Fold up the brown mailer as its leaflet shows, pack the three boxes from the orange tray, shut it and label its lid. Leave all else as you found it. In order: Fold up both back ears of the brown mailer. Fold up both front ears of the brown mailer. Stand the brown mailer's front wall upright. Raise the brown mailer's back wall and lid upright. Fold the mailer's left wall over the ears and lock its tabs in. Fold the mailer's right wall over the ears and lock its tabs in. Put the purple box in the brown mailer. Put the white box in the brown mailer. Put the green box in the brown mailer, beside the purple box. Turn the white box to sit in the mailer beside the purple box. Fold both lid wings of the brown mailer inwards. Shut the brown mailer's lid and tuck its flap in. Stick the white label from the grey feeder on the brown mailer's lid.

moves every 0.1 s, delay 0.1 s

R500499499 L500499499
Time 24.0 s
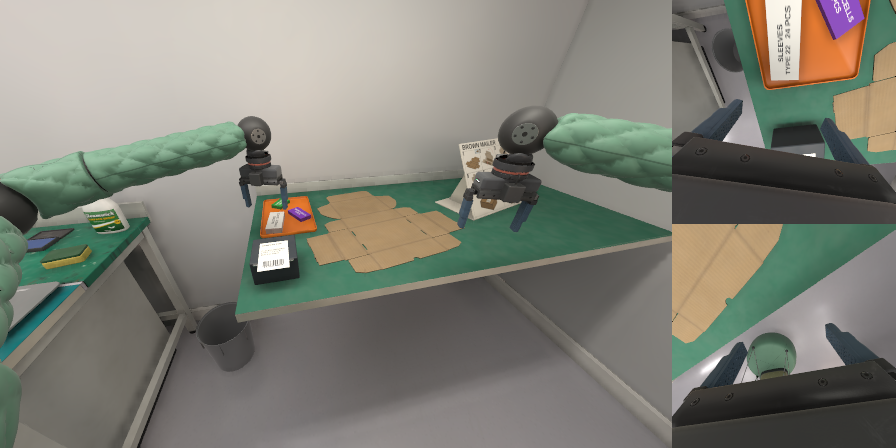C531 R594572366500600500599500487110e685535279 L448581410500600500599500487110e349544333 E508531

R500498499 L500498499
R500495499e498498505 L500495499e504498504
R499491499e498494505 L500491499e504494504
R499488499e498490505 L500488498e504491504
R500485499e498487505 L500485498e504488504
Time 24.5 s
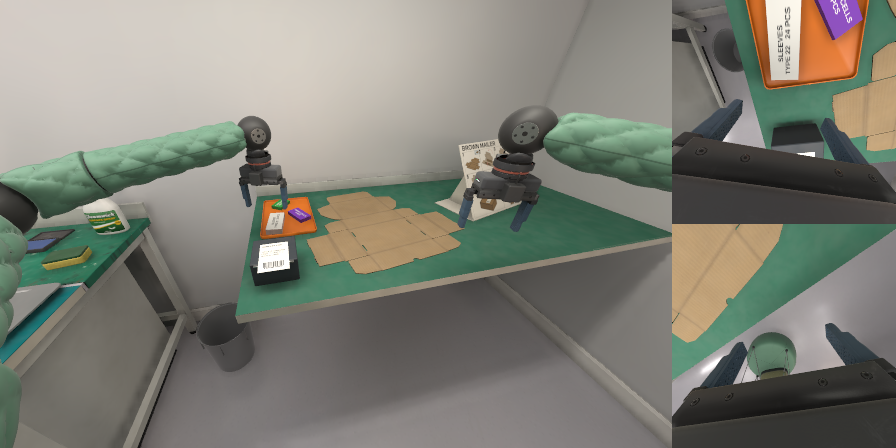C531 R594572366500600500599500487110e685535279 L448581410500600500599500487110e349544333 E508531

R500482499e498484505 L500482499e504485504
R500479499e498482505 L500479499e504483504
R500476499e498481505 L500476499e504481504
R500473499e498479505 L500473499e505479505
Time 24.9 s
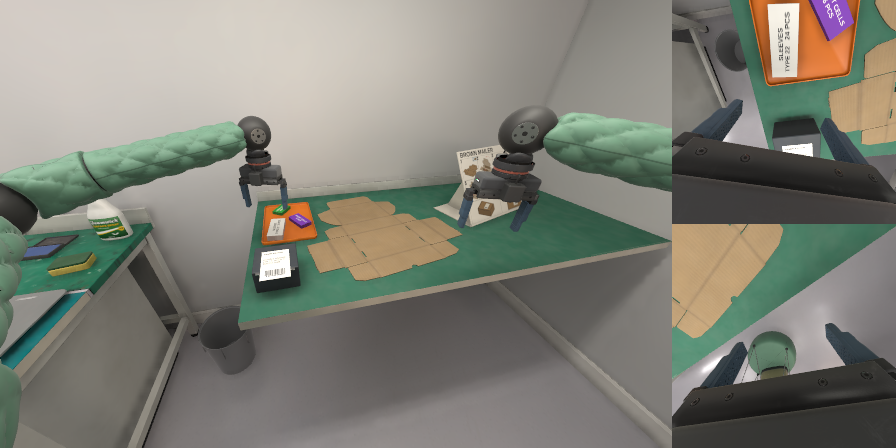C531 R594572366500600500599500487110e685535279 L448580410500600500599500487110e349544333 E508531

R500473498e498478505 L500473499e505479505
R499475498e498479505 L500475499e504479504
R499478499e498480505 L500478499e504480504
R500479499e498481505 L500479499e504482504
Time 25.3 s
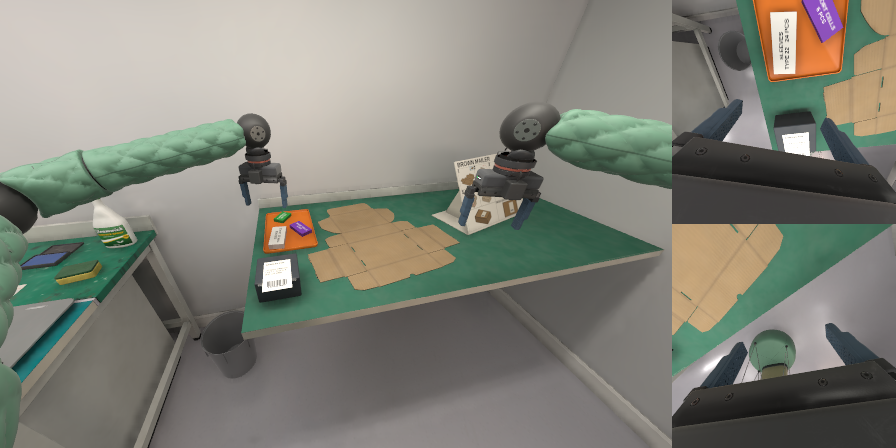C531 R594570366500600500599500487110e685535279 L448579410500600500599500487110e349544333 E508531

R500478499e498481505 L500478499e504482504
R500477499e498481505 L500477499e504481504
R500479499e498482505 L500479499e504483504
R500480499e498483505 L500480499e504483505
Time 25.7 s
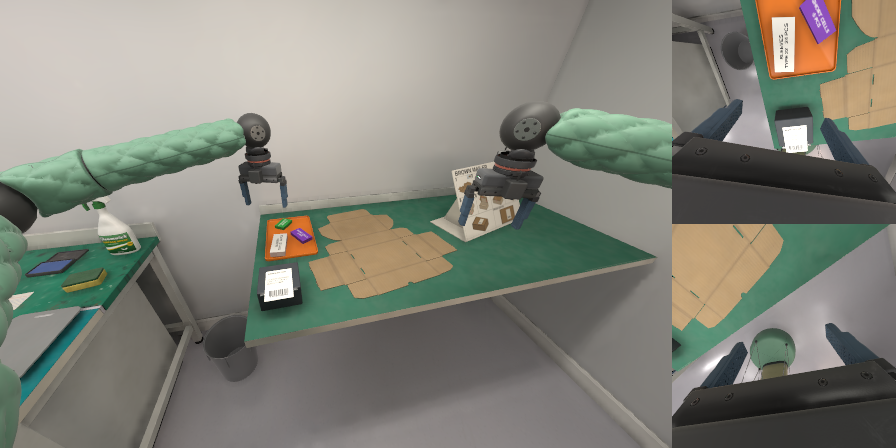C531 R594570366500600500599500487110e685534279 L448579410500600500599500487110e349543333 E508531

R500481499e498483506 L500480499e504483504
R500479499e498481505 L500478499e504481504
R499477498e498480505 L500478499e504481504
R499478498e498481505 L500479498e504482504
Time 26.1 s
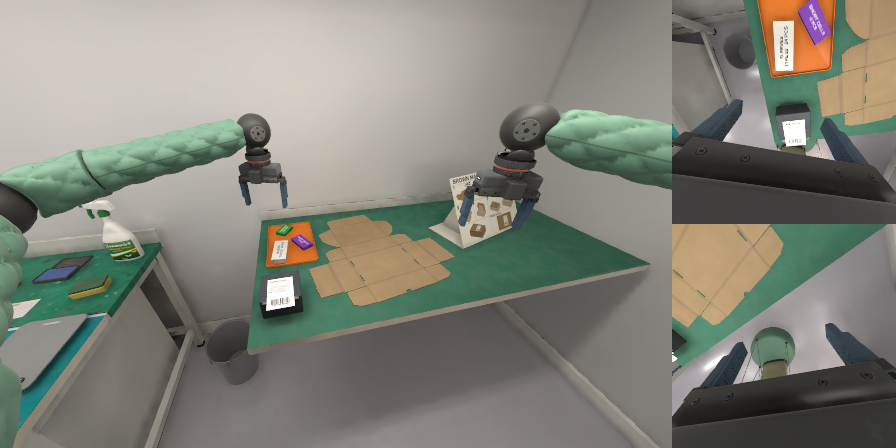C531 R595571366500600500599500487110e685535279 L448579410500600500599500487110e349543333 E508531

R500480499e498483506 L499479498e504483504
R500478499e498481506 L499477499e505481505
R500477499e498479505 L500478499e505480505
R500476499e498479505 L500477499e505480505
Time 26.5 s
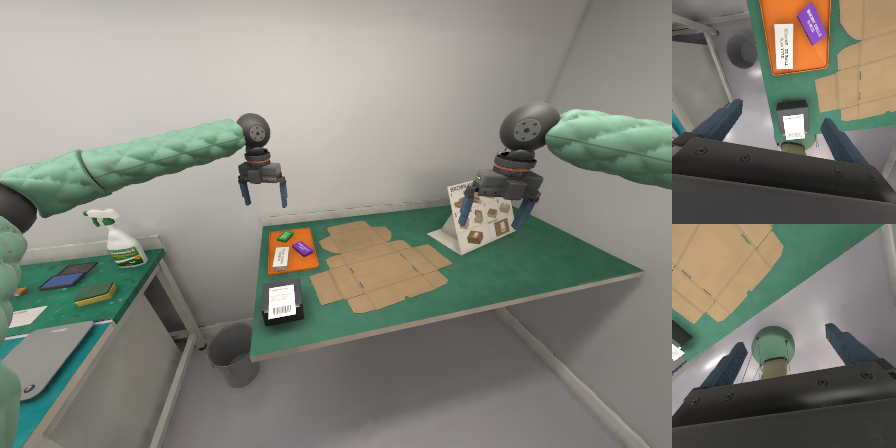C531 R594571366500600500599500487110e685535279 L447579410500600500599500487110e349544333 E508531

R500478499e498481506 L500478499e505481505
R500477499e498479506 L500476499e505479505
R500477498e498479505 L500477498e505479505
R499476498e497479506 L500476498e505480505
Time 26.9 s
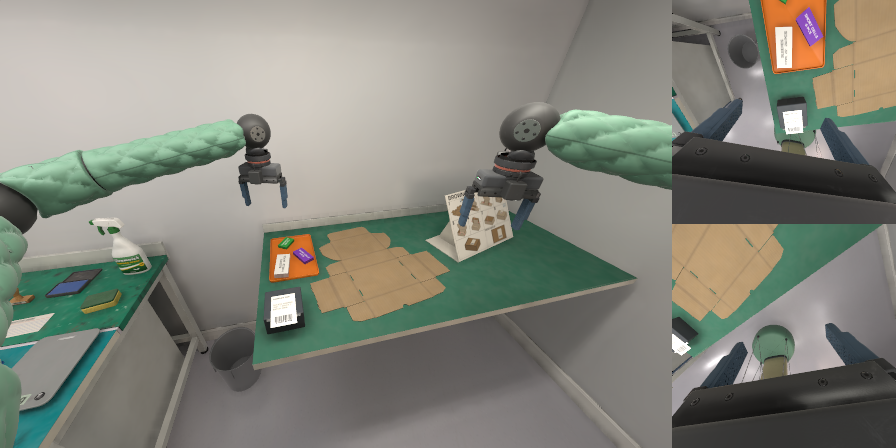C531 R594571366500600500599500487110e685535279 L448579410500600500599500487110e349544332 E508531

R499478499e497481506 L500478499e505481505
R500480499e497483506 L500480499e505483505
R500480499e498483506 L500480499e505484505
R500479499e498481506 L500479499e505482505
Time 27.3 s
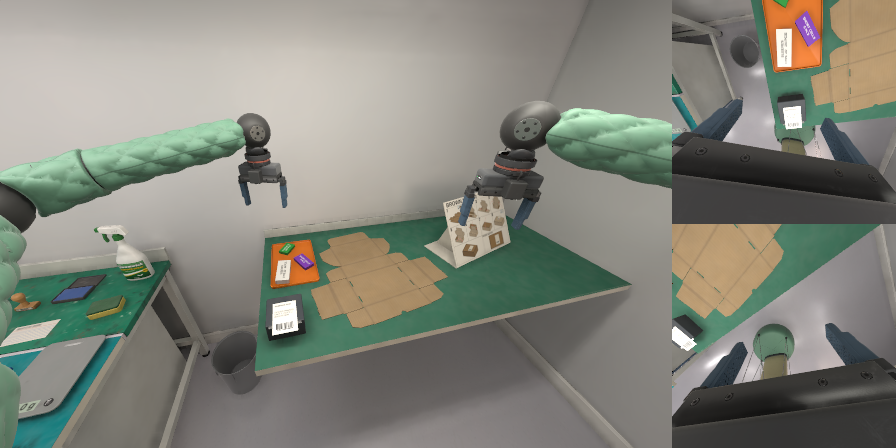C531 R594570366500600500599500487110e685534279 L448579410500600500599500487110e349543332 E508531

R500477498e498479506 L500477499e505480505
R500476498e497479506 L500476498e505480505
R500478498e497481506 L500478498e505481505
R499480499e497482506 L499480499e505483505
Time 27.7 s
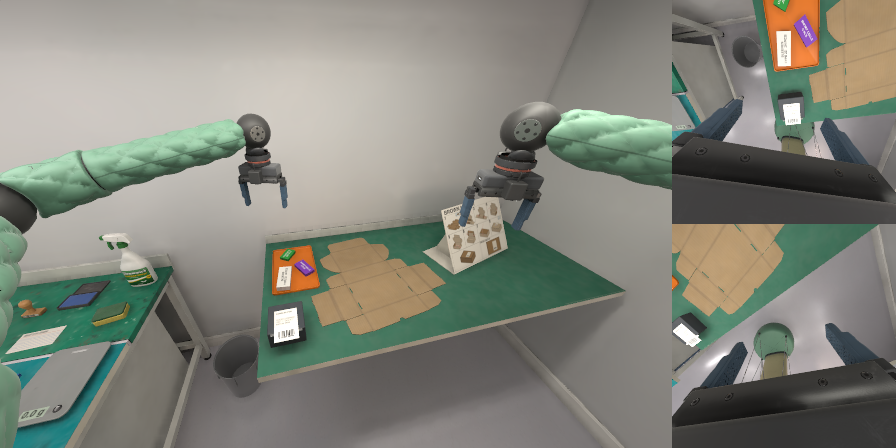C531 R594570365500600500599500487110e685535278 L448579409500600500599500487110e349544332 E508531

R499482499e497484507 L499481499e505485505
R500481499e498484507 L500481499e505484505
R500478499e498481506 L500478499e505480505
R500477498e497479506 L500477498e505480505
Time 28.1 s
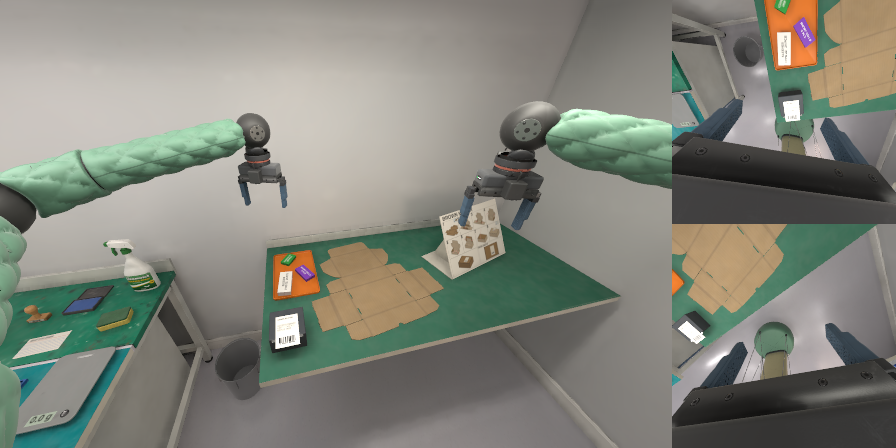C531 R594571365500600500599500487110e685535278 L448579409500600500599500487110e349544332 E508531

R500478498e497480506 L500478498e505482505
R500482498e497483506 L500482498e505484506
R500485499e498485506 L500485499e505484505
R500489499e498489507 L500489499e505488505
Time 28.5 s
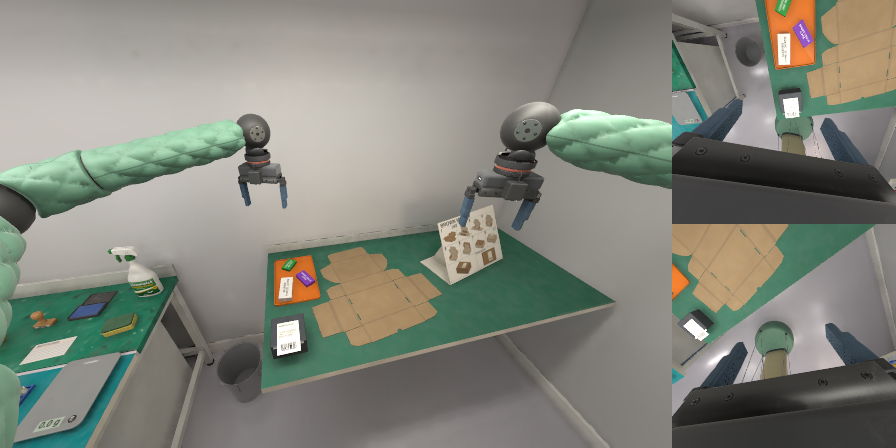C531 R594571365500600500599500487110e685535278 L448579409500600500599500487110e349544332 E508531

R500493499e497494507 L500492499
hold
hold
hold
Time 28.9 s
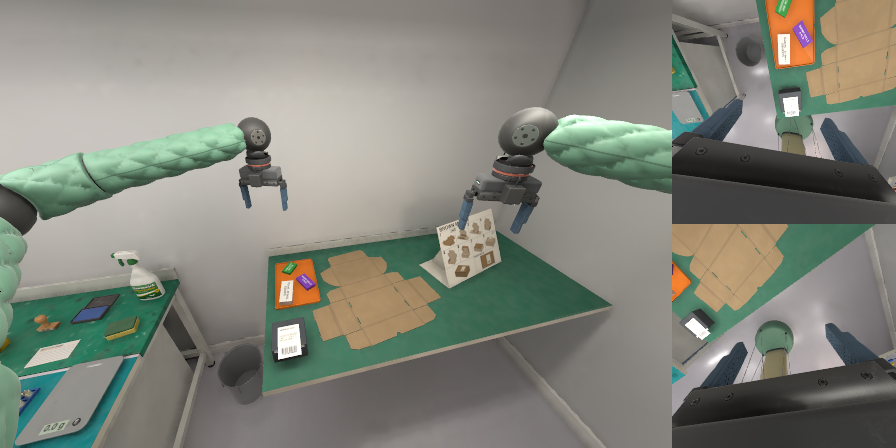C531 R594573365500600500599500487110e685535278 L448581409500600500599500487110e349544332 E508531

hold
hold
B500499504
B502494517
R499498499 B504488535
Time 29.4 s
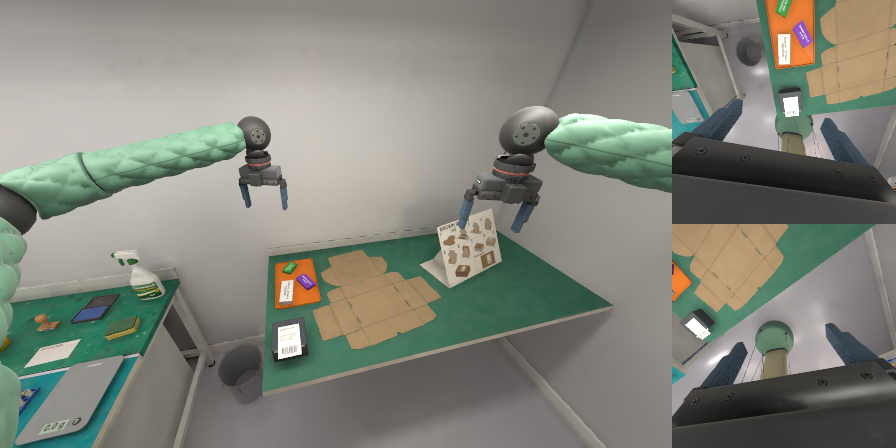C531 R594572365500600500599500487110e685535278 L448581409500600500599500487110e348544332 E508531

B505485547
B505484548
B504486541
B503491528
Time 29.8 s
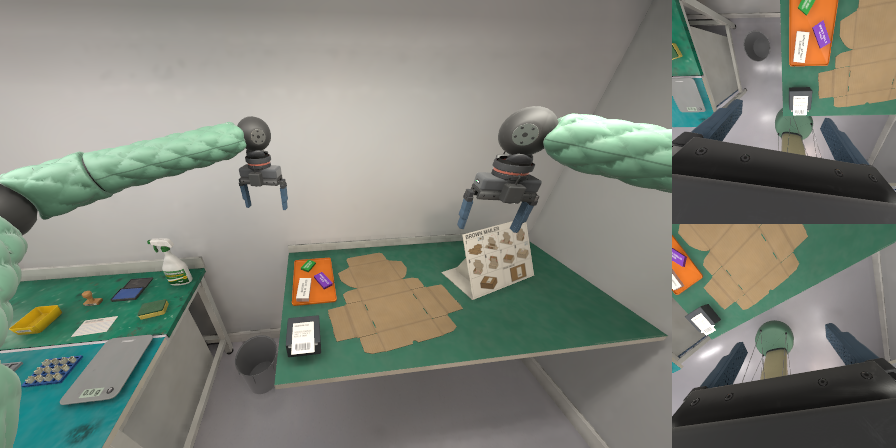C531 R594572366500600500599500487110e685535278 L448581410500600500599500487110e349544332 E508531

hold
hold
hold
hold
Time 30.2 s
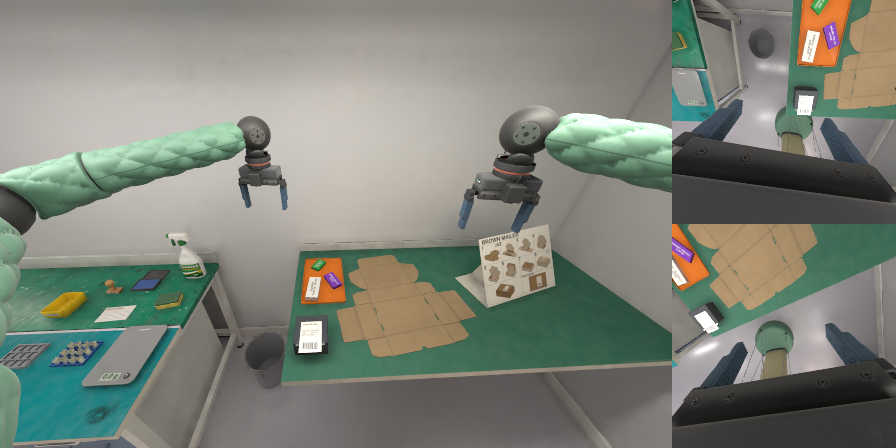C531 R594572365500600500599500487110e685535278 L448581409500600500599500487110e348544332 E508531

hold
hold
hold
hold
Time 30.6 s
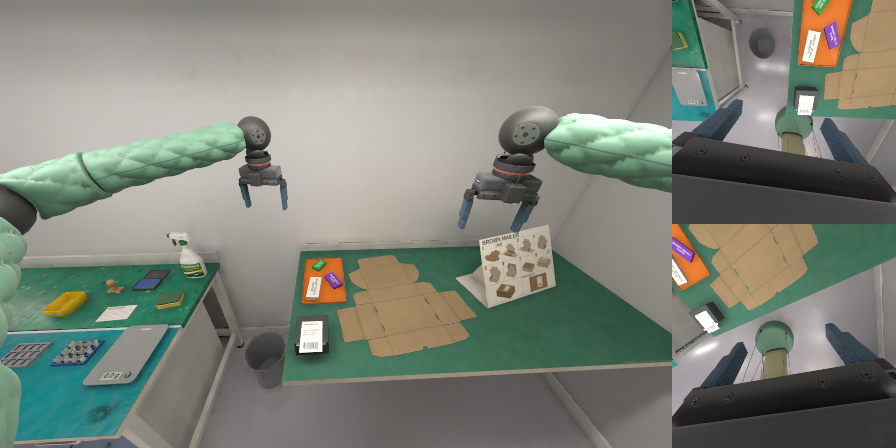C531 R594572365500600500599500487110e685535278 L448581409500600500599500487110e349544332 E508531

hold
hold
E494507
E474528
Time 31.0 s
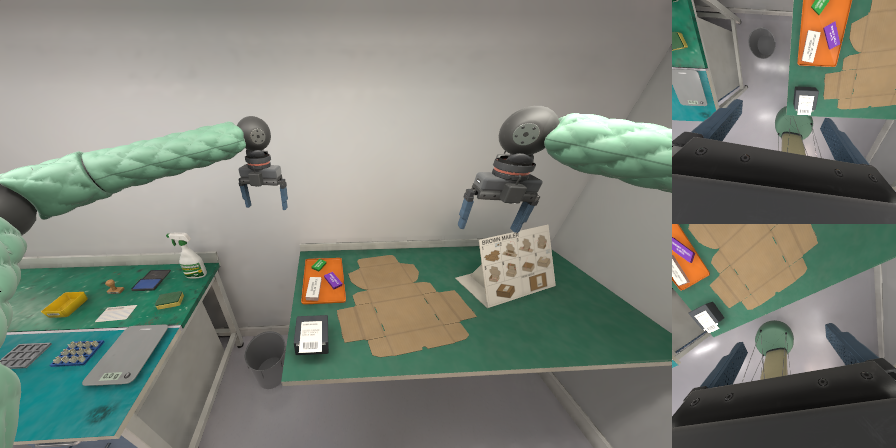C531 R594572365500600500599500487110e685535278 L448581409500600500599500487110e348544332 E508531

R500499499 L500499499 E450554
E435571
E439567
hold
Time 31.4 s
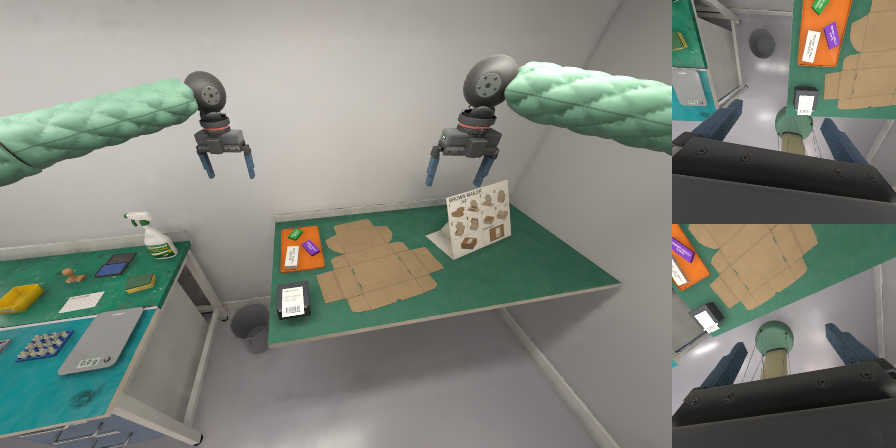C541 R571568380500600500600500503110e674531308 L419577399500600500600500503110e334540307 E498541

hold
hold
hold
hold
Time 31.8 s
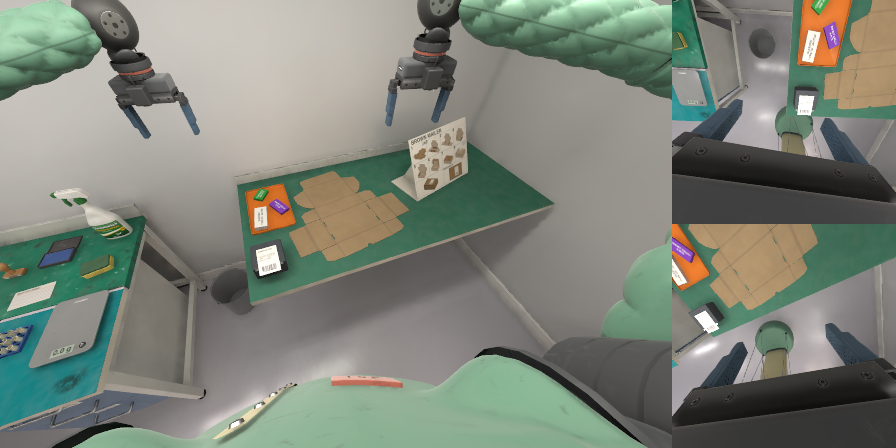C550 R550565389500600500599500517110e662528332 L397574388500600500599500517110e325537285 E491549

hold
hold
R501514511500492500493 L510513504500505500493
R502529523500484500486 L520528509500511500485
R503536529500482500500 L524535512500513500500
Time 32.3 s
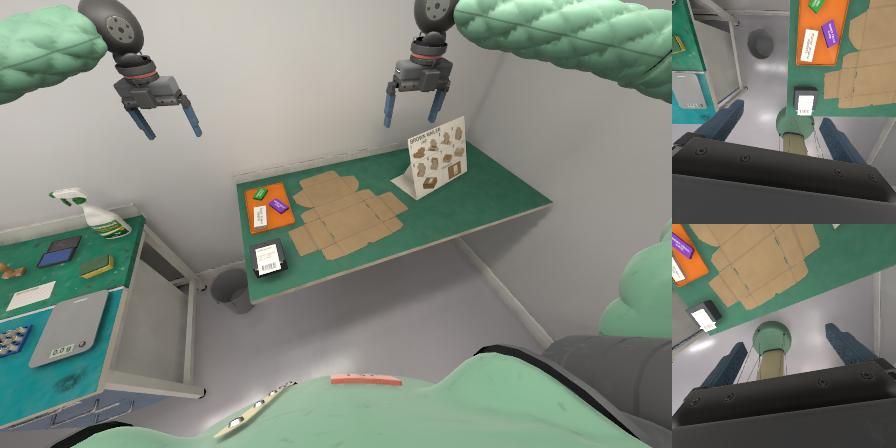C550 R550569393500600500597500525100e662529334 L399578390500600500599500512096e325538287 E491549

R503536529500481500493e489514514 L524534512500513500493
R502534527501481500500e489512514 L523532510500513500500e515512523
R502532525501482500493e488514514 L522531509501512500493e514512523
R502533525501482500500e487515515 L523532508501512500500e516514524
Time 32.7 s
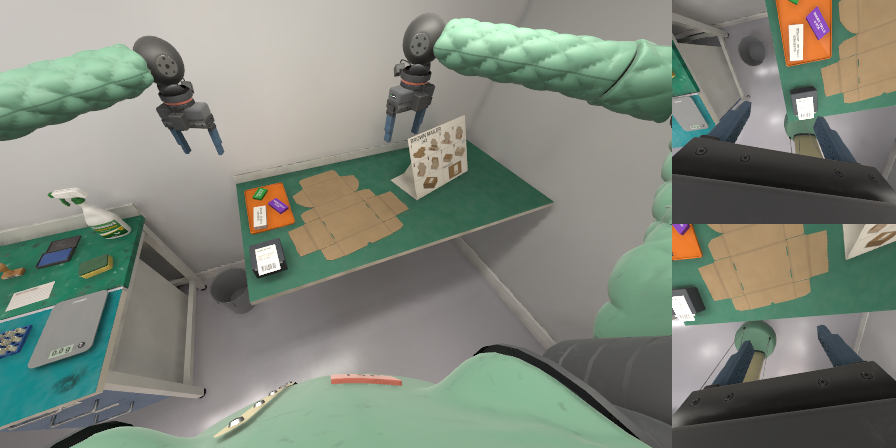C550 R551586405500600500586500551082e659536337 L409593394500600499600500492081e330544294 E491549

R502534526501481500493 L523533509501513500492
R501534527501481500500 L523533511500513500500
R502535528500481500493 L523534511500513500493
R502535528500482500500 L523533511500513499500
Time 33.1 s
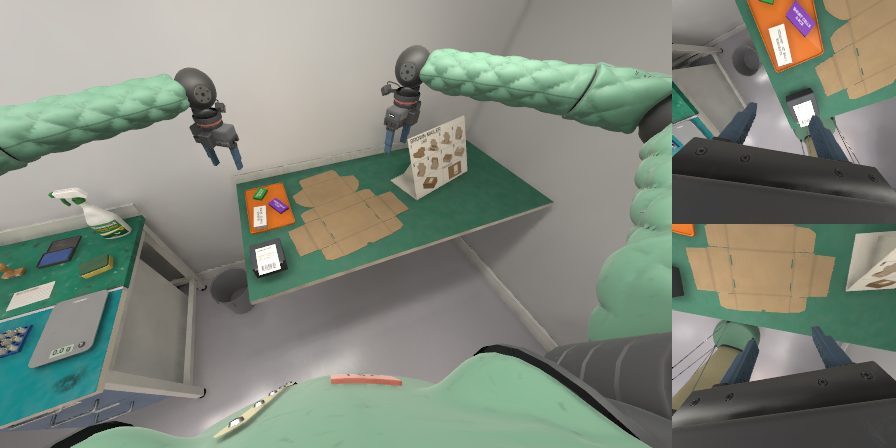C550 R552601418500600500568500573068e655542342 L419608400499600500596500473066e335550303 E491549

R501533527501482500493e482514516 L522533510500513500493e520517523
R502533526501481500500e479514517 L522532510501512500500e521516523
R501533526501481500493e478515517 L523532510501512500492e522517523
R501533526501482500500e478517518 L522532510501512500500e523518523
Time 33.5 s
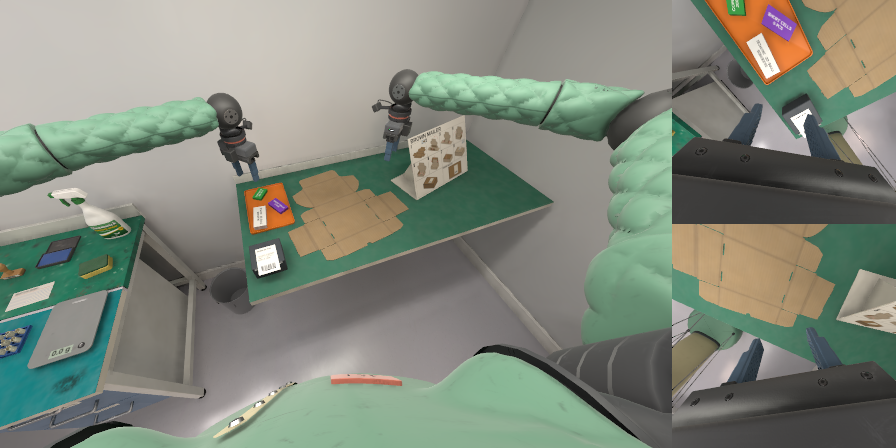C550 R552617430500600499545501589054e649547346 L429623404500600500589500455051e342555311 E491549

R501533528501482500493e476516520 L523532510500513499493e525519523
R501535527501482500500 L522534510500513499500e525521522
R501532527501482500493 L521532511501512500493e525518521
R501533527501481500500 L522533510501513500500
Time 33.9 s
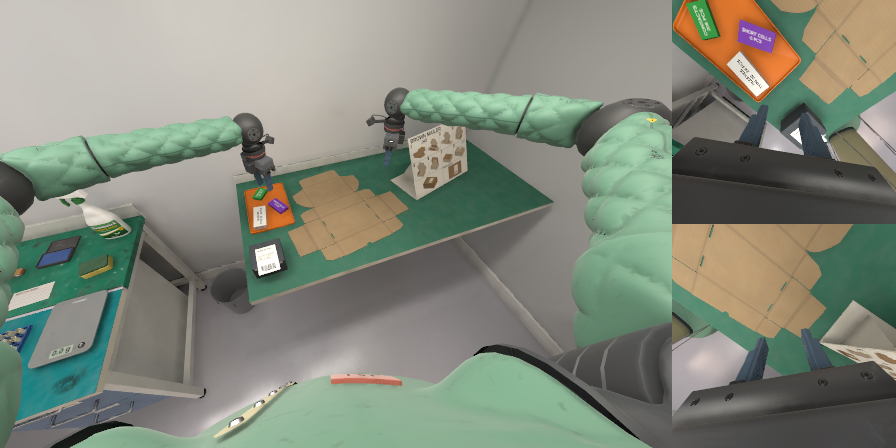C550 R553633442500600500519500598040e642553351 L439639410500600499579500439037e350563319 E491549

R501533527501481500493 L523532510501513500492
R501533527501482500500 L522533510500512500500
R501533527500482500493 L522532510500513500493
R501533527501481500500e463521519 L522533510501513500500
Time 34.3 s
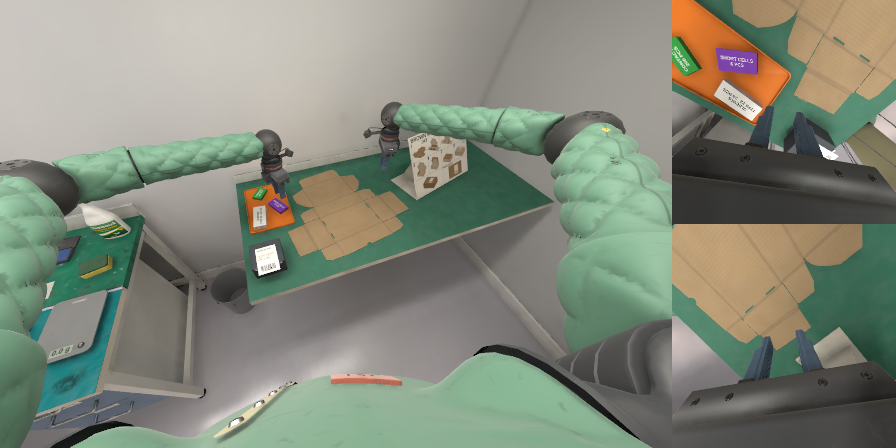C550 R554648455500600500490500600026e633561357 L449654415500600499566500424022e360570326 E491549

R501533526501482500493 L520531510501512500494
R501533525501482500500 L518533508500511500500e530520515
R500535523501482500497 L515533506501510499500e528520513
R500535519501485499500 L509533504501507500500e524521509
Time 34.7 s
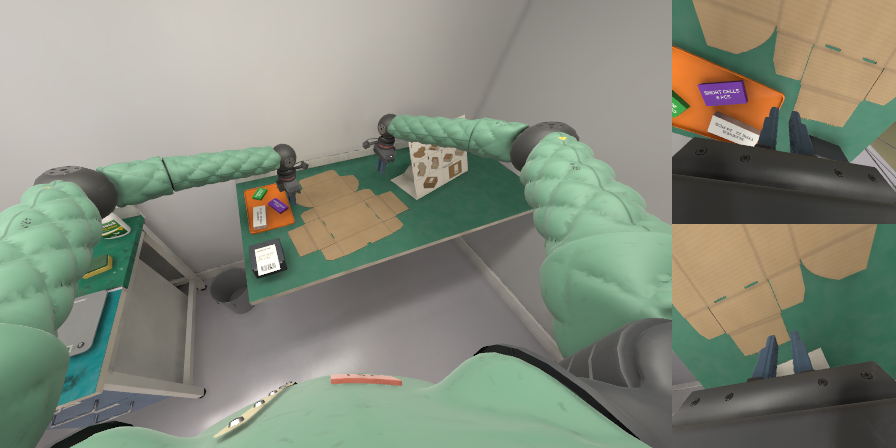C550 R555664467499600499463500593016e622569362 L458669419500600499551500414016e370578332 E491549

R500537513501489499500 L504534502500504500500e521523506
R500539507501493500500 L502533500500503500500e519523504
R499540502501496500500 L500534498501503500500e518524503
R499542499501497500500 L499534499501502500500e518524502
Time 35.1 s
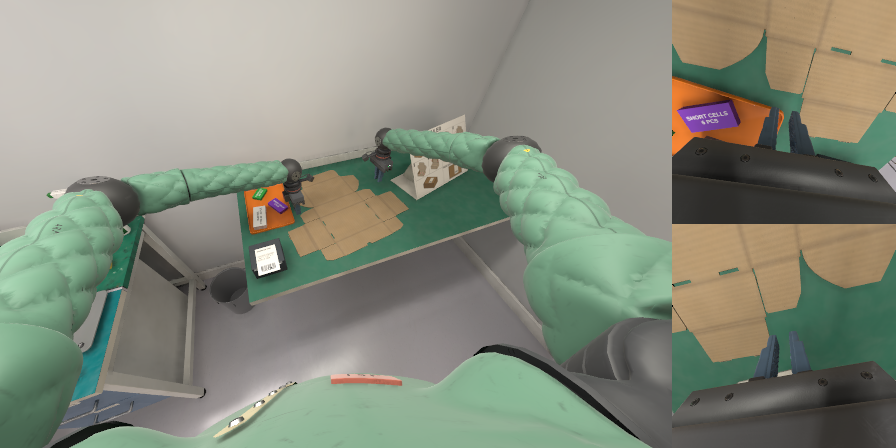C550 R555682472500600500449500586016e611579365 L460684420500600500545500411016e377586333 E491549

R499539499501498500500 L500532499500502500500e519523502
R499526499500499500500 L500521499e516517503
R499512498 L499511499e512511502
R499504498 L499505499
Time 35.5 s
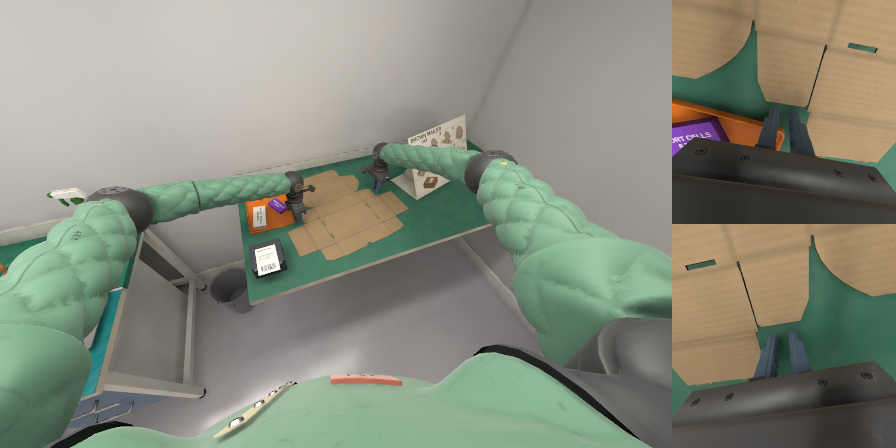C550 R555696472500600500447500585016e603588365 L460696420500600500543500410016e380592333 E491549

R500503498 L499504498
R500501498
hold
hold
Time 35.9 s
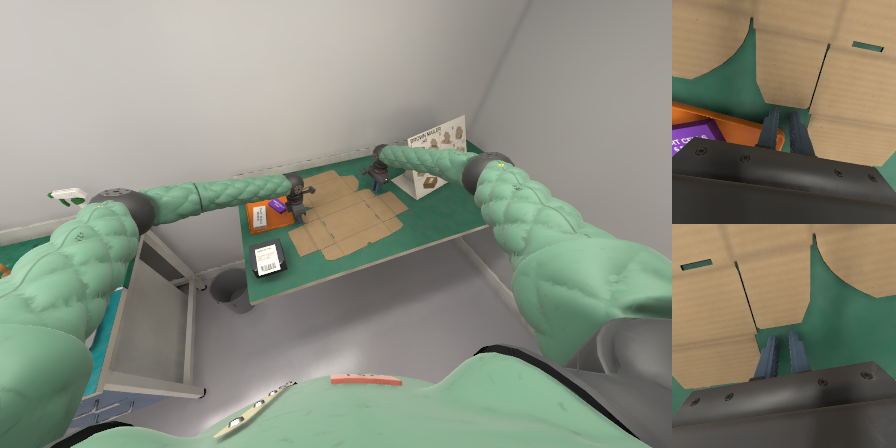C550 R555698473500600500447500585016e602590365 L460698421500600500543500410016e381594333 E491549

R496500497 L501500500
R492499496 L502499502
R490499494 L505499503
R492499494 L506498502
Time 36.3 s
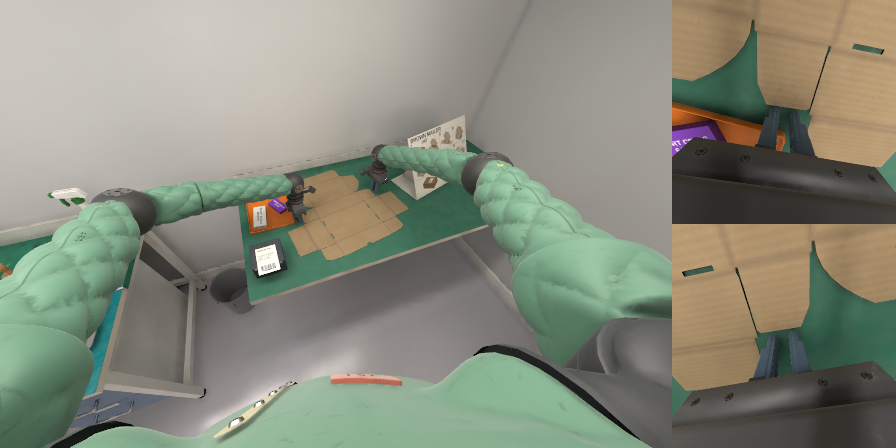C550 R553698472500600500447500585016e602590365 L461698421500600500543500410016e382594334 E491549

R494497496502500501500 L505497501502500500500
R495496496504499503500 L504496501505500501500
R495495496508499506500 L504495500510500503500
R494494496511501508500 L504493500513500505500
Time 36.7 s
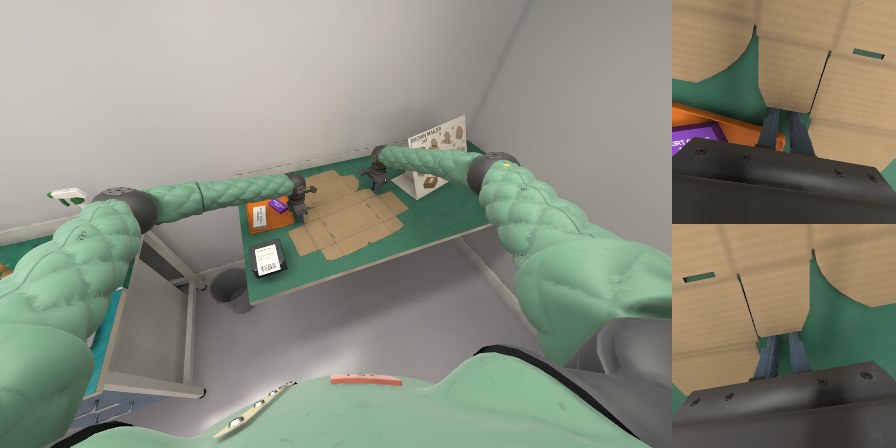C550 R553698471498600505447495585016e605589364 L462698421497600504543505410016e382593334 E491549

R494492496509506506500 L505492499510494504500
R494491496504511504500e497501501 L505491499505489501500e510501505
R492487496501508502500 L505489501503492499500e510499506
R490484495 L507484503501497499500
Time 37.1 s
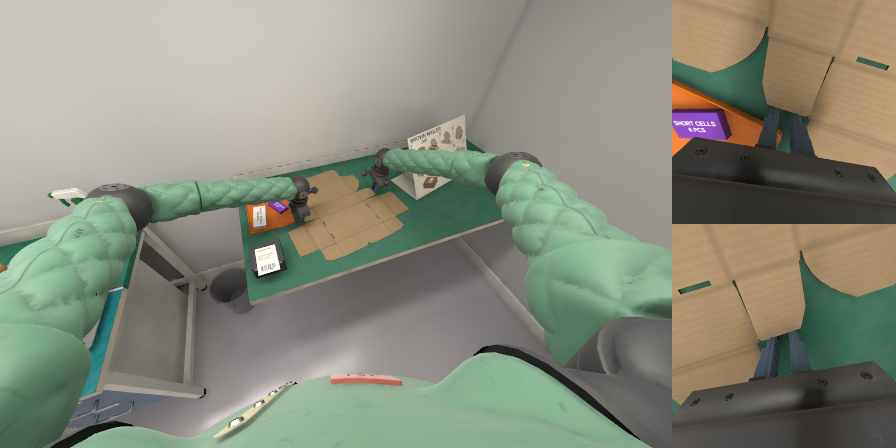C550 R552695471493598517457482589016e614587361 L462695421490598515551518416016e380591334 E491549

R486480493499500501500 L510480504500500498500
R484479492497499501500 L514478506499501497500
R481480490495498500500 L517479508498501496500
R478484489494498499500 L520483510496502495500
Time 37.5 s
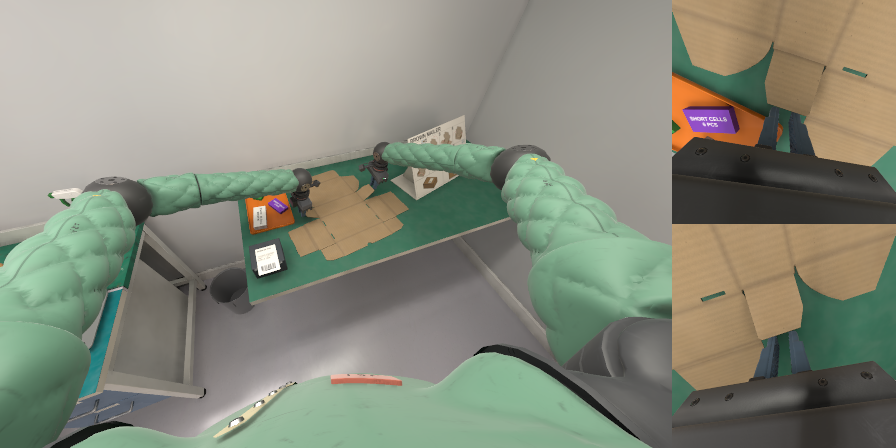C550 R549687470494599514457484589016e617583362 L465687424491599513552516416016e382588336 E491549

R473489486494498498500 L523489512494502495500
R469492484493497497500 L527493514494502495500
R468499482492498498500e466506511 L530498515495502494500e540510514
R467503481492498500500e466511509 L531504515497502494500
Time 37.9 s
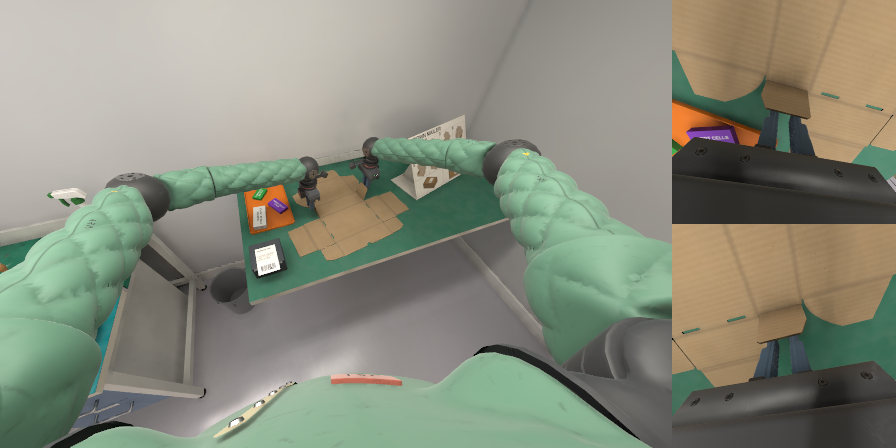C550 R538683464498600505453495588016e611581364 L476683429498600504550504413016e390588340 E491549

R471511483493499504500e471519504 L527511513501501493500
R477518485495500507500e475526502 L522518510503501492500
R485520489496500507500e478525500 L514520507504500493500
R490518494498500505500 L508519503503500495500
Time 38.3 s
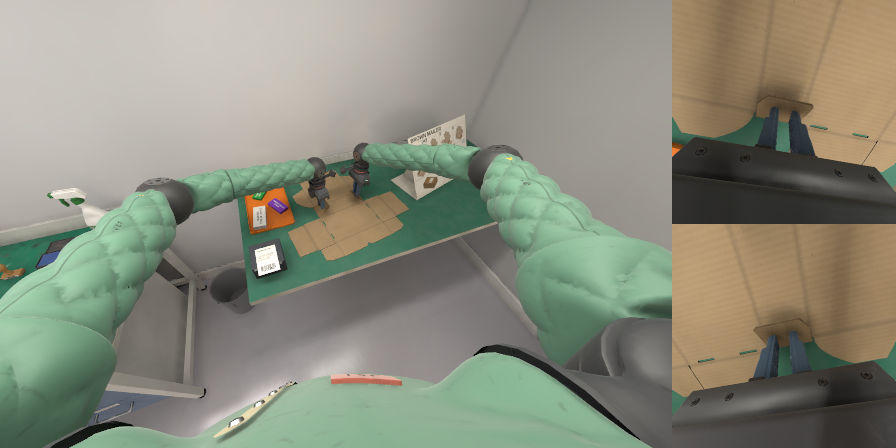C550 R527690457491599495452500588016e604585365 L487690435509600504548500412016e401593342 E491549

R494513497 L503513501502500497500
R497507498 L501508500
R499503499500500500500 L500504500
R500501499 L500501499
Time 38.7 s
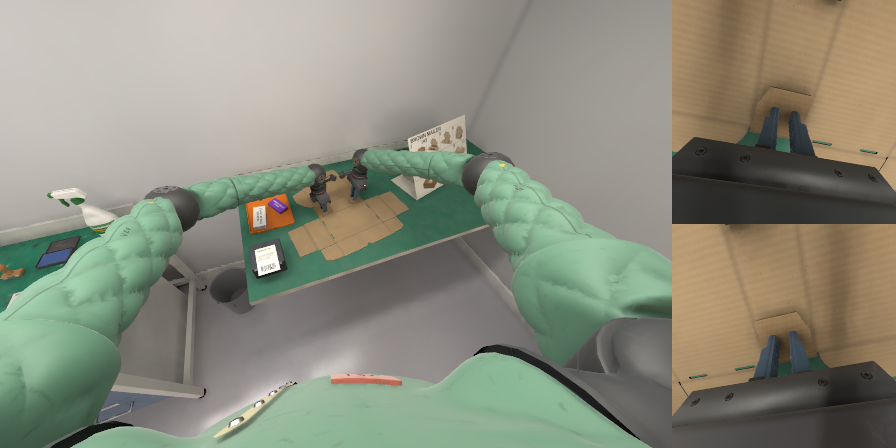C550 R525696456488599494452500588016e602590365 L489696436512599507548500412016e403598341 E491549

R500500499
R501498499 L498497498
R506486501501500498500 L494485496499500502500
R513473505502500496500 L487472492498500504500
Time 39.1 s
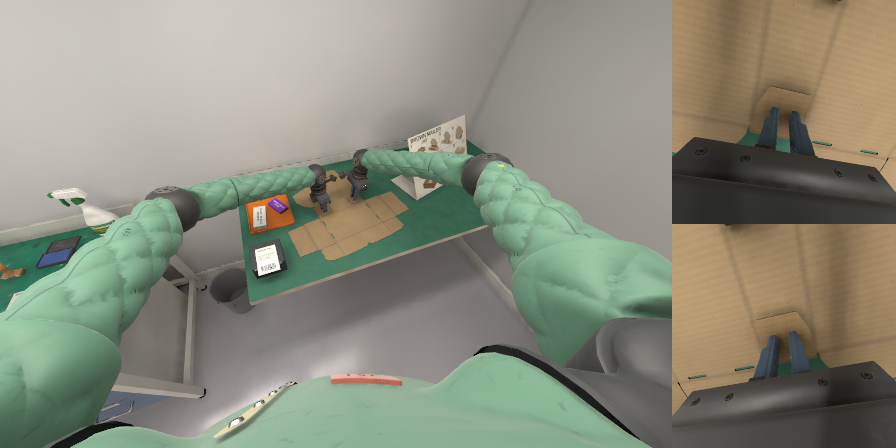C550 R525695456488599494452500588016e602590365 L488695436512599506548500412016e403599341 E491549

R525469512504500493500 L475469485497500507500e488482502
R535476514505500491500e498486505 L466477476495500508500e483484499
R541486501504500493500e510491499 L474487465496500506500e480492495
R541496484e523498491 L489498455498500503500e481502492
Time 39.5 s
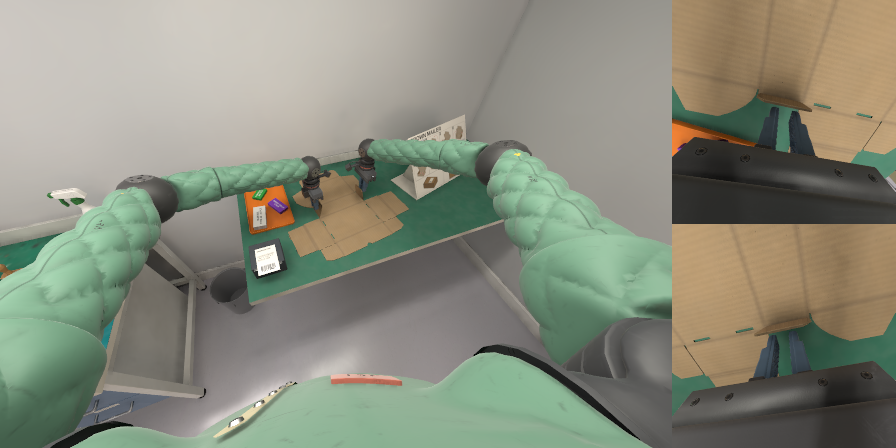C550 R538685461498600500452500588016e607582365 L478684428502600501548500412016e393590340 E491549

R542502471 L501503449e483506490
R539503465 L507504447e487506492
R539504463 L509505446
R538504463 L508504447
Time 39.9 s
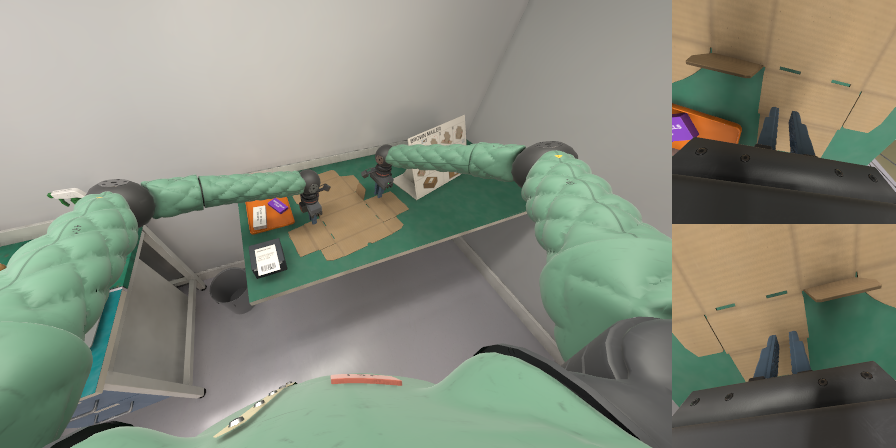C550 R556686449499600501452499588016e626578358 L478686406500600501548501412016e382589336 E491549

R538504463 L508505446499500500500
R536504464e528499480 L508505448e494509493
R532507466500499499500 L509508453499501500500e498510495
R528511468500498499500 L509512459500502500500e501512496
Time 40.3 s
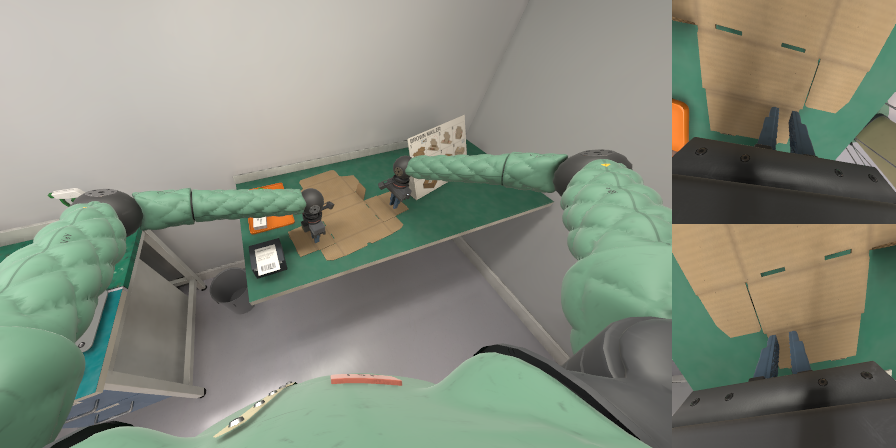C550 R572689434500600501452499588016e644577347 L482688384500600500548500412016e375592331 E491549

R520516473499496500500 L510517468500504500500
R514517478499495500500 L510517476499505500500
R506511487 L506511486499503500500
L501503495
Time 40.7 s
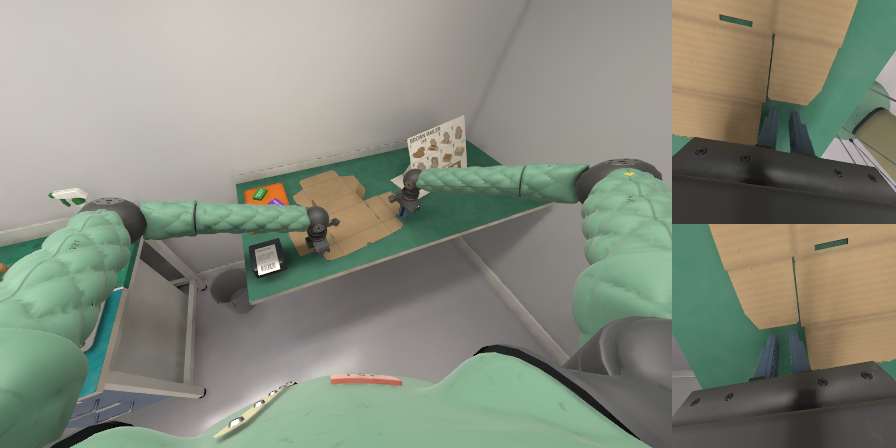C550 R580696424500600500447500585016e652578340 L487696372500600500543500410016e375597330 E491549

R499497499
hold
hold
hold
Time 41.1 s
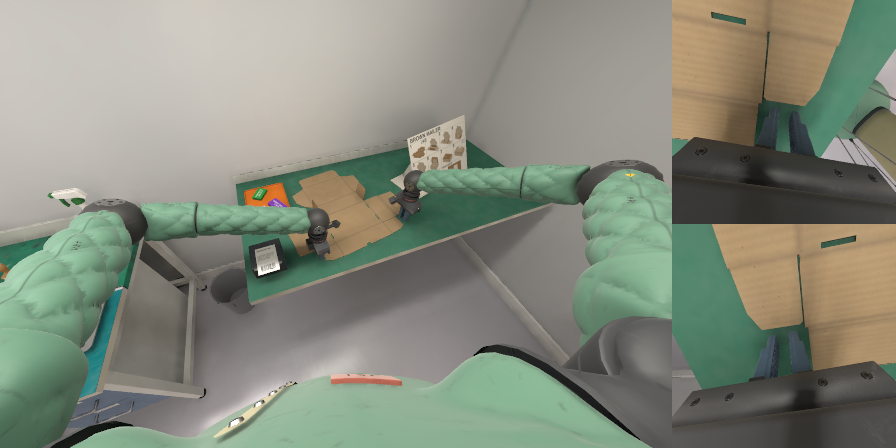C550 R581696423500600500447500585016e653578339 L487696372500600500543500410016e376598329 E491549

hold
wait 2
R498497498 L498498498
hold
hold
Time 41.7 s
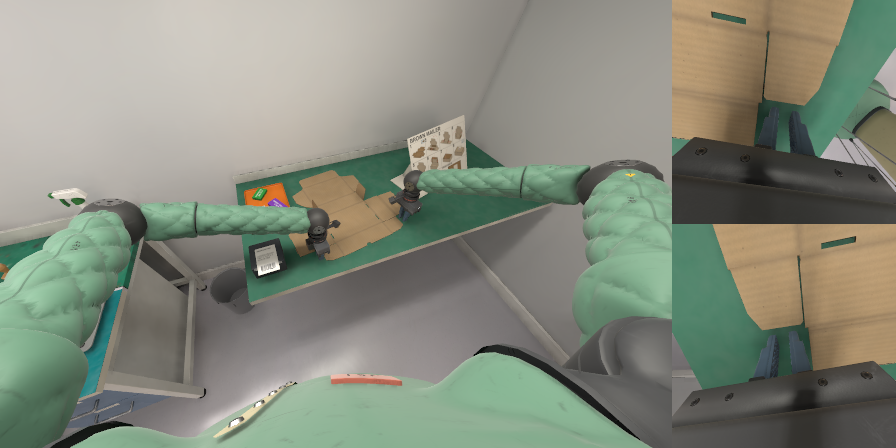C550 R580696423500600500447500585016e653578339 L487696371500600500543500410016e375597329 E491549

hold
R499501498 L500502500
R498505497 L500506501501501500500
R497504497 L500506501
R497501497 L501502500
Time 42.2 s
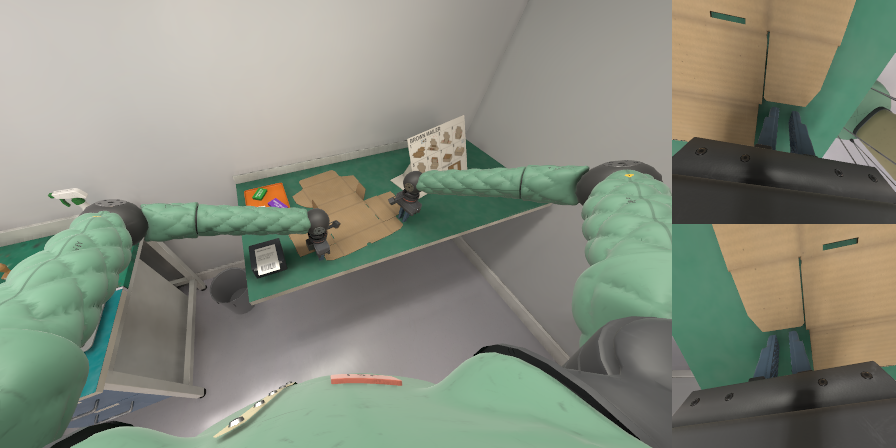C550 R580697423500600500447500585016e653578339 L487697372500600500542500409016e376598329 E491549

R495499496 L503500501
R494499495 L505499502
R495497497502500501500 L505498501502500500500
R495496497504500503500 L505496501504500501500
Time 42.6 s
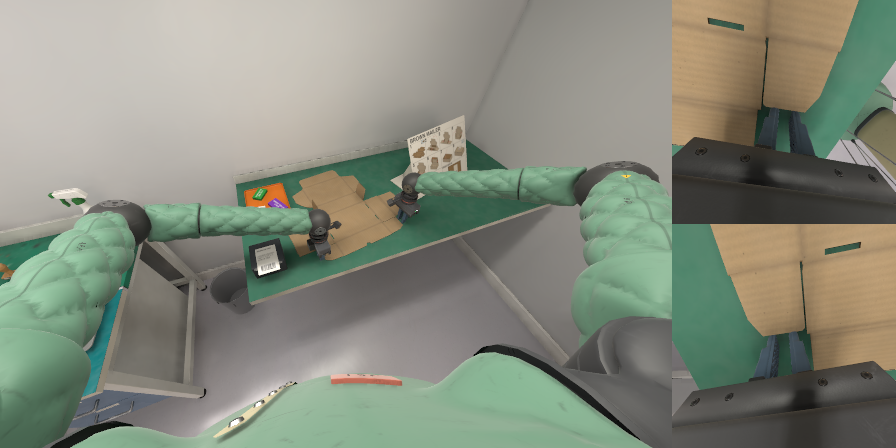C550 R579698422500600500447500585016e652579339 L488698373499600500542500409016e377599330 E491549

R495495497508500506500 L505495501509500503500
R495495496511501508500 L504494500514499505500
R494494495509506507500 L504493500511494504500e510500506
R494492495504510504500e501501499 L505491500506489501500e509502504
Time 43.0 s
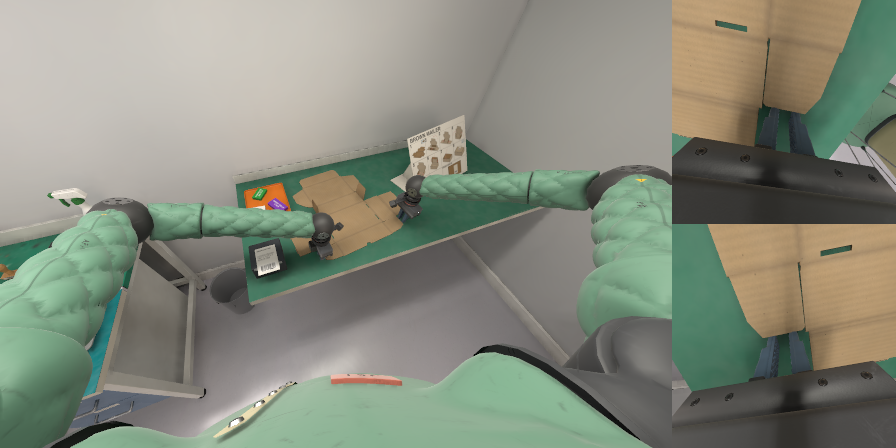C550 R579697422494599512449487585016e658579334 L488697372493599512543513411016e379598331 E491549

R492488496501508502500e497498503 L505488502503492499500e506501503
R490484495 L507484503501497498500e505497504
R487482493498500501500 L510480505500500497500
R484481492497499501500 L513479506499501497500
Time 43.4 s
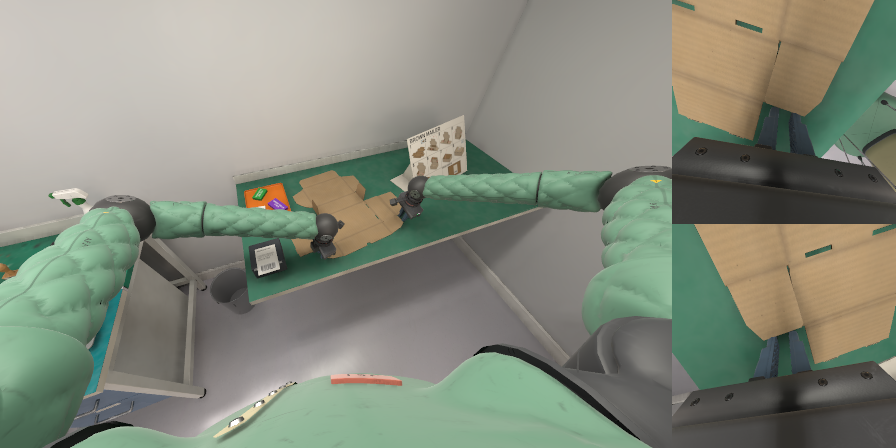C550 R578692422494598517458482589016e660577333 L488693373489598515552518416016e380597333 E491549

R481481490496498500500 L516481508498501497500
R478484488494497499500 L519483510496502496500
R474489486493497498500 L524489513495503495500
R470493485492498498500 L528493515494502494500
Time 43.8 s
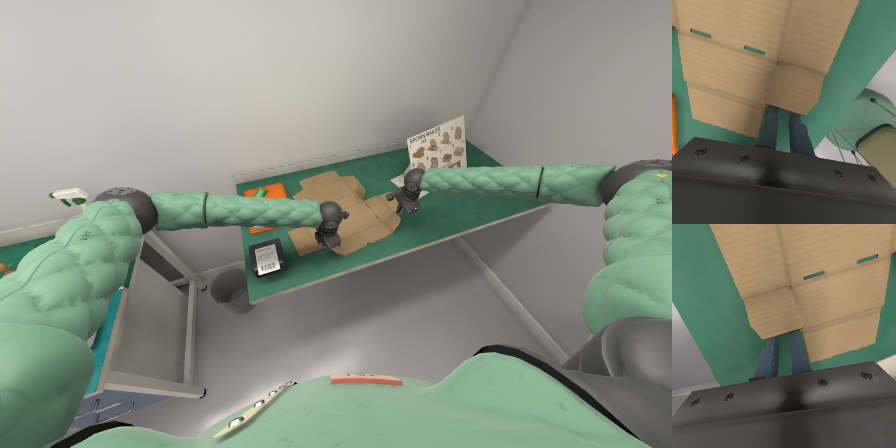C550 R572684419495599511455488589016e659574335 L494684376493599510550512414016e382594336 E491549

R468499483492498499500e477504521 L530499515495502494500e527507510
R467504482493498500500 L531504515497502493500e528509509
R471511483494499504500 L527511513500501492500
R478518485495500507500 L521518510503500492500
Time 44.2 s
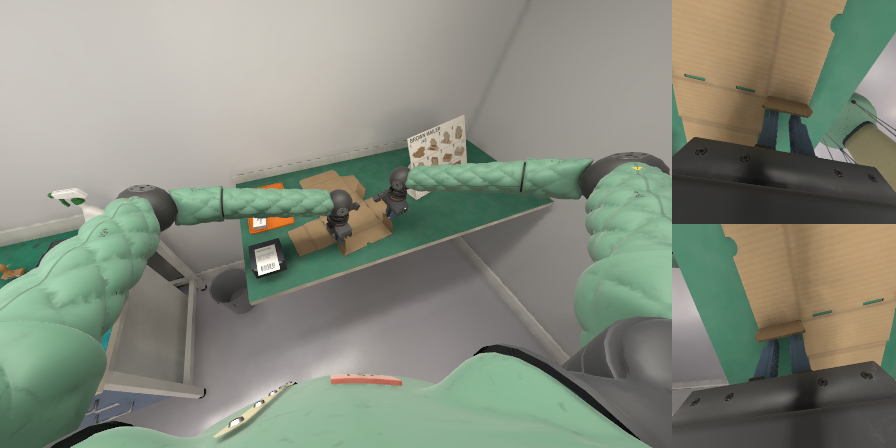C550 R559684411497600500452499588016e651575341 L508684383502600502548501412016e392596339 E491549

R484520490496500507500 L516521506504500493500
R490519494498500505500 L508518504503500495500
R495514496499500502500 L503514501502500497500
R498508498 L501508500
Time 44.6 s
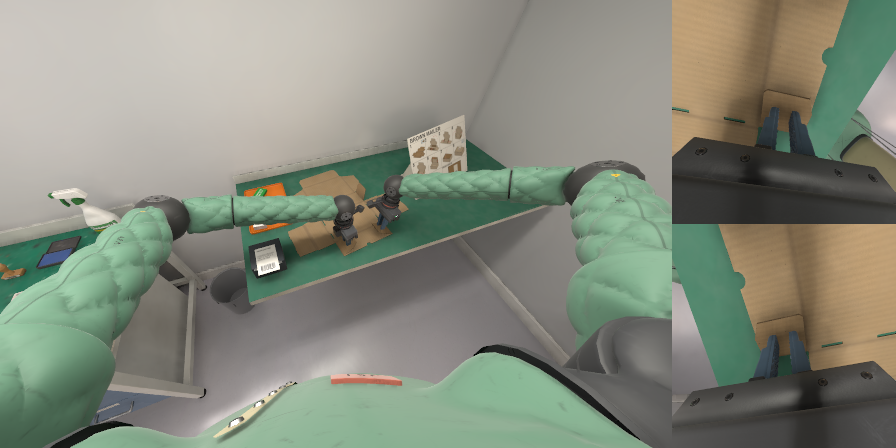C550 R552693407488599494452500588016e649581342 L515693387511599506548500412016e396603337 E491549

R499503499500500500500 L500504499
R499502499 L499502499
hold
hold
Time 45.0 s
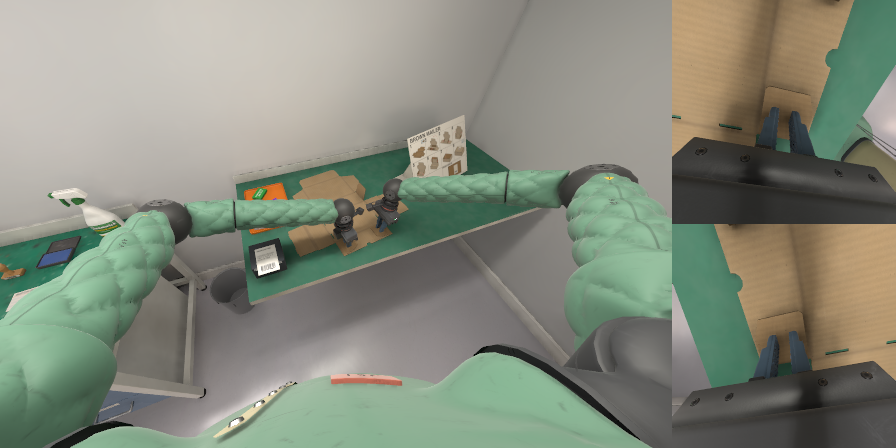C550 R551696407488599493452500588016e648582342 L515696387512599507548500412016e396605337 E491549

R502488500501500499500 L495485497500500501500
R506475502501500498500e501490502 L491470495499500503500
R510465505502500496500e503483502 L486459492497500505500
R513462506503500495510e504483501 L484458490496500506521
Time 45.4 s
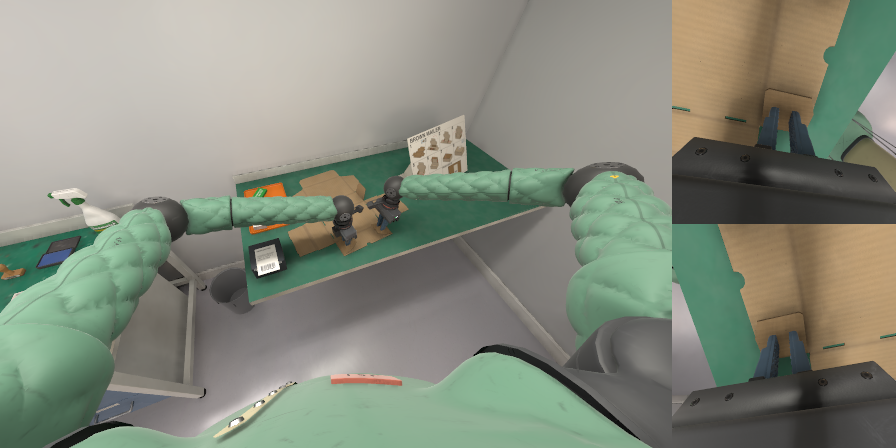C550 R553691407489599494452500588016e649580341 L513690386510599506548501412016e394602337 E491549

R513467505503500495500e503486501 L495471496496501505500
R511475505502500496534 L510486505496501503540
R507486504 L521497512496500502537e534500513
R503494502500500500532 L525504515496500501536e538503512
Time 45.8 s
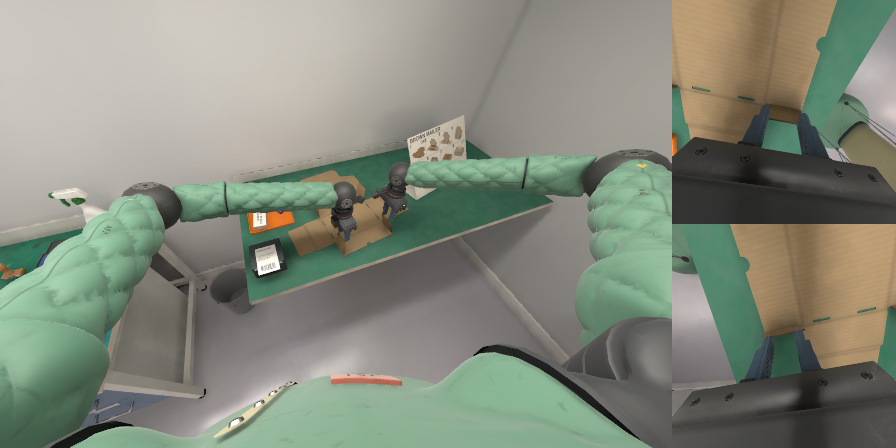C550 R558678411496600498452499588041e653572341 L512678386504600500547499412050e395594341 E491549

R501498500499500501500 L525512513497500500500
R500498499499500501526 L523520511498500500514
R499498498 L519530508499500499500
R499500499500500501506 L515537505499500499500
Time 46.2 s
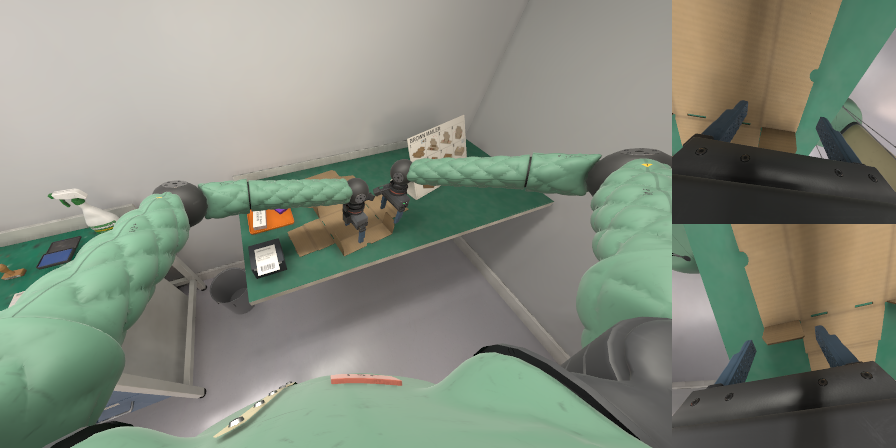C550 R559677411495600497452500588094e653572339 L522684392503600495547494412100e408597344 E491549

R500509500 L508527501
R500518501 L502513499
R499523501 L499510500
R500524502 L498512499e510507499
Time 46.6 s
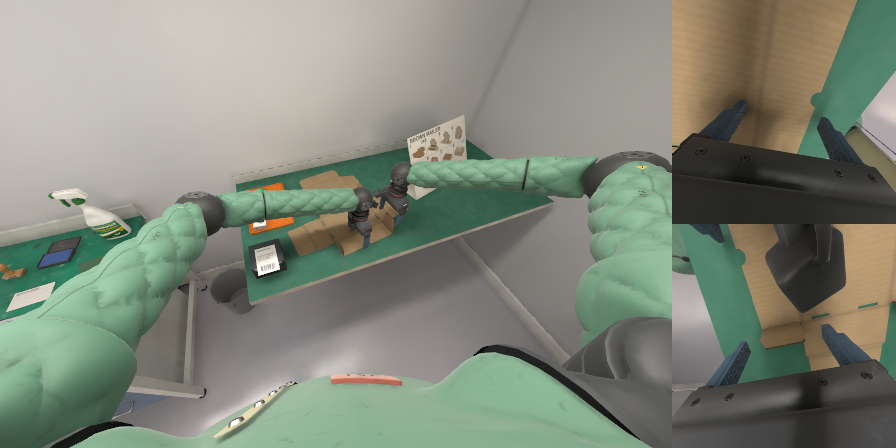C550 R559681412494600497452500588100e652574340 L527696393503600494547493412100e415604343 E491549

R499515504 L499509498
R497505506
R495494507
R495487507
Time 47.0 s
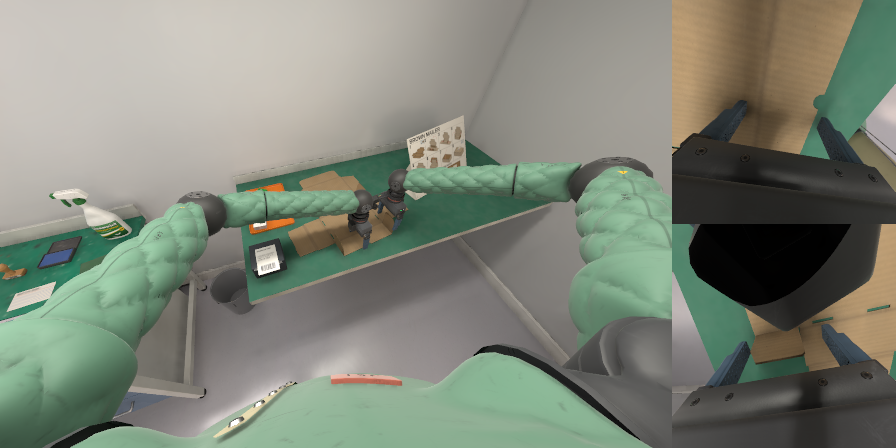C550 R559689415494600497452500588100e649578343 L527697395502600497547496412099e417604344 E491549

R494483509
R493482512500500500497
R491481515e487496512
R489481518e486494513
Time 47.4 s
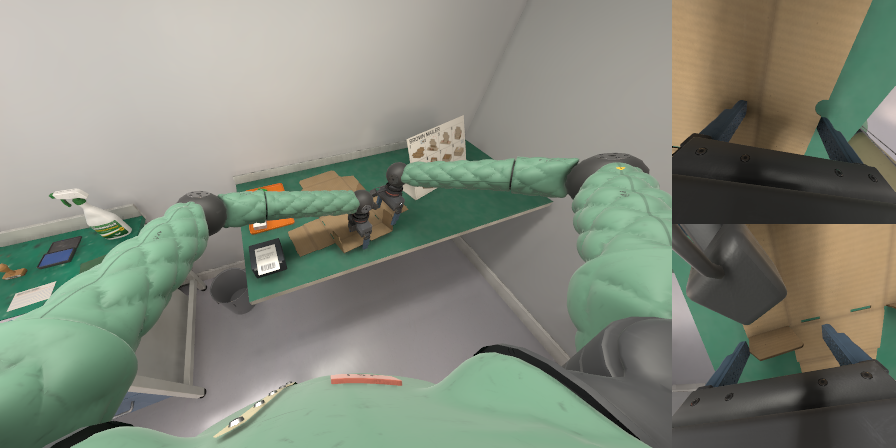C550 R557683418494600496452500588101e648576345 L527697395502600497547497412099e417604344 E491549

R487484520501500500494
R487488521501500500480
R486492523
R487498522501500501487
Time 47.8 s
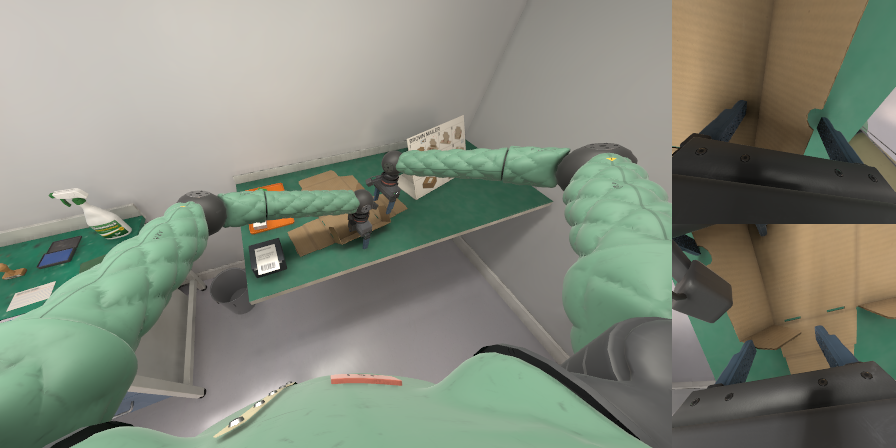C550 R552677427494600496452501588079e642574350 L527697395502600497548497412099e417604345 E491549

R489501520
R490504517501500500496 L500506498
R492507511 L499499499
R495507506 L497493503
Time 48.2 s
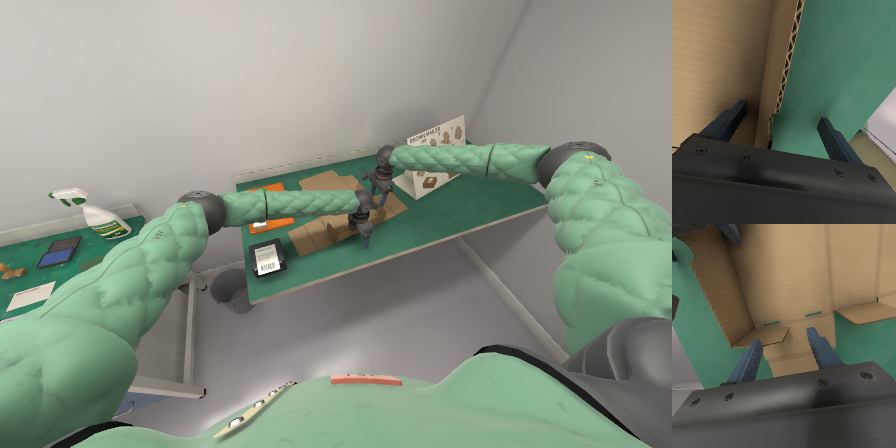C550 R548678435494600496452501588063e635576354 L527697395502600497548497412099e417604344 E491549

R498505502 L490491516
R499503498 L483492528
L480495533e507496503
L481496532e510496503
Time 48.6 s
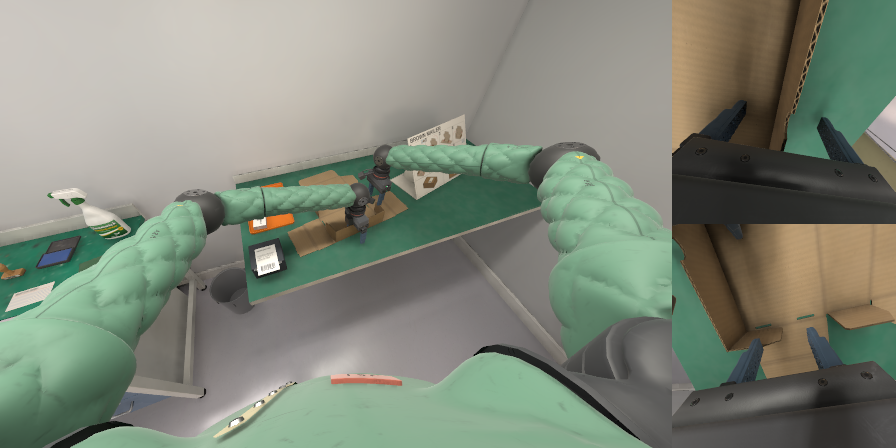C550 R547679437494600496452501588062e633577354 L523695401503600494547494412100e416603343 E491549

L488499521e511500502
R499500499501500500507 L495503508
R495492506e487500508 L498509501
R489483517501500501521 L499512500
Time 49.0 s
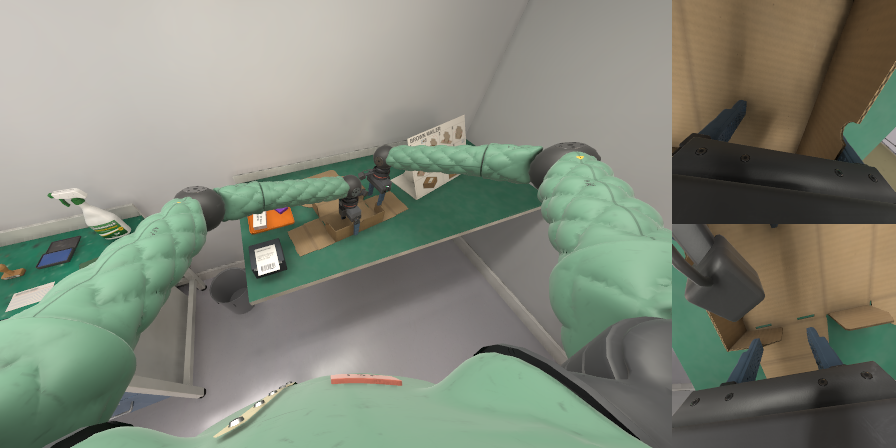C550 R547679437494600496452500588062e633577354 L518695411503600494547493412100e417601344 E491549

R482484529 L499509499
R479495537500500500514
R477501540e448512523
R478503539500500499503e447510521
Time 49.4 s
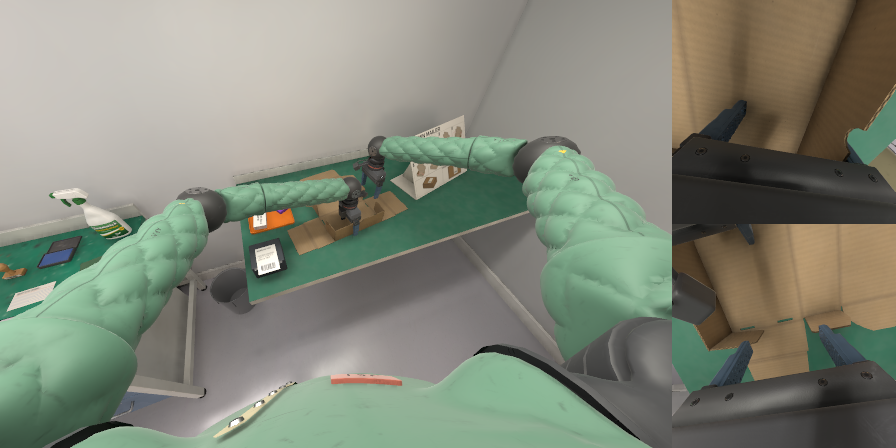C550 R540675450493600497452500588097e623577361 L518697412503600496547495412100e417602345 E491549

R485510527
R493520511
R499527502
R501527498
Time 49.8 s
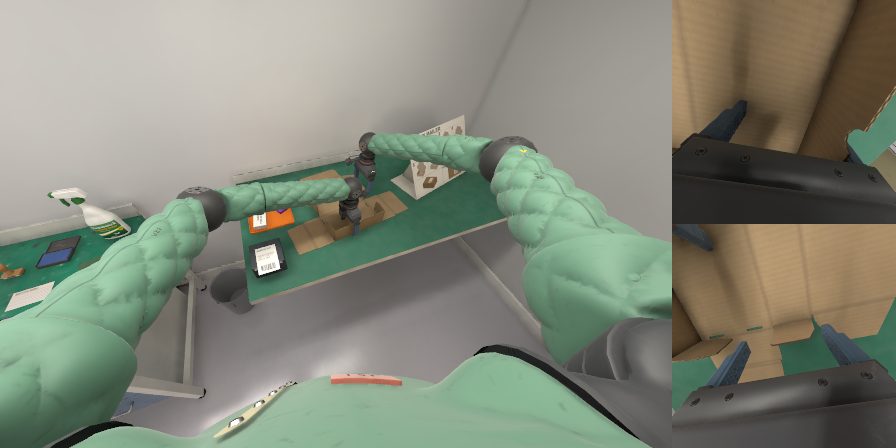C550 R534680461494600496452501588100e608581366 L518697412502600497547496412099e418601345 E491549

R502518495
R502503493
R503493492e500498500
R504488490500500500500
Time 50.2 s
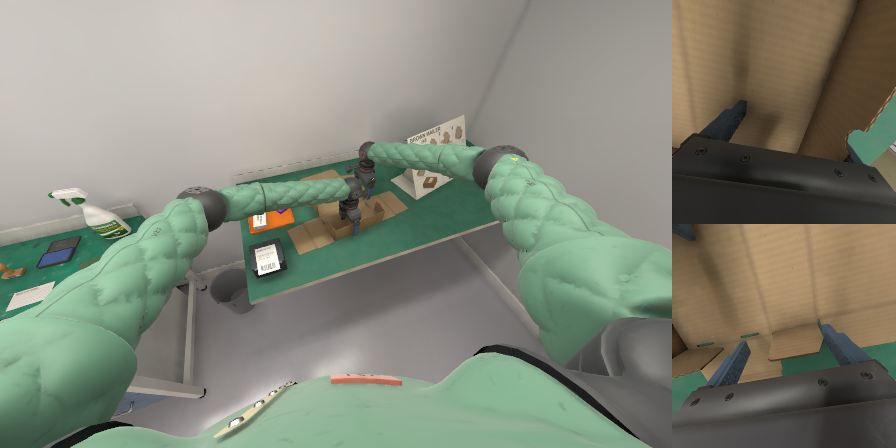C550 R535688460494600497452500588101e607585365 L518697412502600497547496412099e418601345 E491549

R506485487
R508484485499500500497
R509484482
R511485479
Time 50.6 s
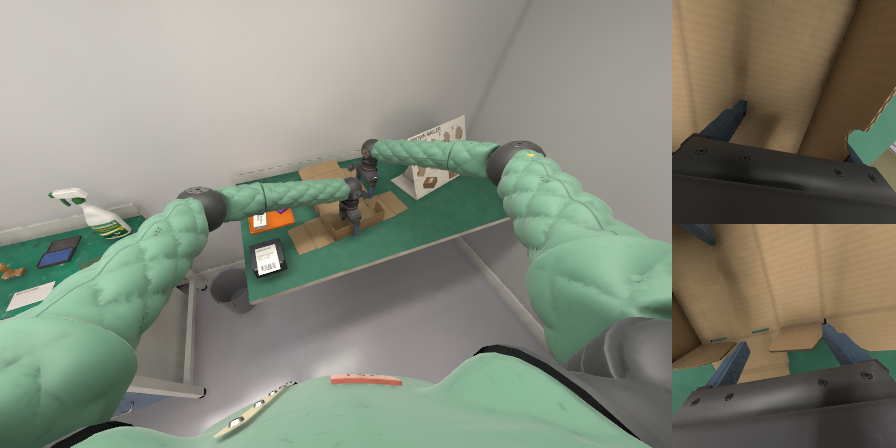C550 R537682456493600498452498588102e615581364 L518697412502600497547496412099e418601345 E491549

R512488477498500499492
R512491476498501499479e513496494
R512495476e512497494
R512499476498500499487e511501494
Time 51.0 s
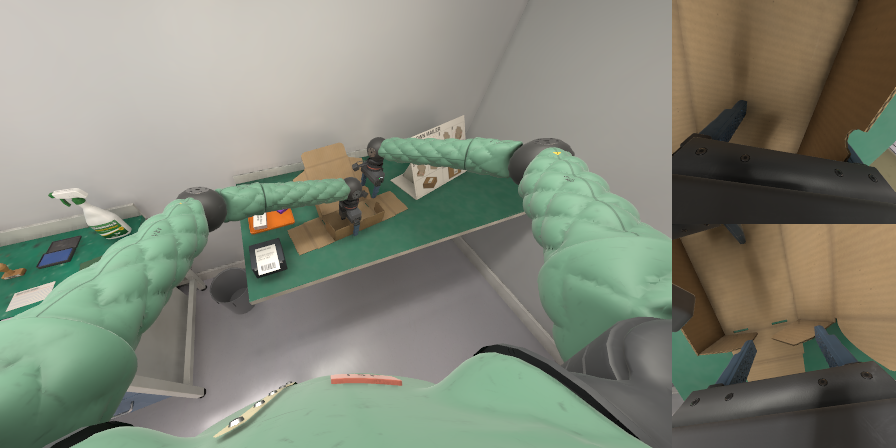C550 R541676448493600498452498588079e625577360 L518697412502600497548496412099e418602345 E491549

R512504477e510503494
R510507481499500499500
R507508485
R505508489499500499493
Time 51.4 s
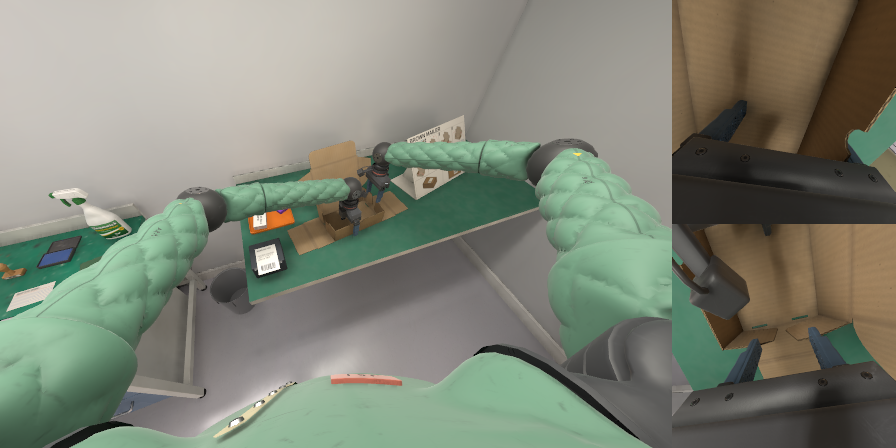C550 R546677440493600498452499588066e632576356 L518697412502600497548496412099e418602345 E491549

R502509494
R500507498
R499507498
R500507498
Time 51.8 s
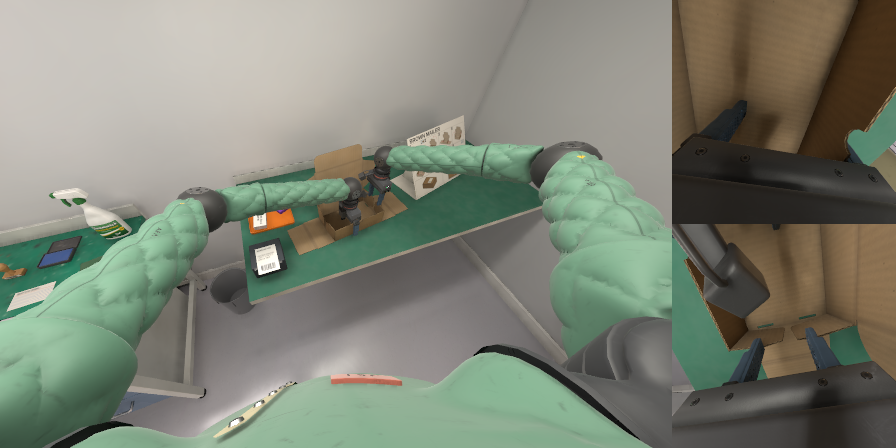C550 R547679438494600498452499588059e633576356 L518697413502600497548496412099e418602346 E491549

hold
R500507498
R500507498499500500500 L499506499
L498500500
L498490502
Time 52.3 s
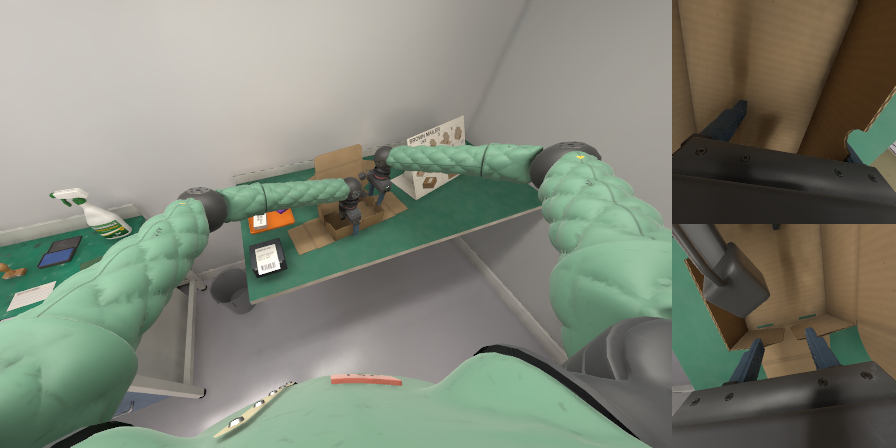C550 R547679438493600498452499588058e633577356 L518697413502600496548496412099e418602346 E491549

L499470501
L501451496500500499500e492479506
L498445495503500501500e490472508
L493452496505498503488e490475506
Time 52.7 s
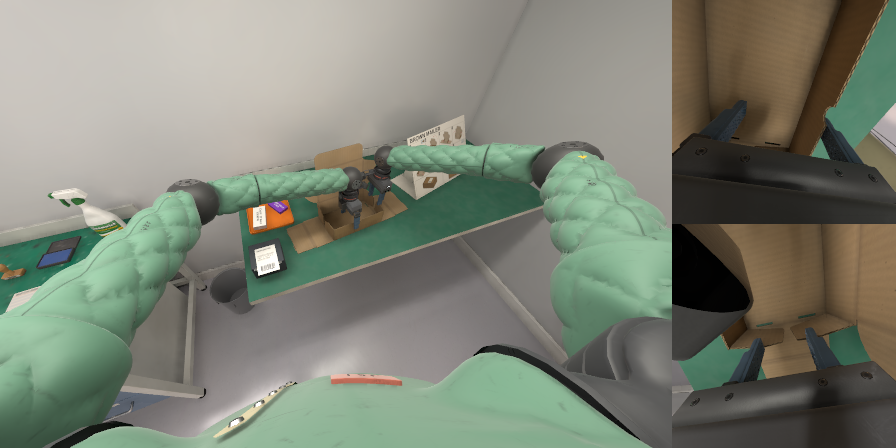C550 R547679437493600498452499588059e634576354 L517683412503600496547495412100e414597346 E491549

L485469493503492502500e488486502
L476485490501485501477
L471496488500481500500
L470498488500481500489
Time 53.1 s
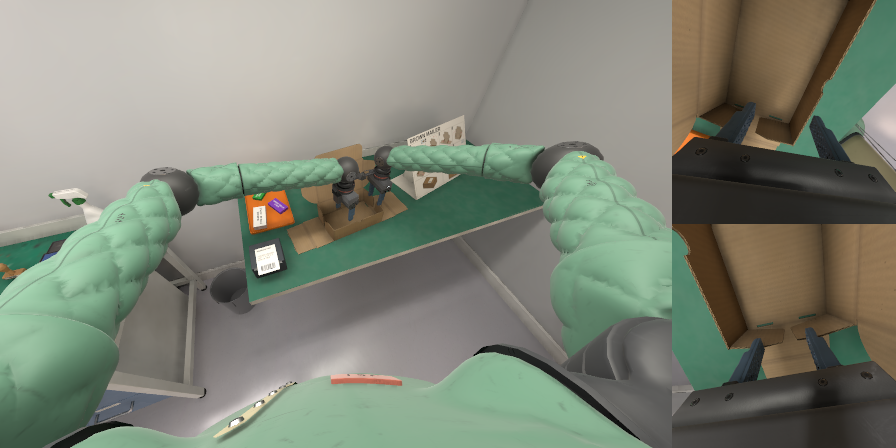C550 R547679437493600498452499588059e634576355 L510672409500600501561501420077e405588346 E491549

L468499487499481500500
L470499487499481500489
L469499487500481500500e475504488
L470499487500482500489e476502488
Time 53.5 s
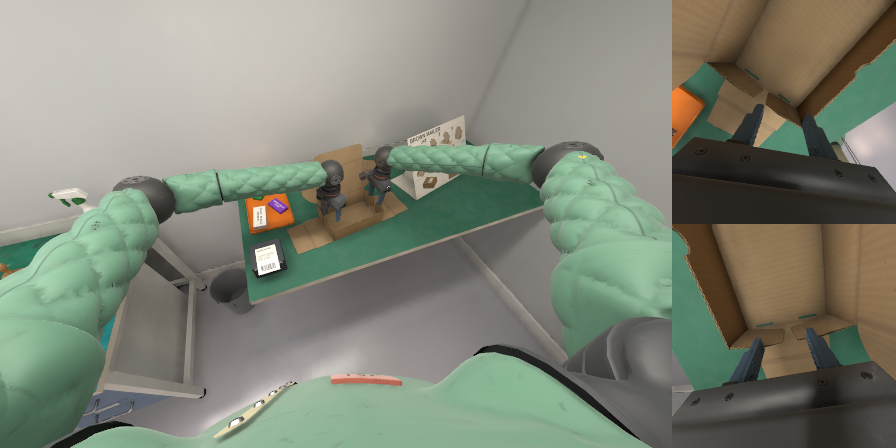C550 R547679437494600498452499588059e634576354 L497672404500600500581500441055e392590341 E491549

L468500487500481500500e476504487
L470501488500481500489e477506486
L469504489500481500500e479507486
L469508489499481500492e479507485
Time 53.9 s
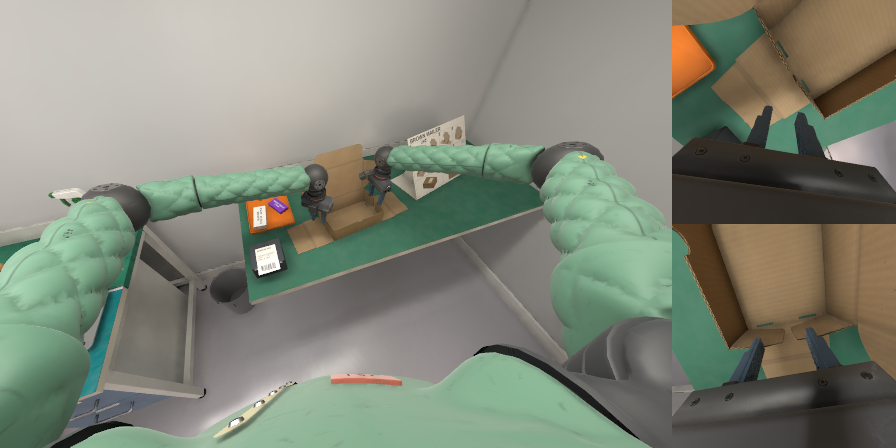C550 R547679437494600498452499588059e634576355 L484672399500600501594500467033e380591335 E491549

L469512491500481500500
L469515492500482500492
L468520493500482499500
L467525494500481500492
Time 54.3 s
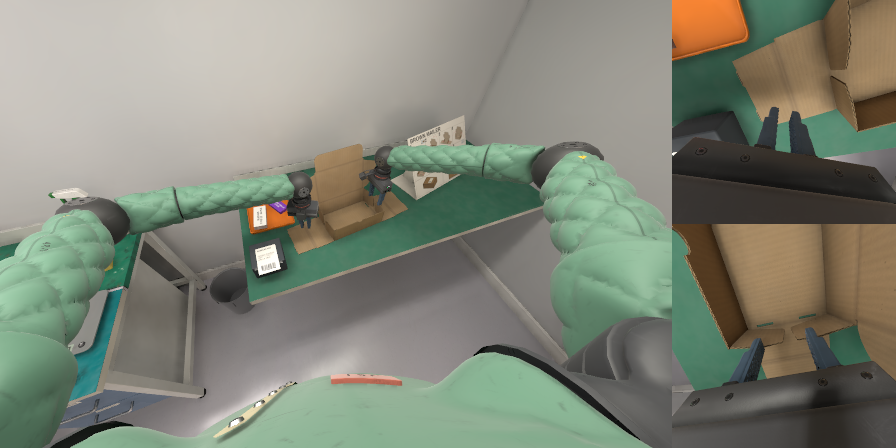C550 R548679437494600498452499588059e635576355 L471678395500600500600500494017e369594327 E491549

L467527495500481500500
L469526496500481500493e489513485
L468527496500481500500e490512485
L470524496500483500500
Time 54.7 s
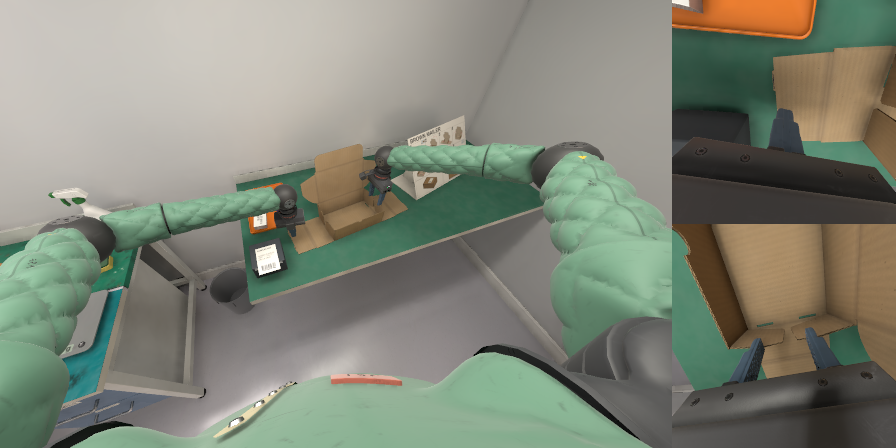C550 R548679437494600498452499588059e635576355 L457690393500600500597500524000e362600319 E491549

L482515496500489500500
L493504498
hold
hold
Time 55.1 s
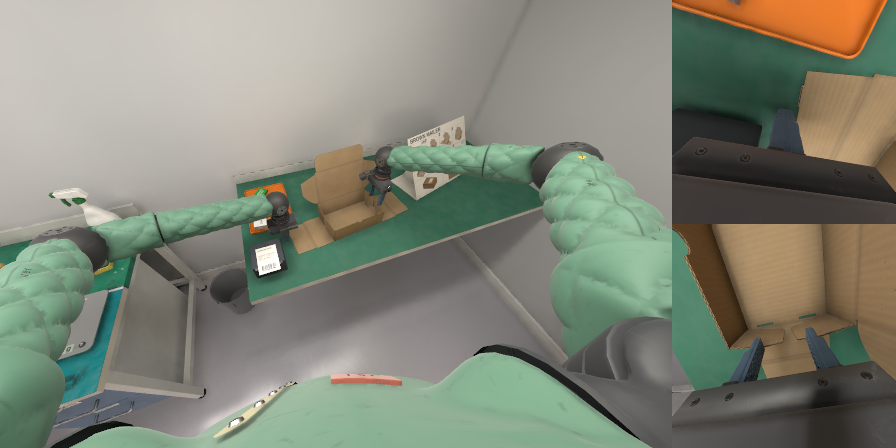C550 R548679438494600498452499588059e635576355 L450696392500600500593500537000e359603314 E491549

hold
hold
L498499502500501500500
L496500505500502500500
L498503504
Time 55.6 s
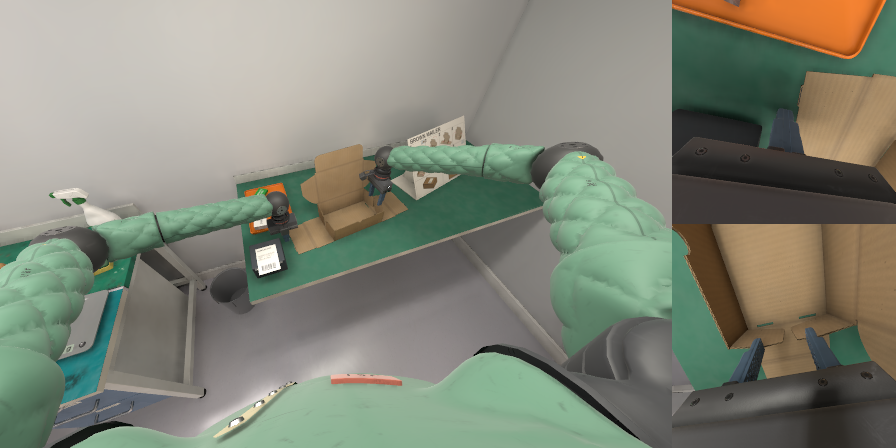C550 R548679438494600498452499588059e635576355 L450696393500600500593500536000e359603314 E491549

L501506502500501500500
L502505501
L502502501
L503500501
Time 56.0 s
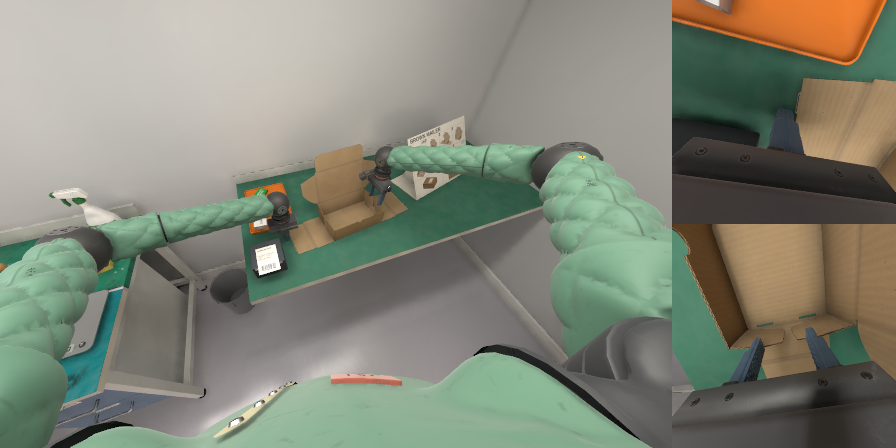C550 R548679438494600498452499588059e635576355 L450698395500600500594500534000e360604315 E491549

L504500501
L505500501
L505499502
L505498502
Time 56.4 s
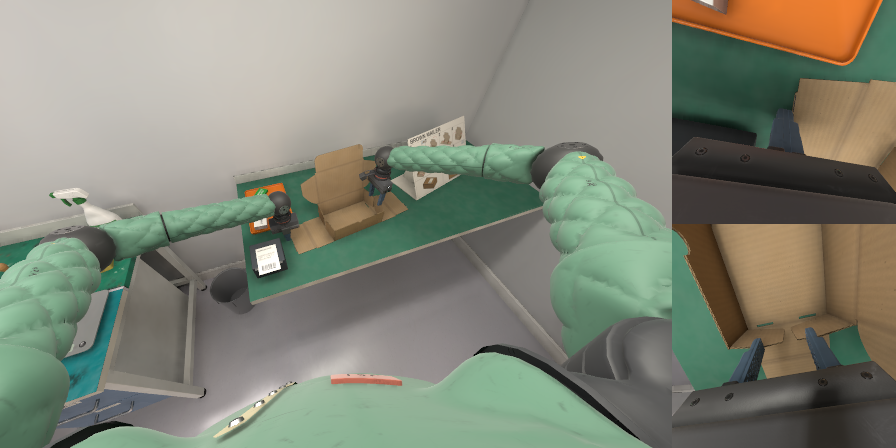C550 R548679438494600498453499588059e635577355 L451698395499600500594501535000e361604316 E491549

L505496501
L505493501505500500500
L505491501510501502500
L505489500514501504500e497496500
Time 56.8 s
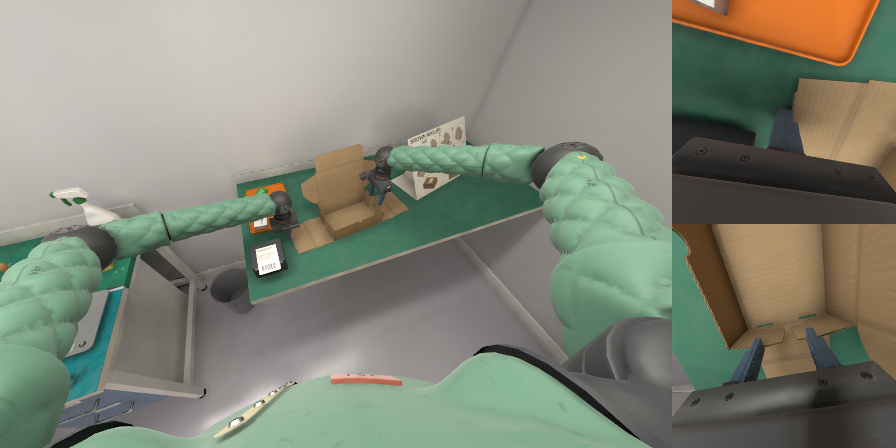C550 R548679438494600498453499588058e635576355 L452697396498600502594501535000e361604316 E491549

L505488501517500504500e496496499
L505488501516495499500
L506488501513491493500
L507489500510490488500
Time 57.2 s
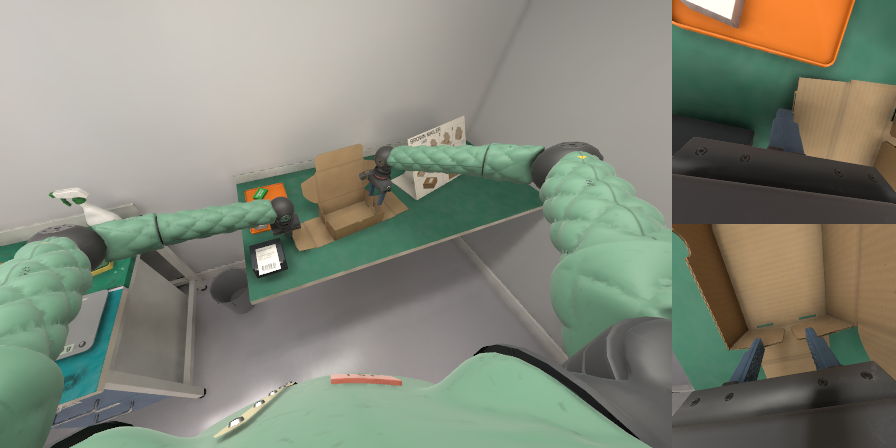C550 R548679438494600498452499588059e635576355 L452693396493597523592498538000e358602313 E491549

L507488500508491485500
L507489501507495483500
L508490502506498482500e487507481
L511491504506501483500e490505485
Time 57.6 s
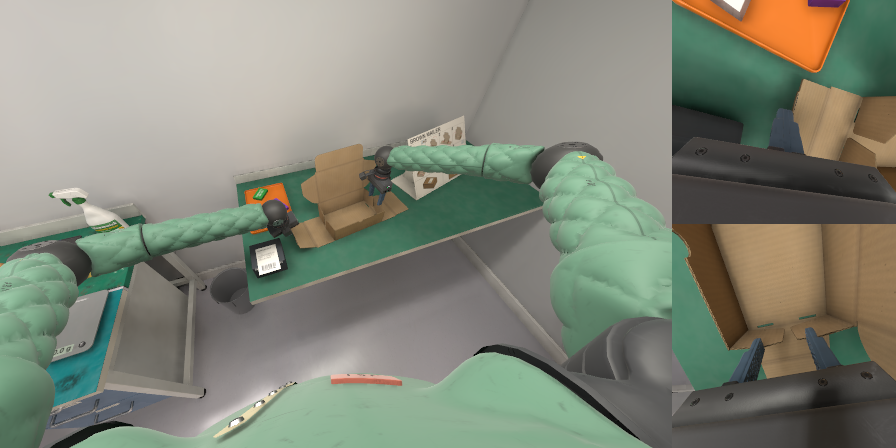C550 R548679438494600498452499588059e635576355 L454689397508593535584475548000e351606305 E491549

L514491506506505485530
L519492506502508488500
L522493505498510492540
L524491506497510495540
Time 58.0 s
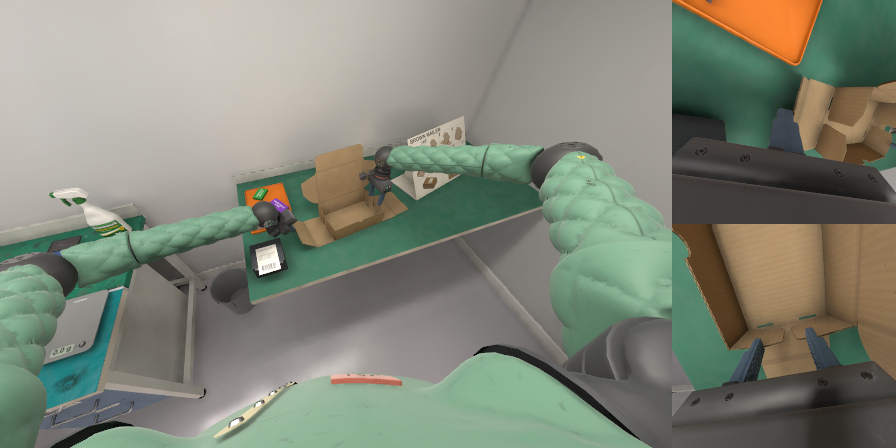C550 R548679438494600498452499588059e635577355 L460685399529587539579455541000e348607300 E491549

L525489506499507498540e515496520
L528488506501503500540e518499521
L533489508502501501540e523504522
L534492510502501502540e527505524
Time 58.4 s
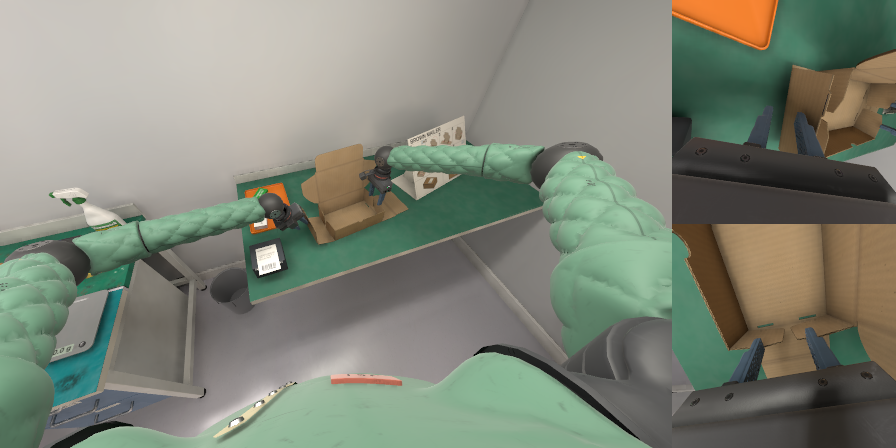C550 R548679438494600498452499588058e635576355 L470681402536587534581453534040e353605307 E491549

L533496511501500501521e529505524
L531500510500500501500
L527503510500500501485
L524503509499500501500
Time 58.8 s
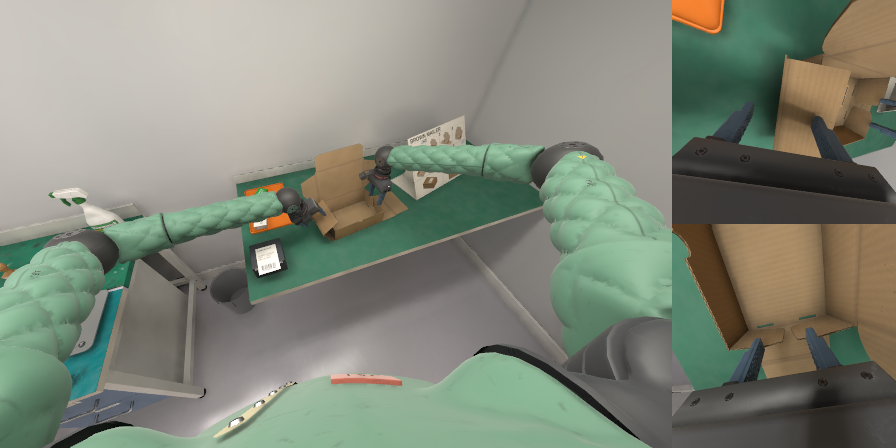C550 R548679438494600498452499588058e635576355 L483679407535587535582454533081e363607316 E491549

L520502508498500503476
L518501507497499506500
L516504506496499508494
L512506504494498511500e533493525
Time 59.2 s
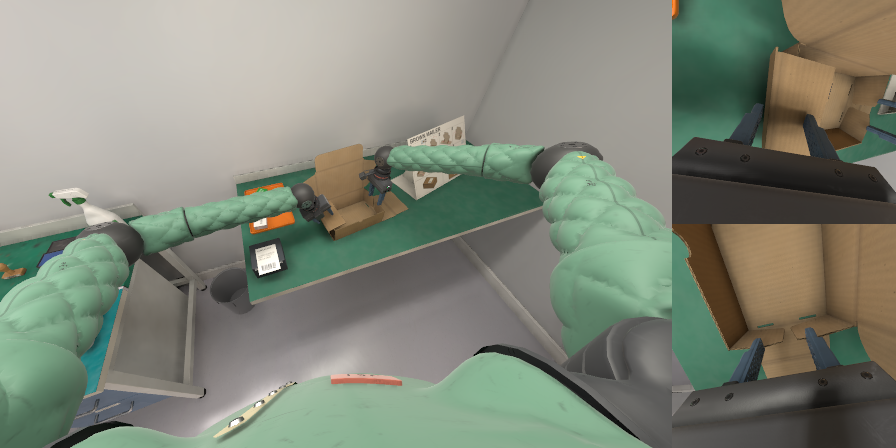C550 R548679438494600498452499588058e634576355 L493680411531589533584458535057e373608323 E491549

L506511501493497515483e535491525
L500517497492497517500e534494522
L494524495492497517487e532498518
L491532497499497517500
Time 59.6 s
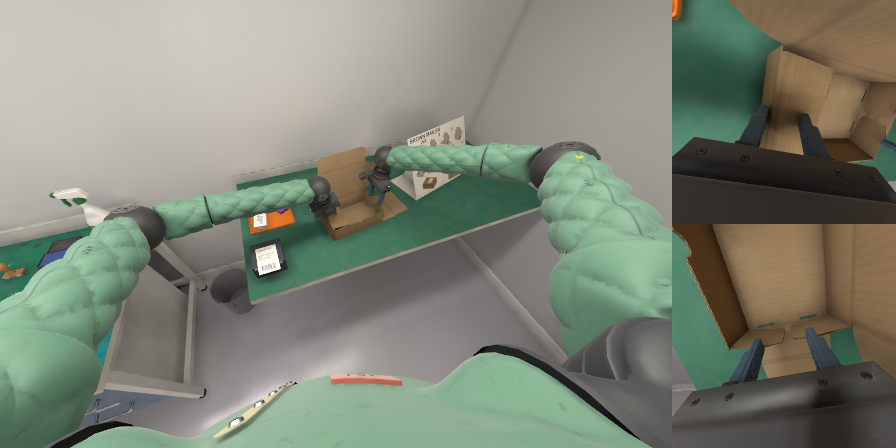C550 R548679438494600497452500588059e633577356 L496681413513596526588477541043e384603333 E491549

L487539501506497519485
R499500501 L499501501500500500500e503501501
L499501501495501496500
R498501500500500500500 L499503501497501501503
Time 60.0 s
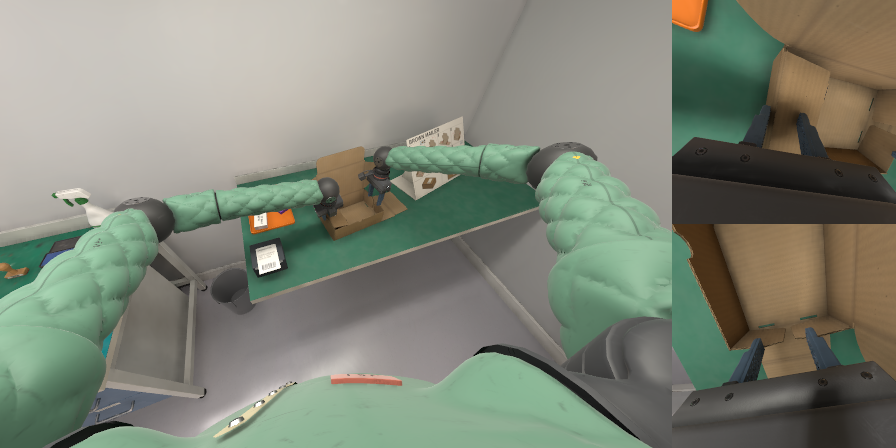C549 R547679440494600497452500588059e632577358 L495680415505595530588482543036e386602336 E491549

R500501497
hold
hold
hold
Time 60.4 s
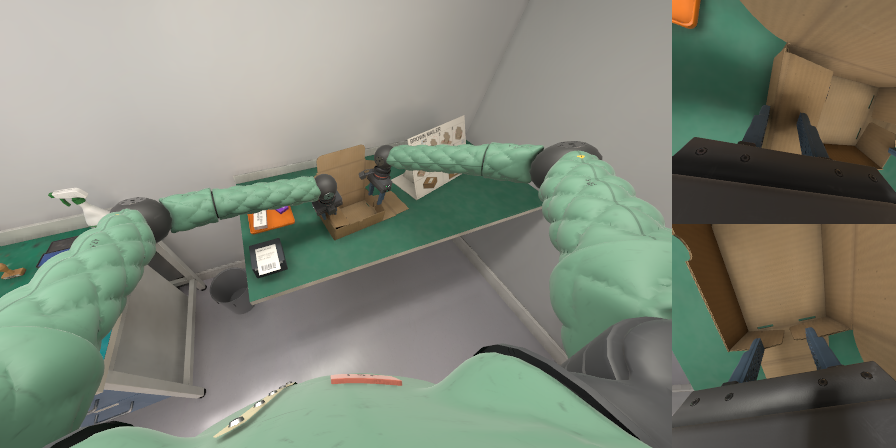C550 R547679438494600498452499588059e634576355 L496679413505596527589483543039e387601334 E491549

L498502498
hold
L499498498500500500500
hold
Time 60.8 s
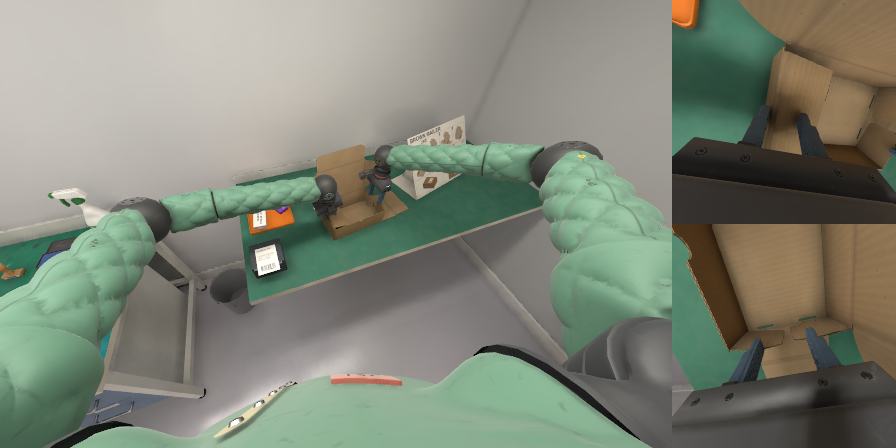C550 R547679437494600498452499588059e634576354 L496680413505596527589483543039e387601334 E491549

hold
hold
L499499499500500500521
hold
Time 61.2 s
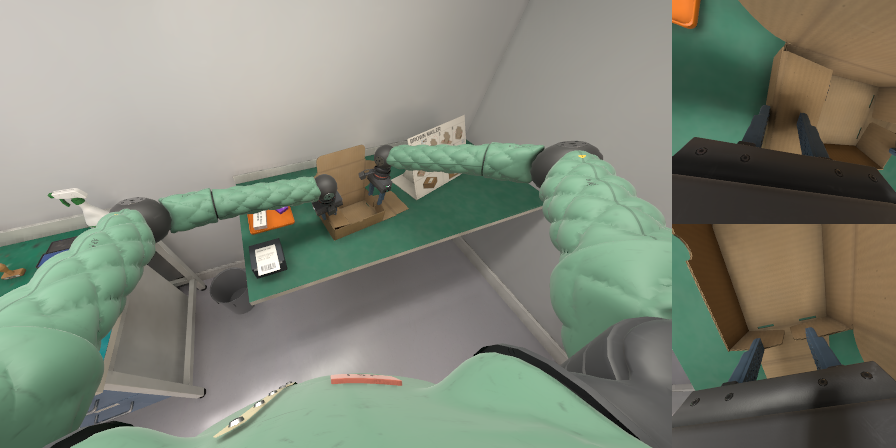C550 R547679437494600497452499588059e634576354 L496680412505596527589483543039e386601334 E491549

hold
hold
L499499499501500499500
L498500499503502494500
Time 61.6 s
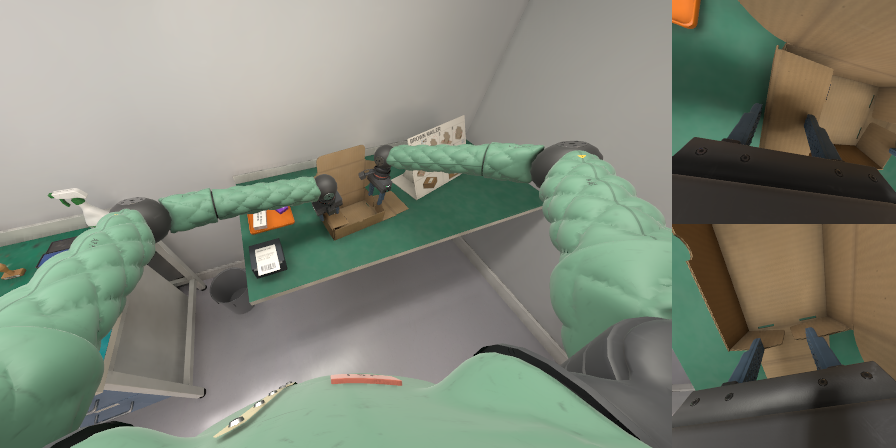C550 R547679437494600497452500588059e634576354 L496679412505596527589483543060e386601334 E491549

L497501499504504488500
L495500499505504486500
L497499499505504486500
L503499501505504487500
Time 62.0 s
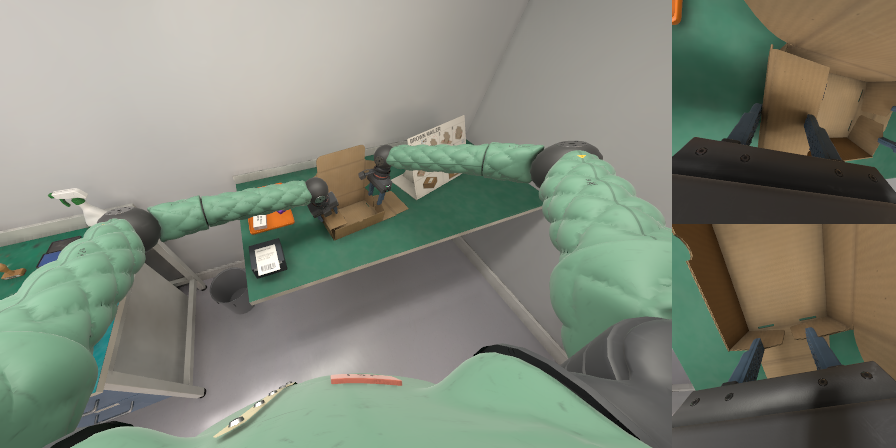C550 R547679437494600497452500588059e634576354 L495680412520593532587468538060e379605328 E491549

L508500502505503490500e498511493
L507500501503501494500e503506499
hold
hold
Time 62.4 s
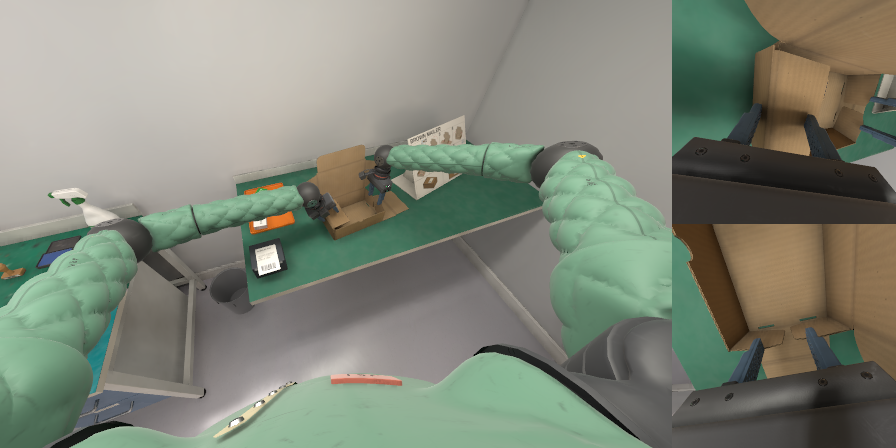C550 R547679437494600497452500588059e634576354 L497680413534587536583454532061e375608324 E491549

hold
L500500498499499502496
L502502498498498504493
L502505498496498508500
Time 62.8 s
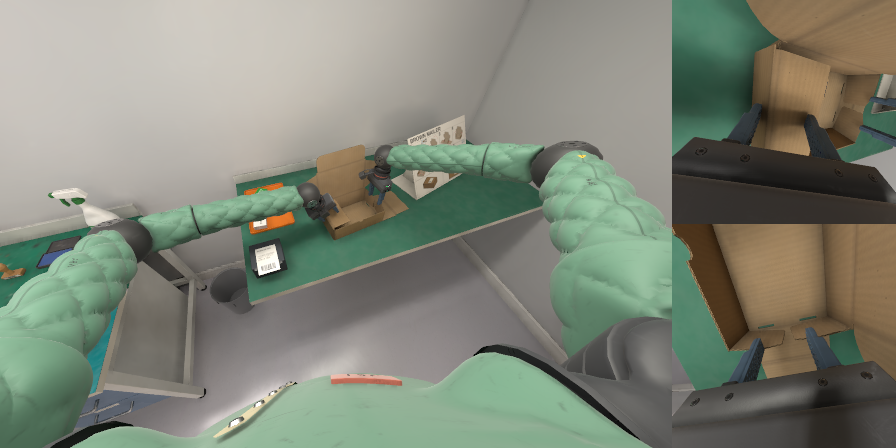C550 R547679437494600497452500588059e634576354 L497680413533587536583455533060e376608324 E491549

L501508498494498512494
L500510498493497513500
L500510498493497513500
L500506499496498508500
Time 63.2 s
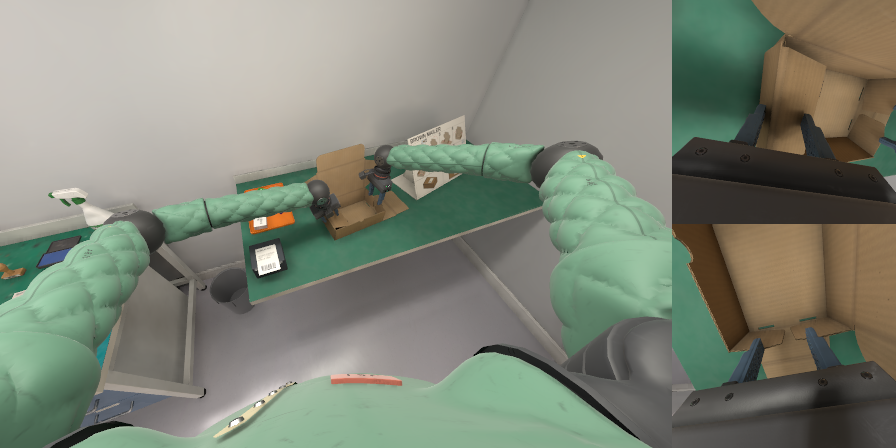C550 R547678437494600497452500588059e634576355 L498683413517594530588471539050e383606330 E491549

hold
hold
hold
L496506497497499505490e513498507
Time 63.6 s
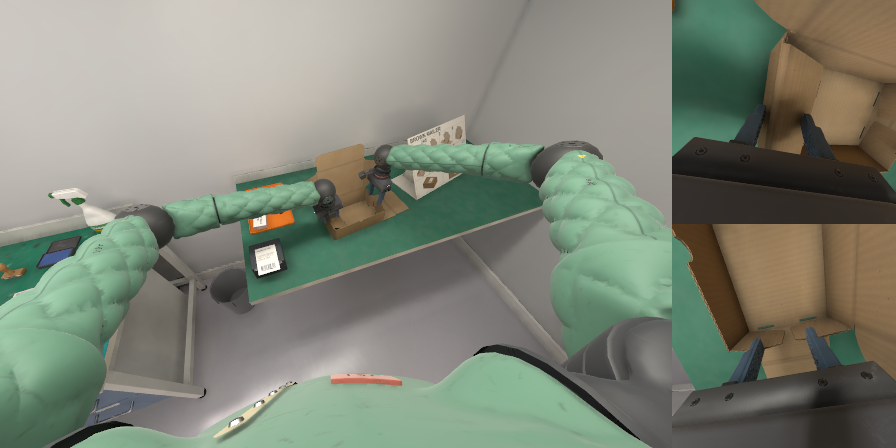C550 R547678437494600497452500588059e634576354 L498685413510596526589479541050e387605332 E491549

L494512496496498510490
L493515500501498513481
L492516504508498514490
L492514508512497514493
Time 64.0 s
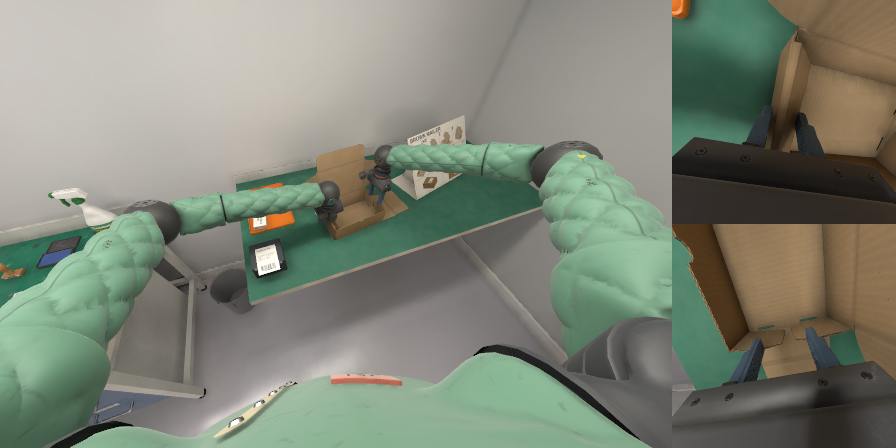C550 R547678437494600497452500588059e634576354 L496689412497597524590491544032e392603335 E491549

L491511509512497514481
L492505505508499509500
L493503500503500503492e505500502
L493501498500499501493
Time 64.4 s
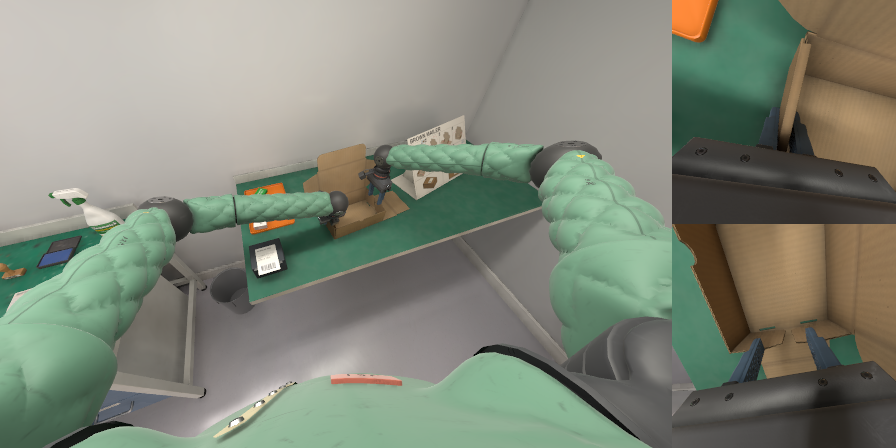C550 R547679438494600497452500588059e633576355 L492693415480590538589501545013e397603338 E491549

L495500498500499501495
L495499498500499501495
hold
hold
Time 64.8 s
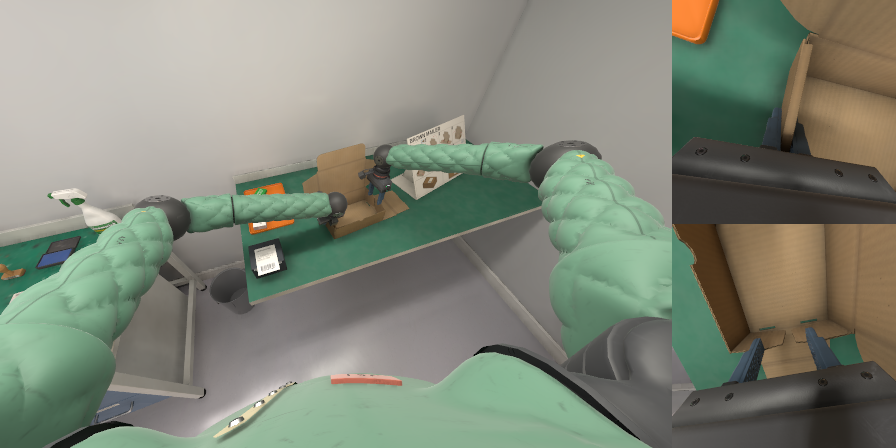C550 R547679437494600497452500588059e633576354 L492693415480590539589500545009e396602337 E491549

L496498499
hold
hold
L496502499500498501508
L496506499
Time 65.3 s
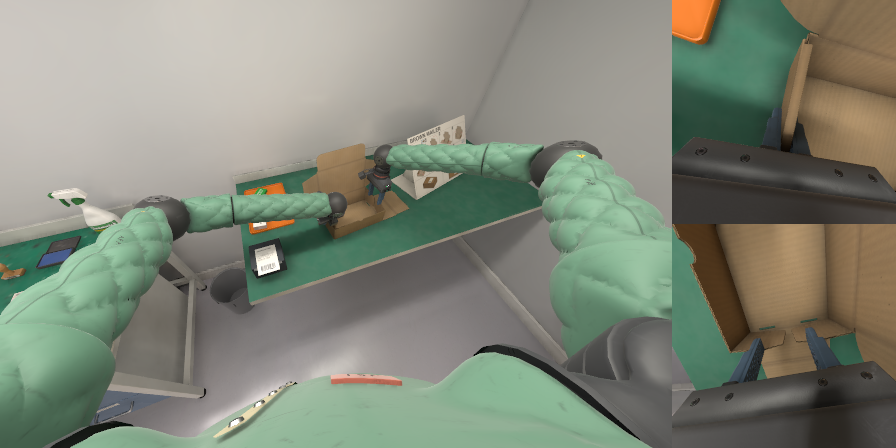C550 R547679437494600497452500588059e633576354 L491693415480590539589500545009e396602337 E491549

L496511499
L496515499
L496518499499499501500
L496522499
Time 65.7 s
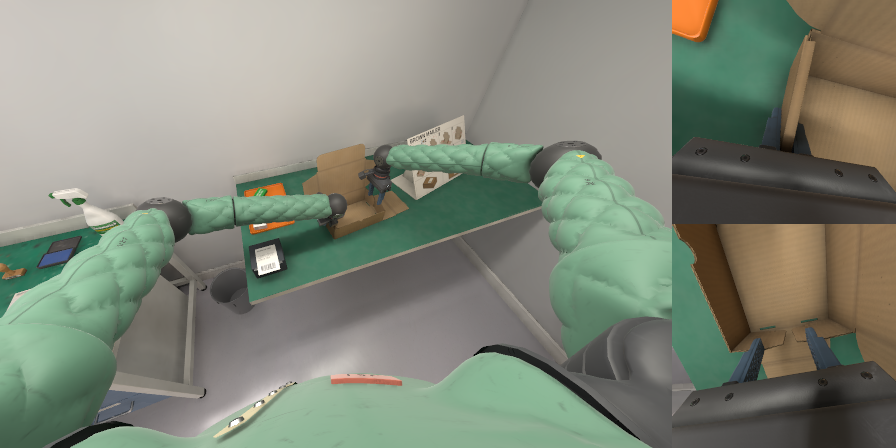C550 R547679438494600497452500588059e633576355 L491695415480590539589500545010e396604338 E491549

L495523500
L495522501e511510500
L494522501
hold
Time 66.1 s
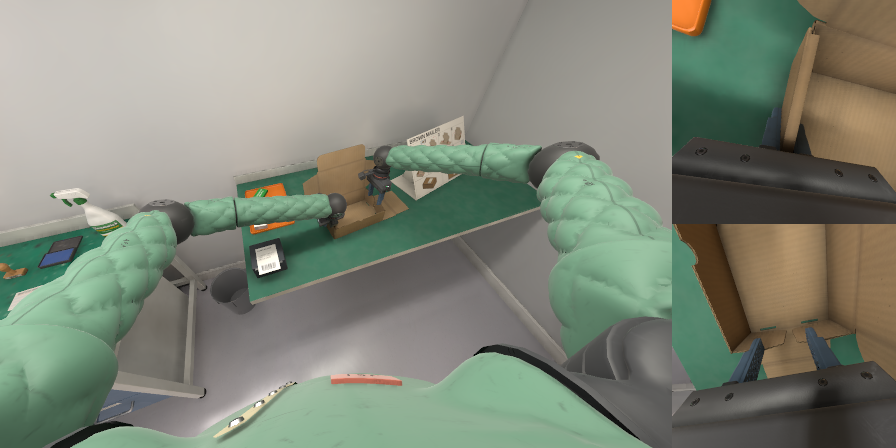C550 R547679439494600497452500588059e633577357 L492696416481592536589500545010e397605339 E491549

hold
R501498502500501500500 L494516501
R505494504500502500489 L495512501
R517486504500504498500 L495511501
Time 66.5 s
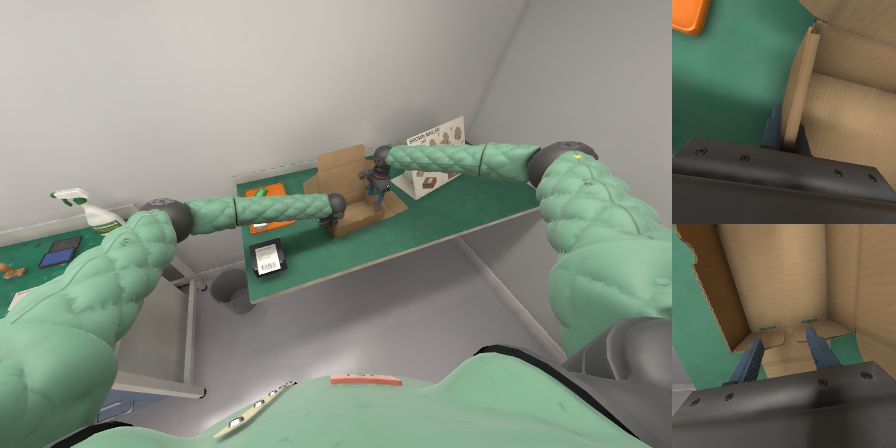C550 R547679439494600497452500588059e632577357 L492696416482592535589500545009e397605339 E491549

R528481502501506497482
R527486501502511497500
R520497500501516498494e504500497
R515502501500518499500e499503500
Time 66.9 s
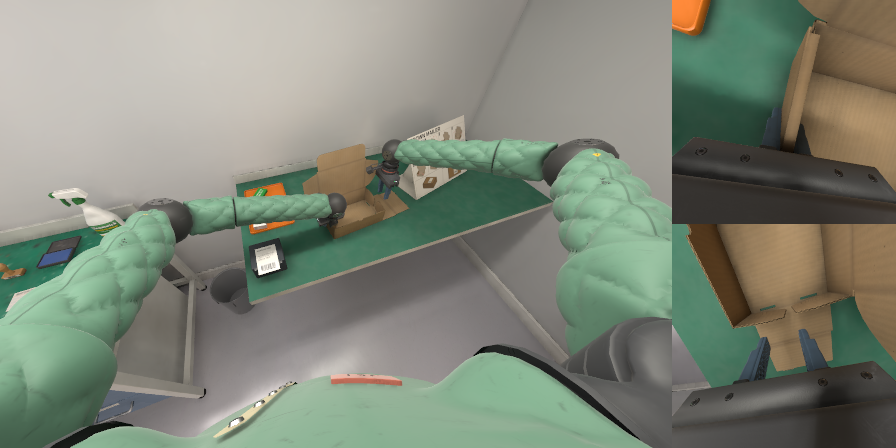C550 R557674440497600498462500593041e638573353 L492696415482592535589501545009e397605338 E491549

R515503502500518499494e499503500
R515503502500518499500e500504499
R516503502500518499494e500505499
R516503501500519499500e500505499
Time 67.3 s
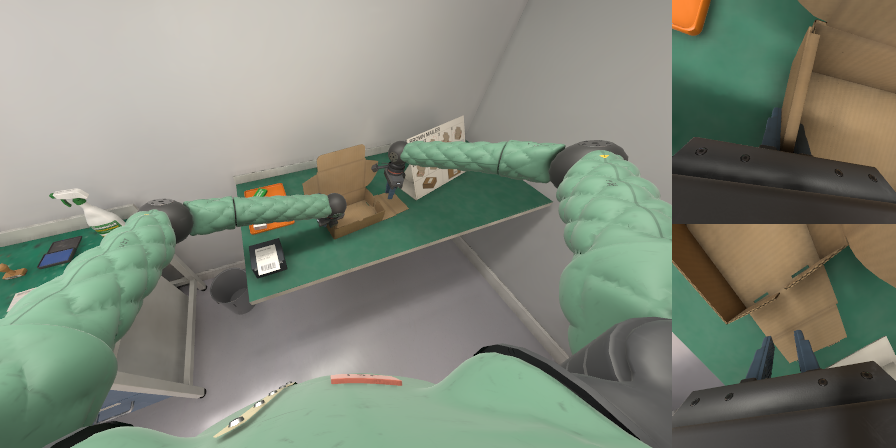C550 R564675441498600499489501599029e641573351 L492696415481592535589501545009e397605338 E491549

R516503501500518499493e499505500
R516504502500518499500e499506499
R516505502500519499495e498506500
R516506503500519499500
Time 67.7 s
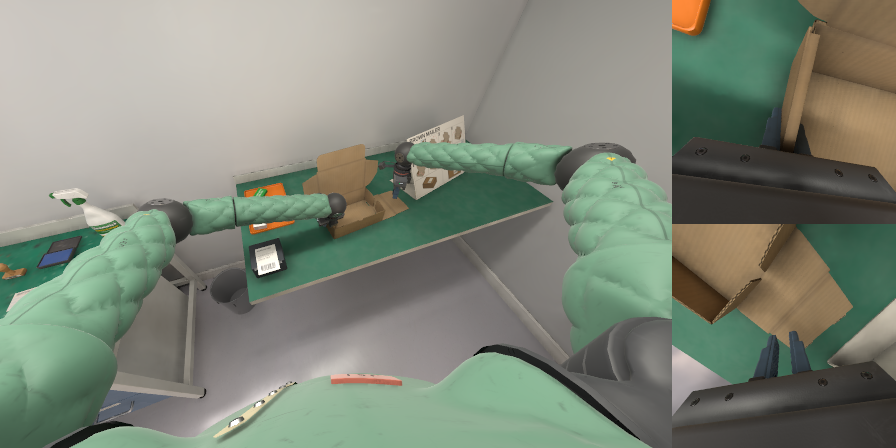C550 R571678442499600499517501599016e643574349 L491696415481592535589501545009e396605338 E491549

R516508504501518499500
R516510504501518499500
R517513504500518499497
R517515505500519500500
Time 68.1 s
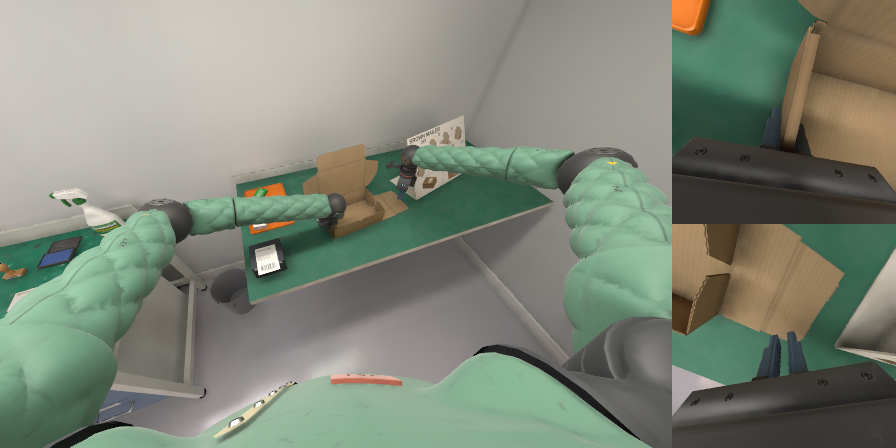C550 R578682444500600500544500590011e644576348 L491696415481592535589501545009e396605338 E491549

R516516505500518500500
R517517505500518500500e491511504
R517518506500518500494e490510504
R517517506501518499500
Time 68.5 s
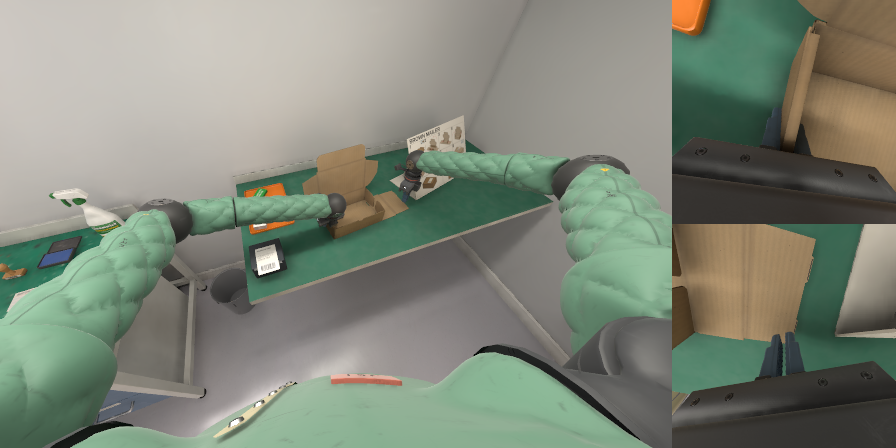C550 R586690447500600499567501574006e643580347 L491696415481592535589501545009e396605338 E491549

R516516505501517499500
R510510503500511500500
hold
hold
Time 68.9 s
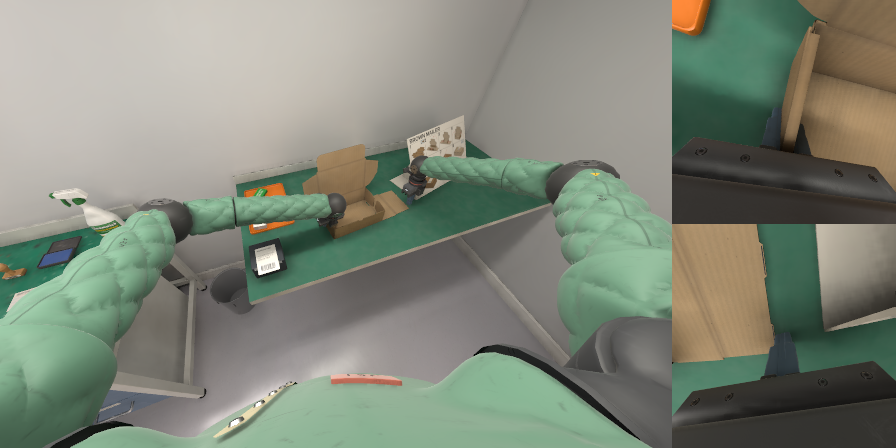C550 R593697449500600499582500557000e642583347 L491696415481592535589501545009e396605338 E491549

R499498499
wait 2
R500498500
R500497501501501500500
R498500500
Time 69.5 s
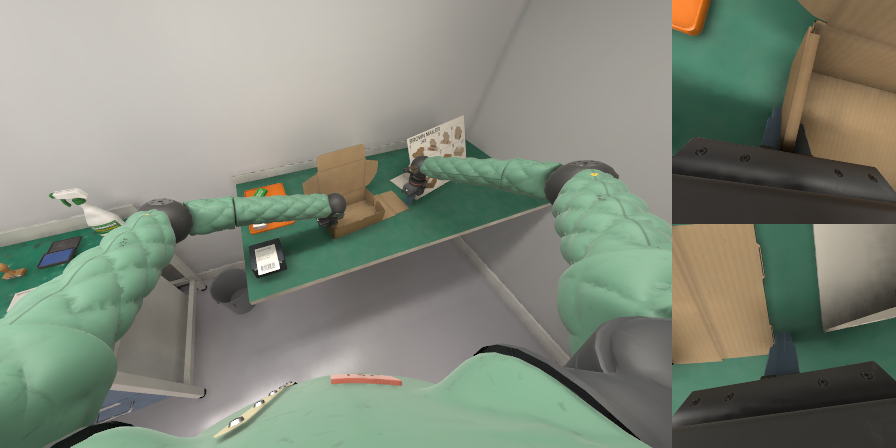C550 R593697449500600499583500556000e642583347 L491696415481592535589501545009e396605338 E491549

R497504498
R496505498
R496502498
R496500497
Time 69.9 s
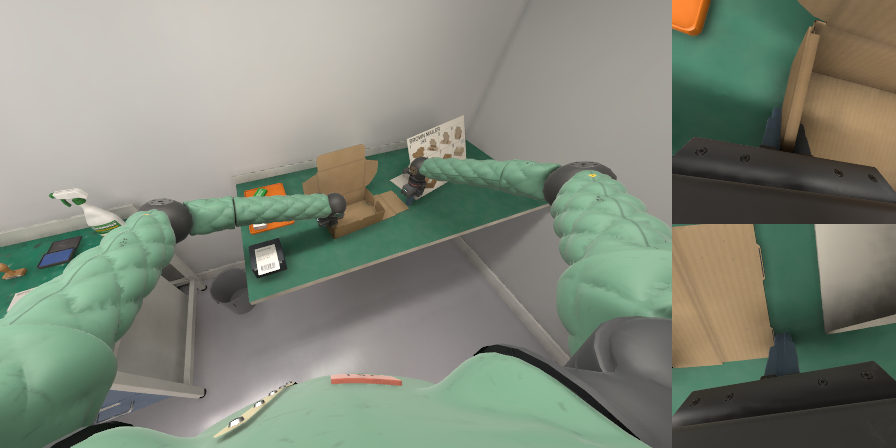C550 R592698449500600500583500556000e641584347 L491696415481592535589501545009e396605338 E491549

R495500496
R493500496
R492500495
R492498495
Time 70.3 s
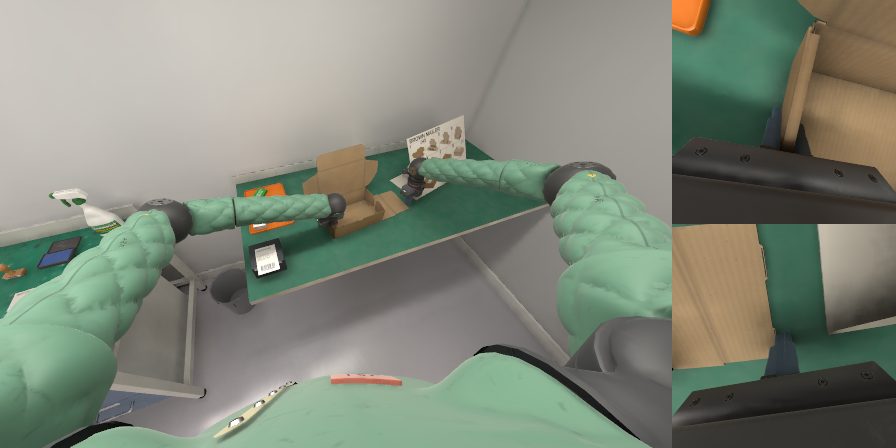C550 R591698449500600501583499555000e641584347 L491696415481592535589501545009e396605338 E491549

R493496495
R493493496503499504500
R493491496508499507500
R493490496511499509500
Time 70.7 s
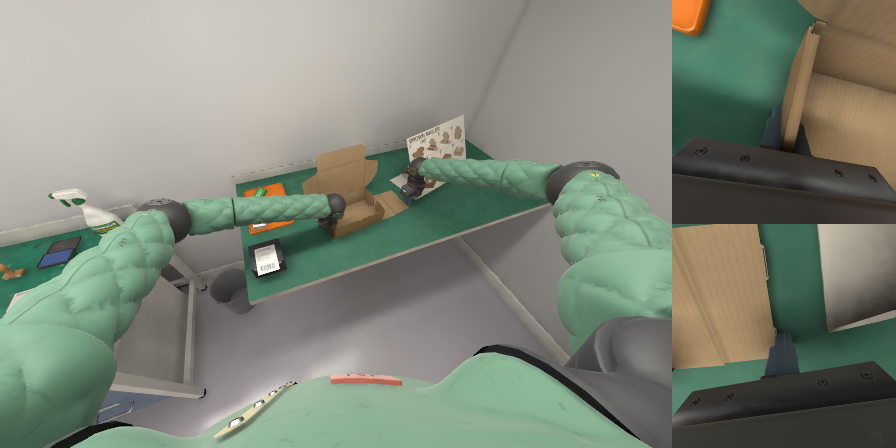C550 R591697449500600503583498555000e643583346 L491696415482592535589500545009e395604337 E491549

R492490496512500511500e517500485
R492489496508504513500e514502486
R492488495502508515500
R492489495496510516500
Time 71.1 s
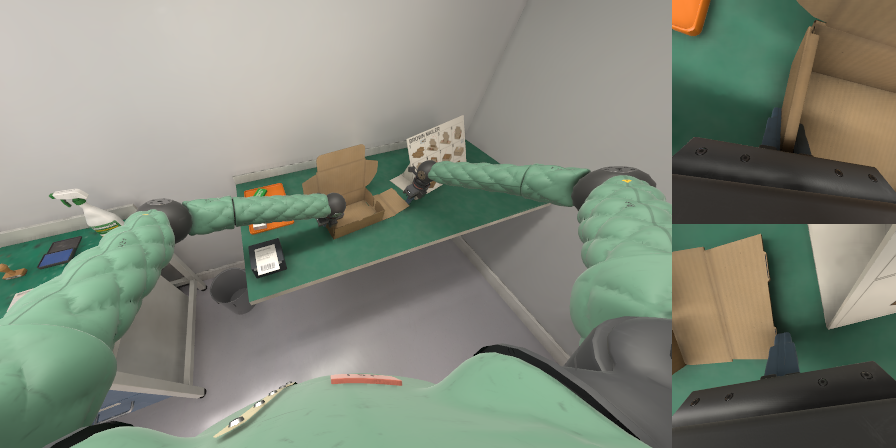C550 R590693449486597519585501553000e652582338 L491696415482592535589501545009e395605338 E491549

R491490495493509515500
R491490495490506515500
R490490494489502516500
R487491493491498516500
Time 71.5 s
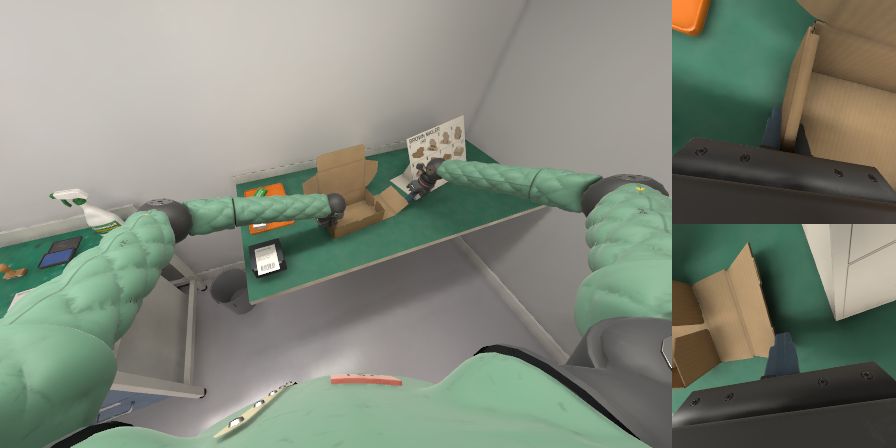C550 R588688447468594514588525540000e655584335 L491696415482592535589501545009e396605338 E491549

R483493493492495514531
R479493497492492508500
R473492503492489502540e468507527
R468490506495491500540e468503528
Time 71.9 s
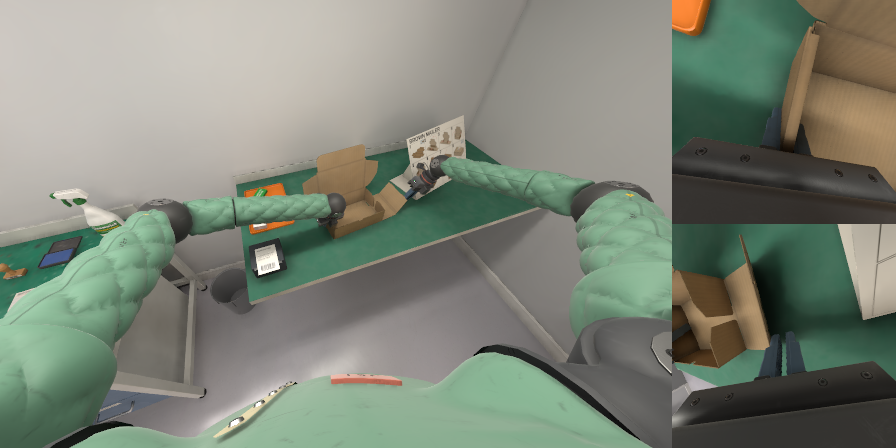C550 R582685446451587499580545540019e652588337 L491696415482592535589501545009e396605338 E491549

R464488506498494501540
R465488503501497501525
R464488501503499501511
R462492496502500500500
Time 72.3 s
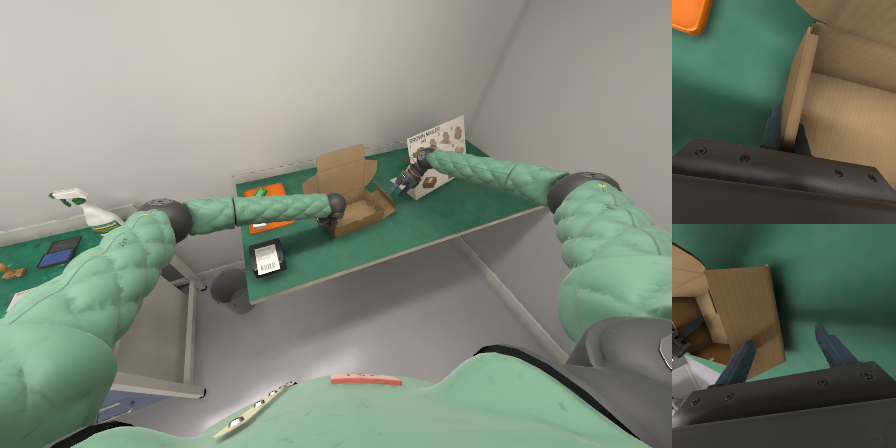C550 R570681448451587491575547546083e645588344 L491696415481592535589501546009e397605338 E491549

R463496492501500499490e486501510
R468500488e489501508
R474501488501501500475e491504506
R476501487
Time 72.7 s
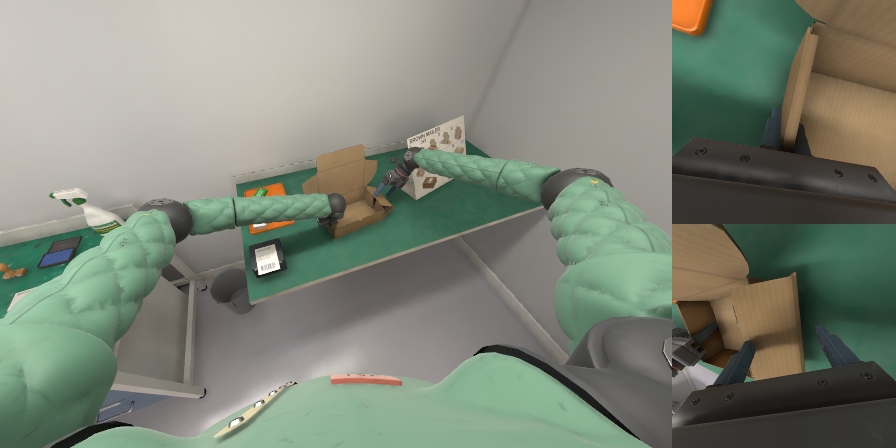C550 R555680445451587492575546548079e642587346 L491696415481592535589501546009e397605338 E491549

R475500486500500500494
R474505485
R475510486499500500496
R482514489
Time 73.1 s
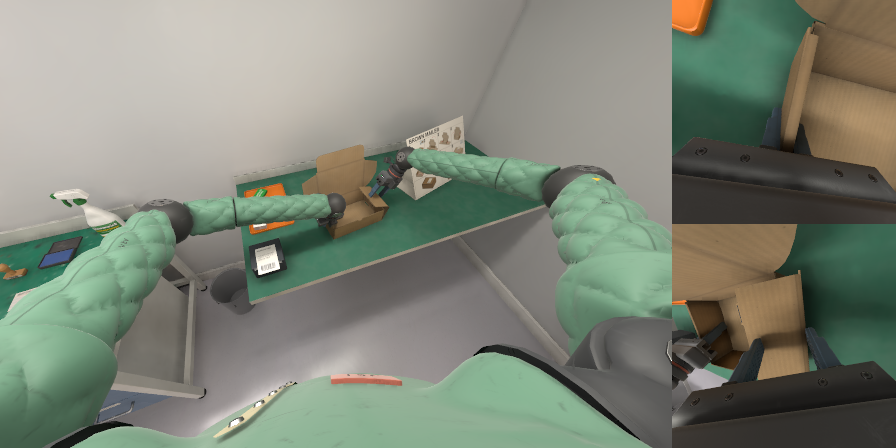C550 R546676442453588495577543548059e641586348 L491696416481592535589501546009e396605339 E491549

R491516494498500501500
R498506499502501496500
R500505498506502489494
R500507497507502486500e491489510
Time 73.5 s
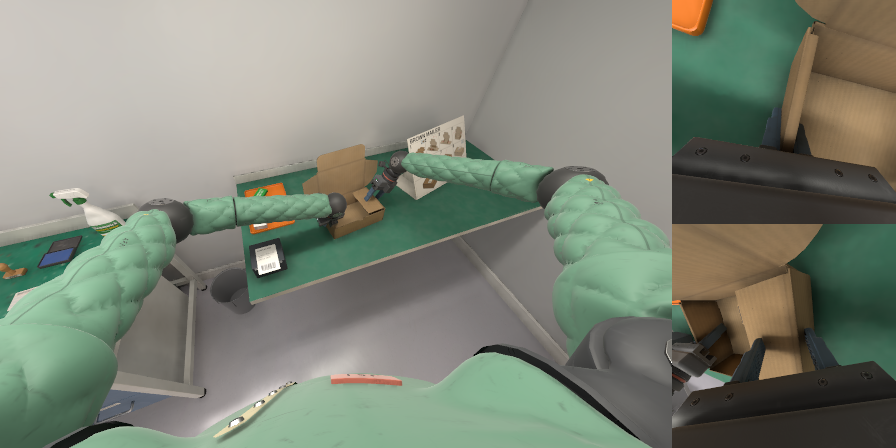C550 R543681439456590496578540547056e640587348 L491696415481592535589501546009e397605338 E491549

R500509497507503486485e489489511
R502512499506503487500
R501515498506502489492
R500519502510502494500
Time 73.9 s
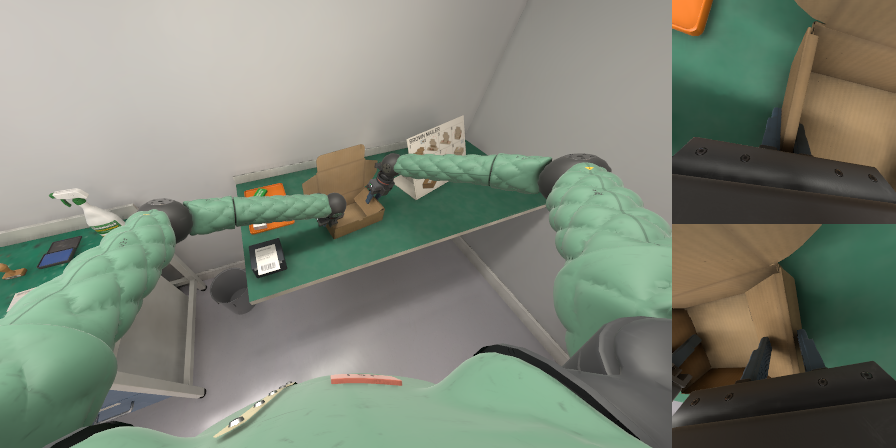C550 R544684440476597508586518547037e638581351 L491696415481592535589501546009e397605338 E491549

R497522505515502499494
R497518509518502501500
R495514510517502502486
R499507508511502502500
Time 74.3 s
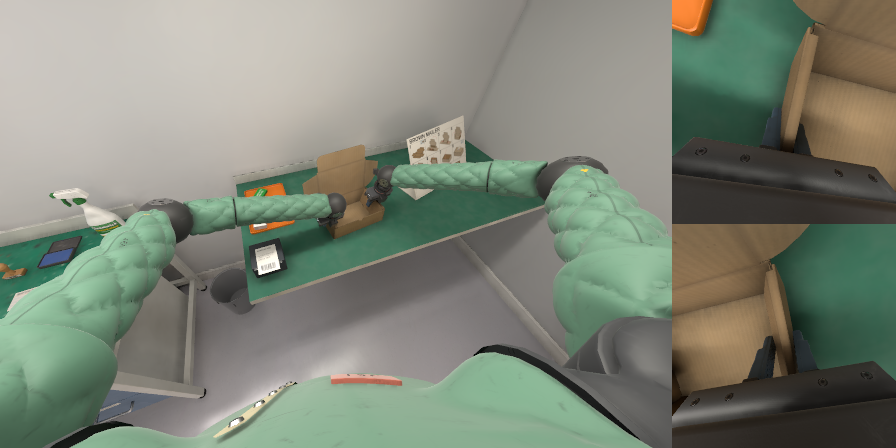C550 R544690442482594529589503546026e639583351 L491696416481592535589501546009e397605339 E491549

R502506507504501501490
R502505506502500499490
R502505506502500499490
R502504506502500498490
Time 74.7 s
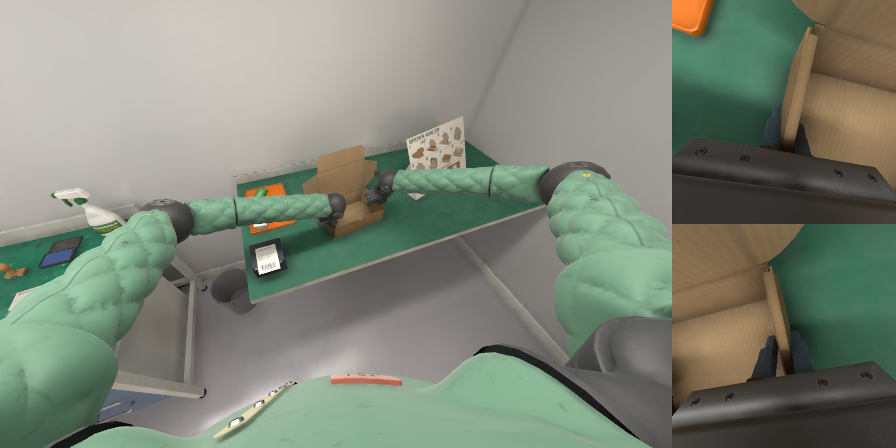C549 R544691445480591536589502545019e640585350 L491696417481592535589501546009e397605340 E491549

R501503505502500498491
R500503504502501498492
R499503504502501498494
R497503503502500499495
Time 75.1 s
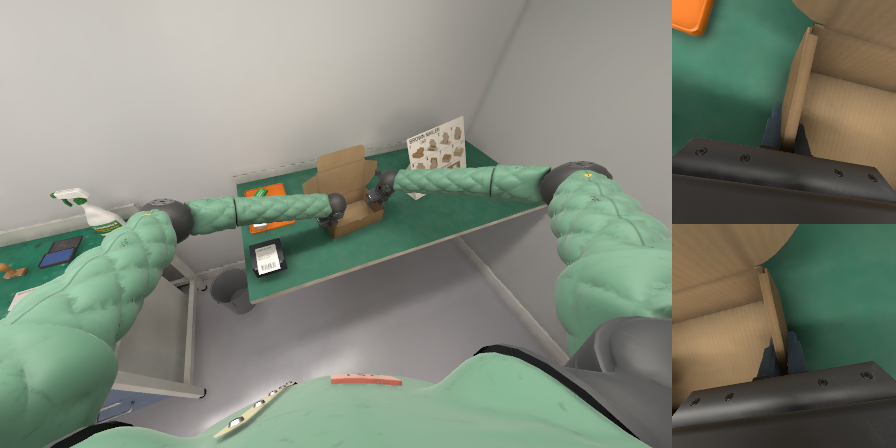C550 R545690445480591537589501545010e641584349 L491696416481592535589501546009e397605339 E491549

R497503503501500500495
hold
hold
R498507503501501500508e492503505
R498511503
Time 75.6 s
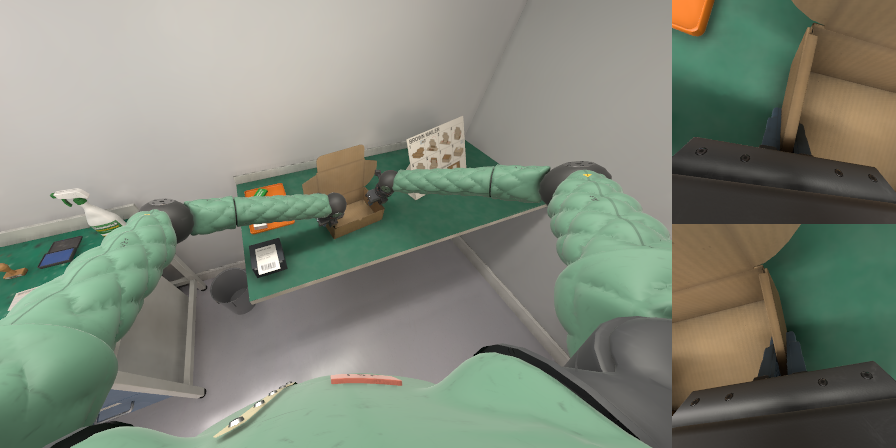C550 R545690445481591537589500546009e640584349 L491696416481592535589501546009e397605339 E491549

R498516503
R498521502
R499519501
R499519500
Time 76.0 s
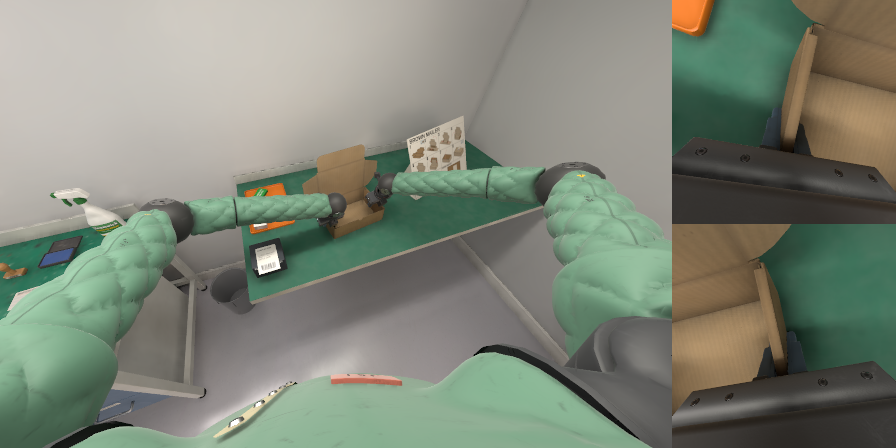C550 R545695446481591538589500546010e639585350 L491696416481591535589501546009e397605339 E491549

R499518499
R499518500
hold
R499517500
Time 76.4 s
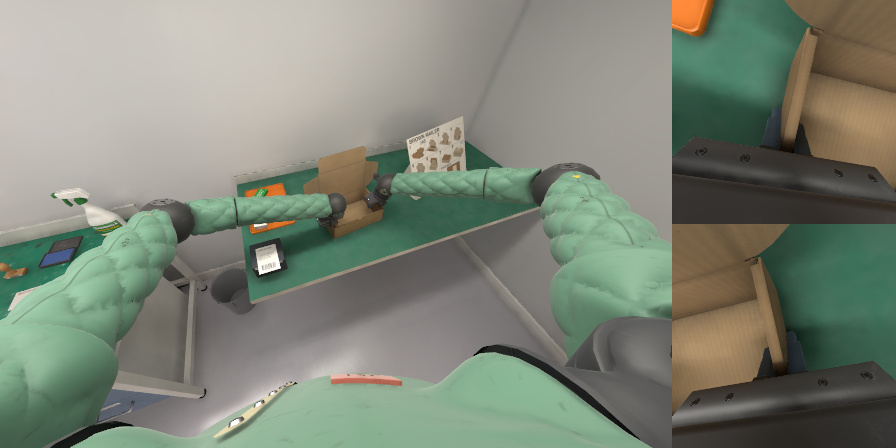C549 R545696446482591536589500545010e638587351 L491696417481591535589501546009e398605340 E491549

hold
hold
hold
R499517500502500501516 L497512501503500502517
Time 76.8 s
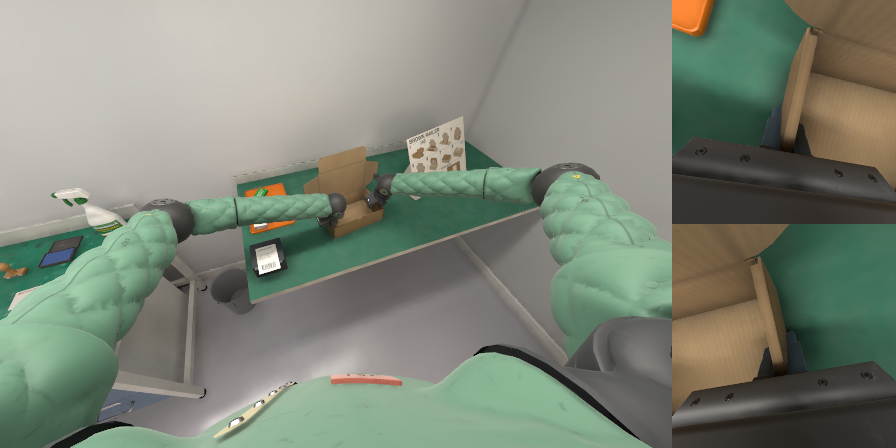C549 R545696446482591536589500545010e638587352 L491696417481592535589501546009e398605340 E491549

hold
hold
hold
hold
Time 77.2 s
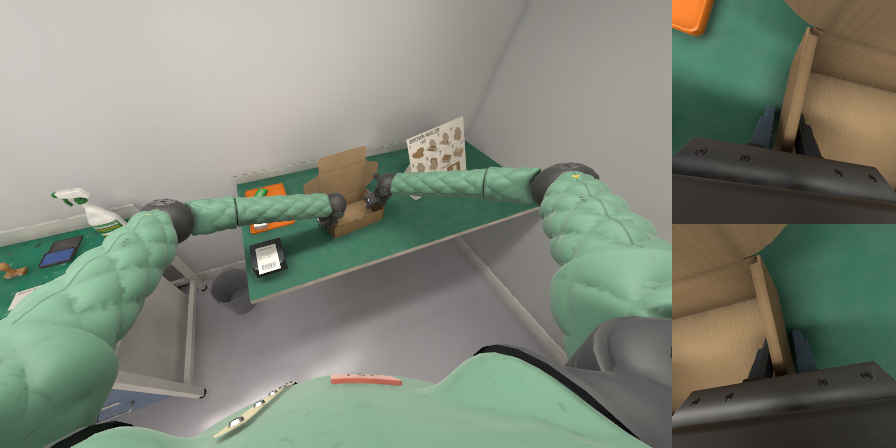C549 R545696446482592535589500545026e638587352 L491696417481592535589501546026e398605340 E491549

hold
R499504501 L496500502
R499483501e505494498 L497479503504501503500e498488504
R498461501504500502504e510484497 L497458504504501502503e493477507
R498444499e512478497 L499444501502501501500e493473508
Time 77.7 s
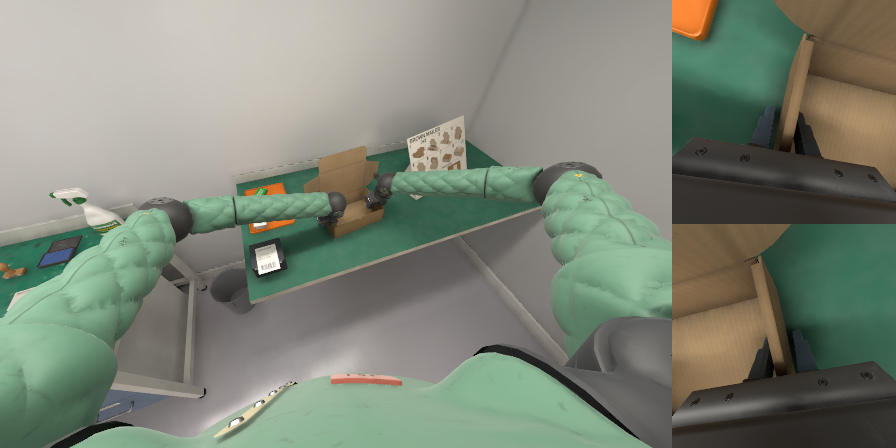C550 R545694444482592535589500545026e639585349 L491693416480591536589502546026e397603338 E491549

R501446496502498500500e509480498 L489451493501499500508e487479502
R501459496501494500500e504486500 L473471487499497499500e478489494
R501473499501489500500e500491502 L459489485497495498505e470497487
R502483503500485499500 L452498485496494497500e466500482
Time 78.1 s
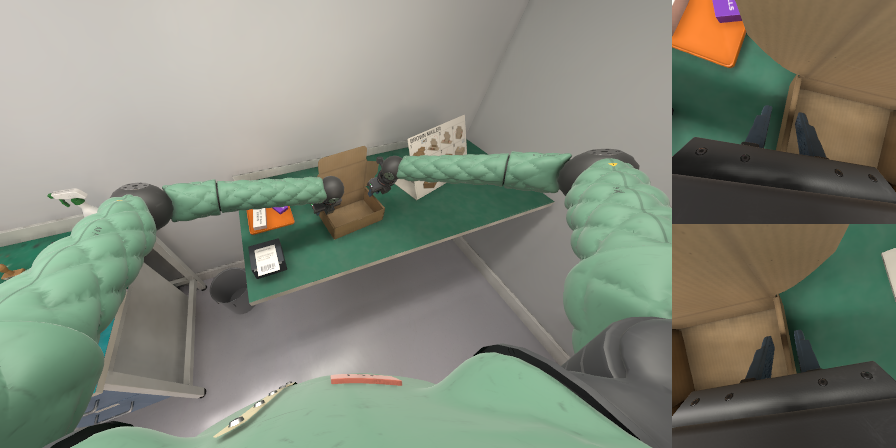C550 R545674443480591537587500549030e645575346 L485675414479591537588501547034e387593337 E491549

R504489505499482499500 L450501485496493497505e465502479
R504490504499482500500 L451501486496494497500e466502478
R505489502500482500500 L453501489496494497505e470500480
R505487501500482499500 L457501496496493497500e477499484
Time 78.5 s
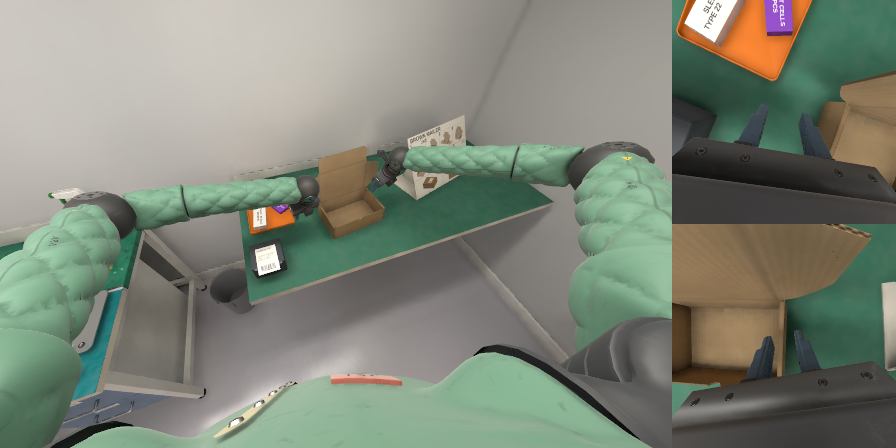C550 R547668445472591530572499569030e648571345 L465674408480594530584500555044e370592328 E491549

R505487500500482499500 L462503505496493497505e487501490
R504488501500483499500 L467506515496494497500e496503496
R504488502500482499500 L471508526496494497505e505505502
R504489502500482500500 L476510536496493497500e516508509
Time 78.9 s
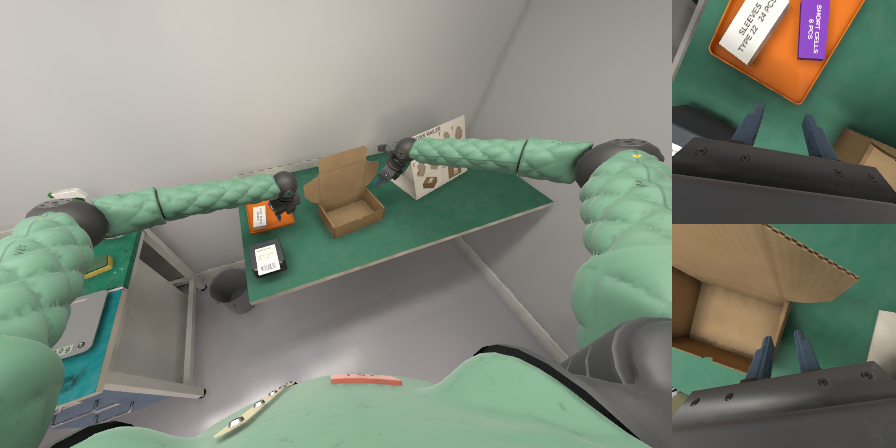C550 R550663447466591522551498586030e649569345 L448676410482596522578500563054e361591322 E491549

R505489502500483500500 L480510541496493497505e523507514
R505488501500483499500 L481510542497494497500e527507517
R504487500500482499500 L482509544497494497506e532508519
R505487500500482499500 L481510544497494497500e538510521
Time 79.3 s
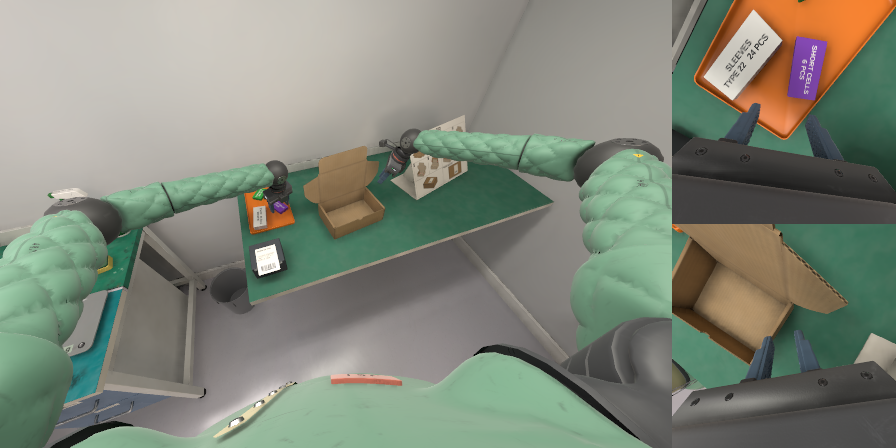C550 R552658447462592512526498596030e649569345 L439681428485598514571500570064e367592325 E491549

R505487501500482499500 L485508534498495498500e535509518
R505487501499482499500 L493503515
R504488500499483499500
R505487501500483499500 L499498498501500500500
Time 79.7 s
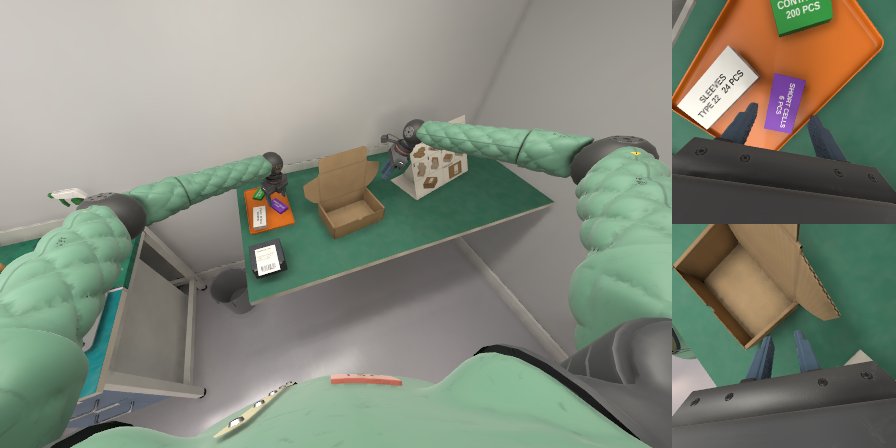C550 R554654448461592501499499600030e647569346 L433685441488599509566501575070e376594330 E491549

R506487501500483499500 L499498499
R506488501500482499500
R506489502500482499500
R505488502500482499500e480499514
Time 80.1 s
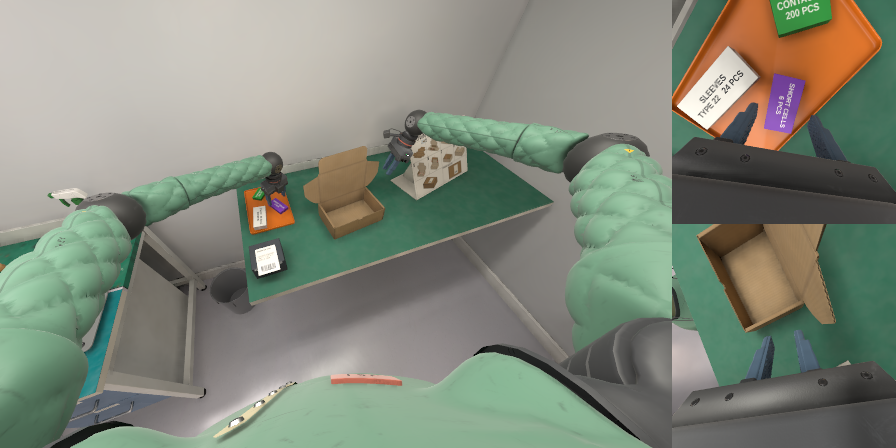C550 R557649449463593490473499596030e644568349 L433684442488599510566501575070e376594330 E491549

R504489501500486499500
hold
R500497498500499500500 L499498498
hold
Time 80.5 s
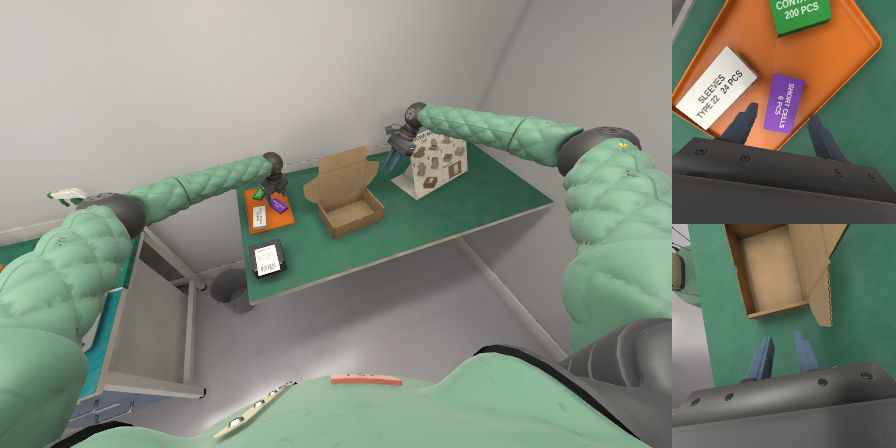C550 R559645450467593483455500589030e641566350 L433684441487599510566501575070e376594330 E491549

hold
hold
L497507499499500498496
L495516499
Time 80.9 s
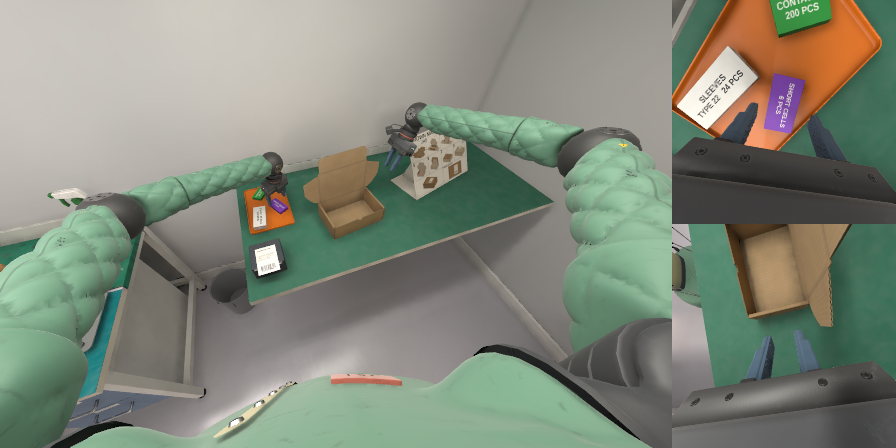C550 R559645450467593483455500589030e641567351 L433684441487599510566501575070e376594330 E491549

L496521499499499498500
L499520499500499499497
L499515498
L500508498
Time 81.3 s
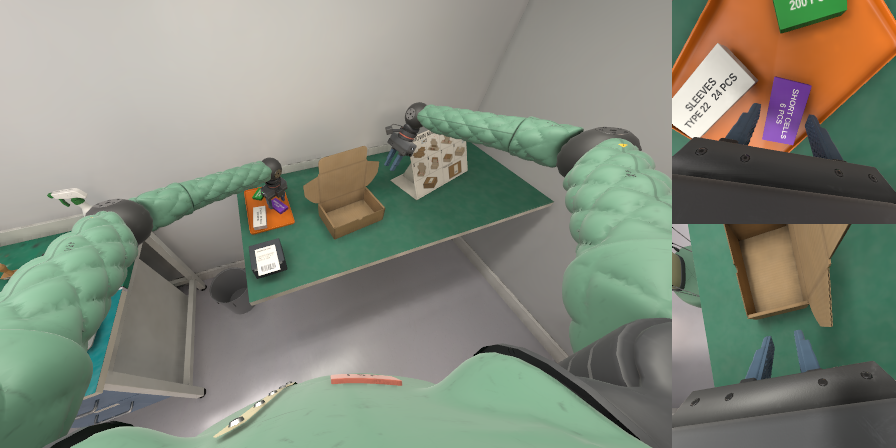C550 R559645450467593483455500589030e641567351 L432693441490599508565500576063e378599330 E491549

L500502499
hold
L499499499
L499499499500500500483
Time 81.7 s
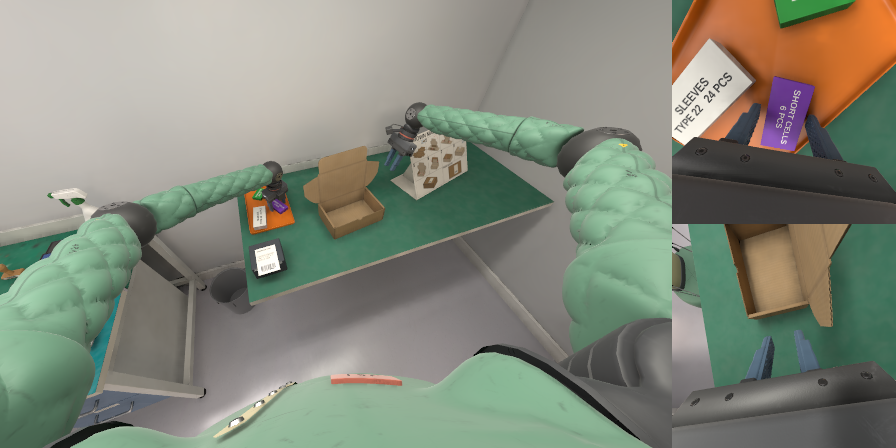C550 R559645450467593483455500589030e641567351 L432695441490599509565500576063e379601329 E491549

hold
hold
hold
hold
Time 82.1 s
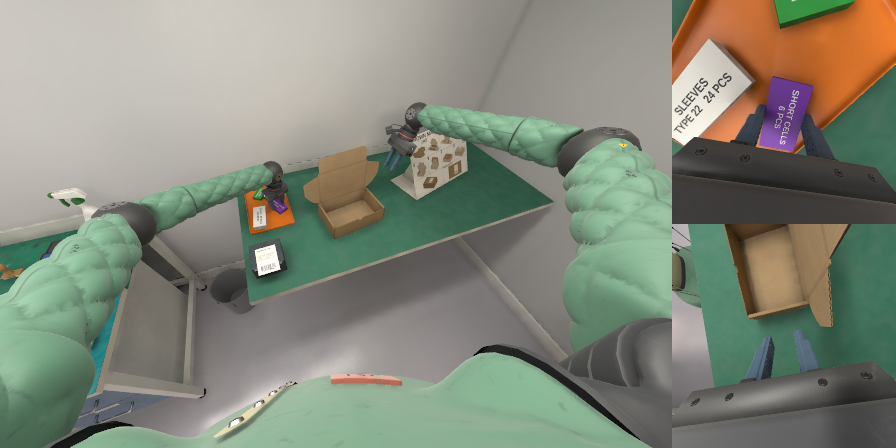C550 R559645450467593483455500589030e641567351 L432696441490599509565500576049e379601329 E491549

hold
L500483497e505494505
L501469493500501500500e497487504
L506465480500502500500e488488497
L512472464500503500500e483493492
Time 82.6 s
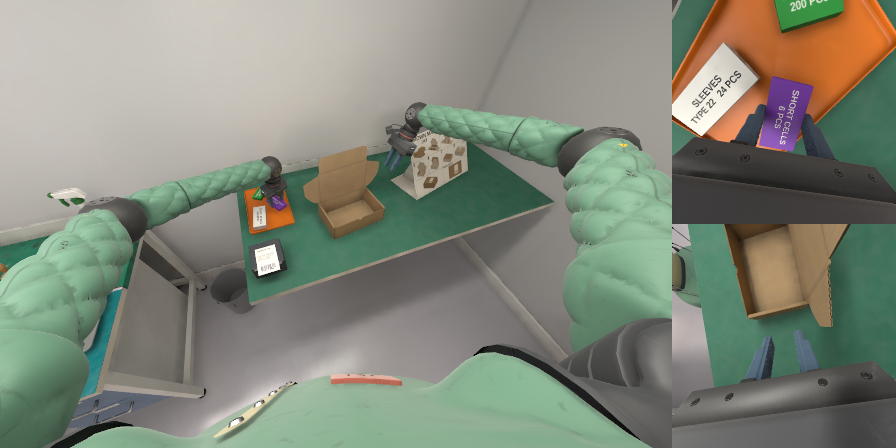C550 R559645450467593483455500589030e641566350 L433687439490599509566500575049e376596329 E491549

L516476457500504500500e483494491
L518477456499505500500e486497491
L521479458499505499500e491499494
L524482461499504499500e495498497
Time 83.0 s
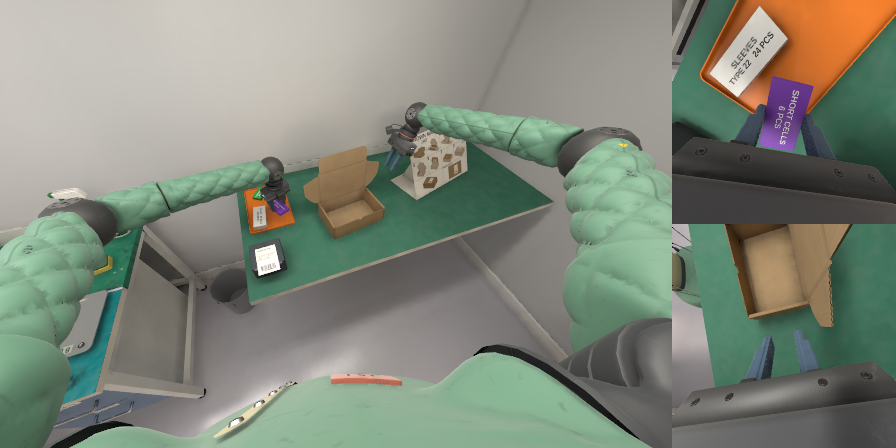C550 R560645450467593483455500589030e641567351 L440677422490599510571500570049e365592324 E491549

R499499499 L530486467499504500500e504500503
L536489472500504500500e512503508
L543492478500505500500e520505513
L546495484500505500500e527507517
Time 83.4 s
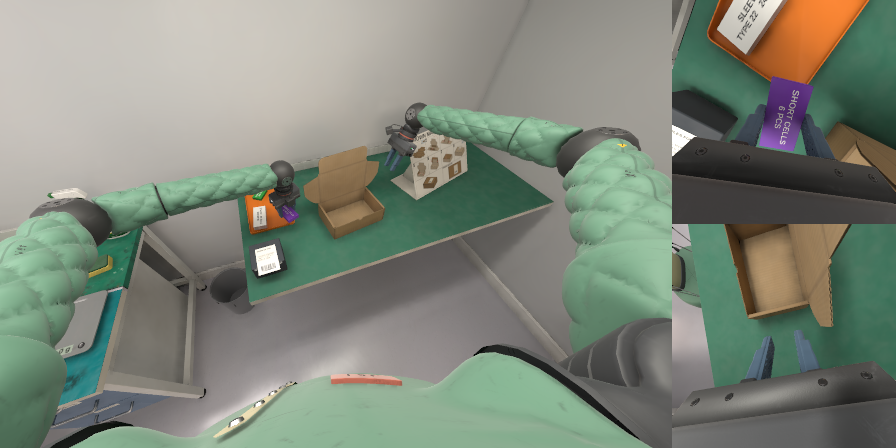C550 R560645450467593483455500589030e641567351 L454672409491599511575500566049e363591322 E491549

L550497487500504500500e533509520
L550498489500504500500e535509520
L551499490500505499500e537508520
L551498492500505499500e540508520
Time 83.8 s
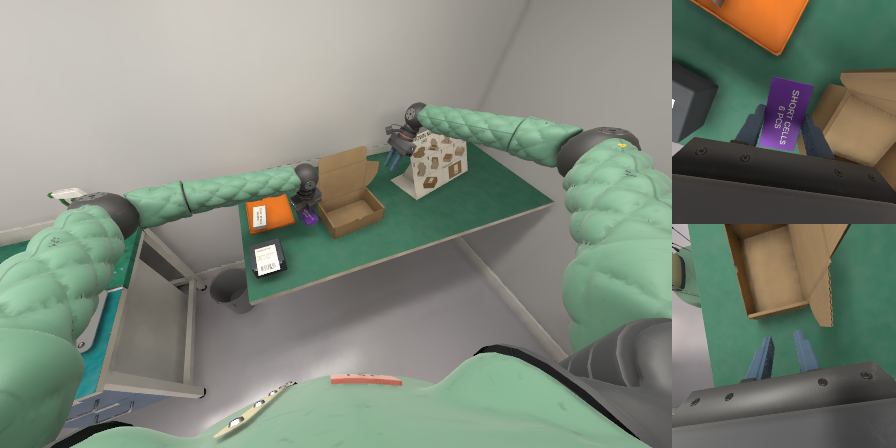C550 R559645450467593483455500589030e641567351 L476671404491599511580500561049e373593329 E491549

L549498498500504500500e543508520
L546498505500504500500e544506519
L544498513500505500500e547504519
L540498521500505500500e548502518
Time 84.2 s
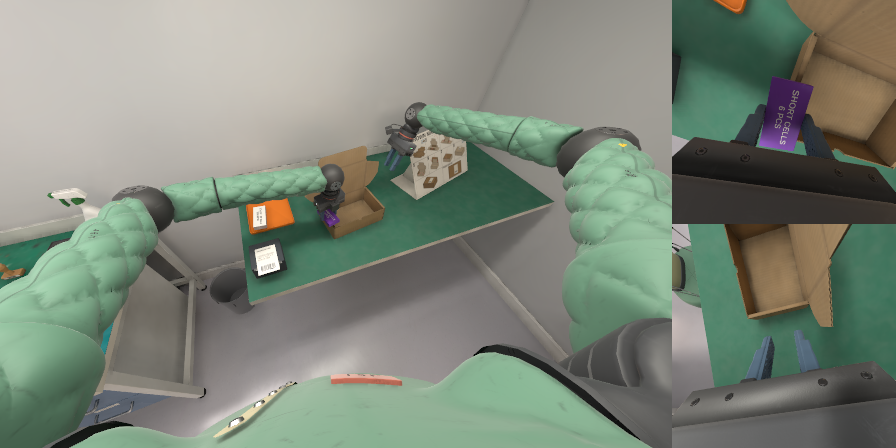C550 R559645450467593483455500589030e641567351 L497671405492599511584500555049e389595337 E491549

L536498528501504499500e549502517
L535497534501504499500e553501516
L534497537501504500500e556500514
L532497536501504500500e556499512
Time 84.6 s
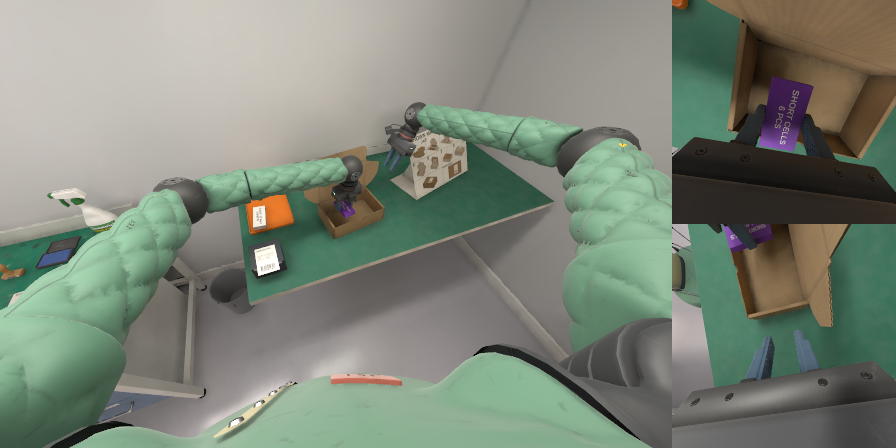C550 R559645450467593483455500589030e640567351 L513671418493599511587500549049e408595344 E491549

L519498521
L504497506
L497497499501501499500
L498497498
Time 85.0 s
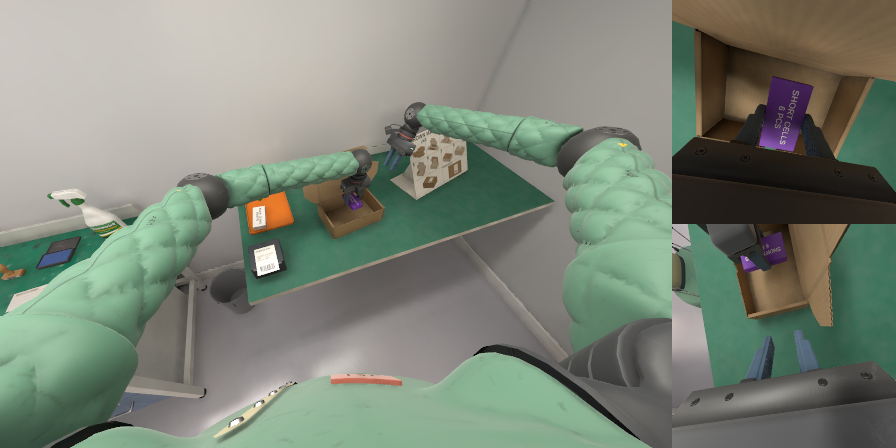C550 R558645450466593483455500589030e640566350 L520671426494599512588500547049e420594347 E491549

L499498499500500500500
L500499499
hold
hold
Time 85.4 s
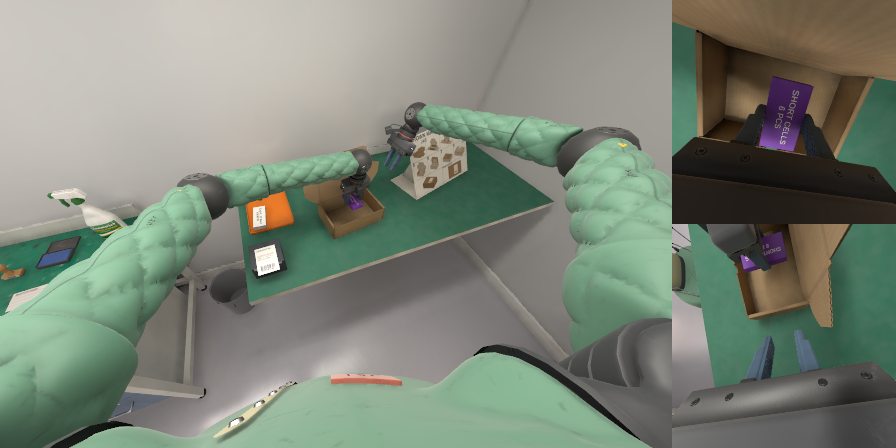C550 R559645450467593483455500589030e640567351 L520671426494599512589500546049e421594347 E491549

hold
hold
hold
L500498499
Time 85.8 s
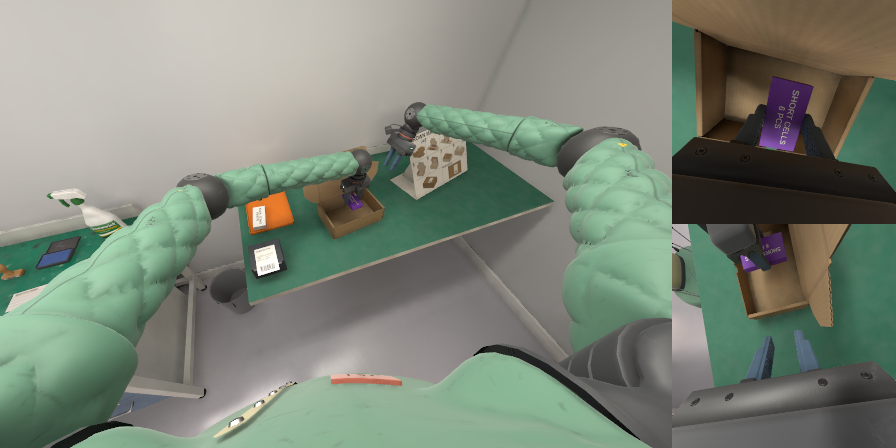C550 R558645450467593483455500589030e640567351 L520671426494599512589500546049e420594347 E491549

hold
hold
L499519498
L499541498e520523495
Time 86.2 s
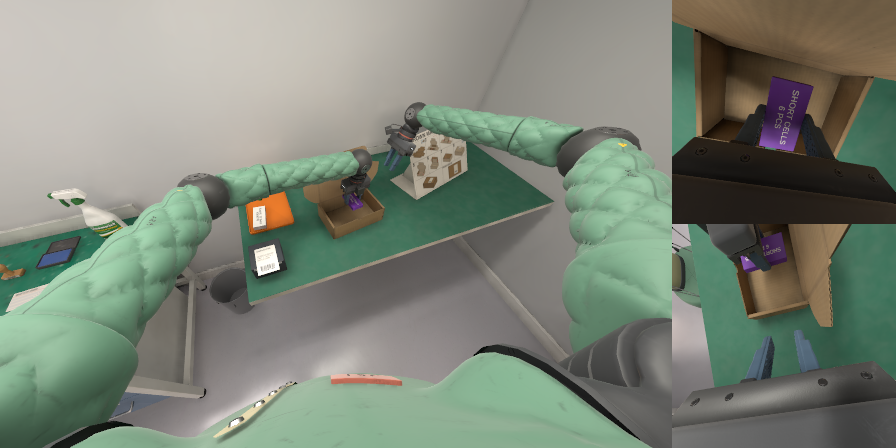C550 R559645450467593483455500589030e640567351 L520672427494599512589500546049e421594347 E491549

L499551498e524527493
L499546499e524525493
L499531498
L499514498501500500510
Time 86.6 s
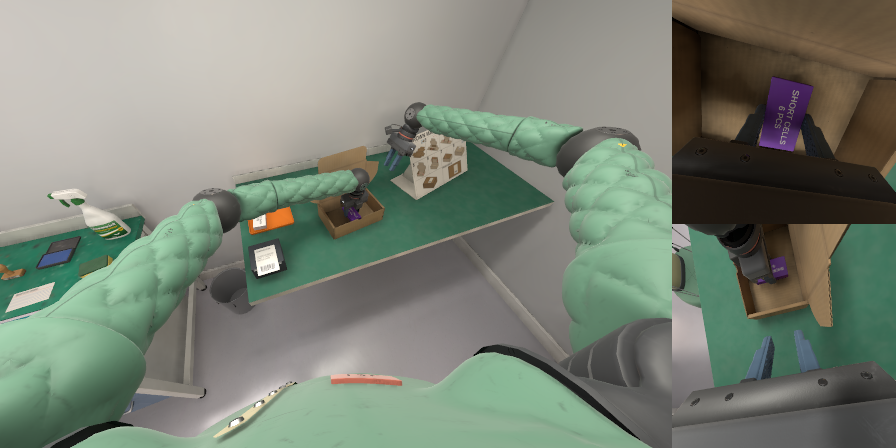C550 R558645450467593483455500589030e640567351 L520694426494599512589500546049e426603345 E491549

L499501499500500500508
hold
hold
hold
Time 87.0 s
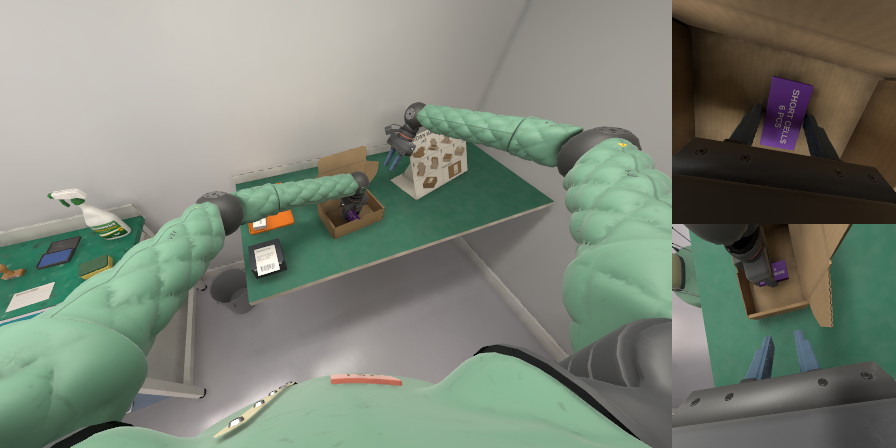C550 R558645450467593483455500589030e640567351 L520695426494599512589500546057e427605344 E491549

hold
L499476499
L499453498e497481507
L497445497e495477509
L493452494e492481506
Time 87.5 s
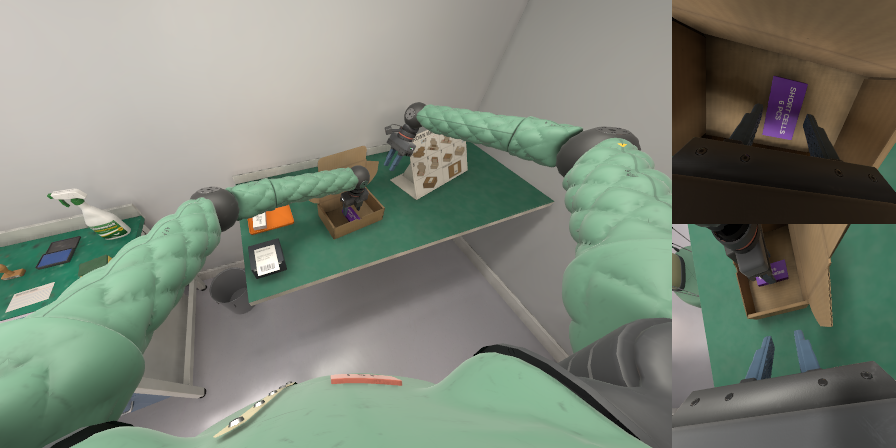C550 R558645450467593483455500589030e640567350 L520686426494599512589500546057e424601345 E491549

L479468485500501500500e478490500
L466488474500503500503e464498493
L457498470500503500500e457503488
L455499473500503500500e458503486
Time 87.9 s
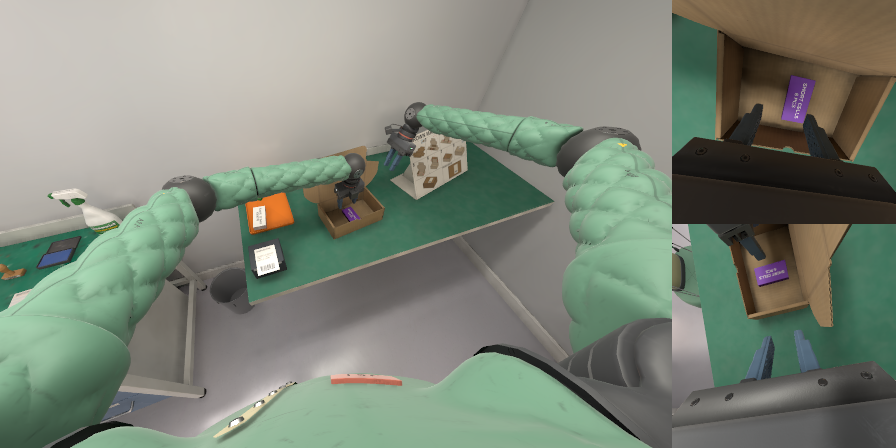C550 R558645450466593483455500589030e640567351 L512672420494599512590500544061e409594345 E491549

L452499478499503500500e459501485
L450499484499503500500e461499484
L447500490500503500500e462498483
L448500495500503500503e466499483
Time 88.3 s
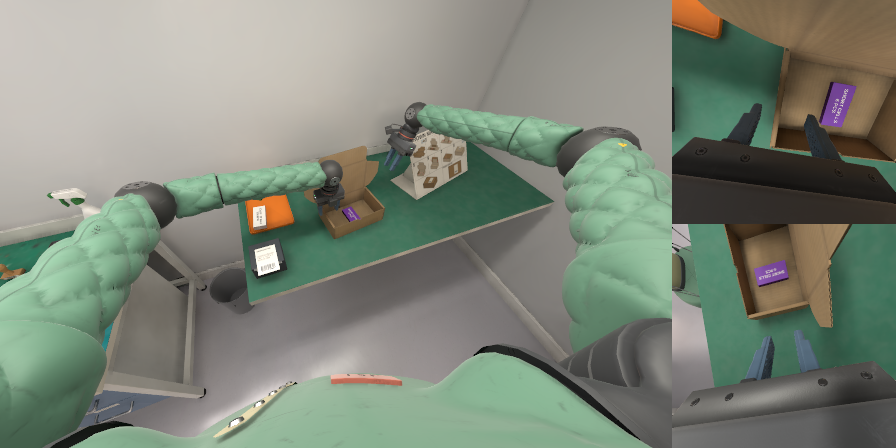C550 R559645450467593483455500589030e641567351 L492672411495599513591500540060e389593338 E491549

L446499496499503500500e466498482
L445499496499503500500e468497482
L445499497500503500500e468494481
L447499497500503500500e471495481
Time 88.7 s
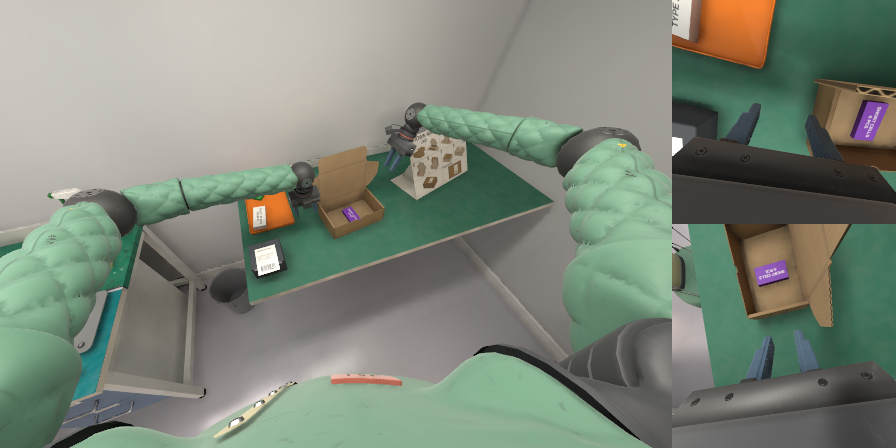C550 R559645450467593483455500589030e641567351 L469672409495599513593500536063e371591328 E491549

L446499498500503500500e473496481
L447501499500503500500e476498481
L448504504500503500503e481499484
L450509509500503500500e487501488
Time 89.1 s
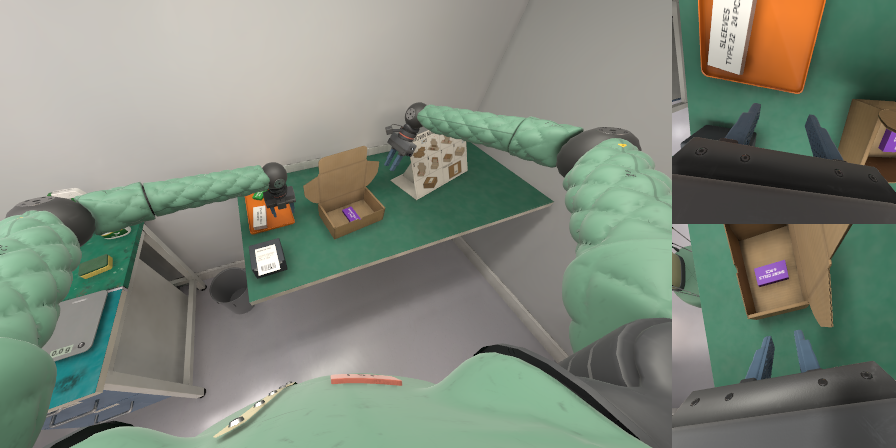C550 R559645450467593483455500589030e641567351 L446673409496599513595499531063e356587318 E491549

L455513515500503500500e495504494
L455517519500503501500e500506497
L457519523500503500500e505508501
L462518523500503500500
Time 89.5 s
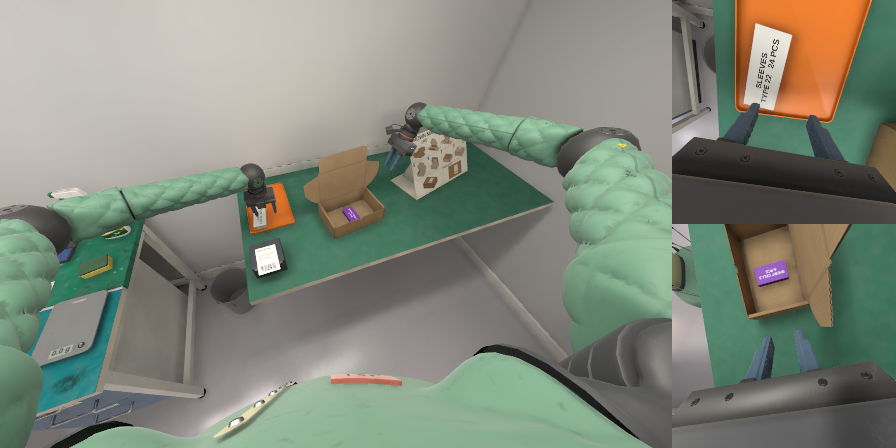C550 R560645451467593483455500589030e641567351 L426679415497599513596500527066e351587313 E491549

L475511514
hold
hold
hold
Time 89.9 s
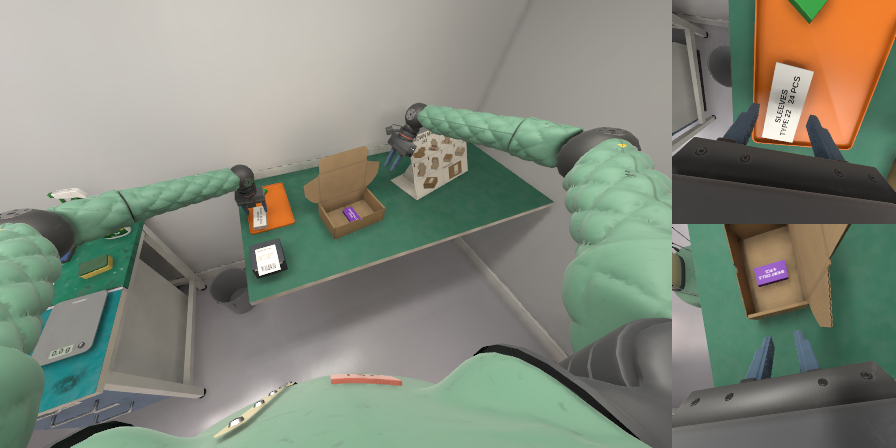C550 R560645450467593483455500589030e642567351 L415684421497599512597500524066e351589312 E491549

L500498499
hold
hold
hold
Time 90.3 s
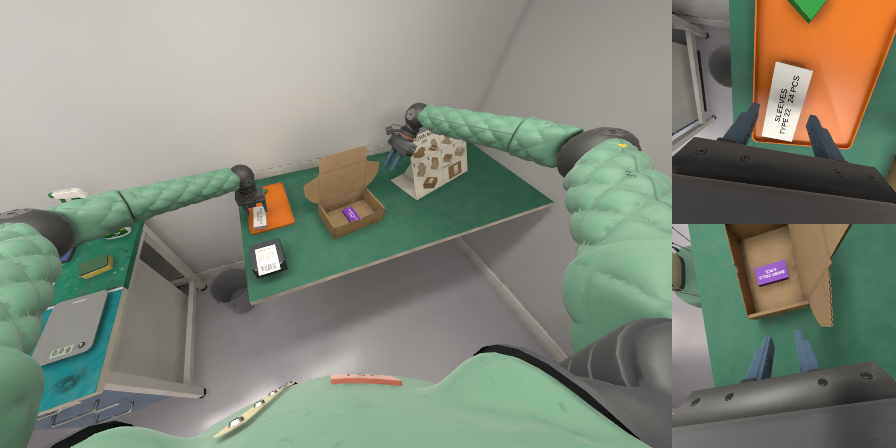C550 R560645450467593483455500589030e641567351 L415684422497599513597500524066e351589313 E491549

L498508505501500500500
L497517510
L498522507
L499521503
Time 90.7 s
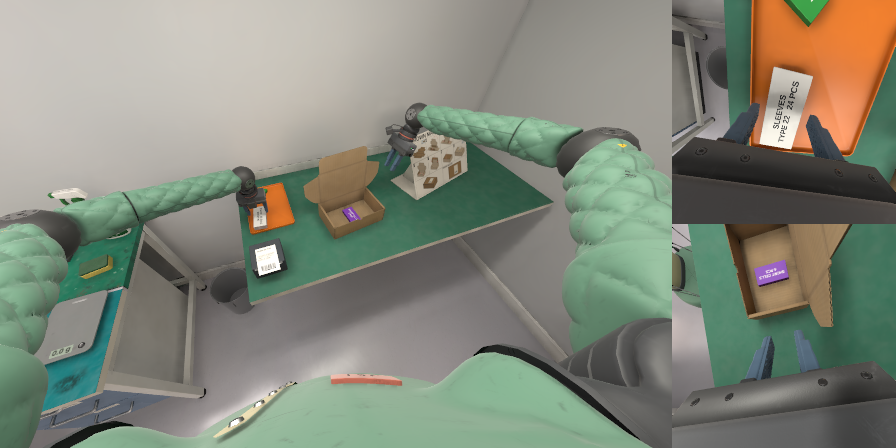C550 R560645450467593483455500589030e641567351 L415688424497599513597500524066e353591314 E491549

L500515499501501500500
L499507498
hold
L499499499
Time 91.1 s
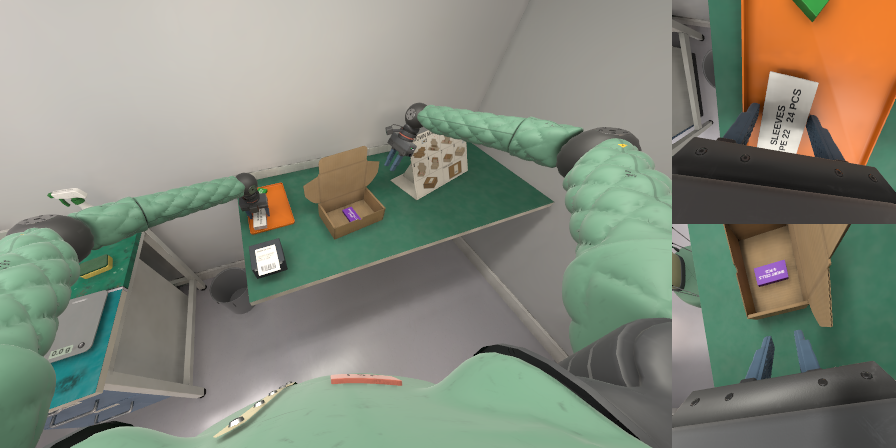C550 R560645450467593483455500589030e641567351 L414695425497599514597500523066e355595314 E491549

L499499499500500500486
Le509501508
hold
hold
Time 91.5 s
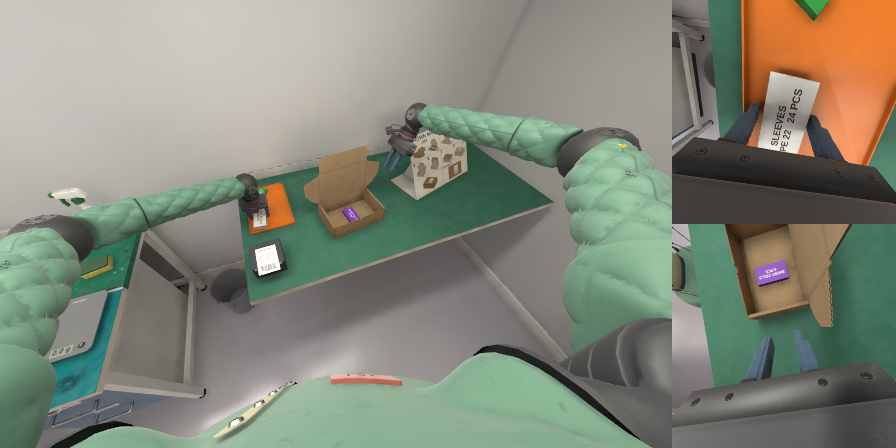C550 R560645450467593483455500589030e641567351 L414696425497599514597500523056e356595314 E491549

hold
hold
hold
L501484498
L505471496
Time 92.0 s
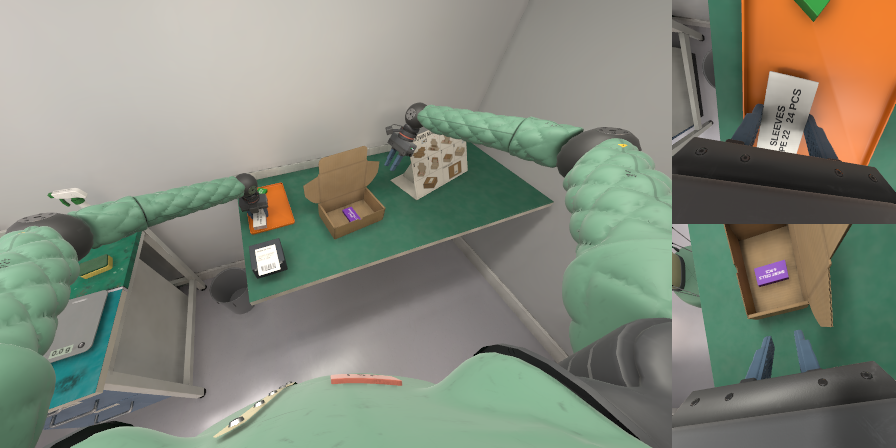C550 R560645450467593483455500589030e641567351 L414695425497599514597500524055e355594314 E491549

L518472489500498500500
L532481481500497500500
L541484477500497500500e510501509
L542487476500497500500e512500511
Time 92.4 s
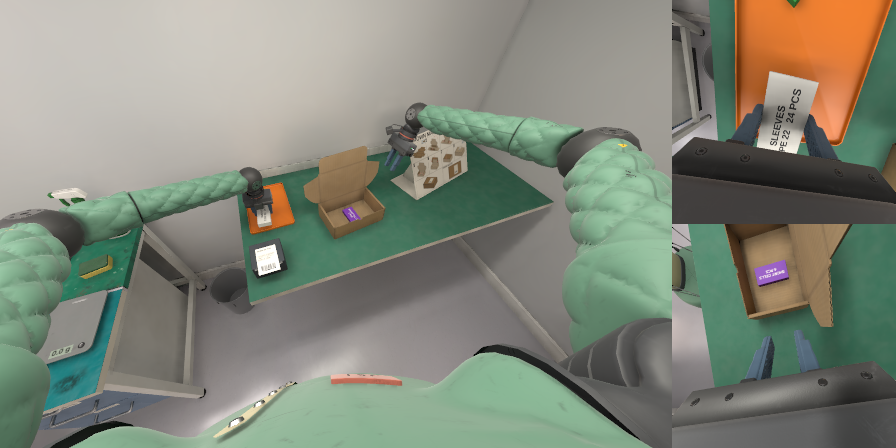C550 R560645450467593483455500589030e642567351 L424685420496599514596500526055e354591314 E491549

L544488475500497500500e514502512
L543488475500497500500e515505512
L542488475499497500500e516506512
L543488475499497499500e518506513
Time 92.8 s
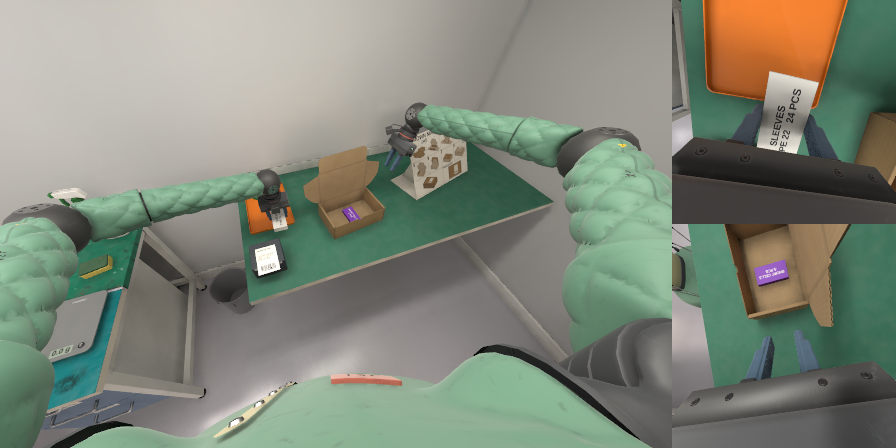C550 R560645450467593483455500589030e641567351 L444679409495599514595500531055e356590317 E491549

L543488475500497499500e520506514
L543488476500497500500e521505515
L543489480500497500500
L541490487500497500500
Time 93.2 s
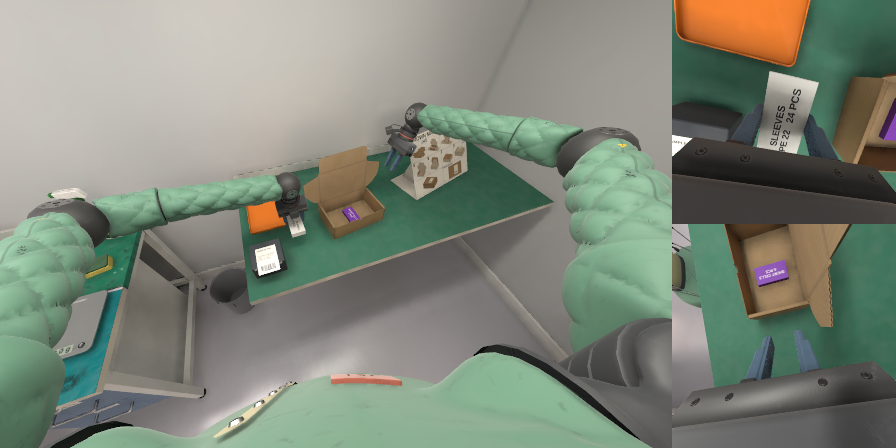C550 R559645450467593483455500589030e641567351 L463675399495599514594500535055e362591322 E491549

L541491495500497500500
L538493505500497500500e536505522
L538495515500497499500e541504524
L537496523500497499500e543504523
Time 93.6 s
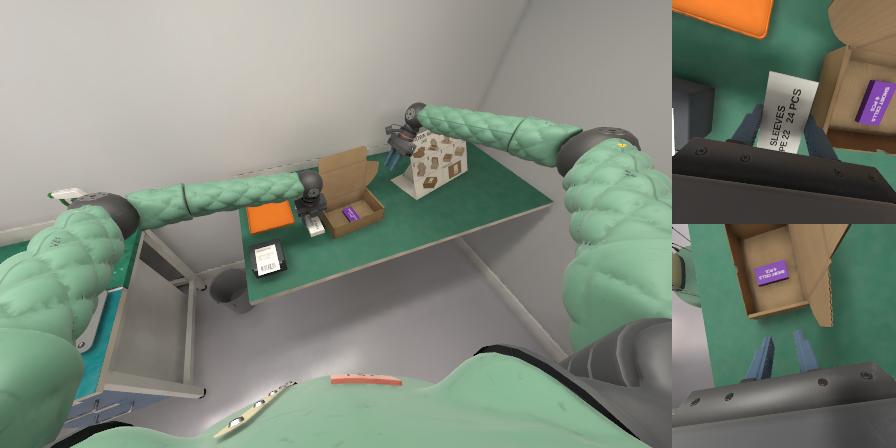C550 R559645450467593483455500589030e641567351 L480672399494599513592500540055e373593329 E491549

L536497529500497500500e548505523
L535497533500497500500e550504522
L536497535500497500500e554504521
L533497532501497500500e551503518
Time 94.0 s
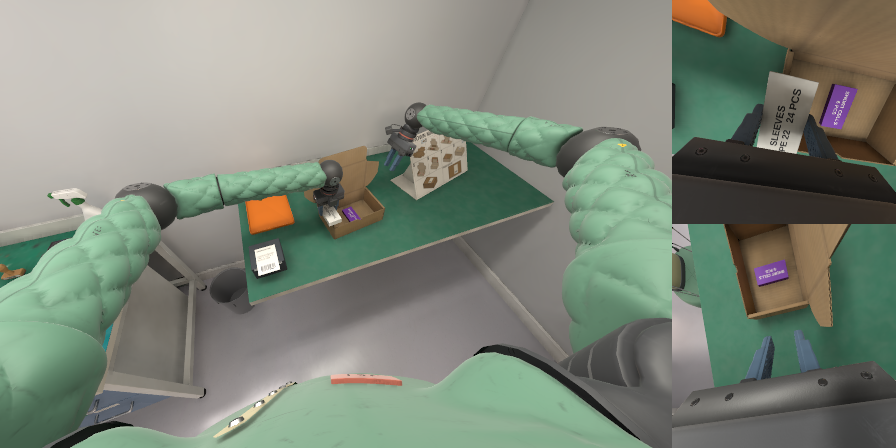C550 R559645450467593483455500589030e641567351 L496672413494599512590500544055e391594339 E491549

L520497520
L505498506
hold
hold
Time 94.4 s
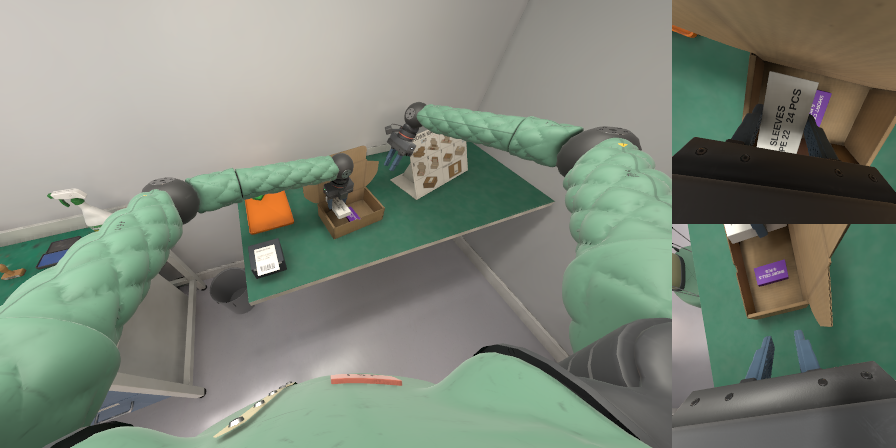C550 R558645450466593483455500589030e640566350 L503672420493599512589500546055e403594343 E491549

hold
hold
L501499501500508500500
L502499503500516500500
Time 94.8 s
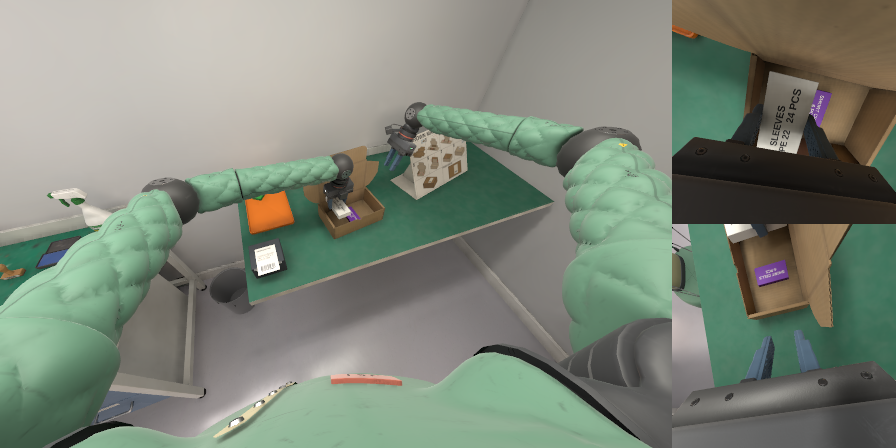C550 R559645450467593483455500589030e641567351 L504672420494599513590500545055e403594343 E491549

L502498503500518500500
L502498503500518500500
L502499503500519499500e508498503
L503499503500519500500
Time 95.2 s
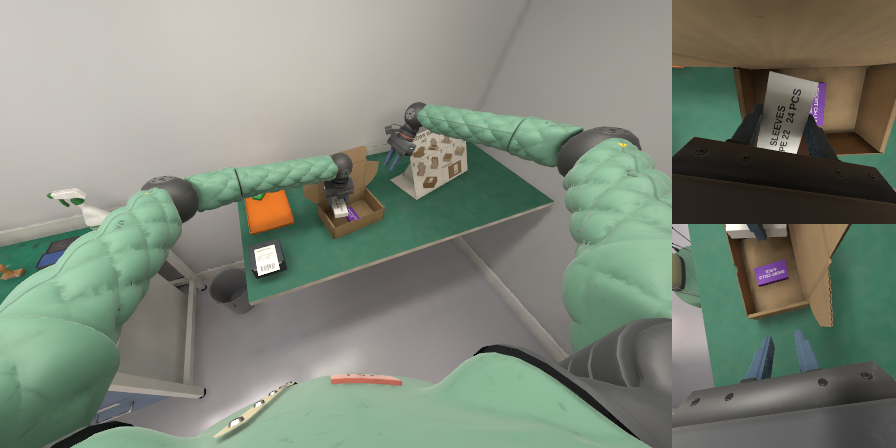C550 R559645450467593483455500589030e640567351 L505672422497599514598500519055e403593343 E491549

L503498503500518500500
L503499502500518500500
L502499502500518500500
L503499502500518500500
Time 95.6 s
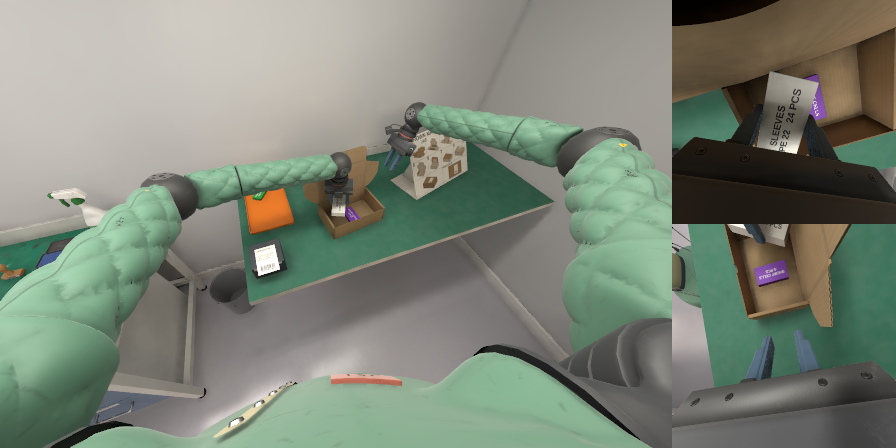C550 R559645450467593483455500589030e640567351 L506672424501599514600500490055e403591344 E491549

L503498503501518500500e510499503
L503498503501519500500
L502498503500518500500
L502499502500519500500
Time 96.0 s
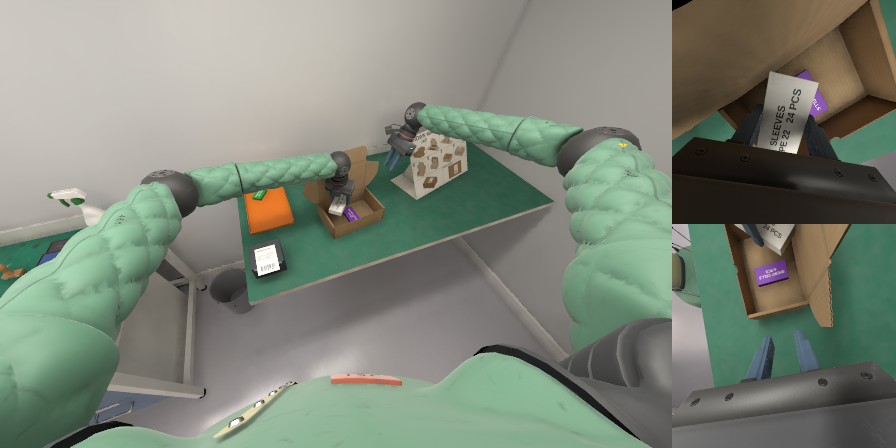C550 R559645450467593483455500589030e640567351 L508672426505599514593501463055e404590345 E491549

L503499502500519499500
L503499502500518500500
L502498503500518500500e514500504
L503498502500518500500
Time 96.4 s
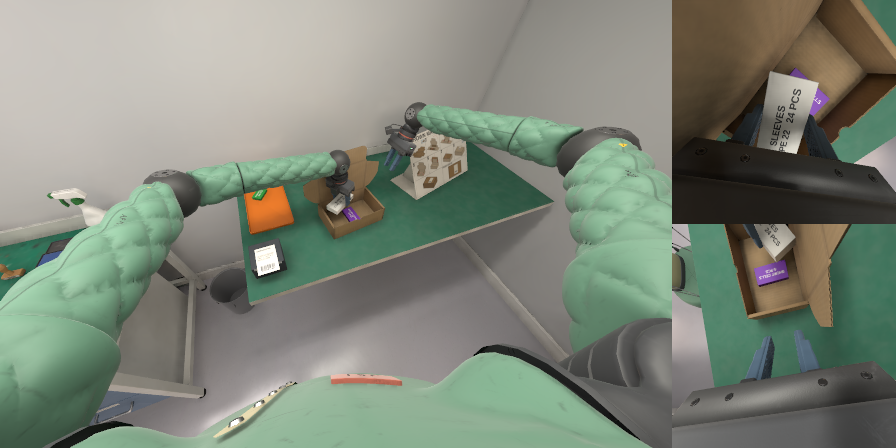C550 R559645450467593483455500589030e640567351 L509673427508599511579500439055e405590345 E491549

L502498502500518500500
L502500502500519500500
L502499503500519500500
L502502502500517500500
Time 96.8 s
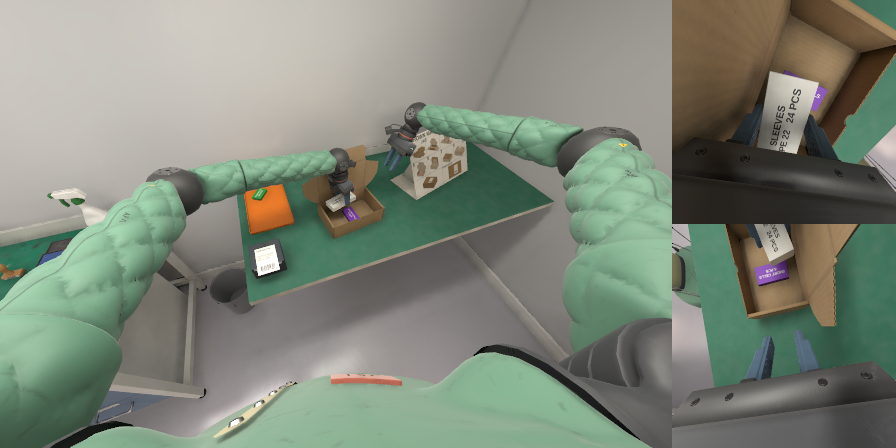C550 R559645450467593483455500589030e640567351 L510673429511599508558500419055e407589346 E491549

L501517501500511500500e519512501
L500535499500505500500e522521499
L499546499e524528496
L499545499e525529495
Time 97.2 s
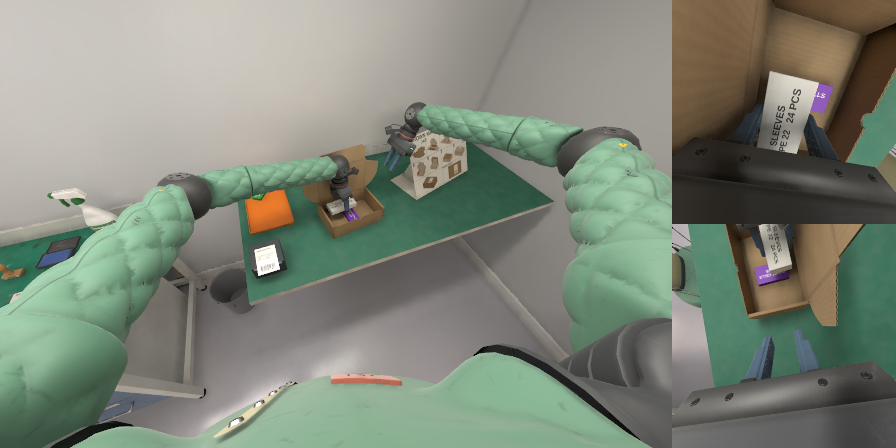C550 R559645450467593483455500589030e640566351 L511684430512599506546500411055e411592346 E491549

L499529499e521521496
L499513498501500500508e516512499
L498508498
hold
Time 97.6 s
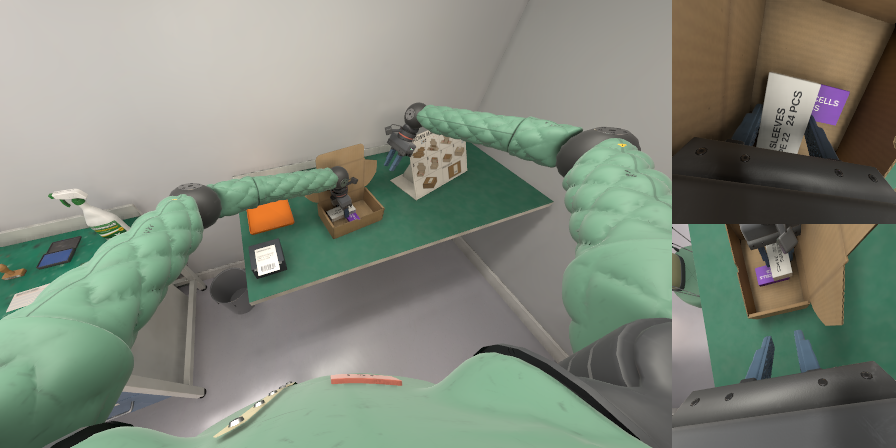C550 R559645450467593484455500589030e640567351 L511694431513599507546500411060e415599345 E491549

hold
hold
hold
L498507499
hold
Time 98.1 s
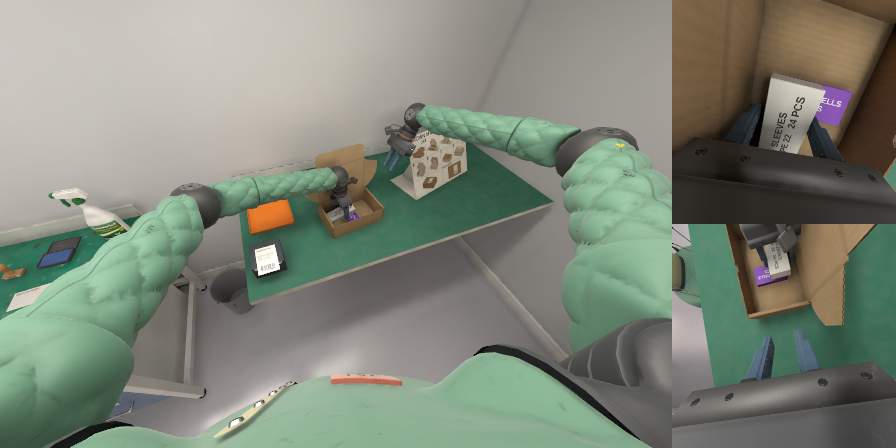C550 R559645451467593483455500589030e640567352 L511694431513599506546499411063e415599345 E491549

hold
L498484499
L498461499
L497446499e493475507
L493447494500499500500e489475505
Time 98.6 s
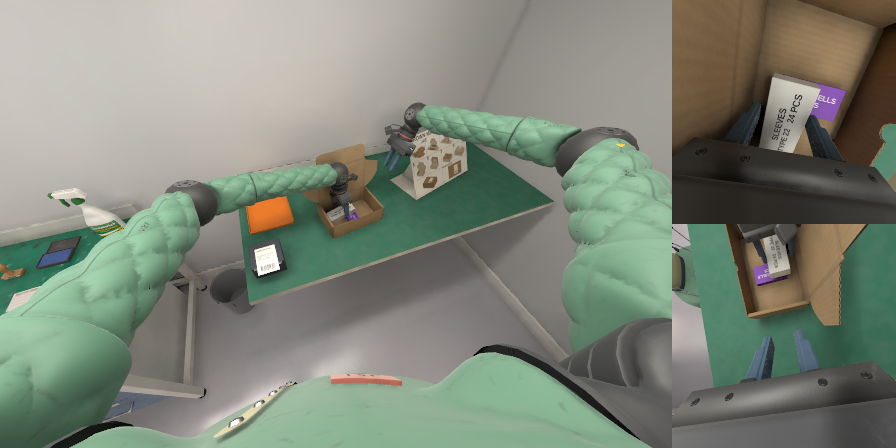C550 R559646450467593483455500589030e640567351 L511687430512599507546500411063e412596345 E491549

L476459487500495500500e477484499
L461474480500492500500e464492491
L451483477500490500500e457494486
L451485478500490500500e460496485
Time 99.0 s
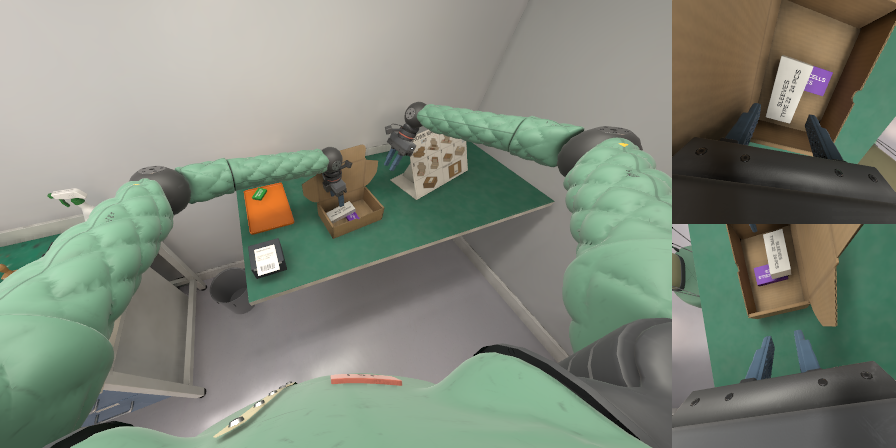C550 R558645450466593484455500589030e640566351 L501670425512599508552501415063e397586344 E491549

L451487479499489500500e461496483
L454489481499490500500e465496483
L453492488500490500500e469498483
L453496496500490500500e475500485
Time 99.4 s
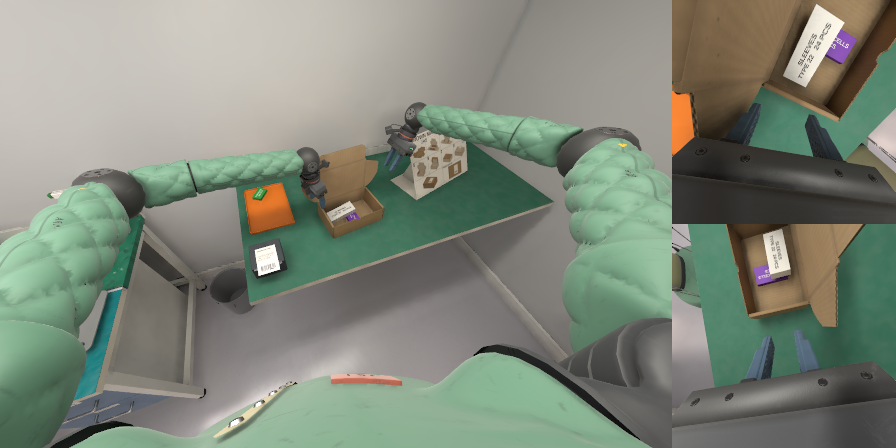C550 R559645450467593483455500589030e641567351 L482665417510599510565501424063e378582335 E491549

L456500506499490500500
L456504515499490500500
L458509523500490500500
L458512529500490500500
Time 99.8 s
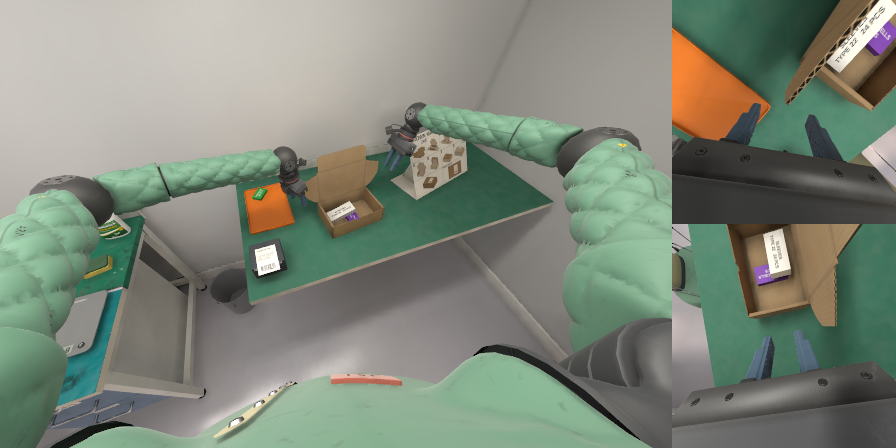C550 R559645450467593483455500589030e641567351 L462665419509599511576500434063e366582329 E491549

L459512530500490500500e508506504
L458512532501489500503
L459512531501490500500
L458513531501490500500
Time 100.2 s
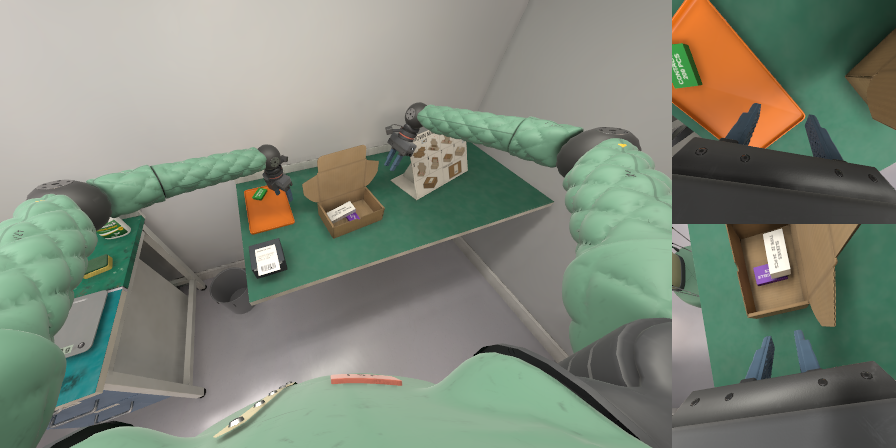C550 R559645450467593483455500589030e641567351 L444671433507599512585500447066e366583327 E491549

L458513531501490500500
L458513531500490500500e524511513
L459513531500490500500e529510516
L460511532501490501500
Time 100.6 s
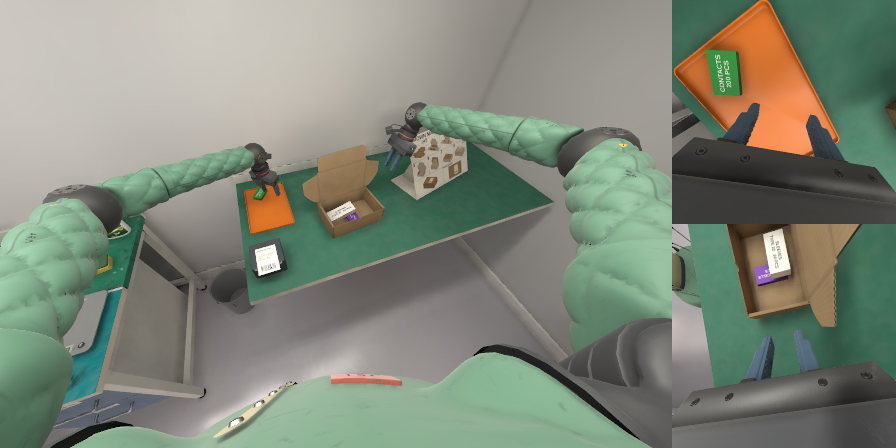C550 R559645450467593483455500589030e641567351 L426677447506599512592499461066e370587329 E491549

L460512531501490501500
L462511528501491500500
L477507516501494500500
L493501503
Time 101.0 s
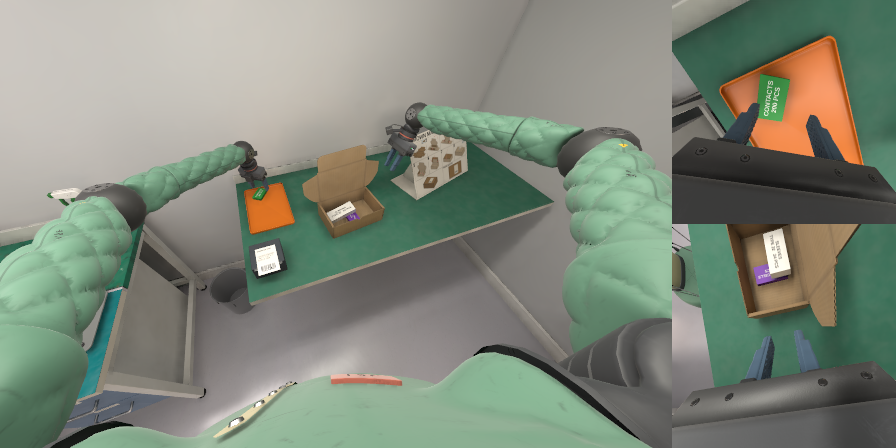C550 R560645450467593483455500589030e641567350 L408683461504599513597499475066e379590333 E491549

hold
L499497498
hold
hold
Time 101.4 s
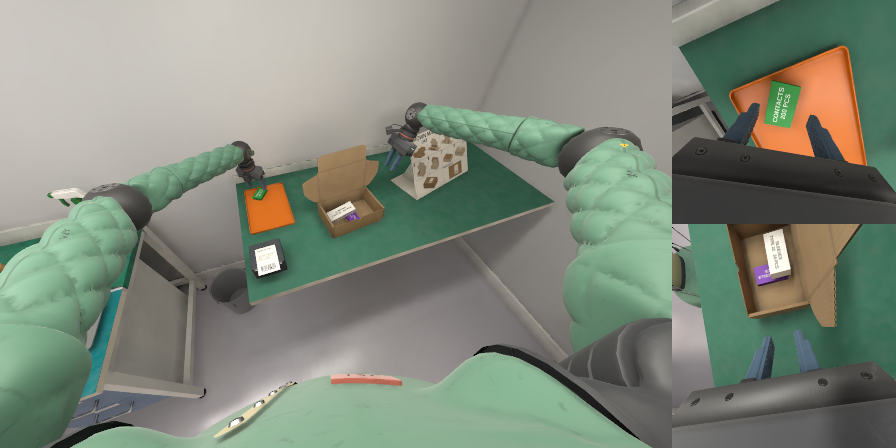C550 R559645450467593483455500589030e642567350 L406684462503599514597500477066e380591334 E491549

hold
hold
L499507499500500500497
L498516499
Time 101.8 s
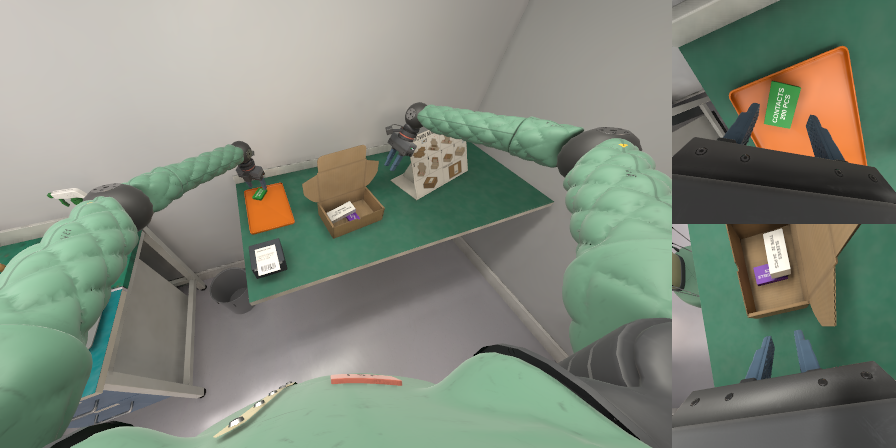C550 R559645450467593483455500589030e641567350 L406684462503599514597500476066e381591334 E491549

L498521498500499500497
L498519498500499500496
L498514498
L499507498
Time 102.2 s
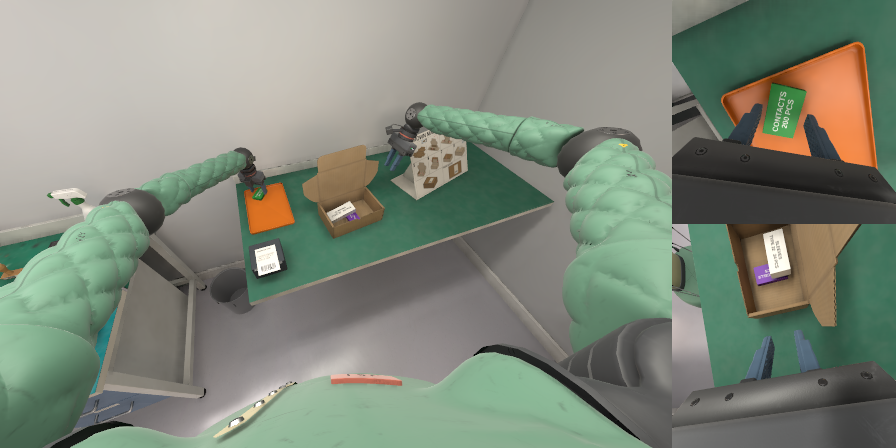C550 R559645450467593483455500589030e641567350 L406693462503599513597500477059e386596335 E491549

hold
hold
L499498498
L500498498500500500483
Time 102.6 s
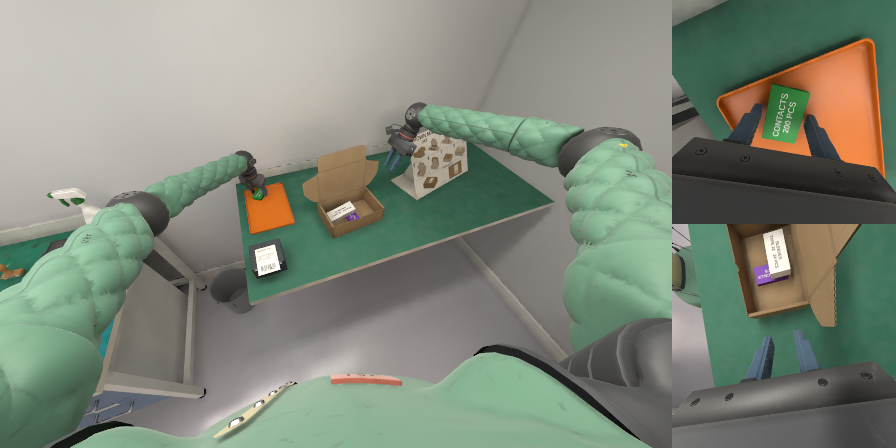C550 R559645450467593483455500589030e641567350 L406695462503599513597500477059e387597335 E491549

L500498498
hold
hold
hold
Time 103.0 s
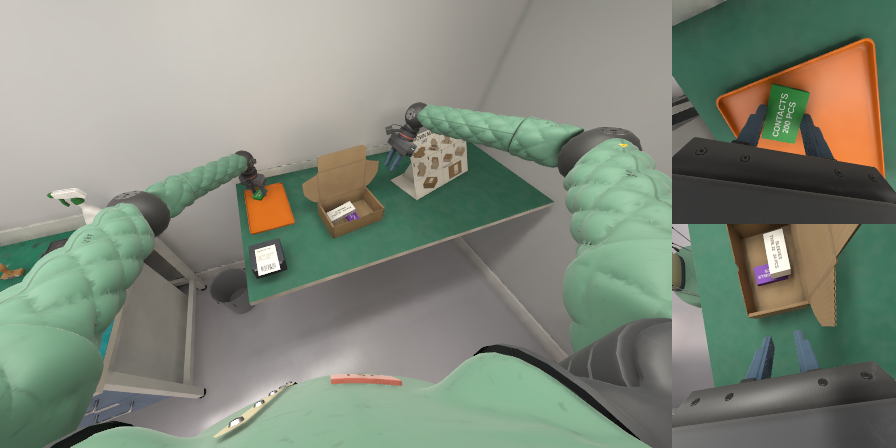C550 R559645450467593483455500589030e641567350 L406695462503599513597500477047e387597335 E491549

hold
L501483497e512494508
L504470494500499500500
L514469483500497500500
L526480469500495500500
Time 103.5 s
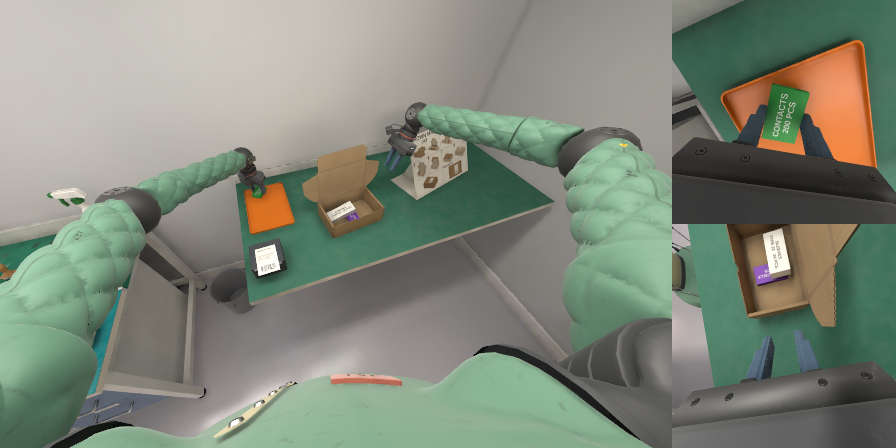C550 R559645450467593483455500589030e641566350 L406689461503599513598500478047e382593334 E491549

L533485462500494500500
L534487461500494499500e488497494
L535489460500494499500e491497496
L535489460499494500500e494499496
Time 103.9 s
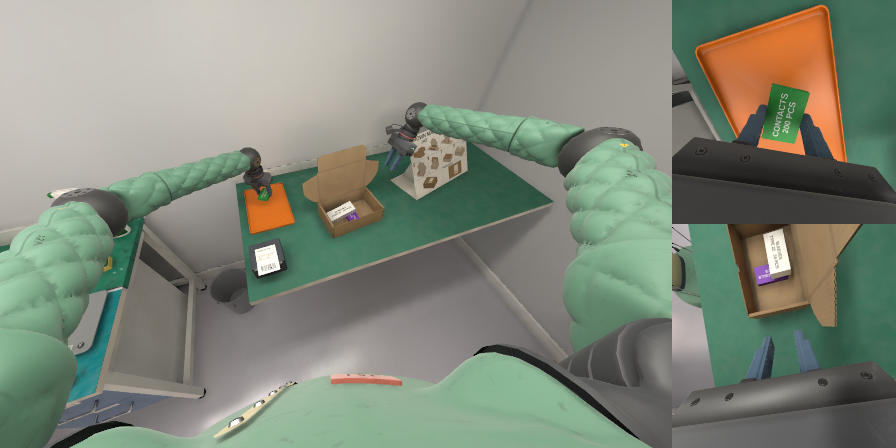C550 R560645450467593483455500589030e642567351 L420683447502599514599500486047e369589328 E491549

L535489459499493500500e497501498
L536488459500493500500e497501497
L535488460500494499500e500501500
L536489459499494499500
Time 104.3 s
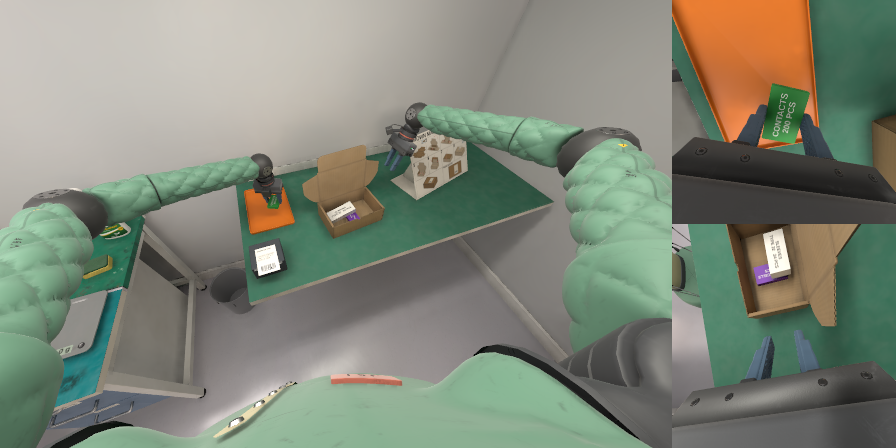C550 R560645450466593483455500589030e641567351 L435678430500599514600501496047e362586324 E491549

L535488460499493500500
L536489461500493500500
L537490468500494500500
L538492478499494500500e519504513
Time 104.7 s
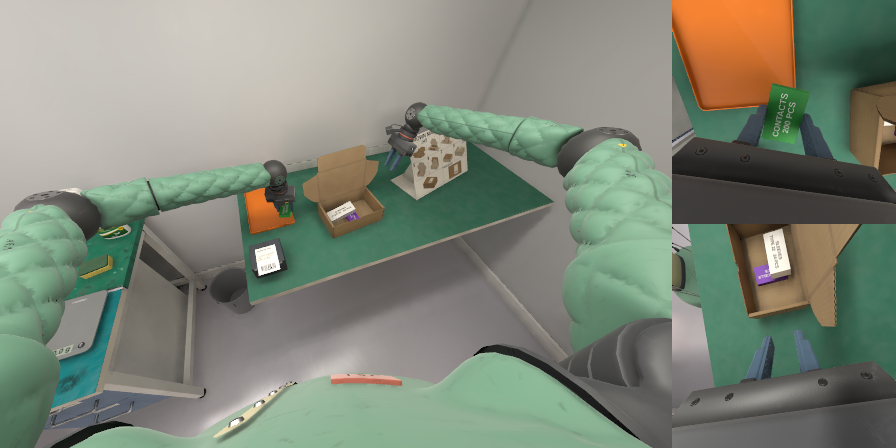C550 R559645450467593483455500589030e641567351 L451674413499599514600500506047e361586322 E491549

L541493488499494500500e528505519
L543495497500494500500e534508521
L545497506500493500500e541511523
L547497514500493499500e547510525
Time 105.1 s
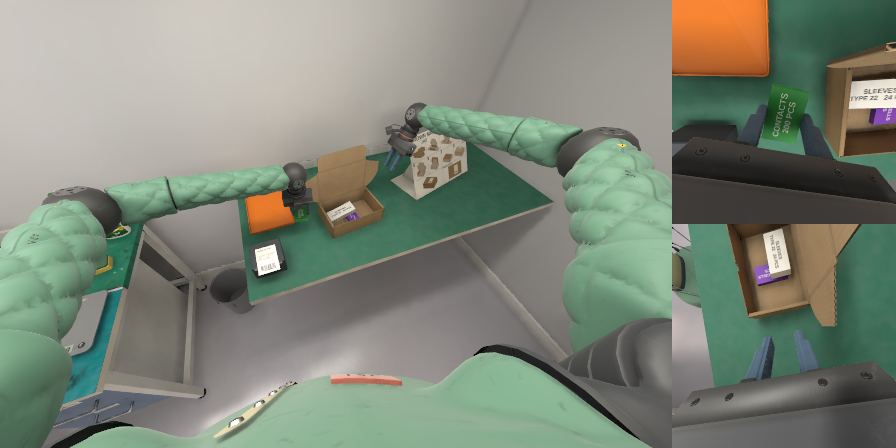C550 R559645450467593483455500589030e641567351 L469672408497599513599501515047e370588329 E491549

L549498517501494499500e552509526
L548498519501494500500e554508524
L548497519501494500500e556508522
L549497519501493500500e560507521
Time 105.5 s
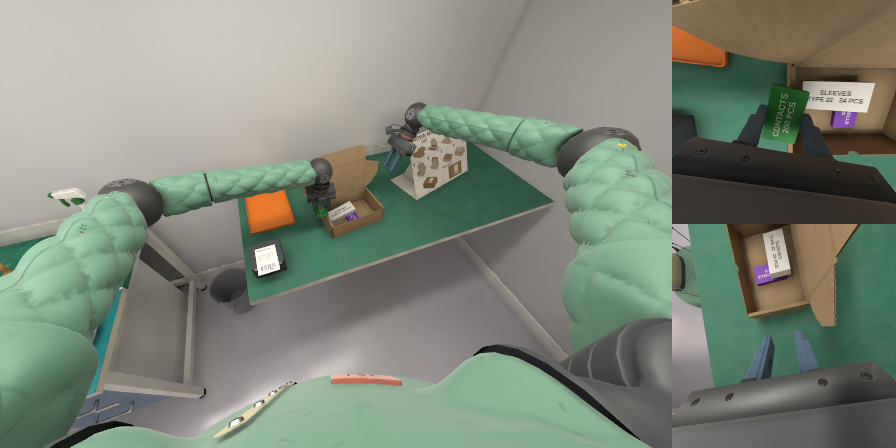C550 R559645450467593483455500589030e641567351 L490672415496599513597500525047e388590338 E491549

L548498519501493500500e560507518
L549498520500494500500e563507515
L547498519500494500500e565506513
L549498519501494499500e566504510
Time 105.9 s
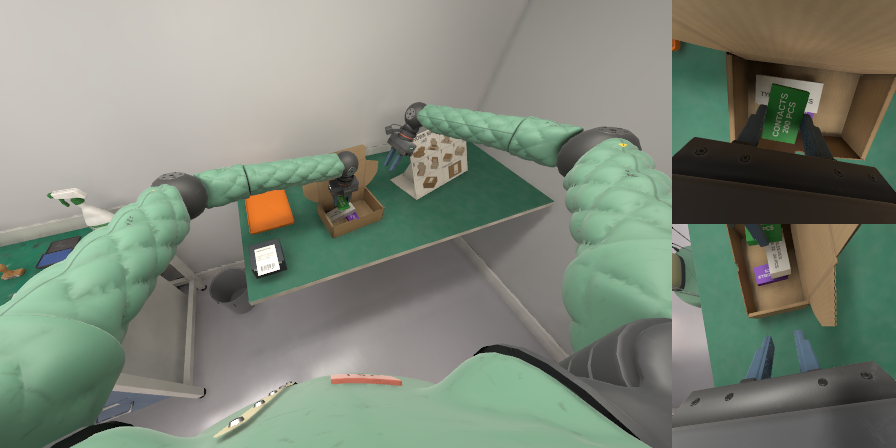C550 R559645450467593483455500589030e640567351 L511671425495599512594501535047e411592346 E491549

L548498519501494499500e568503507
L544498518501494500500e569503504
L527497510501496500500
L508498502
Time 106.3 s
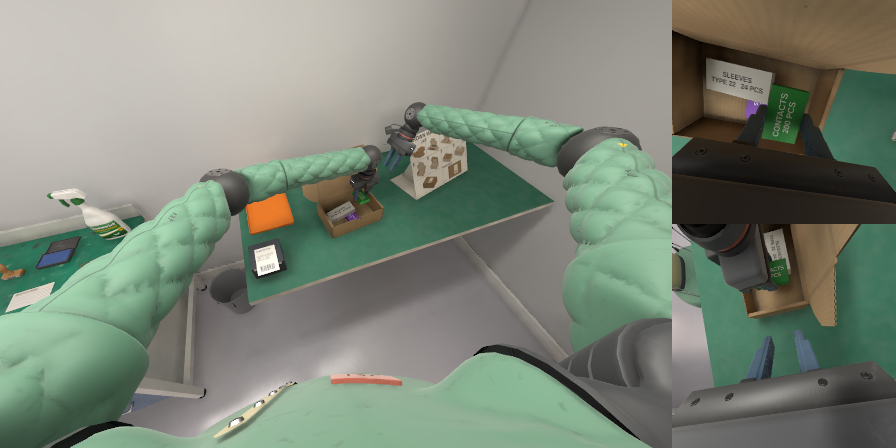C550 R558645450467593483455500589030e640566350 L532672434494599512590500544047e437592350 E491549

hold
hold
hold
hold
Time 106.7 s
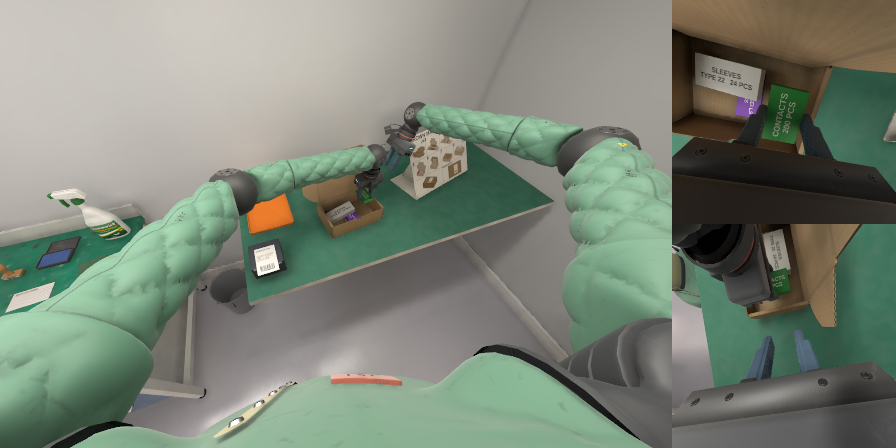C550 R558645450467593483455500589030e640566351 L534671435494599512589500545047e439592350 E491549

L500520498
L498541498
L497550498e528526491
L497545498
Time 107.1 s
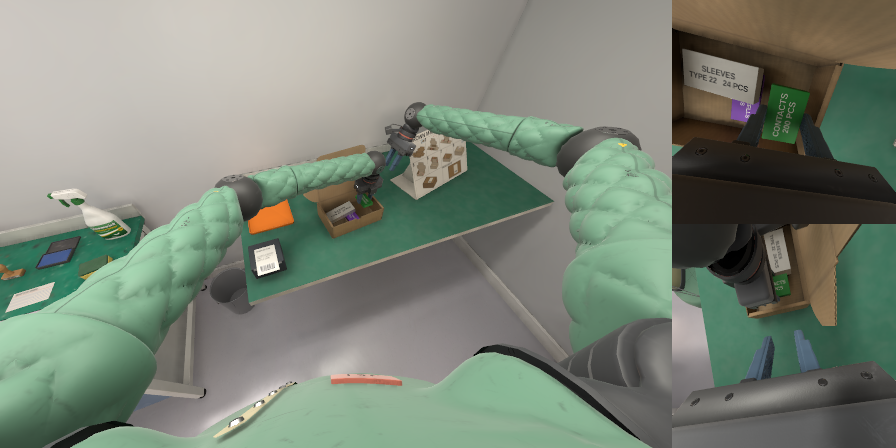C550 R558645450466593483455500589030e640567351 L534681434494599512589500545047e441597348 E491549

L498530498
L498513498500500500510
L499501499500500500506
L499499498
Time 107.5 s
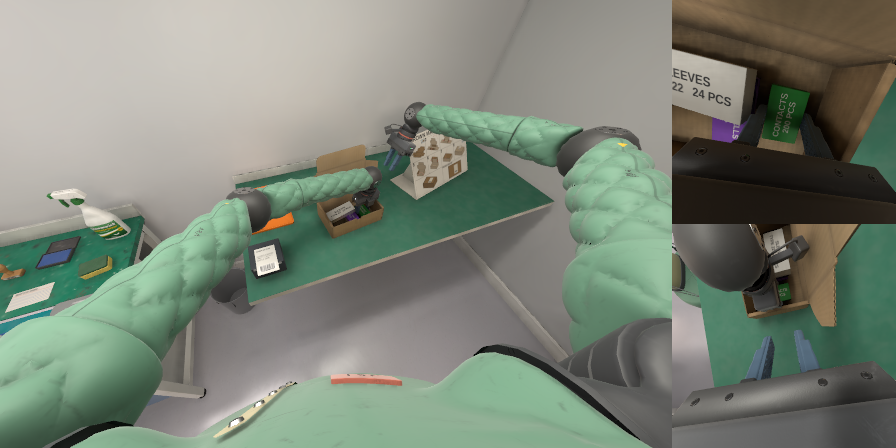C550 R558645450467593483455500589030e640566350 L533695434494599512589500545050e446603345 E491549

hold
hold
L500498499
hold
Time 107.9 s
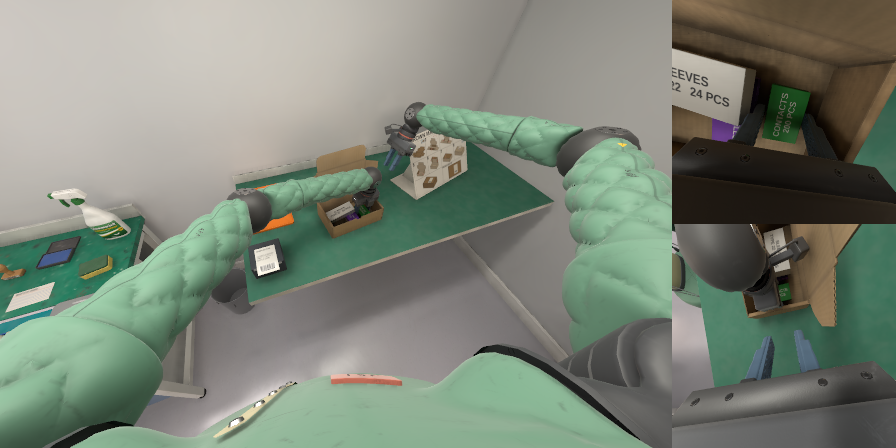C550 R558645450467593483455500589030e640566351 L533696434494599512589500545053e446604345 E491549

hold
hold
L499480498
L498464498
L495467498501505500500e496486505
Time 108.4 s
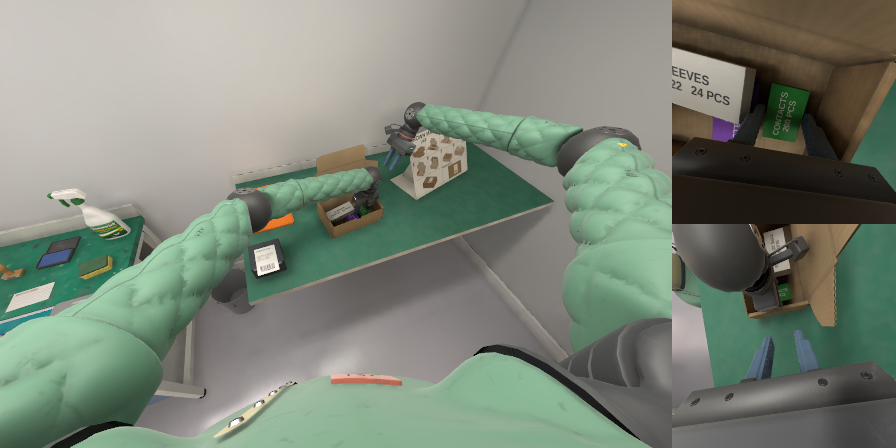C550 R558645450467593483455500589030e640566351 L534693434494599512589500545053e445603346 E491549

L492482495502511500503
L490491494502515501500
L489495495502517501504
L489497494502517501500
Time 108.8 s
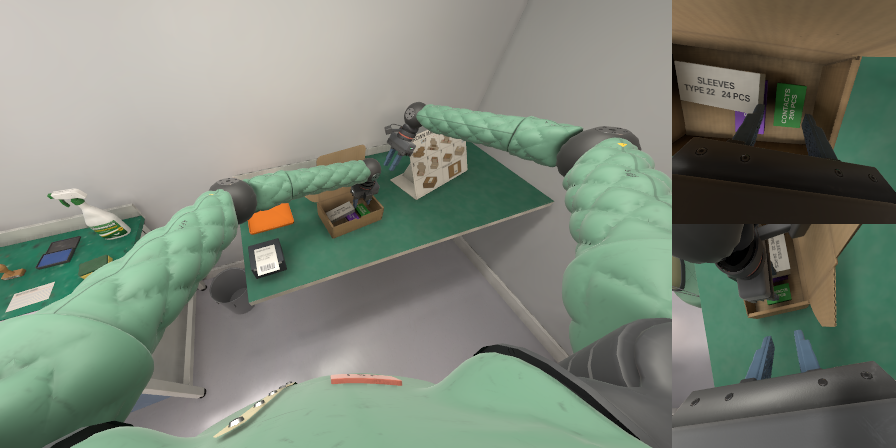C550 R558645450467593483455500589030e640566351 L531684433495599515595500532056e436598348 E491549

L488497494502518501500
L489497493503518500500e490498500
L489497493503517500503
L489497494502517501500
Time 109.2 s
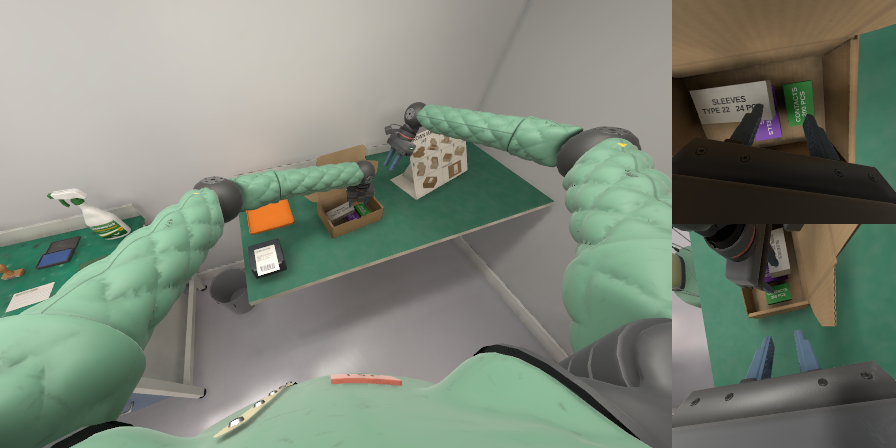C550 R558645450467593483455500589030e640567351 L526683431499598520600501505057e427596347 E491549

L489497494502518501500
L488497494502517501500
L489497494502517500500
L489497496502517500500e491499499
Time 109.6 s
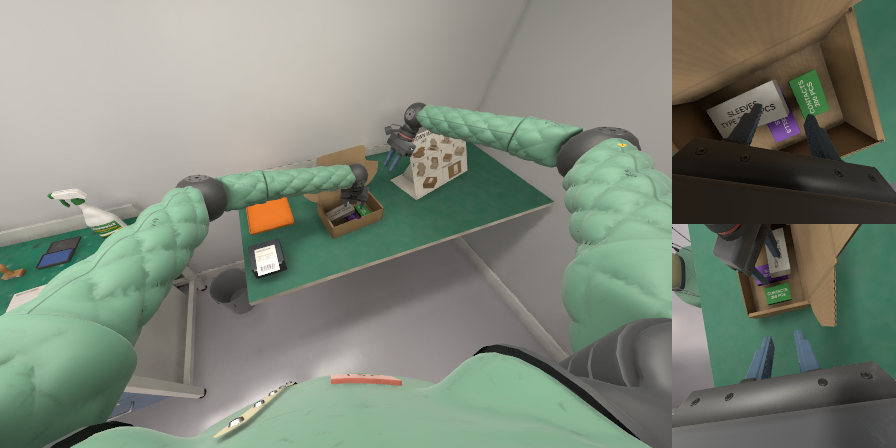C550 R559645450467593483455500589030e640567351 L522683429503597523598502479060e419594347 E491549

L489498496503517501504e492498499
L489498496503517501500e493500498
L488499496502518501505e493501498
L488499497502518500500e493501498
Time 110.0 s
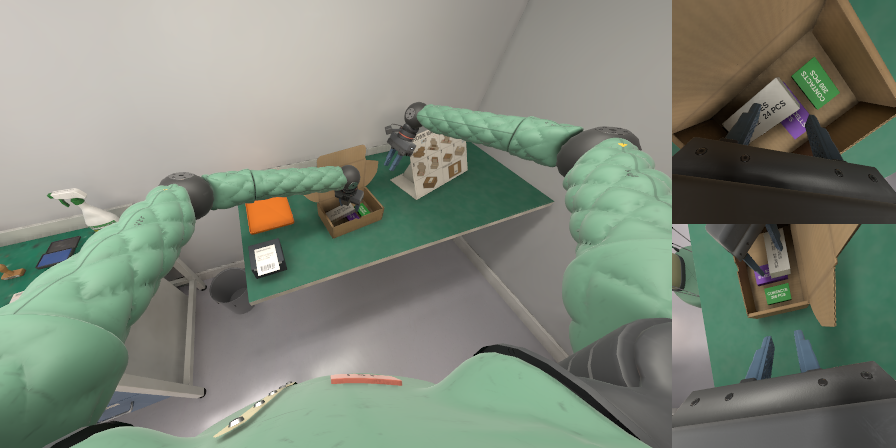C550 R559645450467593483455500589030e640567351 L518682427508596526589505454064e411592346 E491549

L488499498502517500500
L489499498503517501500
L489500497503517501500
L489500498502517500500
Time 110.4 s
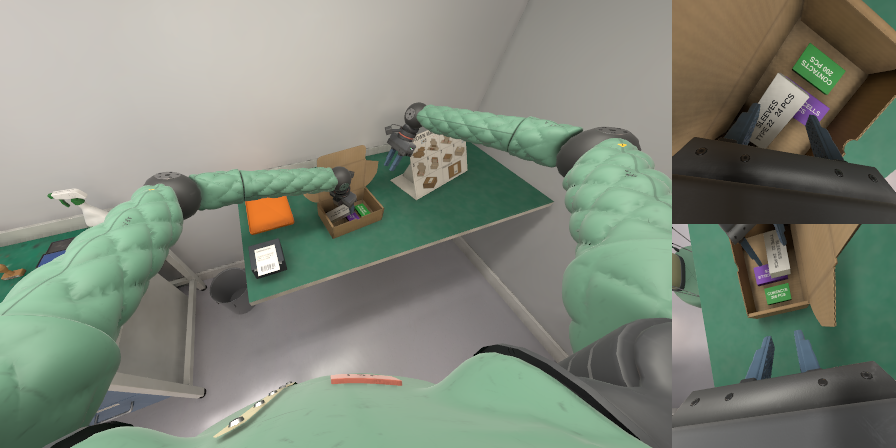C550 R559645450467593483455500589030e640567351 L513683427514596526573508432065e404591344 E491549

L488500498502517501503
L488500498503518501500e496500499
L489499497502517500500
L493498498501510500500
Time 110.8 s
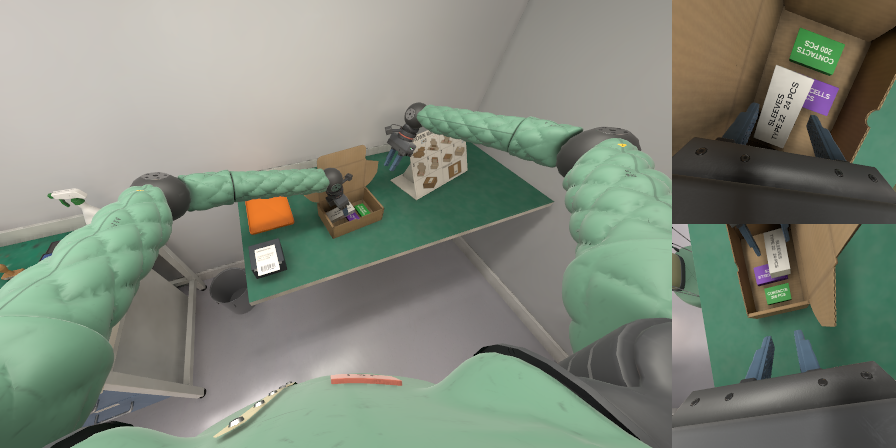C550 R559645450467593483455500589030e640567351 L508683426520595525552511415068e399589343 E491549

hold
hold
hold
L501507500
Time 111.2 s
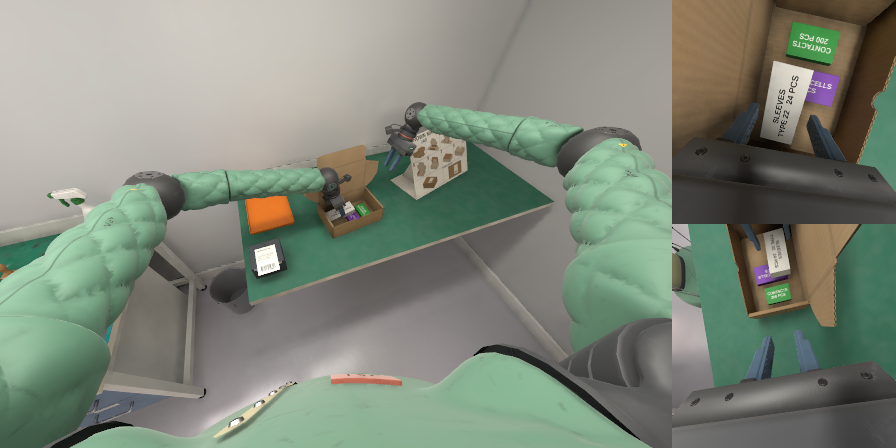C550 R559645450467593483455500589030e641567351 L507683426522595524545512411068e397589343 E491549

L502515502
L503518503
L502515504501499500496
L501511501
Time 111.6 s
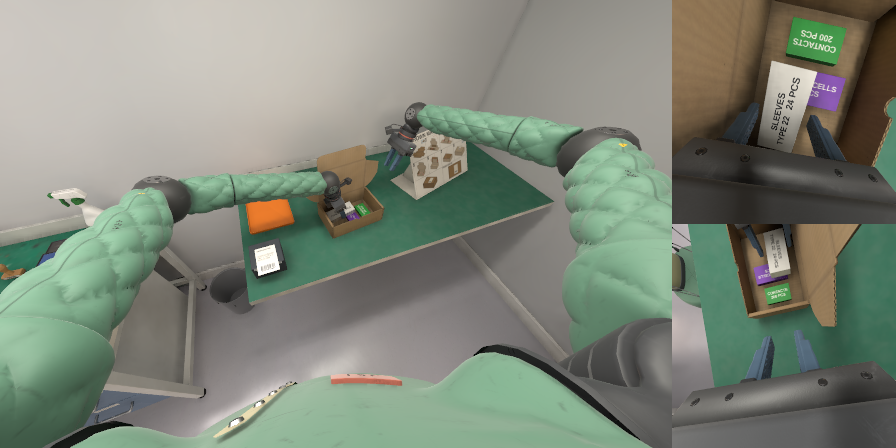C550 R559645450467593483455500589030e641567351 L508689427522595523545512411068e400593342 E491549

L501507500
hold
L500499499
L499498499500500500489
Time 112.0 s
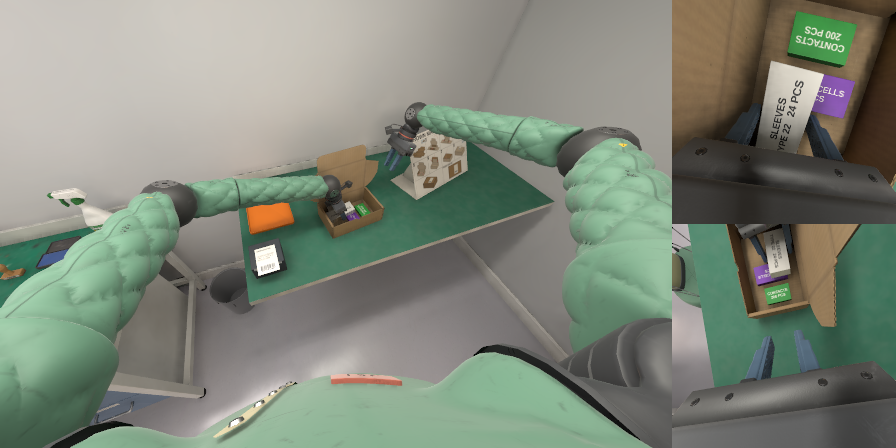C550 R559645450467593483455500589030e641567351 L508693428522595524545512412064e402595342 E491549

hold
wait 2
L499498499500500500496
hold
hold
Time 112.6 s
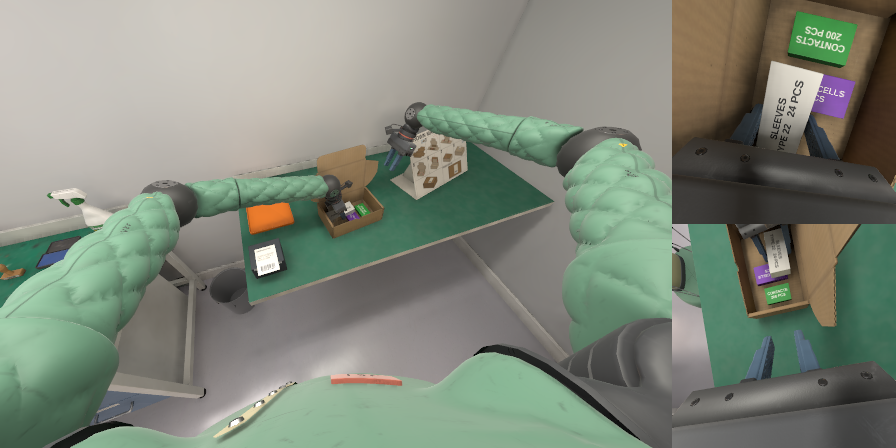C550 R559645450467593483455500589030e640567351 L508693428522595524545512412056e402595342 E491549

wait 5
L498490496500499500500e505497502
L496483493500496500500e501493503
L497485493499490499500
L499493493497484499500
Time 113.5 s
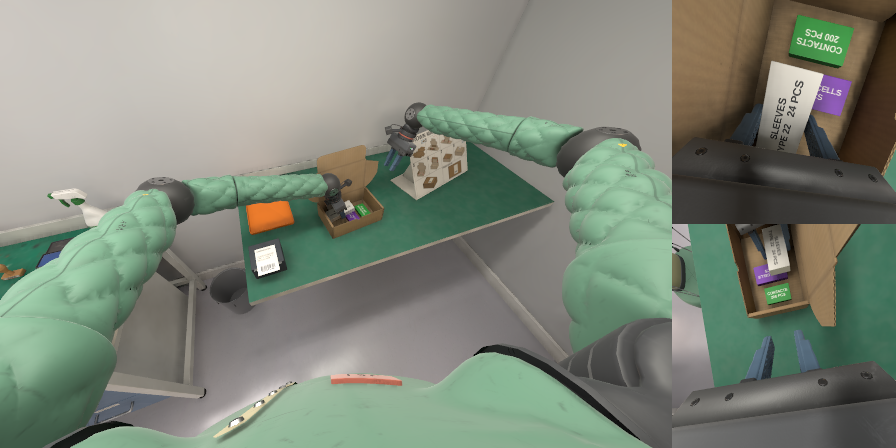C550 R559645450467593483455500589030e640567350 L508690427521595525548512413056e400592342 E491549

L500496494497482499500
L501496494498481500500
L501497494498482500500
L501497494497482499500e512505502
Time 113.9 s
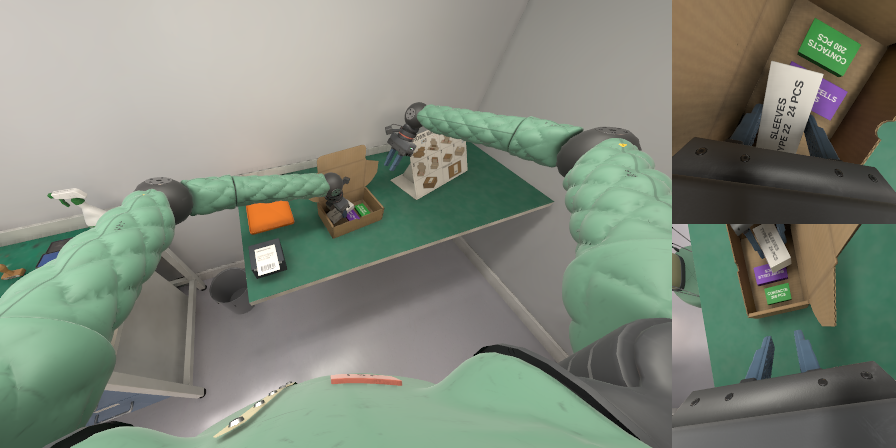C550 R559645450467593483455500589030e641567351 L508688425515595526569508428056e400593342 E491549

L499497494497482499500
L499496494498482499500
L499498494498482499500
L498498496498482499500
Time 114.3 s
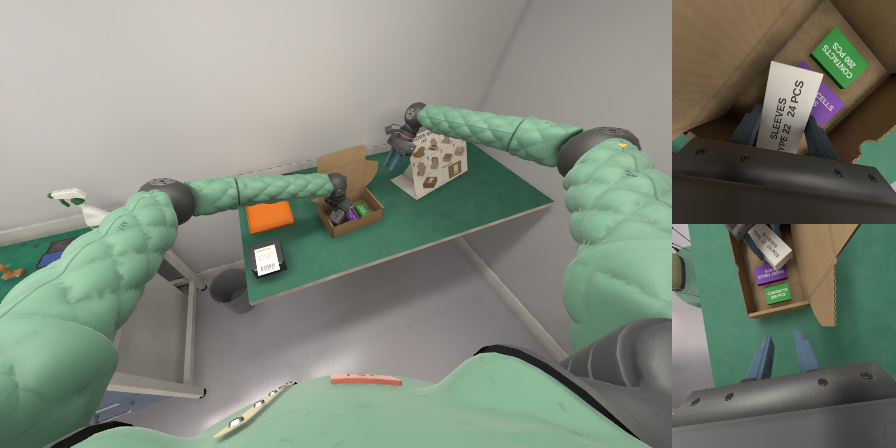C550 R559645450467593483455500589030e640567351 L508687423510596525586505449056e401594342 E491549

L497497496497482499500
L497498496497481499500e513506502
L497499496498482500500
L496499496498482500500
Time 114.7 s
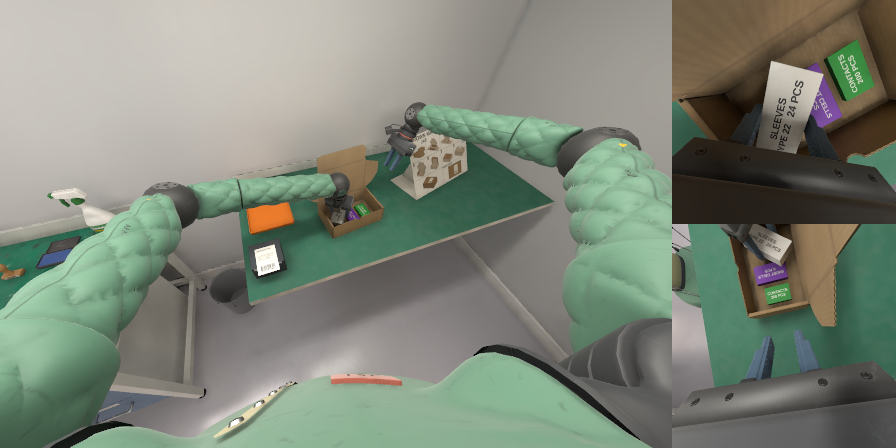C550 R559645450467593483455500589030e640567351 L507687422504597523597502475056e403596342 E491549

L496500496498482499500
L496500497498482499500
L496499496497481499500e512508501
L496499496497481499500e512506501
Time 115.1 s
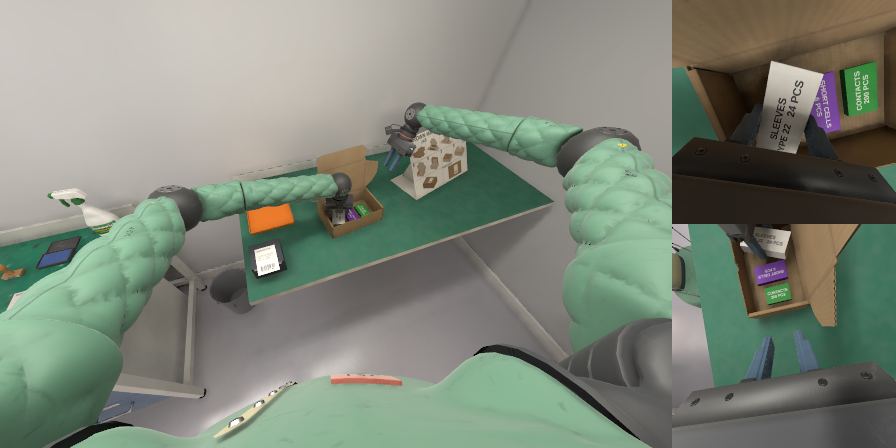C550 R559645450467593483455500589030e640567351 L506688421499598521600501502056e404599342 E491549

L496499497498482499500
L496499497498482499500
L496500496497482499500
L497500496498483499500
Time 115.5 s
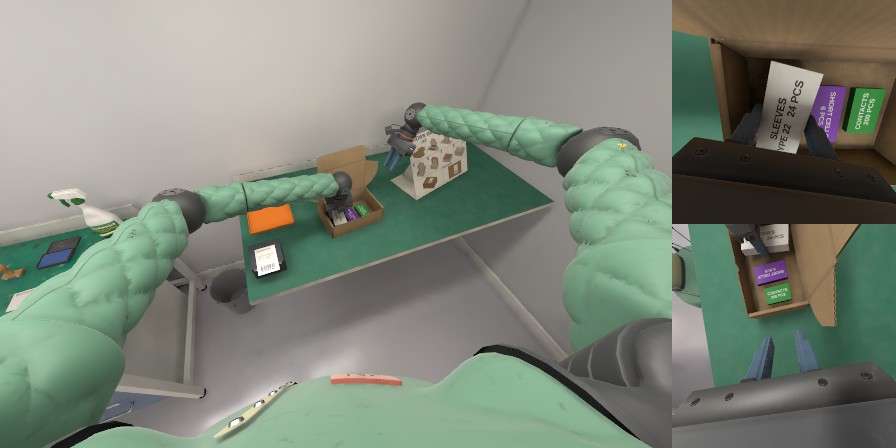C550 R559645450467593483455500589030e640567351 L504688420495599516595500530056e405601341 E491549

L498499497499490500500
L499498498
hold
hold
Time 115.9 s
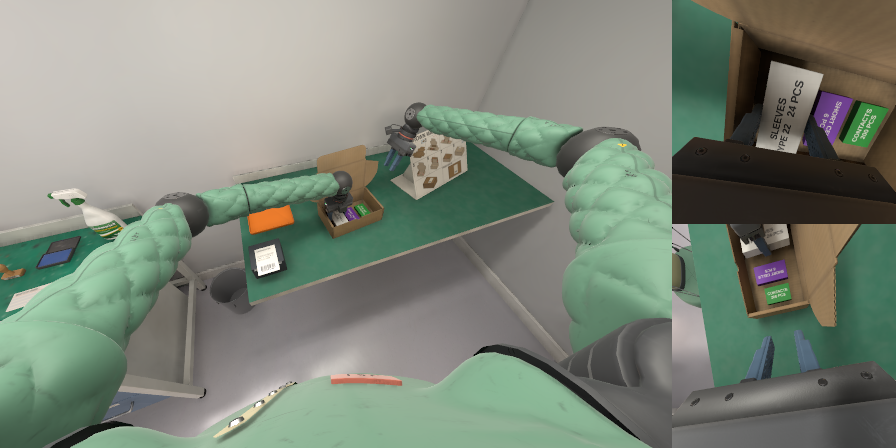C550 R559645450467593483455500589030e640567351 L504689419493599512589500545056e406603340 E491549

L499509499
L499518499e514510500
L499517498e513509500
L499508499500499500510
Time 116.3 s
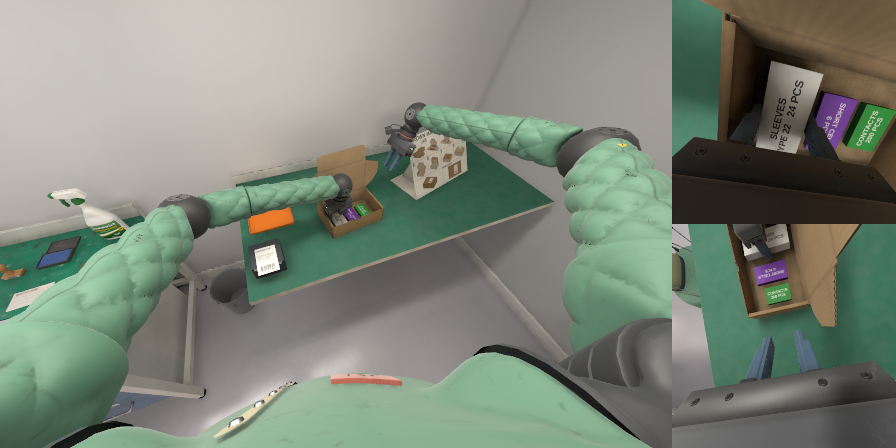C550 R559645450467593483455500589030e640567351 L504693419493599512589500545056e407604340 E491549

L499503499500499499507
hold
hold
hold
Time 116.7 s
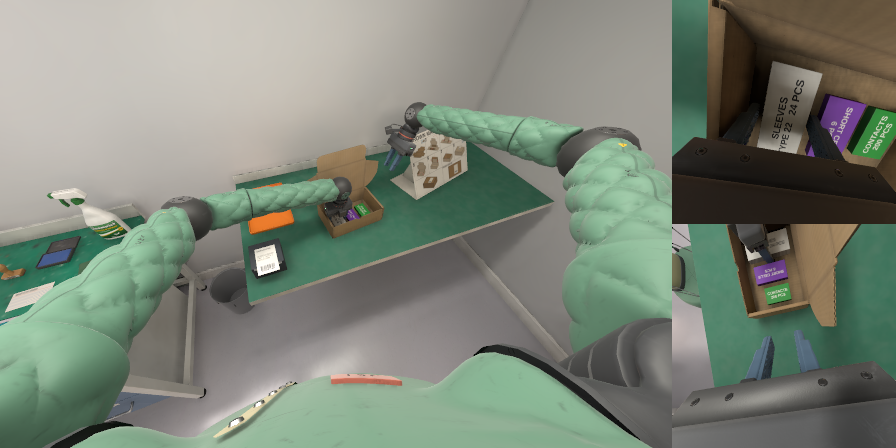C550 R559645450467593483455500589030e640567351 L503696419494599512589500546066e408606340 E491549

hold
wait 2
R486494517498500502500 L499476499
R472491534497500506500 L499454499e497481507
R464493532496500508500 L498447499e497476509
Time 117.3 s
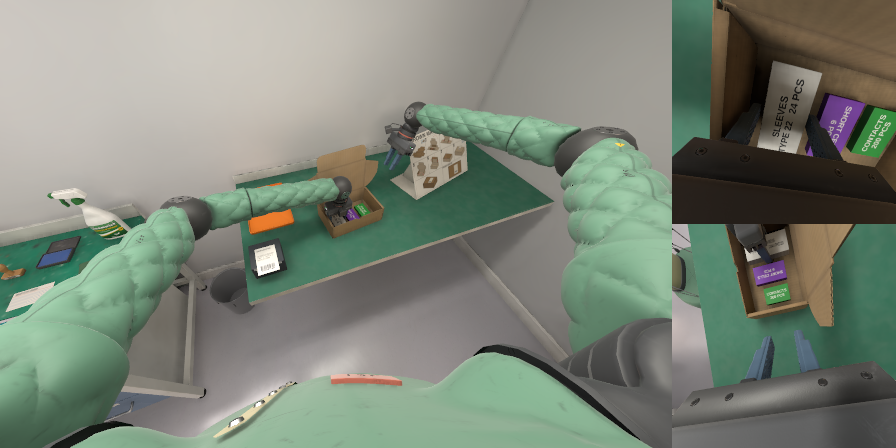C550 R557644453465592482455500589030e636567353 L503692419494599512589500546063e406604340 E491549

R466499519495500510500 L499453498500502500497
R467505501493500513500 L498464496500508499500
R467511487492501516500e472529508 L495476495501513498500
R467511481493501515500e478528504 L494487494501516497497
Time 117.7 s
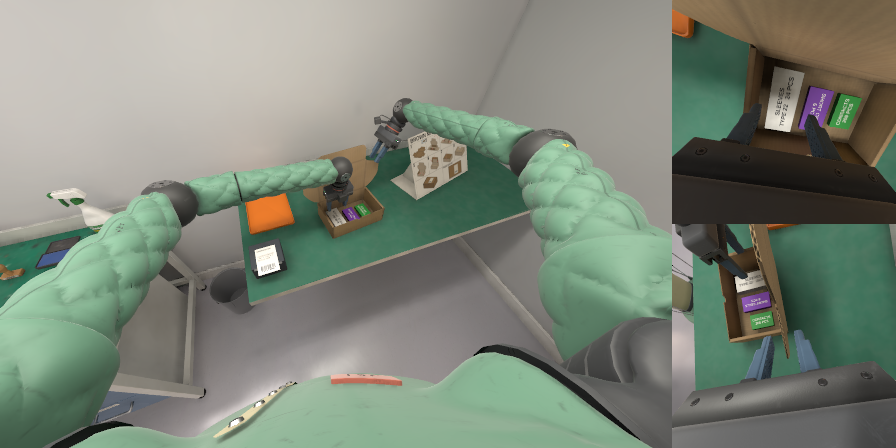C550 R542645462451584474454501589030e622574360 L504672418495599513591499541060e402594342 E491549

R468509481495500513470e479527504 L493488495501518497494
R480505484497500508500 L491489495501518497500
R495500489 L492490494501518496497
R502497493 L492490494501518496500
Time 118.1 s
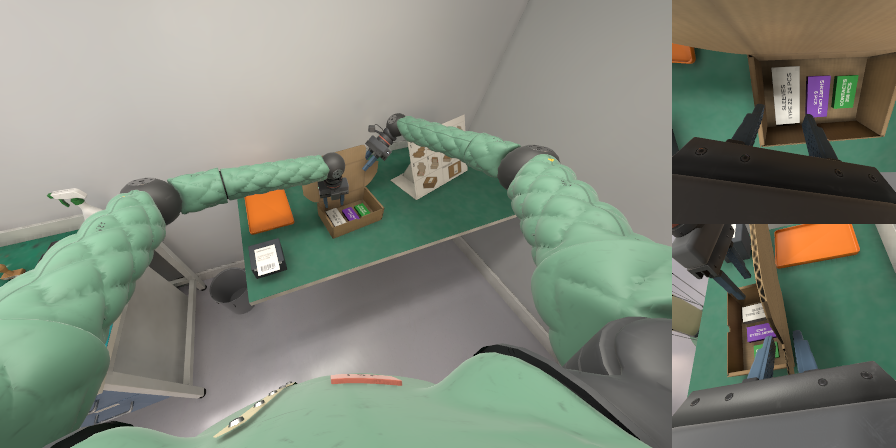C550 R530649455437571468455500589015e620582360 L500667417503599515599495516054e393592340 E491549

L493490494501517497497e491496497
L493489494501517497500
L492489495501517497497
L490489495501517497500
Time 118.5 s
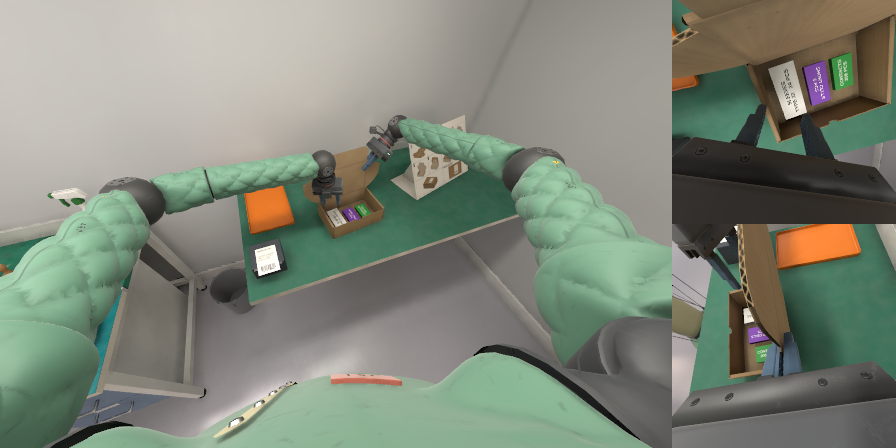C550 R531650454437571469455500589003e622583358 L498664415512598515599489489048e386589337 E491549

L491487495501518497500
L489487496502517497500
L488486497503517497500
L485486498505517498500e488495495
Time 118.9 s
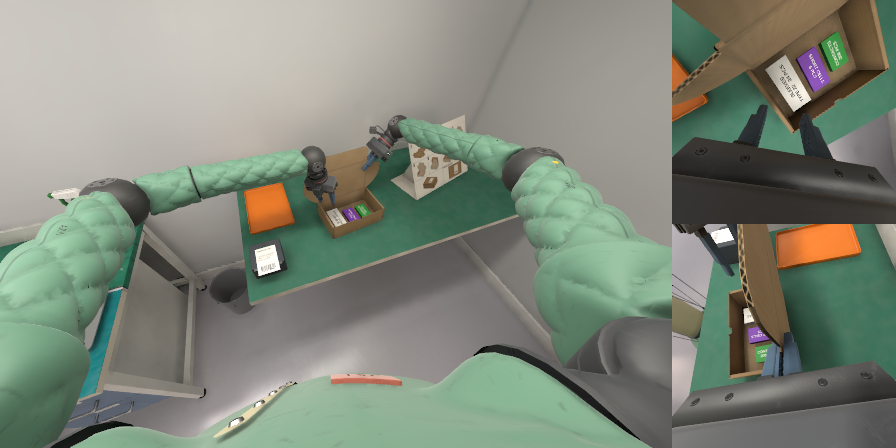C550 R531650454437571468455500589003e622583358 L494659413520597512592486463045e379588334 E491549

L484485499506517498500e488494495
L483485500507516498500e486495493
L482484500507516499500
L481484501507516499500
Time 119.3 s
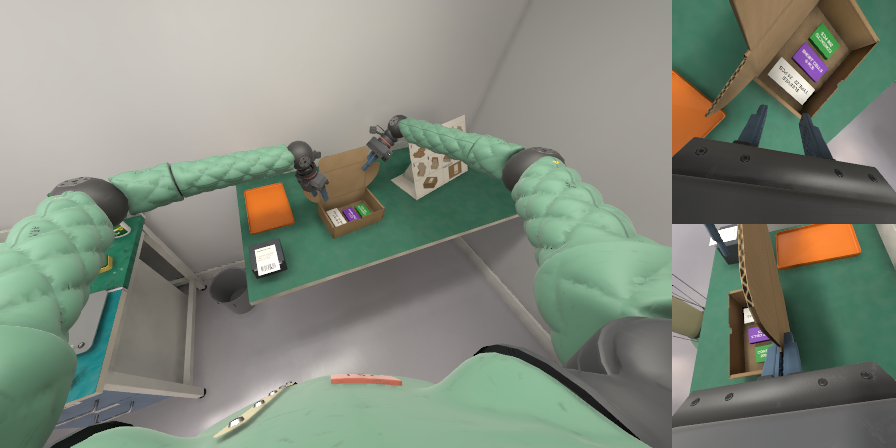C550 R531649454437571468455500589003e623583359 L487653413526595515579488440045e371584330 E491549

L482483501507516498500
L482484501508516498500
L481484502508516498500
L482485504507515499500
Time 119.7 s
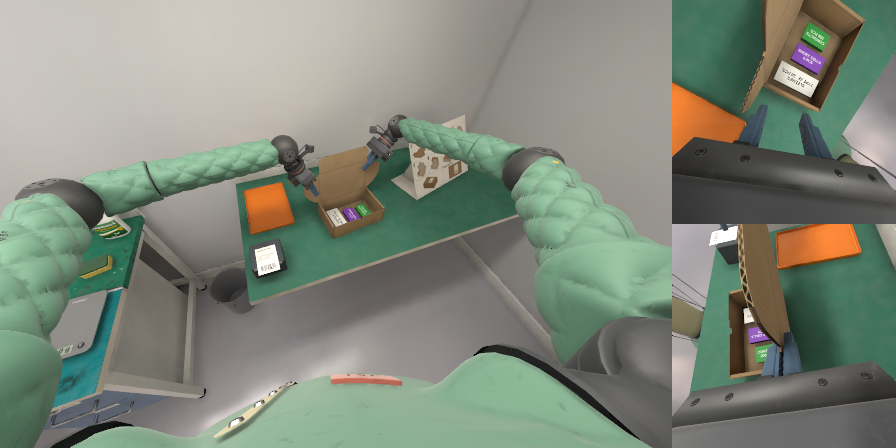C550 R531649454437571468455500589003e623583359 L479646414532593518562494421045e363581325 E491549

L481486509506514499500
L481491523503508499500
L479496537e514500511
L480500542500500500500e520502515
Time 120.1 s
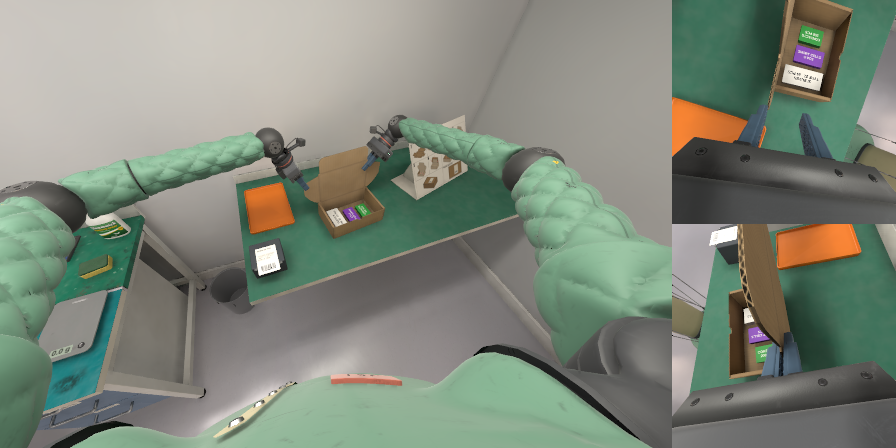C550 R532649454437571469455500589003e623583359 L472641420537591519546500411045e359580323 E491549

L482504539e522506515
L488516524e520512512
L496524506501500500505e515516507
L507523486e508516501
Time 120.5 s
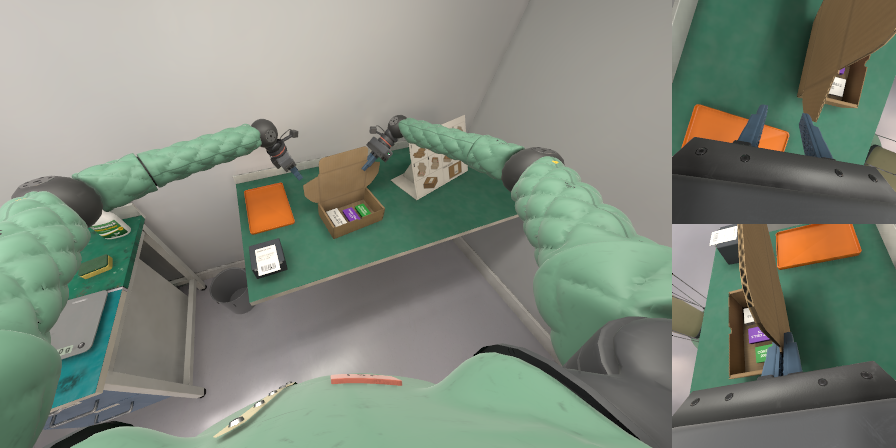C550 R532650454437571468455500589003e623583358 L464645436538591519545500411045e364580326 E491549

L515514472501500500509
L521507471501500499500
L525502478502500496507
L529500489504500492500
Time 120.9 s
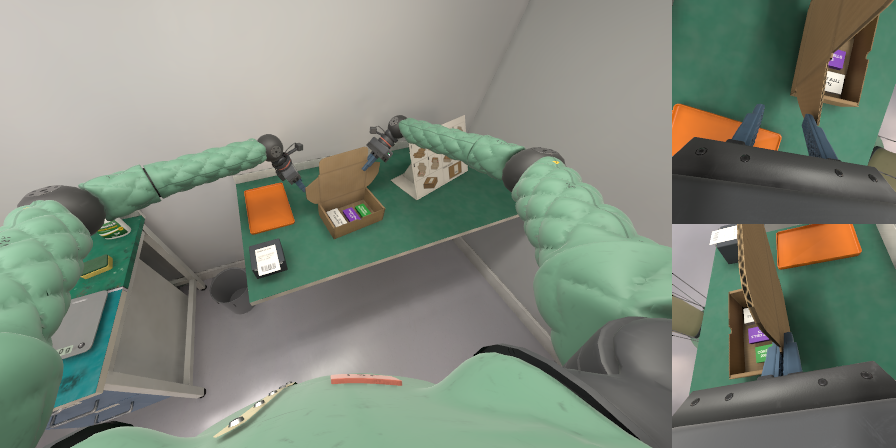C550 R532650453437571468455500589003e623583358 L470653428538590520545501411054e363585324 E491549

L531500499505500488500
L530501504506500486500e512524500
L527500507508499484484
L523499508509499484500
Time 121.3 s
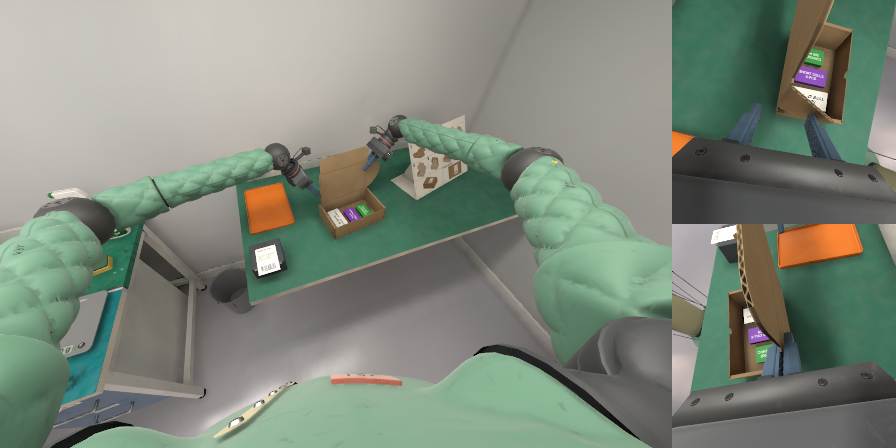C550 R532649454437571468454500589003e622583359 L483653426552582525545500411061e364592323 E491549

L519499509508500485463
L513499512506500488500
R498498498500500500518 L506499513505499491500
L503499508503499495500
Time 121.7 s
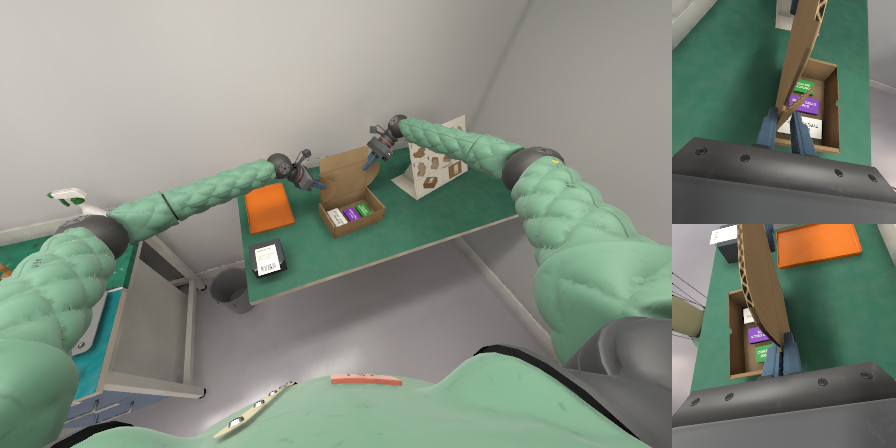C550 R532649454437571468455500589003e623582359 L491654431567566533545500411019e367603320 E491549

hold
L500499499501500499497
R503497500 L500498499501500500496
R515490507503500494500
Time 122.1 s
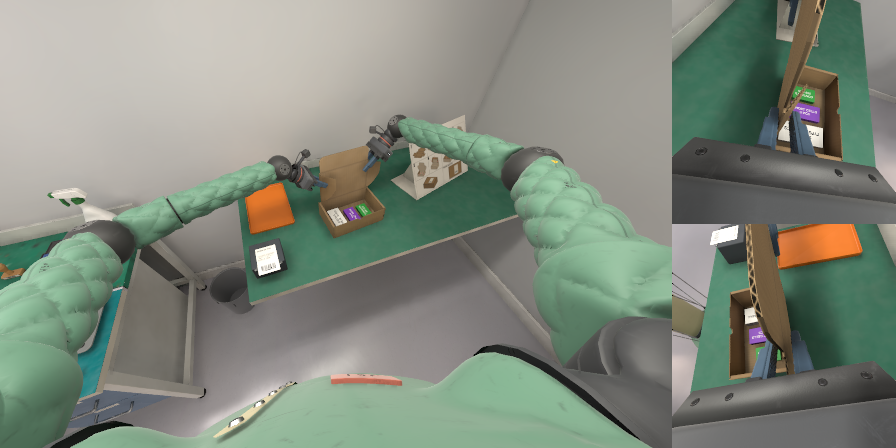C550 R531649454437571468455500589021e622583359 L492654433570561536545500411016e368606319 E491549

R528483515506500489509 L500498499500500500503
R531481518507500487500e489478510
R527485519507500486517 L499498498
R517488523506500487500 L499498498500499500497
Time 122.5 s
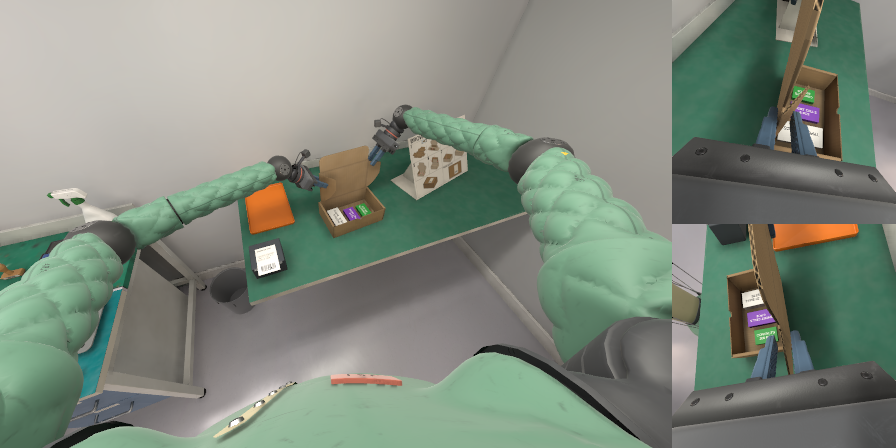C550 R541645459447580473455500589029e624575360 L492654433570562535545500411019e368606319 E491549

R507494527505500489507 L499498499500499500491
R496499530504500492500 L499498499500500500491
R490505529503500495500 L499498499500500500495
R490515517e448511517 L499498499500500500495
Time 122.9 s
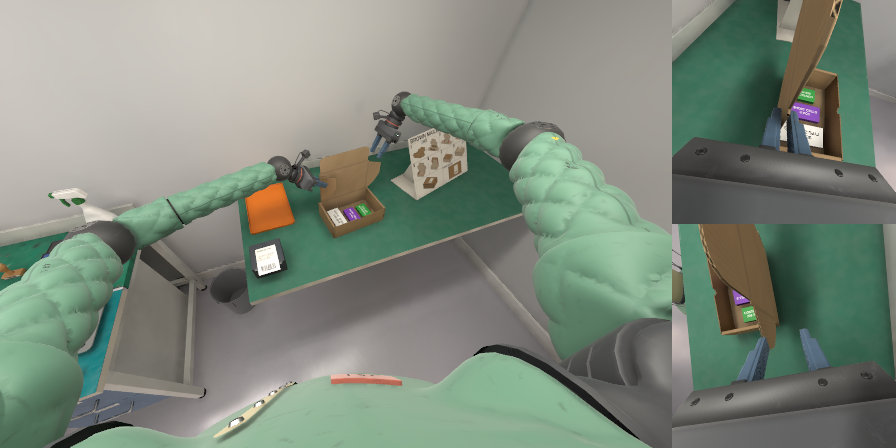C550 R546642472460590480455500589045e614570365 L492654434570562535545500411010e368606320 E491549

R496524502501500499506e466515509
R506521484e497515498
R512514469500500500504e519512491
R510506465499500502500e522509489 L501498498501499500490
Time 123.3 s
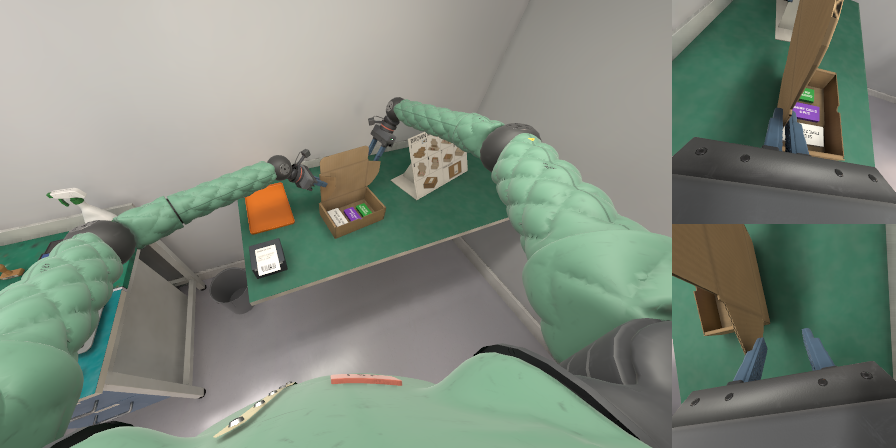C550 R545651474463591481455500589051e611573366 L492654433571562535545499410006e369606319 E491549

R501502466498500504507e515510492
R489501470496500507500e506515493
R480501474494500511500e497519497
R475501477493500514500
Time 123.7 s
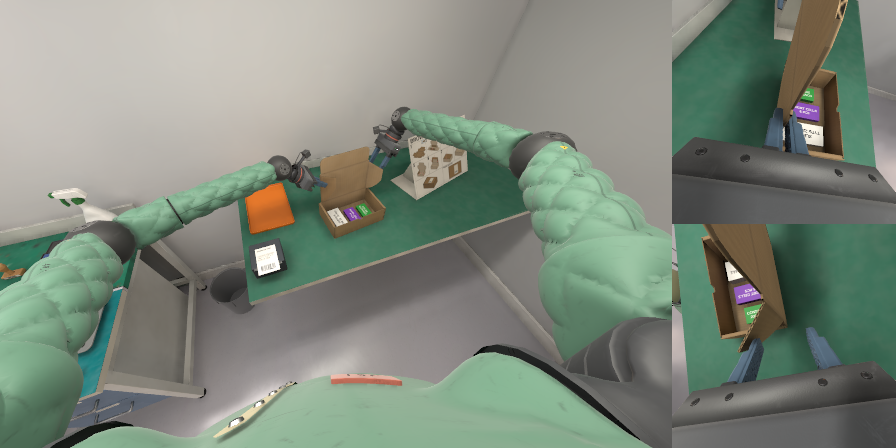C550 R545653461457588478455500589061e623575360 L492654433571562534544500410005e368606320 E491549

R476500481492500516484
R478500485492500516500
R478499488493500516460 L501498499
R480499495494500513460
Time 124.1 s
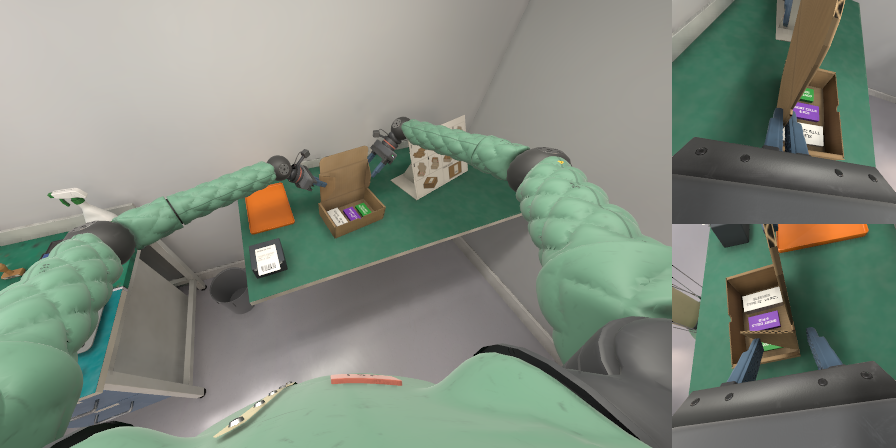C550 R536653453439573469455500589058e625583357 L491654433571562535545500411005e368606319 E491549

R482499500495500509500
R487500499497500505500e474509509
hold
hold
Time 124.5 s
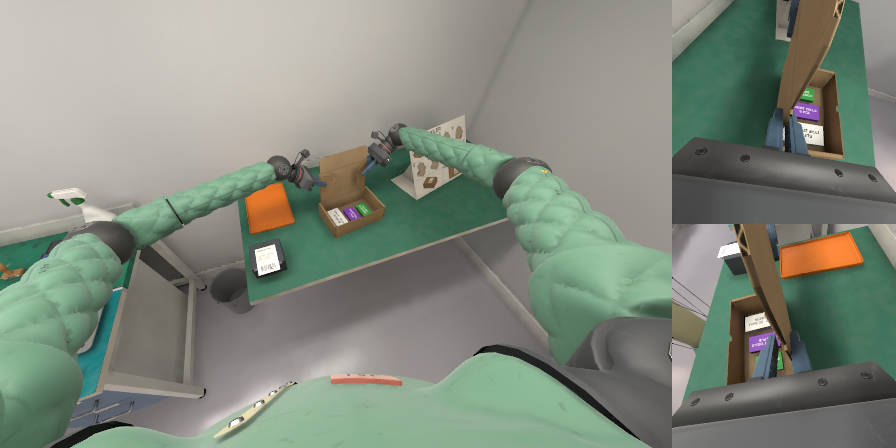C550 R530654452430562464455500589018e620589358 L491654433571562535545500411005e368606319 E491549

R499498498501500500482 L501498499500499500513
hold
hold
R498498499500501499500
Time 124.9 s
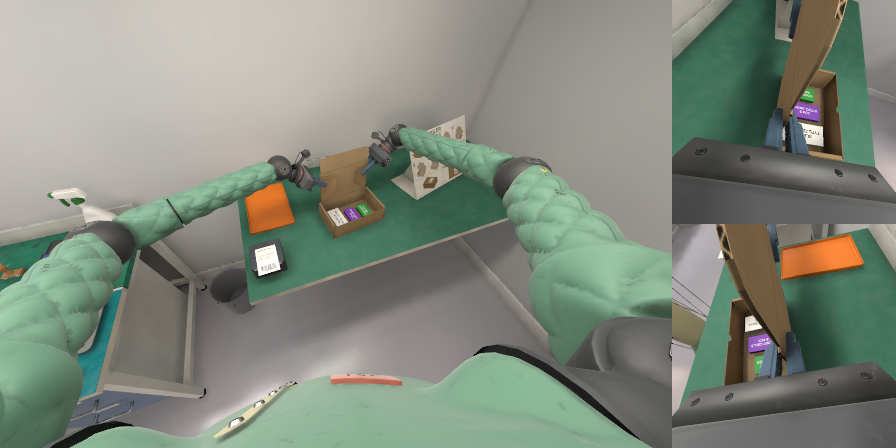C550 R530654452430561464454500589008e620589358 L492654433571562535544500410016e368606319 E491549

hold
hold
hold
hold
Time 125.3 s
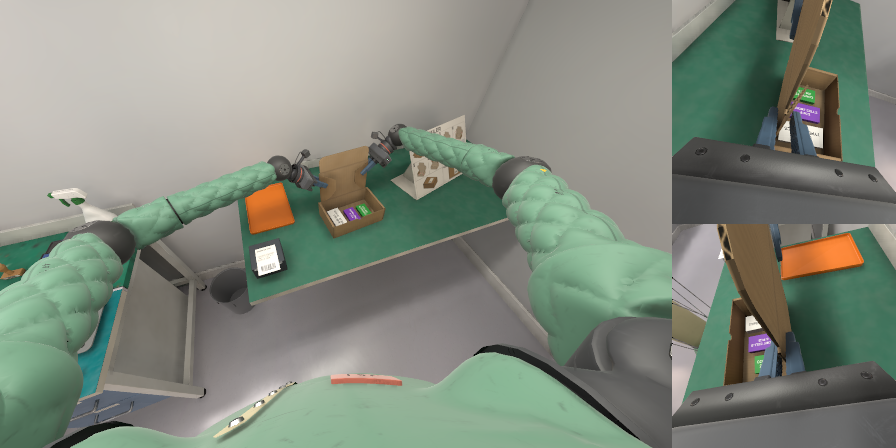C550 R530654453430561464455501589007e620589358 L492654434570562535545500411018e368606319 E491549

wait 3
R498498498501501500523 L500498498501500500512
hold
L499499499
hold
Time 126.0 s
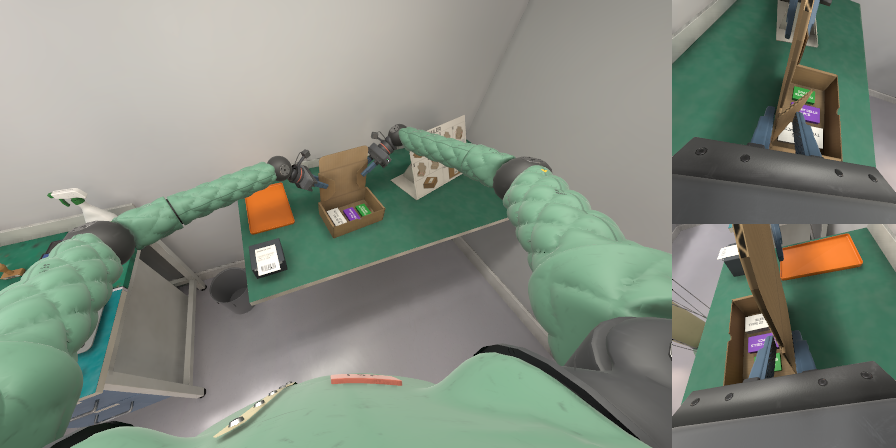C550 R530654452430561464455500589030e620589358 L492654433570561536545500411030e368606319 E491549

R501498499500500499514 L499498498499500501514
R508498499502500496500 L495498491498500504500
R516497499504500492510 L490497485496500508510e497486505
R522497501505500490500 L484498483495500510500e494482505
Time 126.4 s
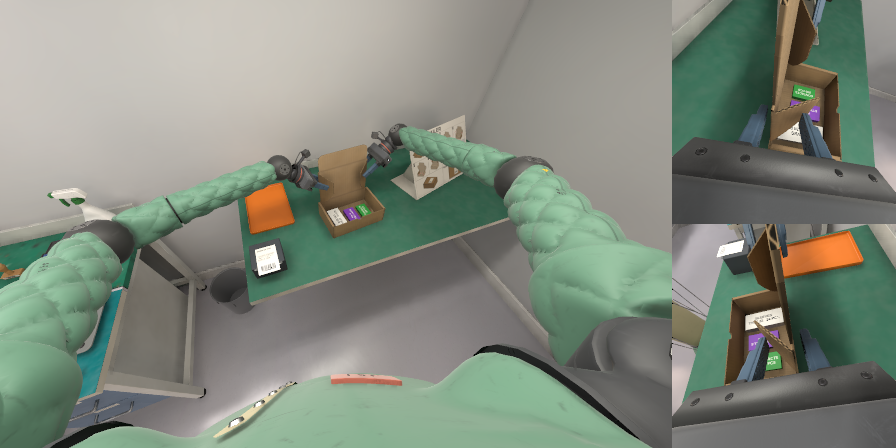C550 R531654452431564465455500589044e621588358 L491654432569564535545500411044e367604319 E491549

R524497505506500489504 L479497484495500510503e494482504
R523497510506500489500 L475498485495500511500
R523497512505500490500 L475497487495500510500
R514498507503500494500 L484499492496500506500
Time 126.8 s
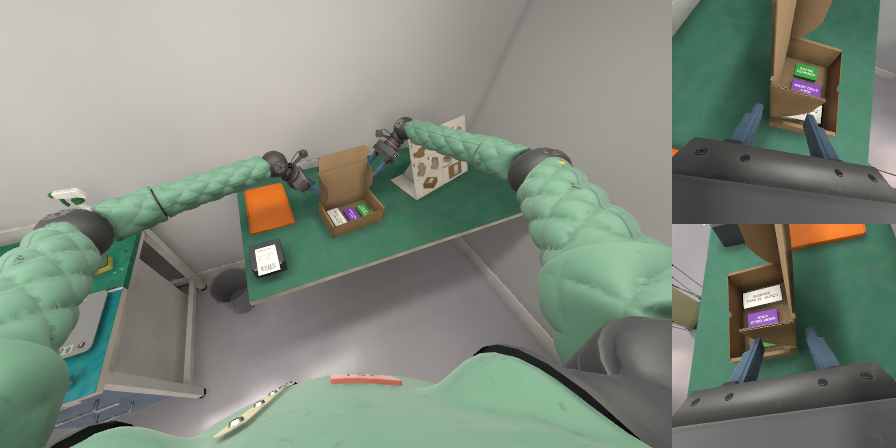C550 R541653456442576471455500589058e625582358 L482653426558576530545501411057e361595320 E491549

hold
R500499498500500499500 L499499499
hold
hold
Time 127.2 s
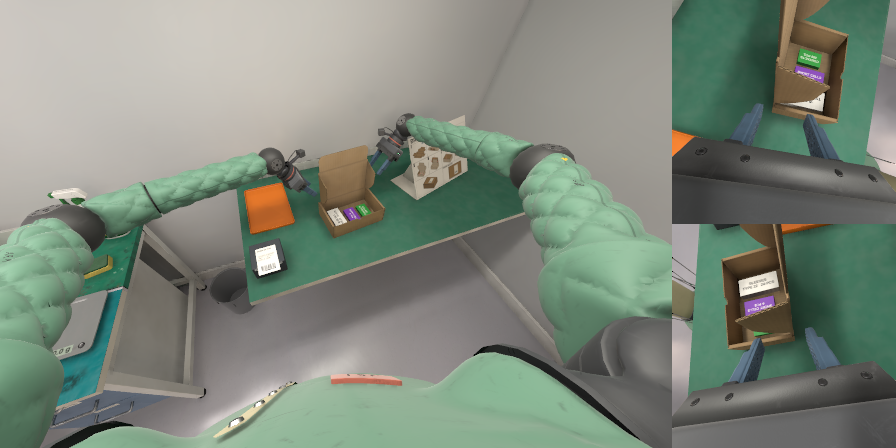C550 R545653458446580473455500589058e626580358 L479653424554580527545500411057e360593319 E491549

hold
hold
hold
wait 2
R506509486501501498510 L503484506498501506528
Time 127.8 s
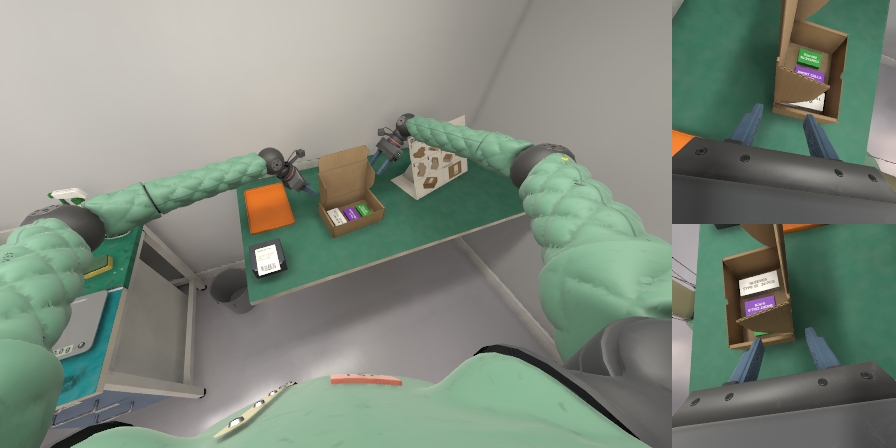C550 R545653457446580473455500589058e626580358 L479653424554580527545500411057e360593319 E491549

R513519474502501496520e513506491 L506470514495502511540
R517523470503501495500e517505488 L510466517494502514540
R513522471503501495518e513505490 L511473518493501515531
R504524471502501495500e507508493 L513477521493500515500
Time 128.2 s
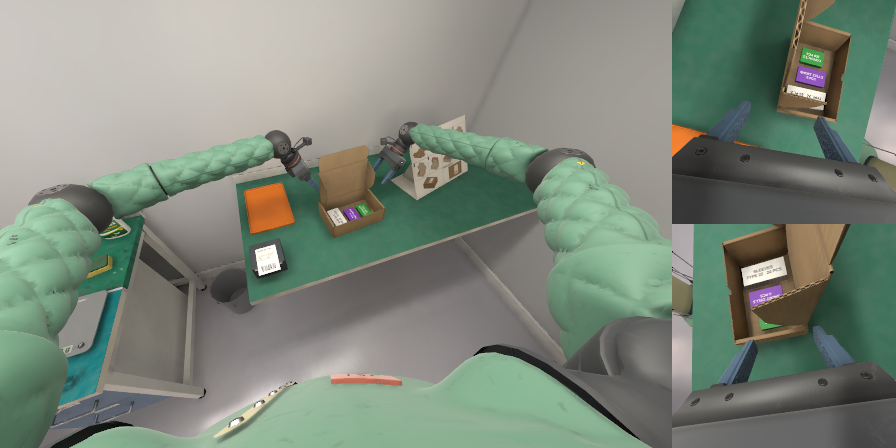C550 R550660449450583476456500590078e635580352 L481644429543588521543500410098e367583328 E491549

R495524473502500496500e500511497 L514484522493500515500
R492525481e493515500 L517493524493500515500
R495523489500500499500e488515504 L521501526493500515500
R498516495e487512505 L523505526494500515500
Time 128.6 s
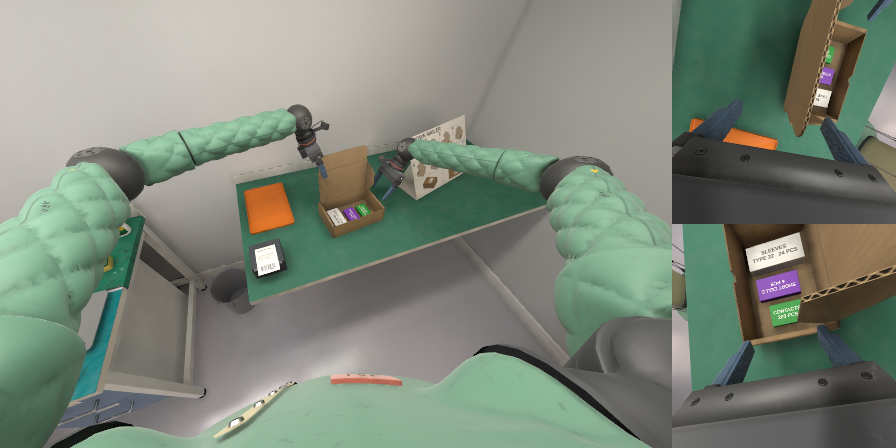C550 R549672439455586478457500590089e640583348 L487638440522597510543500410109e387572343 E491549

R500509498 L521505525495500514500
R500507498 L512505523496500511500
R498508497 L502507519497500507500
R498507497 L497507511
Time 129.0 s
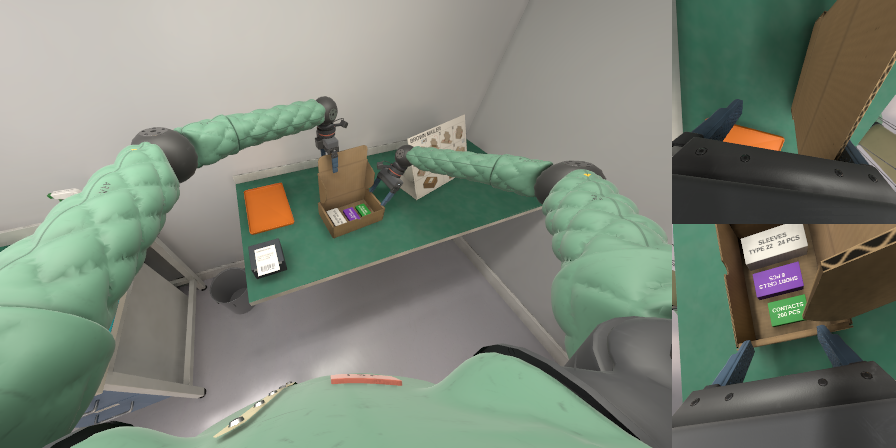C550 R549678437454586478457500590089e638585348 L495641451503600501543500410109e413568352 E491549

L497507503
L497508500
L499506500502500501500
L499503500507500504500e506499500
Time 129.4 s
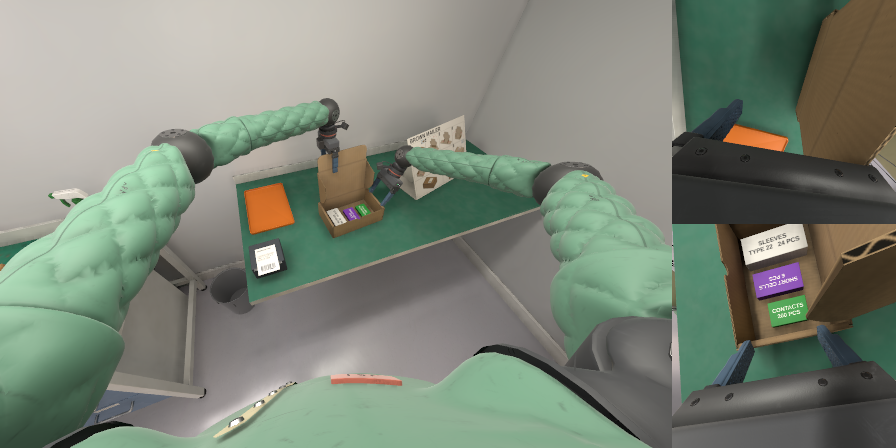C550 R549678438454586478457500590089e638586349 L495644455500600499543499410110e419570354 E491549

L500500499514500506500
L500498499517500508500
L501499497517500508500
L504503491515500507500
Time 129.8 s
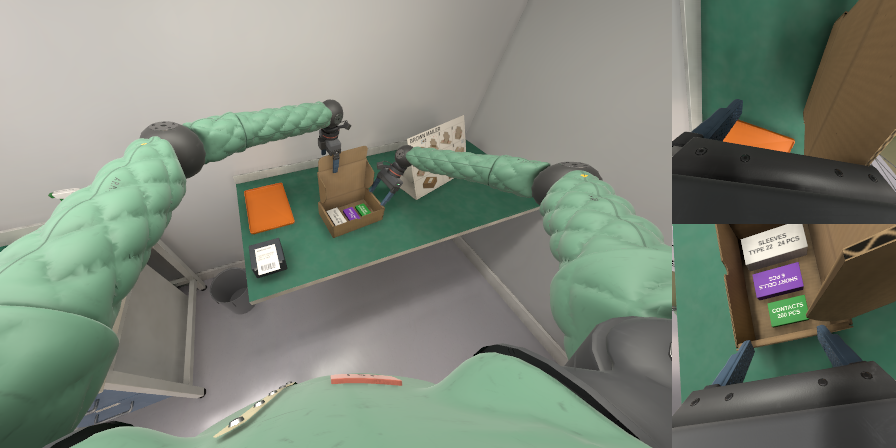C550 R549678439454586478457500590089e638586350 L495641455493599514543515411110e415565354 E491549

L507508484512500506500
L508514482508500505500
L507519483506500503500e504507500
L506520486505500502500e505508500
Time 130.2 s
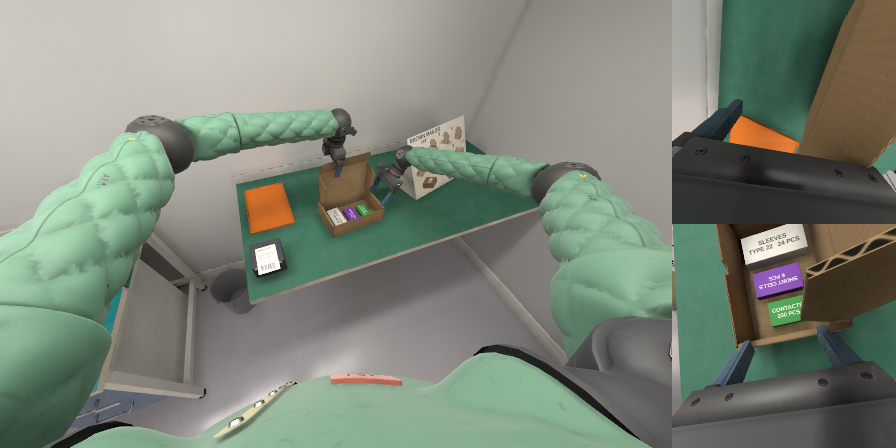C550 R549678439454586478457500590089e637586350 L498642450487595527541530414109e411563354 E491549

L505521487505500503500
L503521492508500504500
L501522496510500504500
L498521503512500505500
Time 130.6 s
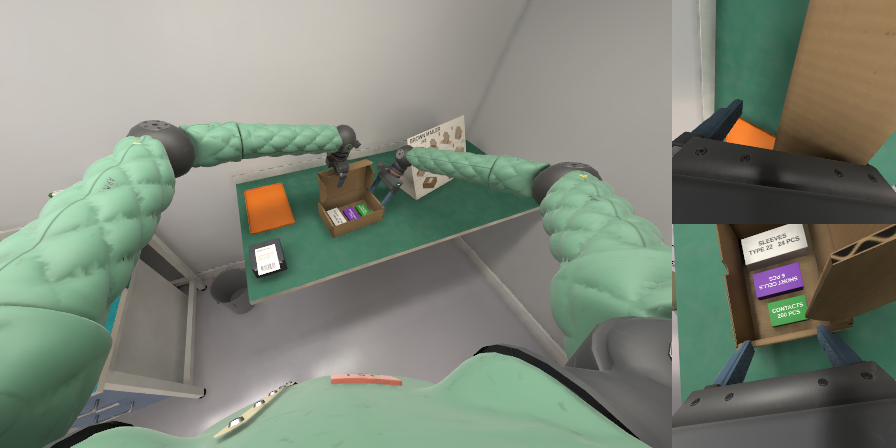C550 R549678439454586478457500590089e638586349 L500651445484592534539538416109e411565353 E491549

L495520508514500507500
L493516513514500507500e517509502
L493513513512500505500e516509502
L499504499502500500500e508507501
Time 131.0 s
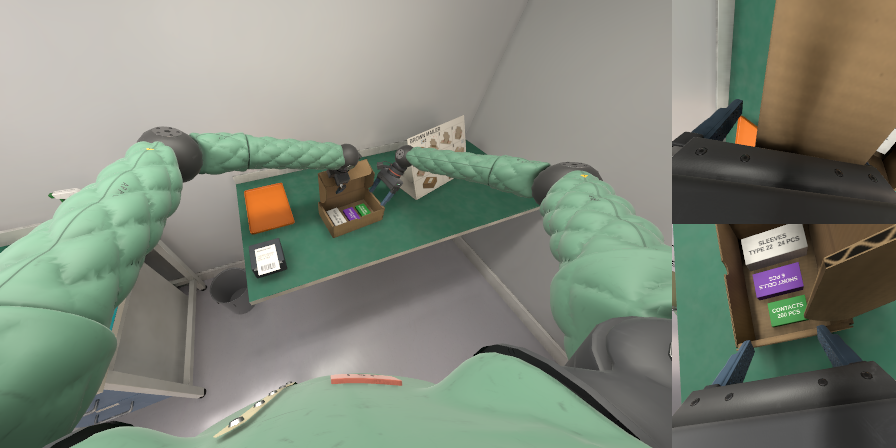C550 R549678439454586478457500590089e638586349 L499660448476583550535555425109e414568353 E491549

L506496482491500496500e500505499
L509491475486500493500e499503500
L511490473485500493500
L513493470486500493500
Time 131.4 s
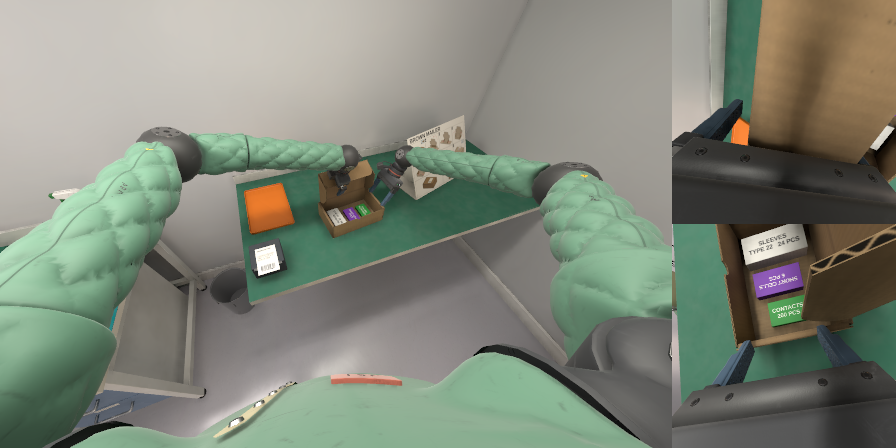C550 R549678439454586478457500590089e638586349 L501659443479588543538548421109e412568353 E491549

L516496466486500493500
L516499463487500494500
L517500463488500494500e503512499
L516500463488500494500e503512499
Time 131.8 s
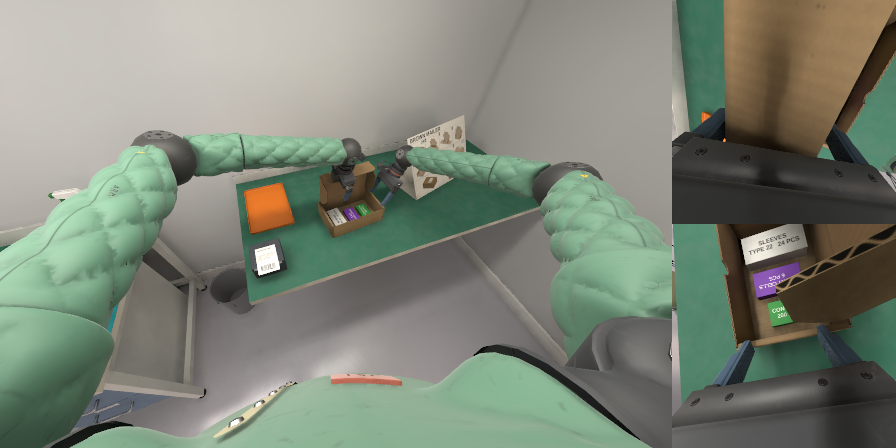C550 R549678439454586478457500590089e638586349 L507658430488596524541527413110e410570352 E491549

L516499463488500495500e504513499
L516498464489500495500e504513499
L516499466489500495500e506514499
L513505470488500494500e506519498
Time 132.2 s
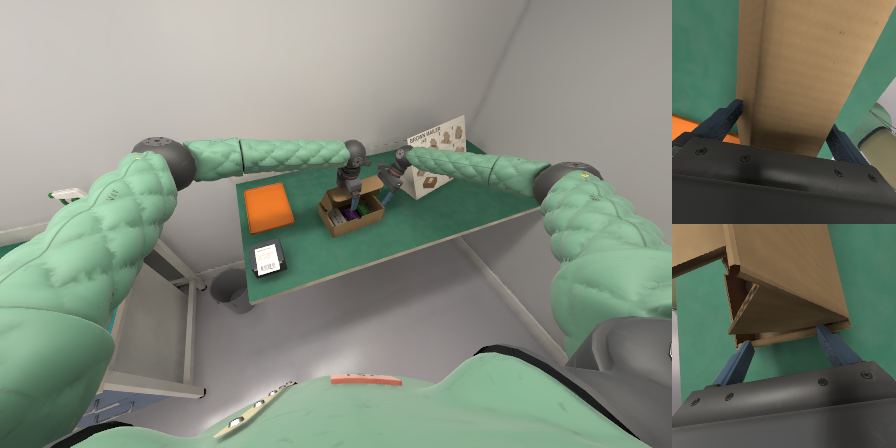C550 R549678438454586478457500590089e638586349 L515658414496600508543508410110e408573351 E491549

L510510477488500494477
L501511494490500495500
L494507509493500497500
L493503510496500498500
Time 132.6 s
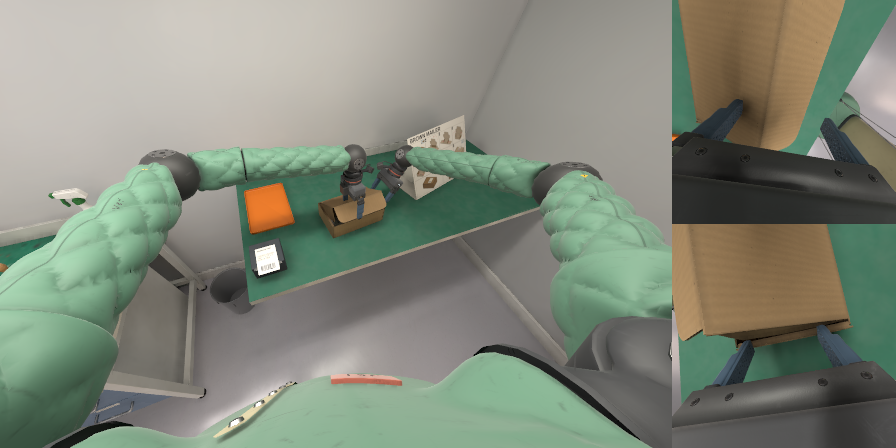C550 R549678439454586478457500590089e638586349 L519661406504600491543490410109e408580350 E491549

hold
L499500500
L500499499500500500497
hold
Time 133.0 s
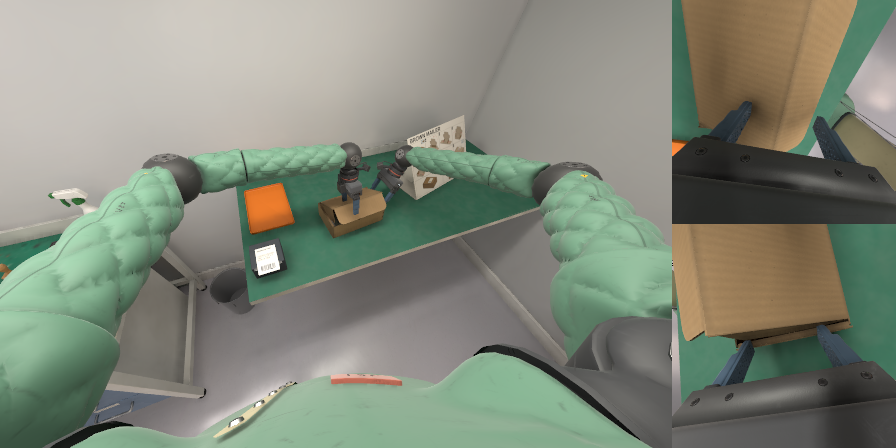C550 R549678439454586478457500590089e638586349 L517662409506599488543486411087e409581349 E491549

L499500499501500501500
L499502501506500503500
L498506503511500505497
L497508504513500506500
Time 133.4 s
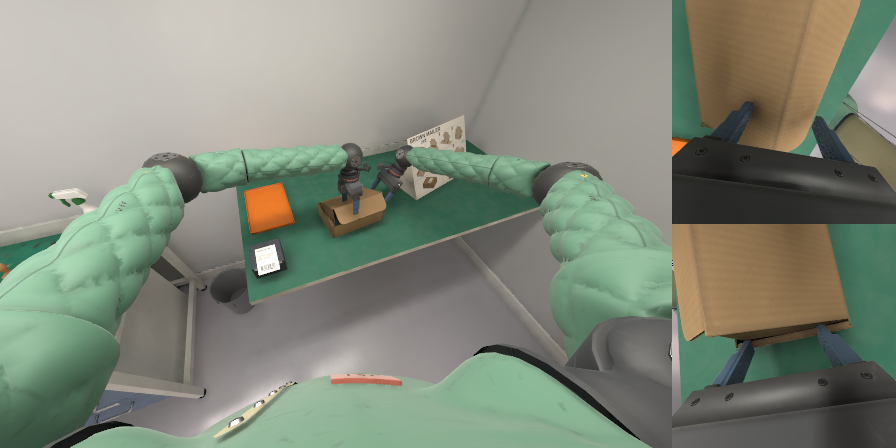C550 R549678439454586478457500590089e638586349 L517663410504600492543491410084e409580350 E491549

L496507505513500506489
L495506507513500506500e508494503
L494505508514500506492e510493504
L495503508514500506500
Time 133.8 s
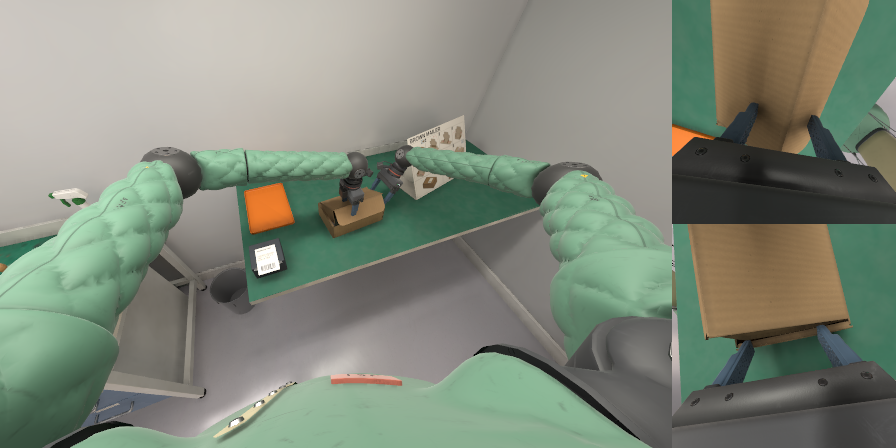C550 R549678439454586478457500590089e638586349 L516666412494599511543513410070e410577351 E491549

L496502506513500506500
L497501503508500504500
L498500501
hold
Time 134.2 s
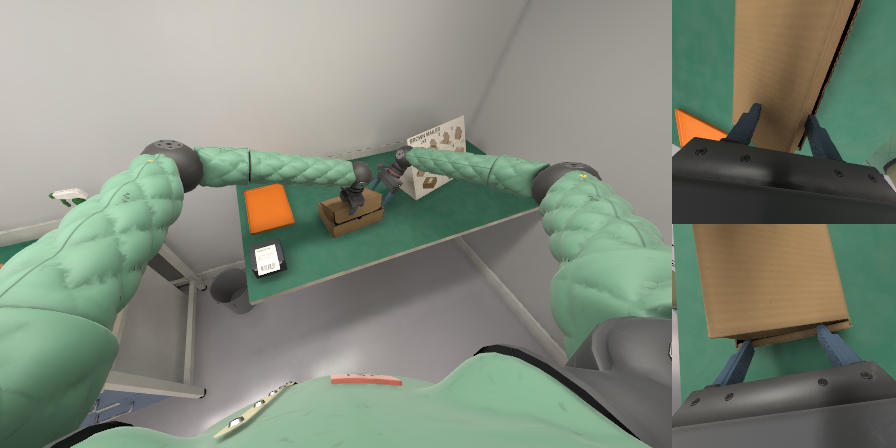C550 R549678439454586478457500590089e637586350 L515668415487595528541531414062e411574352 E491549

L499500500500500500496
hold
hold
hold
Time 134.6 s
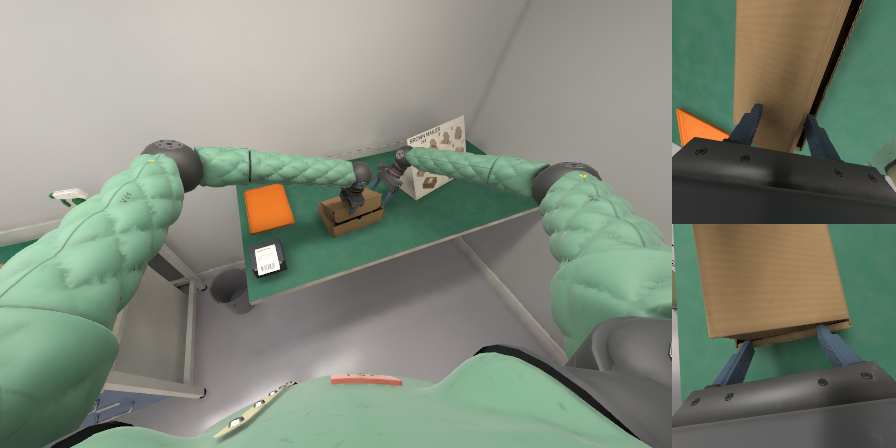C550 R549678439454586478457500590089e637586350 L514668415487595528541531414059e412574352 E491549

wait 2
L499505498502500501500
L500511497502500501508
L502512493499500500500
L504509488496500498509
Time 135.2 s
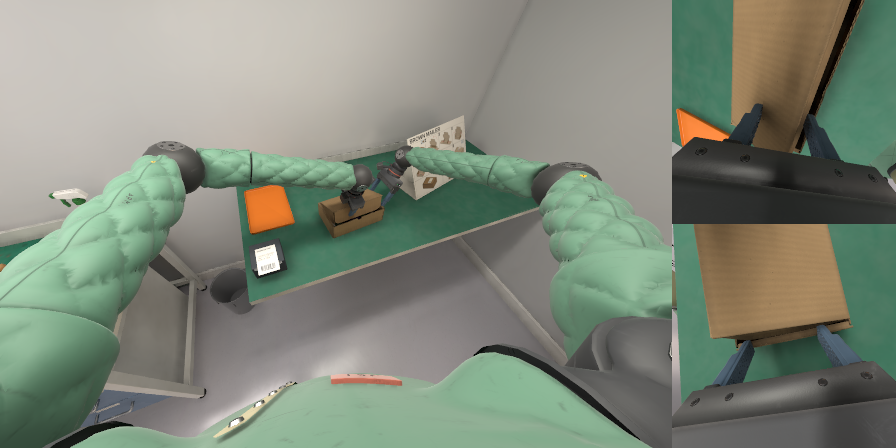C550 R549678439454586478457500590089e637586350 L515670415486595529541532415059e412576352 E491549

L505508486495500497500
L506510484494500497494
L506511485497500499500e509510500
L505511488500500500490
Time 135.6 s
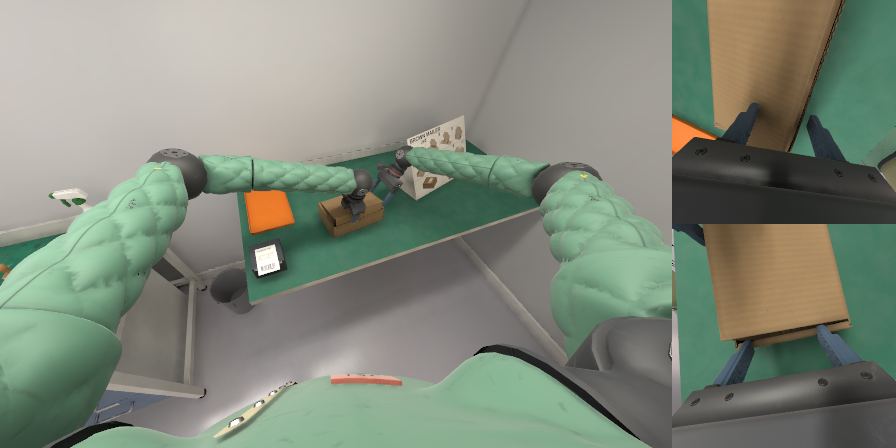C550 R549678439454586478457500590089e638586349 L517674410489597523542525413068e412580351 E491549

L504510491
L502509494499500499500
L500508497497500499500
L499507498496500498500
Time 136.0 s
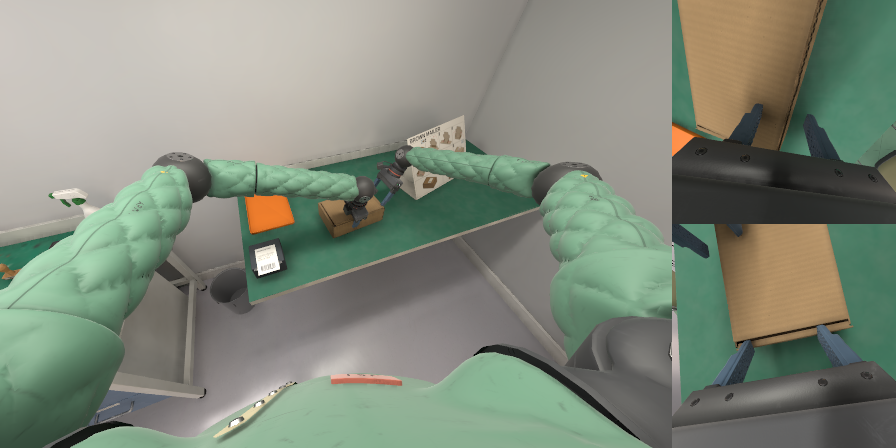C550 R549678439454586478457500590089e637586349 L519679406489597523542525413058e414582351 E491549

hold
hold
hold
R499495496 L498485501498500499503
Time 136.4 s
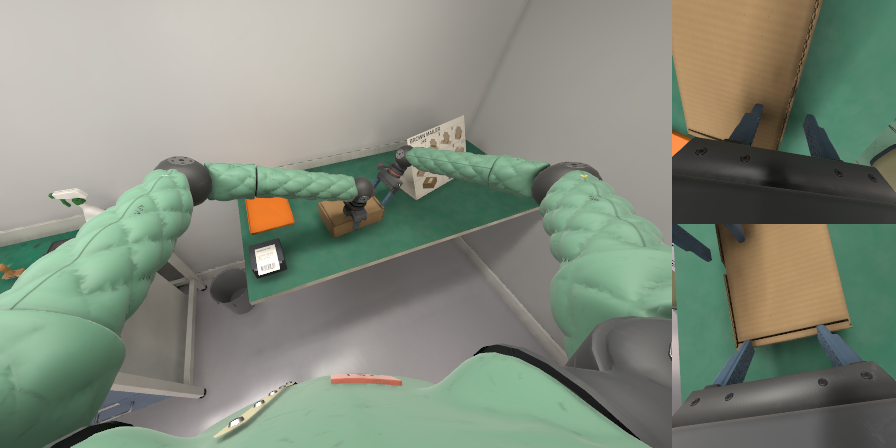C550 R549678439454586478457500590089e637586349 L519681406491598520542522412058e414584350 E491549

R499483496 L496470500
R497474497500504498500e500489503 L488467491501500500500e487483501
R497473497500509496493 L478476478505501502496e479483498
R496481497499513494500 L468485469509501504500e473486495
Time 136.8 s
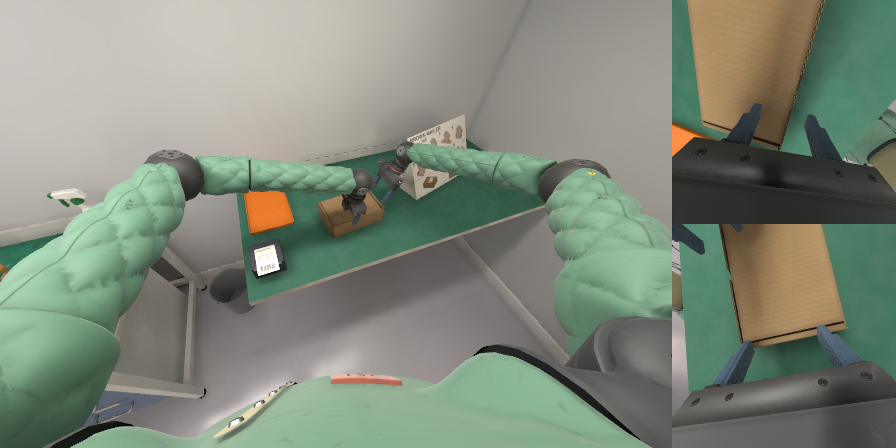C550 R548673437455587479459501591089e640582347 L516672404491598519542521412061e409578349 E491549

R495491497498516494488 L464494463511501505492
R496496499498517494500 L462499462512501505500
R497498499497517494495 L462500461513501506496
R496498499497517494500 L463499462513502506500e477496491
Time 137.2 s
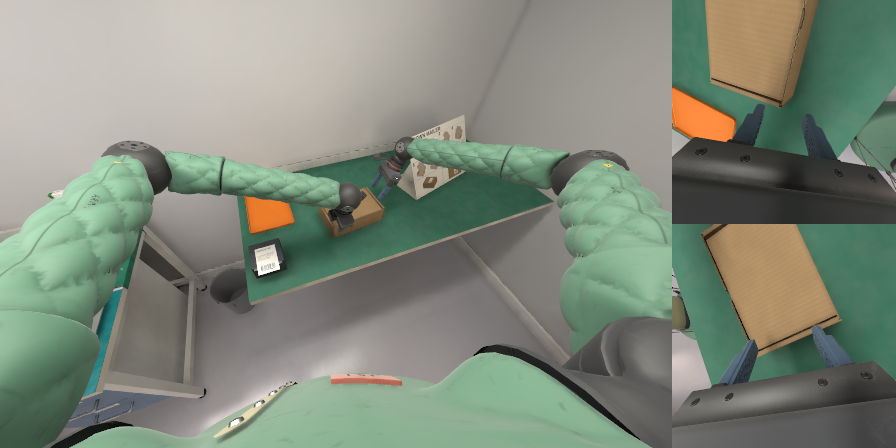C550 R547668437459590487481505598077e643577348 L502668390486593534539537416053e394572346 E491549

R496497498498517494495 L463498462512502506496e478495491
R496496497498518493500 L462497461512501506500e478498490
R496496497498517493494 L463498460512501505496e479502489
R496495498498517494500 L462498460513501505500e480503489
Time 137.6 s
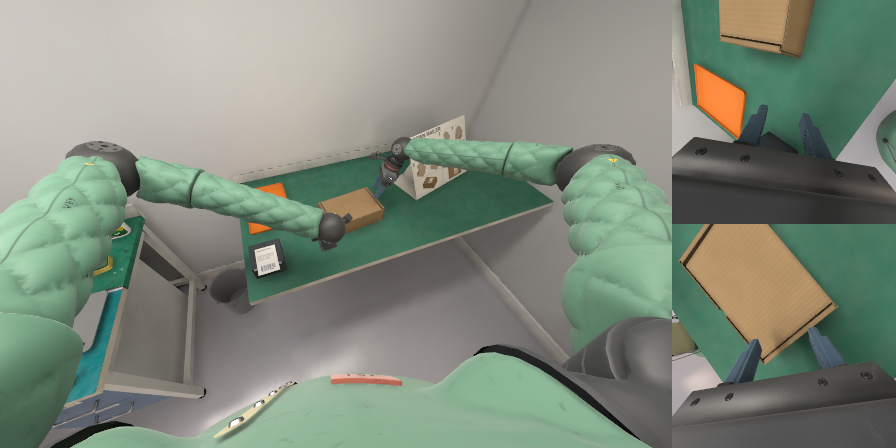C550 R546668436465593493508510599067e643574348 L486668373479583552533556424045e383570341 E491549

R496496497498517494495 L462498461513501506496
R497497497498517494500e489496509 L463498460512501506500
R497496498498517494495 L463497461512501506497
R496496498498517493500 L463497461513501506500e486507490
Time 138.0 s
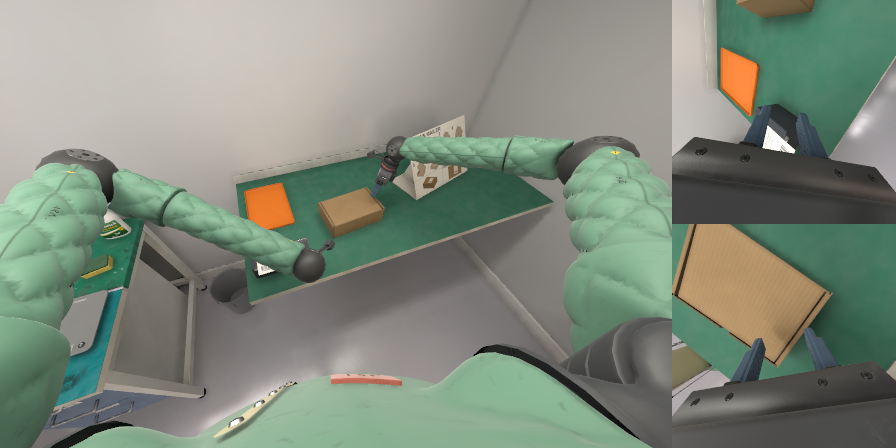C550 R545666436472596499534511593056e642570350 L470667356474569567526572436037e374571336 E491549

R496497497498518493495 L463498459513501506496e479518483
R496495497498517494500 L464497461513501505500e467534468
R496496496498517494495 L464497462512501505500e459539458
R496495496498517494500 L477498476507500504500e474525471
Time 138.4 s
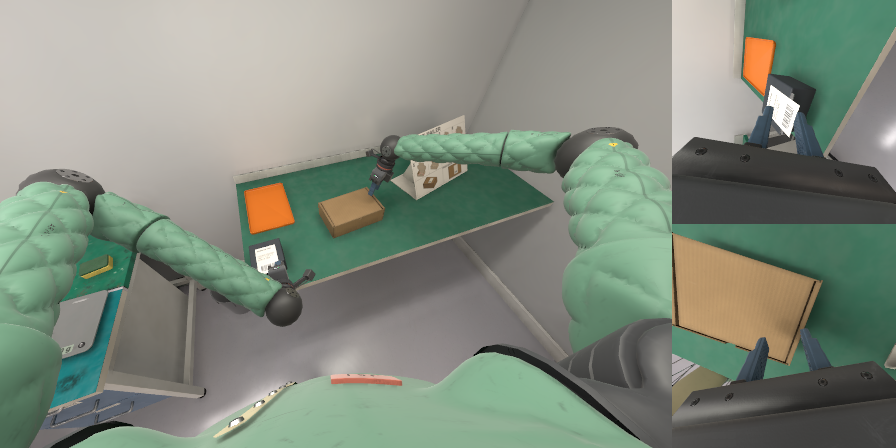C550 R543666436482598502558510581046e640567352 L454666339471553580519585450030e363580327 E491549

R497495497498518493495 L492499491503500502500
R499497498498517493500
R498498497497517494494e482498512
R497496497497517494500
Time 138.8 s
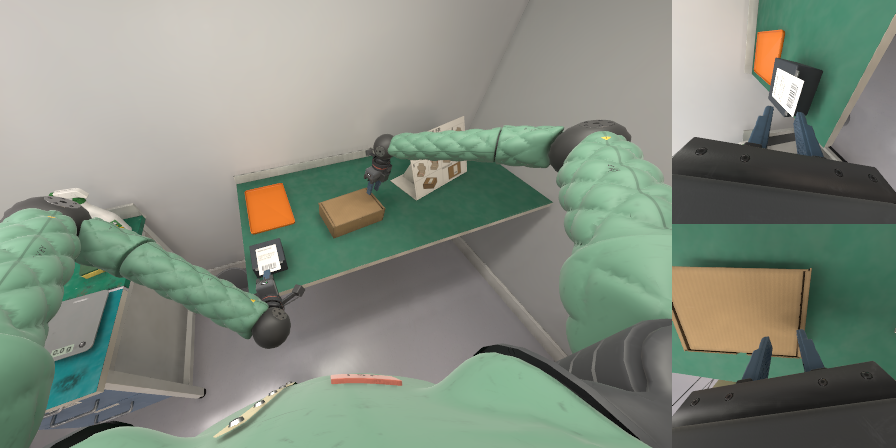C550 R543664435492600502578505562036e637564355 L449666334470547583516588456030e358587321 E491549

R497495497498516494500
R497496496499510496500
hold
hold
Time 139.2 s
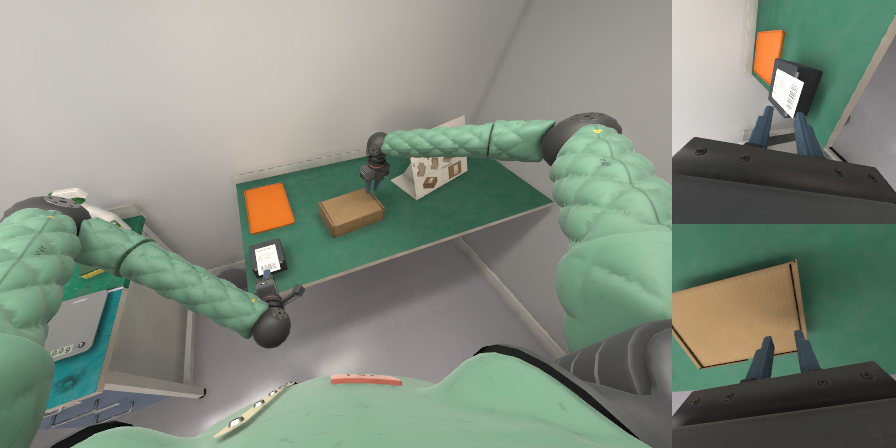C550 R541663434500600500590500544030e633562357 L449665334469547583516588456030e358587320 E491549

hold
hold
hold
hold
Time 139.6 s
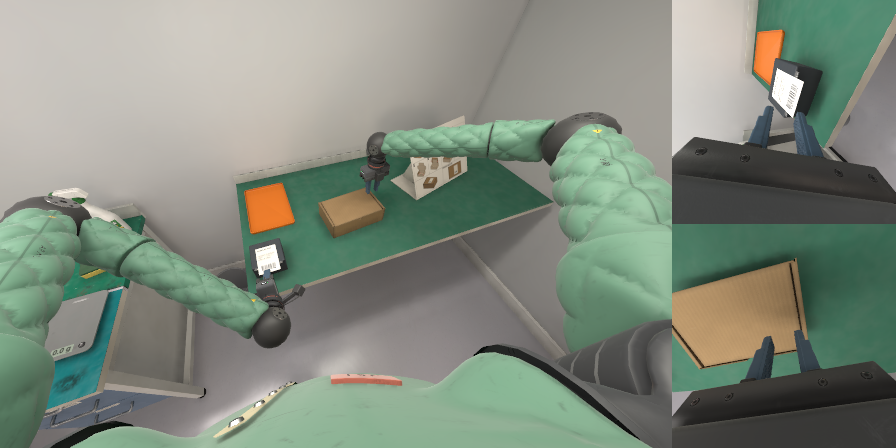C550 R542663434500600500590500544030e633562358 L449665334469547583516588456030e358587320 E491549

L499500499
hold
hold
hold
L497511505507500502500e498518491
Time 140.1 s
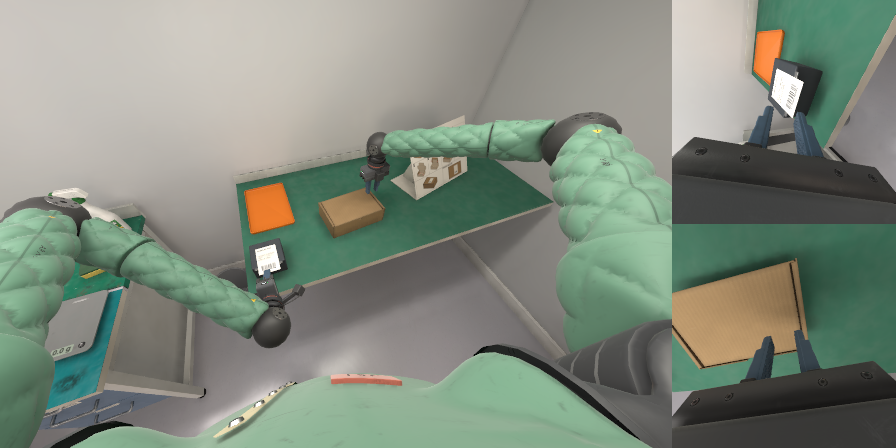C550 R542663434500600500590500544030e633562358 L449666334469547583516588456030e358587320 E491549

L495522511514500505500e497537482
L494525512516500506500e497543477
L493523512516500505500e497539476
L492517514512500504500e494528478
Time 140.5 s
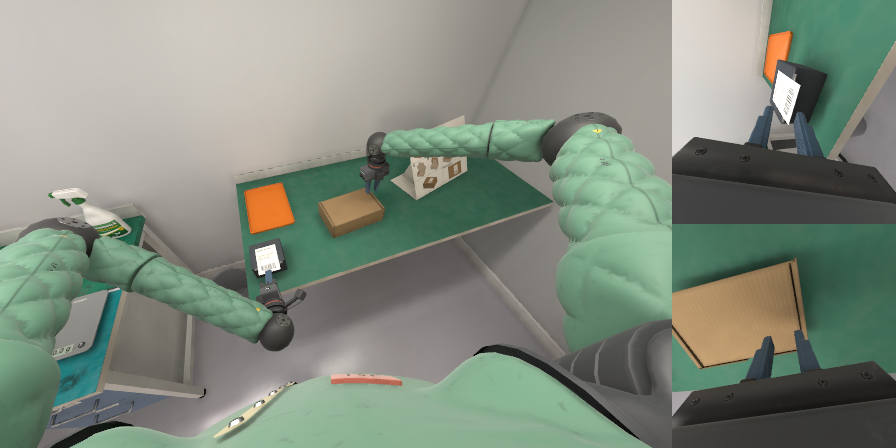C550 R541663434500600500590500544030e633562358 L448673338467531589510595471030e357600314 E491549

L492510517508501503496e491516481
L493504518e489510481
L493502515e490508482
L496500508501500500500e494504490
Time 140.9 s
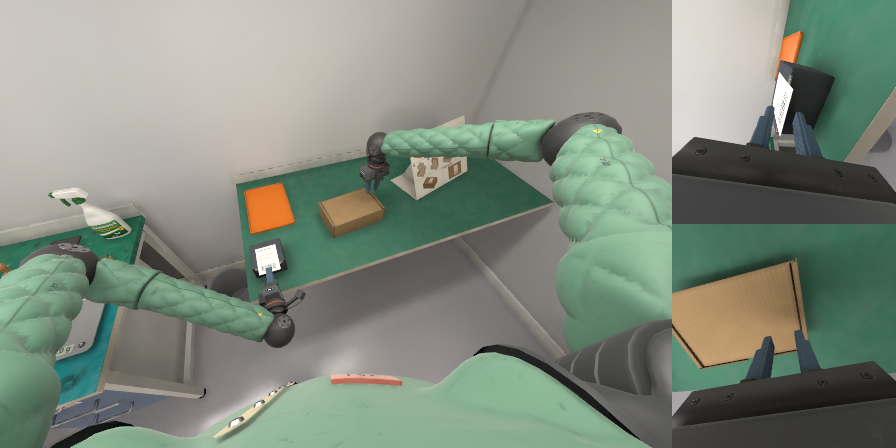C550 R542663434500600500590500544030e633562358 L445679346466518592506598483026e354609305 E491549

hold
L500499500
L500499499500500500474
hold
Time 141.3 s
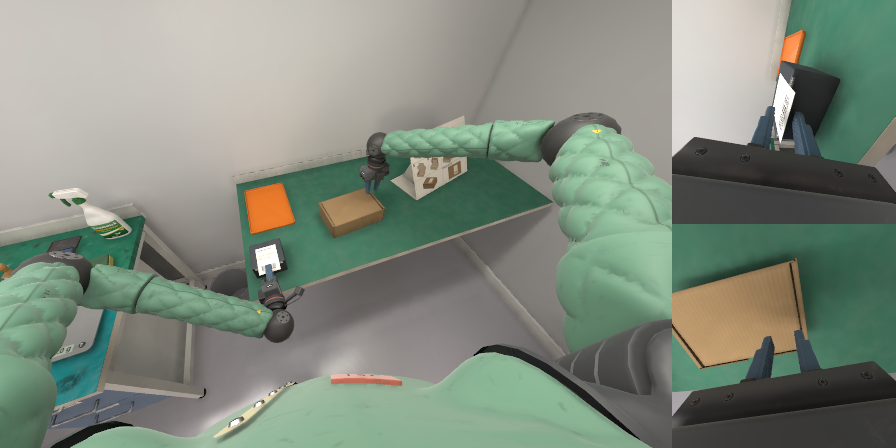C550 R542663434500600500590500544030e633562358 L444679348466517592506599484026e352611302 E491549

hold
hold
hold
hold
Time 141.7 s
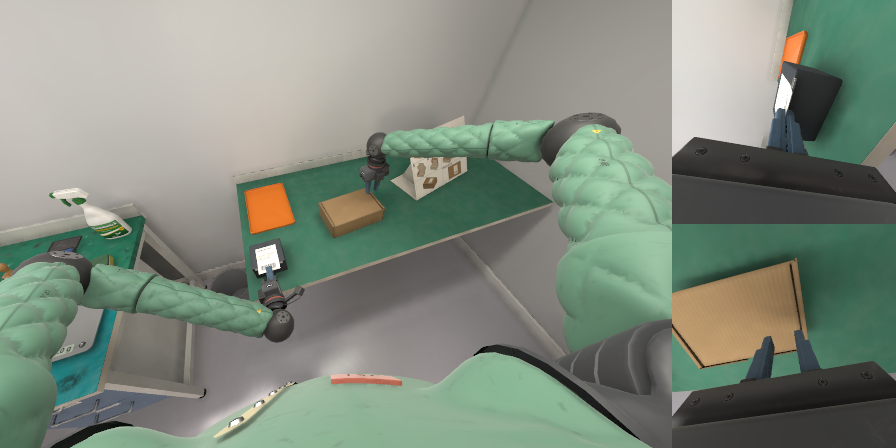C550 R542663434500600500590500544030e633562358 L444679349466516593506599485000e352611302 E491549

L500500499e497502496
L500498499e495505491
L500490499502501501500e493506488
L500479500507501502500e493507485
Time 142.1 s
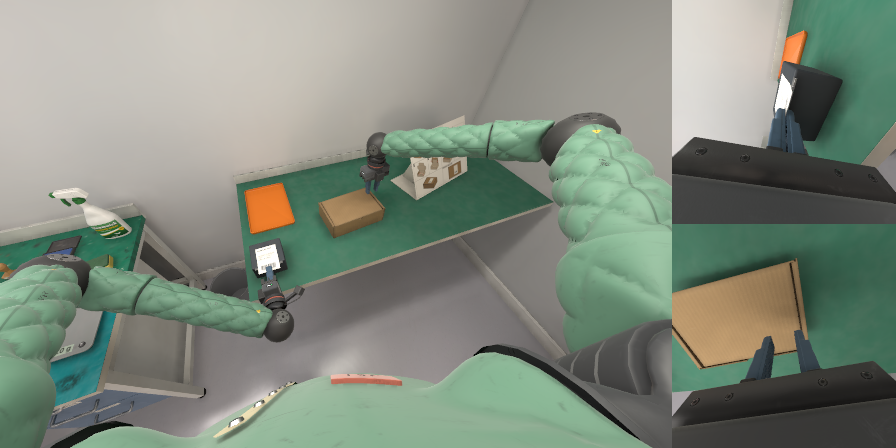C550 R542663434500600500590500544030e633562358 L444678349466517592506599484000e351612300 E491549

L502472502509500503500e494511483
L507471505510500503500e498517482
L520480515507500502500e509528486
L531491525503499501500e522538489
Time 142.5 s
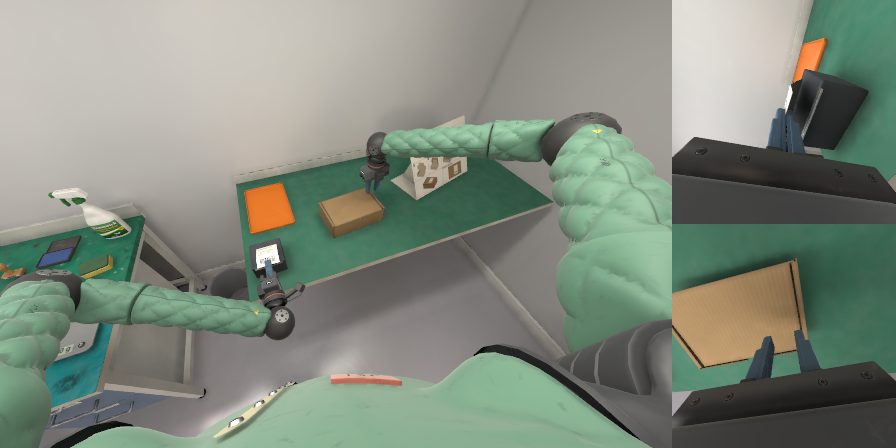C550 R542663434500600500590500544030e633562358 L445668350465504594502600496000e349617293 E491549

L537498530501499501500e530544490
L538499531e535543493
L538499530500499500500e537532507
L539499531e540519521
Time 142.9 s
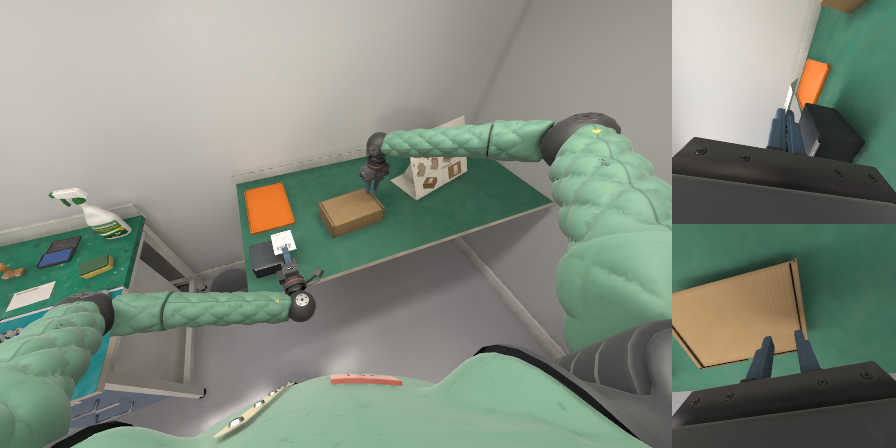C550 R541663434500600500590500544030e633562358 L460666363464501593500600499000e360635288 E491549

L539498532501499500500e541511527
L539498531e542509528
L539499531500499500500e542508527
L537499530e542506525
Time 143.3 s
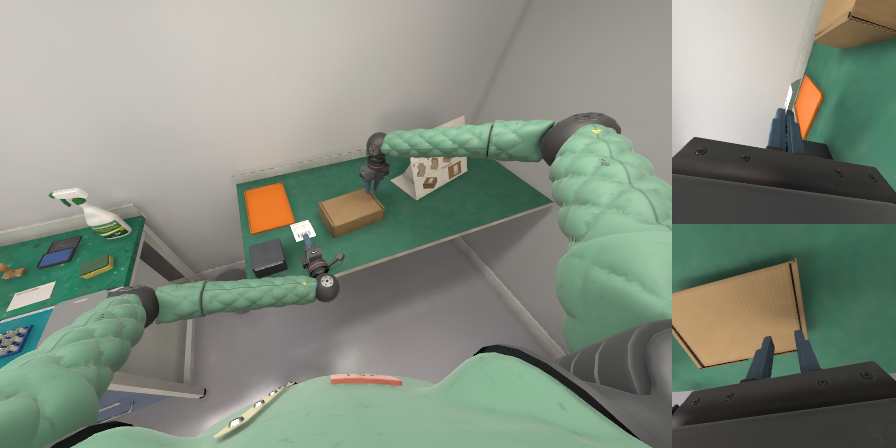C550 R541663434500600500590500544030e633562358 L477666377462501592500600500000e378642298 E491549

L537497530500499500500e542504523
L537497530e543503522
L537498530e544502521
L538499531500499500500e546501521
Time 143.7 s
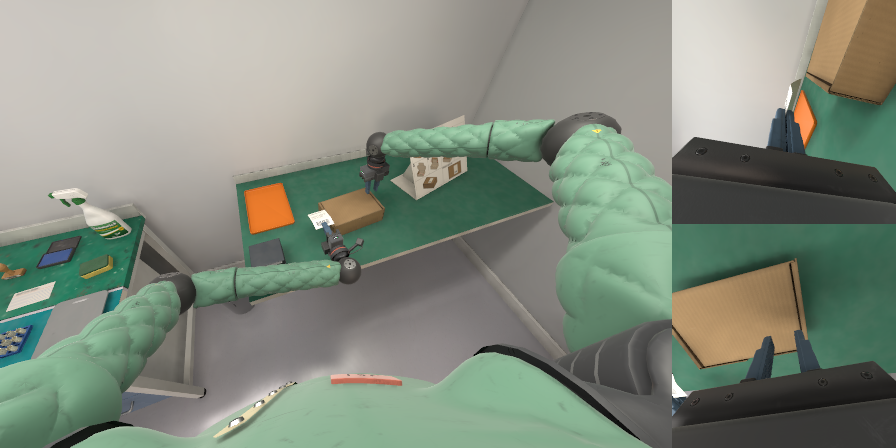C550 R541663434500600500590500544030e632562357 L493666391460501592500600499000e395644308 E491549

L537498530e547500519
L537498530500499499500e547499517
L537498531e549497517
L538497531500499500500e551495516
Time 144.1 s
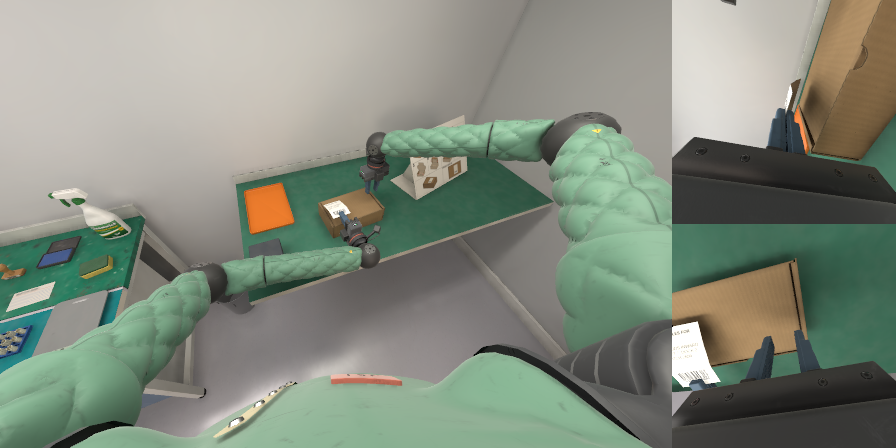C550 R541663434500600500590500544030e632562357 L510666405458500591500600500000e414644316 E491549

L538497531e553494515
L536498528500499500500e551493512
L521500516
L506501504
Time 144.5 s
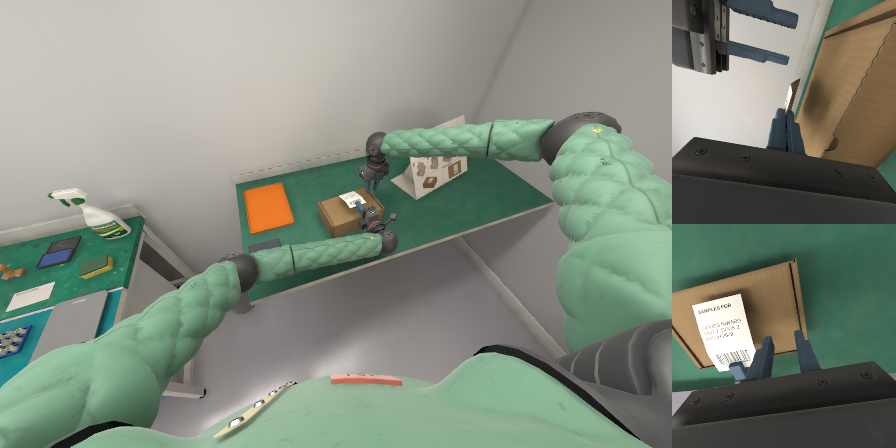C550 R541663434500600500590500544030e632562357 L526666419456500590500600500000e435641322 E491549

L498502499
hold
hold
hold
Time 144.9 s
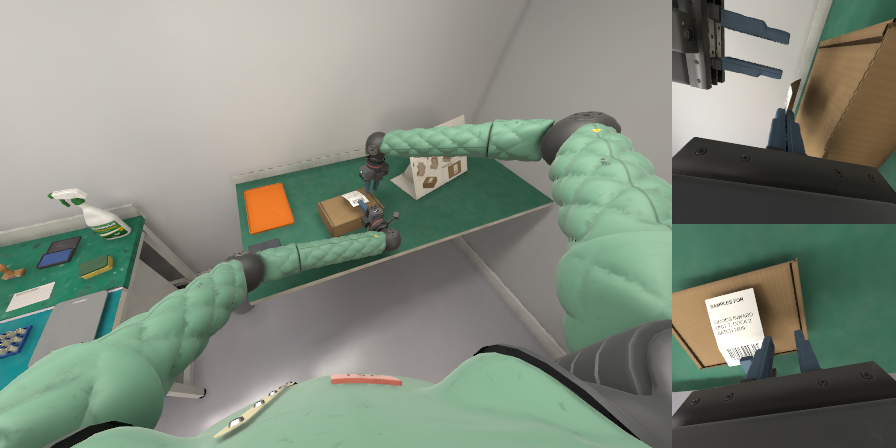C550 R540663433500600500590500544030e631562357 L528667421456500590500600500000e437641322 E491549

L500498499
hold
L499497499
hold
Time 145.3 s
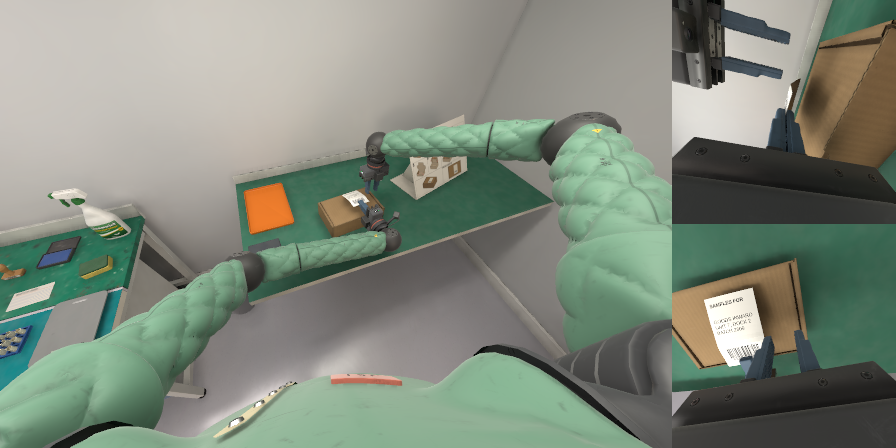C550 R540663434500600500590500544030e631562357 L528667421457500590500600500000e437641322 E491549

L499497498
hold
hold
hold
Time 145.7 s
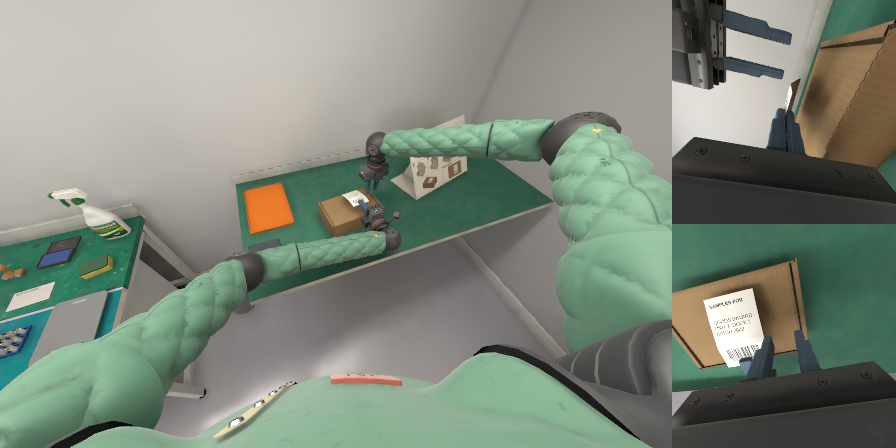C550 R540663434500600500590500544030e632562357 L528666420457500590500600500000e437641322 E491549

R484500503 L499501498
R468502508e468508517 L499504497
R461503509e461507520 L498508498
R462504509501501499500 L498510499498500499500
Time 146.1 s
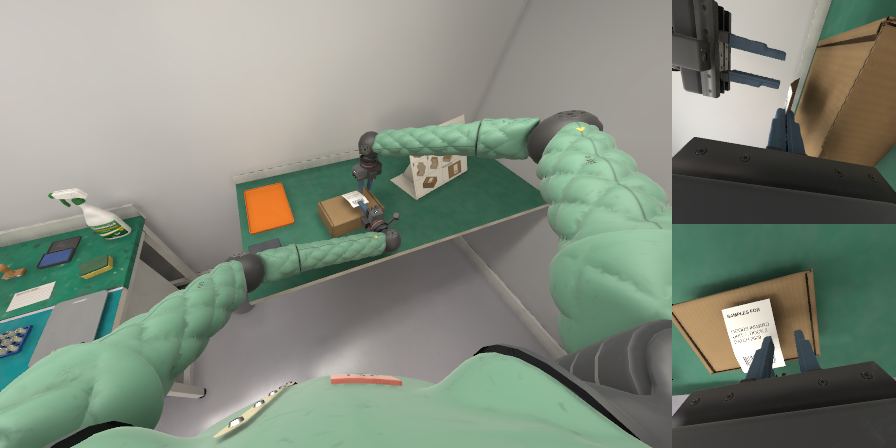C550 R532664436500600500590500544030e625562361 L527668420457500590500600500000e437641322 E491549

R467509507 L500510498495500497500
R474516504 L501508497493500496500
R485518502 L502507497493500496500
R494516500 L501506497494500497500
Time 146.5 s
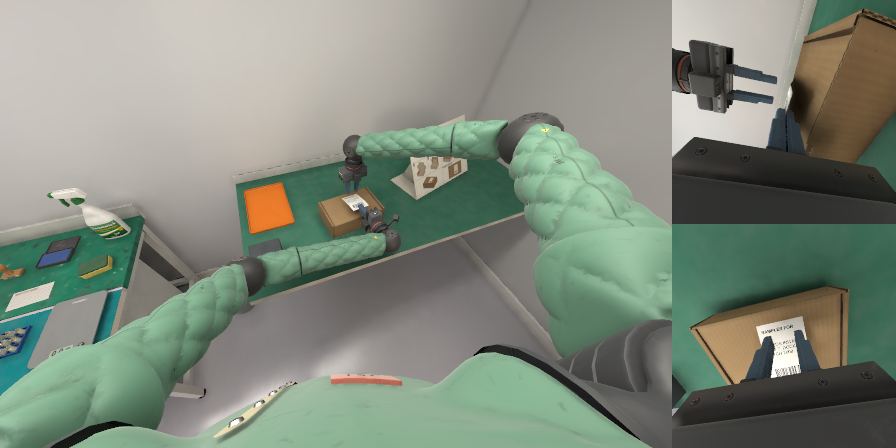C550 R519670439501600500590499543030e614566366 L528673420457509590504600492000e438643320 E491549

R500515499
R499515498
R499511499
R499506499500500500500e489507503
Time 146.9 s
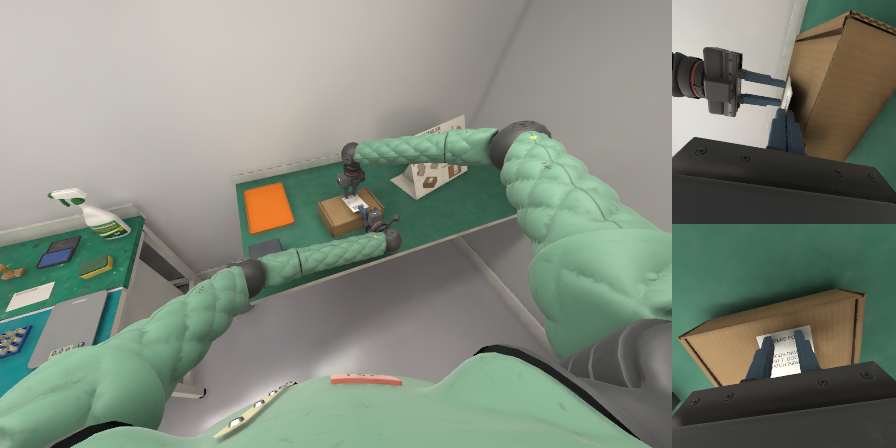C550 R519677439500600500590500543030e610571367 L528674419457513589506599488000e438644319 E491549

L499499499
R499501499
hold
hold
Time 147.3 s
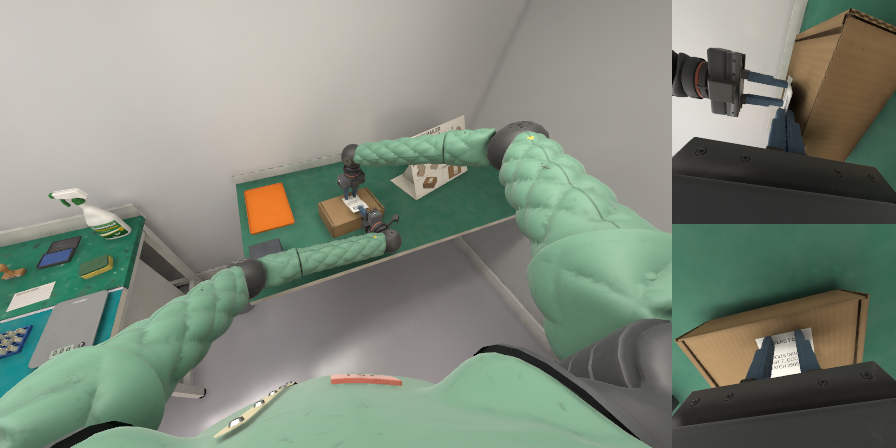C550 R519678440500600500590500543030e610571367 L528675420457513589506599488000e438645319 E491549

L499498499500500500513
hold
hold
hold
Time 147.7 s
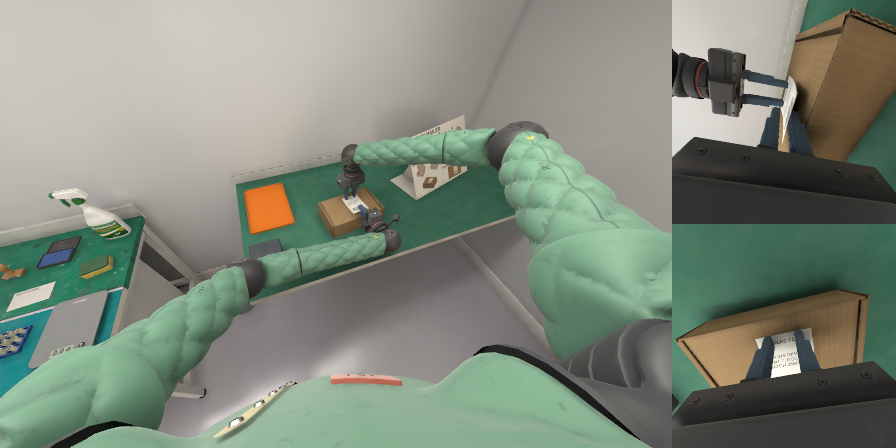C550 R519678440500600500590500543030e610571367 L528675420457513589506599488013e438645319 E491549

L499498499499500500500
L499496499498500499500
L501495495
L504496489498500499500
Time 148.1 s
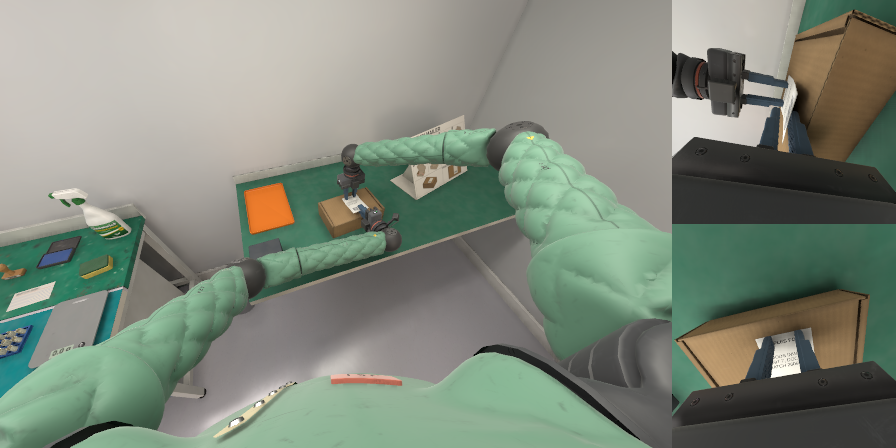C550 R519678440500600500590500543030e610571367 L528674420457516589507599486013e438645319 E491549

R500501498 L507498484
L506499485e506502499
L504502488e506501500
L502503494
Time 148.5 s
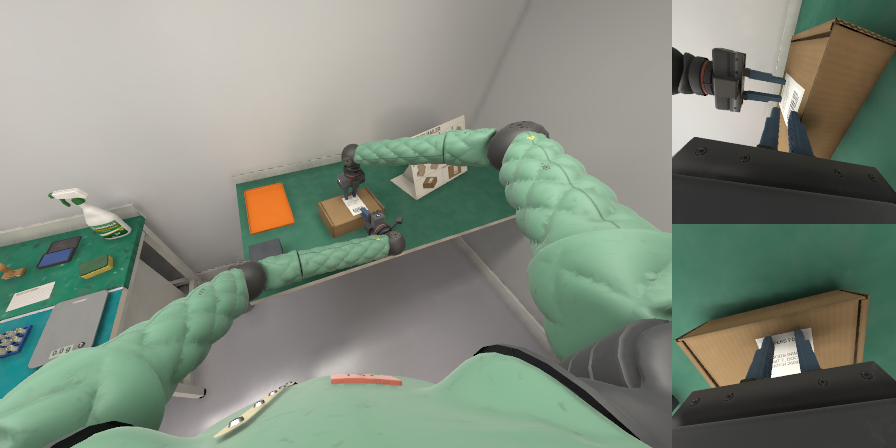C550 R519678440500600500590500543030e610571367 L531674414457517589507599484013e438646318 E491549

R502501493 L500504498
R506502483
R510502476
R513502473
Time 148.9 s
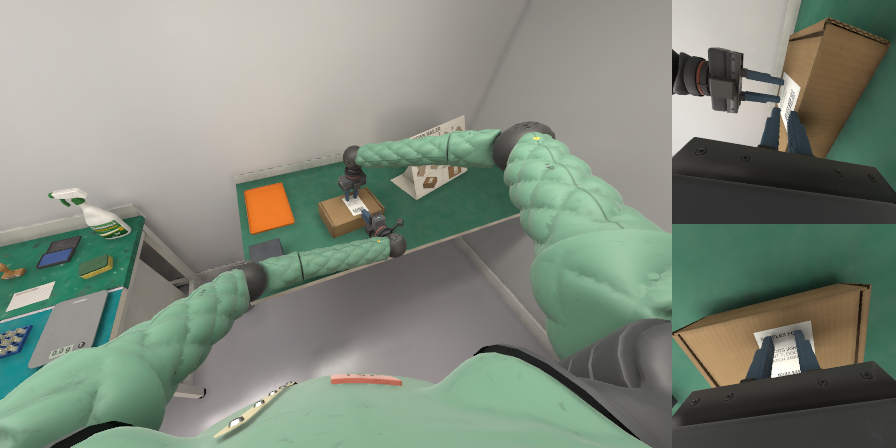C550 R521678436500600501590500543030e613571366 L532675413457517589507599485012e439646318 E491549

R513502473e511502495
R512502473e512501494
R511502473e510502495
R511502474
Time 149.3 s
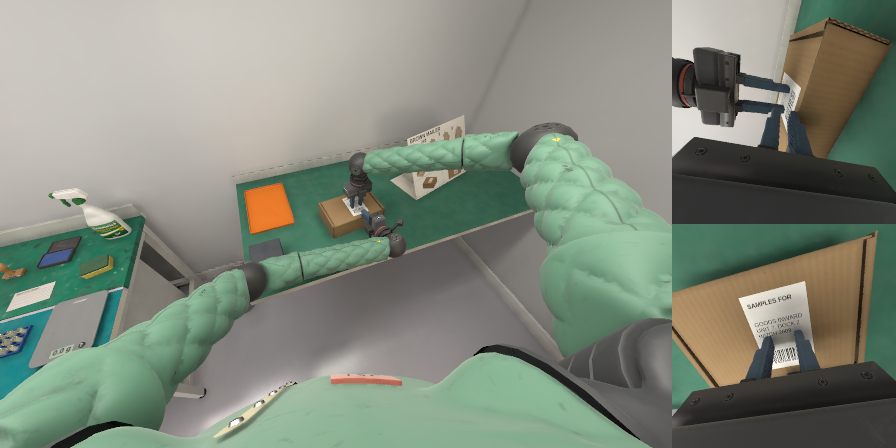C550 R526679426500600501590500543030e621570363 L531675413457517589507599485012e439646318 E491549

R509502479
hold
hold
hold
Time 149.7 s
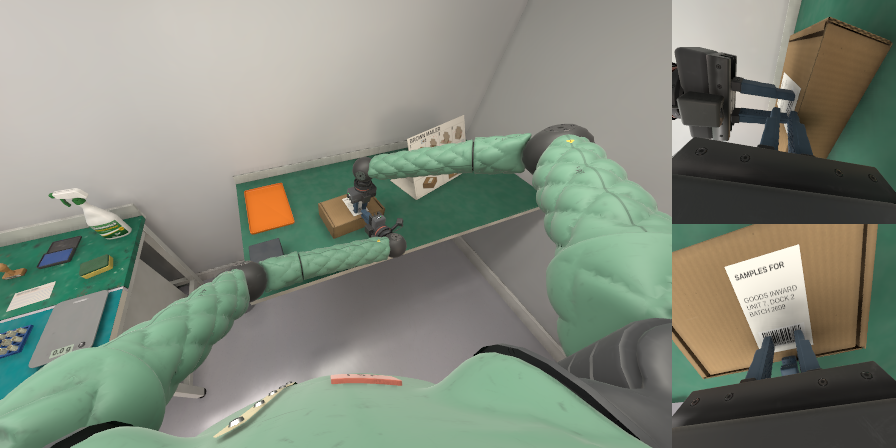C550 R528679420500600501590500543030e627569360 L531675414457517589507599485012e439646318 E491549

R499494498 L499496499499500499500
R501485499 L499490497497500498508
R506469506 L499478487491500496500
R514457513e507483498 L497468475486500494512
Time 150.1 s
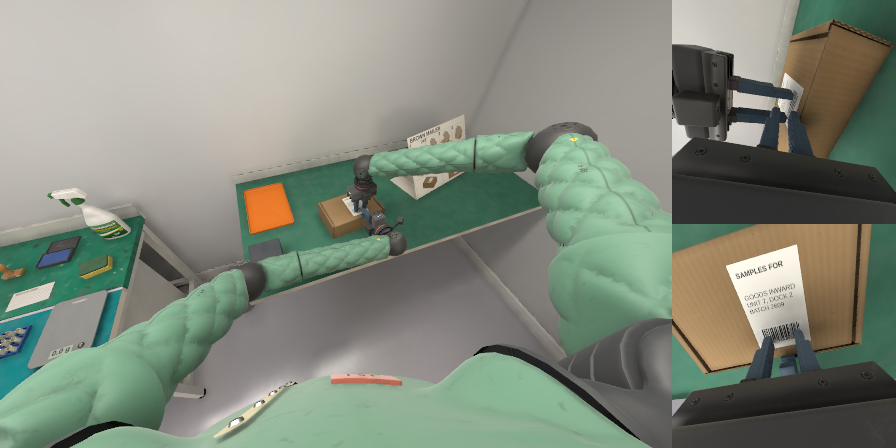C550 R529675419500600500590500543030e627568359 L531673412457521588509598481015e438646317 E491549

R521457517e507482498 L488468468484500492500
R525462520e510486495 L480472465484500492505
R529465523e511489494 L475475464484500492500
R528468522e507490496 L478477467485500493500e482506491
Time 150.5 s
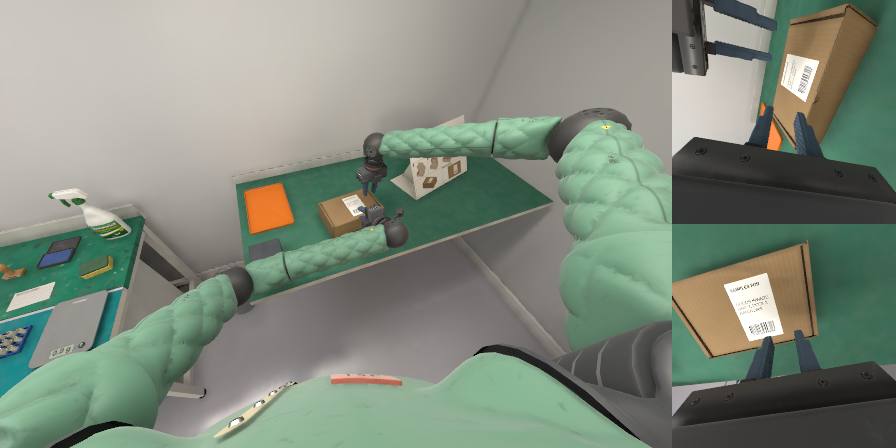C550 R539658428500600500590500543030e633560357 L526660399462546580520589458030e429648315 E491549

R517480513 L486486480490499496500
L494493493
L499500498
hold
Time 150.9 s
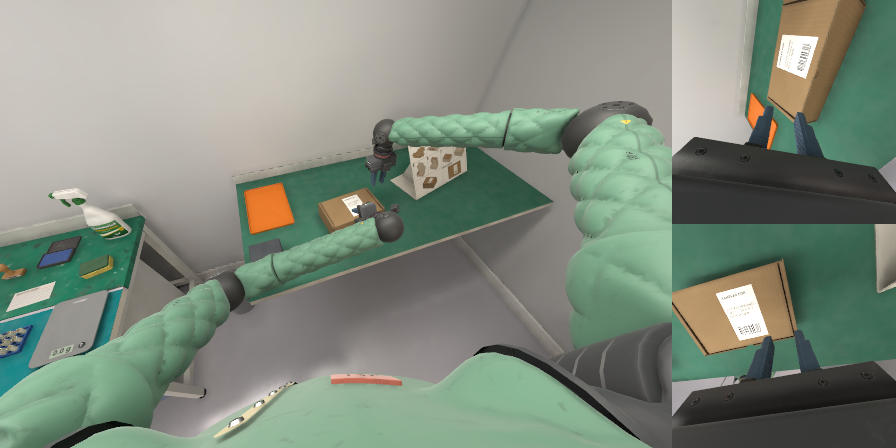C550 R545651433500600500590500543030e637556355 L521655392464557574525582448030e424650312 E491549

R499498498
hold
hold
L499499498
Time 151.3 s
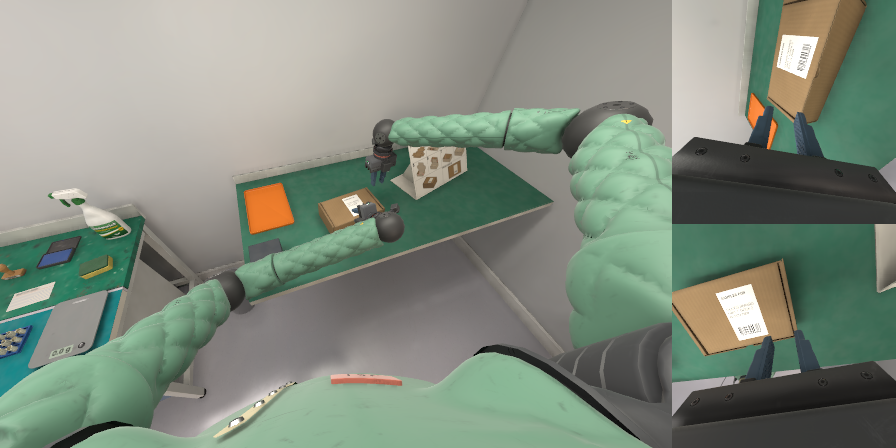C550 R545651433500600500590500543030e637556354 L521655392464557574525582448030e424650312 E491549

hold
hold
hold
hold
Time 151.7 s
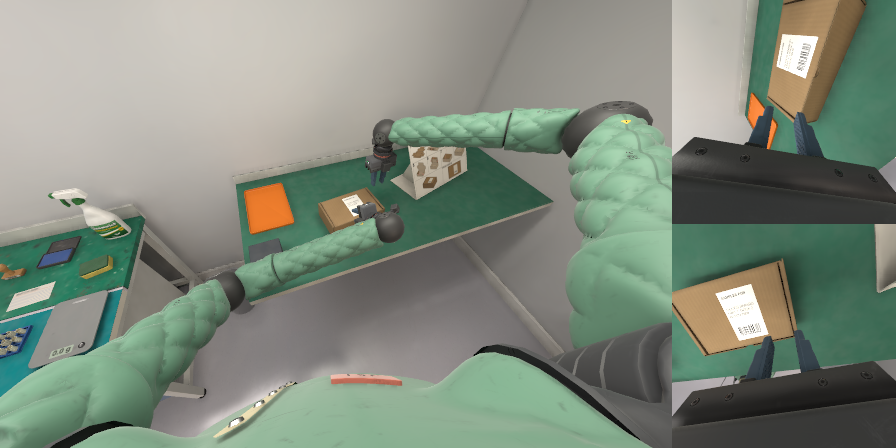C550 R545651433500600500590500543030e637556355 L521656392464557574525582448030e424650312 E491549

hold
hold
hold
hold
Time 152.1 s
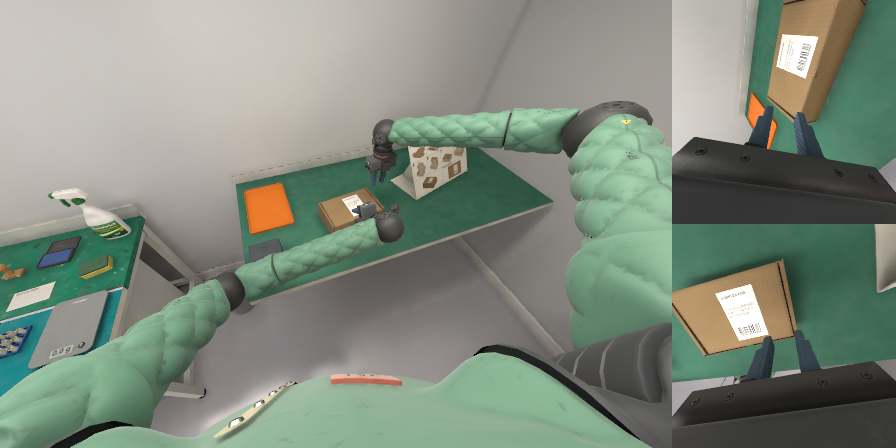C550 R545651433500600500590500543030e637556354 L521656392464557574525582448030e424650312 E491549

done
